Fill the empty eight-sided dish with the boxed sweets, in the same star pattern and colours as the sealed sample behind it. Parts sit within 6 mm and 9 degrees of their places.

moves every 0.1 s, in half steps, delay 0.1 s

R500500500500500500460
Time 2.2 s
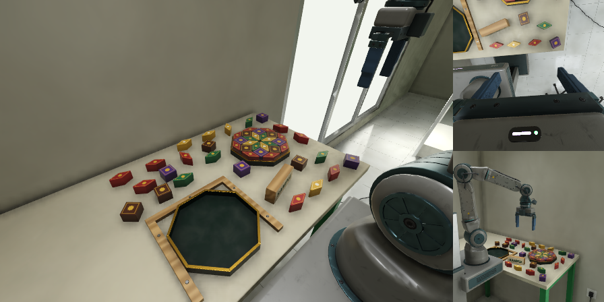C536 R578536368500600500577500564110e568453283

R501508502500504500460
R501522506500512500460
R501540511500522500473
R500556513500532500500
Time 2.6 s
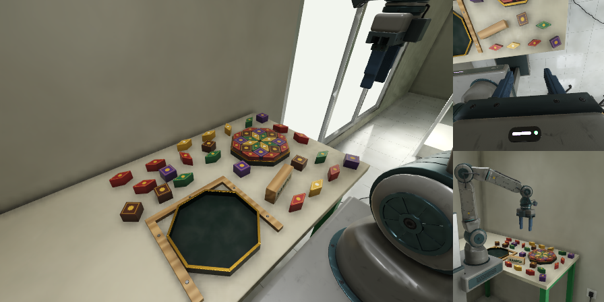C536 R578539368500600500581500559045e567453284

R499568518500536500500
R501580522500538500500
R502586523500538500500
R501588522500536500500
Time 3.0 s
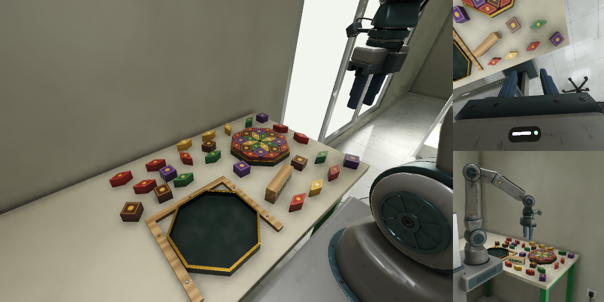C536 R578555372500600499593500536043e564453295

R501586522502536499500
R502586523502538499500
R501588522500538500500
R499588522500536500500
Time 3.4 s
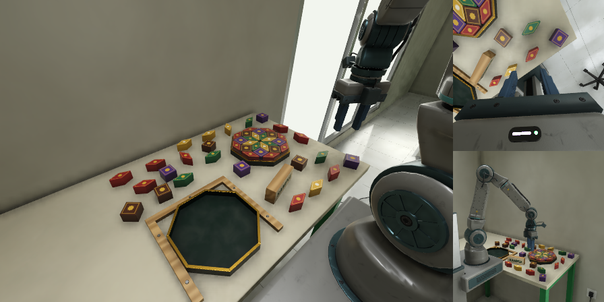C536 R578574377500600499600500508043e558455313

R500586524502536499500
R502586523503536501500
R503572534503538501500
R504548556500538500500
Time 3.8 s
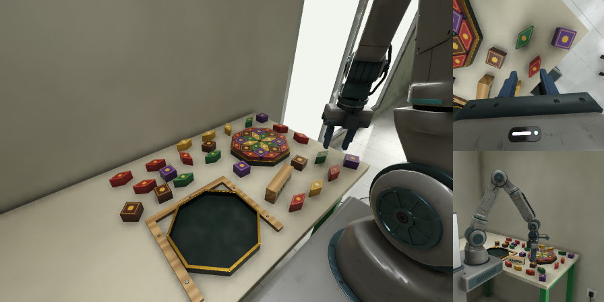C536 R578592382500600499598500481043e554462333

R504528565500536500500
R501520559502536499500
R501516541503532501500
R500516524501524502500
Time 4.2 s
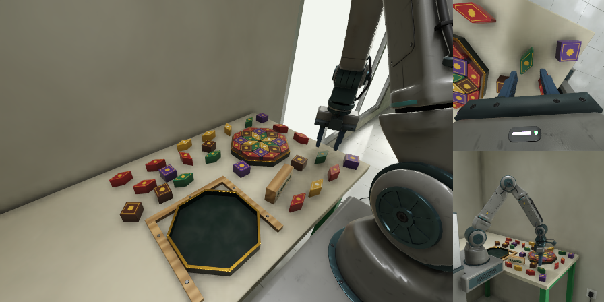C536 R579599394500600500589499455043e551470347

R501512511500514500500
R502504504
hold
hold
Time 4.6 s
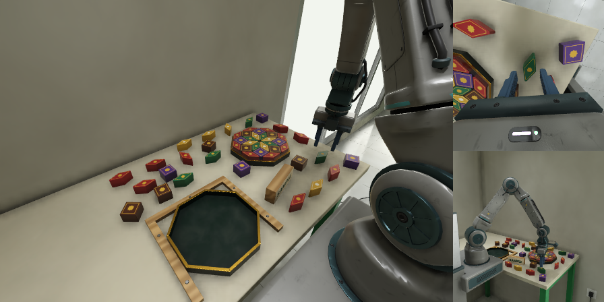C536 R579601397500600500585500447043e550473350

R500502500500500500500
R499518498
R500532496
R501534497500502500500
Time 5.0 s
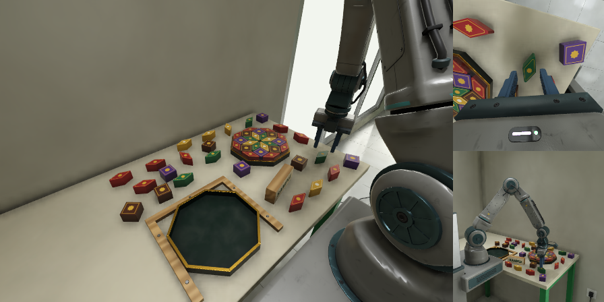C536 R579603396500600500585500447043e550473351

R500526500
R499516498
hold
hold
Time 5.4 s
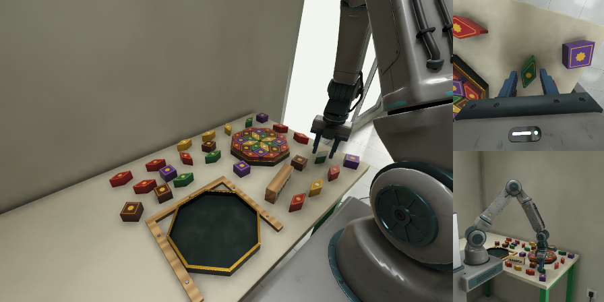C536 R579608396500600500584500447043e551476355

R500498500502500499460
R501500502500500500460
R500500500500500500462
hold
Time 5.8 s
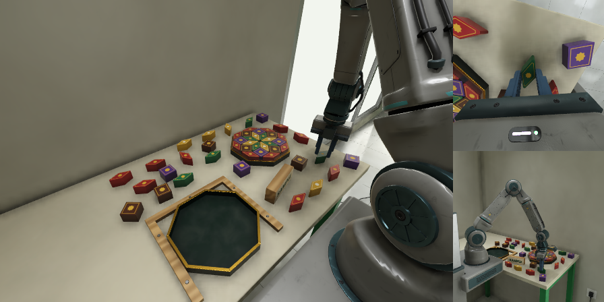C536 R579608396500600500584500447027e551476355

R500500500
hold
hold
R500484500
R497464499
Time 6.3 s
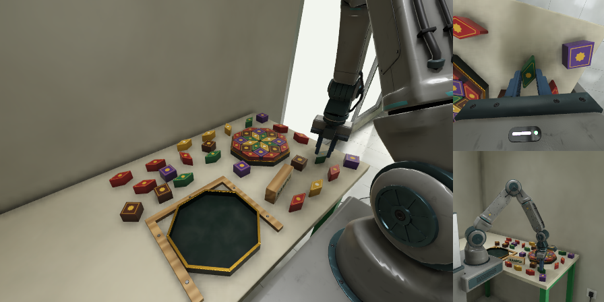C536 R579608396500600500584500446027e551476355

R488444497500498500500
R470434492500494500500
R441440483500490500500
R415456473498488501500
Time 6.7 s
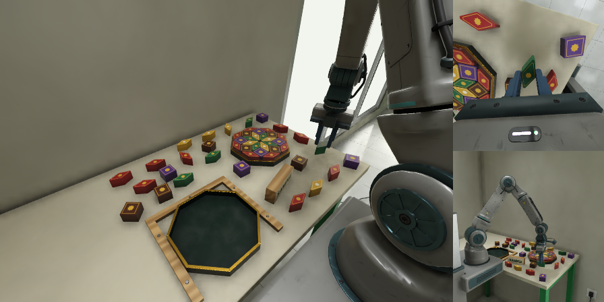C536 R575596395500600501586500449027e548470346

R401476467498488501500
R398490461500488500500
R399498454500488500500
R399500450498488501500
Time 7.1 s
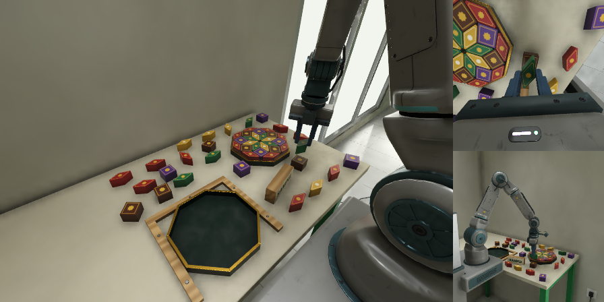C536 R554591387500600501590500457027e541464334

R402500446499488503500
R405500443501486502500
R409500437500486500500
R412500433500488500500
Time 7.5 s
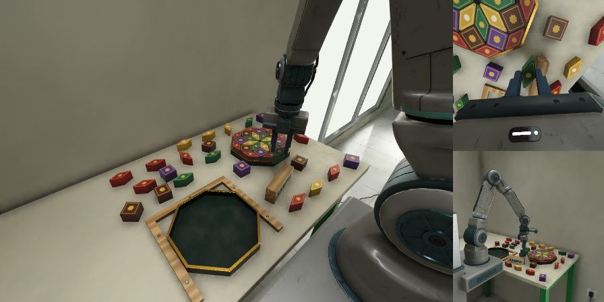C536 R533591375500600501594500466027e536461324

R413500430499488503500e479492455
R415500427499488503500e482494456
R418500423498488501500
R422500422500488500500
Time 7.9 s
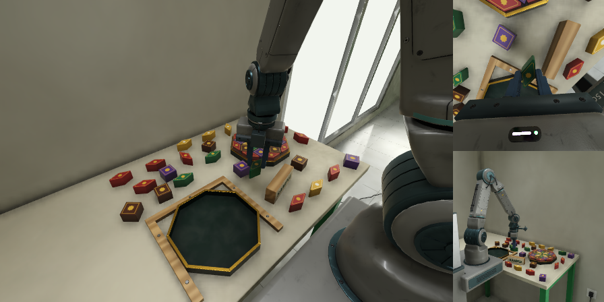C536 R515591360500600501597501475027e532459314

R425504420500486500500
R428508421498486501500
R439516431499488503500
R455522446499488503500
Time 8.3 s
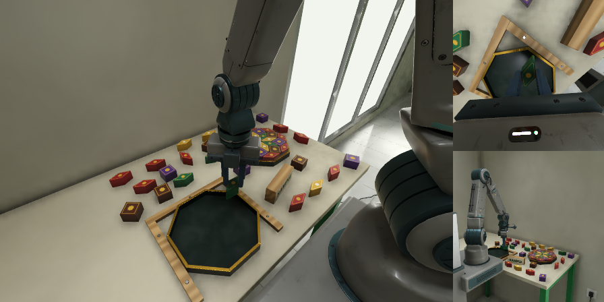C536 R499592343500600500599501484027e528459306

R474522468500490500500
R488520484500494500500
hold
R500504500498498501500
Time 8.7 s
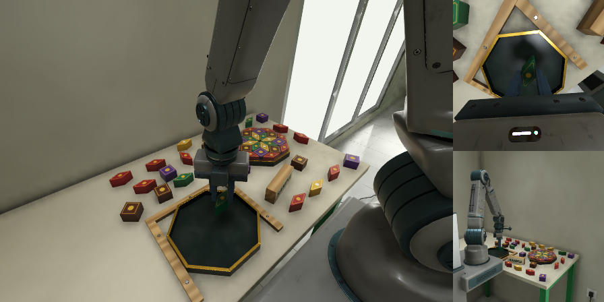C536 R494597337499600501600501490027e523461305

R500500500
hold
hold
R501504502
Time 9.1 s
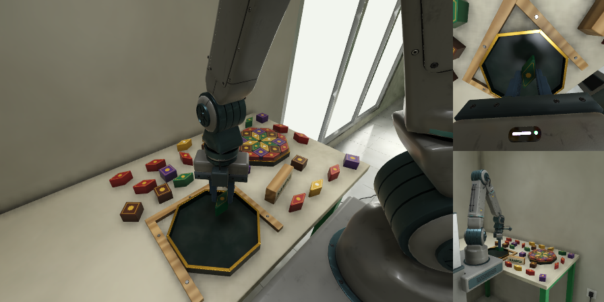C536 R494597337499600500600501491027e523461306

R500510504
R500520504
R501526502503500501500
R500532500
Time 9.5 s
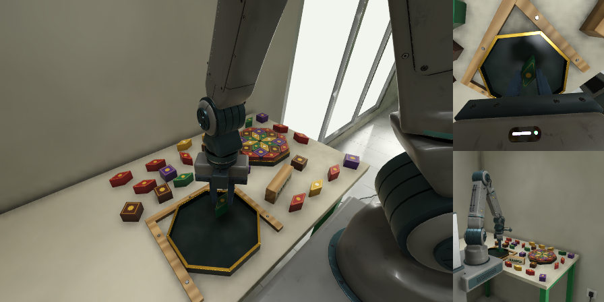C536 R494600338499600500600501491027e521462307

R500532500500500500500
R501526502
R501514502500500500510
R502506499500500500505
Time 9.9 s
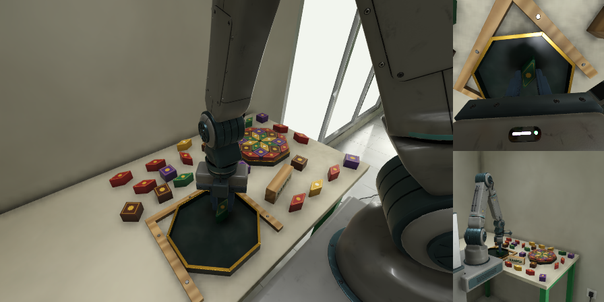C536 R494606338499600500600501491027e516465312

hold
hold
hold
hold
R499484503
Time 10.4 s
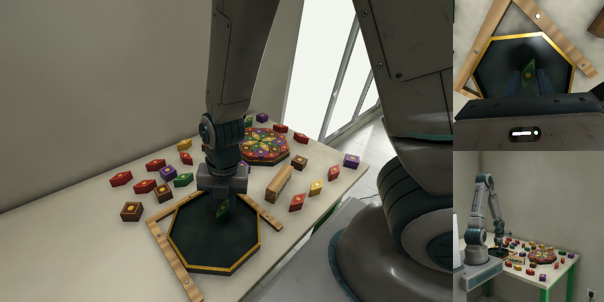C536 R494607338499600500600501491032e515466312

R499468507500500500540
R496458529500494500540
R490460555500490500539
R486470584500484500500
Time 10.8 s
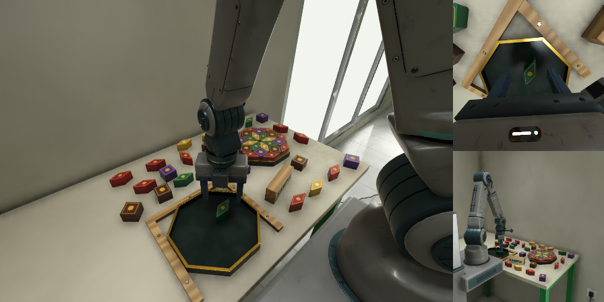C536 R493600342499600501600501494079e519463310

R484480598500480500500
R483490605500478500500
R481498606500476500500
R481500606502476499500
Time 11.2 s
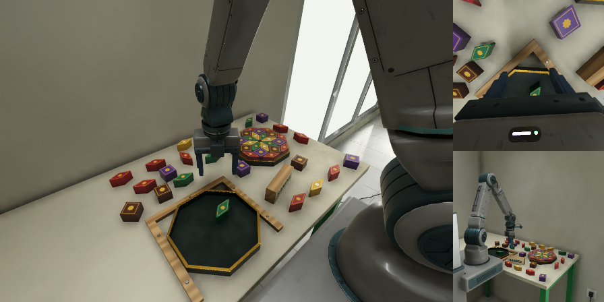C536 R489596363499600500600501508079e519465317

R483500605502476499500
R483500605500478500500
R481500606500478500500
R482500608502476499500
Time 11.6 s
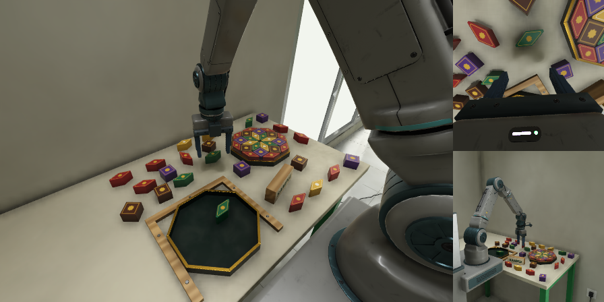C536 R485596386499600499597501525079e515472330

R483498605502476499500
R483498605500478500500
R483500605501478502500
R481504606503478501500
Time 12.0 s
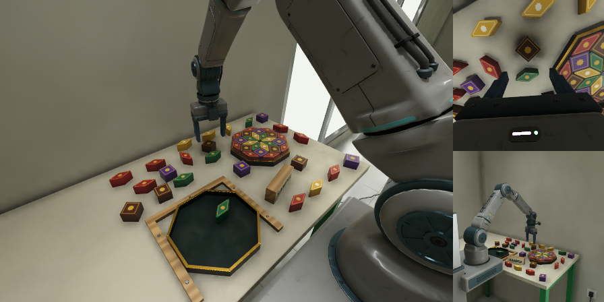C536 R482596408500600499591500542079e513482344

R481506601502476499500
R485510586500476500500
R487514568501478502500
R494514545503482501500
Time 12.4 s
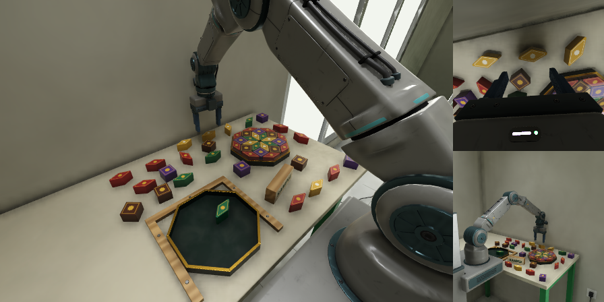C536 R478598429500600499582501557079e512496357

R496514524502488499500
R497510508500494500500
R499504503
hold
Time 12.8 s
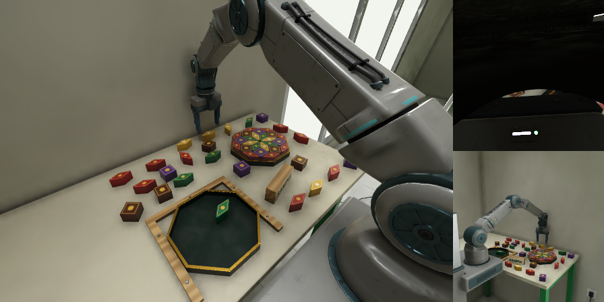C536 R477601433500600499577500563079e512503362

hold
R500518500502500499500
R501536502
R500540500
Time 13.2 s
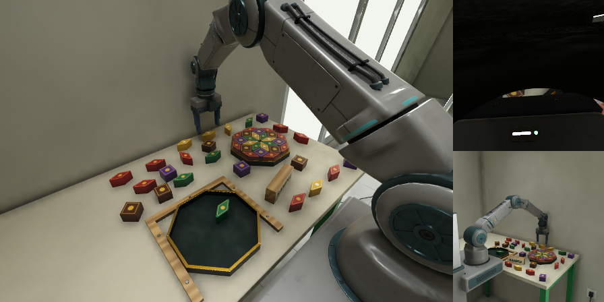C536 R477603433500600500577500563079e512503362

R500530500
R500514500
hold
hold
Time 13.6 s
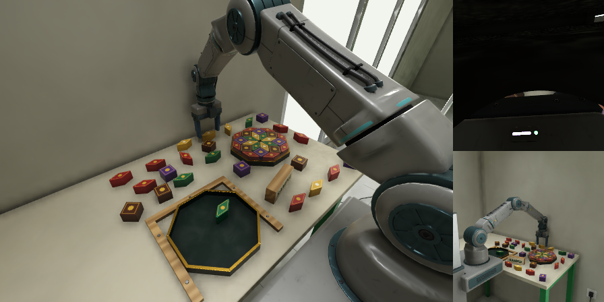C536 R477608433500600500577500563079e511507364

R502500499500500500460
R500500500500500500460
R500500500500500500460
R500500500500500500490
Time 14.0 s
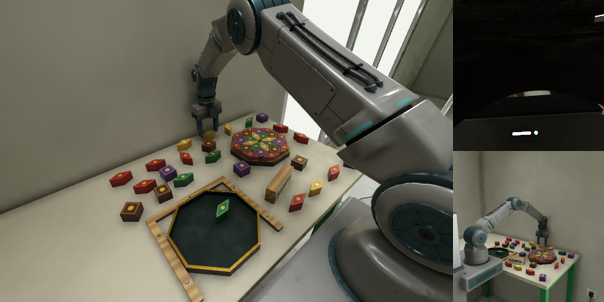C536 R477608433500600500577500563062e511507364

R500500500500500500490
R500500500500500500490
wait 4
R500482500
R501464497e499480487
R502442486500494500500
R502432471500484500500
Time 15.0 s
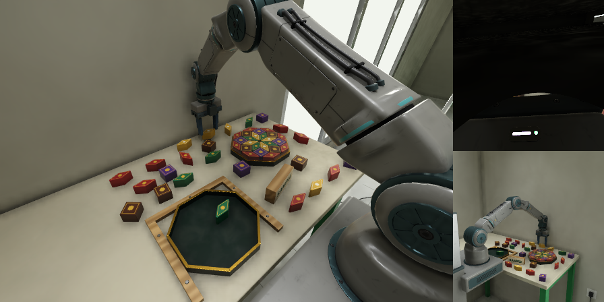C536 R477605433500600500577500563062e511505363

R505436440500474500500
R509452410500468500500
R510472394500466500500
R510488389499466498500
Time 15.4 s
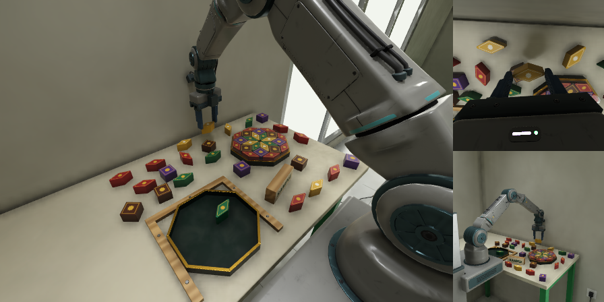C536 R478592421500600501565500576062e514489353

R510500388497464499500
R510500388497464499500
R511500387499466498500
R512500389499466498500
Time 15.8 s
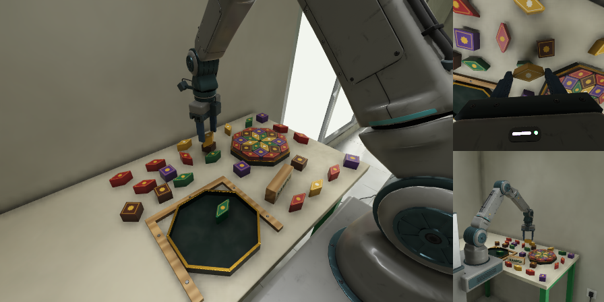C536 R480591397500600500543500590062e519476340

R510500388500464500500
R510500389500464500500
R511500387497466499500
R510502388497466499500
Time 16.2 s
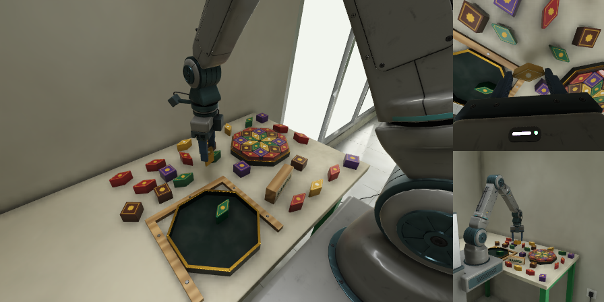C536 R483591373500600501518499598062e524467329

R510504388499464498500
R511508391500464500500
R509516410500466500500
R506522431499466498500
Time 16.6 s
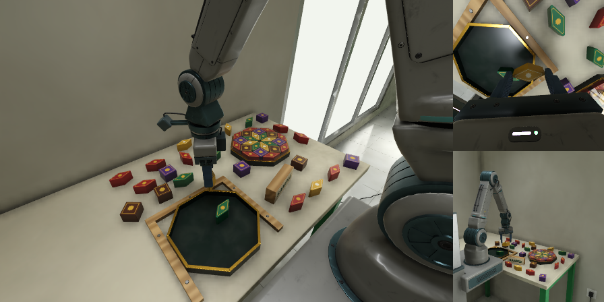C536 R485592349500600501492499600062e528462318

R504524456497472499500
R502520477498480501500
R501512493500490500500
hold
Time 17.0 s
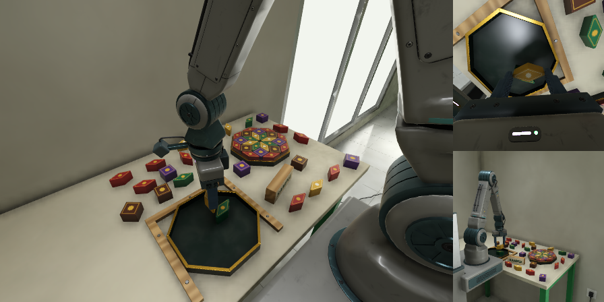C536 R486596338500600500471500596062e526462317

hold
hold
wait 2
R500504500
R497510499
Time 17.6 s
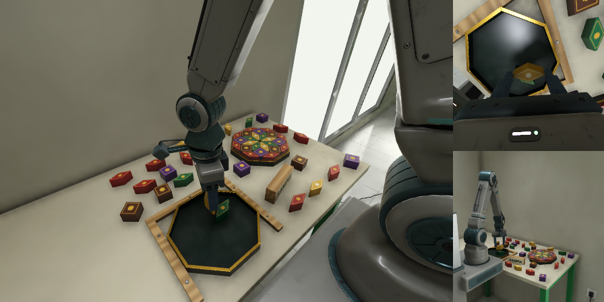C536 R486597338501600500470500595062e525462317

R497520499
R500526500
R503528501
R504526500
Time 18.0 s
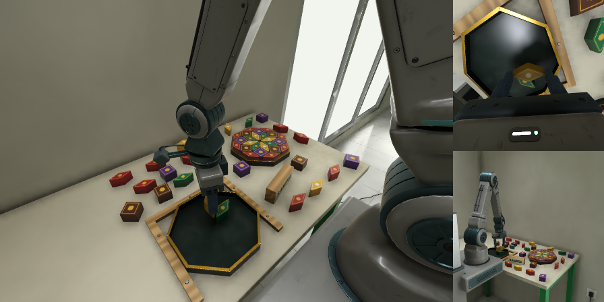C536 R486601338501600500470500595062e522464319

R502518499
R502512499500500500510
R500506500500500500506
hold
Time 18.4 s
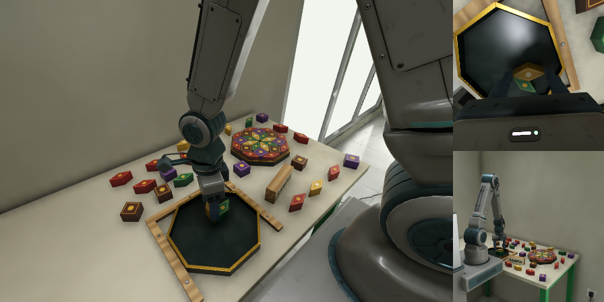C536 R486605338501600500470500595072e519466321

hold
hold
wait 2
R502484504
R502470510500500500475
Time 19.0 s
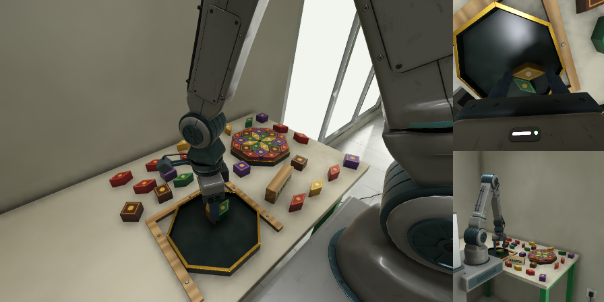C536 R486605338501600500470500595068e519466321

R505464535500506500500
R507468563498514501500
R507478587498524501500
R509488600500532500500
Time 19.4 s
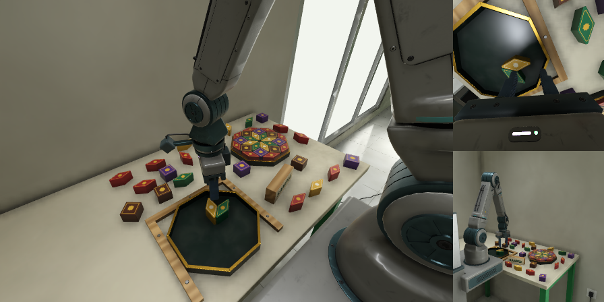C536 R487598348500600500477500597043e525464322

R509496606500534500500
R510498608500534500500
R510500608500534500500e489524543
R510500608502534499500
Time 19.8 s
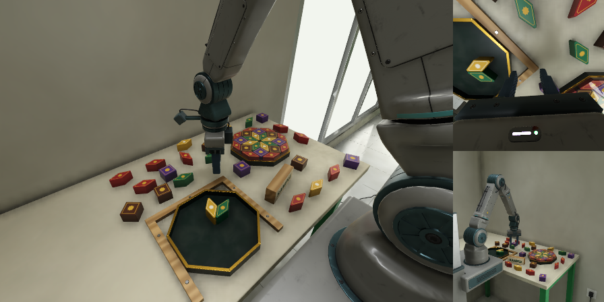C536 R489597370500600499502501600043e526467331

R510500608502534499500
R510500608500534500500
R510500608500534500500
R510500608503534501500
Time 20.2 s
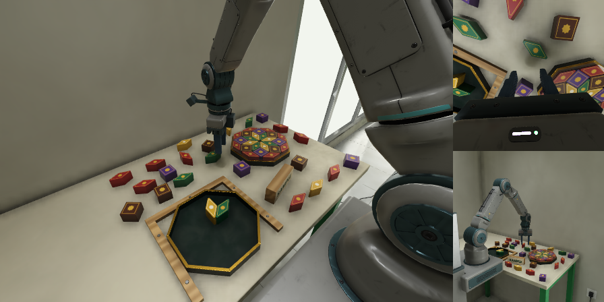C536 R491597394501600499527501596043e524473341

R509498606503534501500
R510498608500534500500
R510500608500534500500
R510502608501534502500
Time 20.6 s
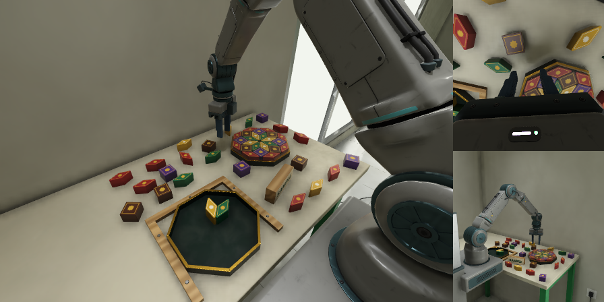C536 R494597417501600499551501586043e522483352

R509502606503534501500
R510504603502534499500
R506510588500534500500
R506516570501532502500
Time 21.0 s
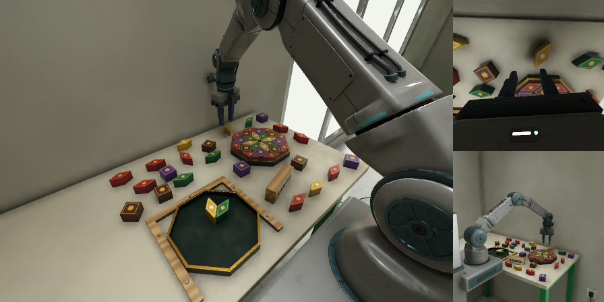C536 R496598439501600499571500570043e521497364

R503516545503526501500
R502514523502520499500
R500508509
hold
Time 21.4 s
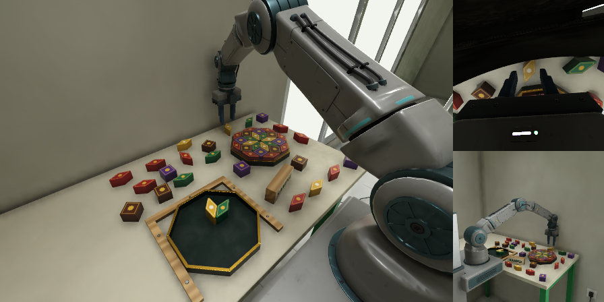C536 R496601448500600499583500556043e521507370

hold
R502500499
R500504500
R502518499501502502500
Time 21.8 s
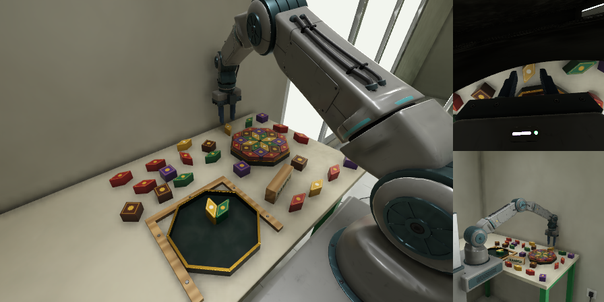C536 R497601448500600500583500556043e521508370

R502532499
R502534499
R500528500
R500514500
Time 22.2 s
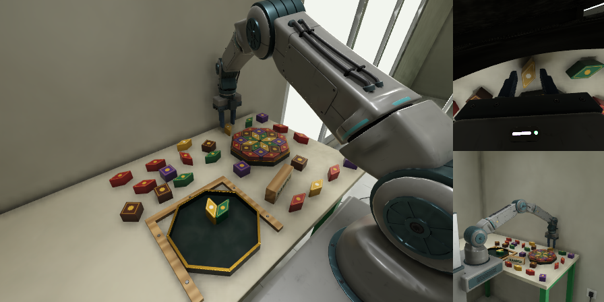C536 R497607448500600500583500556043e521510371

R500504500
hold
R500500500500502500460
R500500500500502500460
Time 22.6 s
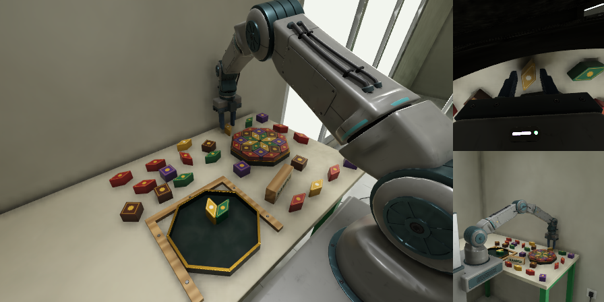C536 R497608448499600500583500556037e521511372

R500500500500500500472
hold
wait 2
R500484500
R499466498500498500500
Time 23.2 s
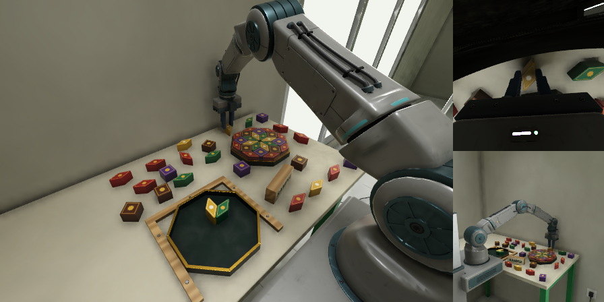C536 R497608448499600500583500555027e521511372

R500446491500492500500
R501438478500484500500
R501440449500474500500
R501450422500468500500
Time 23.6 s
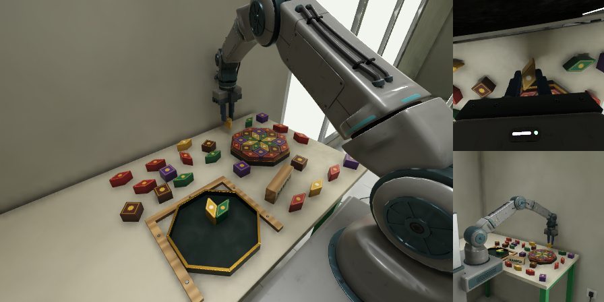C536 R497597444499600500578500562027e522504368

R501468407500464500500
R501484402499462498500
R502496400499462498500
R501498398497464499500
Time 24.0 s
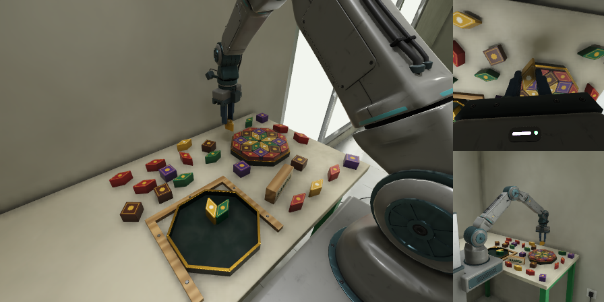C536 R497591424499600501559500581027e524486356

R501500398498464501500
R501500398500462500500
R502500400499462498500
R502500400499464498500
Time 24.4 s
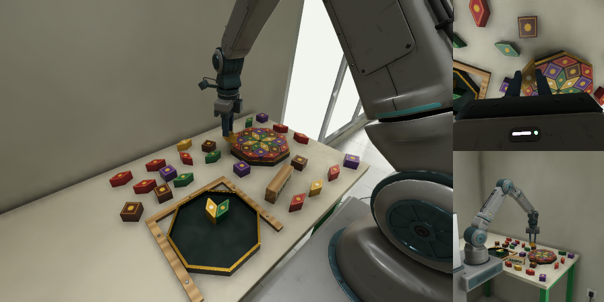C536 R497591402499600501534500594027e528474345

R499502399498464501500
R501500398498462501500
R502498400499462498500
R500500401499464498500
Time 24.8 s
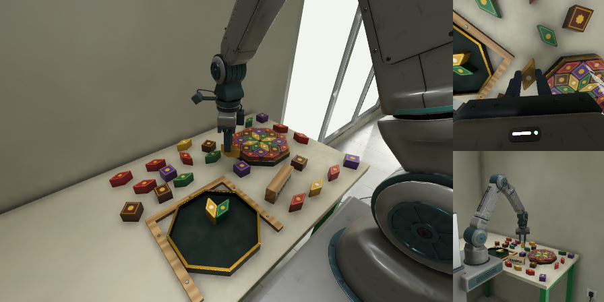C536 R497591381499600500506500600027e531467335

R499500399500464500500
R501500398500464500500
R502500400500462500500
R502502400497462499500
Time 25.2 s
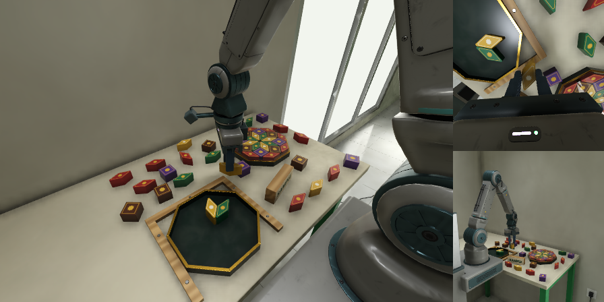C536 R497591359500600501479499598027e534461324

R500506401497462499500
R501510402500464500500
R501516418500464500500
R500522438500464500500
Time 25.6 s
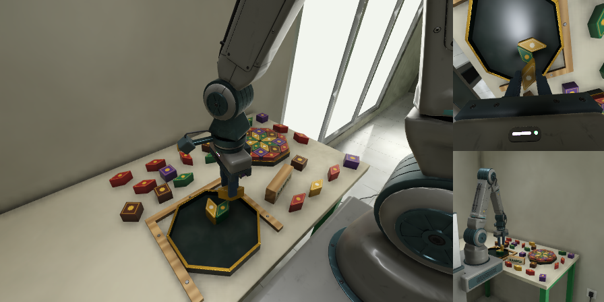C536 R497593338500600500453500588027e536458315

R498524463497470499500
R499518483497480499500
R501510493500490500500
hold
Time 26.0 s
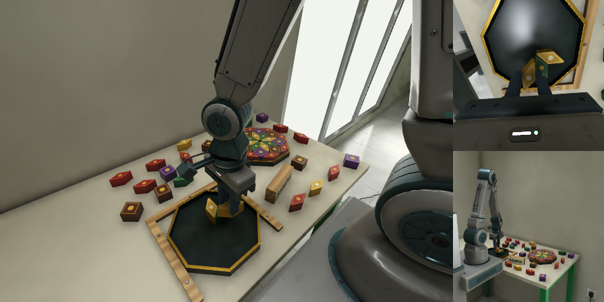C536 R497597331500600499437501578027e533459315

hold
hold
hold
R500504500498500501500
R499510498
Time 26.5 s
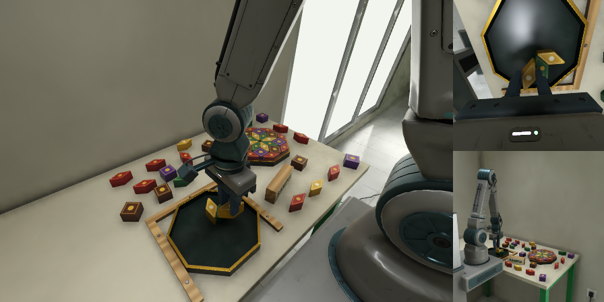C536 R497597331500600500436500577027e533459315

R498520501
R500526500
R498526501
R501522502
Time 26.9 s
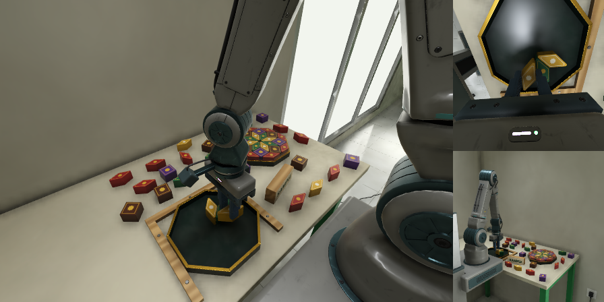C536 R497601331500600499436501577027e529461318

R499516503500498500500
R500512500500498500510
R500506500500500500505
hold
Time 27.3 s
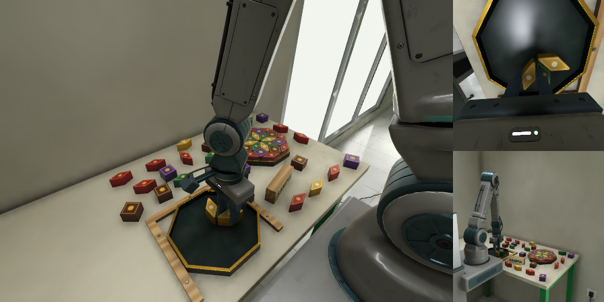C536 R497605331500600499436501577037e525463320

R500500500
hold
hold
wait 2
R502484504
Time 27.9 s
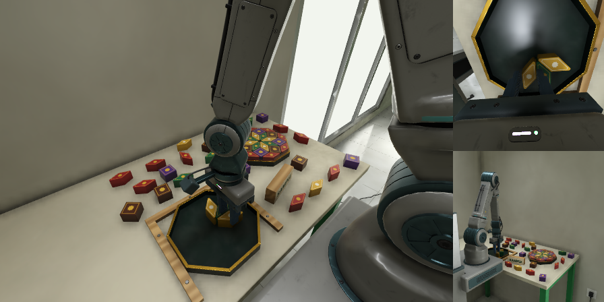C536 R497605331500600499436501577032e525463321

R502470510500502500524
R512464534500506500500
R518470562498514501500
R524480586498522501500e533498520
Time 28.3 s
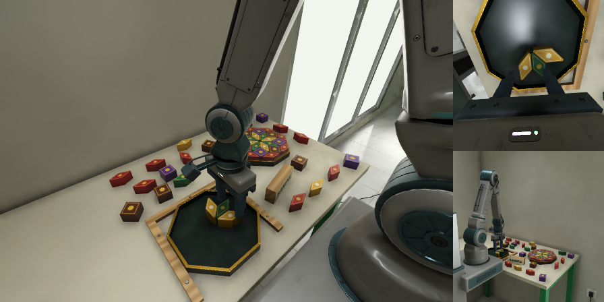C536 R499599336500600499438501579056e531461319

R528488599499530503500e524504528
R530494603499532503500
R530498607499532503500
R530500607499532503500
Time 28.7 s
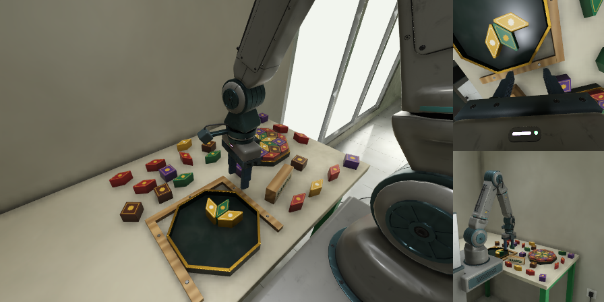C536 R505597357498600498457501590056e537461326

R530500607499534503500
R531500605502534504500
R531500605502532504500
R529498606501532502500
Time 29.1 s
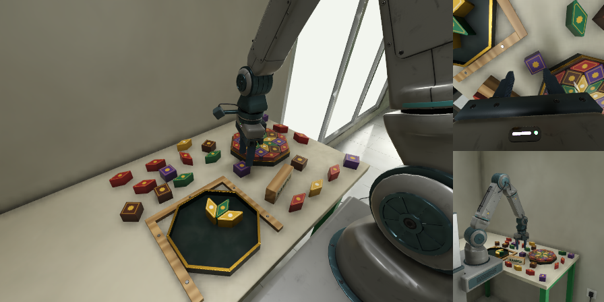C536 R511597380495600498481501598056e541465336

R530498607499532503500
R530500607500532504500
R532500607502534504500
R531500605502534504500
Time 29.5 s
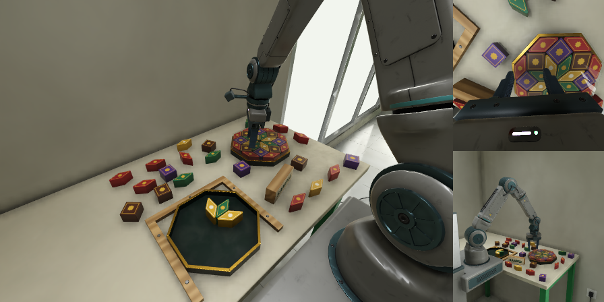C536 R518597403492600499505501600056e543471347

R529500606502532504500
R530500607503532501500
R529498606503532501500
R529498606503532503500
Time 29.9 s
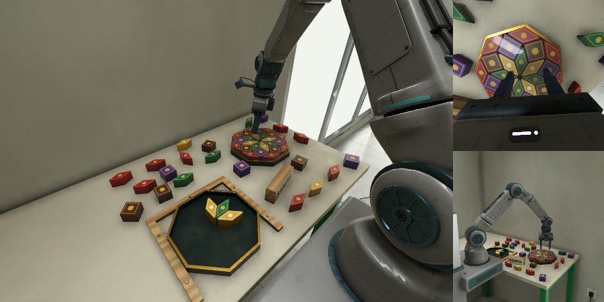C536 R524597426491600502529501596056e545480358

R530500607502532504500
R530500607502532504500
R527500606503532503500
R529502606503534503500
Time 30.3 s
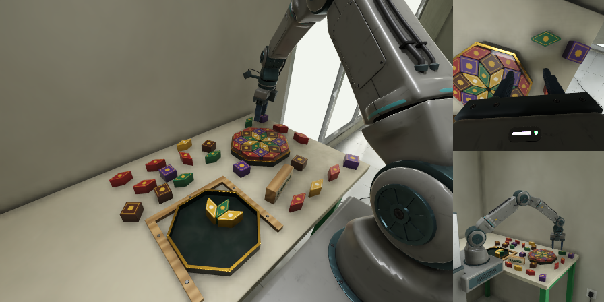C536 R531597449489599505551501586056e546492369

R531506605503534503500
R526510589503532503500
R519514569505530502500
R512516545504526500500
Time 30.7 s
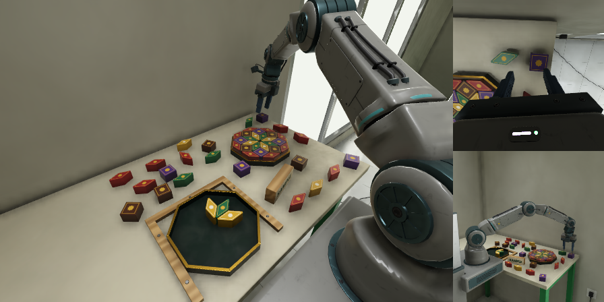C536 R537599469489599509570501571056e548509379

R507516525503518501500
R501510511501510502500
hold
R500500500
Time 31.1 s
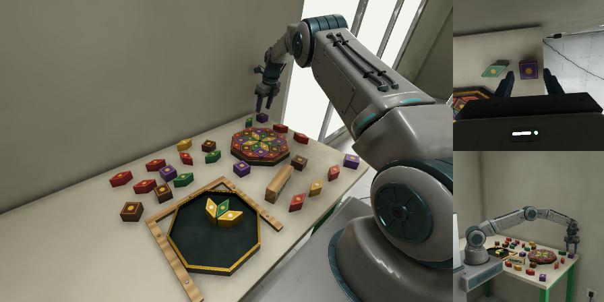C536 R538601474490599512578501562056e548518382

hold
R500502500
R500514500502500499500
R502530499
R502534499
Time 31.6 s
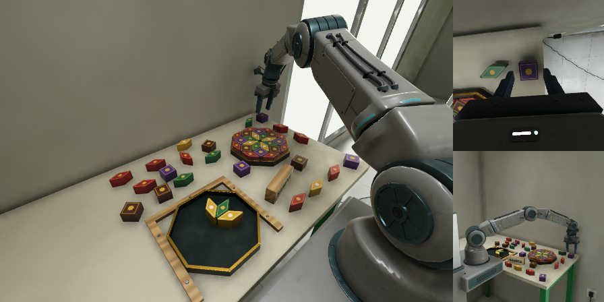C536 R538603474490599513578500562056e548518382

R500526500
R500514500
hold
hold
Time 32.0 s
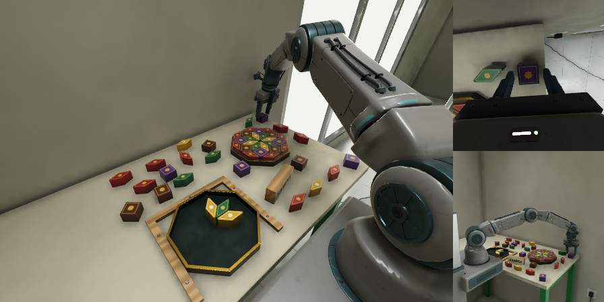C536 R538608474490599513578500562056e548520383

R500500500500500500460
R498500501500500500460
R500500500500500500460
R500500500500500500490
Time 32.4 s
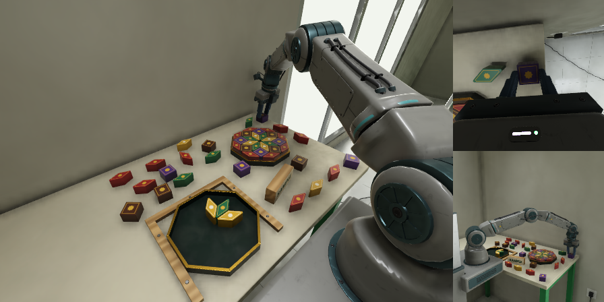C536 R538608474490599513578500562039e548521383

R500500500500500500490
R500500500500500500490
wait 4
R500484500
R499464498
R495444489
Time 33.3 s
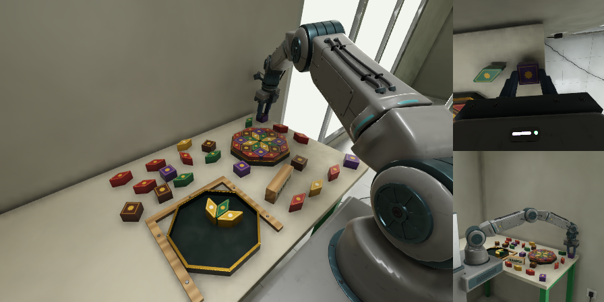C536 R538607474490599513578500562039e548520383

R491434476
R483438448
R473450422e474398444
R465470406
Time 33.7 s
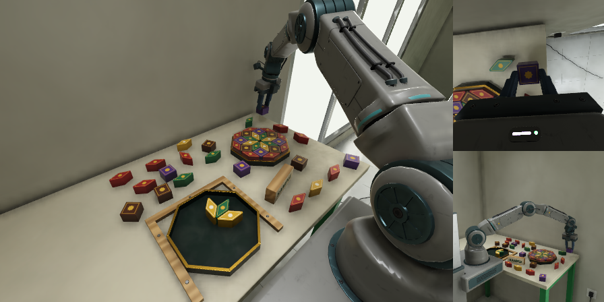C536 R536595468490599513578499562039e547507378

R463486402
R463496400
R463500400
R463500400
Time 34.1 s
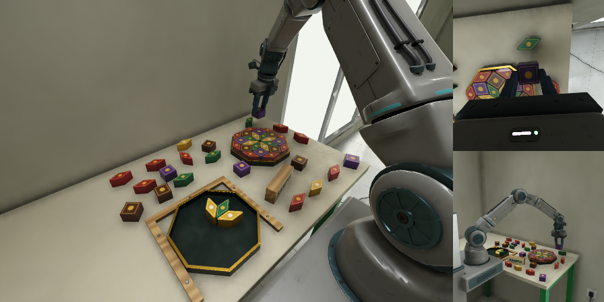C536 R528591448490599513578499562039e541488364

R463500400
R464500400
R463500400
R463500400
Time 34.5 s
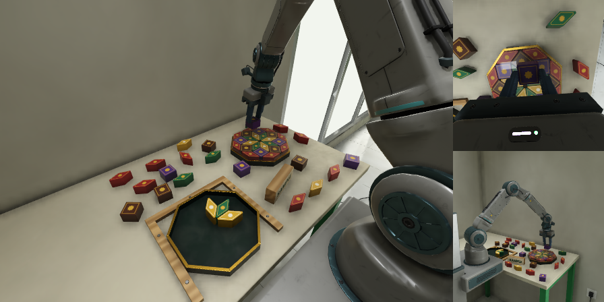C536 R520591426490599513578499562039e538476352

R463500400498498501500
R463500400
R463500402
R463500402
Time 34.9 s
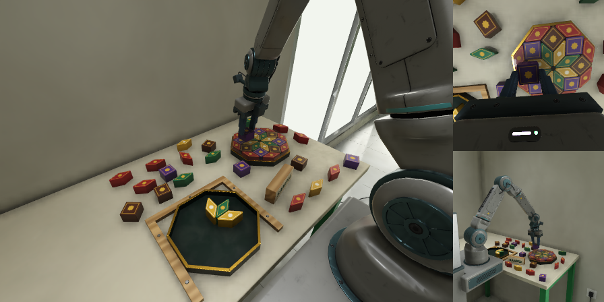C536 R512591405490599513578500563039e536468339

R463500400
R463500400
R463500400
R463500400
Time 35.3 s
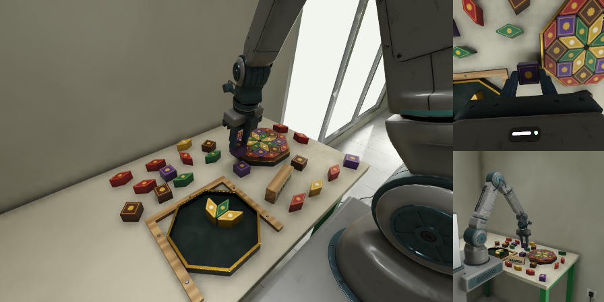C536 R504591383490599513578500563039e534463327

R463502400
R463506400500498500500
R464510404
R471516419
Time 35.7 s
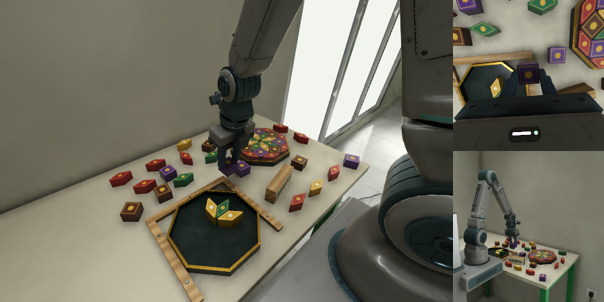C536 R496591362490599513577499563039e531460316

R478520438
R487522462
R492520482
R497512495
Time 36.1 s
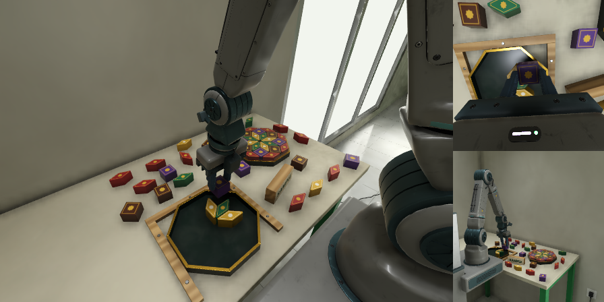C536 R491595348490599513577499564039e527460310

hold
hold
R502504499
R500510500
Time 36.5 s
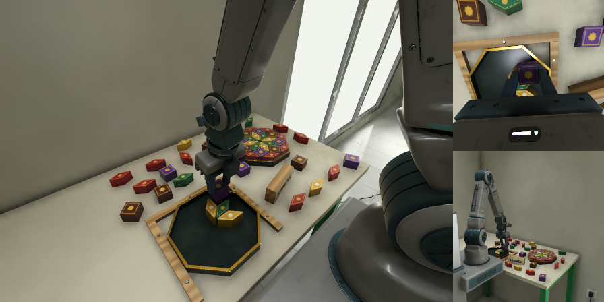C536 R491597348490599513577500564039e526461311

R500512500
R500512500
R500514496
R499514494
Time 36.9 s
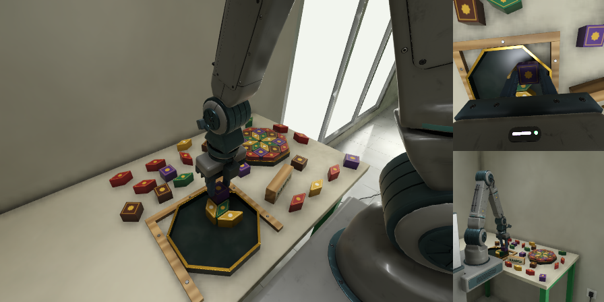C536 R491599347490599513577500564039e524462313

R500518496
R500520500
R500518500
R500512500500500500510
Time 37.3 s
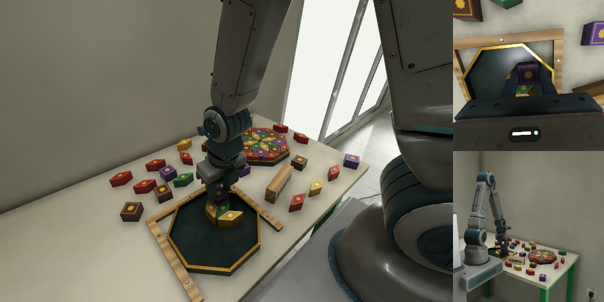C536 R491603347490599513577499564039e521464315

R500506500499500498504
hold
R500500500
hold
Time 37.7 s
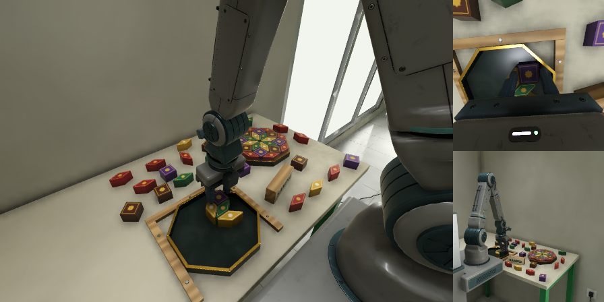C536 R490605347491599512577499564043e519465316

hold
hold
R502484504
R502468510
R509464533500504500500
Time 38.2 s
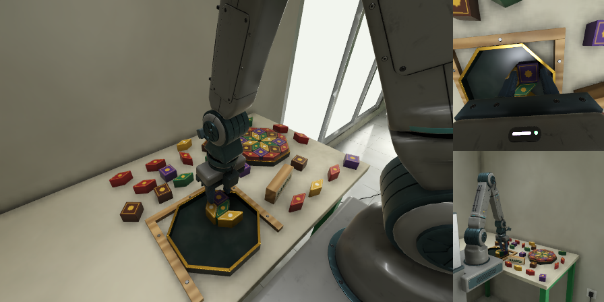C536 R491604347491599512577499564043e520464315

R517470560498508501500
R523480587497516499500
R527488600497520497500
R528496604497520497500
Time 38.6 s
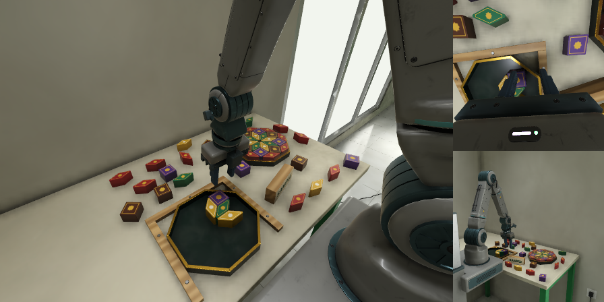C536 R494597359492599512581500559043e526462318

R529500606497522499500e492520550
R528500604497522499500
R526500603497522499500
R528500604497522499500
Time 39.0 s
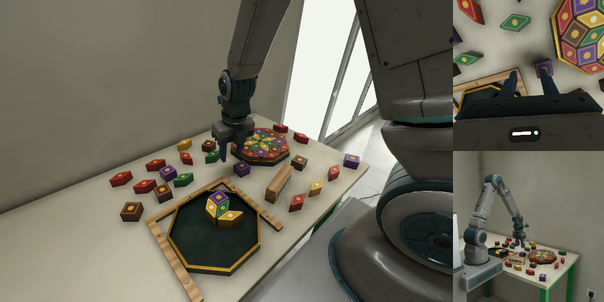C536 R500597381495599510589500545043e525466329

R528500604497520499500
R528498604497520499500
R528498604497522499500
R528500604497522499500
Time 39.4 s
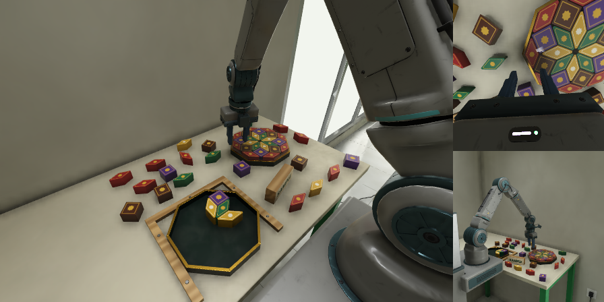C536 R506597403497600508595500531043e525473341

R526500603497522499500
R527500605497522499500
R528500604497522499500
R527500602497520499500
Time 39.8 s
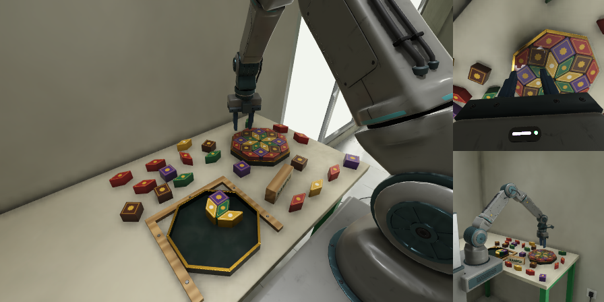C536 R512597426499600506599500514043e524484354

R526500603497520499500
R526502603498522501500
R525506601498522501500
R522510585496520502500
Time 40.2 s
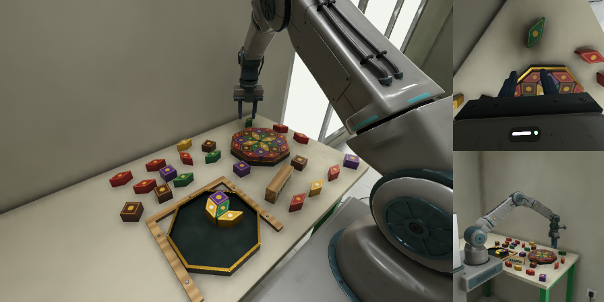C536 R518597448500600503600500498043e526499367

R516514568496520502500
R511516543498516501500
R506516523500512500500
hold
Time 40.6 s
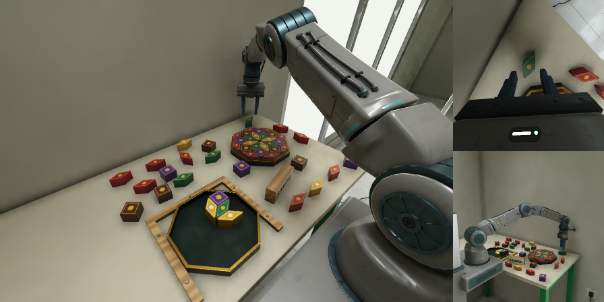C536 R522600462500600499599500484043e531517378

R499502503
hold
hold
hold
R500516500500502500500
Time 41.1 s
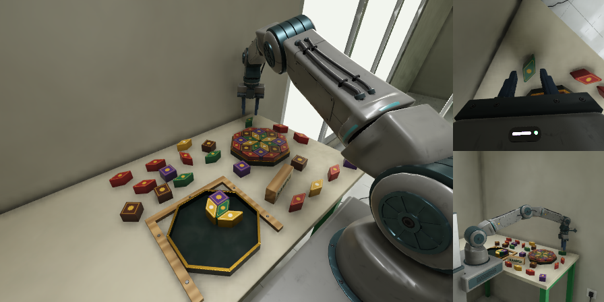C536 R522601464500600500598500481043e531519379

R501532502500504500500
R503536501
R503526501
R500514500
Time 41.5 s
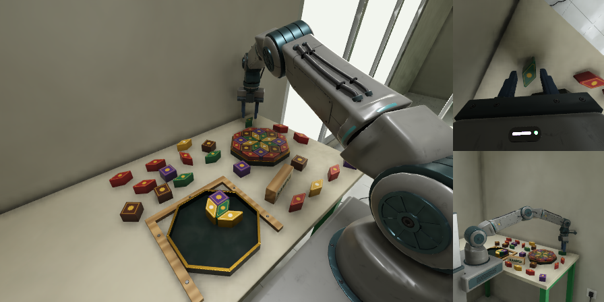C536 R522607464500600500598500480043e531522380

hold
hold
R499498498500500500460
R500500500500500500460
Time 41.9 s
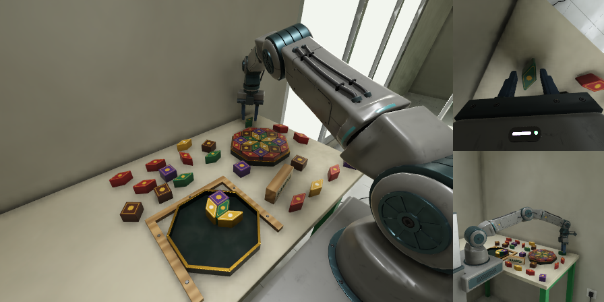C536 R522608464500600500598500480043e531523380

R500500500500500500460
R502502499500500500490
R502502499500500500490
R500502500500500500490
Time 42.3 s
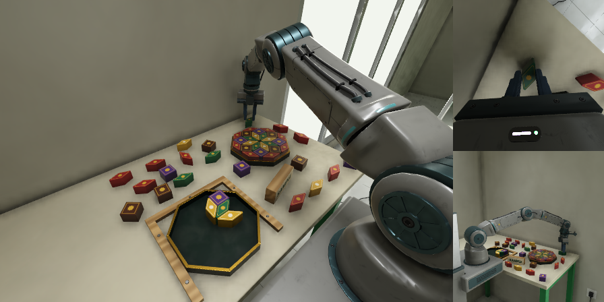C536 R522608464500600500598500480027e531523380

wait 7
R500484500
R499466498500498500500
R497444488500492500500
R493432475500486500500
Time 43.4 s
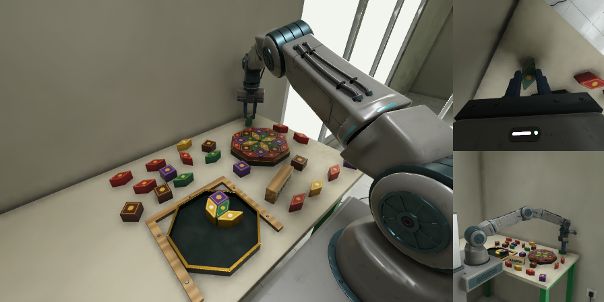C536 R522605464500600500598500480027e531521380

R484436446500476500500
R475450421500470500500
R469470404499466498500
R466486399499466498500
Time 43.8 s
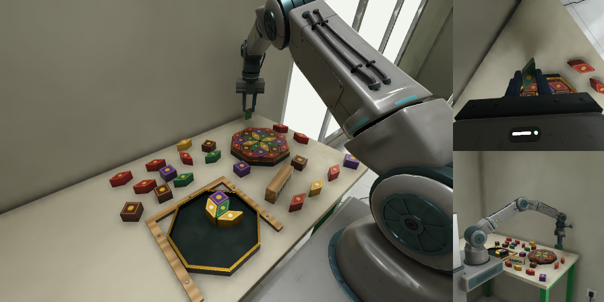C536 R519592453500600501600500496027e529502371

R467496396497466499500
R467498396498466501500
R467500396500466500500
R465500397500466500500
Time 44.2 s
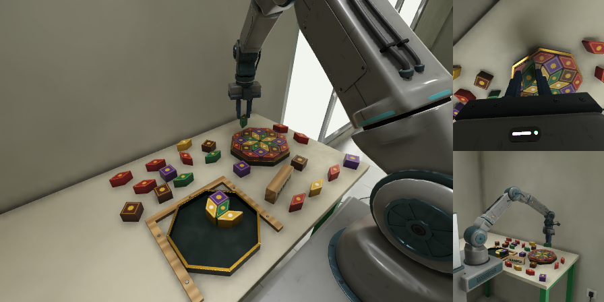C536 R511591431500600500598500522027e526486357

R465500397499464498500e491456442
R466500399497466499500e493460442
R466500399498466501500
R468500398500466500500
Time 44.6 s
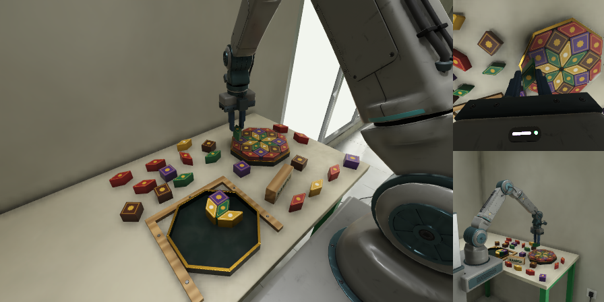C536 R504591409500600501589499546027e525475344

R467500396499466498500
R465500397499466498500
R465500397500466500500
R468500398500466500500
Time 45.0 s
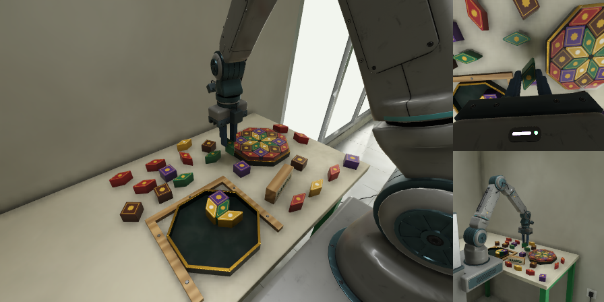C536 R496591387500600501574499568027e525468332

R465500397498466501500
R465500397498466501500
R466500399500466500500
R466500399500464500500
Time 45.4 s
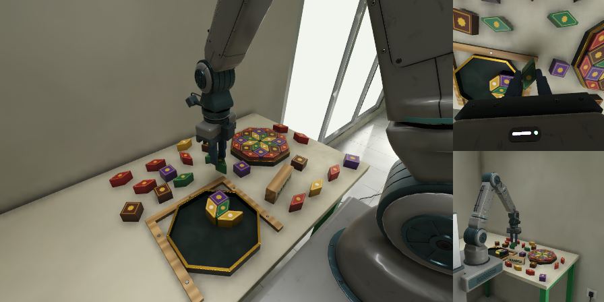C536 R489591365500600501554499584027e526463322

R465504397499466498500
R467510401499466498500
R472516416500466500500
R479522437498466501500
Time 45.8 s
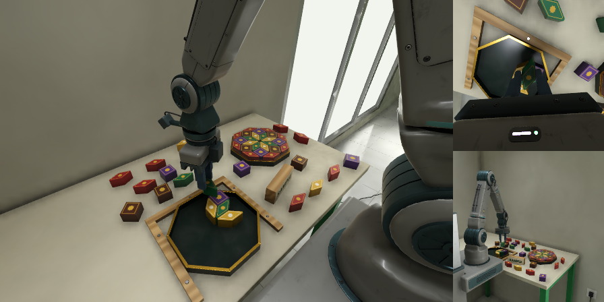C536 R482592343500600501530499595027e525461313

R487522462498472501500
R493520481500480500500
R498512492500490500500
hold
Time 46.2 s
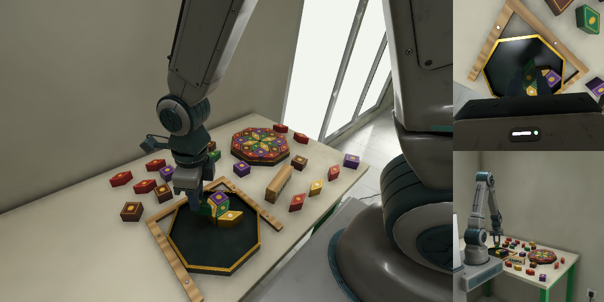C536 R479596333500600501510499599027e522463312

hold
hold
hold
R499504503
R499510503
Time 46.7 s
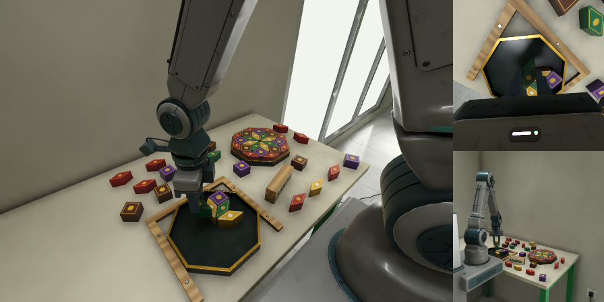C536 R479597333500600501509499600027e521463313

R500520500
R500528500
R501532502
R502532504
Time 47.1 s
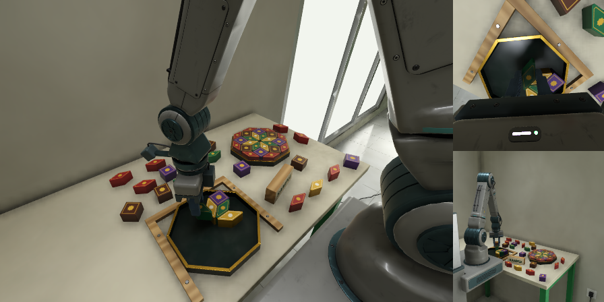C536 R479601333500600501509499600027e518465314

R503524501
R502514499500500500510
R500506500500500500505
hold
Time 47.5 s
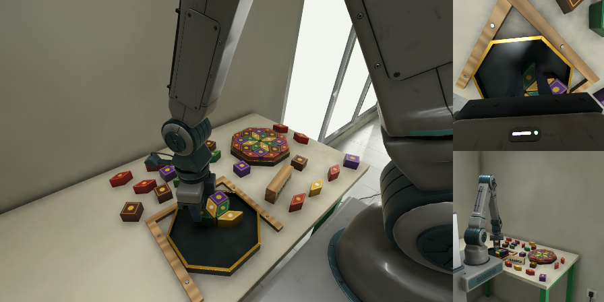C536 R479606333500600501509499600037e514468317

hold
R502500499
hold
hold
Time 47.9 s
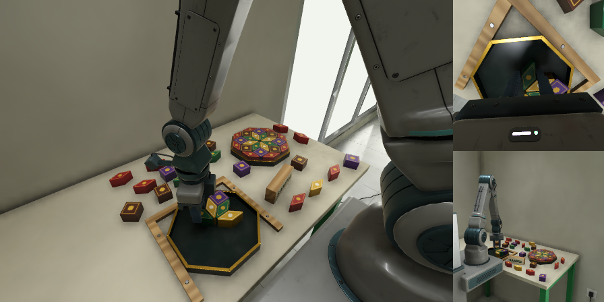C536 R479606333500600501509499600032e514468317

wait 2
R501484502
R499470507500500500524
R500462529501502502500
R501464555500504500500
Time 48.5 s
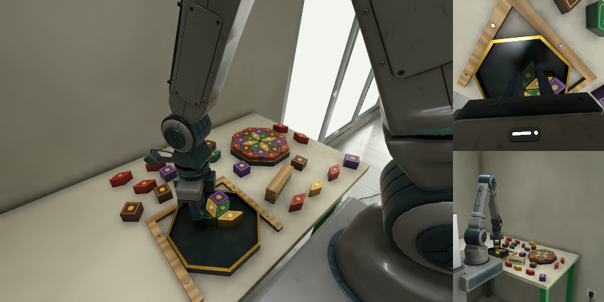C536 R479603334500600501509499600040e516466316

R499472580500508500500
R499482593500510500500
R500490599500512500500
R501496601500512500500
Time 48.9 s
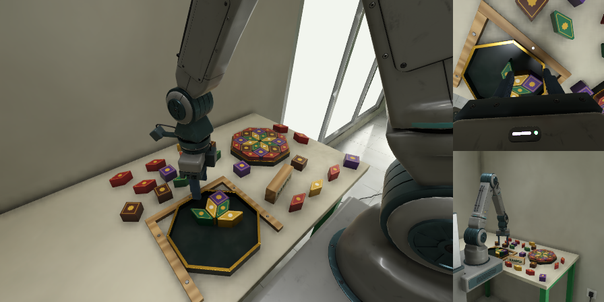C536 R479597349500600501514499599056e521465321

R502500603500510500500
R501500601500510500500
R499500602500512500500
R499500602500512500500
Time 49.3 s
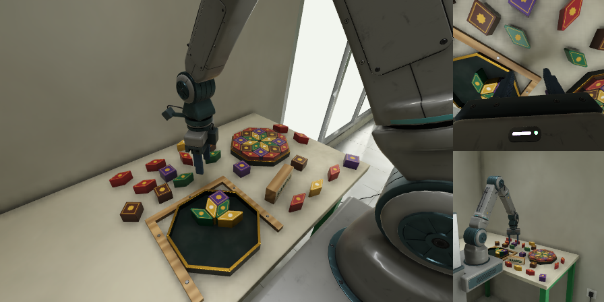C536 R479597371500600500522500597056e520470332

R501500601500510500500
R501500601500510500500
R501502601500512500500
R499506598502512499500
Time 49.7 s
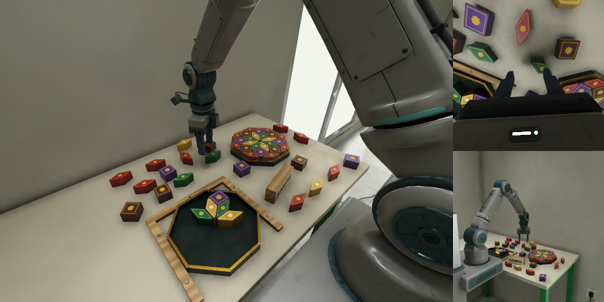C536 R479597393500600500530500595056e519478343

R499510584503510501500
R499514564501510502500
R501516539500508500500
R499516522500506500500
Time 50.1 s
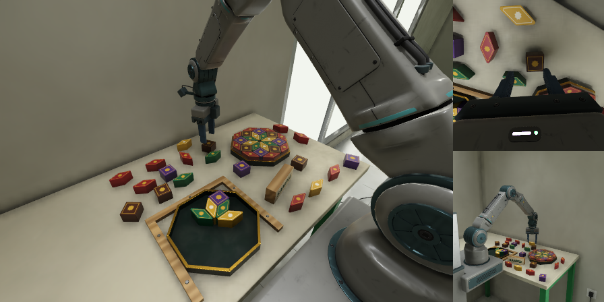C536 R479599411500600500538500592056e518486352

R500508509
hold
R500500500
hold
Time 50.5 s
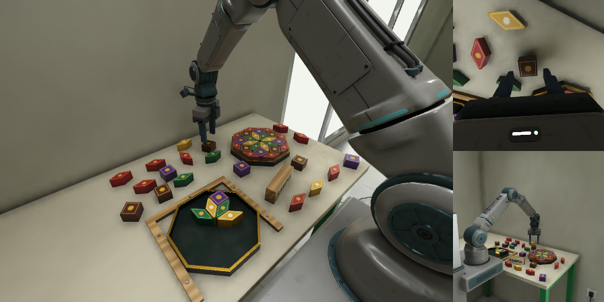C536 R479601414500600500541500591056e517489355

R498502501
R498516501
R497532499
R497534499
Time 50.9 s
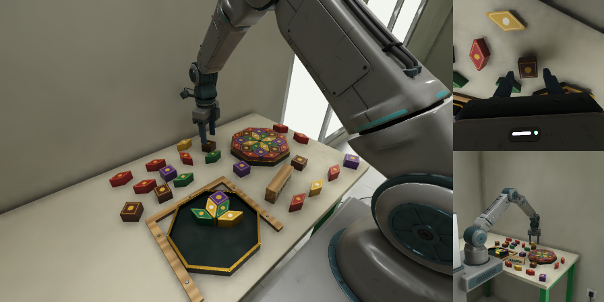C536 R479603414500600500541500591056e517490355

R499528498
R502514499503502501500
hold
R500500500500500500500
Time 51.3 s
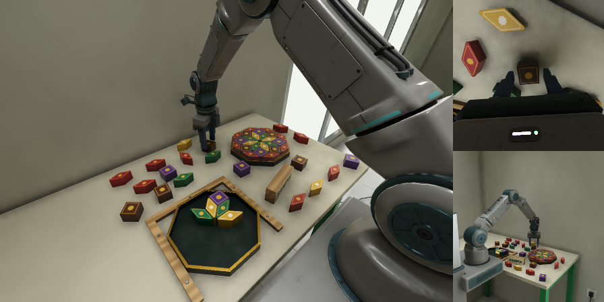C536 R479608414500600501541500591056e515493357

R500500500500500500460
R501500502500500500460
R500500500500500500460
hold
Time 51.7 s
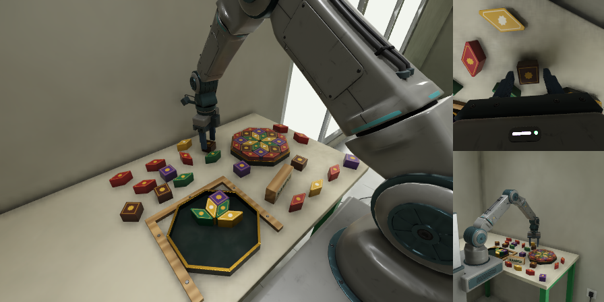C536 R479608414500600501541500591056e515493357

R500500500500500500460
R500500500500500500490e494500496
R500500500500500500490
R500500500500500500490
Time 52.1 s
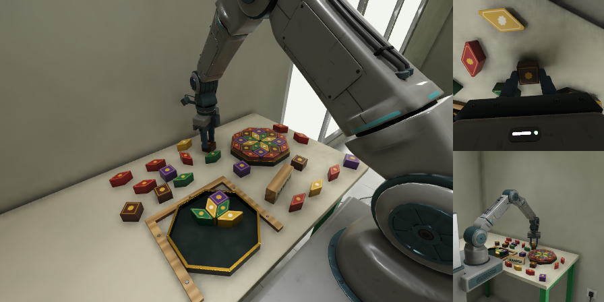C536 R479608414500600500541500591039e515493356

hold
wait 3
R500482500
R501462497
R500442487500496500500
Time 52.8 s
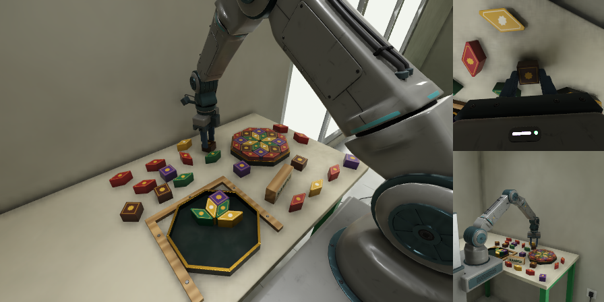C536 R478607414500600500541500591039e515492356

R499434470500494500500
R498438439500492500500
R499454408499488498500
R499474393499488498500
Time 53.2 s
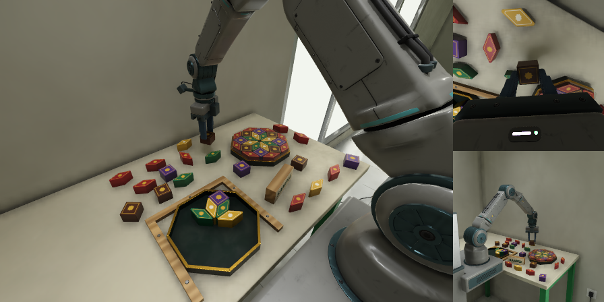C536 R478594407499600501538500593039e518482348

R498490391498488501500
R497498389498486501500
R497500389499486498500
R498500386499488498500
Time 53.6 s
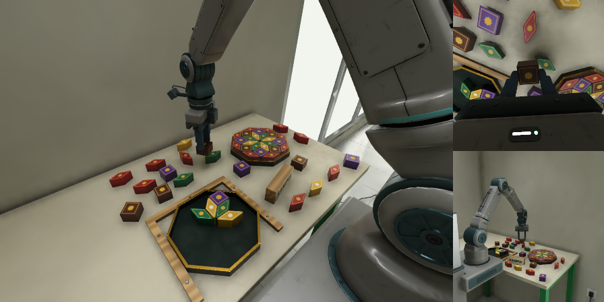C536 R478591384499600500528500596039e521472335

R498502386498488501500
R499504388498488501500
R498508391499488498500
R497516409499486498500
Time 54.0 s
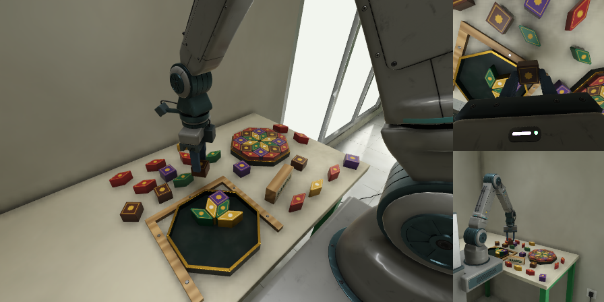C536 R477591360499600500519500598039e523465324

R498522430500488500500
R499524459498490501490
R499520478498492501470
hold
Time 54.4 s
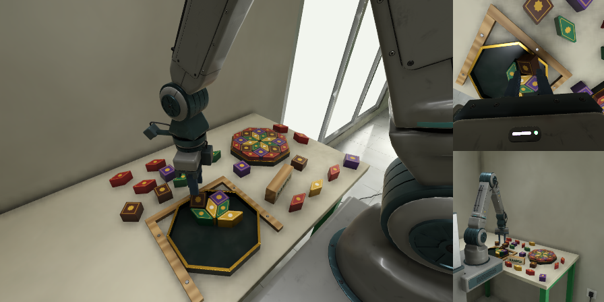C536 R477595344500600500510500599021e521464318

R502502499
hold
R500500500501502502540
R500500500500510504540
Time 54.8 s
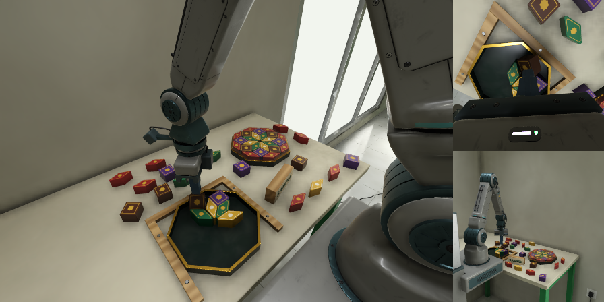C536 R477597343499600500509500600000e521465319

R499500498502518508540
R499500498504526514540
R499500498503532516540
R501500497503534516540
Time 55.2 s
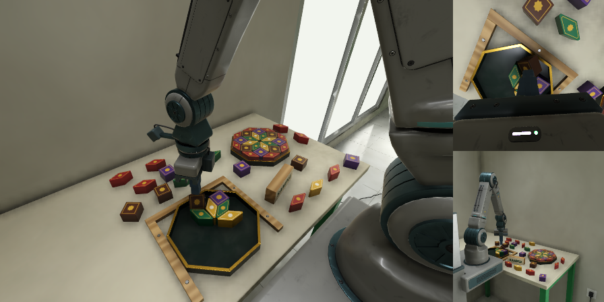C536 R477597343494600502521500598000e522464318

R501500497506532517534
R500500496508532516500
R500500496509532514500
R498502496509532514500
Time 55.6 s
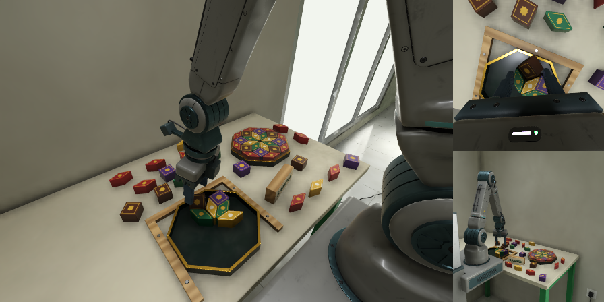C536 R477597342483598509544500590056e524462315

R498502496509534514500
R501502497510534513500
R500500496512532512500
R500502496512532512500
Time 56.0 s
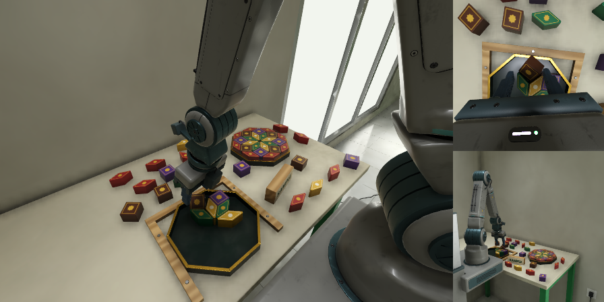C536 R477597342477595520565500576056e521462306

R499502498512534512500
R499504498514534511500
R500502496515532508500
R500502496514532507500
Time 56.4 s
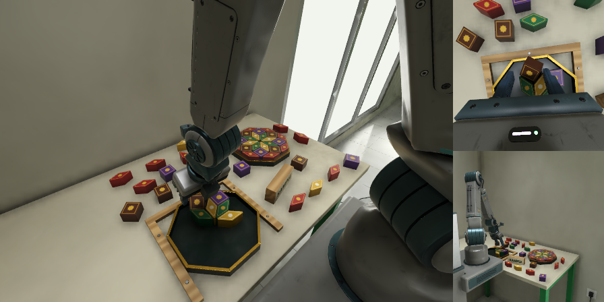C536 R477598341475590535582500557056e514464293

R501502497514532507500
R499504498516532506500
R500504496518534505500
R500504496518534505500
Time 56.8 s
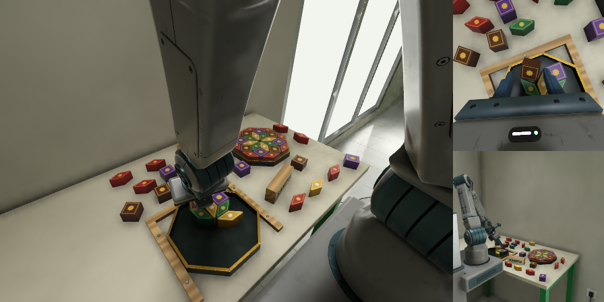C536 R477598341481585550593499536056e507471274

R498502496515530504500
R498502496512524503500
R499502498510516502500
R500500500504508500500
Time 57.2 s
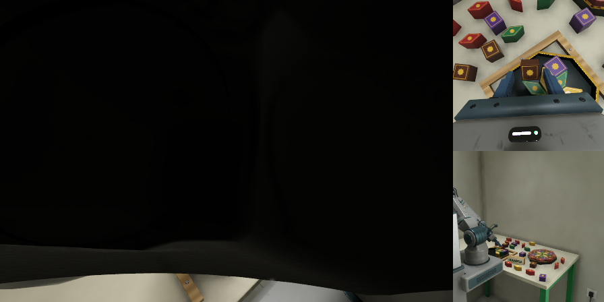C536 R477598340492578562599499514056e501488247

R501500502
hold
hold
R502504510503500501500
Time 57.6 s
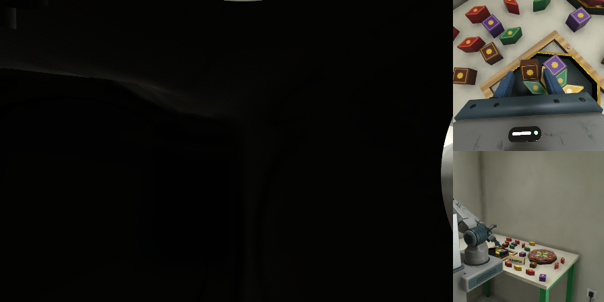C536 R477598340494576564599499511056e500492242

R502510519
R501512517503500501500
R501512513504500500500
R501514513
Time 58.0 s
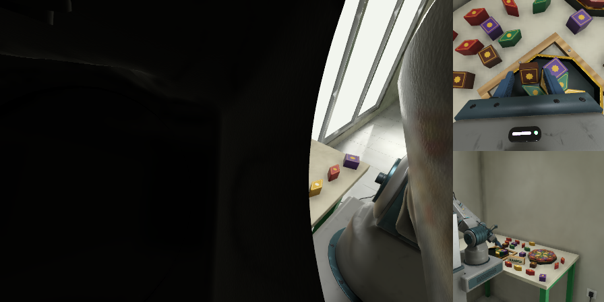C536 R477600343493575565599499511056e498492246

R500516513
R499510512
hold
hold
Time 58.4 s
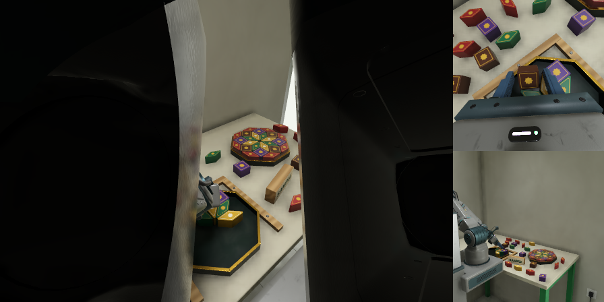C536 R477603345494574567599499511056e494492250

R500500500500500500460
R500500500500500500460
R500500500500500500460
R500500500500500500490
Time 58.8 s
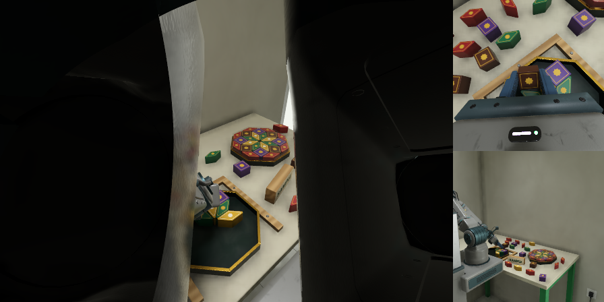C536 R477603345493574567599499511040e494492250

R501500502500500500490
R500500500500500500490
hold
hold
hold
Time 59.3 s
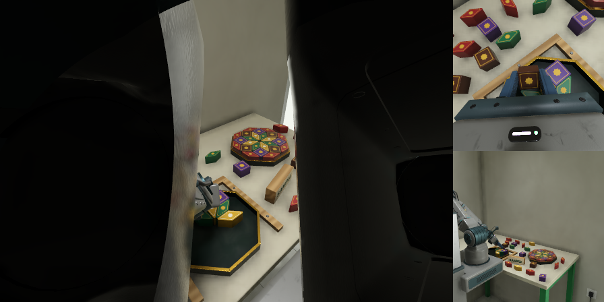C536 R477603345494574567599499511039e494493250

hold
R501492502
R501482502
R501472502
R501468502498500501500
R505466502491502500500
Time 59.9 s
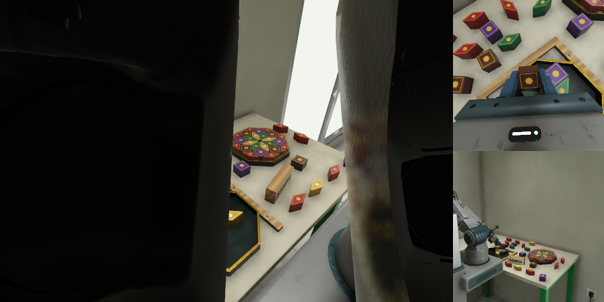C536 R477600345493574566599499511039e496492248

R512466501484504499500e524470509
R522474501474506497500
R534482497466510498500
R548490500464510499500
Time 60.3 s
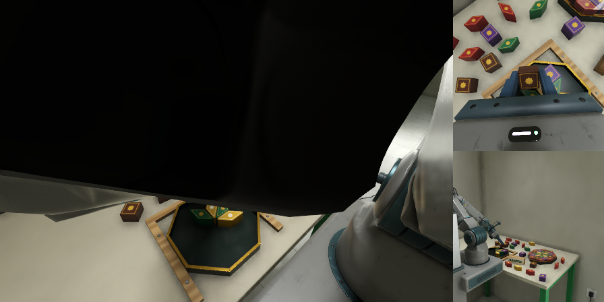C536 R479593345496582558600499508039e502484251

R558498497462510500500
R565504496462510500500
R565508496462510500500
R560510496462510500500
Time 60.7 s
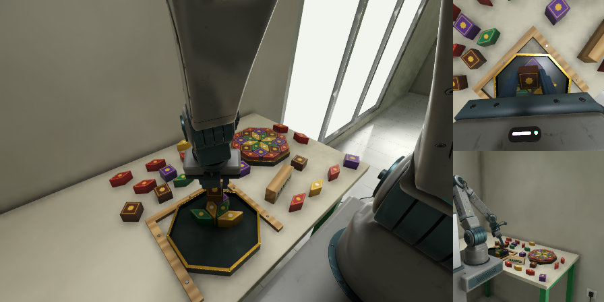C536 R491592344499594533600500501039e508471269

R552512498463510502500
R538516500468510502500
R524518500472508502500
R511512499483504501500
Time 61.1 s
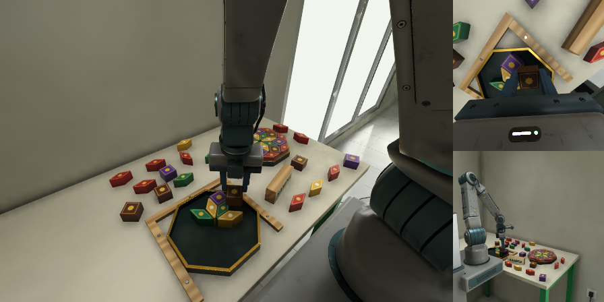C536 R502595344500600507600501493039e511466288

hold
hold
hold
R503508503503500497500
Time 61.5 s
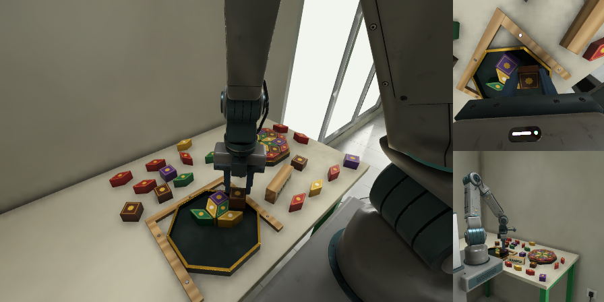C536 R503597344499600500600501491039e510466293

R509516505
R506518504503500497500
R501516502
R497514497
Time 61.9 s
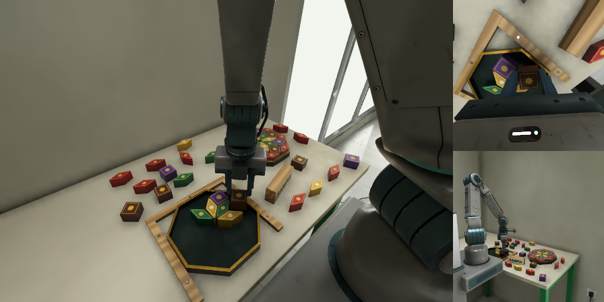C536 R505599344501600501600499491039e507468293

R494512496
R497516497
R497518499e485512509
R500516500e486510509
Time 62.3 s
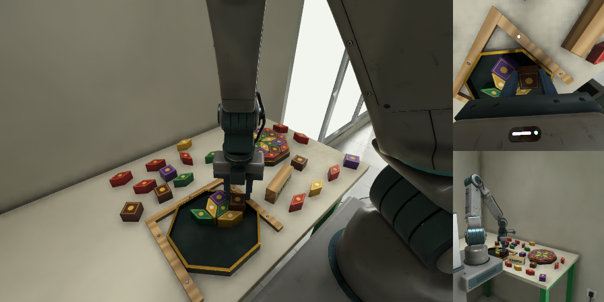C536 R504602344502600502600498491039e505470295

R500512500500500500510e493506508
R500506500500500500504e498502505
Re499500503
hold
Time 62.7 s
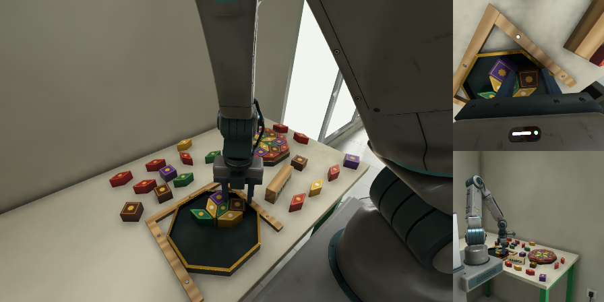C536 R504605344502600502600498491043e503471296

hold
hold
R500496500
R500490500500498500500
R500484500500490500500
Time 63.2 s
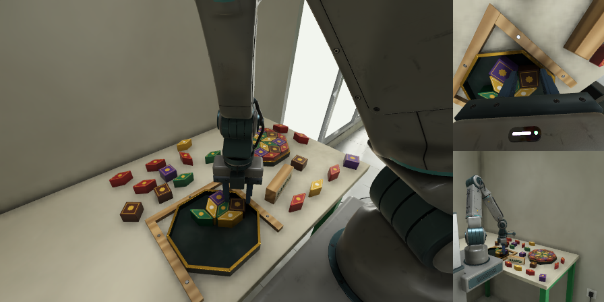C536 R504605344502600502600498491043e503471296

R500482500501482502500
R495480498498472501500
R489478494498464501500e520488486
R482480491500462500500e518490483
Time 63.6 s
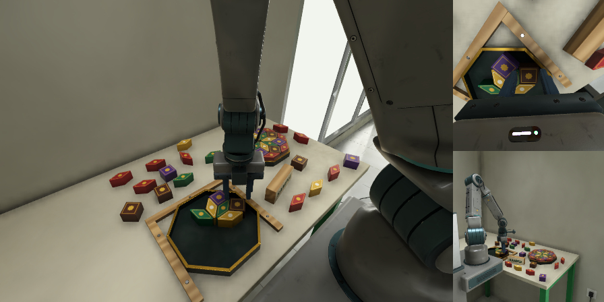C536 R503601344501600502600499504043e507468295

R480484490500462500500
R479488492500462500500
R476492491500460500500
R474492488500460500500
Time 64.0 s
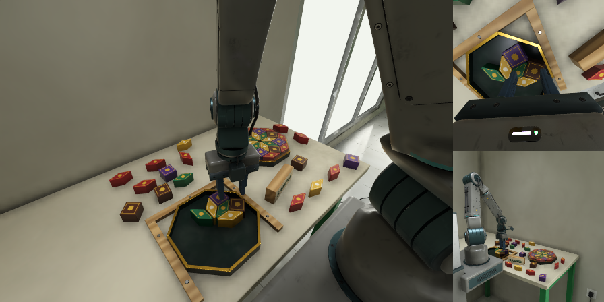C536 R499598342501600501595499532043e510466293

R475494489500462500500
R475496489500462500500
R475498489500460500500
R475500489498460501500
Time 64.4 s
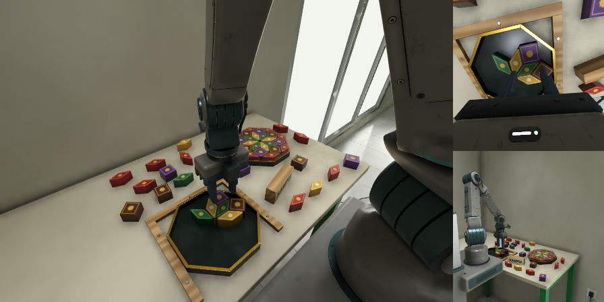C536 R493596339500600502581499558043e512465292

R475500489498462501500
R473500490500462500500e496502495
R474500488500462500500e494504496
R474502488500462500500e494502501
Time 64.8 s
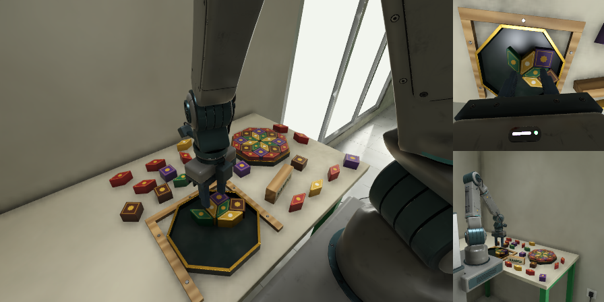C536 R488596337500600501561499579043e512465292

R475504489500462500500e495502504
R476506491500460500500e494504505
R478506490500460500500e494506505
R481508491500462500500e493504508
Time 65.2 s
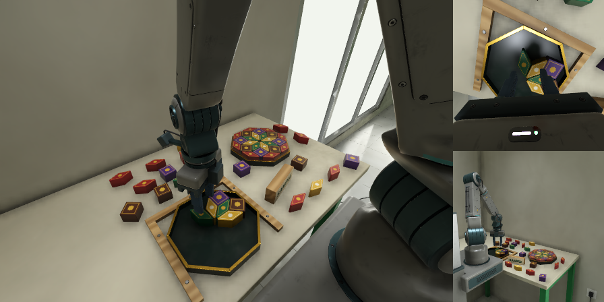C536 R482597335500600501535499594043e511466293

R486508493500462500500e493504510
R492506497498468501500e495502509
R497504499498478501500
R499504498500488500500
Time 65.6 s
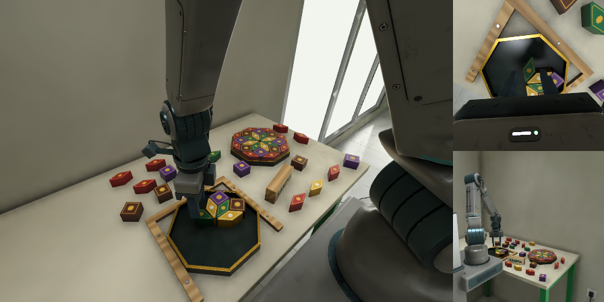C536 R479599333500600500509500600043e509467295

hold
R500500500
hold
hold
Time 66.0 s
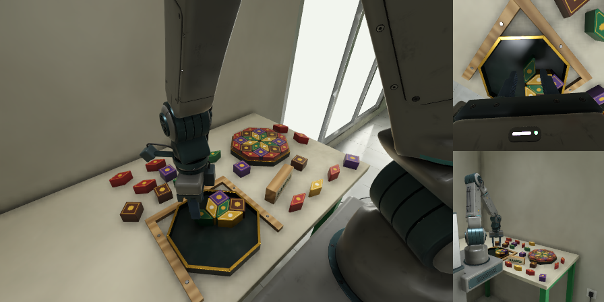C536 R479599333500600500503500600043e509467295

hold
R500516500
R501532502
R499536503
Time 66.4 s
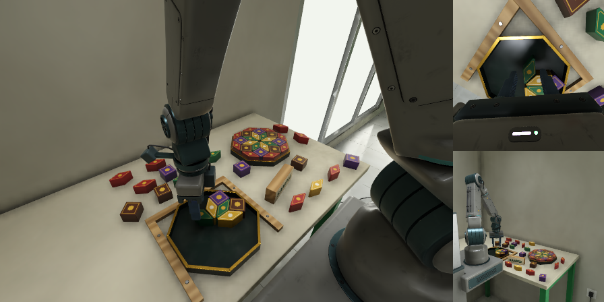C536 R479602333500600500503500600043e508467296

R500528500
R502514499
hold
hold
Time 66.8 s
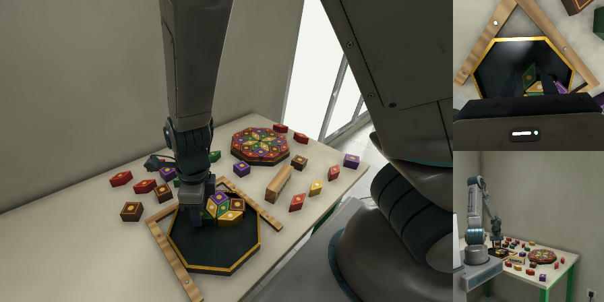C536 R479607333500600500503500600043e504470299

R500500500500500500460
R500500500502500499460
R500500500500500500473
hold
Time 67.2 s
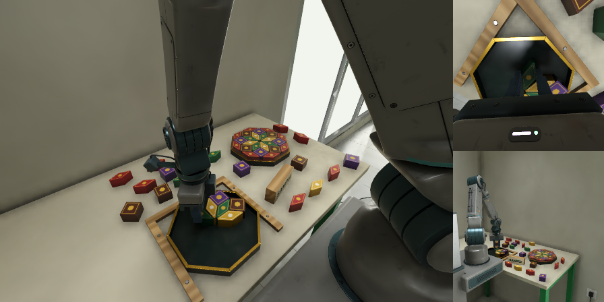C536 R479606333500600501503499600027e504470298

hold
hold
R501500502502508499500
R501498502504514498500
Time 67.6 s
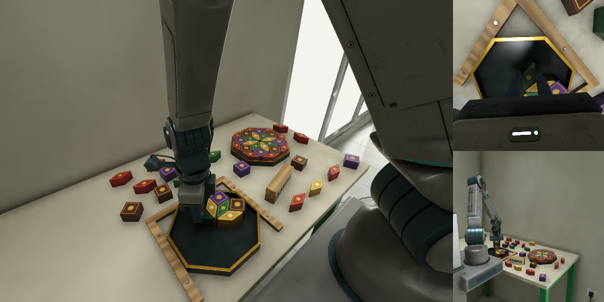C536 R479606333500600500504500600027e504470299

R501500502502510499500
R501500502500504500510
R501502502500500500505
hold
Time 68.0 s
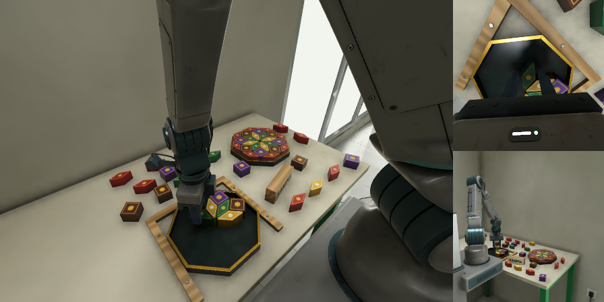C536 R479606334501600501510499599037e503471297

hold
hold
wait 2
R502484504
R506468508500502500512
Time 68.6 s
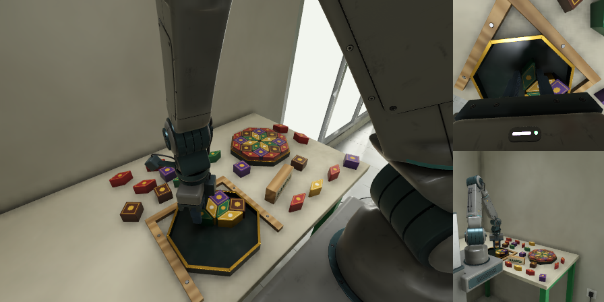C536 R479607334501600501510498600032e503471297

R519460526500504500500
R534462550500506500500
R548472575500510500500
R558484588500512500500
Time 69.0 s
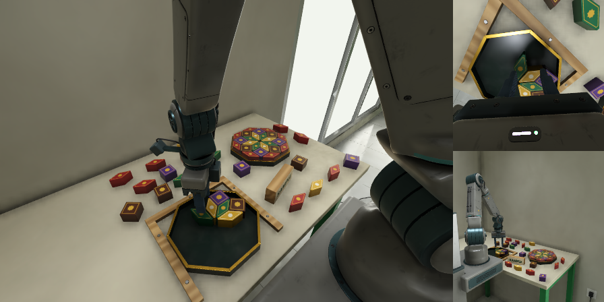C536 R483599339501600502512498599044e509467298

R561492593500514500500e508504551
R561498593500514500500e503508554
R561500593500514500500e500512557
R561500593500514500500e501514559
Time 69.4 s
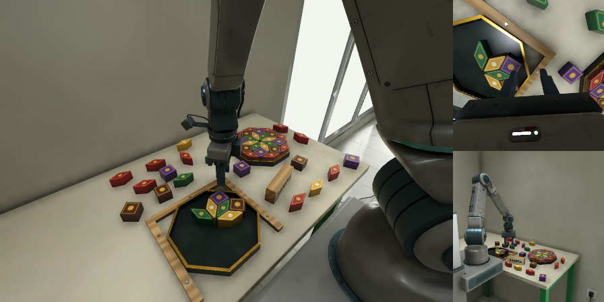C536 R496597359500600501522499598044e512467309

R561500593500514500500e504516560
R561500593500514500500e504518562
R561500593500514500500e505520564
R561500593500512500500e505522564
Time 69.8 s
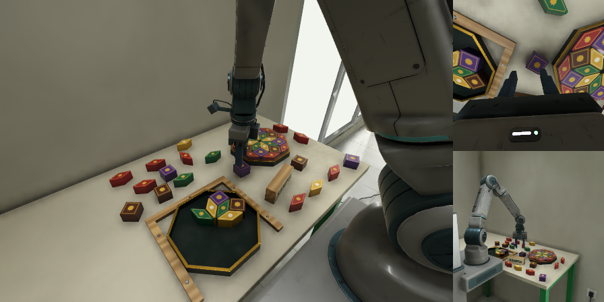C536 R509597379500600500532499595044e513470322

R563500592502512499500e507526563
R561498593502514499500e510530564
R561498593500514500500e512532565
R561500593500514500500e515536566
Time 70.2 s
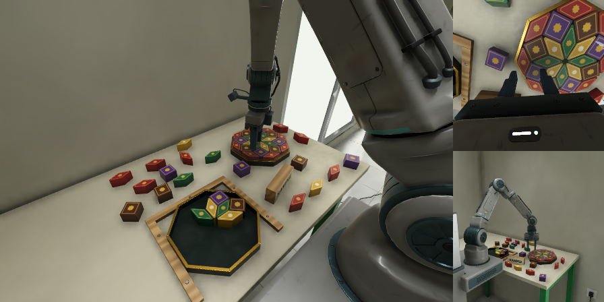C536 R522597398501600500541499591044e514476336

R561500593501514502500e517538565
R561498593501514502500
R561498593502514499500
R561500593502514499500
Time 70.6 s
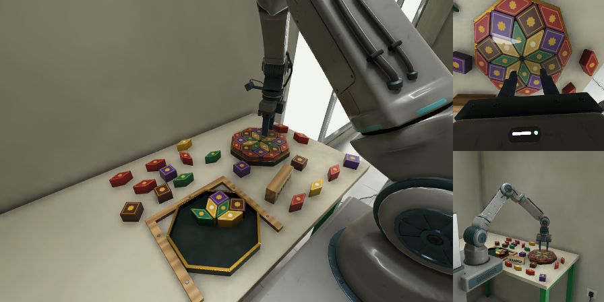C536 R535597418500600500551500586044e518484351

R560502591500514500500
R559506589500514500500
R551510576500514500500e530556555
R539514559503512501500e522550543
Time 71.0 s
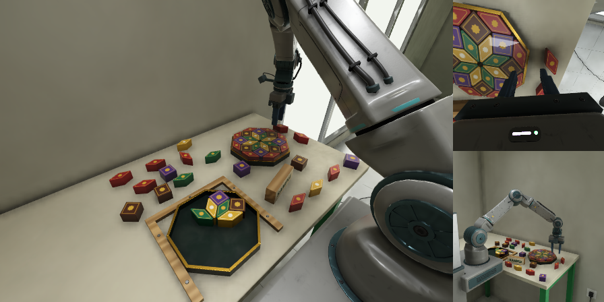C536 R548597438500600499559500580044e526495365

R525516539503510501500e515536528
R514516520502508499500e510522517
R506510508
hold
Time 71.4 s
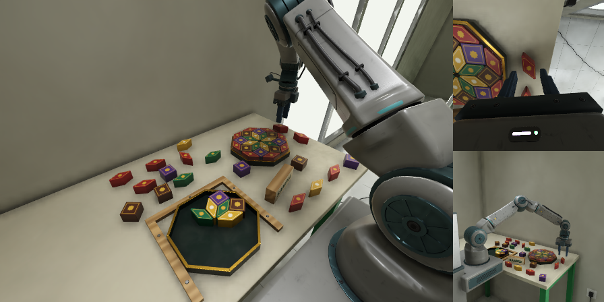C536 R555601447500600500566500575044e530504372

hold
hold
R499516498499502503500
R499532498
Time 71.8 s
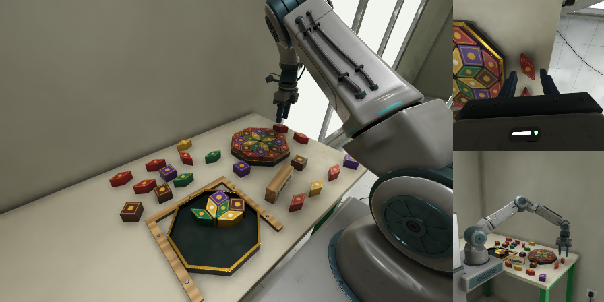C536 R555601448500600500566500575044e530504372

R500536500
R500526500
R499514498
hold
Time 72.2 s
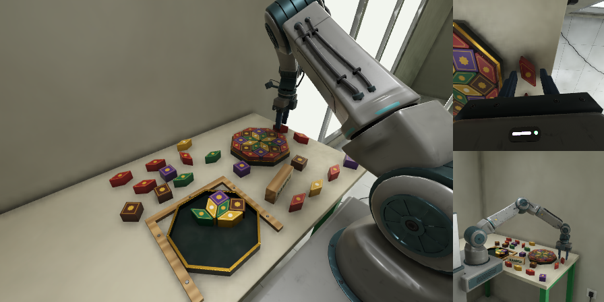C536 R554608447499600500567501575044e530507374

hold
R500500500500500500460
R500500500500500500460
R500500500500500500460
R500500500500500500490
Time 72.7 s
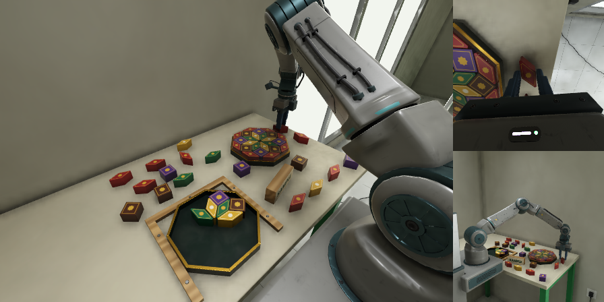C536 R554608447499600500567501575027e530507374

R500500500500500500490
R500500500500500500490
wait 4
R500484500
R499464498
R496444491
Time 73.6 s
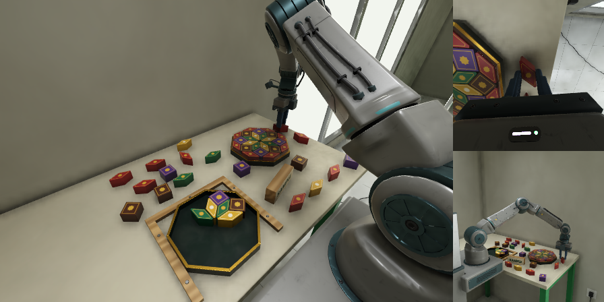C536 R554606447499600500567501575027e530507373

R488434479500502500500e484458470
R474438453
R460452428500504500500
R453470414
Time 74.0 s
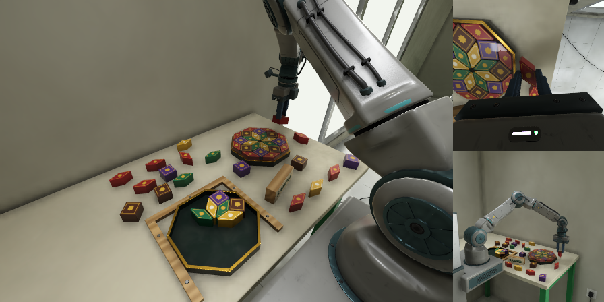C536 R550594440499600500567500574027e527497367

R451488408497504499500
R449498409497504499500e464454433
R449500409e468458431
R448500407500504500500e474458430
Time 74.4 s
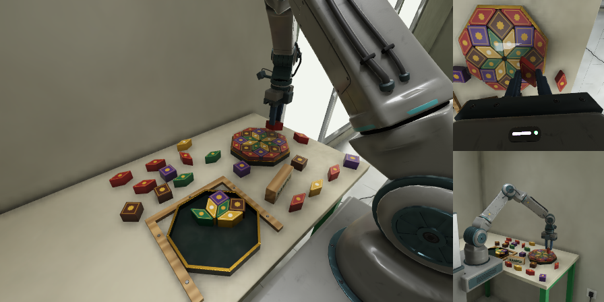C536 R540591421499600500570500572027e520484352

R450500406e481460430
R448500407498504501500e484464432
R448500407498504501500e489466433
R449500409e490468432
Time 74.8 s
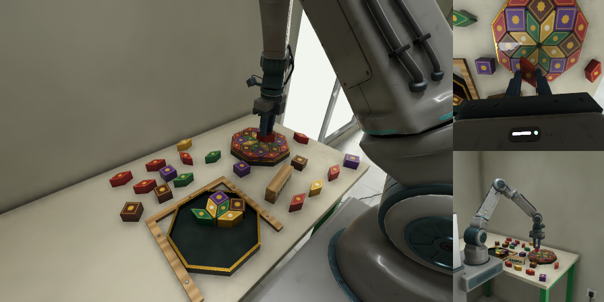C536 R528591401499600500572500570027e515476337

R451500408499504498500
R448500407497504499500
R448500407498504501500
R450500406
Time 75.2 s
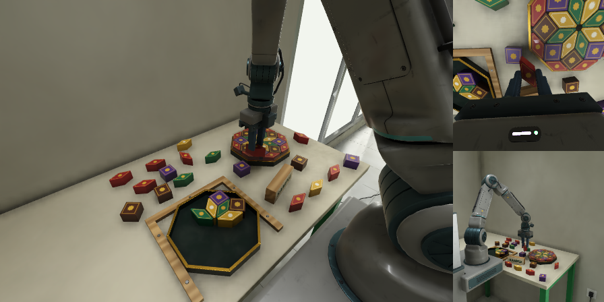C536 R517591381500600500573500568027e514469322

R450502406500504500500e504482432
R448506407498504501500e499488436
R450510411498504501500
R459516426
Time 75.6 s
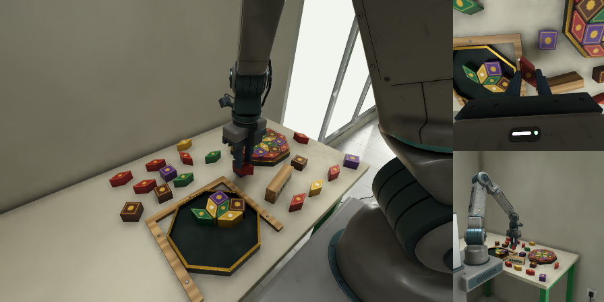C536 R506592361499600500575500566027e515465307

R469520444500504500500
R480522465
R490520483
R497512495
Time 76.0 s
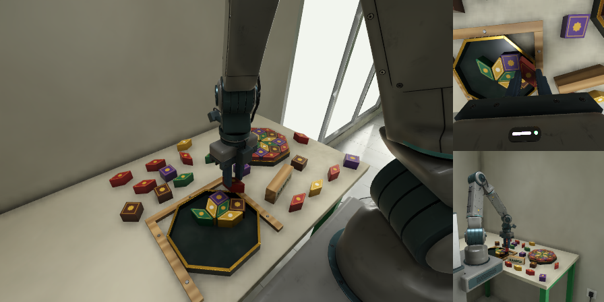C536 R500596350500600500577500564027e513465301

hold
hold
R500498500500502500500
hold
hold
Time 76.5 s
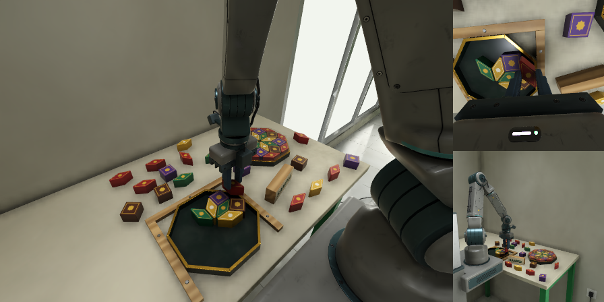C536 R500597350499600500577500564027e513465301

R498506501
R498512501499498498500
R501514502
R500512500
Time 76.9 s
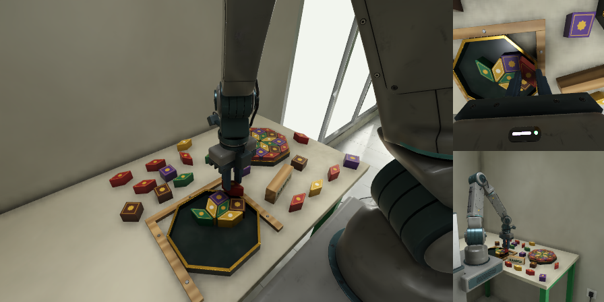C536 R500598350500600500577500564027e511466302

R499512498
R498514496
R500520496
R501524497
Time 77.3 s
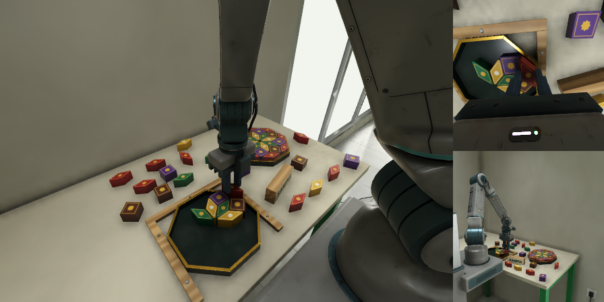C536 R500601350500600500577500564027e509468304

R500518500
R500512500500500500510
R500506500500500500505
hold
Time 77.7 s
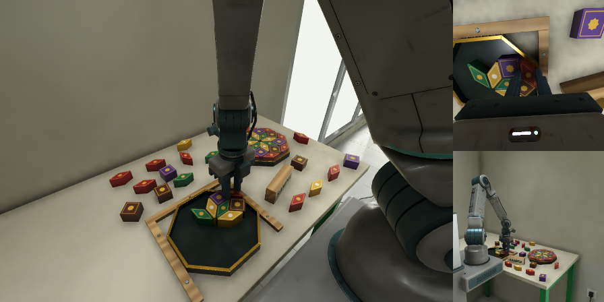C536 R500605349500600500577500564032e507469306

hold
hold
hold
R499484503
R496470506500500500540
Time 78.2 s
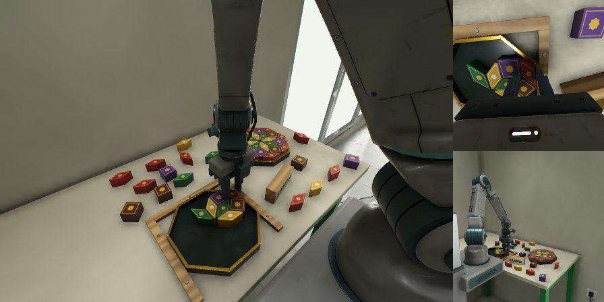C536 R500605350500600500577500564032e507470307

R483464525500500500540e502494481
R469468547500500500540e488506492
R454478568500498500517e471520509
R448486577
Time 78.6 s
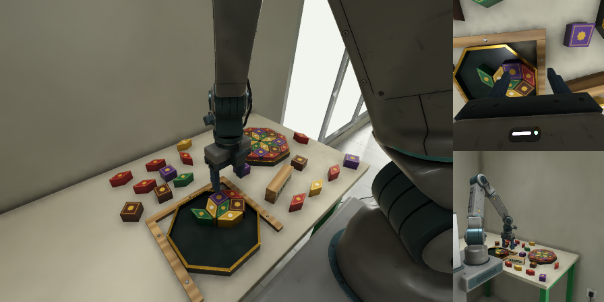C536 R496598355500600500577500564072e507469304

R444492583500498500500
R444496583
R444500583501498502500
R444500583e460548543
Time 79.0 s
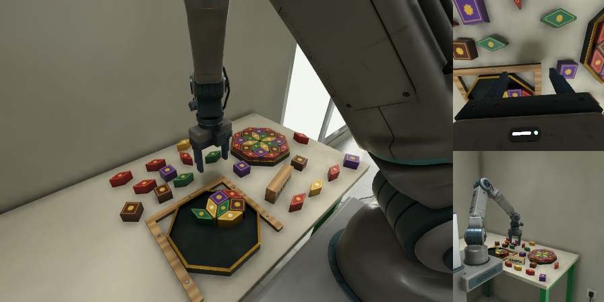C536 R485596372500600500576500565079e499476311

R445500585502498499500
R442500584502496499500
R444498583
R444498583501498502500
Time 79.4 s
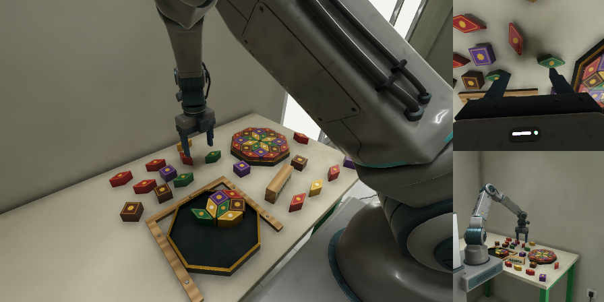C536 R472597390501600500575499567079e491487320

R444502583501498502500e480564556
R445506581501498502500e481570559
R453512570
R464514554501498502500
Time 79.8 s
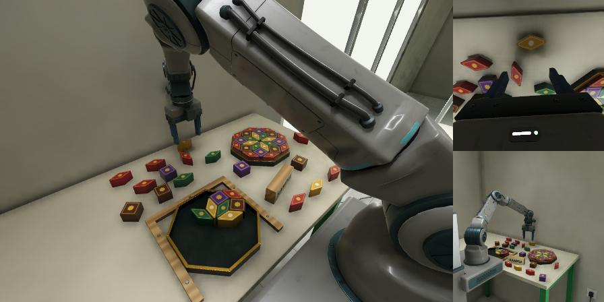C536 R461597408501600500574500568079e487501333

R478516532
R486514517
R494508507
hold
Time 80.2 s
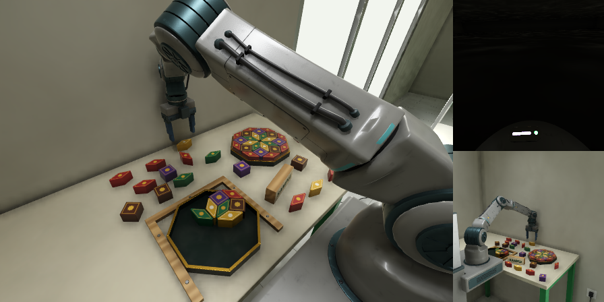C536 R455600416500600500573500568079e486510340

hold
hold
R503518503
R504536505
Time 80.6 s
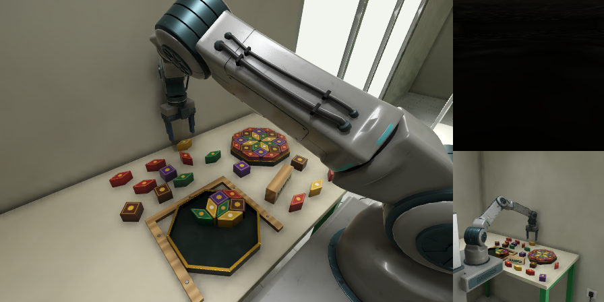C536 R455601417500600500573500568079e486510341

R502538504499500498500
R500526500
R502514499
R500506500
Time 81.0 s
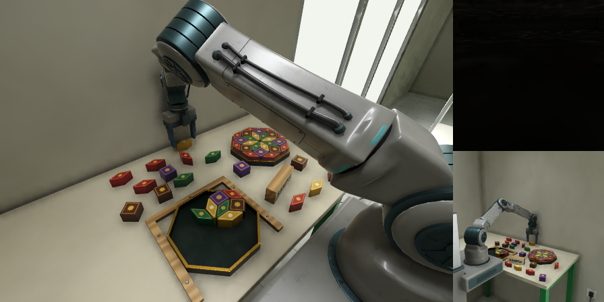C536 R455608417501600500573500568079e485514342

R500500500
R500500500500500500460
R500498500500500500460
R500500500500500500460
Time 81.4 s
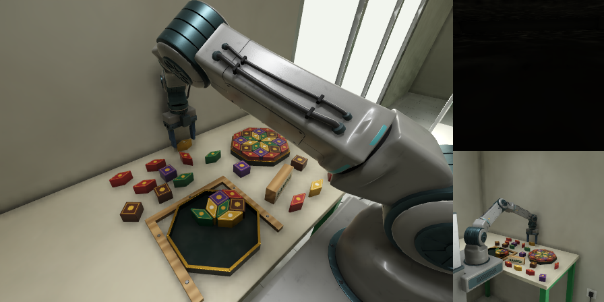C536 R455608417501600500573500568063e485514342

R500500500500500500490
R500500500500500500490
R500500500500500500490
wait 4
R500482500
R501464497
R505442487500502500500
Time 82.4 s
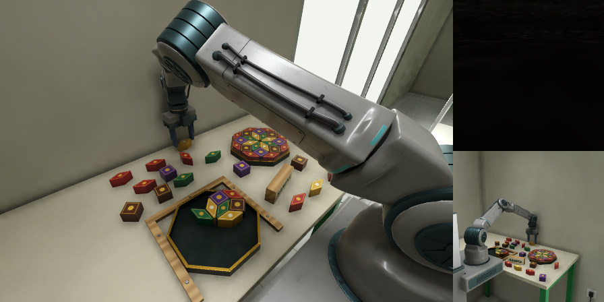C536 R455607417501600500573500568062e486513342

R509434472500506500500e502450462
R515436442500508500500e502434437
R524452414500512500500e505424421
R530472398500514500500e509426414
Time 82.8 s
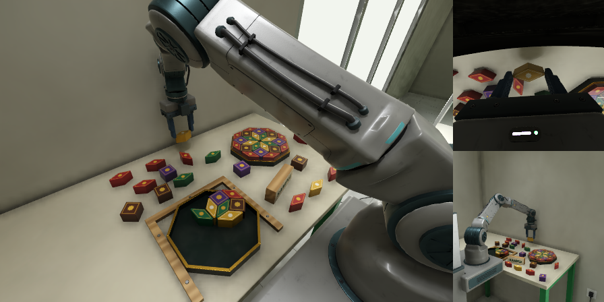C536 R457594411500600500575500566062e486502334

R530488393499514498500e511436415
R529498392499512498500e513444419
R531502391497512499500e519448423
R531502391497514499500e525452425
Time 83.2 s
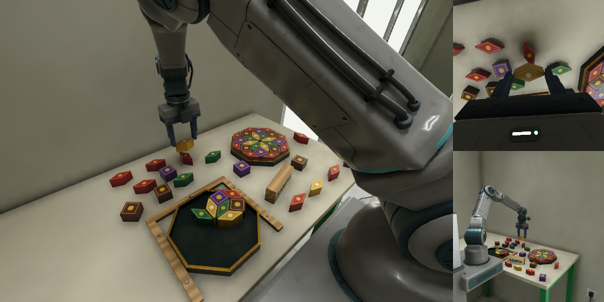C536 R463591388500600500582500558062e489488316

R531500391499514498500e527456426
R529500392499514498500e533458428
R531500391498514501500e536460430
R531502391498512501500e541462432
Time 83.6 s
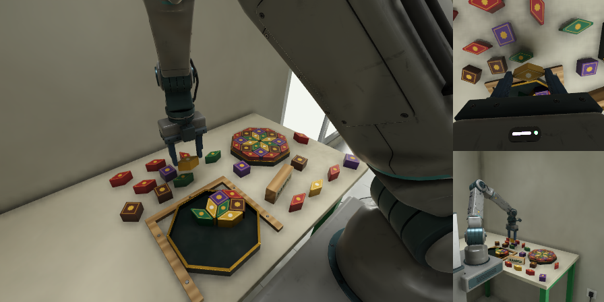C536 R469591365500600500587500549062e495478300

R529502392499512498500
R529504392499514498500
R528508394497514499500
R525516411498512501500
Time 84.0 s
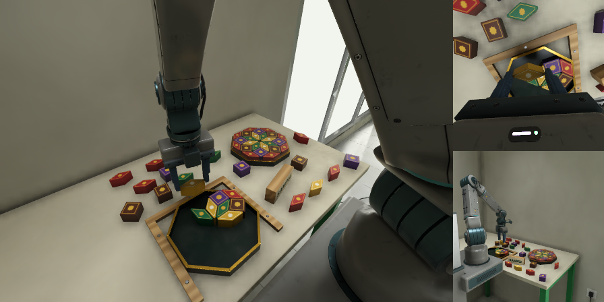C536 R476591341500600500591500540062e505470286

R518522434500512500500
R512524459499510498500e499504478
R506520480497508499500e490508487
R503512492e492506497
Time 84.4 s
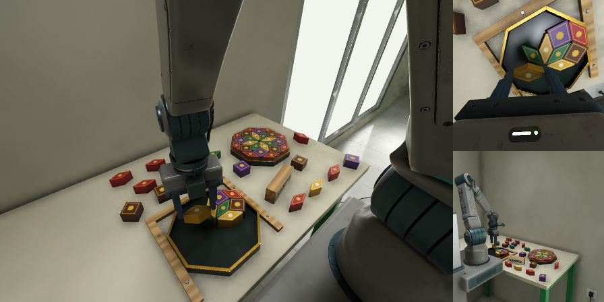C536 R480595327500600500595500532062e509468279

Re498500501
R500500500
hold
hold
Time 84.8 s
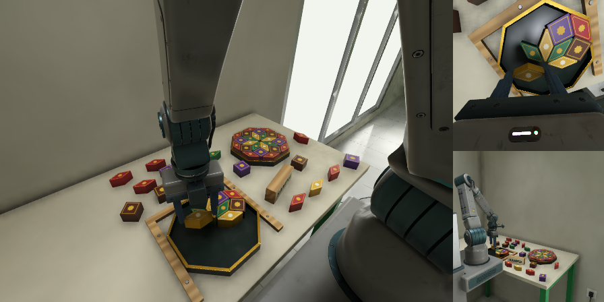C536 R480597326500600499595500530062e508469279

R498504501502500499500
R498512501504500498500
R498520501
R501526502
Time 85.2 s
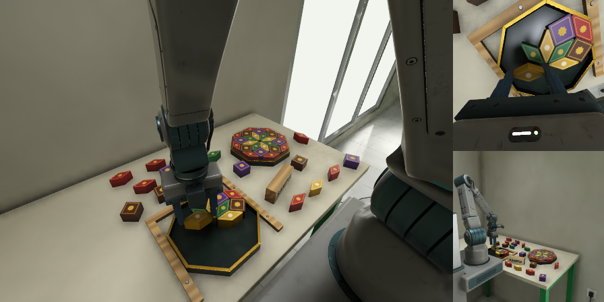C536 R480599326501600500595499531062e507470278

R502528504
R500524504
R499518503
R500512500501502502510
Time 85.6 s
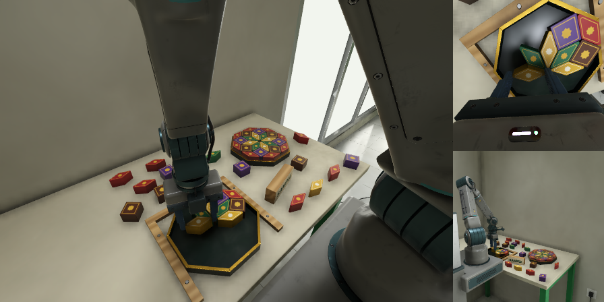C536 R480604326501600500595499530062e502473281

R500506500501500502506
R500502500500500500500
hold
hold
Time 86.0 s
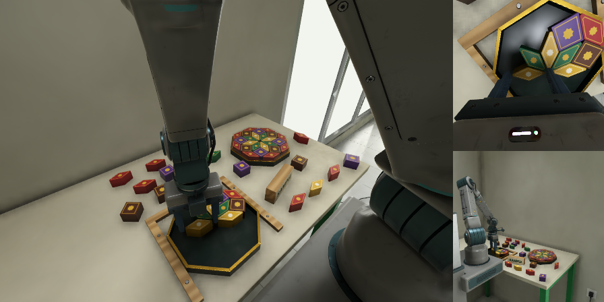C536 R480605326501600501595499530068e501473281

hold
R501484502
R496470506500500500488
R485462525500496500500
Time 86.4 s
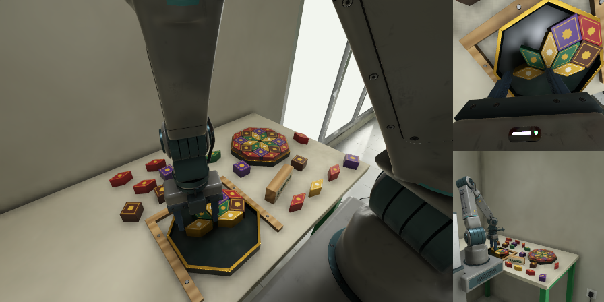C536 R480603327501600500595499530067e502473281

R472466548500490500500
R458476570500486500500e476514524
R452484582500482500500e461526534
R447492584500480500500
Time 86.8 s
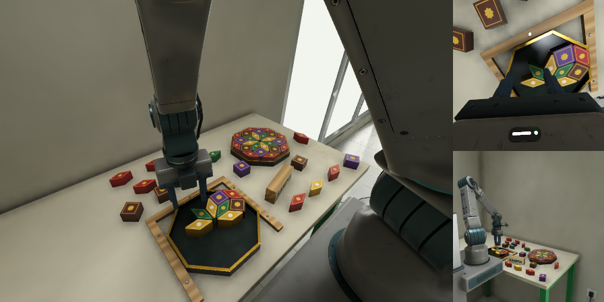C536 R473597338500600500593499537056e501473283

R447498584500480500500
R447500586501480502500
R447500586501480502500
R447502586501480502500e462544555
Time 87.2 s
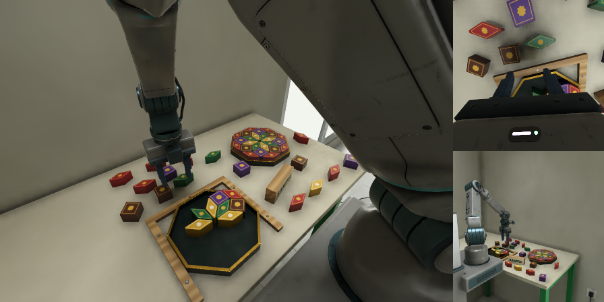C536 R461596356500600500586500551056e492480294

R448506584500480500500
R455510569500480500500
R466514555501480502500
R478514534501484502500
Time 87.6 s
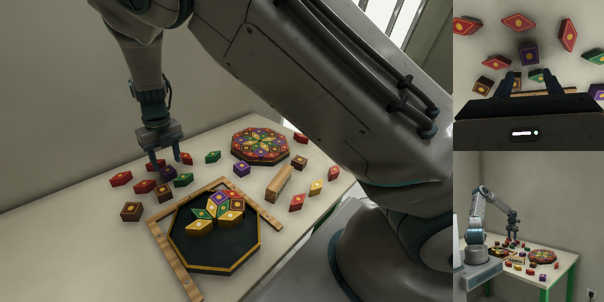C536 R451598373501600500577500563056e485489306

R489514518501490502500
R494508507
R499502503501498502500
hold
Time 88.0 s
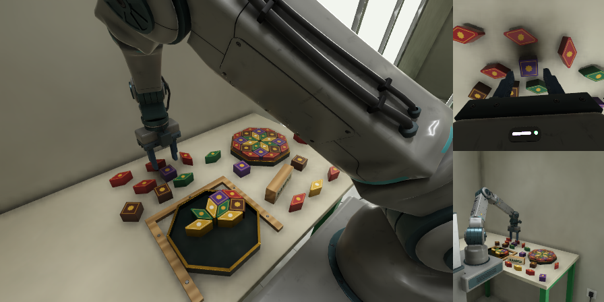C536 R449601376500600500573500568056e483493311

R502500499500500500500
R500502500
R500518500
R501534502501502497500
R501536502
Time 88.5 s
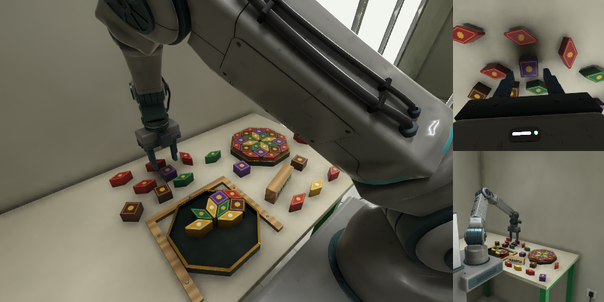C536 R449602376500600500573500568056e483494312

R500528500
R502514499
hold
hold
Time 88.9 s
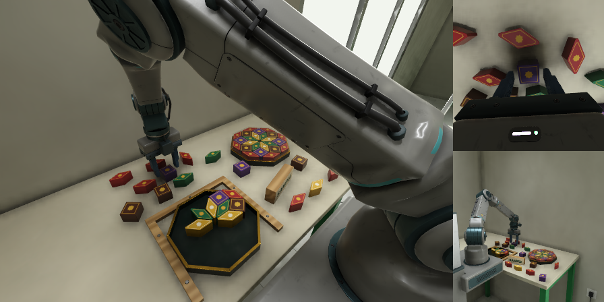C536 R449608376501600500573499568056e481497313

R500500500500500500460
R500500500500500500460
R500500500500500500460
R500500500500500500490
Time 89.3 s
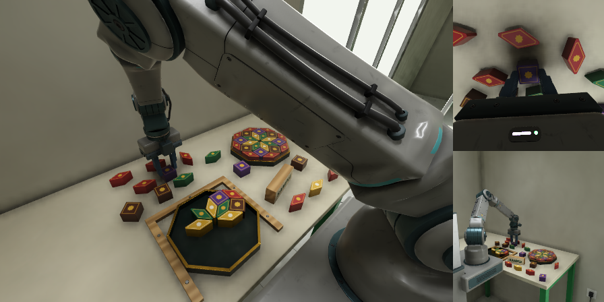C536 R449608376501600500573499568039e481497313

R501500502500500500490
R501500502500500500490
R500500500
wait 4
R500484500e501496493
R502468499e508486488
R505448491e516470482
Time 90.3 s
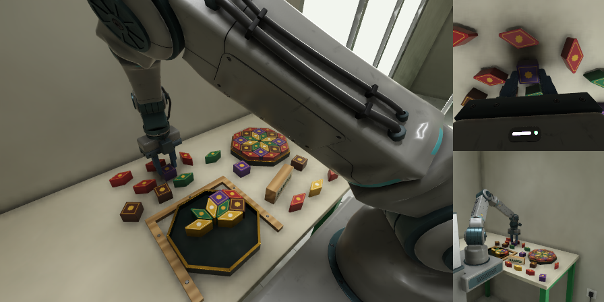C536 R449606376501600500573499568039e481497312

R510438480e523458474
R521440455500502500500e532448459
R531450435e538444445
R539468418500502500500e541446441
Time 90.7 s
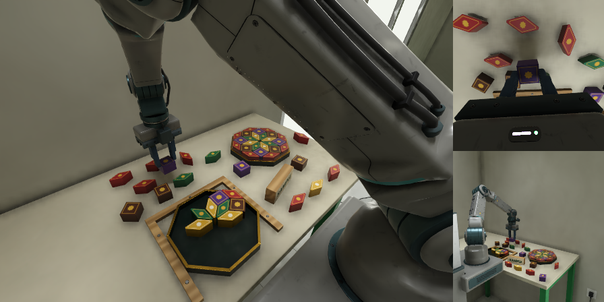C536 R452594370500600501574499567039e486488306

R543484412e541452441
R544496409497502499500e541458446
R545500411497504499500e543462449
R543506412
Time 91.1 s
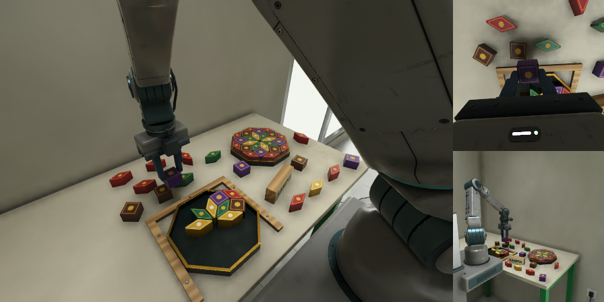C536 R461591351500600500575500566039e495477293

R541512413500502500500
R534518427500502500500
R528520445
R516522468499502498500
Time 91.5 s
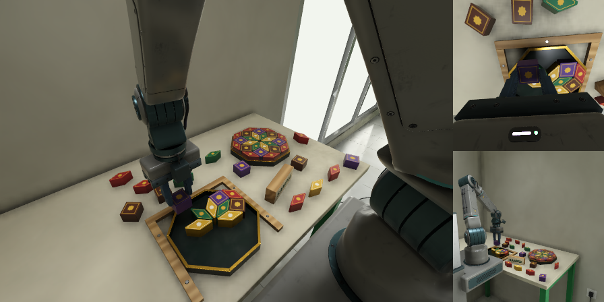C536 R469594334500600500576500565039e504471285

R508520483
R501512493500502500500
hold
hold
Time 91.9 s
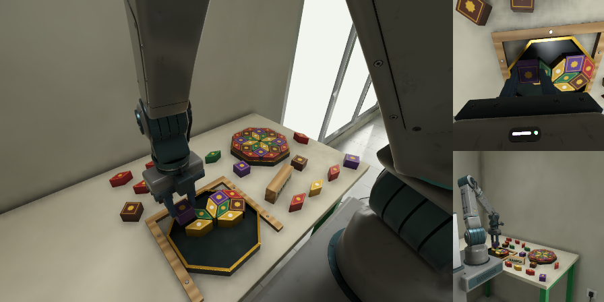C536 R471597331500600501577499564039e504471283

hold
R501504502
R503510501
R502512499502498499500
R500512500
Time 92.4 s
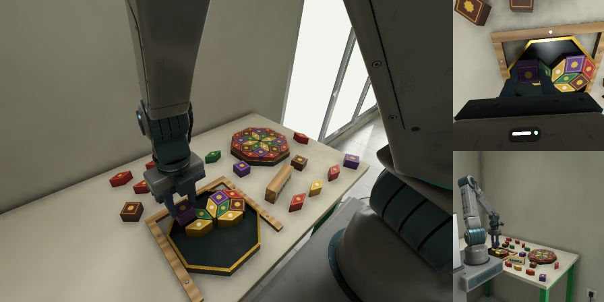C536 R471598331500600500577499564039e503471284

R503512501500500500500
R505514502
R506520499
R502524499e480514500
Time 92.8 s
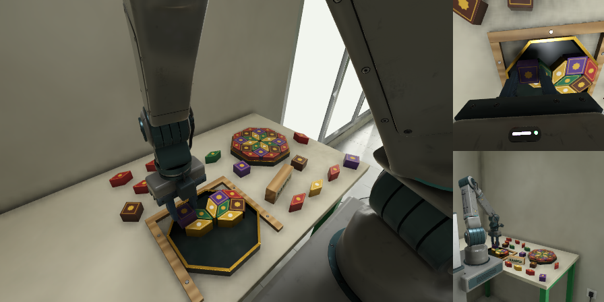C536 R472601331501600501577499564039e501472285

R500520500e482514499
R498512501500500500510e490508502
R500506500500500500504
hold
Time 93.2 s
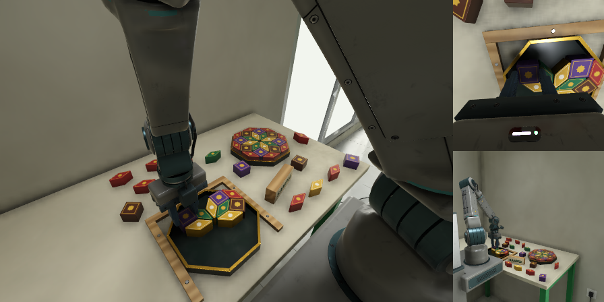C536 R472605331501600501577499564045e498475285

hold
hold
hold
R501486502
R497472503500500500512
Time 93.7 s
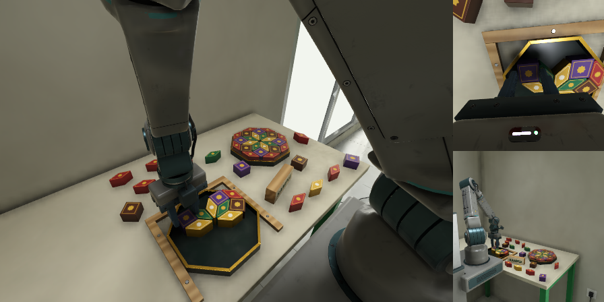C536 R472605330501600501577499564043e498475285

R484464518500502500500
R470466536500504500500
R454474552500506500500
R445484563500506500500
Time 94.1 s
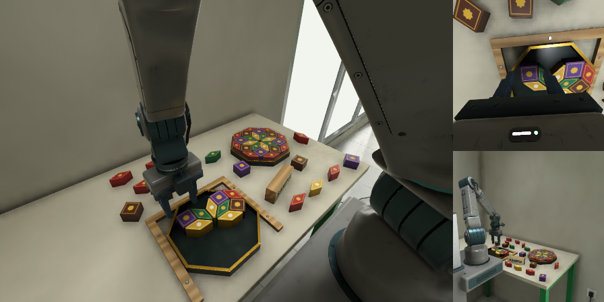C536 R468599334501600501578499563055e500474285

R442496569500508500500e455538527
R443504568498508501500e453544531
R451510556499508503500
R463514544501506502500
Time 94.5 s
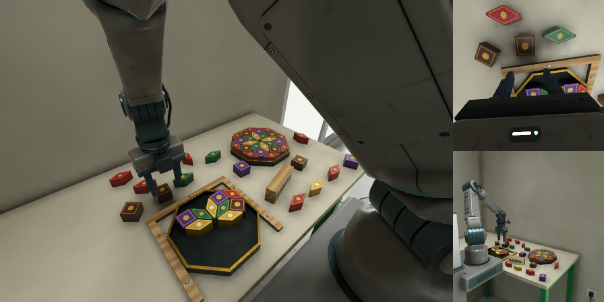C536 R456597348501600500581499559055e491481291

R477516526501506502500
R487516515
R496508506500502500500
hold
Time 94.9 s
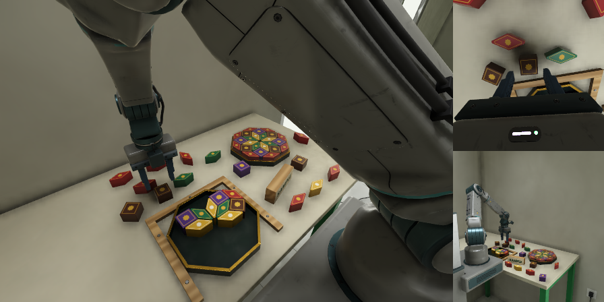C536 R451600355500600500583500555055e486487295

R500500500
hold
R500502500
R501516502
R501532502
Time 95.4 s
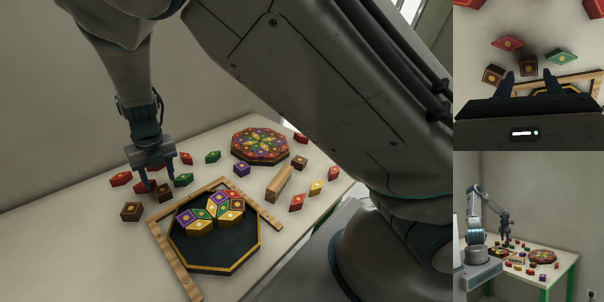C536 R450601355500600500583500555055e486487295

R501536502500502500500
R500528500
R500514500
hold
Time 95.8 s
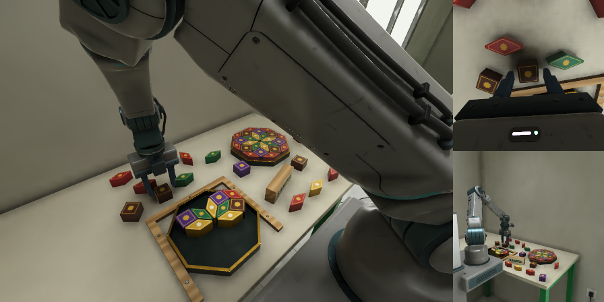C536 R451607355500600500584500554055e483491297

R500500500
R500500500500500500460
R500500500500500500460
R500500500500500500460
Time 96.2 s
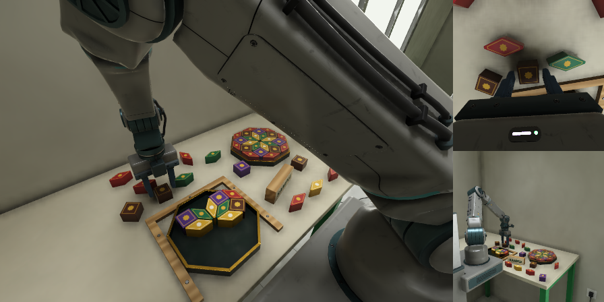C536 R450608355500600500584500554040e483491297

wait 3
R500490500
R502478499
R502462499
R505452497
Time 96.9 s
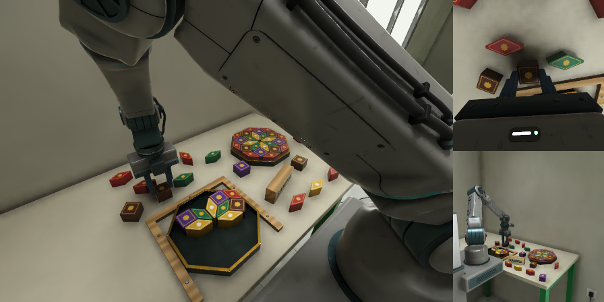C536 R451606355500600500584500554039e484490297

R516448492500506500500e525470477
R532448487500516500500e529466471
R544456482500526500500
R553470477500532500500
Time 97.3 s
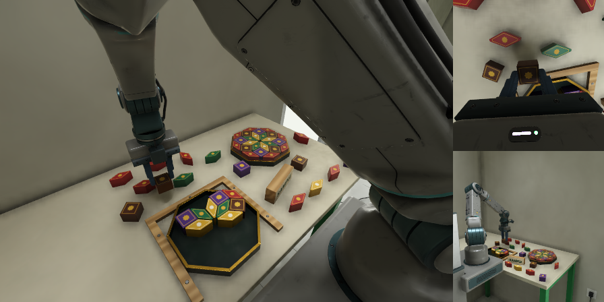C536 R454595354500600500587500550039e489483293

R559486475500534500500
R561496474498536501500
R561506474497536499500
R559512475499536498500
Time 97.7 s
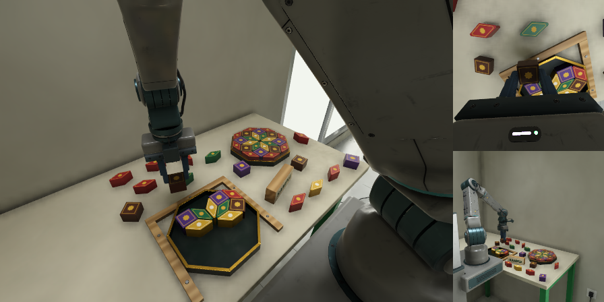C536 R466591348499600500596501527039e497476288

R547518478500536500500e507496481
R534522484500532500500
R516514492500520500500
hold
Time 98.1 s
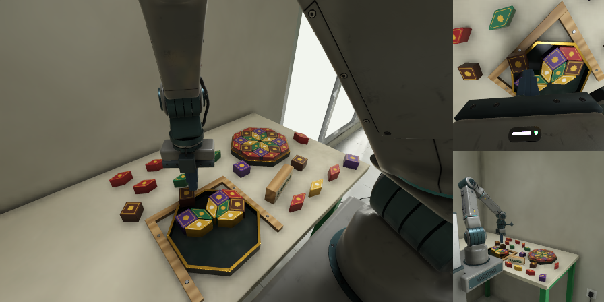C536 R476595344499600500600501501000e499474284

hold
R493498503500494500540
R484496508500488500540
R476496511499482498540
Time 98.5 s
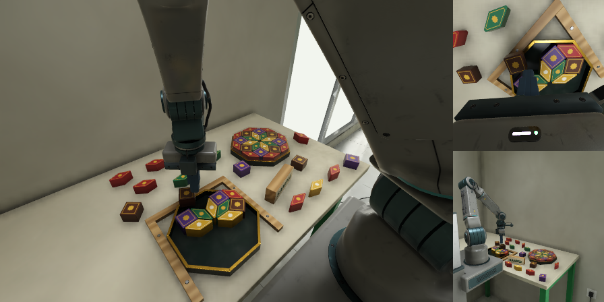C536 R476595344499600500600501499003e499474284

R473498513499478498522
R476500511500480500500
R485500507500484500500
R493498503
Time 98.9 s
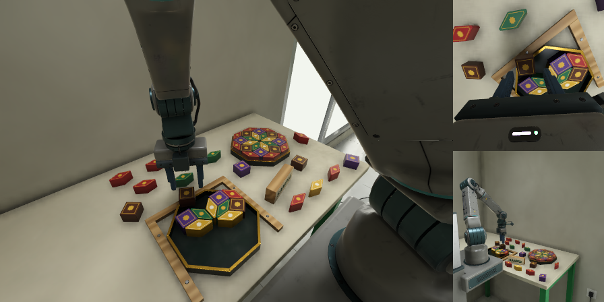C536 R471595346500600500599500513056e497476286

hold
hold
hold
R500522500504498500500
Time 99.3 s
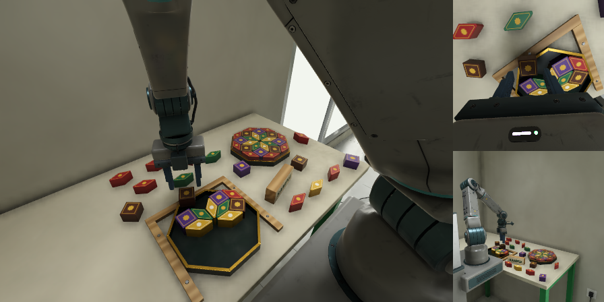C536 R470594347500600500599500517056e496476287

R499542503509498500500
R499542503
R501528502
R503514501
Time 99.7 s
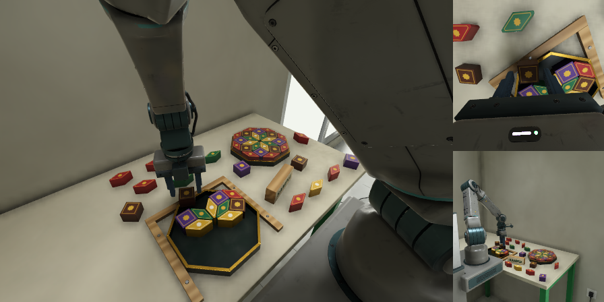C536 R470602347500600504598499518056e493479288

R500506500
hold
R500500500500500500460
R500498500500500500460
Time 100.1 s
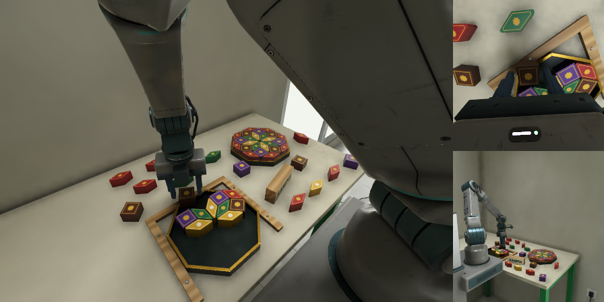C536 R470603347500600504598499518051e492480288

R500500500500500500460
R500500500
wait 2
R500488500
R500476500
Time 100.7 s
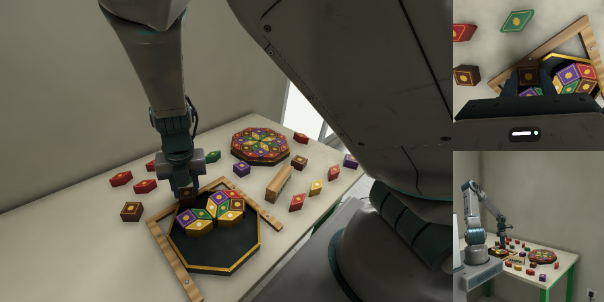C536 R470603347500600504598499518039e492480288

R502462499e518486481
R504456498500502500500
R520462491500508500500
R537480485500514500500
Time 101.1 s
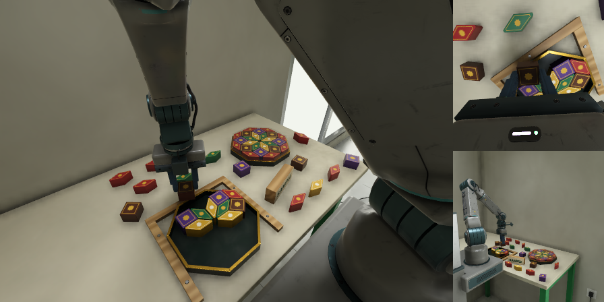C536 R470596347500600504599500517039e496477285

R535504486498524501500
R526522490498530501500
R514524496500526500500
R505518497500520500500
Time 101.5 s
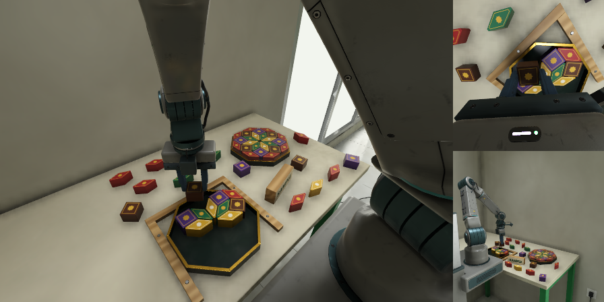C536 R477595344500600503600500501039e499474284

hold
R500504500498504501500
hold
R500498500500500500500
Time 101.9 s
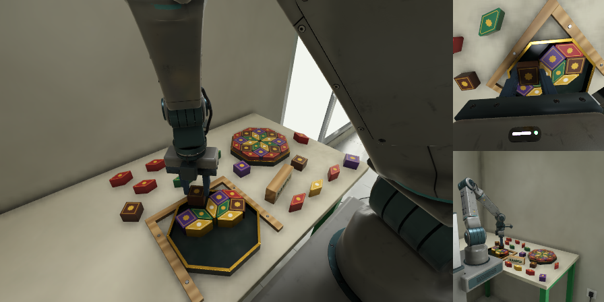C536 R478598344500600503600500492039e497476284

R500498500
R500500500
R502504499502500499500
R502508499
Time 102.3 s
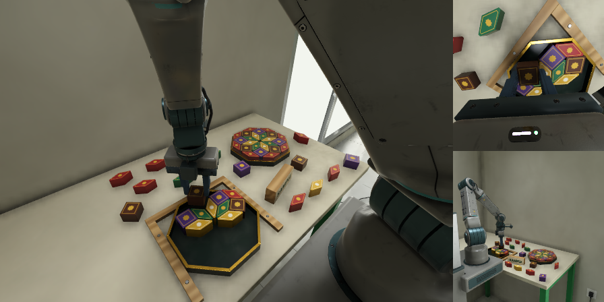C536 R478598344500600503600500491039e497476284

R502512499501500497500
R501512502
R500512500
R501514497
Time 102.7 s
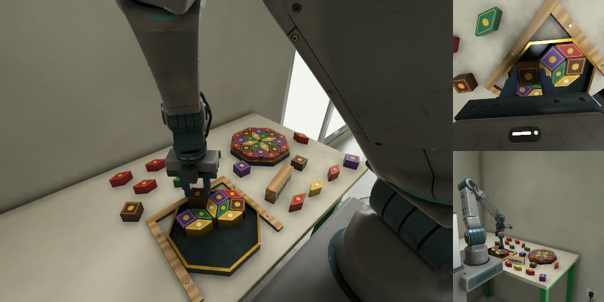C536 R478600344502600504600499491039e496477283

R503516497
R502518499
R500516500
R500510500501500502510e491508500
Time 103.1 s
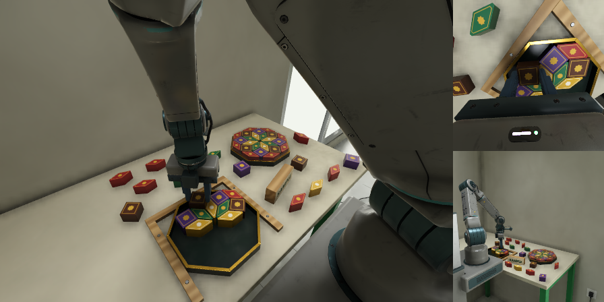C536 R478604343502600504600499491039e494479285

R500504500501500502504e494504496
R500502500500500500500e497502499
hold
hold
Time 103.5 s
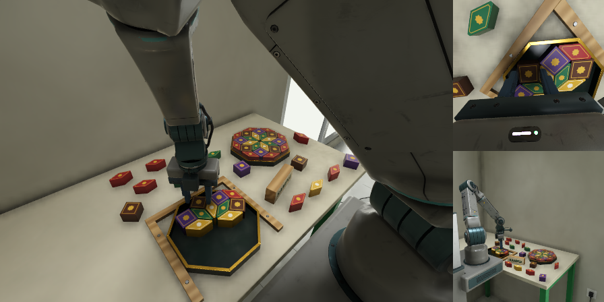C536 R478605343501600504600499491043e493480285

hold
R500486500
R499474503
R491466518500508500500
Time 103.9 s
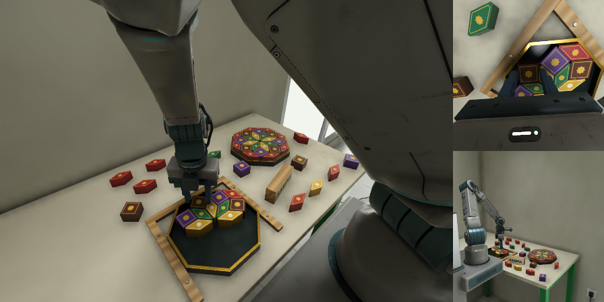C536 R478604343501600504600499491043e493479284

R479466536498516501500
R467474553498524501500
R462484566498532501500
R458494570498536501500e455546532
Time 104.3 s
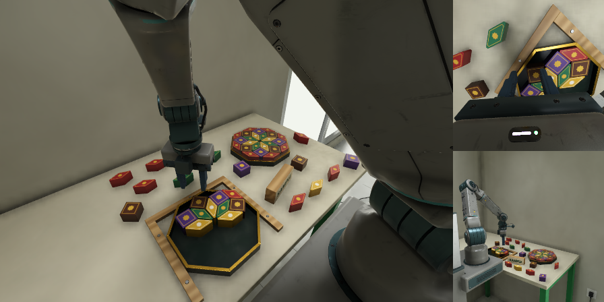C536 R474597350501600503598500481043e493480285

R458502570498536501500e453550537
R463510559496536502500e460546536
R473516546497534503500
R484518527499528503500
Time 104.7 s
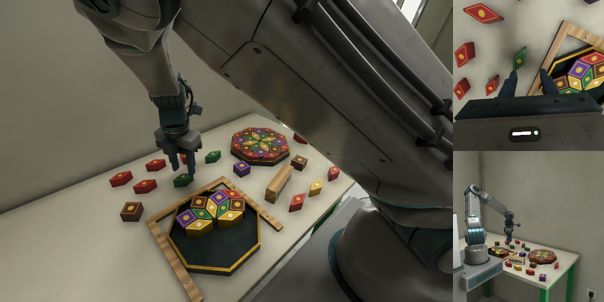C536 R465598364501600501589499455043e483490293

R492514512501520502500
R496508506501510502500
R499502503
hold
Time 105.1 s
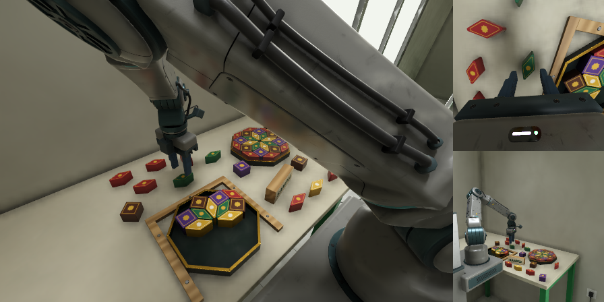C536 R463601368500600500581500442043e480494296

hold
R502518499499500498500
R503534501
R501536502501502497500
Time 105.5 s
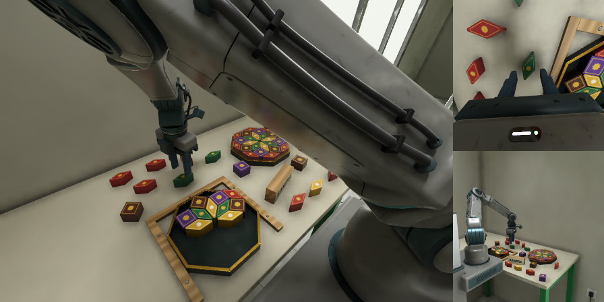C536 R463602368500600500581500442043e480495296

R500526500
R500514500500500500500
R500506500
hold
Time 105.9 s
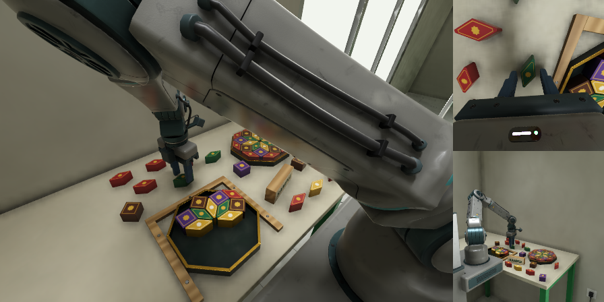C536 R463608368501600500581499441043e478498298

R500500500500500500460
R500500500500500500460
R500500500500500500468
hold
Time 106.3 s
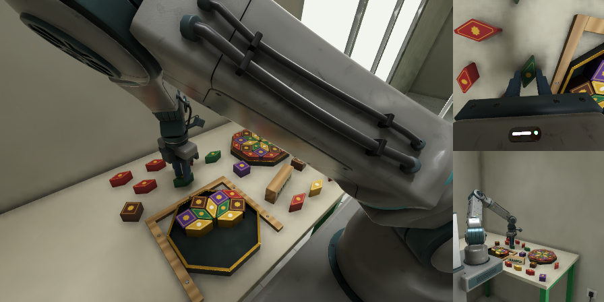C536 R463608369501600500581499441027e478498298

hold
hold
R500484500
R502466499500498500500e509486487
R507446490500494500500
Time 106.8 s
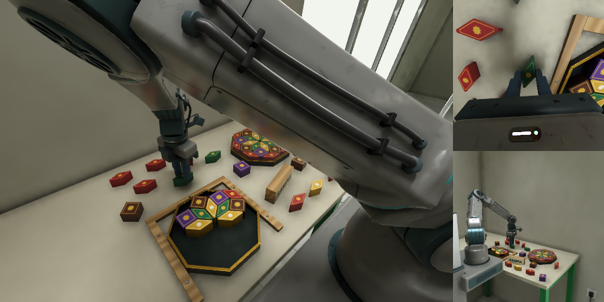C536 R463606368501600500581499441027e478497298

R511436477500490500500
R522440452500484500500
R533454429500480500500
R541472413500478500500e555442439
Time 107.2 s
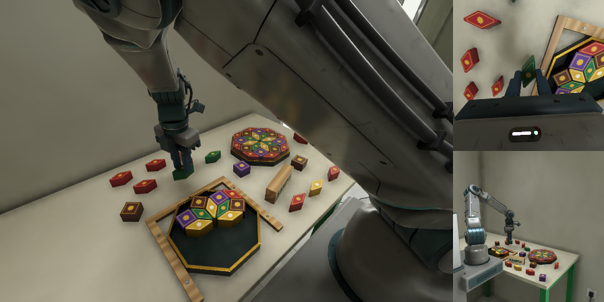C536 R466594361501600501586500449027e485488291

R543486407500476500500e555450439
R545496406500476500500e559454446
R545500406498476501500e562456453
R544506405498476501500
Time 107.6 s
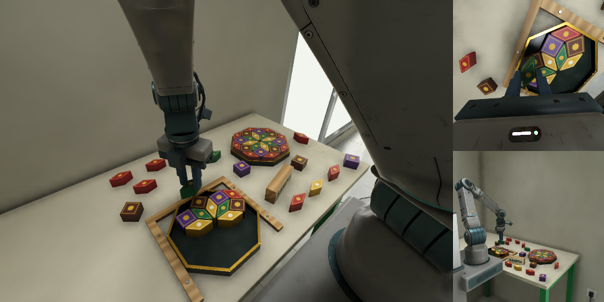C536 R476591341500600501594501465027e497476278

R541512408500476500500
R535518424500476500500
R527520444500478500500
R514522465498482501500
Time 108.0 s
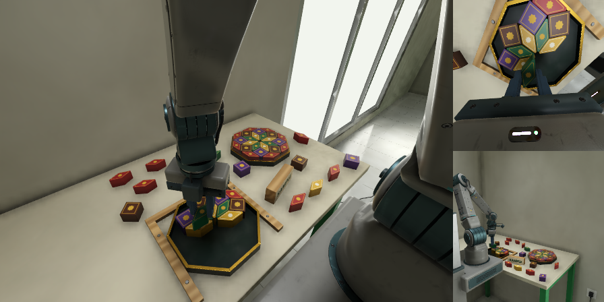C536 R484594323499600501599501483027e510469271

R507518481498488501500
R504510494500494500500
hold
hold
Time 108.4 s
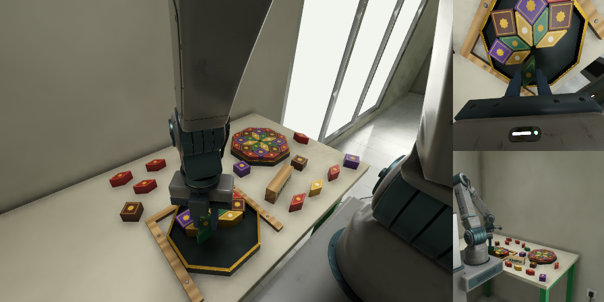C536 R485597320499600500600501491027e511468272

hold
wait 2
R501506502
R499514503501500497500
R499522503
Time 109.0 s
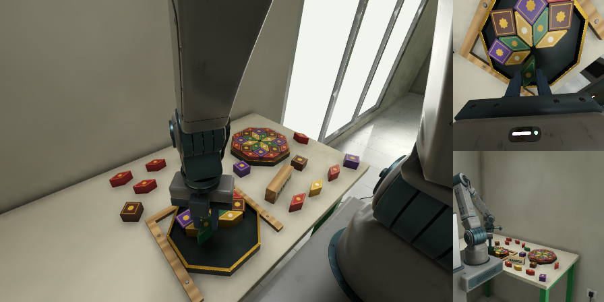C536 R486598320499600501600501491027e511468272

R498528501500500500500
R501526502e476514509
R499522503
R499516503
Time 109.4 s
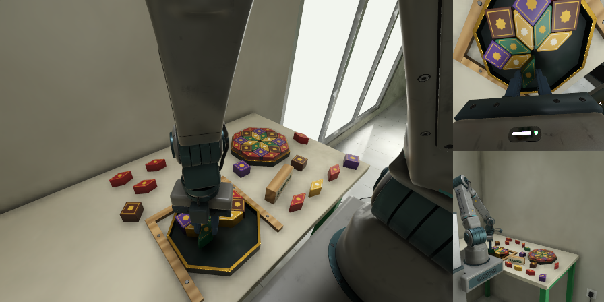C536 R485603320500600501600500491027e505471273

R499512503500500500510
R498506501500500500505
hold
hold
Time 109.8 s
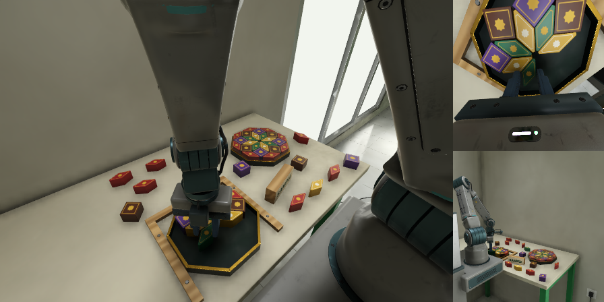C536 R485605321500600501600500491032e503473275

hold
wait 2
R499484503
R493468503500500500524
R467462511
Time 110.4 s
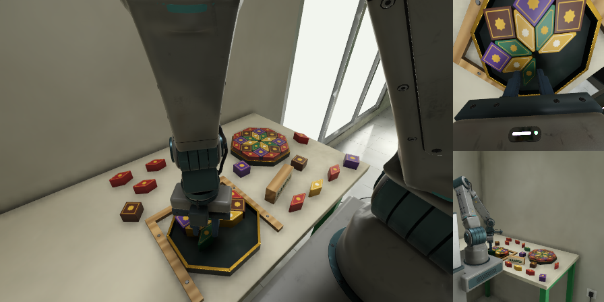C536 R485604321500600501600500491032e504472274

R439466522500498500500
R416476532500496500500e466528489
R402486537500496500500
R396494537500496500500
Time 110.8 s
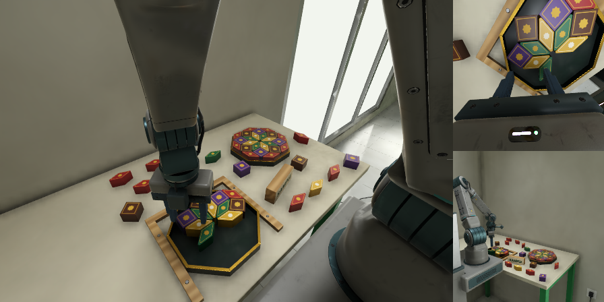C536 R473597325500600501600500492056e502474271

R394498538500496500500
R397502539500496500500
R399506538498496501500e445556523
R413510531499494503500e451552523
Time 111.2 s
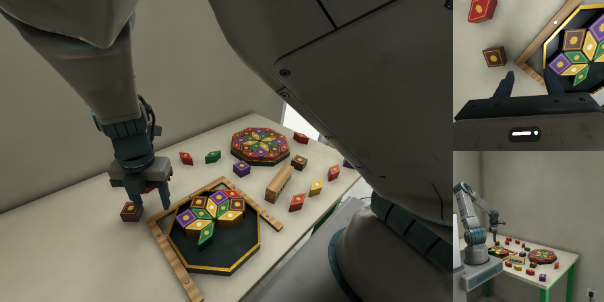C536 R451596333501600501600499495056e490485274

R431514523
R456516514501496502500
R477516508
R491508504
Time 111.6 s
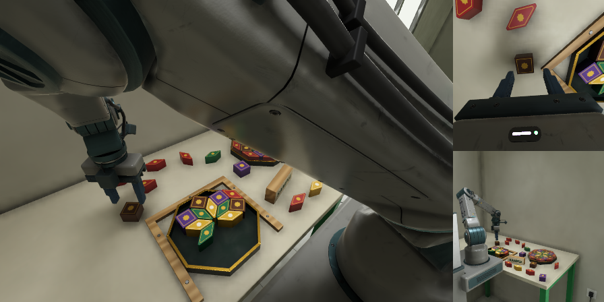C536 R436600338500600500600500498056e481494279

hold
hold
R500500500
R500504500
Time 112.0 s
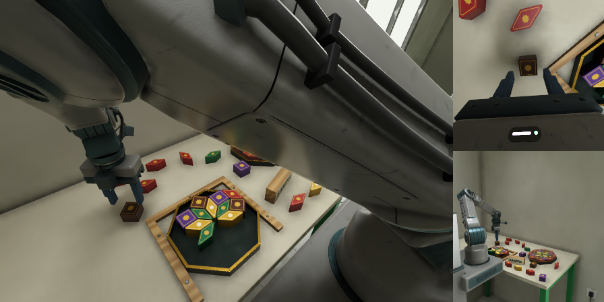C536 R435601339500600500600500499056e480495279

R499518503
R499534503499500498500
R499538503
R500528500
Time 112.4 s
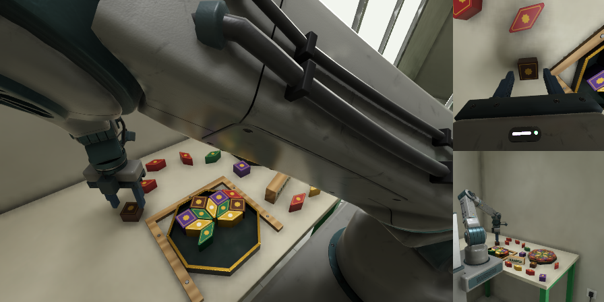C536 R434606339501600500600499499056e479497280

R500514500
hold
hold
R502500499500500500460
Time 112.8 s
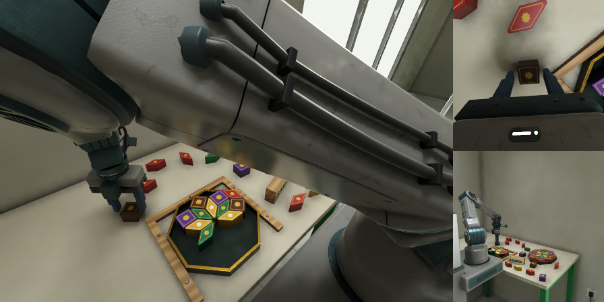C536 R434608339501600500600499499056e478500281

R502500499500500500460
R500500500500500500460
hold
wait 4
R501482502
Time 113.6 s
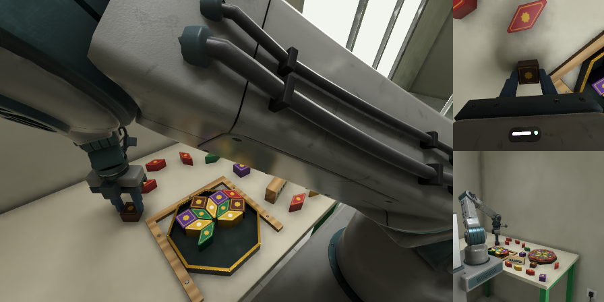C536 R434608339501600500600499499039e478500281

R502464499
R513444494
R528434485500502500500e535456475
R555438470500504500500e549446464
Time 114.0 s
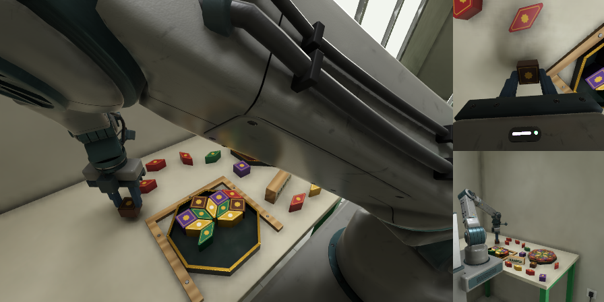C536 R435602339500600500600500499040e481495280

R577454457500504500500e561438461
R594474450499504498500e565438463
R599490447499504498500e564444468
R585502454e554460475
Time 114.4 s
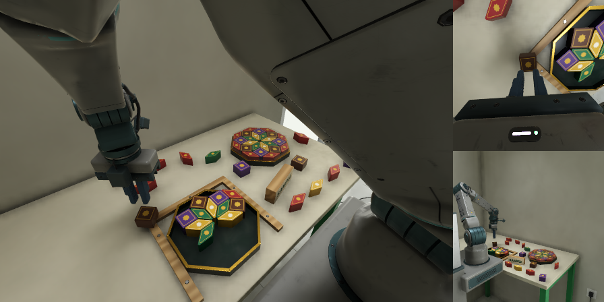C536 R450591331500600500600500496001e493482272

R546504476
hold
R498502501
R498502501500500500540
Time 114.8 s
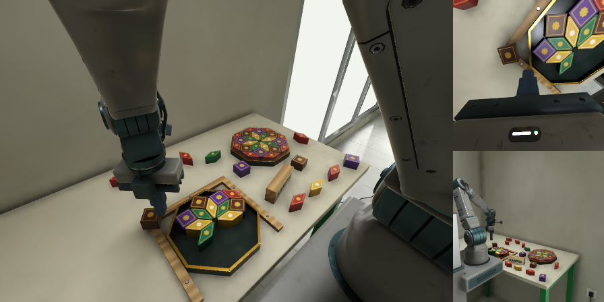C536 R461591325500600500600500495000e500477269

R494510505500498500540
R486522509500494500540
R475538514500492500525
R469542519500490500500
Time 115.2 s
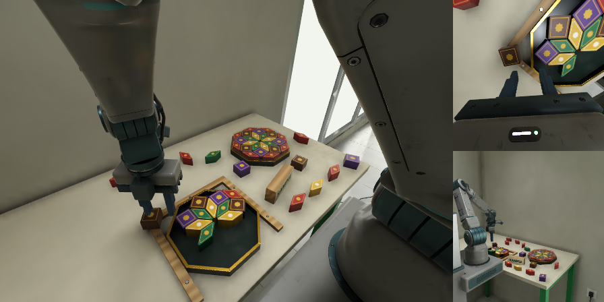C536 R460594325500600500600500497040e498478270

R464532523500490500500
R462516522501490502500
R471504518501492502500
R481500511500494500500
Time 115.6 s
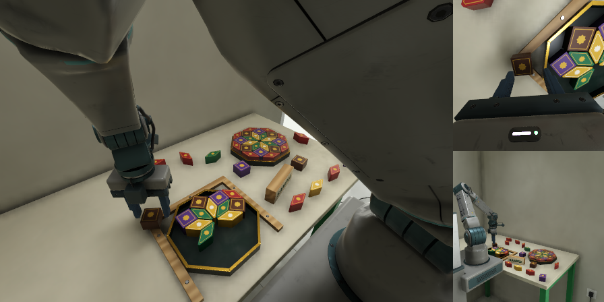C536 R452601330500600500600500504056e490485274

hold
R498500501
hold
hold
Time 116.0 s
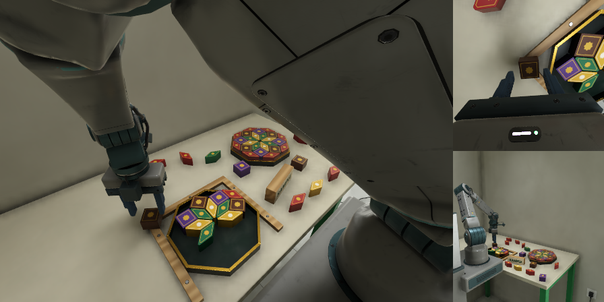C536 R450601331500600500600500507056e489486275

R501508502
R502516504
R503522503
R503522503e488514499
R501514502
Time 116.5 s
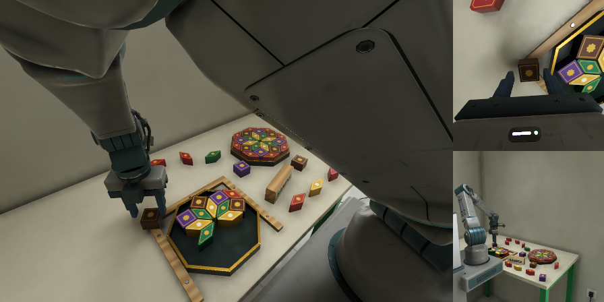C536 R450604332500600500600500507056e487487276

hold
hold
R500500500500498500494
R500500500
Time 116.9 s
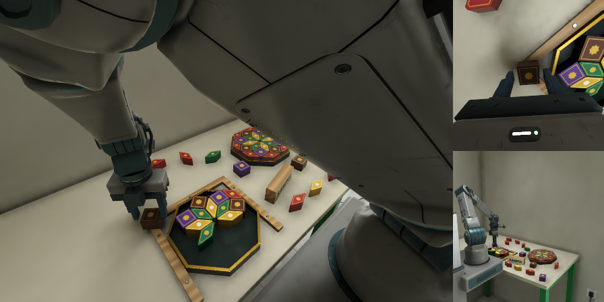C536 R450606332500600500600500507056e486489276

R500500500502500499494
hold
R500500500500500500494
hold
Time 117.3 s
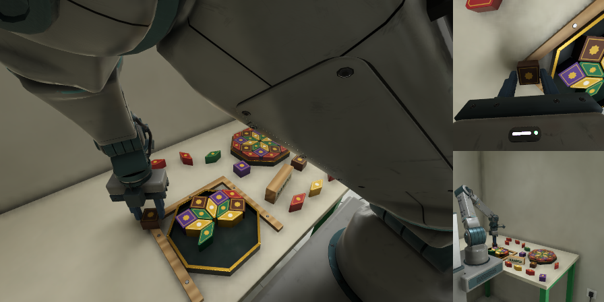C536 R450606332501600501600499507044e486489275

R501500502501500502494
hold
R502500499500500500500
hold
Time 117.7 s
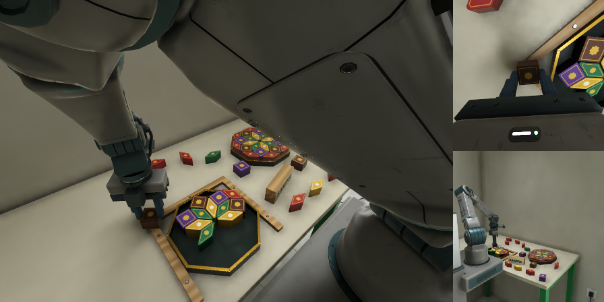C536 R450606332500600501600500507040e486489276

R500500500
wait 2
R500484500
R502468499
R511452495500502500500
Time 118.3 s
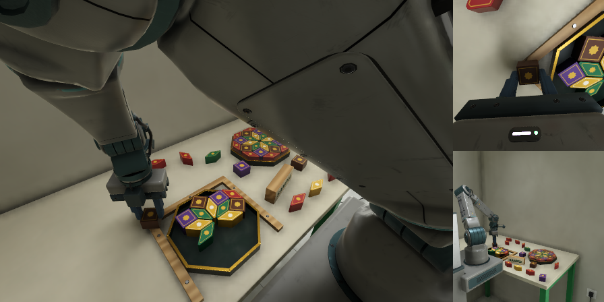C536 R450605332500600501600500507040e487488275

R523444487500504500500
R545450473499508498500
R566464461499510498500e559454470
R579484452499510498500e559458470
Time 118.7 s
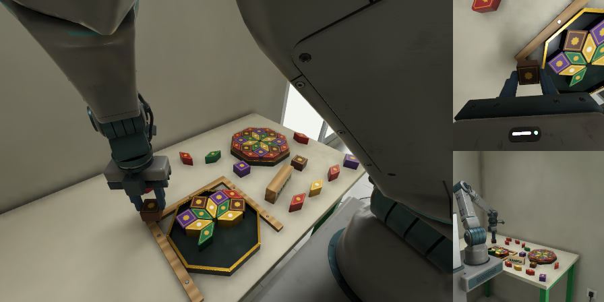C536 R455594329500600501600500504040e495480272

R581502451497510499500e553466476
R566518461499510498500
R548524471499510498500
R529524482499510498500
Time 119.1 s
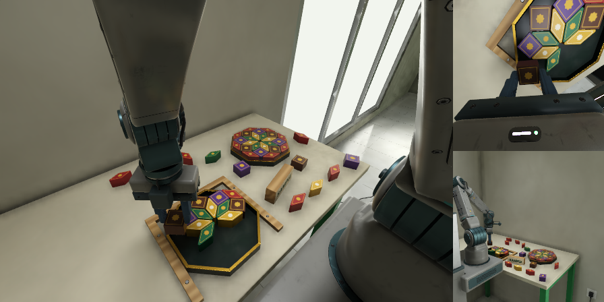C536 R471593319501600500600499497040e506473267

R515520491500506500500
hold
R502504499
hold
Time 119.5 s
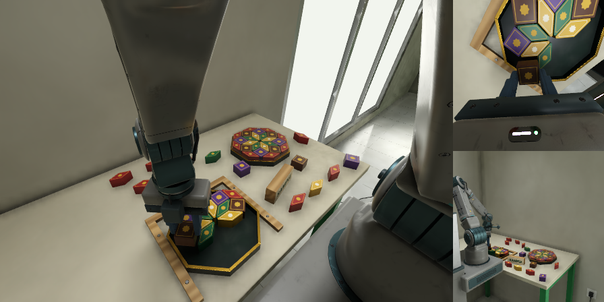C536 R475597317501600500600499492040e506473267

hold
R498504501500502500500
R499510503502502499500
R501512502
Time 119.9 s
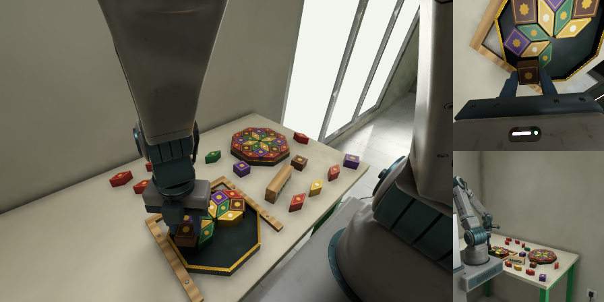C536 R475598317501600500600499491040e506473267

R501512502
R503512503
R503514503
R503516503
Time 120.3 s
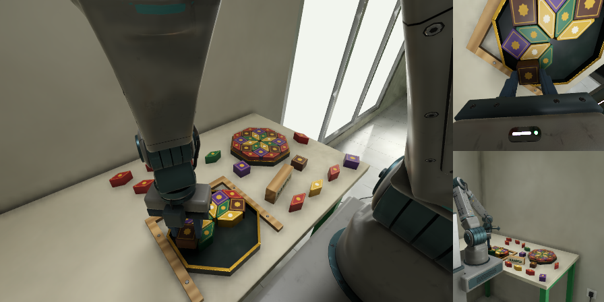C536 R476601317501600501600499491040e503475267

R501518502
R500516500
R500512500500500500510
R500506500500500500504
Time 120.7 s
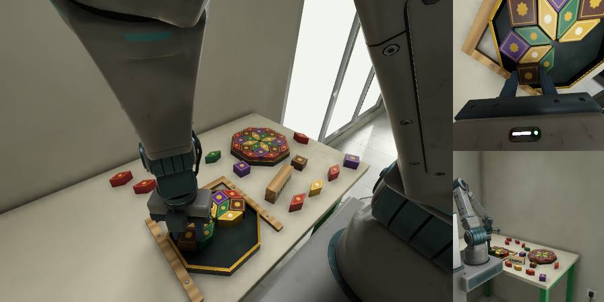C536 R476605318502600501600498491040e501476269

hold
hold
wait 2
R500492500
R499482503
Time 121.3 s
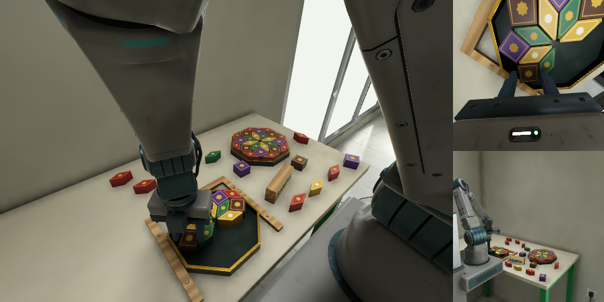C536 R476605318502600501600498491044e500477269

R493474508500492500500
R484470514500484500500
R472474526500474500500
R464480532500466500500e489504518
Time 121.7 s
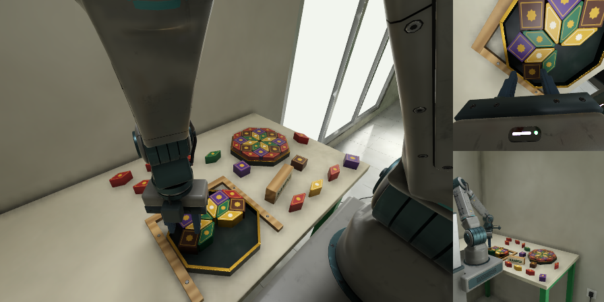C536 R473599320501600501600499499044e503475269

R458486537500462500500e481510522
R458490537500462500500e477510526
R456496538500462500500e477512531
R456498538500462500500e475514531
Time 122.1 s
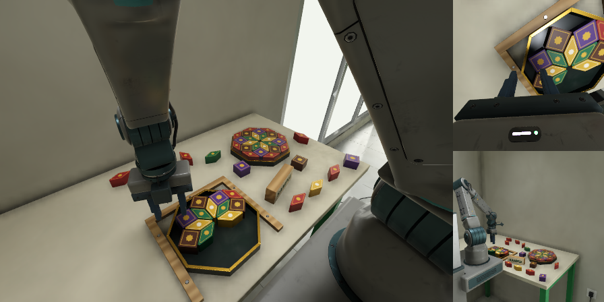C536 R464597328501600501596498527044e499476274

R456498538501462502500e477514531
R455498536499462503500
R456500538500462500500
R456500538500462500500
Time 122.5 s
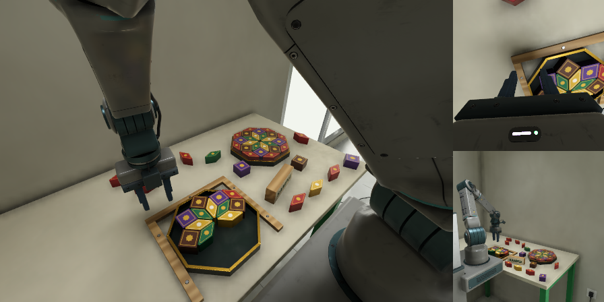C536 R455597336501600501585499553044e494479281

R457500535500462500500
R458498537501462502500
R459500539501462502500
R456500538500462500500e478524532
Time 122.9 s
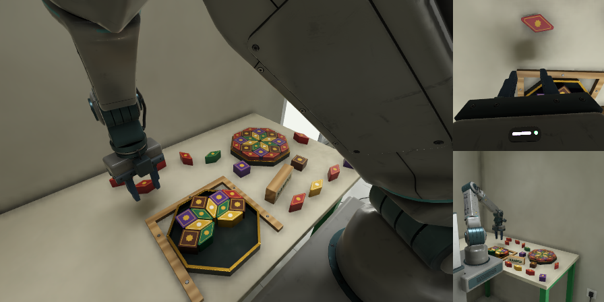C536 R445597344500600501566499575044e490483288

R456498538500462500500e478526532
R455500536500462500500e481524535
R458500537499462503500e482524537
R456500538499462503500e482526537
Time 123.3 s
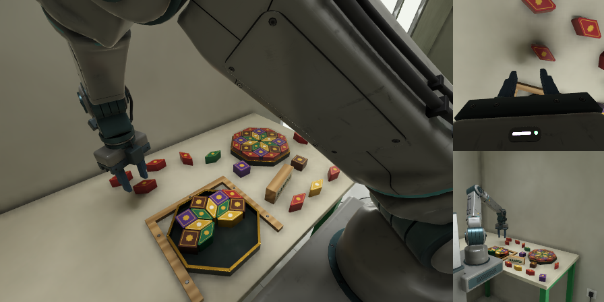C536 R436597352501600501542499591044e485488296

R456500538500462500500
R456500538500462500500
R458502537500462500500
R458502537501464502500
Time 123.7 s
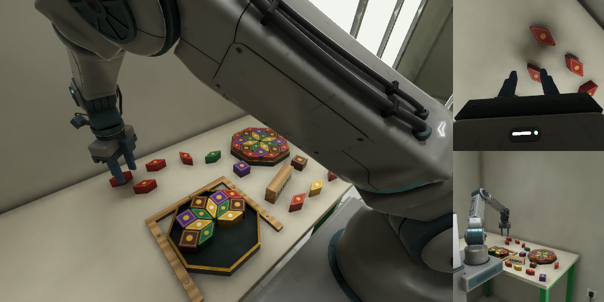C536 R426597360500600500515500599044e481494304

R457506535501462502500
R459508535500462500500
R466512531500462500500
R473514523500464500500
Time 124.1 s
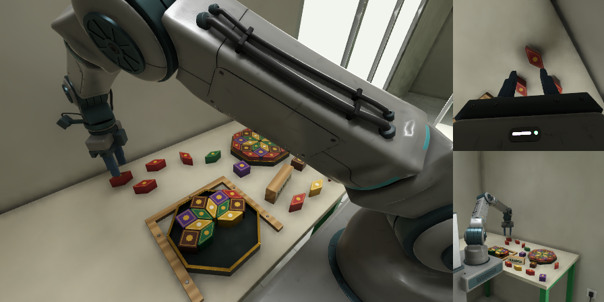C536 R417598368500600500487500599044e478502313

R483512515501470502500
R490510507501478502500
R497504503
hold
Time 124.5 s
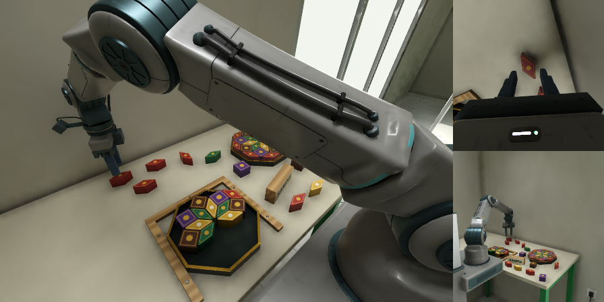C536 R414601370500600500467500594044e477507318

R500500500500500500500
hold
R500504500
R500518500
R499534498
R500538500
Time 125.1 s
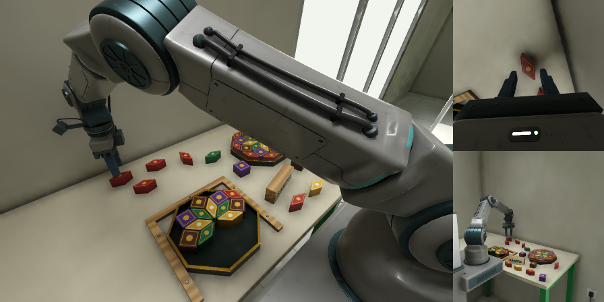C536 R414602370500600500467500594044e476508319

R500528500
R500514500e493512499
Re496506495
hold
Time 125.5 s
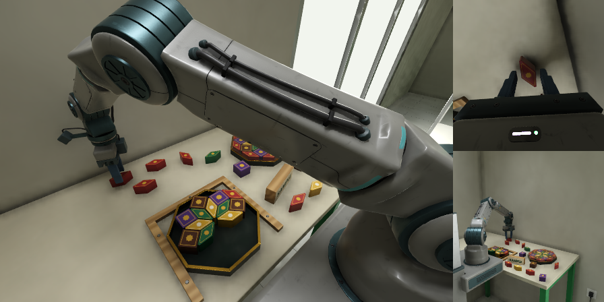C536 R414608370500600500467500594044e475512319

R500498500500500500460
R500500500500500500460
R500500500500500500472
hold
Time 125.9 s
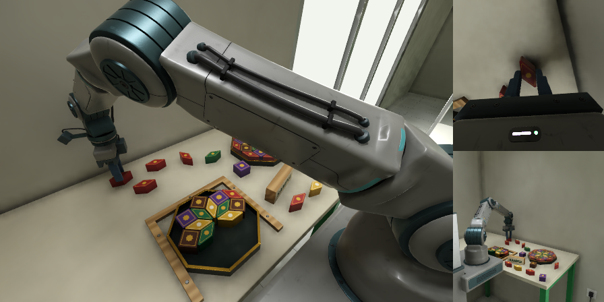C536 R414608370500600500467500594027e475512319

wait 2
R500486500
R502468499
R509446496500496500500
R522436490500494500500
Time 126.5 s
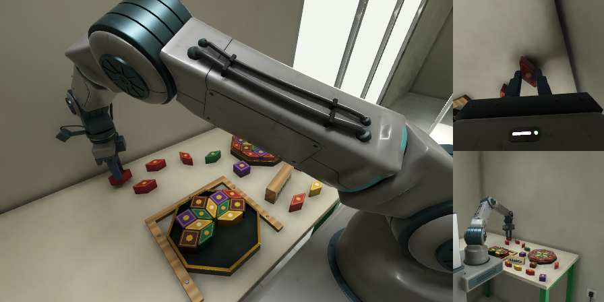C536 R414605370500600500467500594027e476510319

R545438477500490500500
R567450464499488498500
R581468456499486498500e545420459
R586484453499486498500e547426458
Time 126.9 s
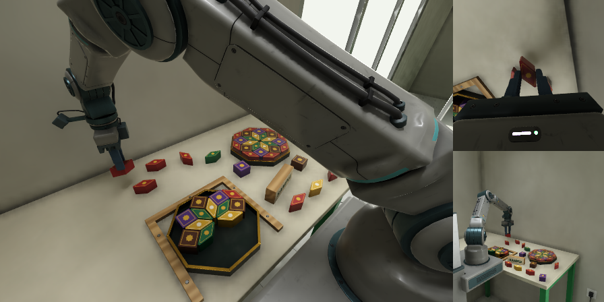C536 R422593366500600500460500592027e483495314

R587496451500488500500e550432466
R590498452500488500500e551438472
R590500452499486498500e553446476
R588502452499486498500e554450479
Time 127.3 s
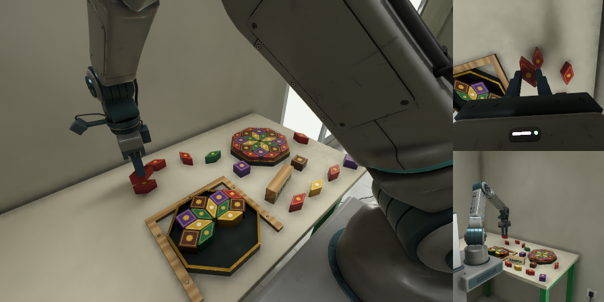C536 R441591355499600500452500587027e493480306

R588506452499486498500e553454482
R586510453500486500500e548460484
R572516460500486500500
R555522470499488498500
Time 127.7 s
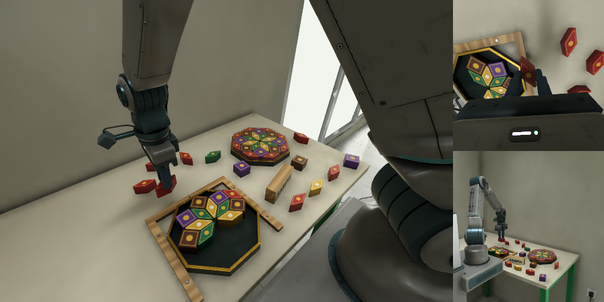C536 R460592345500600500442500582027e505470302

R534522482499490498500
R516518492500492500500
R505510497
R502504499
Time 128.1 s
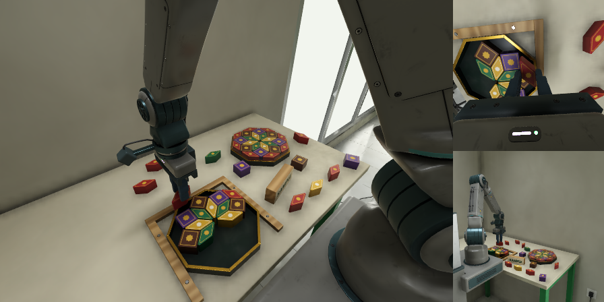C536 R468596340500600500436500577027e507468302

hold
hold
R498506501
R497510499502500499500
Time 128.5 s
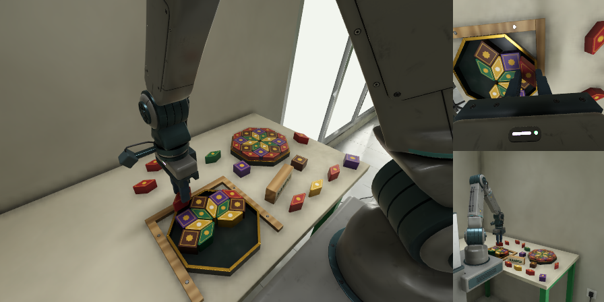C536 R468597340500600500436500577027e507468302

R497512499
R500512500
R503514501
R504516498
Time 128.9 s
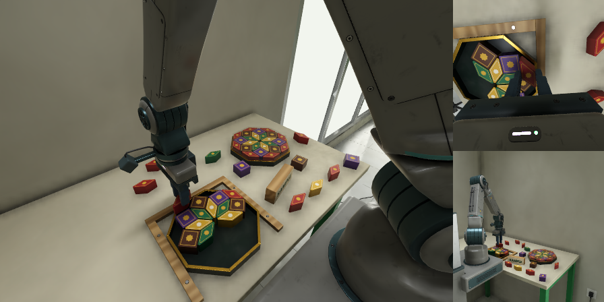C536 R468600340500600501436500577027e505470302

R504520498
R502522499
R500518500
R500512500499500498510
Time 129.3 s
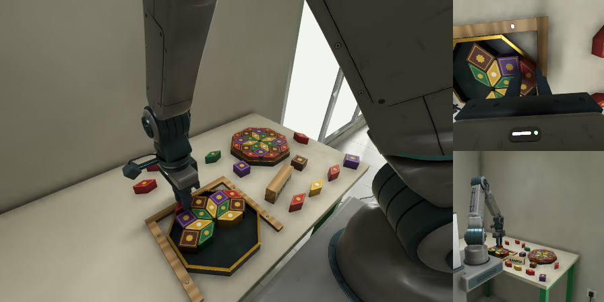C536 R469604340500600501436500577027e503471304

R500506500500500500505
hold
R500500500
hold
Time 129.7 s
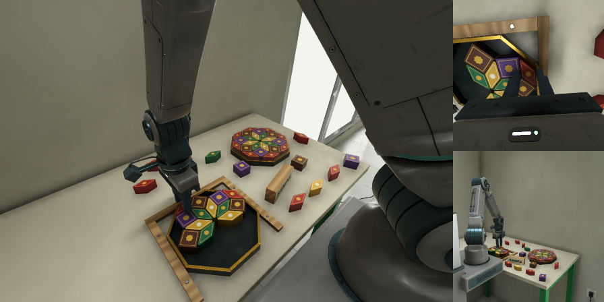C536 R469605340500600501436500577032e502472305

hold
R499486503
R496470506500500500512
R484464523500506500500
R470468545500512500500
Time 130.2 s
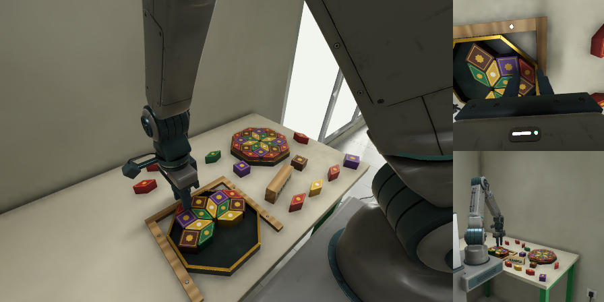C536 R468602340500600501436500577034e504471304

R457476564499520498500e477520513
R449484575500524500500e465532519
R444492579500526500500e458540528
R445498581500528500500e457546535
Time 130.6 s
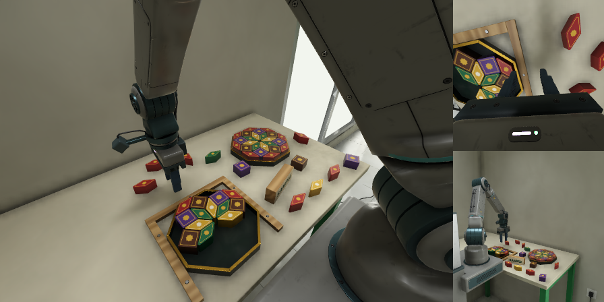C536 R460597353501600500447500585044e500474306

R445500581498528501500e458550537
R445502581501526502500e460554538
R445504581501526502500e461556540
R446506578501528502500
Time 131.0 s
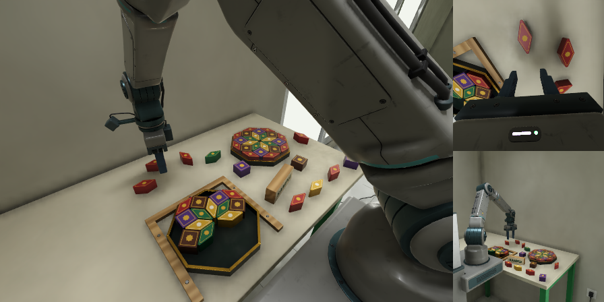C536 R448597370501600500465500594044e491485314

R453510566501528502500
R465514552501526502500
R478516532500522500500
R488514517500516500500
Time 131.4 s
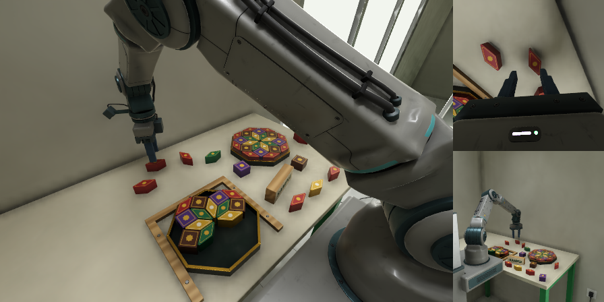C536 R438599384500600500485500599044e484497323

R496508506
R501502502501502502500
hold
R500500500
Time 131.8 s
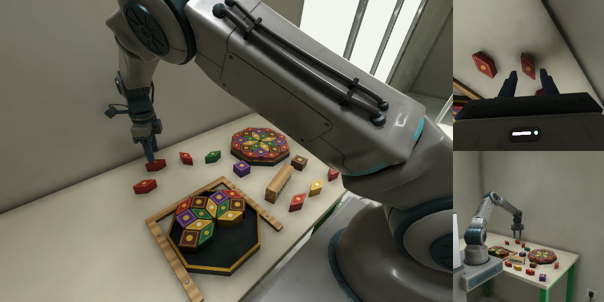C536 R436601387500600500492500600044e483500324

R500504500
R498518501
R498532501
R500534500
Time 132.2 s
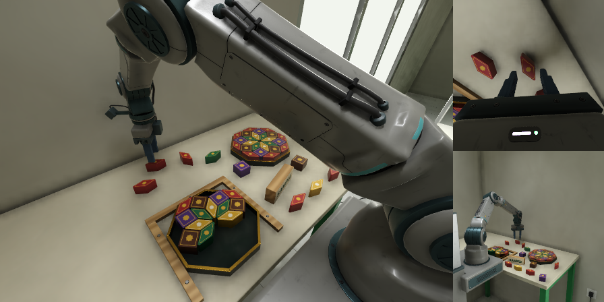C536 R436603387500600500492500600044e483501325

R502526499
R500514500
hold
R500500500
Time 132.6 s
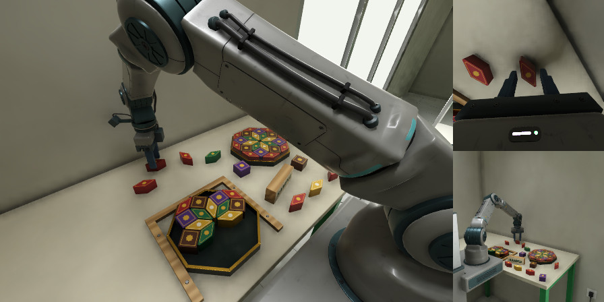C536 R436608387500600500492500600044e481504326

R502500499500500500460
R500500500500500500460
R500500500500500500460
R500500500500500500490
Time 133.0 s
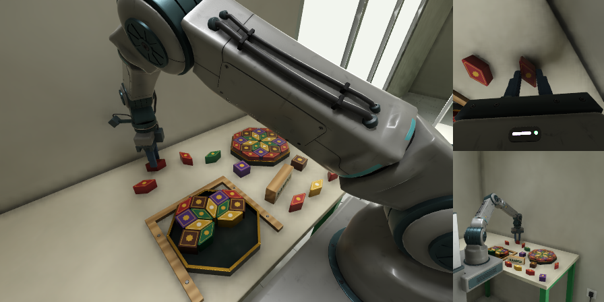C536 R436608387500600500492500600027e481504326

R500500500500500500490
R500500500500500500490
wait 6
R500482500
R502464499e505484487
R512444492500502500500
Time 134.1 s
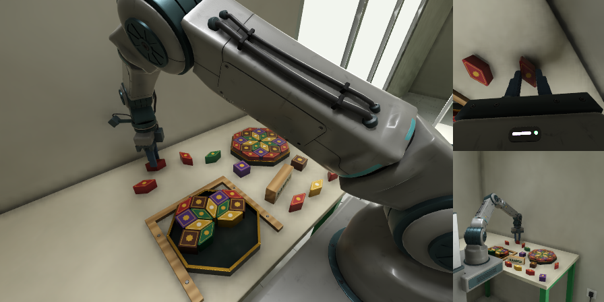C536 R436607387500600500492500600027e482503326

R525434482500504500500
R548436465500506500500
R570452447500508500500
R583474437499508498500
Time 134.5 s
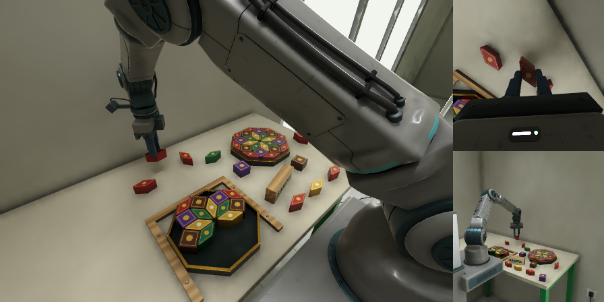C536 R441595383500600500495500600027e487493320

R589490435499508498500e546436452
R590498434499508498500e545444455
R590500434499506498500e549446459
R590504434499506498500e550452466
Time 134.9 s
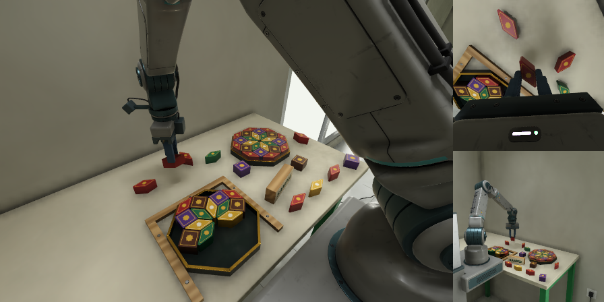C536 R460591369500600500501500600027e497478310

R587510435499508498500e549458473
R573518444500508500500e537472480
R556522459500508500500
R535524475499506498500
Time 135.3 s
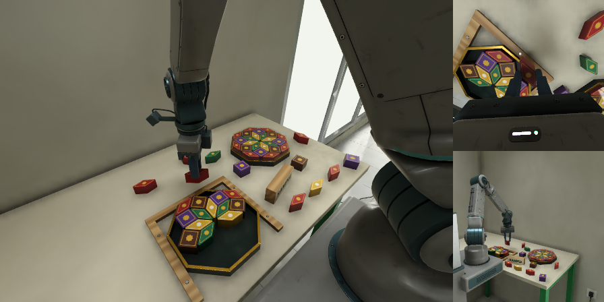C536 R478593355500600500506500600027e507469304

R516520488499504498500
R506512495
hold
hold
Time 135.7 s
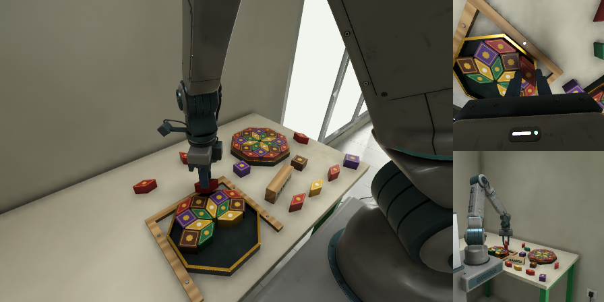C536 R483597352501600500509500600027e508468304

hold
R498504501
R498506501499498503500
R498510501
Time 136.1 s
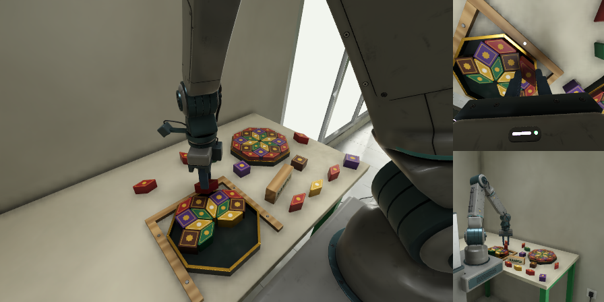C536 R482598352500600500509500600027e507469304

R500512500
R499514498
R500514496
R501520497
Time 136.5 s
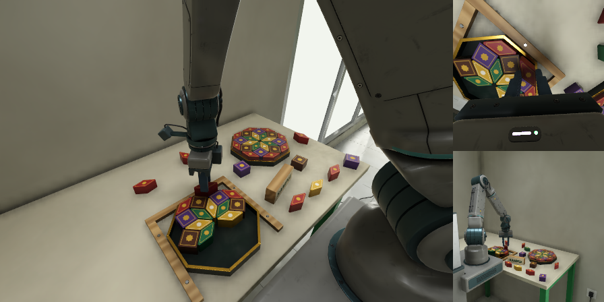C536 R482600351499600500508500600027e506470305

R500526500
R500522500
R500514500500500500510
R499506498500500500505
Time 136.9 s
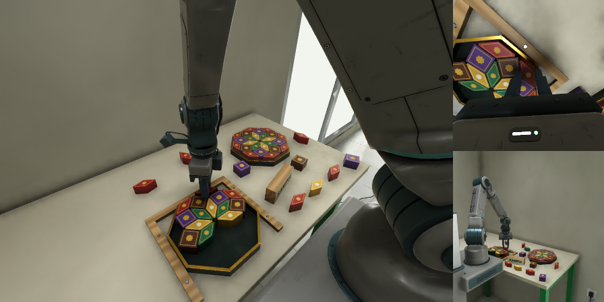C536 R482605351500600500508500600028e504472308

hold
R500500500
hold
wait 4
R500486500
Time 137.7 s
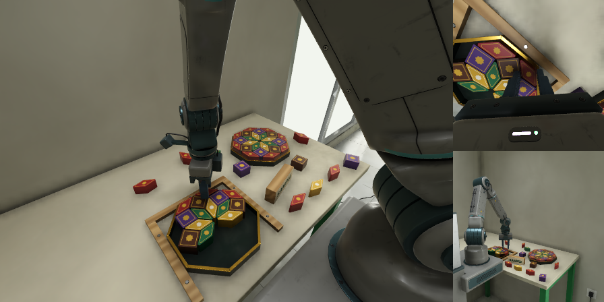C536 R482605351500600500508500600032e503472308

R500472500
R502460499
R503456501
R500462500
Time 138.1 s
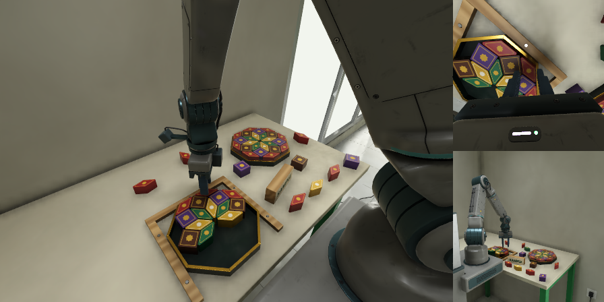C536 R482600351499600500508500600032e506470306

R500476500
R500490500
hold
hold
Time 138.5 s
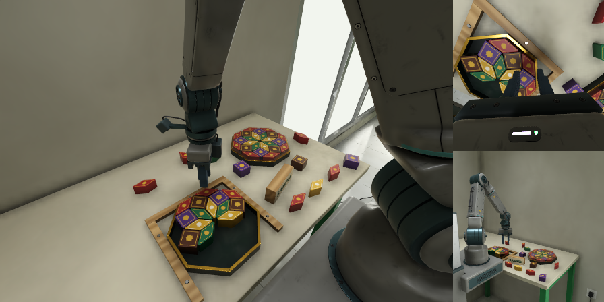C536 R482595351499600500508500600032e510467303

B499500500
B491500498
B476500495
B460500493
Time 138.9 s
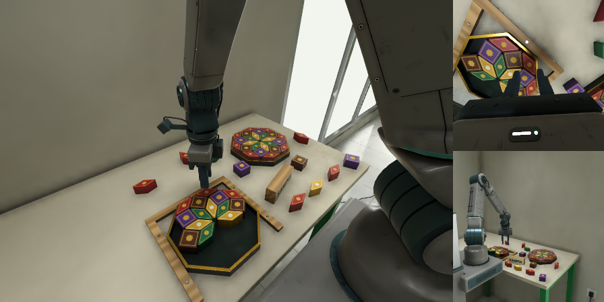C536 R484595350500600499509501600032e511467302

B451500492
B450500492
B457500492
B470500494
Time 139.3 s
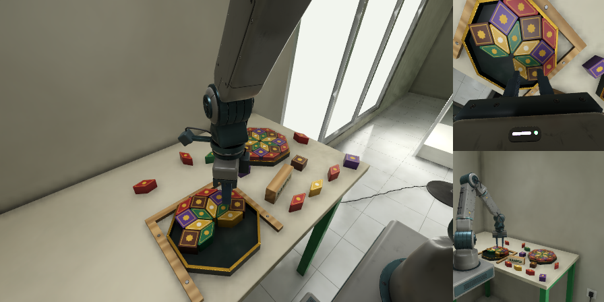C536 R499594336499600500511500599032e523467289

B486500497
hold
hold
hold
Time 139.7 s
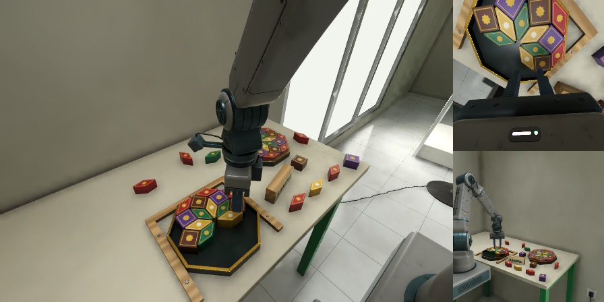C536 R502595332499600500512500599032e529467283

hold
hold
hold
R496500515500498500512
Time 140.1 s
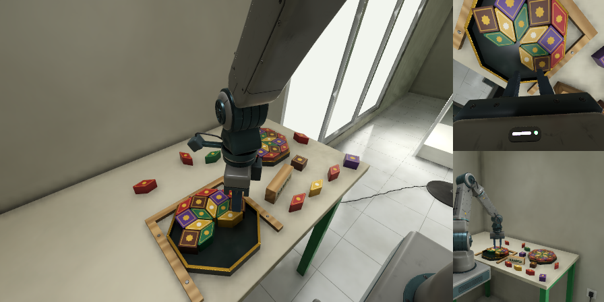C536 R502595332500600500512500599032e528467283

R492502535500494500500
R485502558500490500500
R481502573500488500500
R477502588500486500500
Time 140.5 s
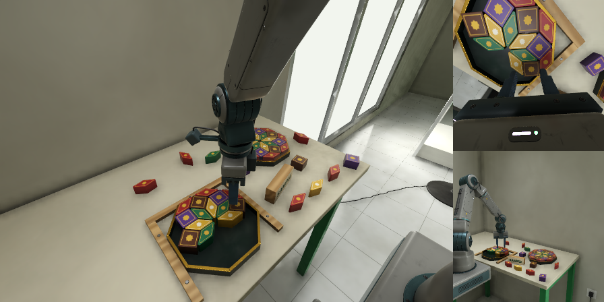C536 R500595341500600500507500600044e526469288

R476504600500486500500
R474504605502486499500e470544558
R474504605503486501500e471548557
R473504603501486502500
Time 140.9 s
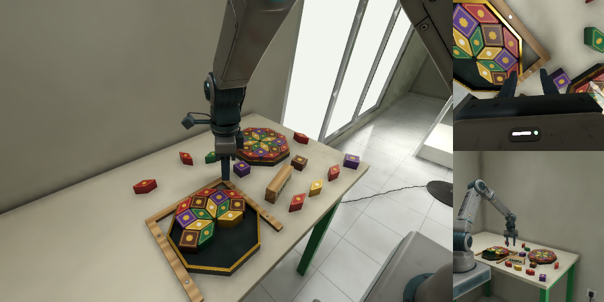C536 R495596362500600500496500600044e520477300

R474504605500486500500
R474504605502486499500
R474506600503486501500
R478510585501486502500
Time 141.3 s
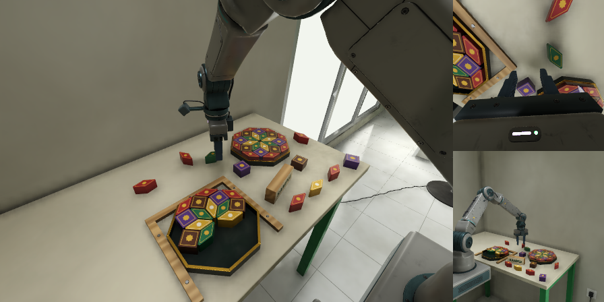C536 R489597385501600500486500599044e516489314

R483514568501488502500
R489516543502490499500e491538528
R492516521502492499500e492526515
R495510509501496502500e496512506
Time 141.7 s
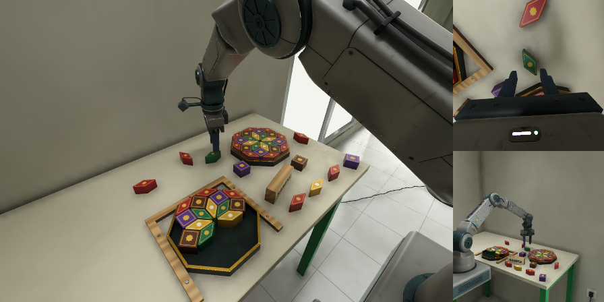C536 R486600397501600500477500597044e515499325

Re501502502
hold
hold
hold
hold
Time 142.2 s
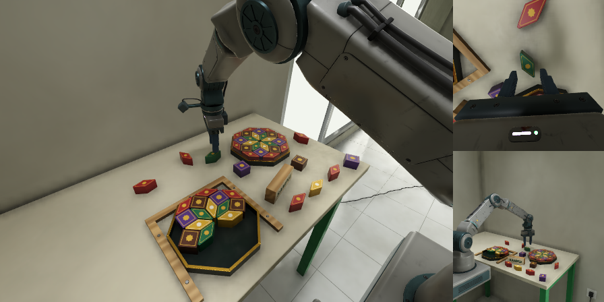C536 R485601398500600500476500597044e515501325

R500518500
R499536498
R499538498499500498500
R500528500
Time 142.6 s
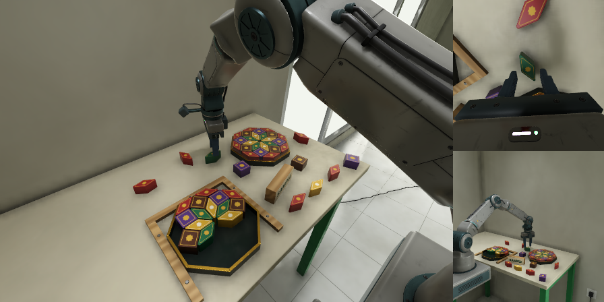C536 R485606398500600500476500597044e514503326

R500514500
hold
hold
R500500500500500500460
R500502500500500500460
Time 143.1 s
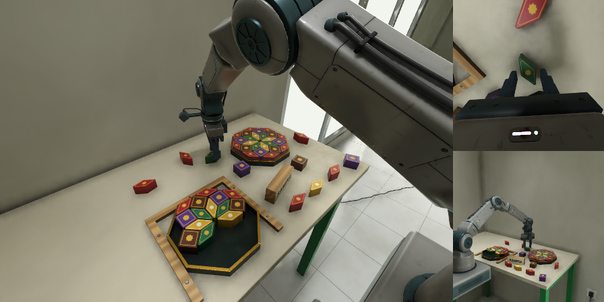C536 R485608398501600500476500597044e513505327

R500502500500500500462
hold
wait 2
R502486499
R501468497500502500500
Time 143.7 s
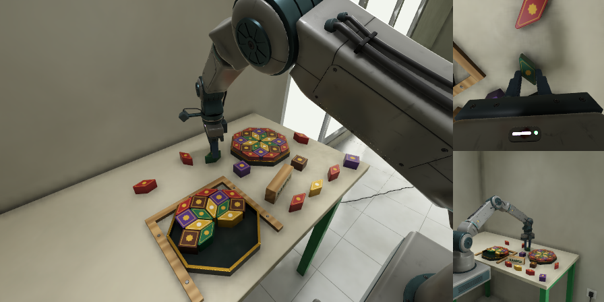C536 R485608398501600500476501597027e513505327

R502444490500508500500
R504434476500516500500
R510438449500526500500
R517450422500534500500e503434430
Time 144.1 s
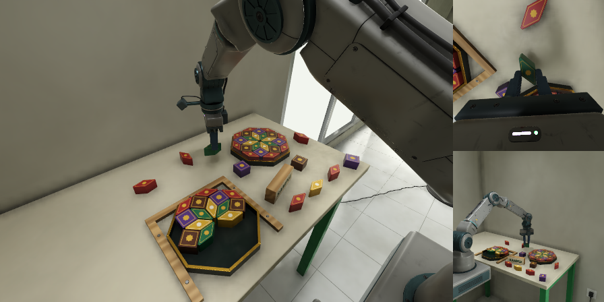C536 R486597394500600500485500599027e515498323

R518470406498536501500e501438422
R517486399497536499500
R519496399497536499500
R519498399499538498500
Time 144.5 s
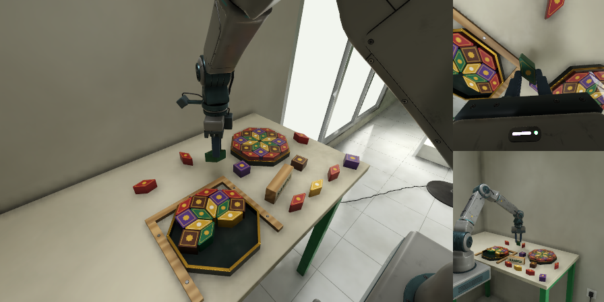C536 R489591374500600500511500599027e516484307

R521500398499538498500
R519502399497536499500
R518502397498536501500e516468431
R518500397498538501500
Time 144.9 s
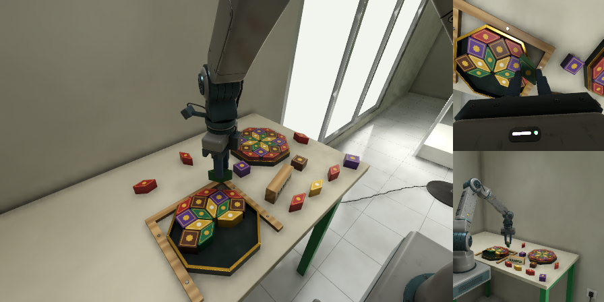C536 R494591352500600499538501592027e519475293

R518504397499538498500
R519510403497536499500
R517518417498536501500
R513522437498536501500
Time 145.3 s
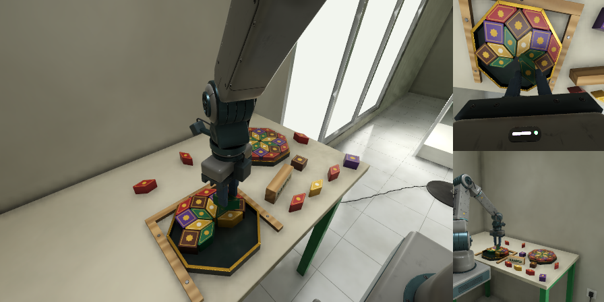C536 R498592331499600499562501578027e524469279

R506522462499530498500
R502520481499520498500
R501512493498510501500e489508494
Re496504495
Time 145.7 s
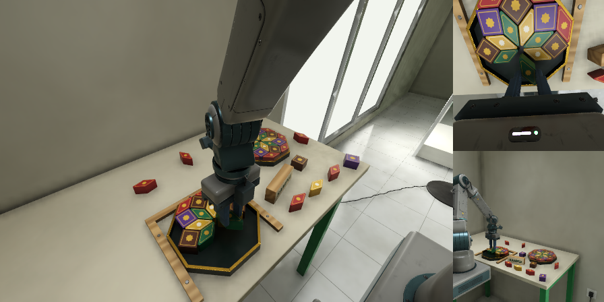C536 R499597323500600499576501565027e524469274

hold
hold
R498504501502500499500
R498510501
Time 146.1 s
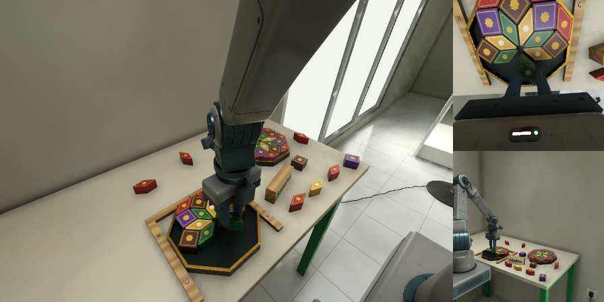C536 R499597323499600498577502564027e523470273

R499520498
R500528500
R501532502
R499532503
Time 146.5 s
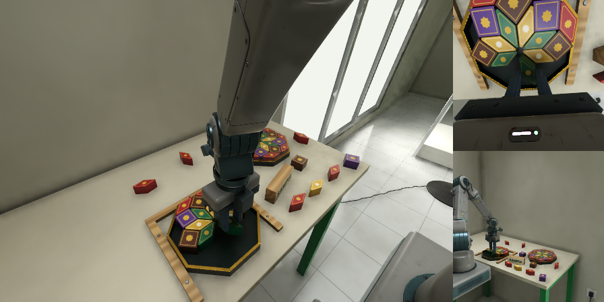C536 R499602323499600499577501564027e520472275

R501524502
R501514502500500500510
R501506502500500500505
R500502500
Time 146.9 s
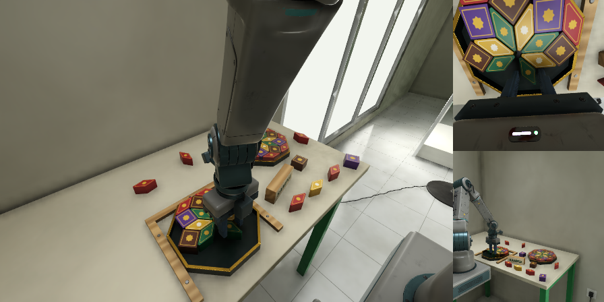C536 R499606324500600499577501564037e517474278

hold
hold
hold
R503484501
R509468505500500500524
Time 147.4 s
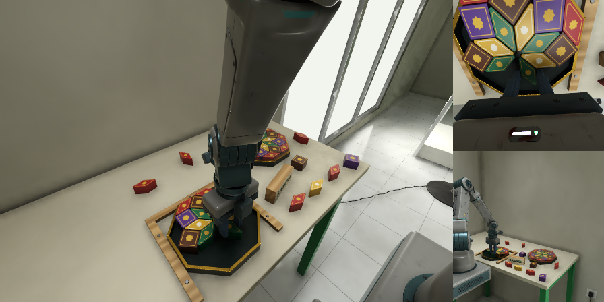C536 R499606324500600499577501564032e517475278

R528460518500506500500
R550462532500512500500
R570470547500520500500
R585482555500526500500e523486531
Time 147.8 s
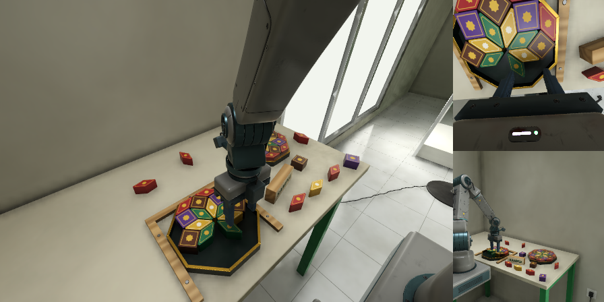C536 R506598328499600499580501560056e523470278

R592492561501528497500
R592498561501528497500
R594500560500528500500
R594500560500528500500
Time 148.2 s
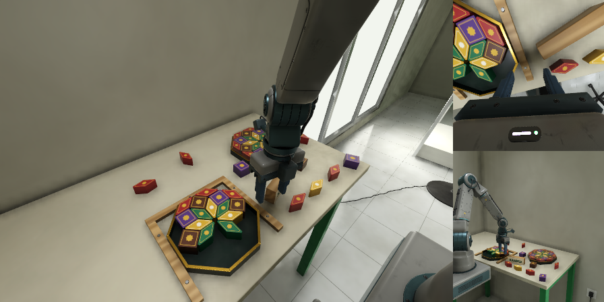C536 R526596341500600499591500542056e528468286

R594500560502528499500e510508555
R592500561502528499500e508514556
R592500561500528500500
R593500563500528500500
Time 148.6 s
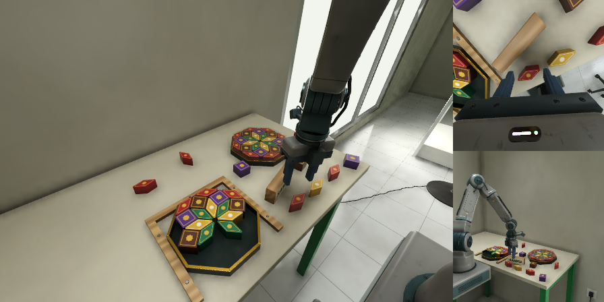C536 R546597354499600500598501522056e531469298

R594500560501528497500
R592498561501528497500e513524562
R591498559500528500500e515528566
R592500561500528500500
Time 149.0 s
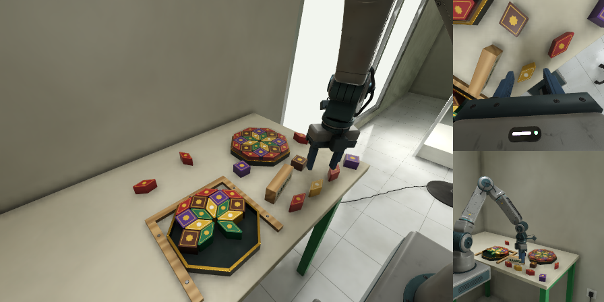C536 R566596367500600500600500501056e535473312

R594500560502528499500
R594500560502528499500
R593502558502528499500e531540567
R589504558500528500500
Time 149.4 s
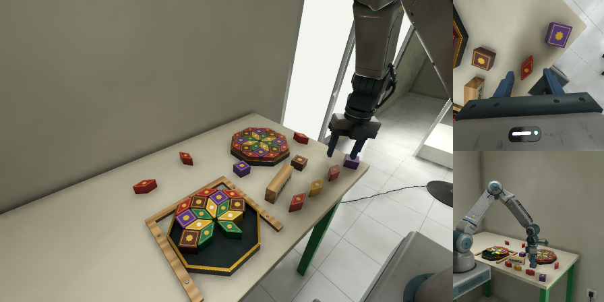C536 R586596379500600500598500480056e541480327

R574510550500528500500
R560514538502528499500
R538516524502522499500
R520514515500516500500
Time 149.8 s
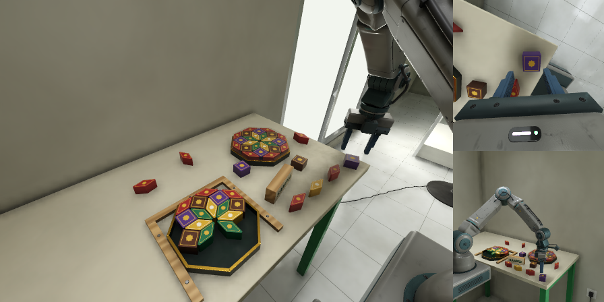C536 R601599389500600500592500460056e548488339

R509508505500508500500
R503504501
hold
hold
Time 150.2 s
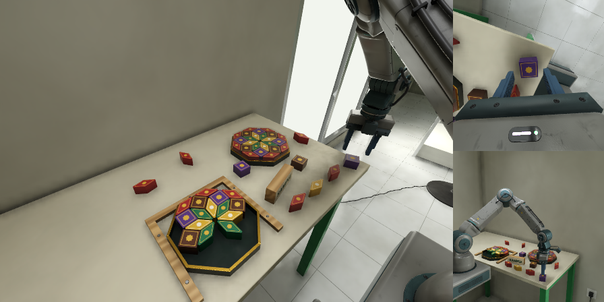C536 R603601390500600500589500455056e549491342

R499518498499502498500
R499536494
R500540496
R499530498e495520513
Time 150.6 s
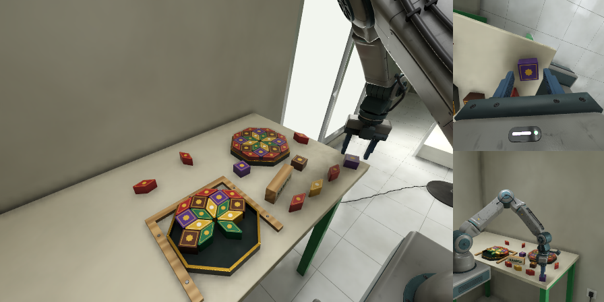C536 R603606389500600500589499454056e549493343

R500516500e493514508
Re496504502
hold
R500498500500500500494
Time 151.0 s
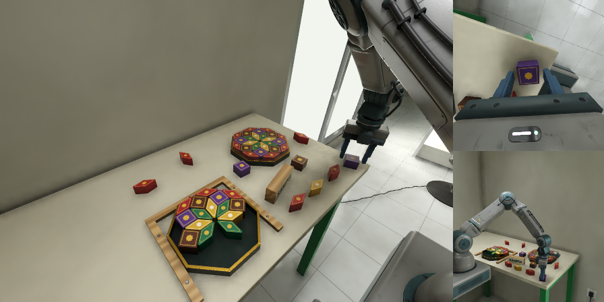C536 R603609389501600500589499455056e548496345

hold
R500500500499500498494
hold
R500500500500500500494
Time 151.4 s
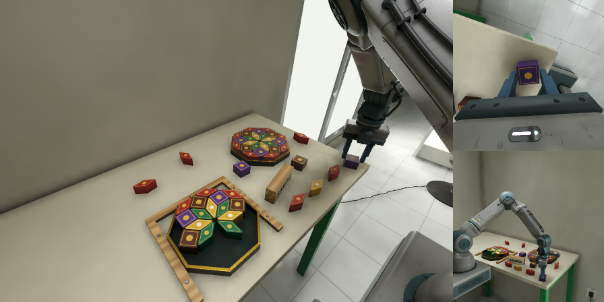C536 R603609389501600499589499455044e548496345

hold
R500500500500500500494
hold
R500500500500500500494
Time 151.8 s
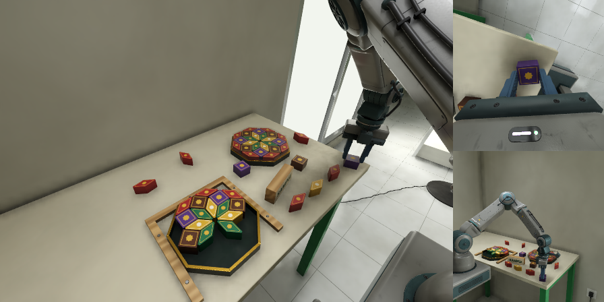C536 R603609389501600499589499455040e548496345

hold
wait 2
R500484500
R497464499
R490444493500502500500
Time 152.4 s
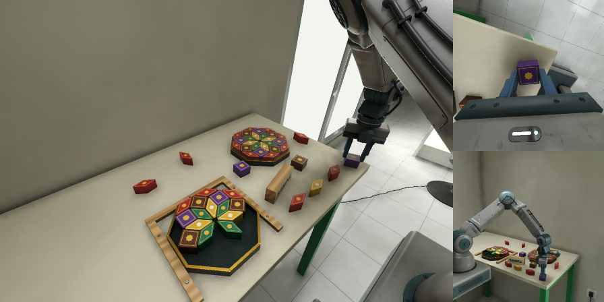C536 R603606389501600499589499455040e548495345

R477436484500504500500
R453440469500508500500
R430454453500510500500e451456432
R417472444500510500500e445464429
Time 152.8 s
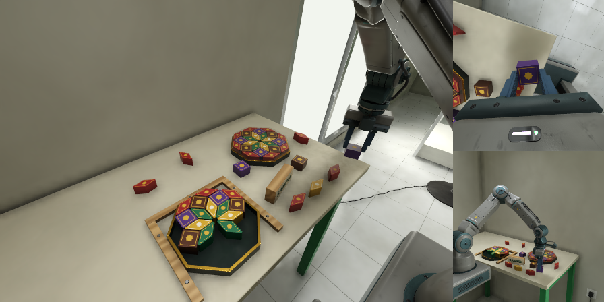C536 R595594385501600500587499451040e544486336

R411488442498508501500e449472429
R410498440498510501500e452476430
R410502440498510501500e454480429
R410500440500510500500e457482427
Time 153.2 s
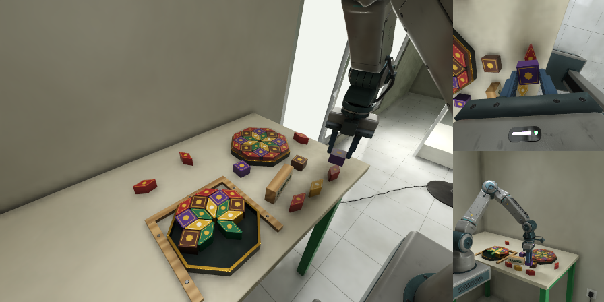C536 R576591372501600500583499445040e533479320

R410500440498510501500e460484424
R410500440498510501500e464488422
R409502441498510501500e467490420
R410502440500510500500e469492419
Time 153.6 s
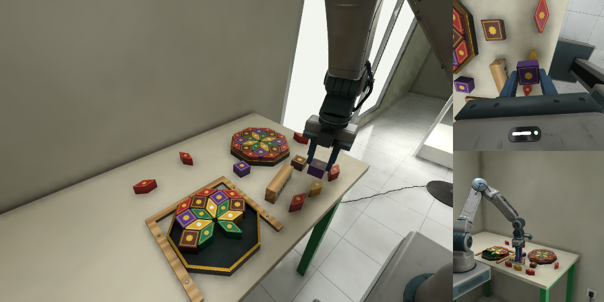C536 R557591360501600499579499439040e524476304

R410500440500508500500e471496419
R411500442499508503500e476500419
R410500440499510503500
R410500440500510500500
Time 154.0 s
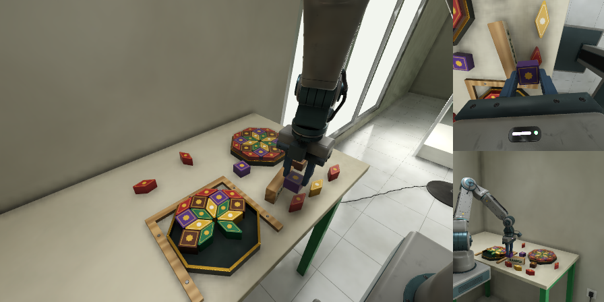C536 R538592347501600500574499433040e517475286

R410502440500510500500
R411506442498510501500
R414510443498510501500e480520432
R427516452498508501500e478524444
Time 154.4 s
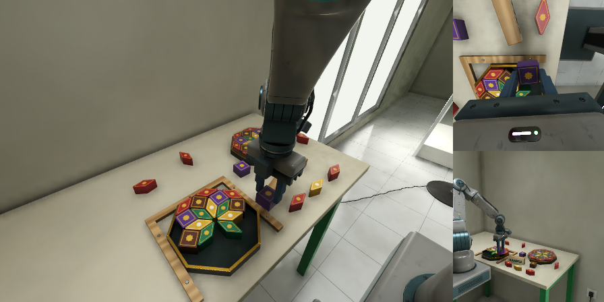C536 R519592334501600500569499428040e514477269

R443522463500508500500e480522463
R466522478501508502500e485516483
R484518490499506503500
R496512495
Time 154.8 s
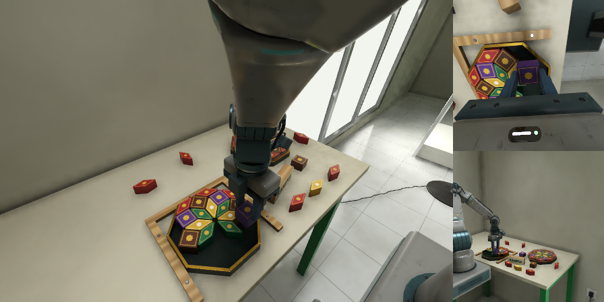C536 R508597328501600500565499424040e509481260

hold
hold
hold
R501502502501500497500
R503508501503500497500
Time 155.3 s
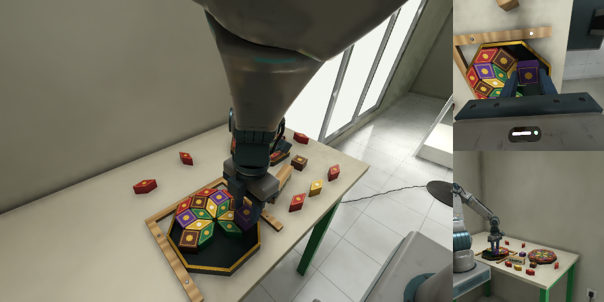C536 R508598327500600499564499423040e509482260

R502512499
R500512500
R498512501
R494514501
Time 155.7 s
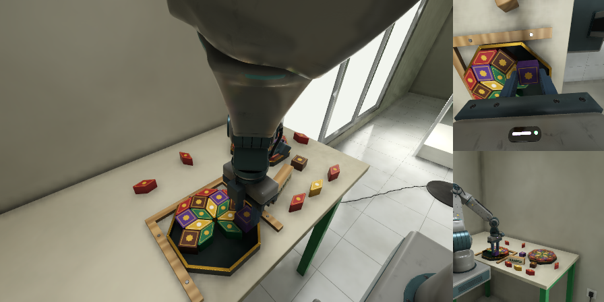C536 R508600327502600500564499423040e507484260

R496516500
R498518501
R501516502
R501512502500500500510
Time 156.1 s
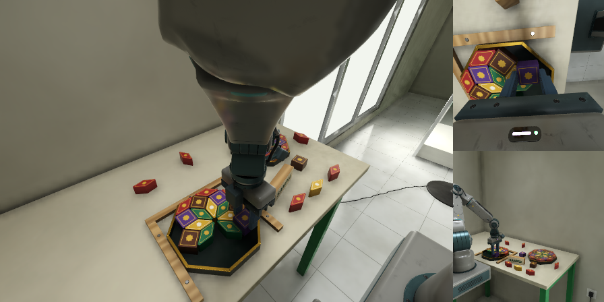C536 R507603327502600500564499423040e505486262

R500506500500500500504
hold
hold
hold
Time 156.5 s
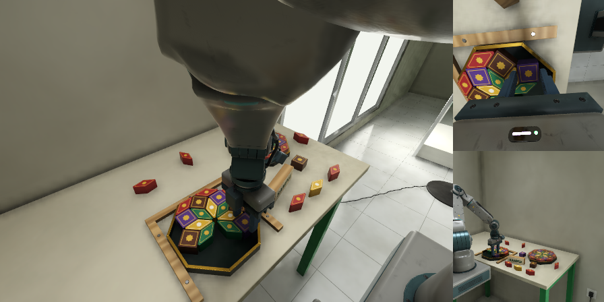C536 R507605327502600500564499423044e505486262

hold
R503484501
R509470505
R530464517500496500500e520478504
R554468530500492500500e520476524
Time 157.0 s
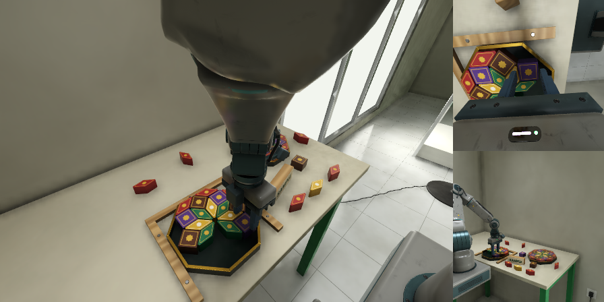C536 R508602328502600500564499423044e506484262

R573476543500486500500e523474549
R586486553500484500500e523474569
R591494555500482500500e524480579
R593498554500480500500e524484581
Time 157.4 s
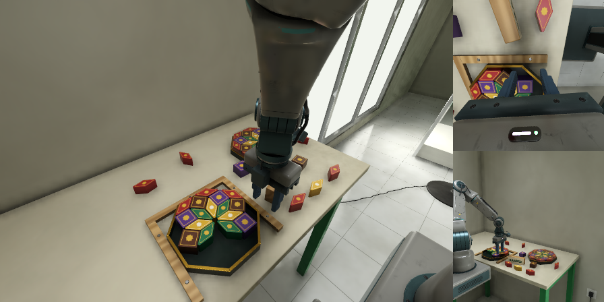C536 R522597336501600500571499429044e511479271

R591500555500480500500e525488583
R591500555500482500500e528492584
R591500555500482500500e532496582
R589502554502480499500e533500581
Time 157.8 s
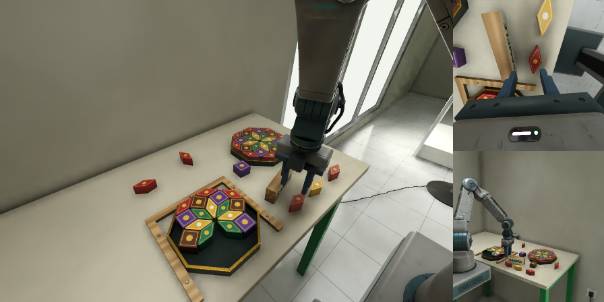C536 R542596348501600500580499440044e517476290

R577506546502480499500e531502572
R561506536500482500500e527504558
R540508524500486500500e519506542
R524508513500488500500e512504525
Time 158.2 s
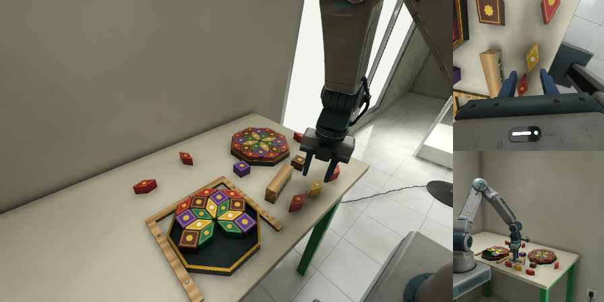C536 R558598357500600500588500452044e524476305

R511506506e506502513
Re502502504
hold
hold
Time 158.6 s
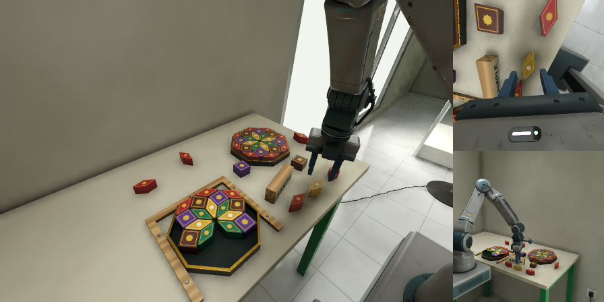C536 R562599359500600500590500457044e526477309

hold
R500512500
R499526498
R499532498502500499500
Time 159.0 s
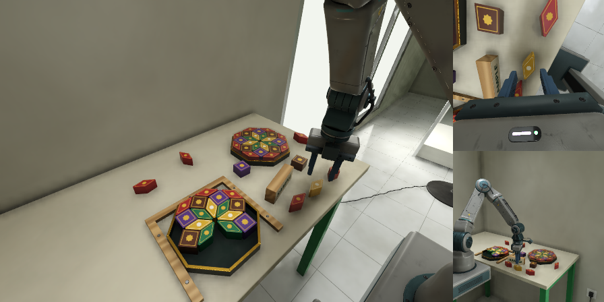C536 R562600359500600500590500457044e526477309

R500530500
R500528500499500498500
R500524500
R500514500
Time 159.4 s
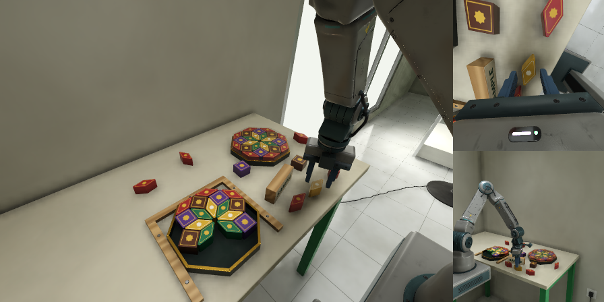C536 R562606359501600500590499457044e525481314

hold
hold
R500500500500500500494
hold
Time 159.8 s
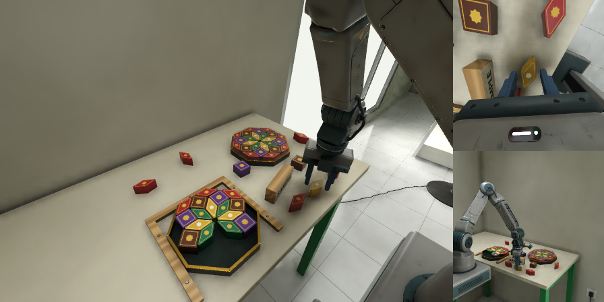C536 R562608359501600500590499457044e525482315

R500500500500500500494
hold
R500500500500500500494
hold
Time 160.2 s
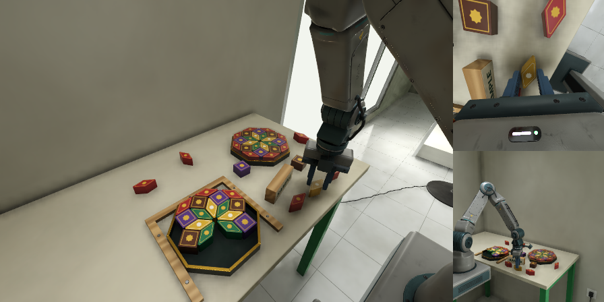C536 R562608359501600500590499457032e525482315

R500500500500500500494
hold
R500500500500500500494
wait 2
R500484500
R499464498e501482473
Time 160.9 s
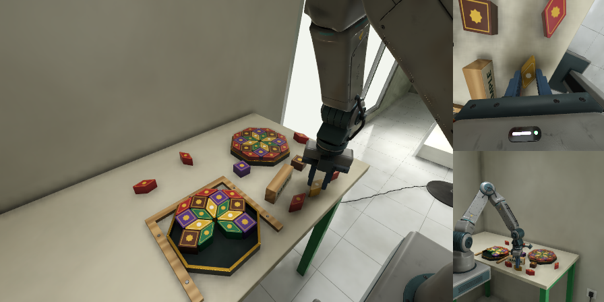C536 R562608359501600500590499457027e525482315

R490446492500492500500e501470451
R475436485500484500500e505462434
R451442470500474500500e503460417
R427456457500466500500e503464411
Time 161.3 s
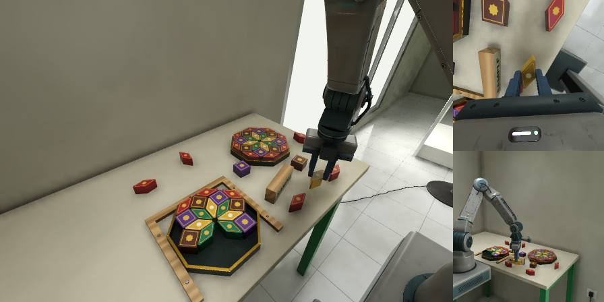C536 R558596357501600500593499465027e525476305

R412474448500462500500e500474414
R407490446500462500500
R407498446500462500500
R407500446498462501500
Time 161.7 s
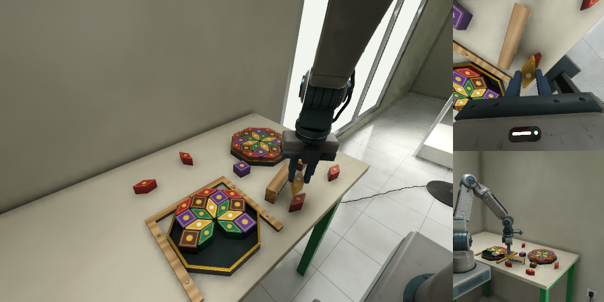C536 R539591346501600501600499492027e525470287

R406500444498462501500e494496445
R404500445500462500500e492500444
R406500444500462500500e492502451
R409500445500462500500e493504457
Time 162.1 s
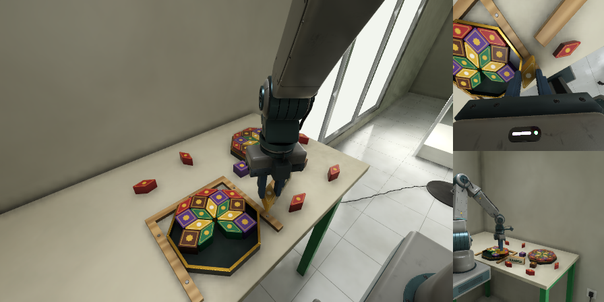C536 R519591334502600501598498520027e524469275

R407504446498462501500e490508460
R409510447498462501500e485514467
R424516456500462500500e483514477
R443520467501464502500e482512491
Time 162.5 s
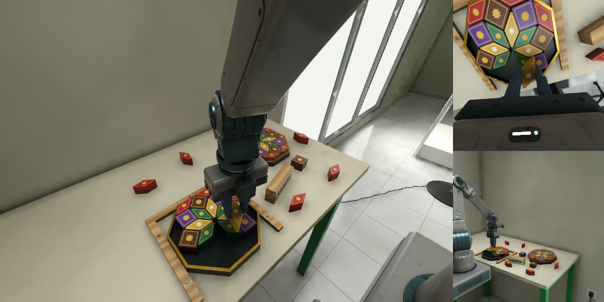C536 R499593323501600501588498547027e522471266

R465522481501470502500
R482520491500478500500
R494512496500488500500
hold
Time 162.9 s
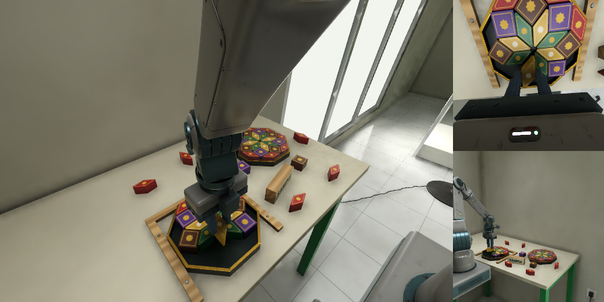C536 R492597319501600501577498564027e518473265

hold
hold
R501504502
R501510502
R500518500
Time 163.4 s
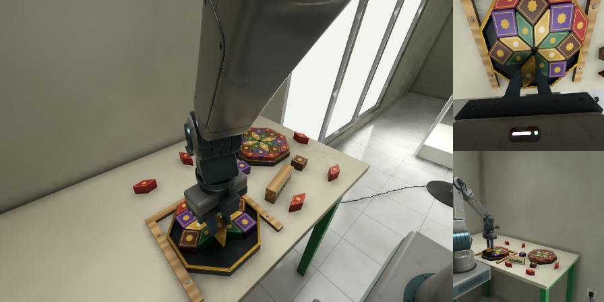C536 R493598319501600502577498564027e518473265

R500526500
R499526503
R498520505
R498514505
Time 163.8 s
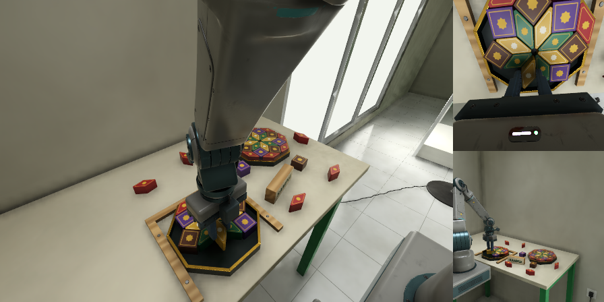C536 R492603319501600501577498564027e515476267

R499510503500500500510
R500506500500500500505
hold
R500500500
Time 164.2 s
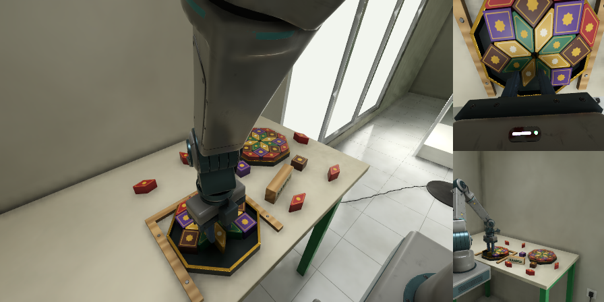C536 R492605320501600501577498564032e513477269

hold
R500500500
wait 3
R500490500
R501482502500498500523
R503474512500492500500
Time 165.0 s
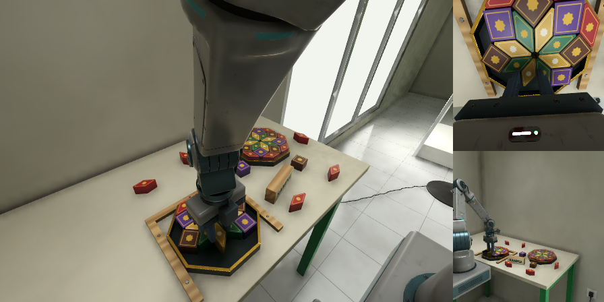C536 R492604320501600501577498564032e513477268

R506470523500484500500
R511474537498474501500e516488521
R514480549498468501500e511492533
R515486557500464500500
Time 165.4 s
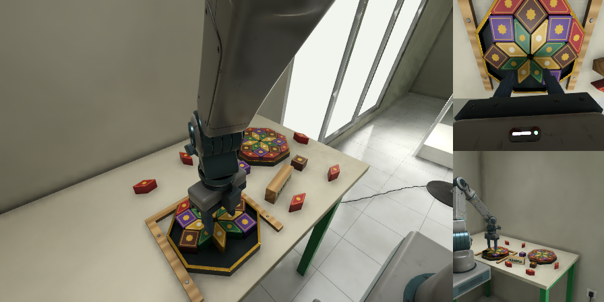C536 R493599324501600501569499573055e517474270

R515490557500464500500
R515496557500464500500
R515498557501464502500
R515498557501464502500
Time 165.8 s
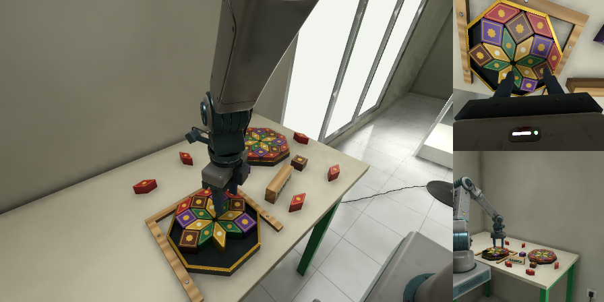C536 R497597337500600501547499588055e518473280

R515498557502464499500
R515500557502464499500
R515500557500464500500
R515500557500464500500
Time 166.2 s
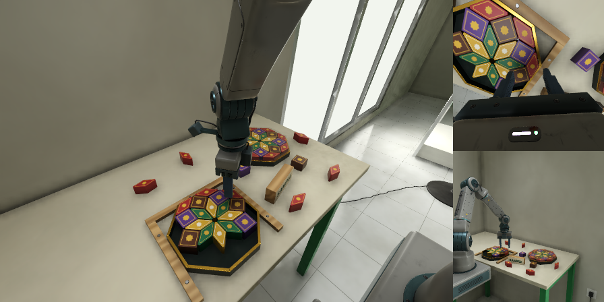C536 R500597349500600501521499598055e520474290

R515500557500464500500e503512540
R515500555500464500500
R515500557500464500500
R516500559500464500500
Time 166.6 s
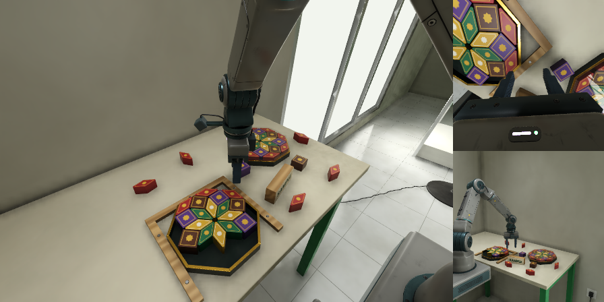C536 R503597361500600500494500600055e521476300

R515504557500464500500
R515506555500464500500
R516508554500464500500
R512512545501464502500
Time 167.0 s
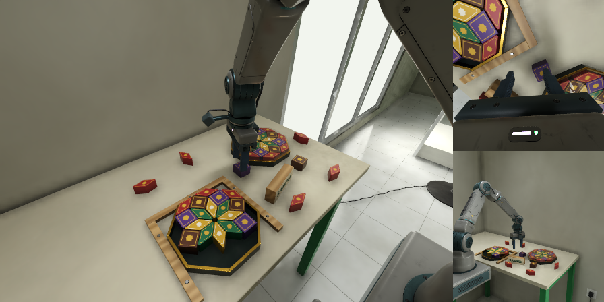C536 R506597373500600500467500595055e524479310

R510514535503466501500
R506512522502472499500
R502510510500480500500
R500506504500488500500
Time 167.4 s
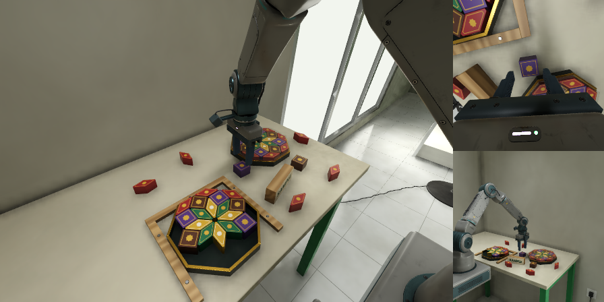C536 R508600381500600500445500584055e526482317

hold
hold
hold
R501518497e488510503
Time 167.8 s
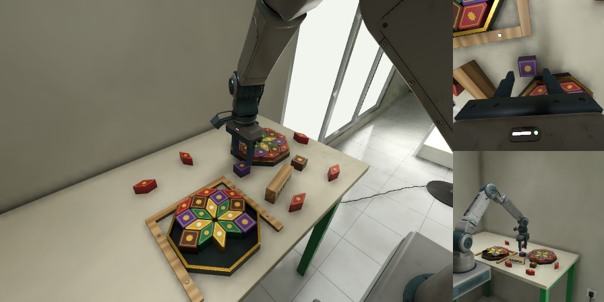C536 R508601381500600500441500581055e526483318

R501536497500502500500
R499540498
R500528500
R500514500
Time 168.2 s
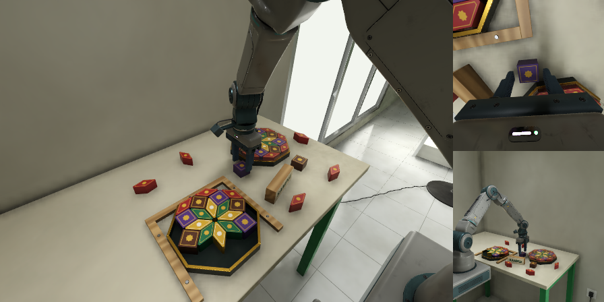C536 R508607381500600500442500581055e524486320

hold
R500500500
R500500500500500500494
hold
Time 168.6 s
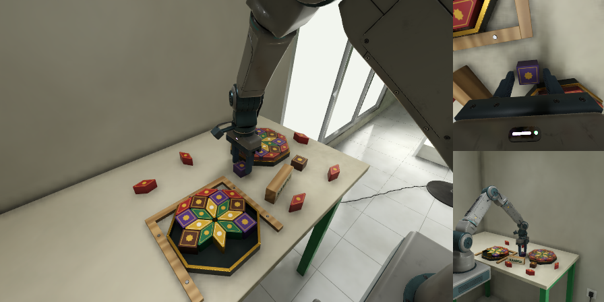C536 R508609381500600500442500581053e524487321

R500500500500500500494
hold
R500500500500500500494
hold
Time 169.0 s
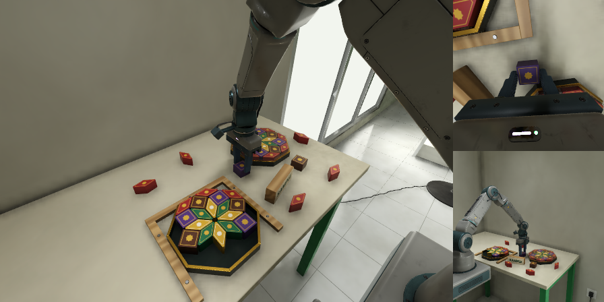C536 R508609381500600500442500581040e524487321

R500500500500500500494
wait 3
R500484500
R500466500
R500442500
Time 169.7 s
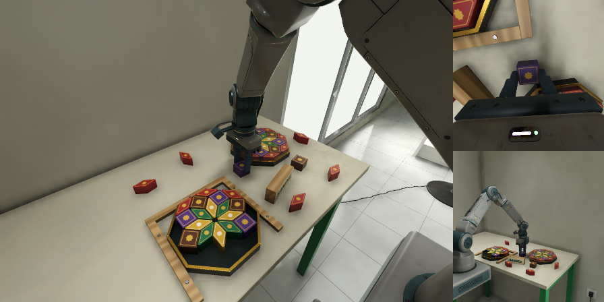C536 R508608381500600500442500581040e524486320

R499432494
R491438462
R480456428e505458436
R473474409499498498500e501464431
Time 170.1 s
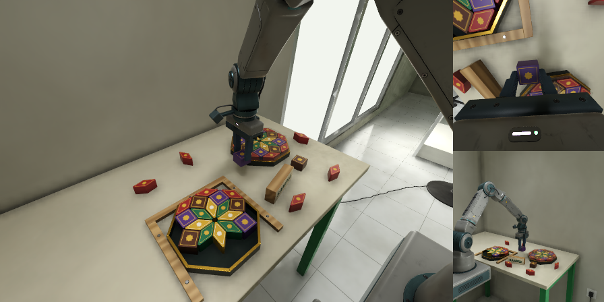C536 R508595378500600500442500581040e527478313

R472490401499496498500e502470437
R473498400e503472441
R472500401498498501500e504476443
R471500399498496501500
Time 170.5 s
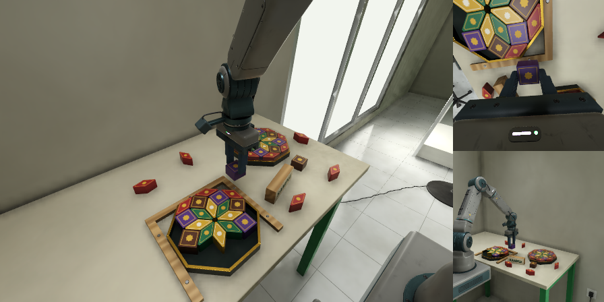C536 R502591357500600500440500580040e528471299

R471500399
R471500399500498500500
R472500401500498500500
R472504401500496500500
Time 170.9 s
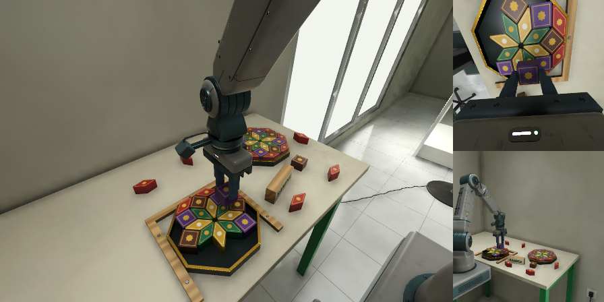C536 R495591336500600500439500579040e530467288

R472510403
R476516419497498499500e489502461
R482520438497498499500
R489522463500498500500
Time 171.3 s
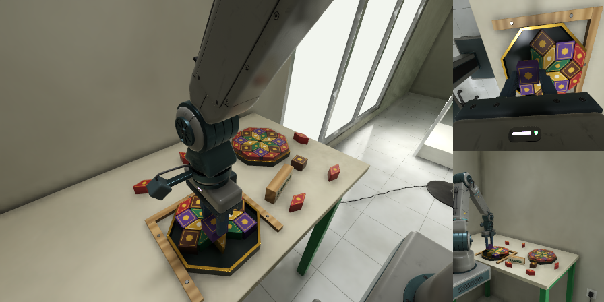C536 R489593316500600500437500578040e529466278

R496520482500498500500
R499512494
hold
hold
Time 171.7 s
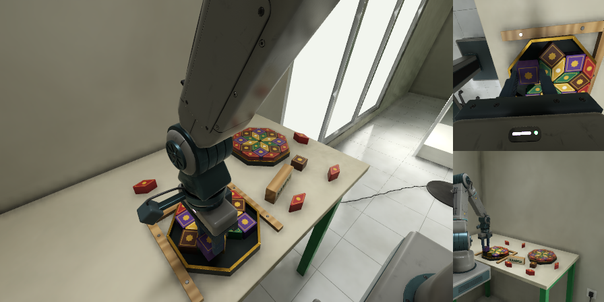C536 R488597310501600500436501577040e527467276

R497504499501500502500
R497510499
R499514498
R500514500
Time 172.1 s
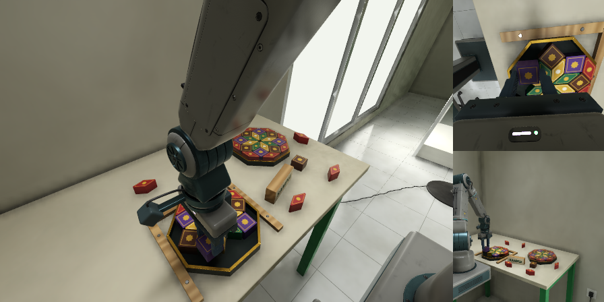C536 R488598310500600500436500577040e526468276

R500514504
R499514507
R500516504
R501518502
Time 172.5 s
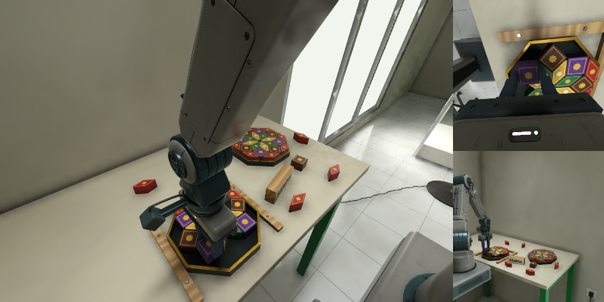C536 R487602311500600500436500577040e524469278

R500516500
R500512500500498500510
R500506500500498500504
R500502500500500500500
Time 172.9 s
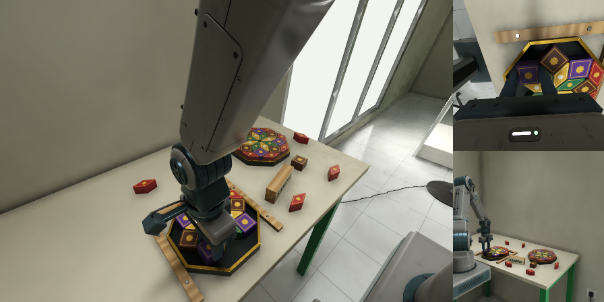C536 R487605311500600500436500577050e521471279

hold
hold
hold
R503484503
R506468508
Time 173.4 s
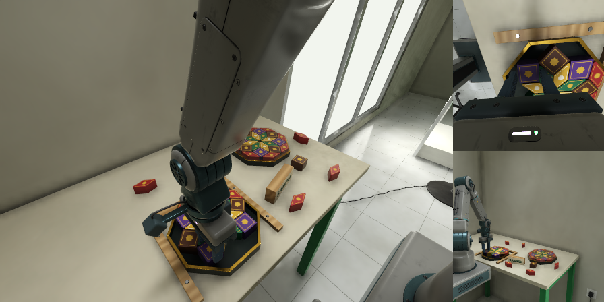C536 R487605311500600500436500577044e521471279

R521462526500506500500
R536468549500510500500
R550476569500516500500e525488526
R558486583500522500500e518494534
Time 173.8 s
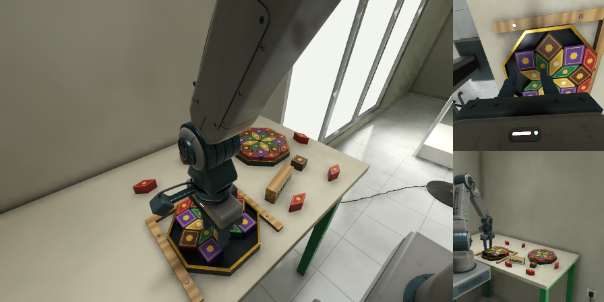C536 R492598317500600500439500579044e527467280

R562494586500524500500e512500541
R563498588500524500500
R563500588500524500500
R562500586500522500500
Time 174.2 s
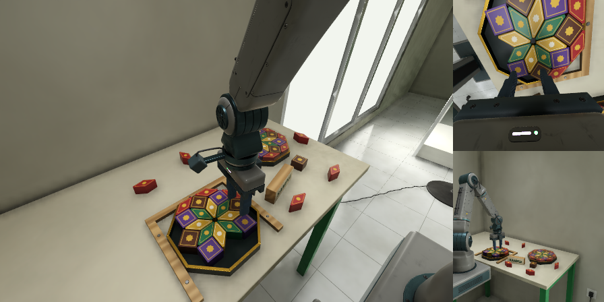C536 R504596335500600500453500588044e531467289

R560500587500522500500
R561500589500524500500e502514547
R563500588502524499500
R562500586502524499500
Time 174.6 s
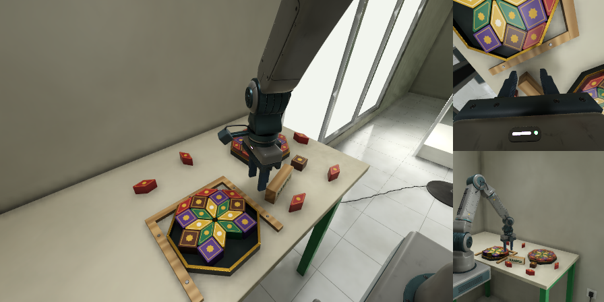C536 R518596353499600500469500595044e532469300

R563500588500524500500
R563500588500522500500
R563500588500522500500e504526556
R562498586502524499500
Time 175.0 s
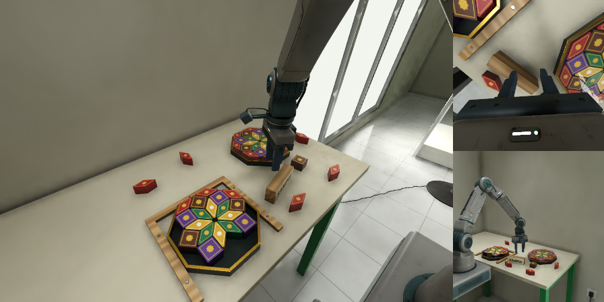C536 R531597372500600500486500599044e535473312

R560500587502524499500
R562500586500524500500
R563500588500524500500
R563498588500524500500e516542559
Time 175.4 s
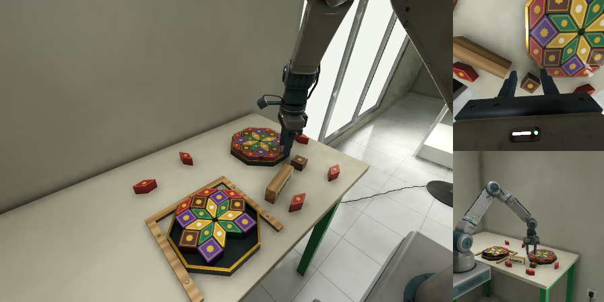C536 R545597391500600500504500600044e537480324

R562500586502522499500e518546558
R562500586502522499500e522548558
R562502586500524500500e528552560
R559504585500524500500e532556560
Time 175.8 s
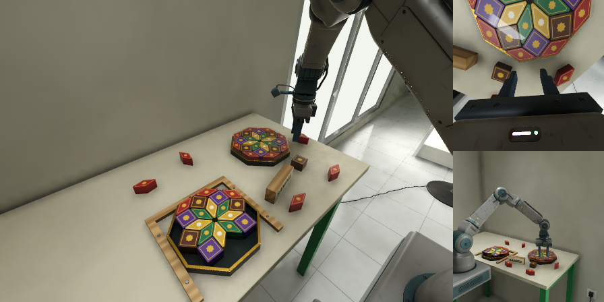C536 R558597409500600500521500598044e541490337

R552510573503524501500e531554552
R540514557503522501500
R525516535500518500500
R513516518500514500500
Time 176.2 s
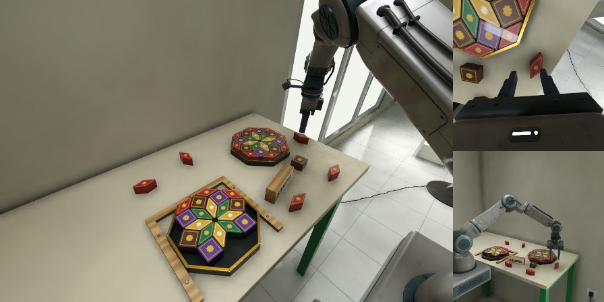C536 R569599425500600500538500593044e547501348

R505510506
R501502502
R500500500
hold
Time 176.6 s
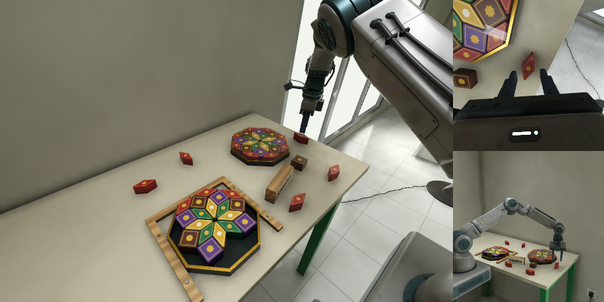C536 R571601427500600500543500590044e548504351

R500504500
R500520500
R500536500
R500538500
R500528500
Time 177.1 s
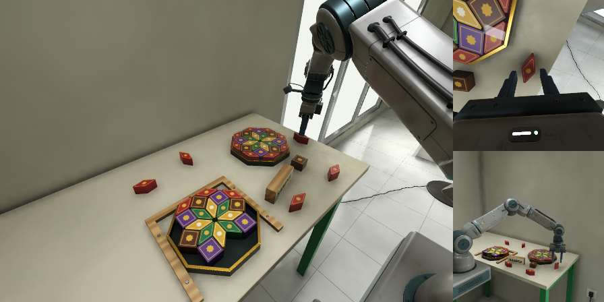C536 R571605427500600500543500590044e549506352

R500514500
hold
hold
R500500500502500499494
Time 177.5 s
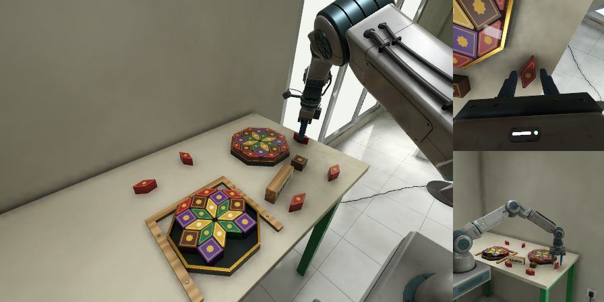C536 R571609427500600500543500590044e549508353

hold
R500500500500500500494
hold
R500500500500500500494
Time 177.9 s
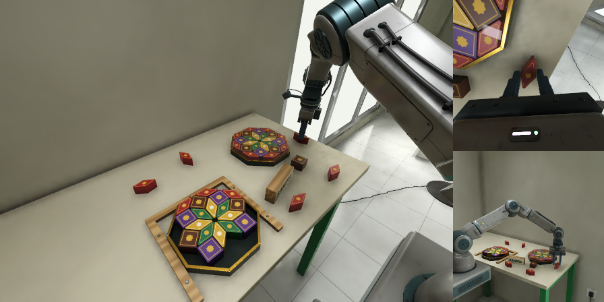C536 R571609427500600500543500590032e548508353

hold
R500500500500500500494
R500500500
R500500500500500500494
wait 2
R499482498
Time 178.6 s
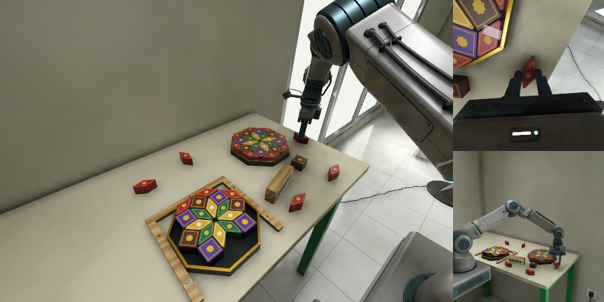C536 R571609428500600500543500590027e548508353

R498462496
R492442488500502500500
R484434474500506500500e480454467
R467438447498508501500
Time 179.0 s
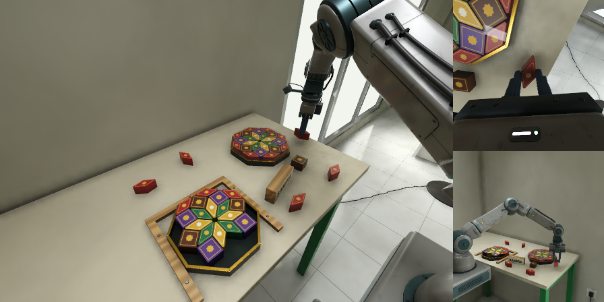C536 R570602427500600501544500590027e548504350

R451454423498510501500
R444474409499512498500
R440490404499512498500e456448428
R437498403498512501500e458456429
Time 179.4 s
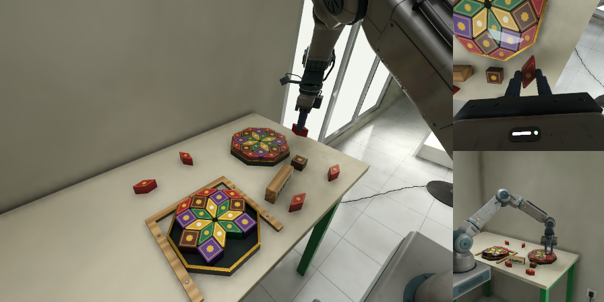C536 R561592412500600501550500586027e540490337

R438500405498512501500e464458428
R440500404498510501500e471460428
R439500403498510501500
R438500405498512501500
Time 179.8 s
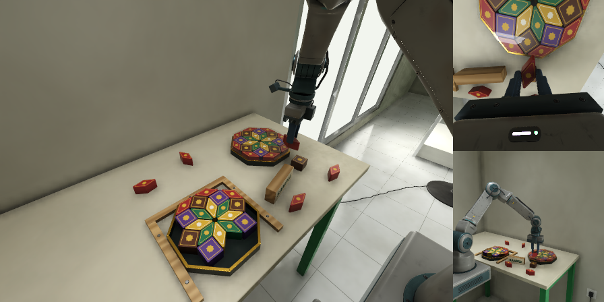C536 R548591391500600500557500582027e533480321

R438500405498512501500
R439502403497512499500e481474425
R439500403497512499500e482476424
R438500405500510500500e488478426
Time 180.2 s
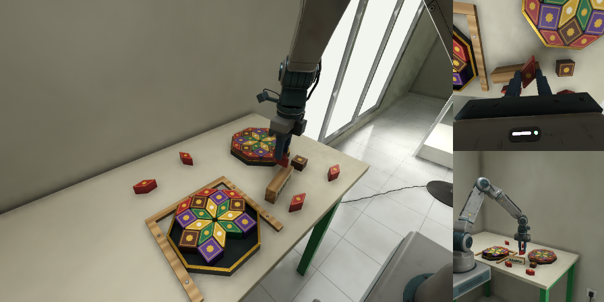C536 R535591371500600500564500576027e529473305

R438500405500510500500e494480426
R440504404498512501500e496484429
R441510406498512501500e494490435
R450516422498512501500e490496450
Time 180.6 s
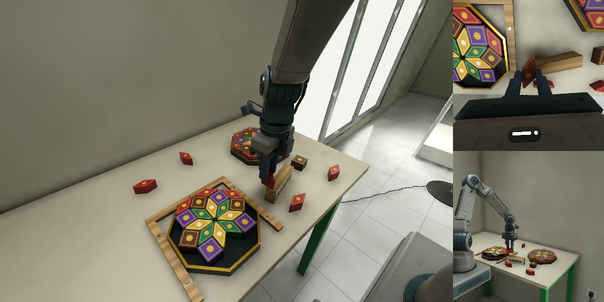C536 R521592350500600500571500571027e527469289

R461522441498510501500e485502467
R477524464498508501500
R490520483500506500500
R497512493
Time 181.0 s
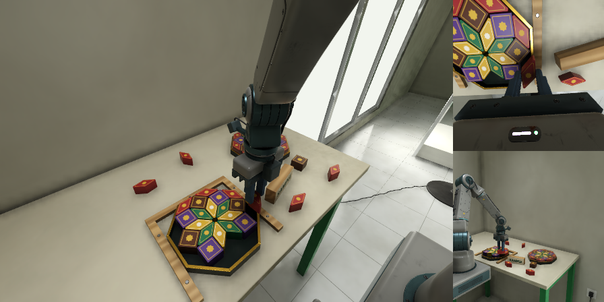C536 R513596337500600500576501565027e524469282

hold
hold
hold
R500504500
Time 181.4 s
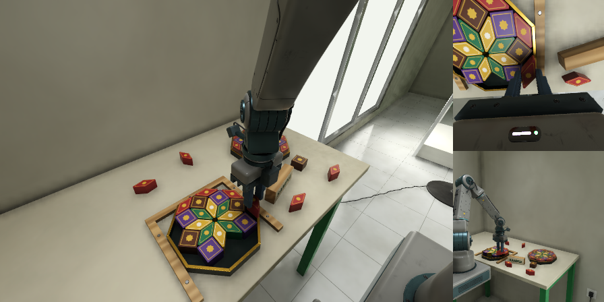C536 R512597336499600500577501564027e523470282

R500508500
R500512500
R500514500
R497514499
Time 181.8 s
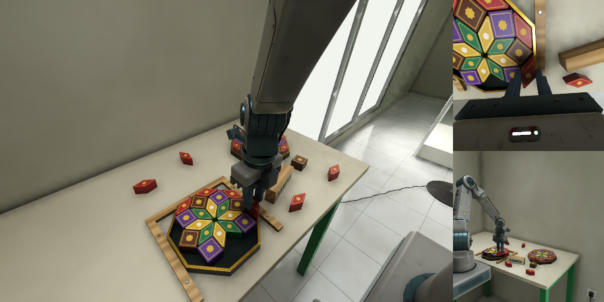C536 R512599336500600500577501564027e522471283

R495512498501502502500
R495516498
R500520500
R501518502
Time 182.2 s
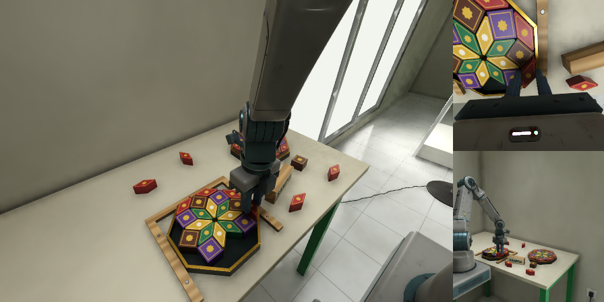C536 R512603336499600500577501564027e521472284

R500512500500500500510
R500504500500500500505
R500502500
hold
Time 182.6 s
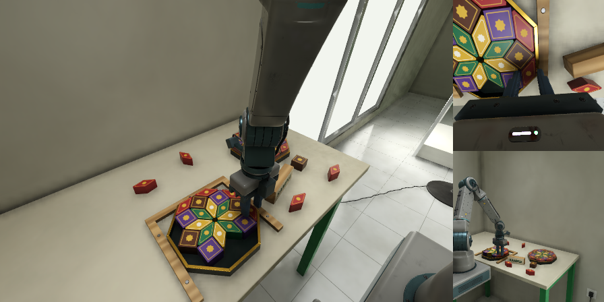C536 R512605336499600500577501564032e519474286

hold
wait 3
R501484502
R505470506500500500523
R521464521500498500500
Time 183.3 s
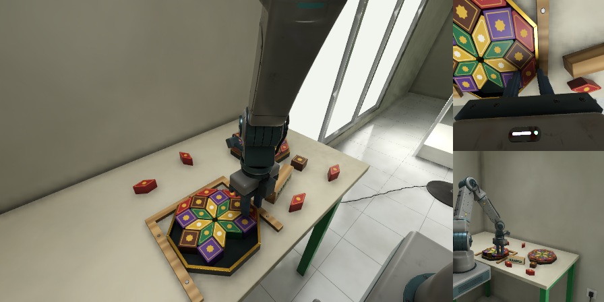C536 R512604336499600500577501564032e520473286

R536468540500496500500
R551476562502496499500e516496530
R561484571501494497500e511504543
R566494575499492498500e511508557
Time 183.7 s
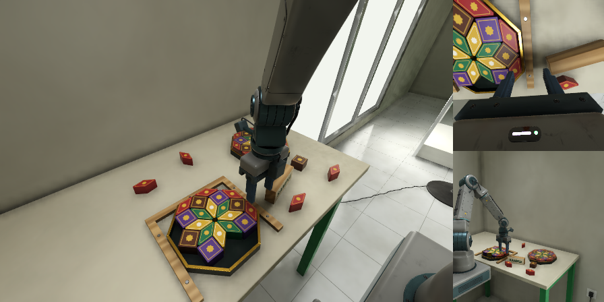C536 R519597344499600500576501565055e524470288

R567498577500494500500e512510563
R567500577500494500500e513512562
R565500573502492499500e515514561
R566500575502492499500e517518560
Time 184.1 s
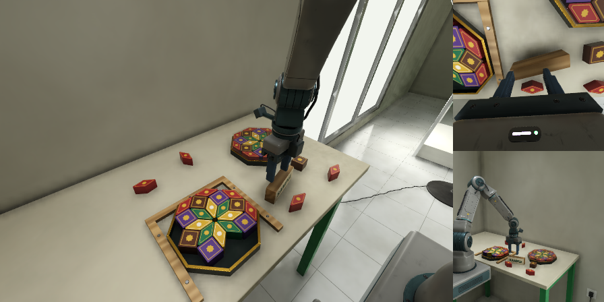C536 R533596360499600500572501569055e527472301

R566498575500494500500e518520562
R568500574500494500500
R565502573502494499500
R555506562502494499500
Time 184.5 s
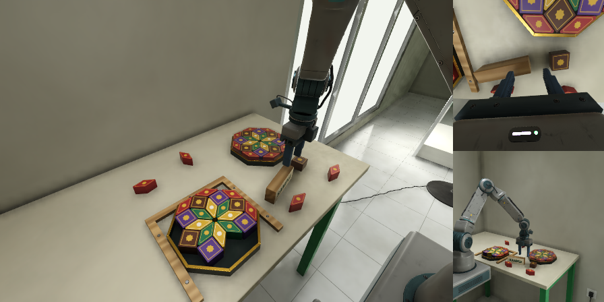C536 R547596376499600500568501573055e531476315

R542506549502494499500
R529508533502494499500
R516508521500496500500
R507506510500498500500
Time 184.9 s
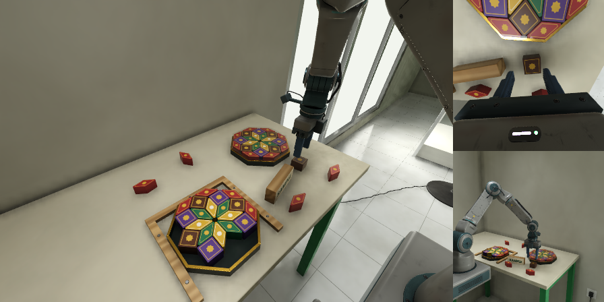C536 R557598387500600500565500576055e536481324

hold
hold
hold
hold
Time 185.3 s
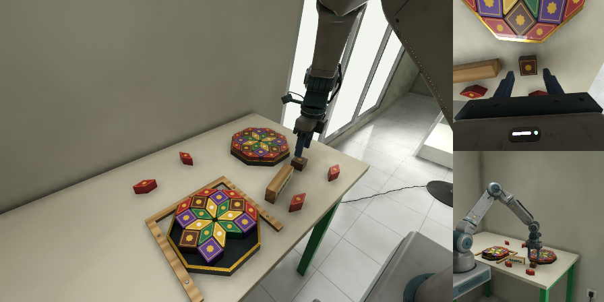C536 R557599388500600500564500577055e536481326

R500512500
R500526500e490516511
R500534500499500498500
R499534498
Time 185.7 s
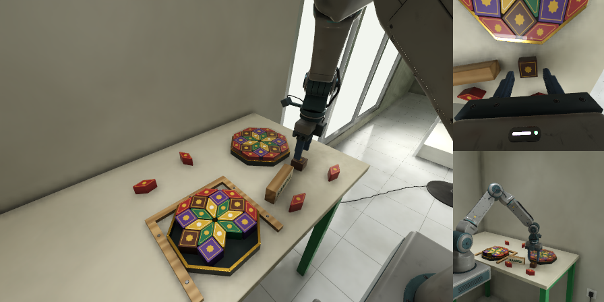C536 R558602388500600500564500577055e535483327

R500530500
R502526499
R500514500
hold
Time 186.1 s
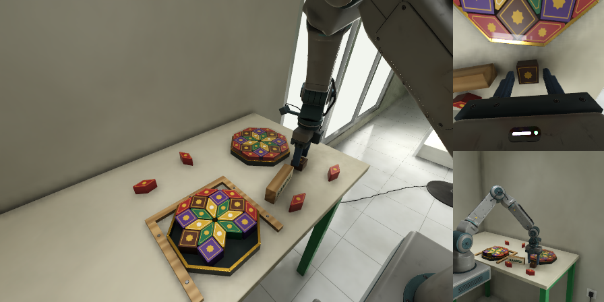C536 R558608388501600500564500577055e534487330

hold
R500500500500500500494
hold
R500500500500500500494
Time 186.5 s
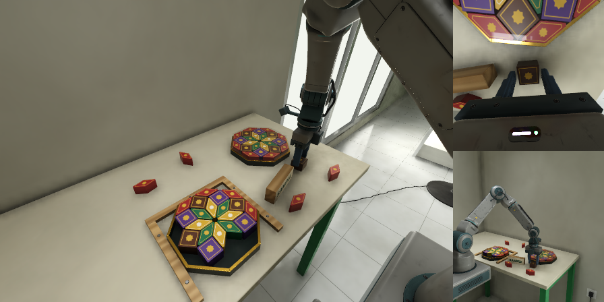C536 R557609388501600500564500577049e534487330

hold
R500500500500500500494
hold
R500500500500500500494
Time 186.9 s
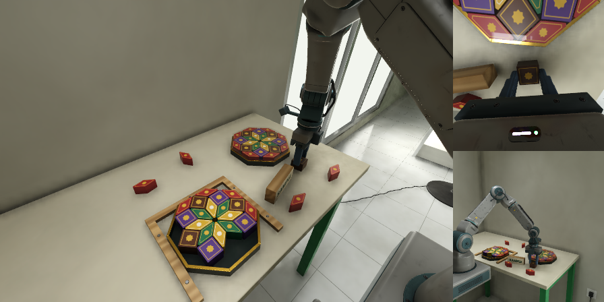C536 R557609388501600500564500577040e534487330

hold
R500500500500500500494
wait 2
R500484500
R499464498500502500500
R493444490500506500500
R483434477500512500500
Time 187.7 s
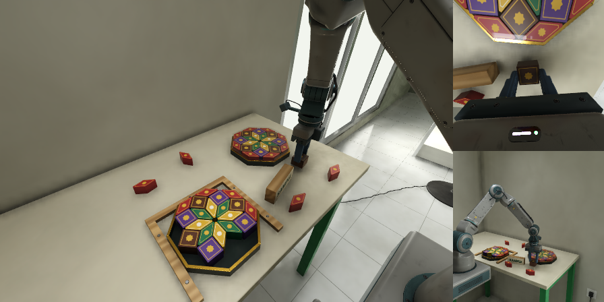C536 R557604388501600500565500576040e535485328

R465440452500520500500e483458431
R447454430500526500500e476462419
R435474418498528501500e473468418
R434490414498528501500
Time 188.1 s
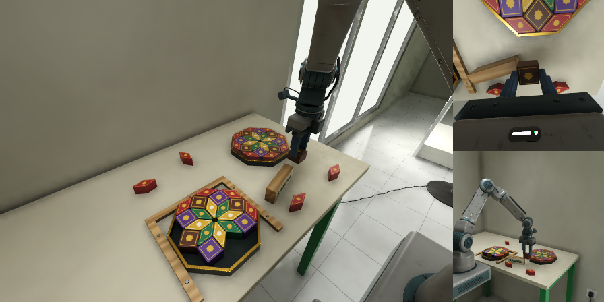C536 R548592377500600501576499565040e532476314

R434498414498528501500
R435500413498528501500
R434500414500528500500e479488422
R433500412500528500500e478492420
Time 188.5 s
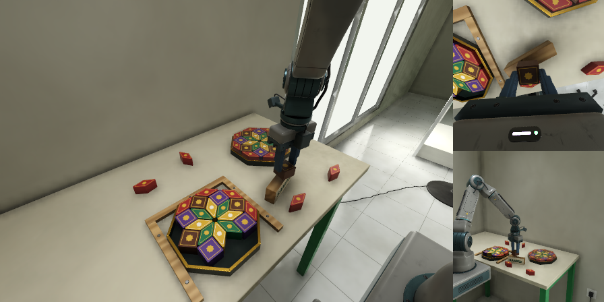C536 R534591358500600500588500547040e528471298

R433500412498528501500e485492421
R434500414498528501500
R434500414498528501500
R433502412498528501500
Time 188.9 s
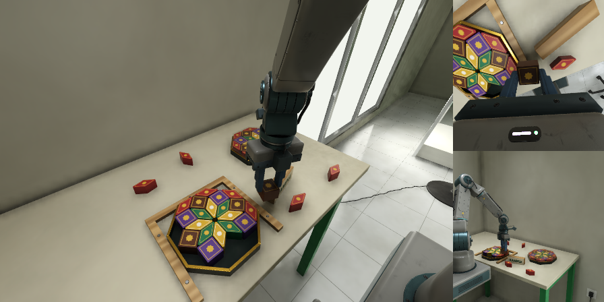C536 R520591339500600500596500528040e524469280

R433504412498528501500e488508422
R436510415499528498500
R447516428500530500500
R460522446498528501500
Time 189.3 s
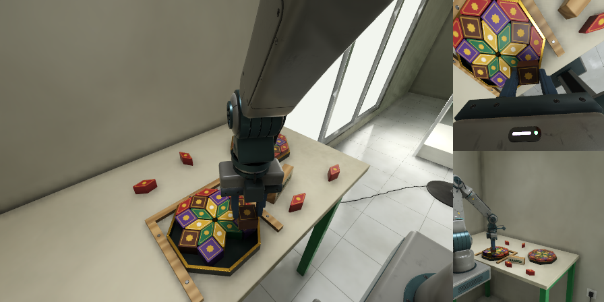C536 R506593321501600500600499507040e522471263

R477522469498522501500
R486520484500516500500
R495512494
hold
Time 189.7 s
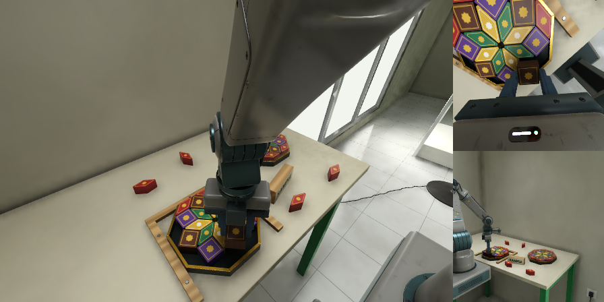C536 R501597315501600500600499491040e518474257

hold
hold
R500504500
R501510502
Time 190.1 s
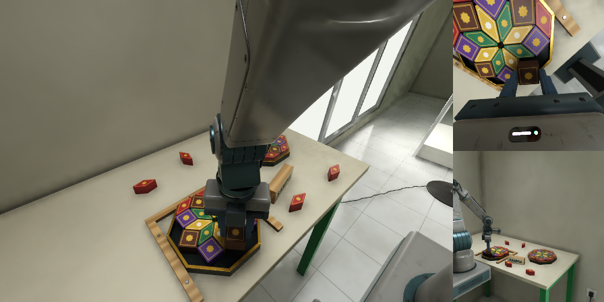C536 R501598315500600500600500491040e518474257

R503512501
R501512502500502500500
R499512503
R497514503
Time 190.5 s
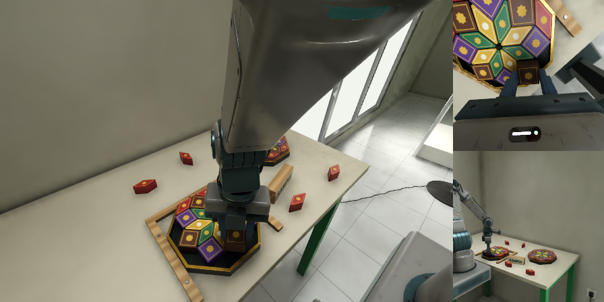C536 R501600315501600500600499491040e516475258

R497518503
R498520501
R500516500
R502510499500500500510
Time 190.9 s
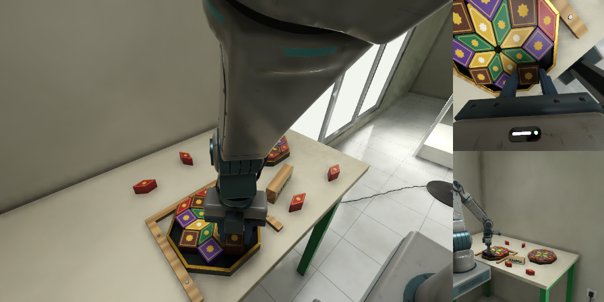C536 R501604316501600500600499491040e514478260

R500506500500500500504
R500502500
hold
hold
hold
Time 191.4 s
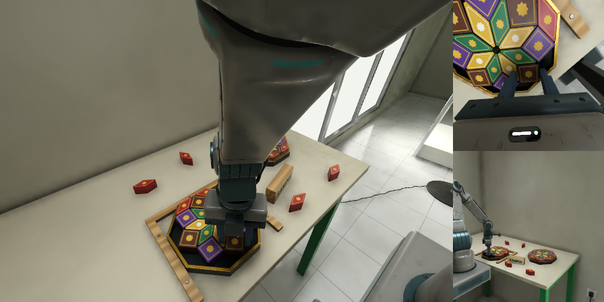C536 R501605315501600500600499491044e513478261

R503484503e508494490
R508468507
R526462523
R546468542500502500500
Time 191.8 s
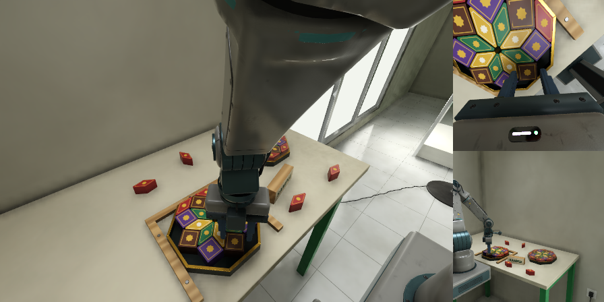C536 R502601317500600500600500491044e515477259

R565478560500506500500
R579488569500506500500e507490558
R585494573500506500500
R585498573500506500500
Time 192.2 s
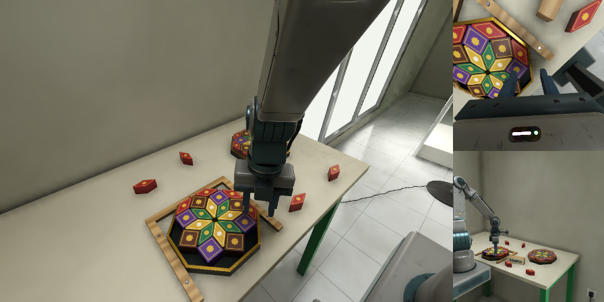C536 R517597330500600500599500487044e519473269

R586500570500506500500
R587500570502508499500e506506574
R587500570502508499500e507510572
R588500567502506499500e513510576
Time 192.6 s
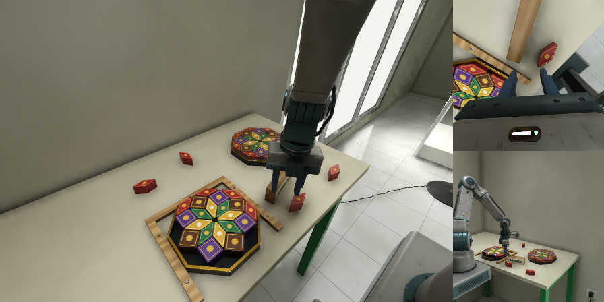C536 R535596345500600500598500482044e521472285

R590500566500506500500e518510577
R592500565500506500500e519514579
R591500563502506499500
R590500562502508499500
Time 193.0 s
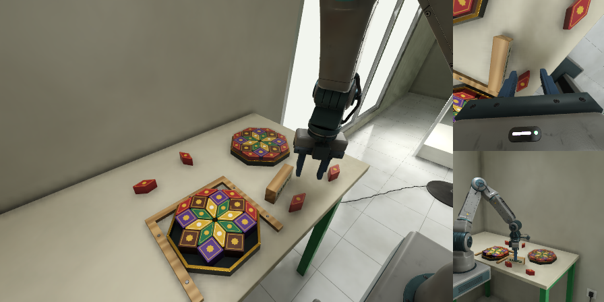C536 R555597359500600500598500478044e524475302

R592502561500508500500
R591504557499506498500
R579510547501506497500e526528565
R561514536502506499500e520526552
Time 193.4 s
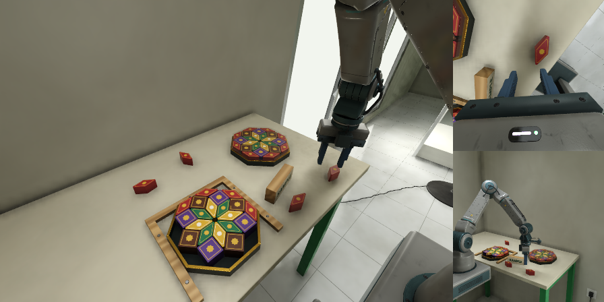C536 R574597371500600499596500473044e532479319

R538516524500506500500
R522514514500504500500
R509508505
hold
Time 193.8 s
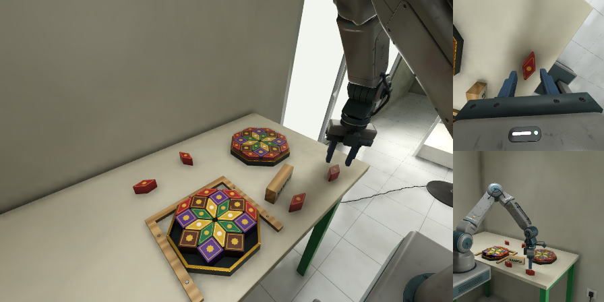C536 R582601375500600499595500469044e535484328

hold
hold
R500500500
R500510500
R500528500502500499500
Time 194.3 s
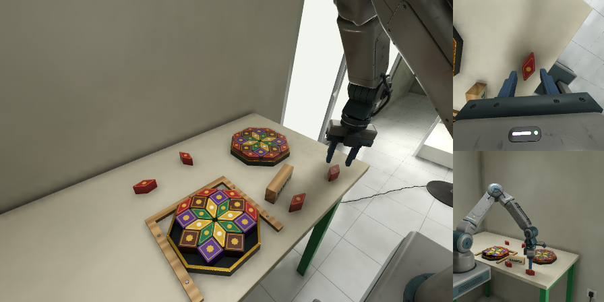C536 R582601375500600500595500469044e535484328

R500536500501500497500
R500532500
R499522498
hold
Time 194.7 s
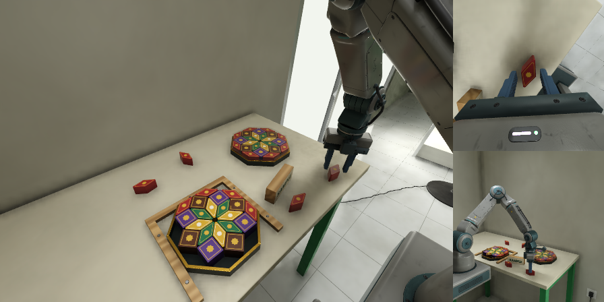C536 R582608375501600500595499469044e535487331

hold
hold
R501500502500500500494
hold
R500500500500500500494
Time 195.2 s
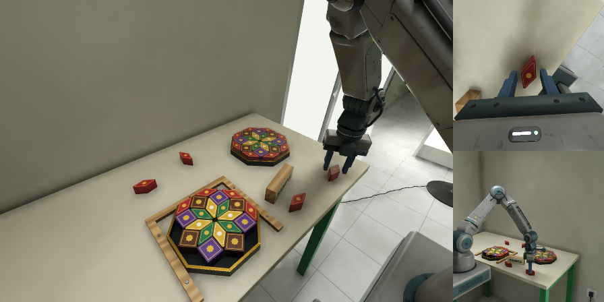C536 R581608375501600500595499469038e536487332

hold
R500500500500500500494
hold
R500500500500500500494
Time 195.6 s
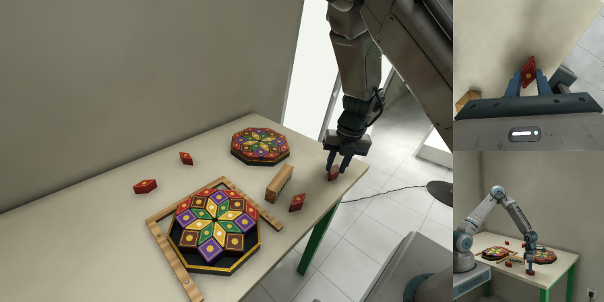C536 R581608375501600500595499469028e536487332

hold
R500500500500500500494
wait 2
R502484499
R499464498
R489444494e489472461
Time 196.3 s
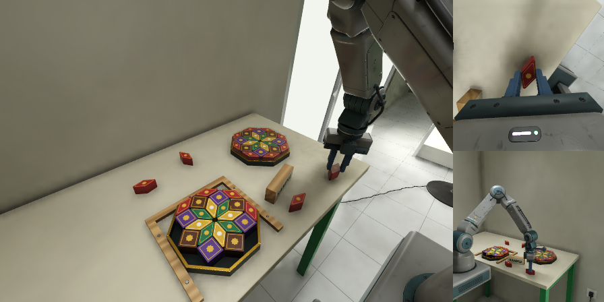C536 R582606375501600500595499469027e536487331

R474436486500498500500e482466447
R446442474500496500500e474462430
R424454460500494500500e468464418
R411474451498492501500e466472417
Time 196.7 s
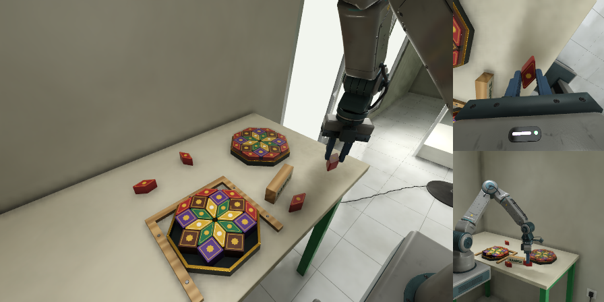C536 R573594372501600501596499471027e532479320

R406490444498492501500
R407498442498494501500
R410500438500494500500
R412500435500494500500e478488420
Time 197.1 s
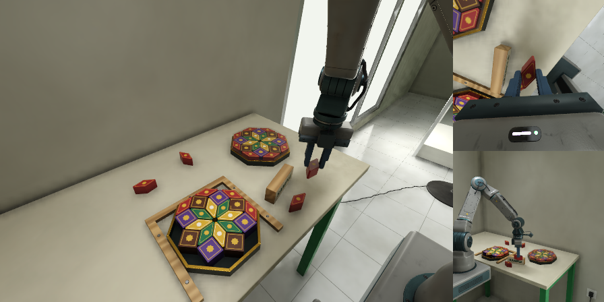C536 R554591360501600500597499476027e526474302

R414500434498494501500e481492421
R416502429498494501500e486492423
R420502427498492501500e492492422
R421500424500492500500e496492420
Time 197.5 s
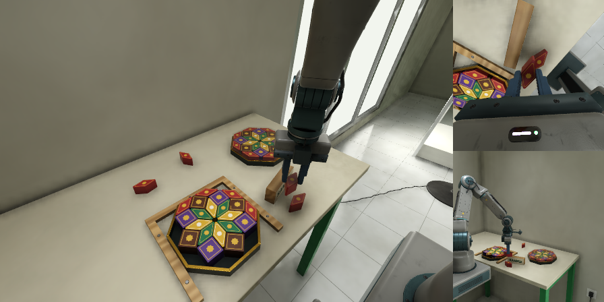C536 R535591345501600500598499481027e522472285

R423500423500494500500e501494422
R425504420498494501500e503498426
R432510419498494501500e502504433
R444516431498494501500e498506448
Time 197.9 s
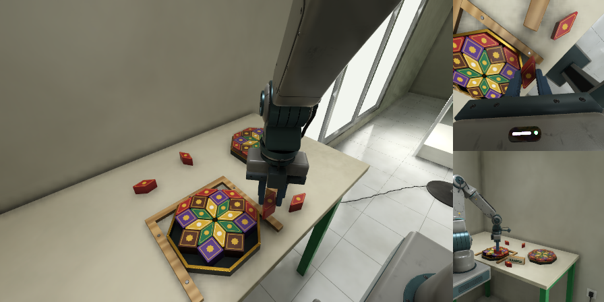C536 R519592328501600500599499486027e521471268

R457520450500492500500
R473522471
R486520484500496500500
hold
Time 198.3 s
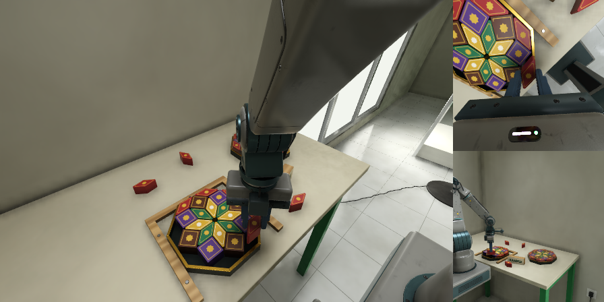C536 R511596319502600501600498490027e520473259

R499504498
hold
hold
R501504502
R503508501
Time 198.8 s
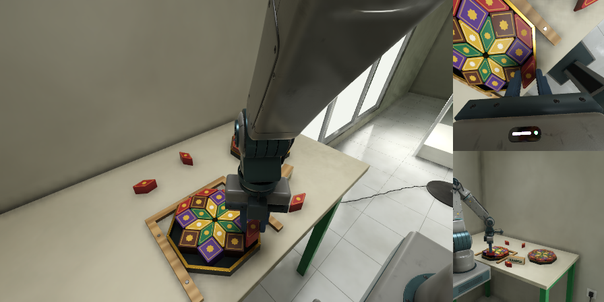C536 R510597318502600500600498491027e519473259

R503512501
R500514500
R498514501
R496512500
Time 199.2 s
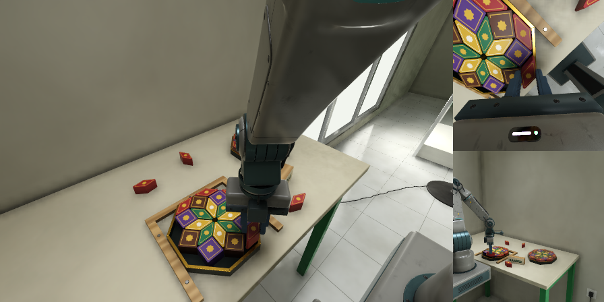C536 R511600318502600501600498491027e517474261

R496516502
R498520501
R500518500
R500512500500500500510
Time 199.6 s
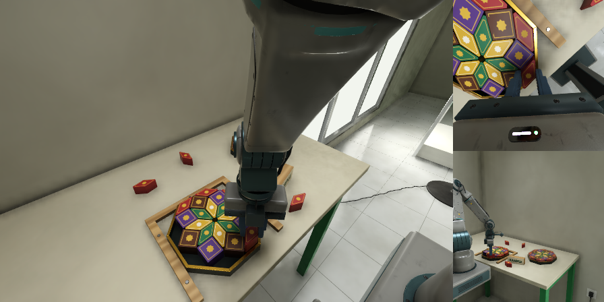C536 R510603318502600500600498491027e515476263

R500506500500500500505
hold
hold
hold
hold
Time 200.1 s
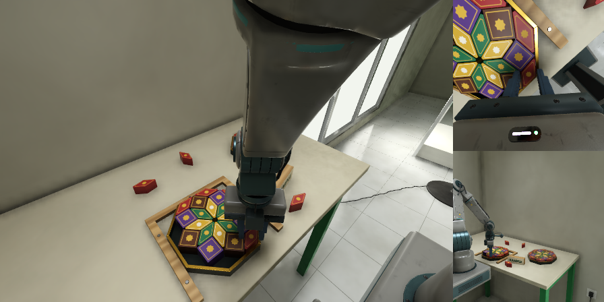C536 R510605318502600501600498491032e514477264

R501486502
R504472505500500500504
R518466520500504500500e518484496
R532468540500510500500e513488514
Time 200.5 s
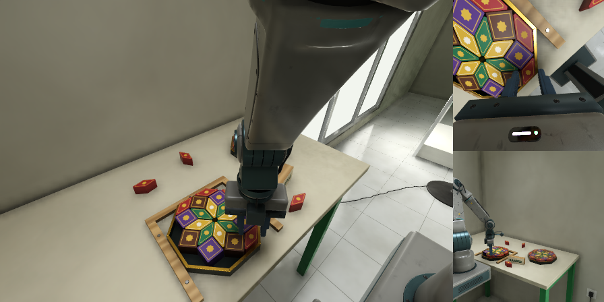C536 R511601319502600501600498491036e516475263

R548476555500516500500e507490534
R558482563501520502500e503494549
R567490564501520502500e500498557
R570498560500522500500e498502563
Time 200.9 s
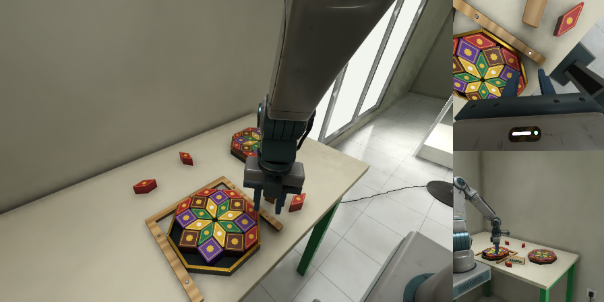C536 R521596331501600501598499478036e518473269

R574502556500522500500e500504566
R576504551500522500500e504506565
R567506540500522500500e505508557
R554506530501520502500e504508547
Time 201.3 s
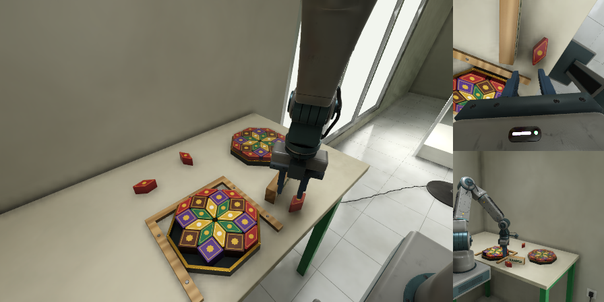C536 R537597342500600500593500463036e518474283

R537508518500516500500
R522508510500512500500
R509506505
R503502501500502500500
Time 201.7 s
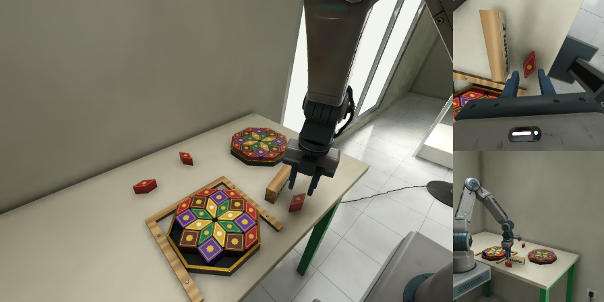C536 R544599346500600500588500453036e518476291

R500500500
hold
R500504500
R500524500501500497500
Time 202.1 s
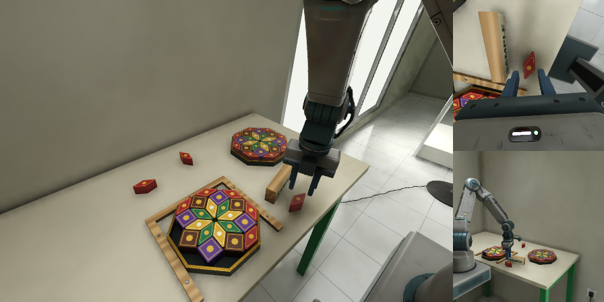C536 R544599346500600500588500453036e518476292

R500546500
R502546499501502497500
R502530499
R499514498500500500500
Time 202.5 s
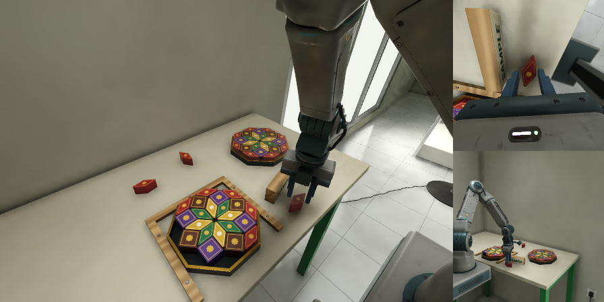C536 R545607346502600500588499452036e516480296

R500504500
hold
R500500500500500500494
R500500500
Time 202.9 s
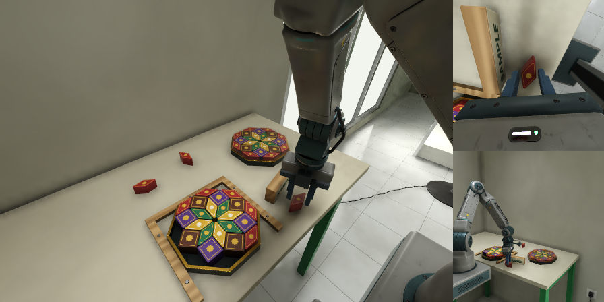C536 R545608346502600500588499452036e515481298

R500500500500500500494
hold
R500500500500500500494
hold
R500500500500500500494
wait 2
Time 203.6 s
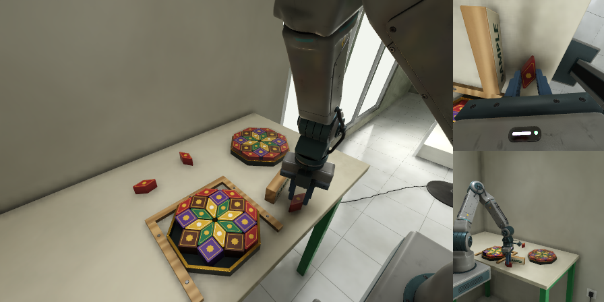C536 R544608346502600500588499452027e515481298

R500484500
R500464500
R502442499e517472455
R496430495e517468441
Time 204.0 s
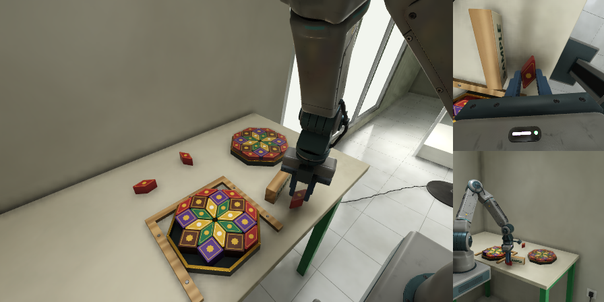C536 R544603346501600500588499452027e516478295

R470440483500504500500e509476430
R441458468500508500500e498488419
R422478455499512498500e485502415
R412492444498514501500e480512414
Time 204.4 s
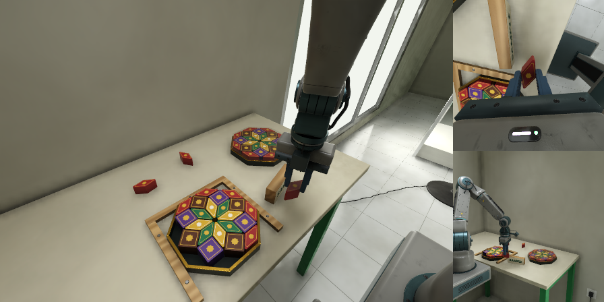C536 R536591341501600501586499449027e518473280

R410500440498516501500
R413500437498516501500
R415500431498516501500
R420500427499518503500e499518417
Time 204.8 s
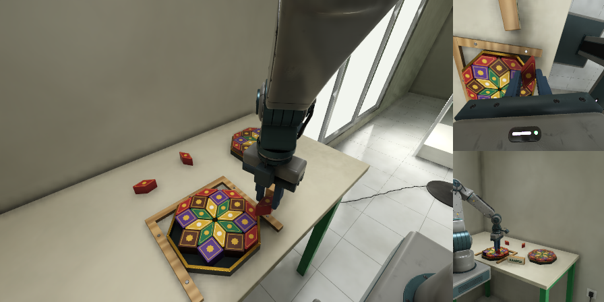C536 R517591328502600500579499439027e515477262

R423504423500518500500
R428510425500516500500
R443516434498516501500
R459522449499516503500
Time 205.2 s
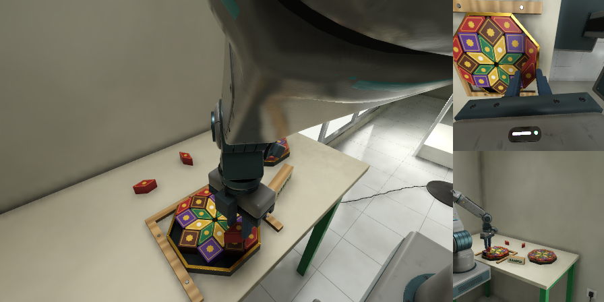C536 R501593312502600500571499429027e514481244

R474522468499514503500
R486520484500510500500e489518485
Re490514493
R500504500
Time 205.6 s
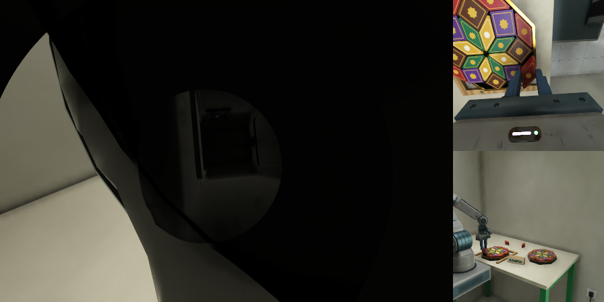C536 R496597306501600500564499423027e513485238

hold
hold
R503504501
R504510500
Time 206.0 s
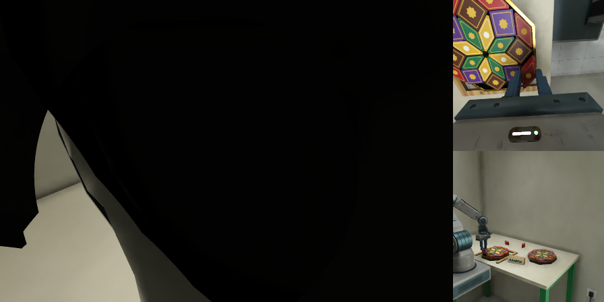C536 R496597306501600500564499423027e513486238

R503514501499502498500
R500514500
R499512503500500500500
R500512504
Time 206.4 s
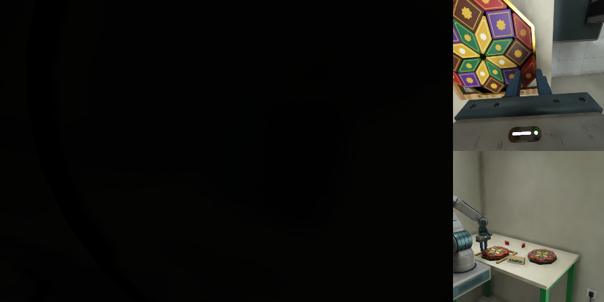C536 R497600306502600500563498423027e511487239

R500518504
R498520501
R500518500
R500512500500500500510
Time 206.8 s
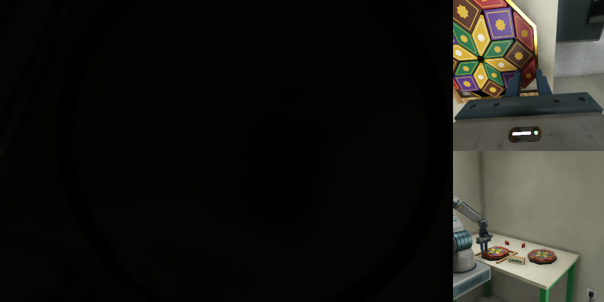C536 R496604307502600500564498423027e509489240

R500506500500500500505
hold
hold
hold
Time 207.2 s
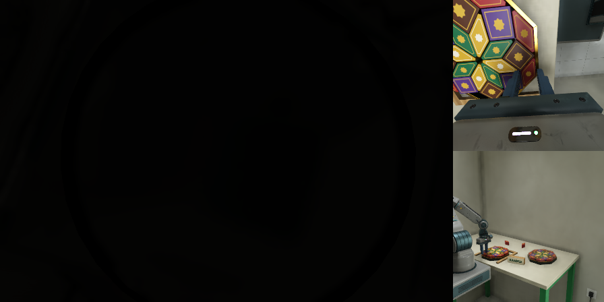C536 R496605307502600500563499423032e508490241

hold
R500490500
R501480502500498500511
R497472512500492500500e508490498
R490470527500484500500
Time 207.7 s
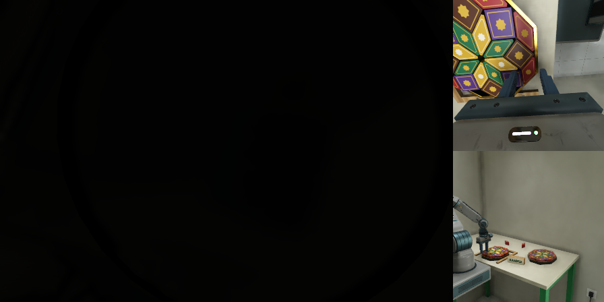C536 R496602307502600500565499424043e509489240

R484474541500474500500
R480480551501466502500
R478486557501462502500
R477490559502460499500
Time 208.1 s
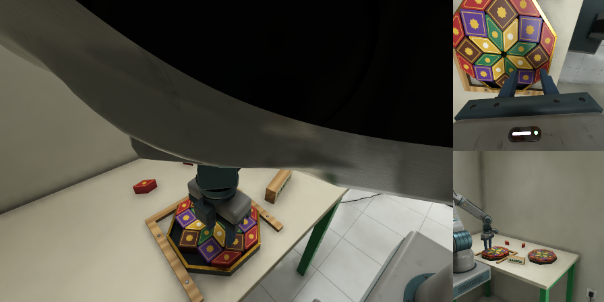C536 R493597316501600500579499439043e509487246

R475496560502462499500e480510547
R476498557500462500500e479512549
R476500557501462502500e482510550
R477498559501462502500
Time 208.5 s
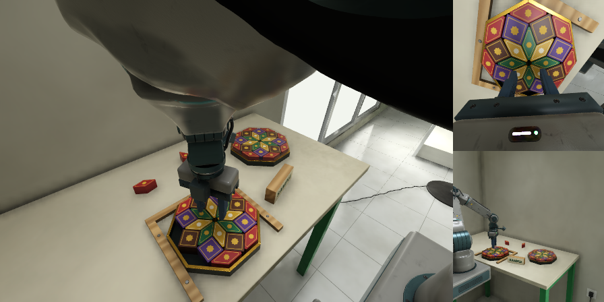C536 R488596329502600500593498464043e505488256

R477498559500462500500
R477500559500462500500
R476500557501462502500
R476498557501462502500
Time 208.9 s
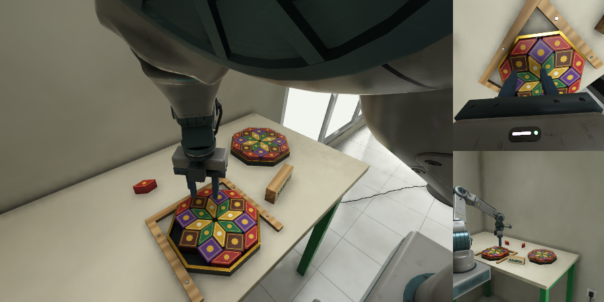C536 R482597342501600501600499492043e502490268

R476498557501462502500e490518549
R477500559500460500500
R476500557500460500500
R476500557501462502500
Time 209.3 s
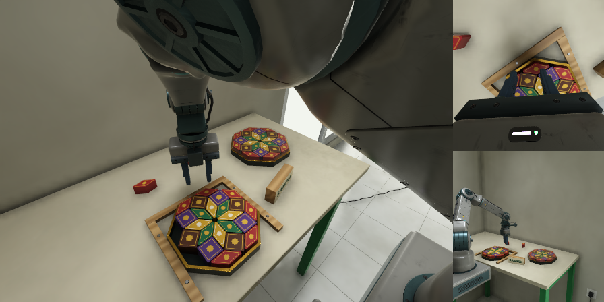C536 R477596354501600500598499521043e500493279

R477498559501462502500
R477498559500462500500
R476500557500462500500e494528549
R476500557501462502500
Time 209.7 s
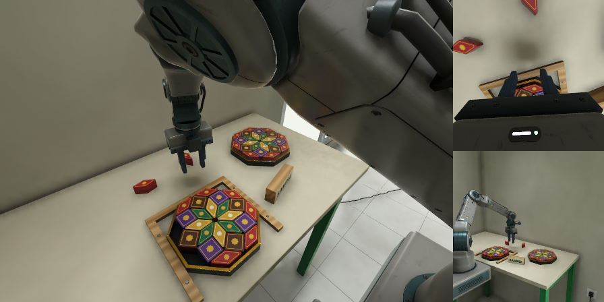C536 R472596367500600500588500548043e499497291

R478500557501462502500
R479500558500462500500
R476502557502462499500
R476502557502462499500
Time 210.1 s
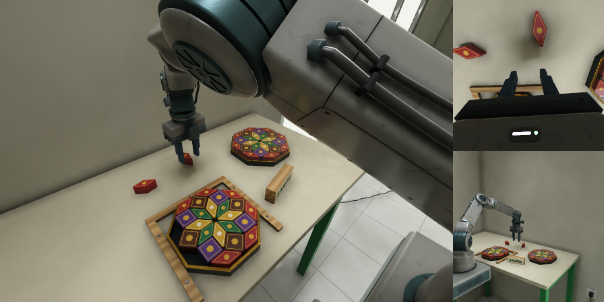C536 R467597379500600500570500571043e499503302

R476504557500462500500
R478508557498462501500
R483512548501462502500
R486514535501462502500
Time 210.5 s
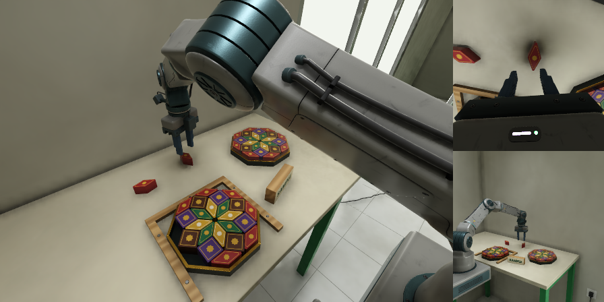C536 R462598391500600500547500588043e501512315

R490512520501470502500
R495512513500478500500e499522512
Re496512502
hold
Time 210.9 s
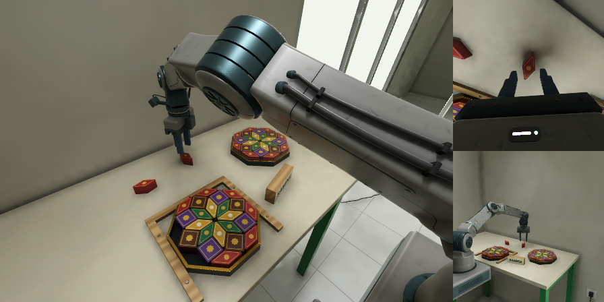C536 R460601396500600500528500596043e502518321

hold
hold
R500522500
R501540502
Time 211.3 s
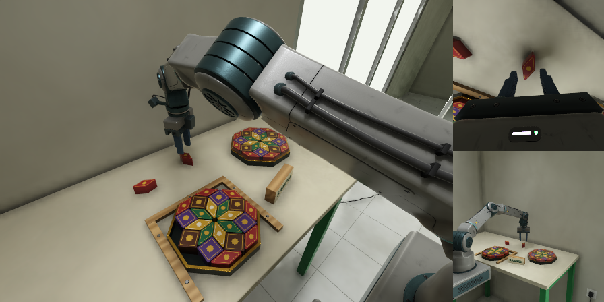C536 R460601395500600500529500596043e502518321

R501542502
R501528502
R502514499
R500504500
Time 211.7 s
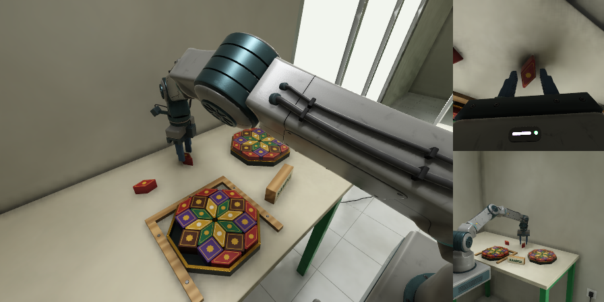C536 R460609396500600500529500596043e501522322

hold
R500500500502500499494
hold
R500500500500500500494
hold
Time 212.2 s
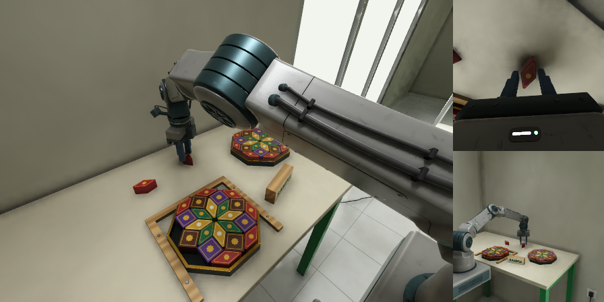C536 R460609396500600501529499596037e501522322

R500500500500500500494
hold
R500500500500500500494
hold
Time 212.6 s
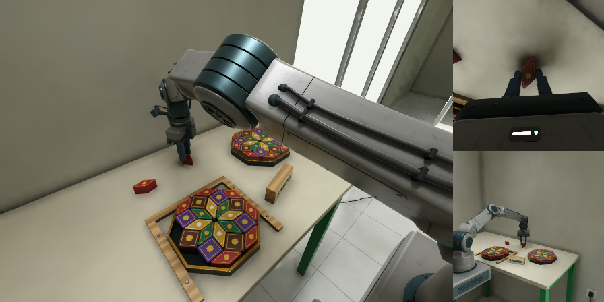C536 R460609396500600500529499596028e501522322

R500500500500500500494
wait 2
R502484499
R501466497
R502446490500504500500
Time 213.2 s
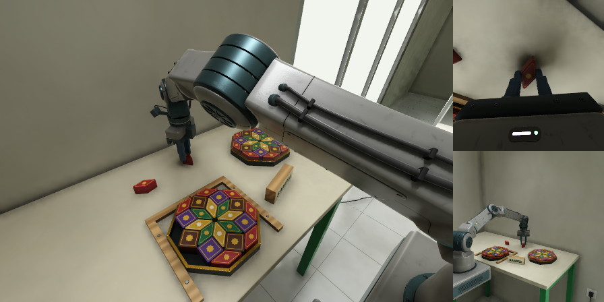C536 R460608396500600500529499596027e501522322

R502436477500508500500
R503438450500514500500
R507450424500518500500e491432425
R510470407498520501500e491436414
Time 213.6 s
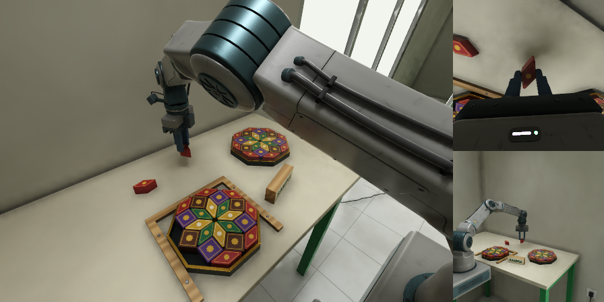C536 R461596390500600501534499594027e501511316

R509484401498520501500
R510494398497520499500
R510498398499518498500
R510502398499518498500
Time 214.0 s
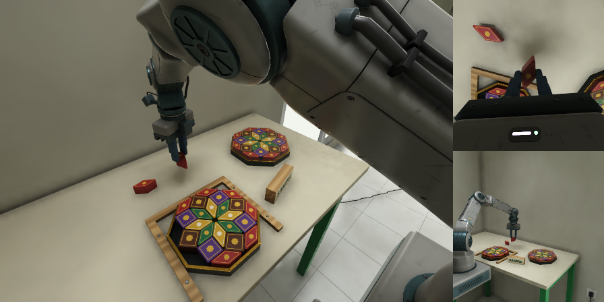C536 R463591369499600500548500588027e500498297

R510500398499520498500e507466420
R508500399498520501500e509470421
R507502397498518501500
R508506399499518498500
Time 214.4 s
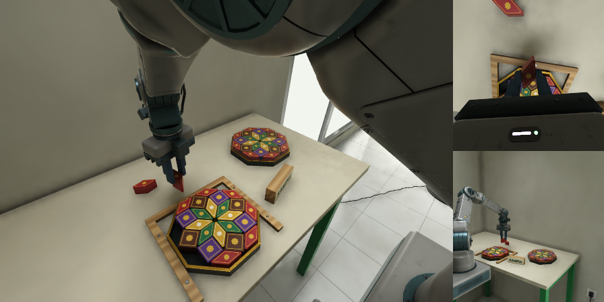C536 R464591348499600500560500580027e502490280

R510510403499520498500
R508516417500520500500
R506522438498518501500
R503522463498514501500
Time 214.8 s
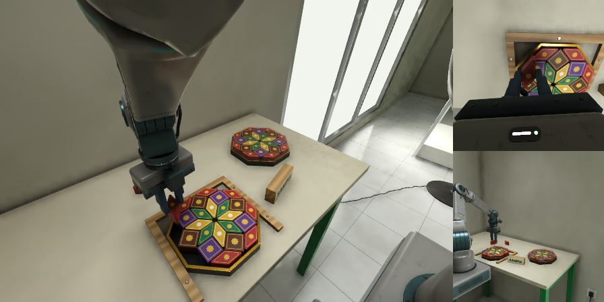C536 R466594327500600500571500571027e506485266

R501518482499510498500e492510484
R501510493500506500500e493510490
hold
hold
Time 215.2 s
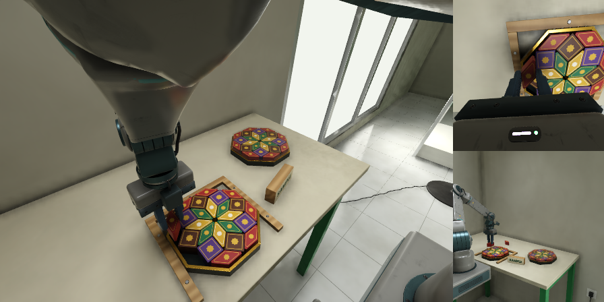C536 R467597322500600500576500565027e505486262

hold
R498508501499500498500
R499514503
R501516502
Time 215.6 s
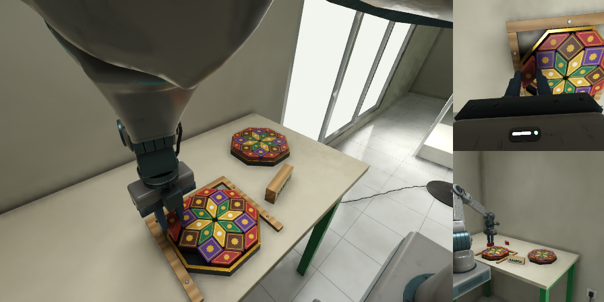C536 R467598322500600500576500565027e505486262

R500512500500502500500
R503512501
R503514503
R503516503
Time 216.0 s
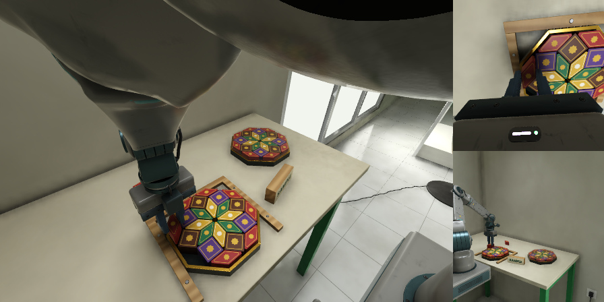C536 R467601322500600500577500564027e503488263

R503518501
R502518499
R500512500500500500510
R500506500500500500505
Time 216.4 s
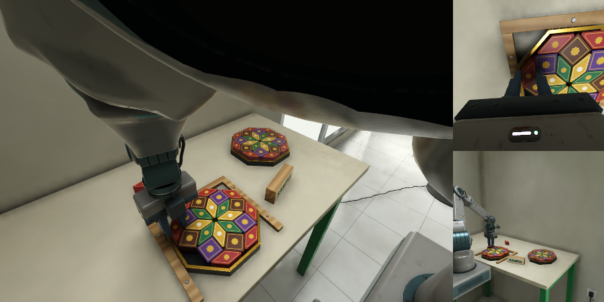C536 R467605322500600500577500564027e502490264

hold
hold
hold
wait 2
R500488500
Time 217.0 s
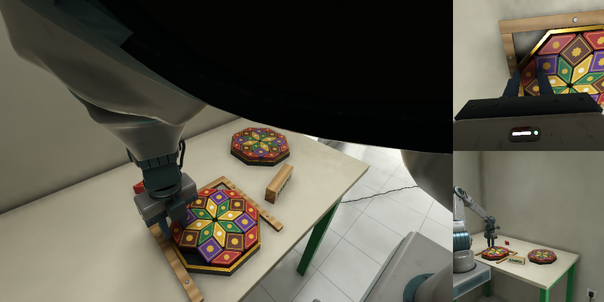C536 R467606322500600500577500564032e502490264

R497476503500498500511
R489468514500492500500
R478468528500484500500
R467472542500474500500e491508524
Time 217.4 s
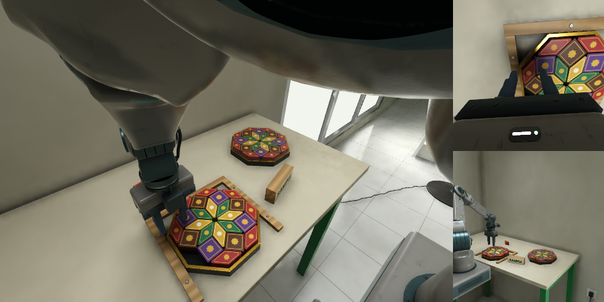C536 R466601324500600499574500567043e503488265

R458480552502466499500
R454488559502464499500
R453494561501464502500
R454498559501462502500
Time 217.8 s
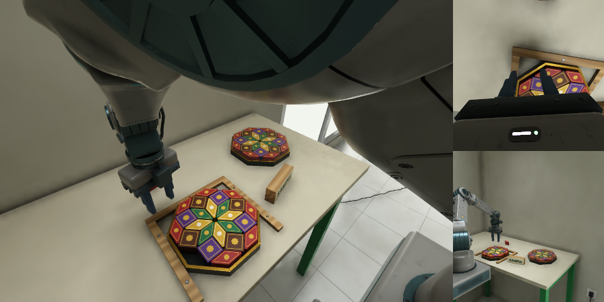C536 R456597336501600500556499583043e500492272

R454498557500462500500e480536551
R452500558500462500500e481542553
R453502559501464502500e482544557
R454504559501464502500
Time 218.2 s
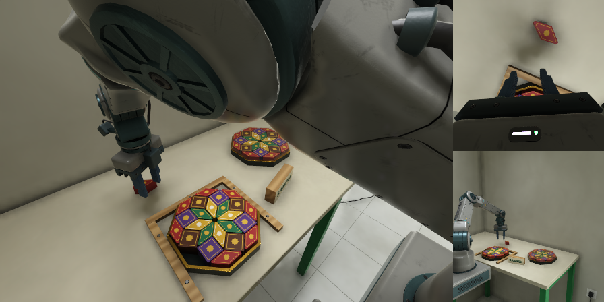C536 R446597348501600500530500595043e496499284

R455508556501462502500
R460512547500464500500
R471514538500466500500
R482514524501470502500
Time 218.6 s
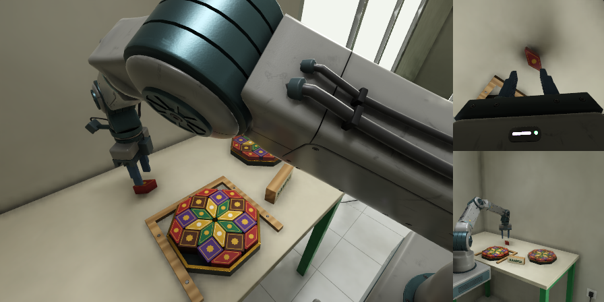C536 R437599359501600500504500600043e494510297

R490512511501478502500
R495506504
hold
hold
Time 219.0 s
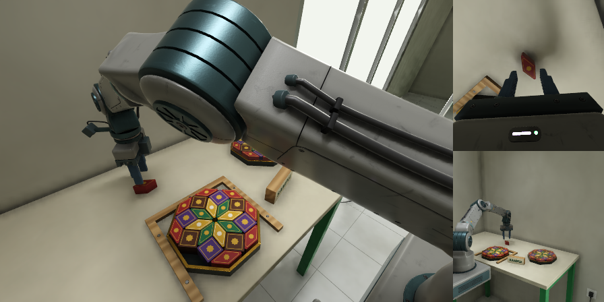C536 R435601362500600500491500600043e493514301

hold
R500500500500498500500
R500504500
R500520500
R498536501
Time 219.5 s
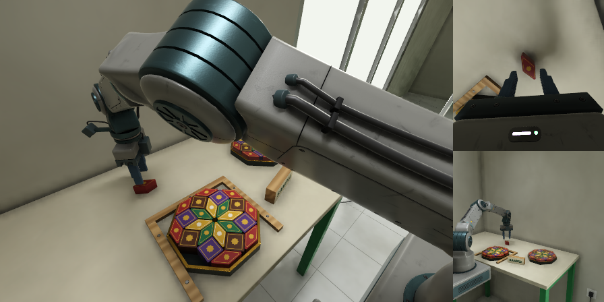C536 R435601362500600500490500599043e493514301

R499538503
R501528502
R500514500
hold
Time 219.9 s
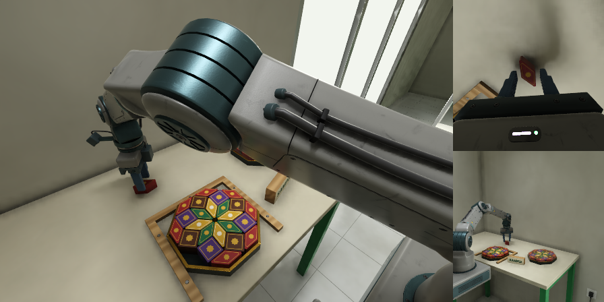C536 R435608362500600500490500599043e492518302

R500500500498500501500
R502500499498500501494
hold
R500500500500500500494
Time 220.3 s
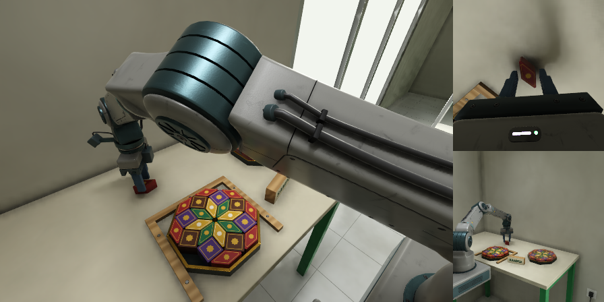C536 R435609362500600499490501599037e492518303

hold
R500500500500500500494
hold
R500500500500500500494
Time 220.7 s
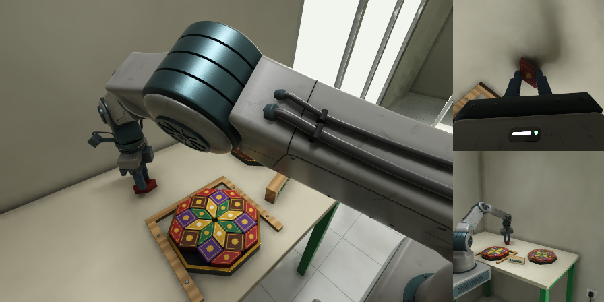C536 R435609362500600499490501599027e492518303

hold
R500500500500500500494
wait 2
R502484499
R504464498500502500500e503482488
R509442491500508500500
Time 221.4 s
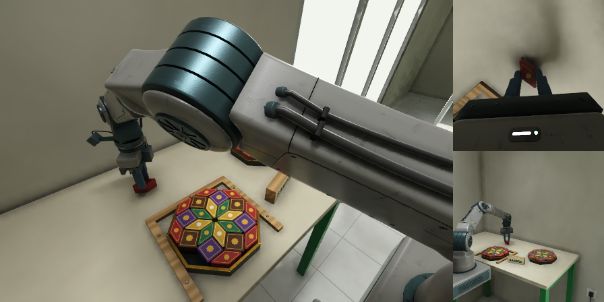C536 R435607362500600499490501600027e493517303

R517434479500516500500
R536438455500526500500
R555452433500534500500
R566470419499536498500e527420417
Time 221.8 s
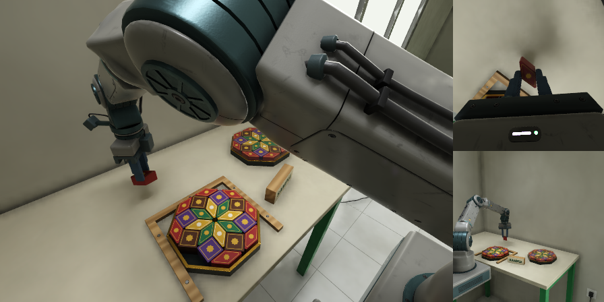C536 R441594355499600500505500600027e495506295

R569488415499536498500e528434418
R568498413497538499500e532442421
R570500413497538499500e535446429
R570500414497538499500e539450431
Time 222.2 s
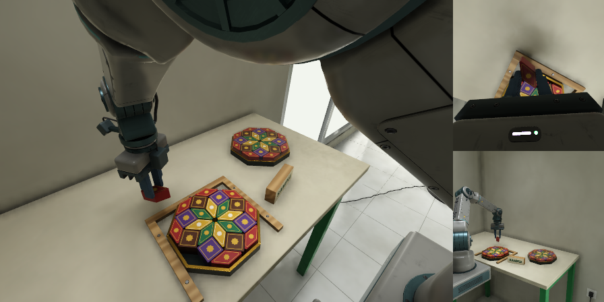C536 R455591337499600499532501595027e502490278

R570502414499536498500
R570506413499536498500
R567510416500538500500
R557516432500538500500e531478453
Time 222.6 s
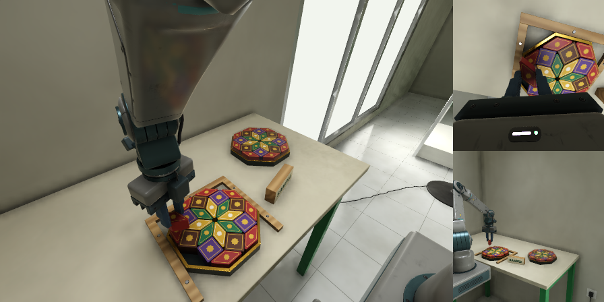C536 R470592318499600499557501582027e511480264

R542522448497536499500e515492462
R525524469497528499500e502502477
R513520485500520500500
R506512495500512500500
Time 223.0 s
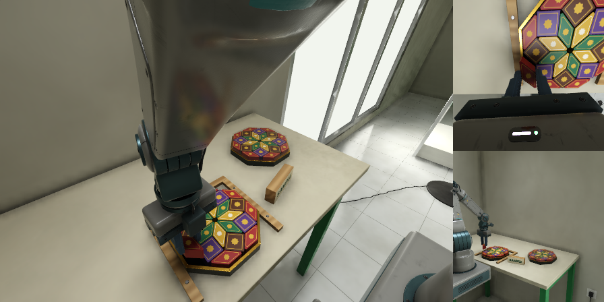C536 R478596308498600499574502567027e515477256

hold
R500500500
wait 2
R500504500500498500500
R498510501
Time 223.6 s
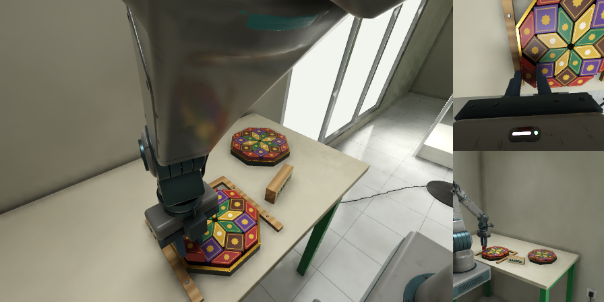C536 R479597308498600499577502564027e515477255

R498512501
R498512501502500499500
R502512504
R503514505
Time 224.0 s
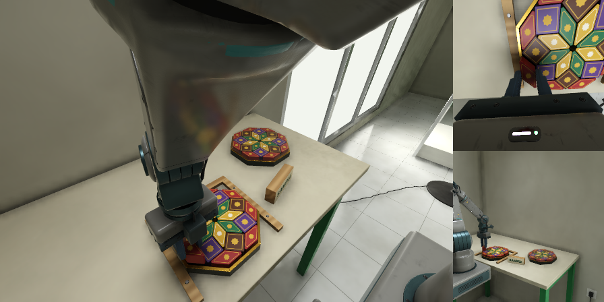C536 R478600308499600500576501565027e513479255

R503518505
R501522502
R500518500
R500512500500500500510
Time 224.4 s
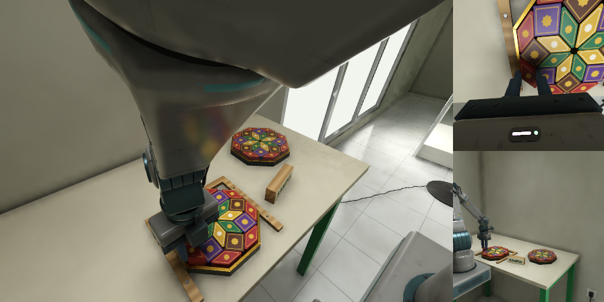C536 R479604309499600500576501565027e511481257

R500504500500500500505
R500502500
R500500500
hold
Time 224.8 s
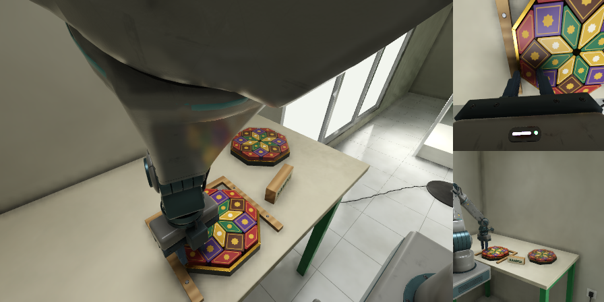C536 R479605309499600500576501565032e510481257

hold
R500484500
R500466500500500500540
R502446499498500501540e529476487
R503432503500500500540
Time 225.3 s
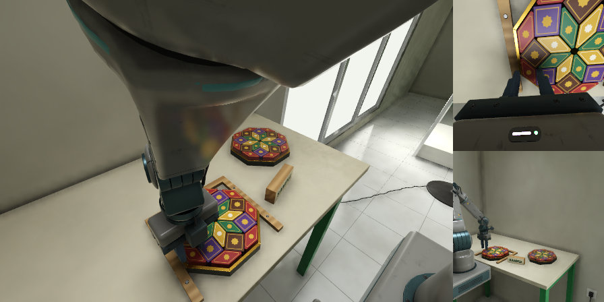C536 R478602309499600500576501565037e512480257

R502416504500500500540
R503406507500500500533
R509404514e553464495
R512410521e546470499
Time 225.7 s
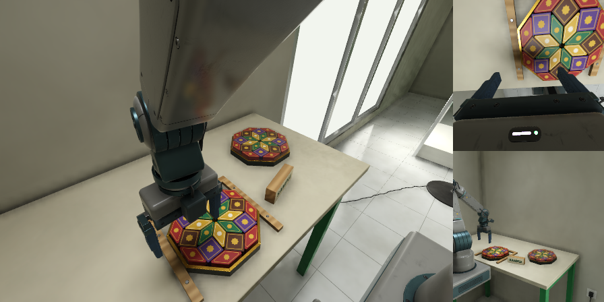C536 R479584309498600500576501565110e522472254

R516436530
R520468539
R518490538
R512498525
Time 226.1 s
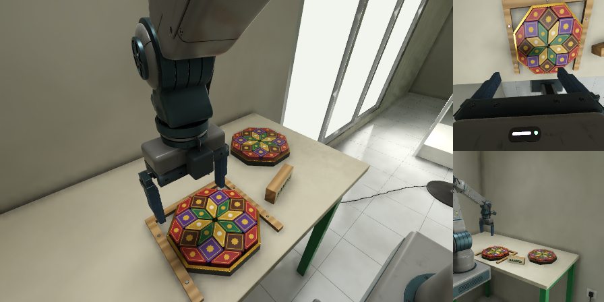C536 R482571316498600500576501565110e530467256

R505500511
R502500504
hold
hold
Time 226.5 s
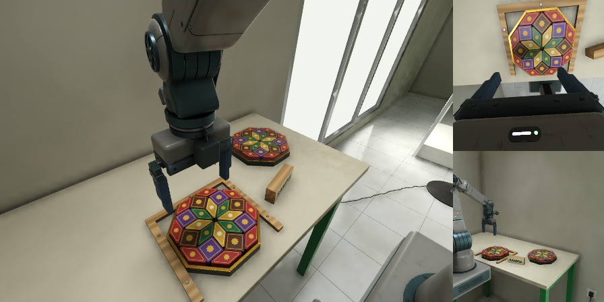C536 R484570319499600500576501565110e529466258

hold
hold
hold
hold
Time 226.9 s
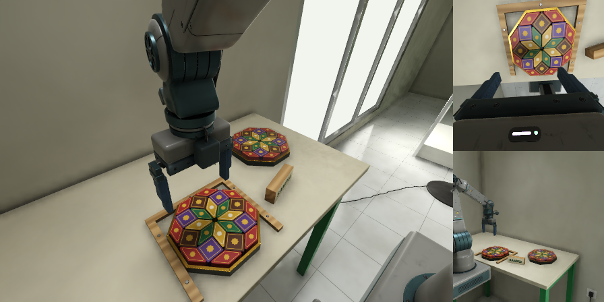C536 R484570319499600500576501565110e529467258

hold
hold
hold
hold
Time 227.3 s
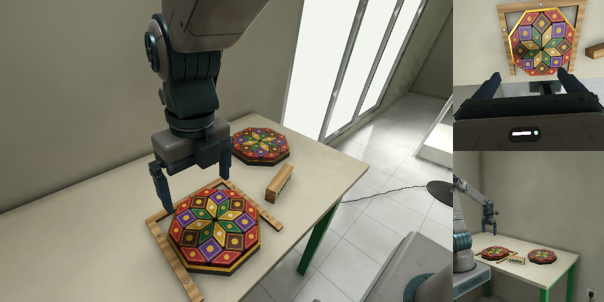C536 R484570319499600500576501565110e529467258

done
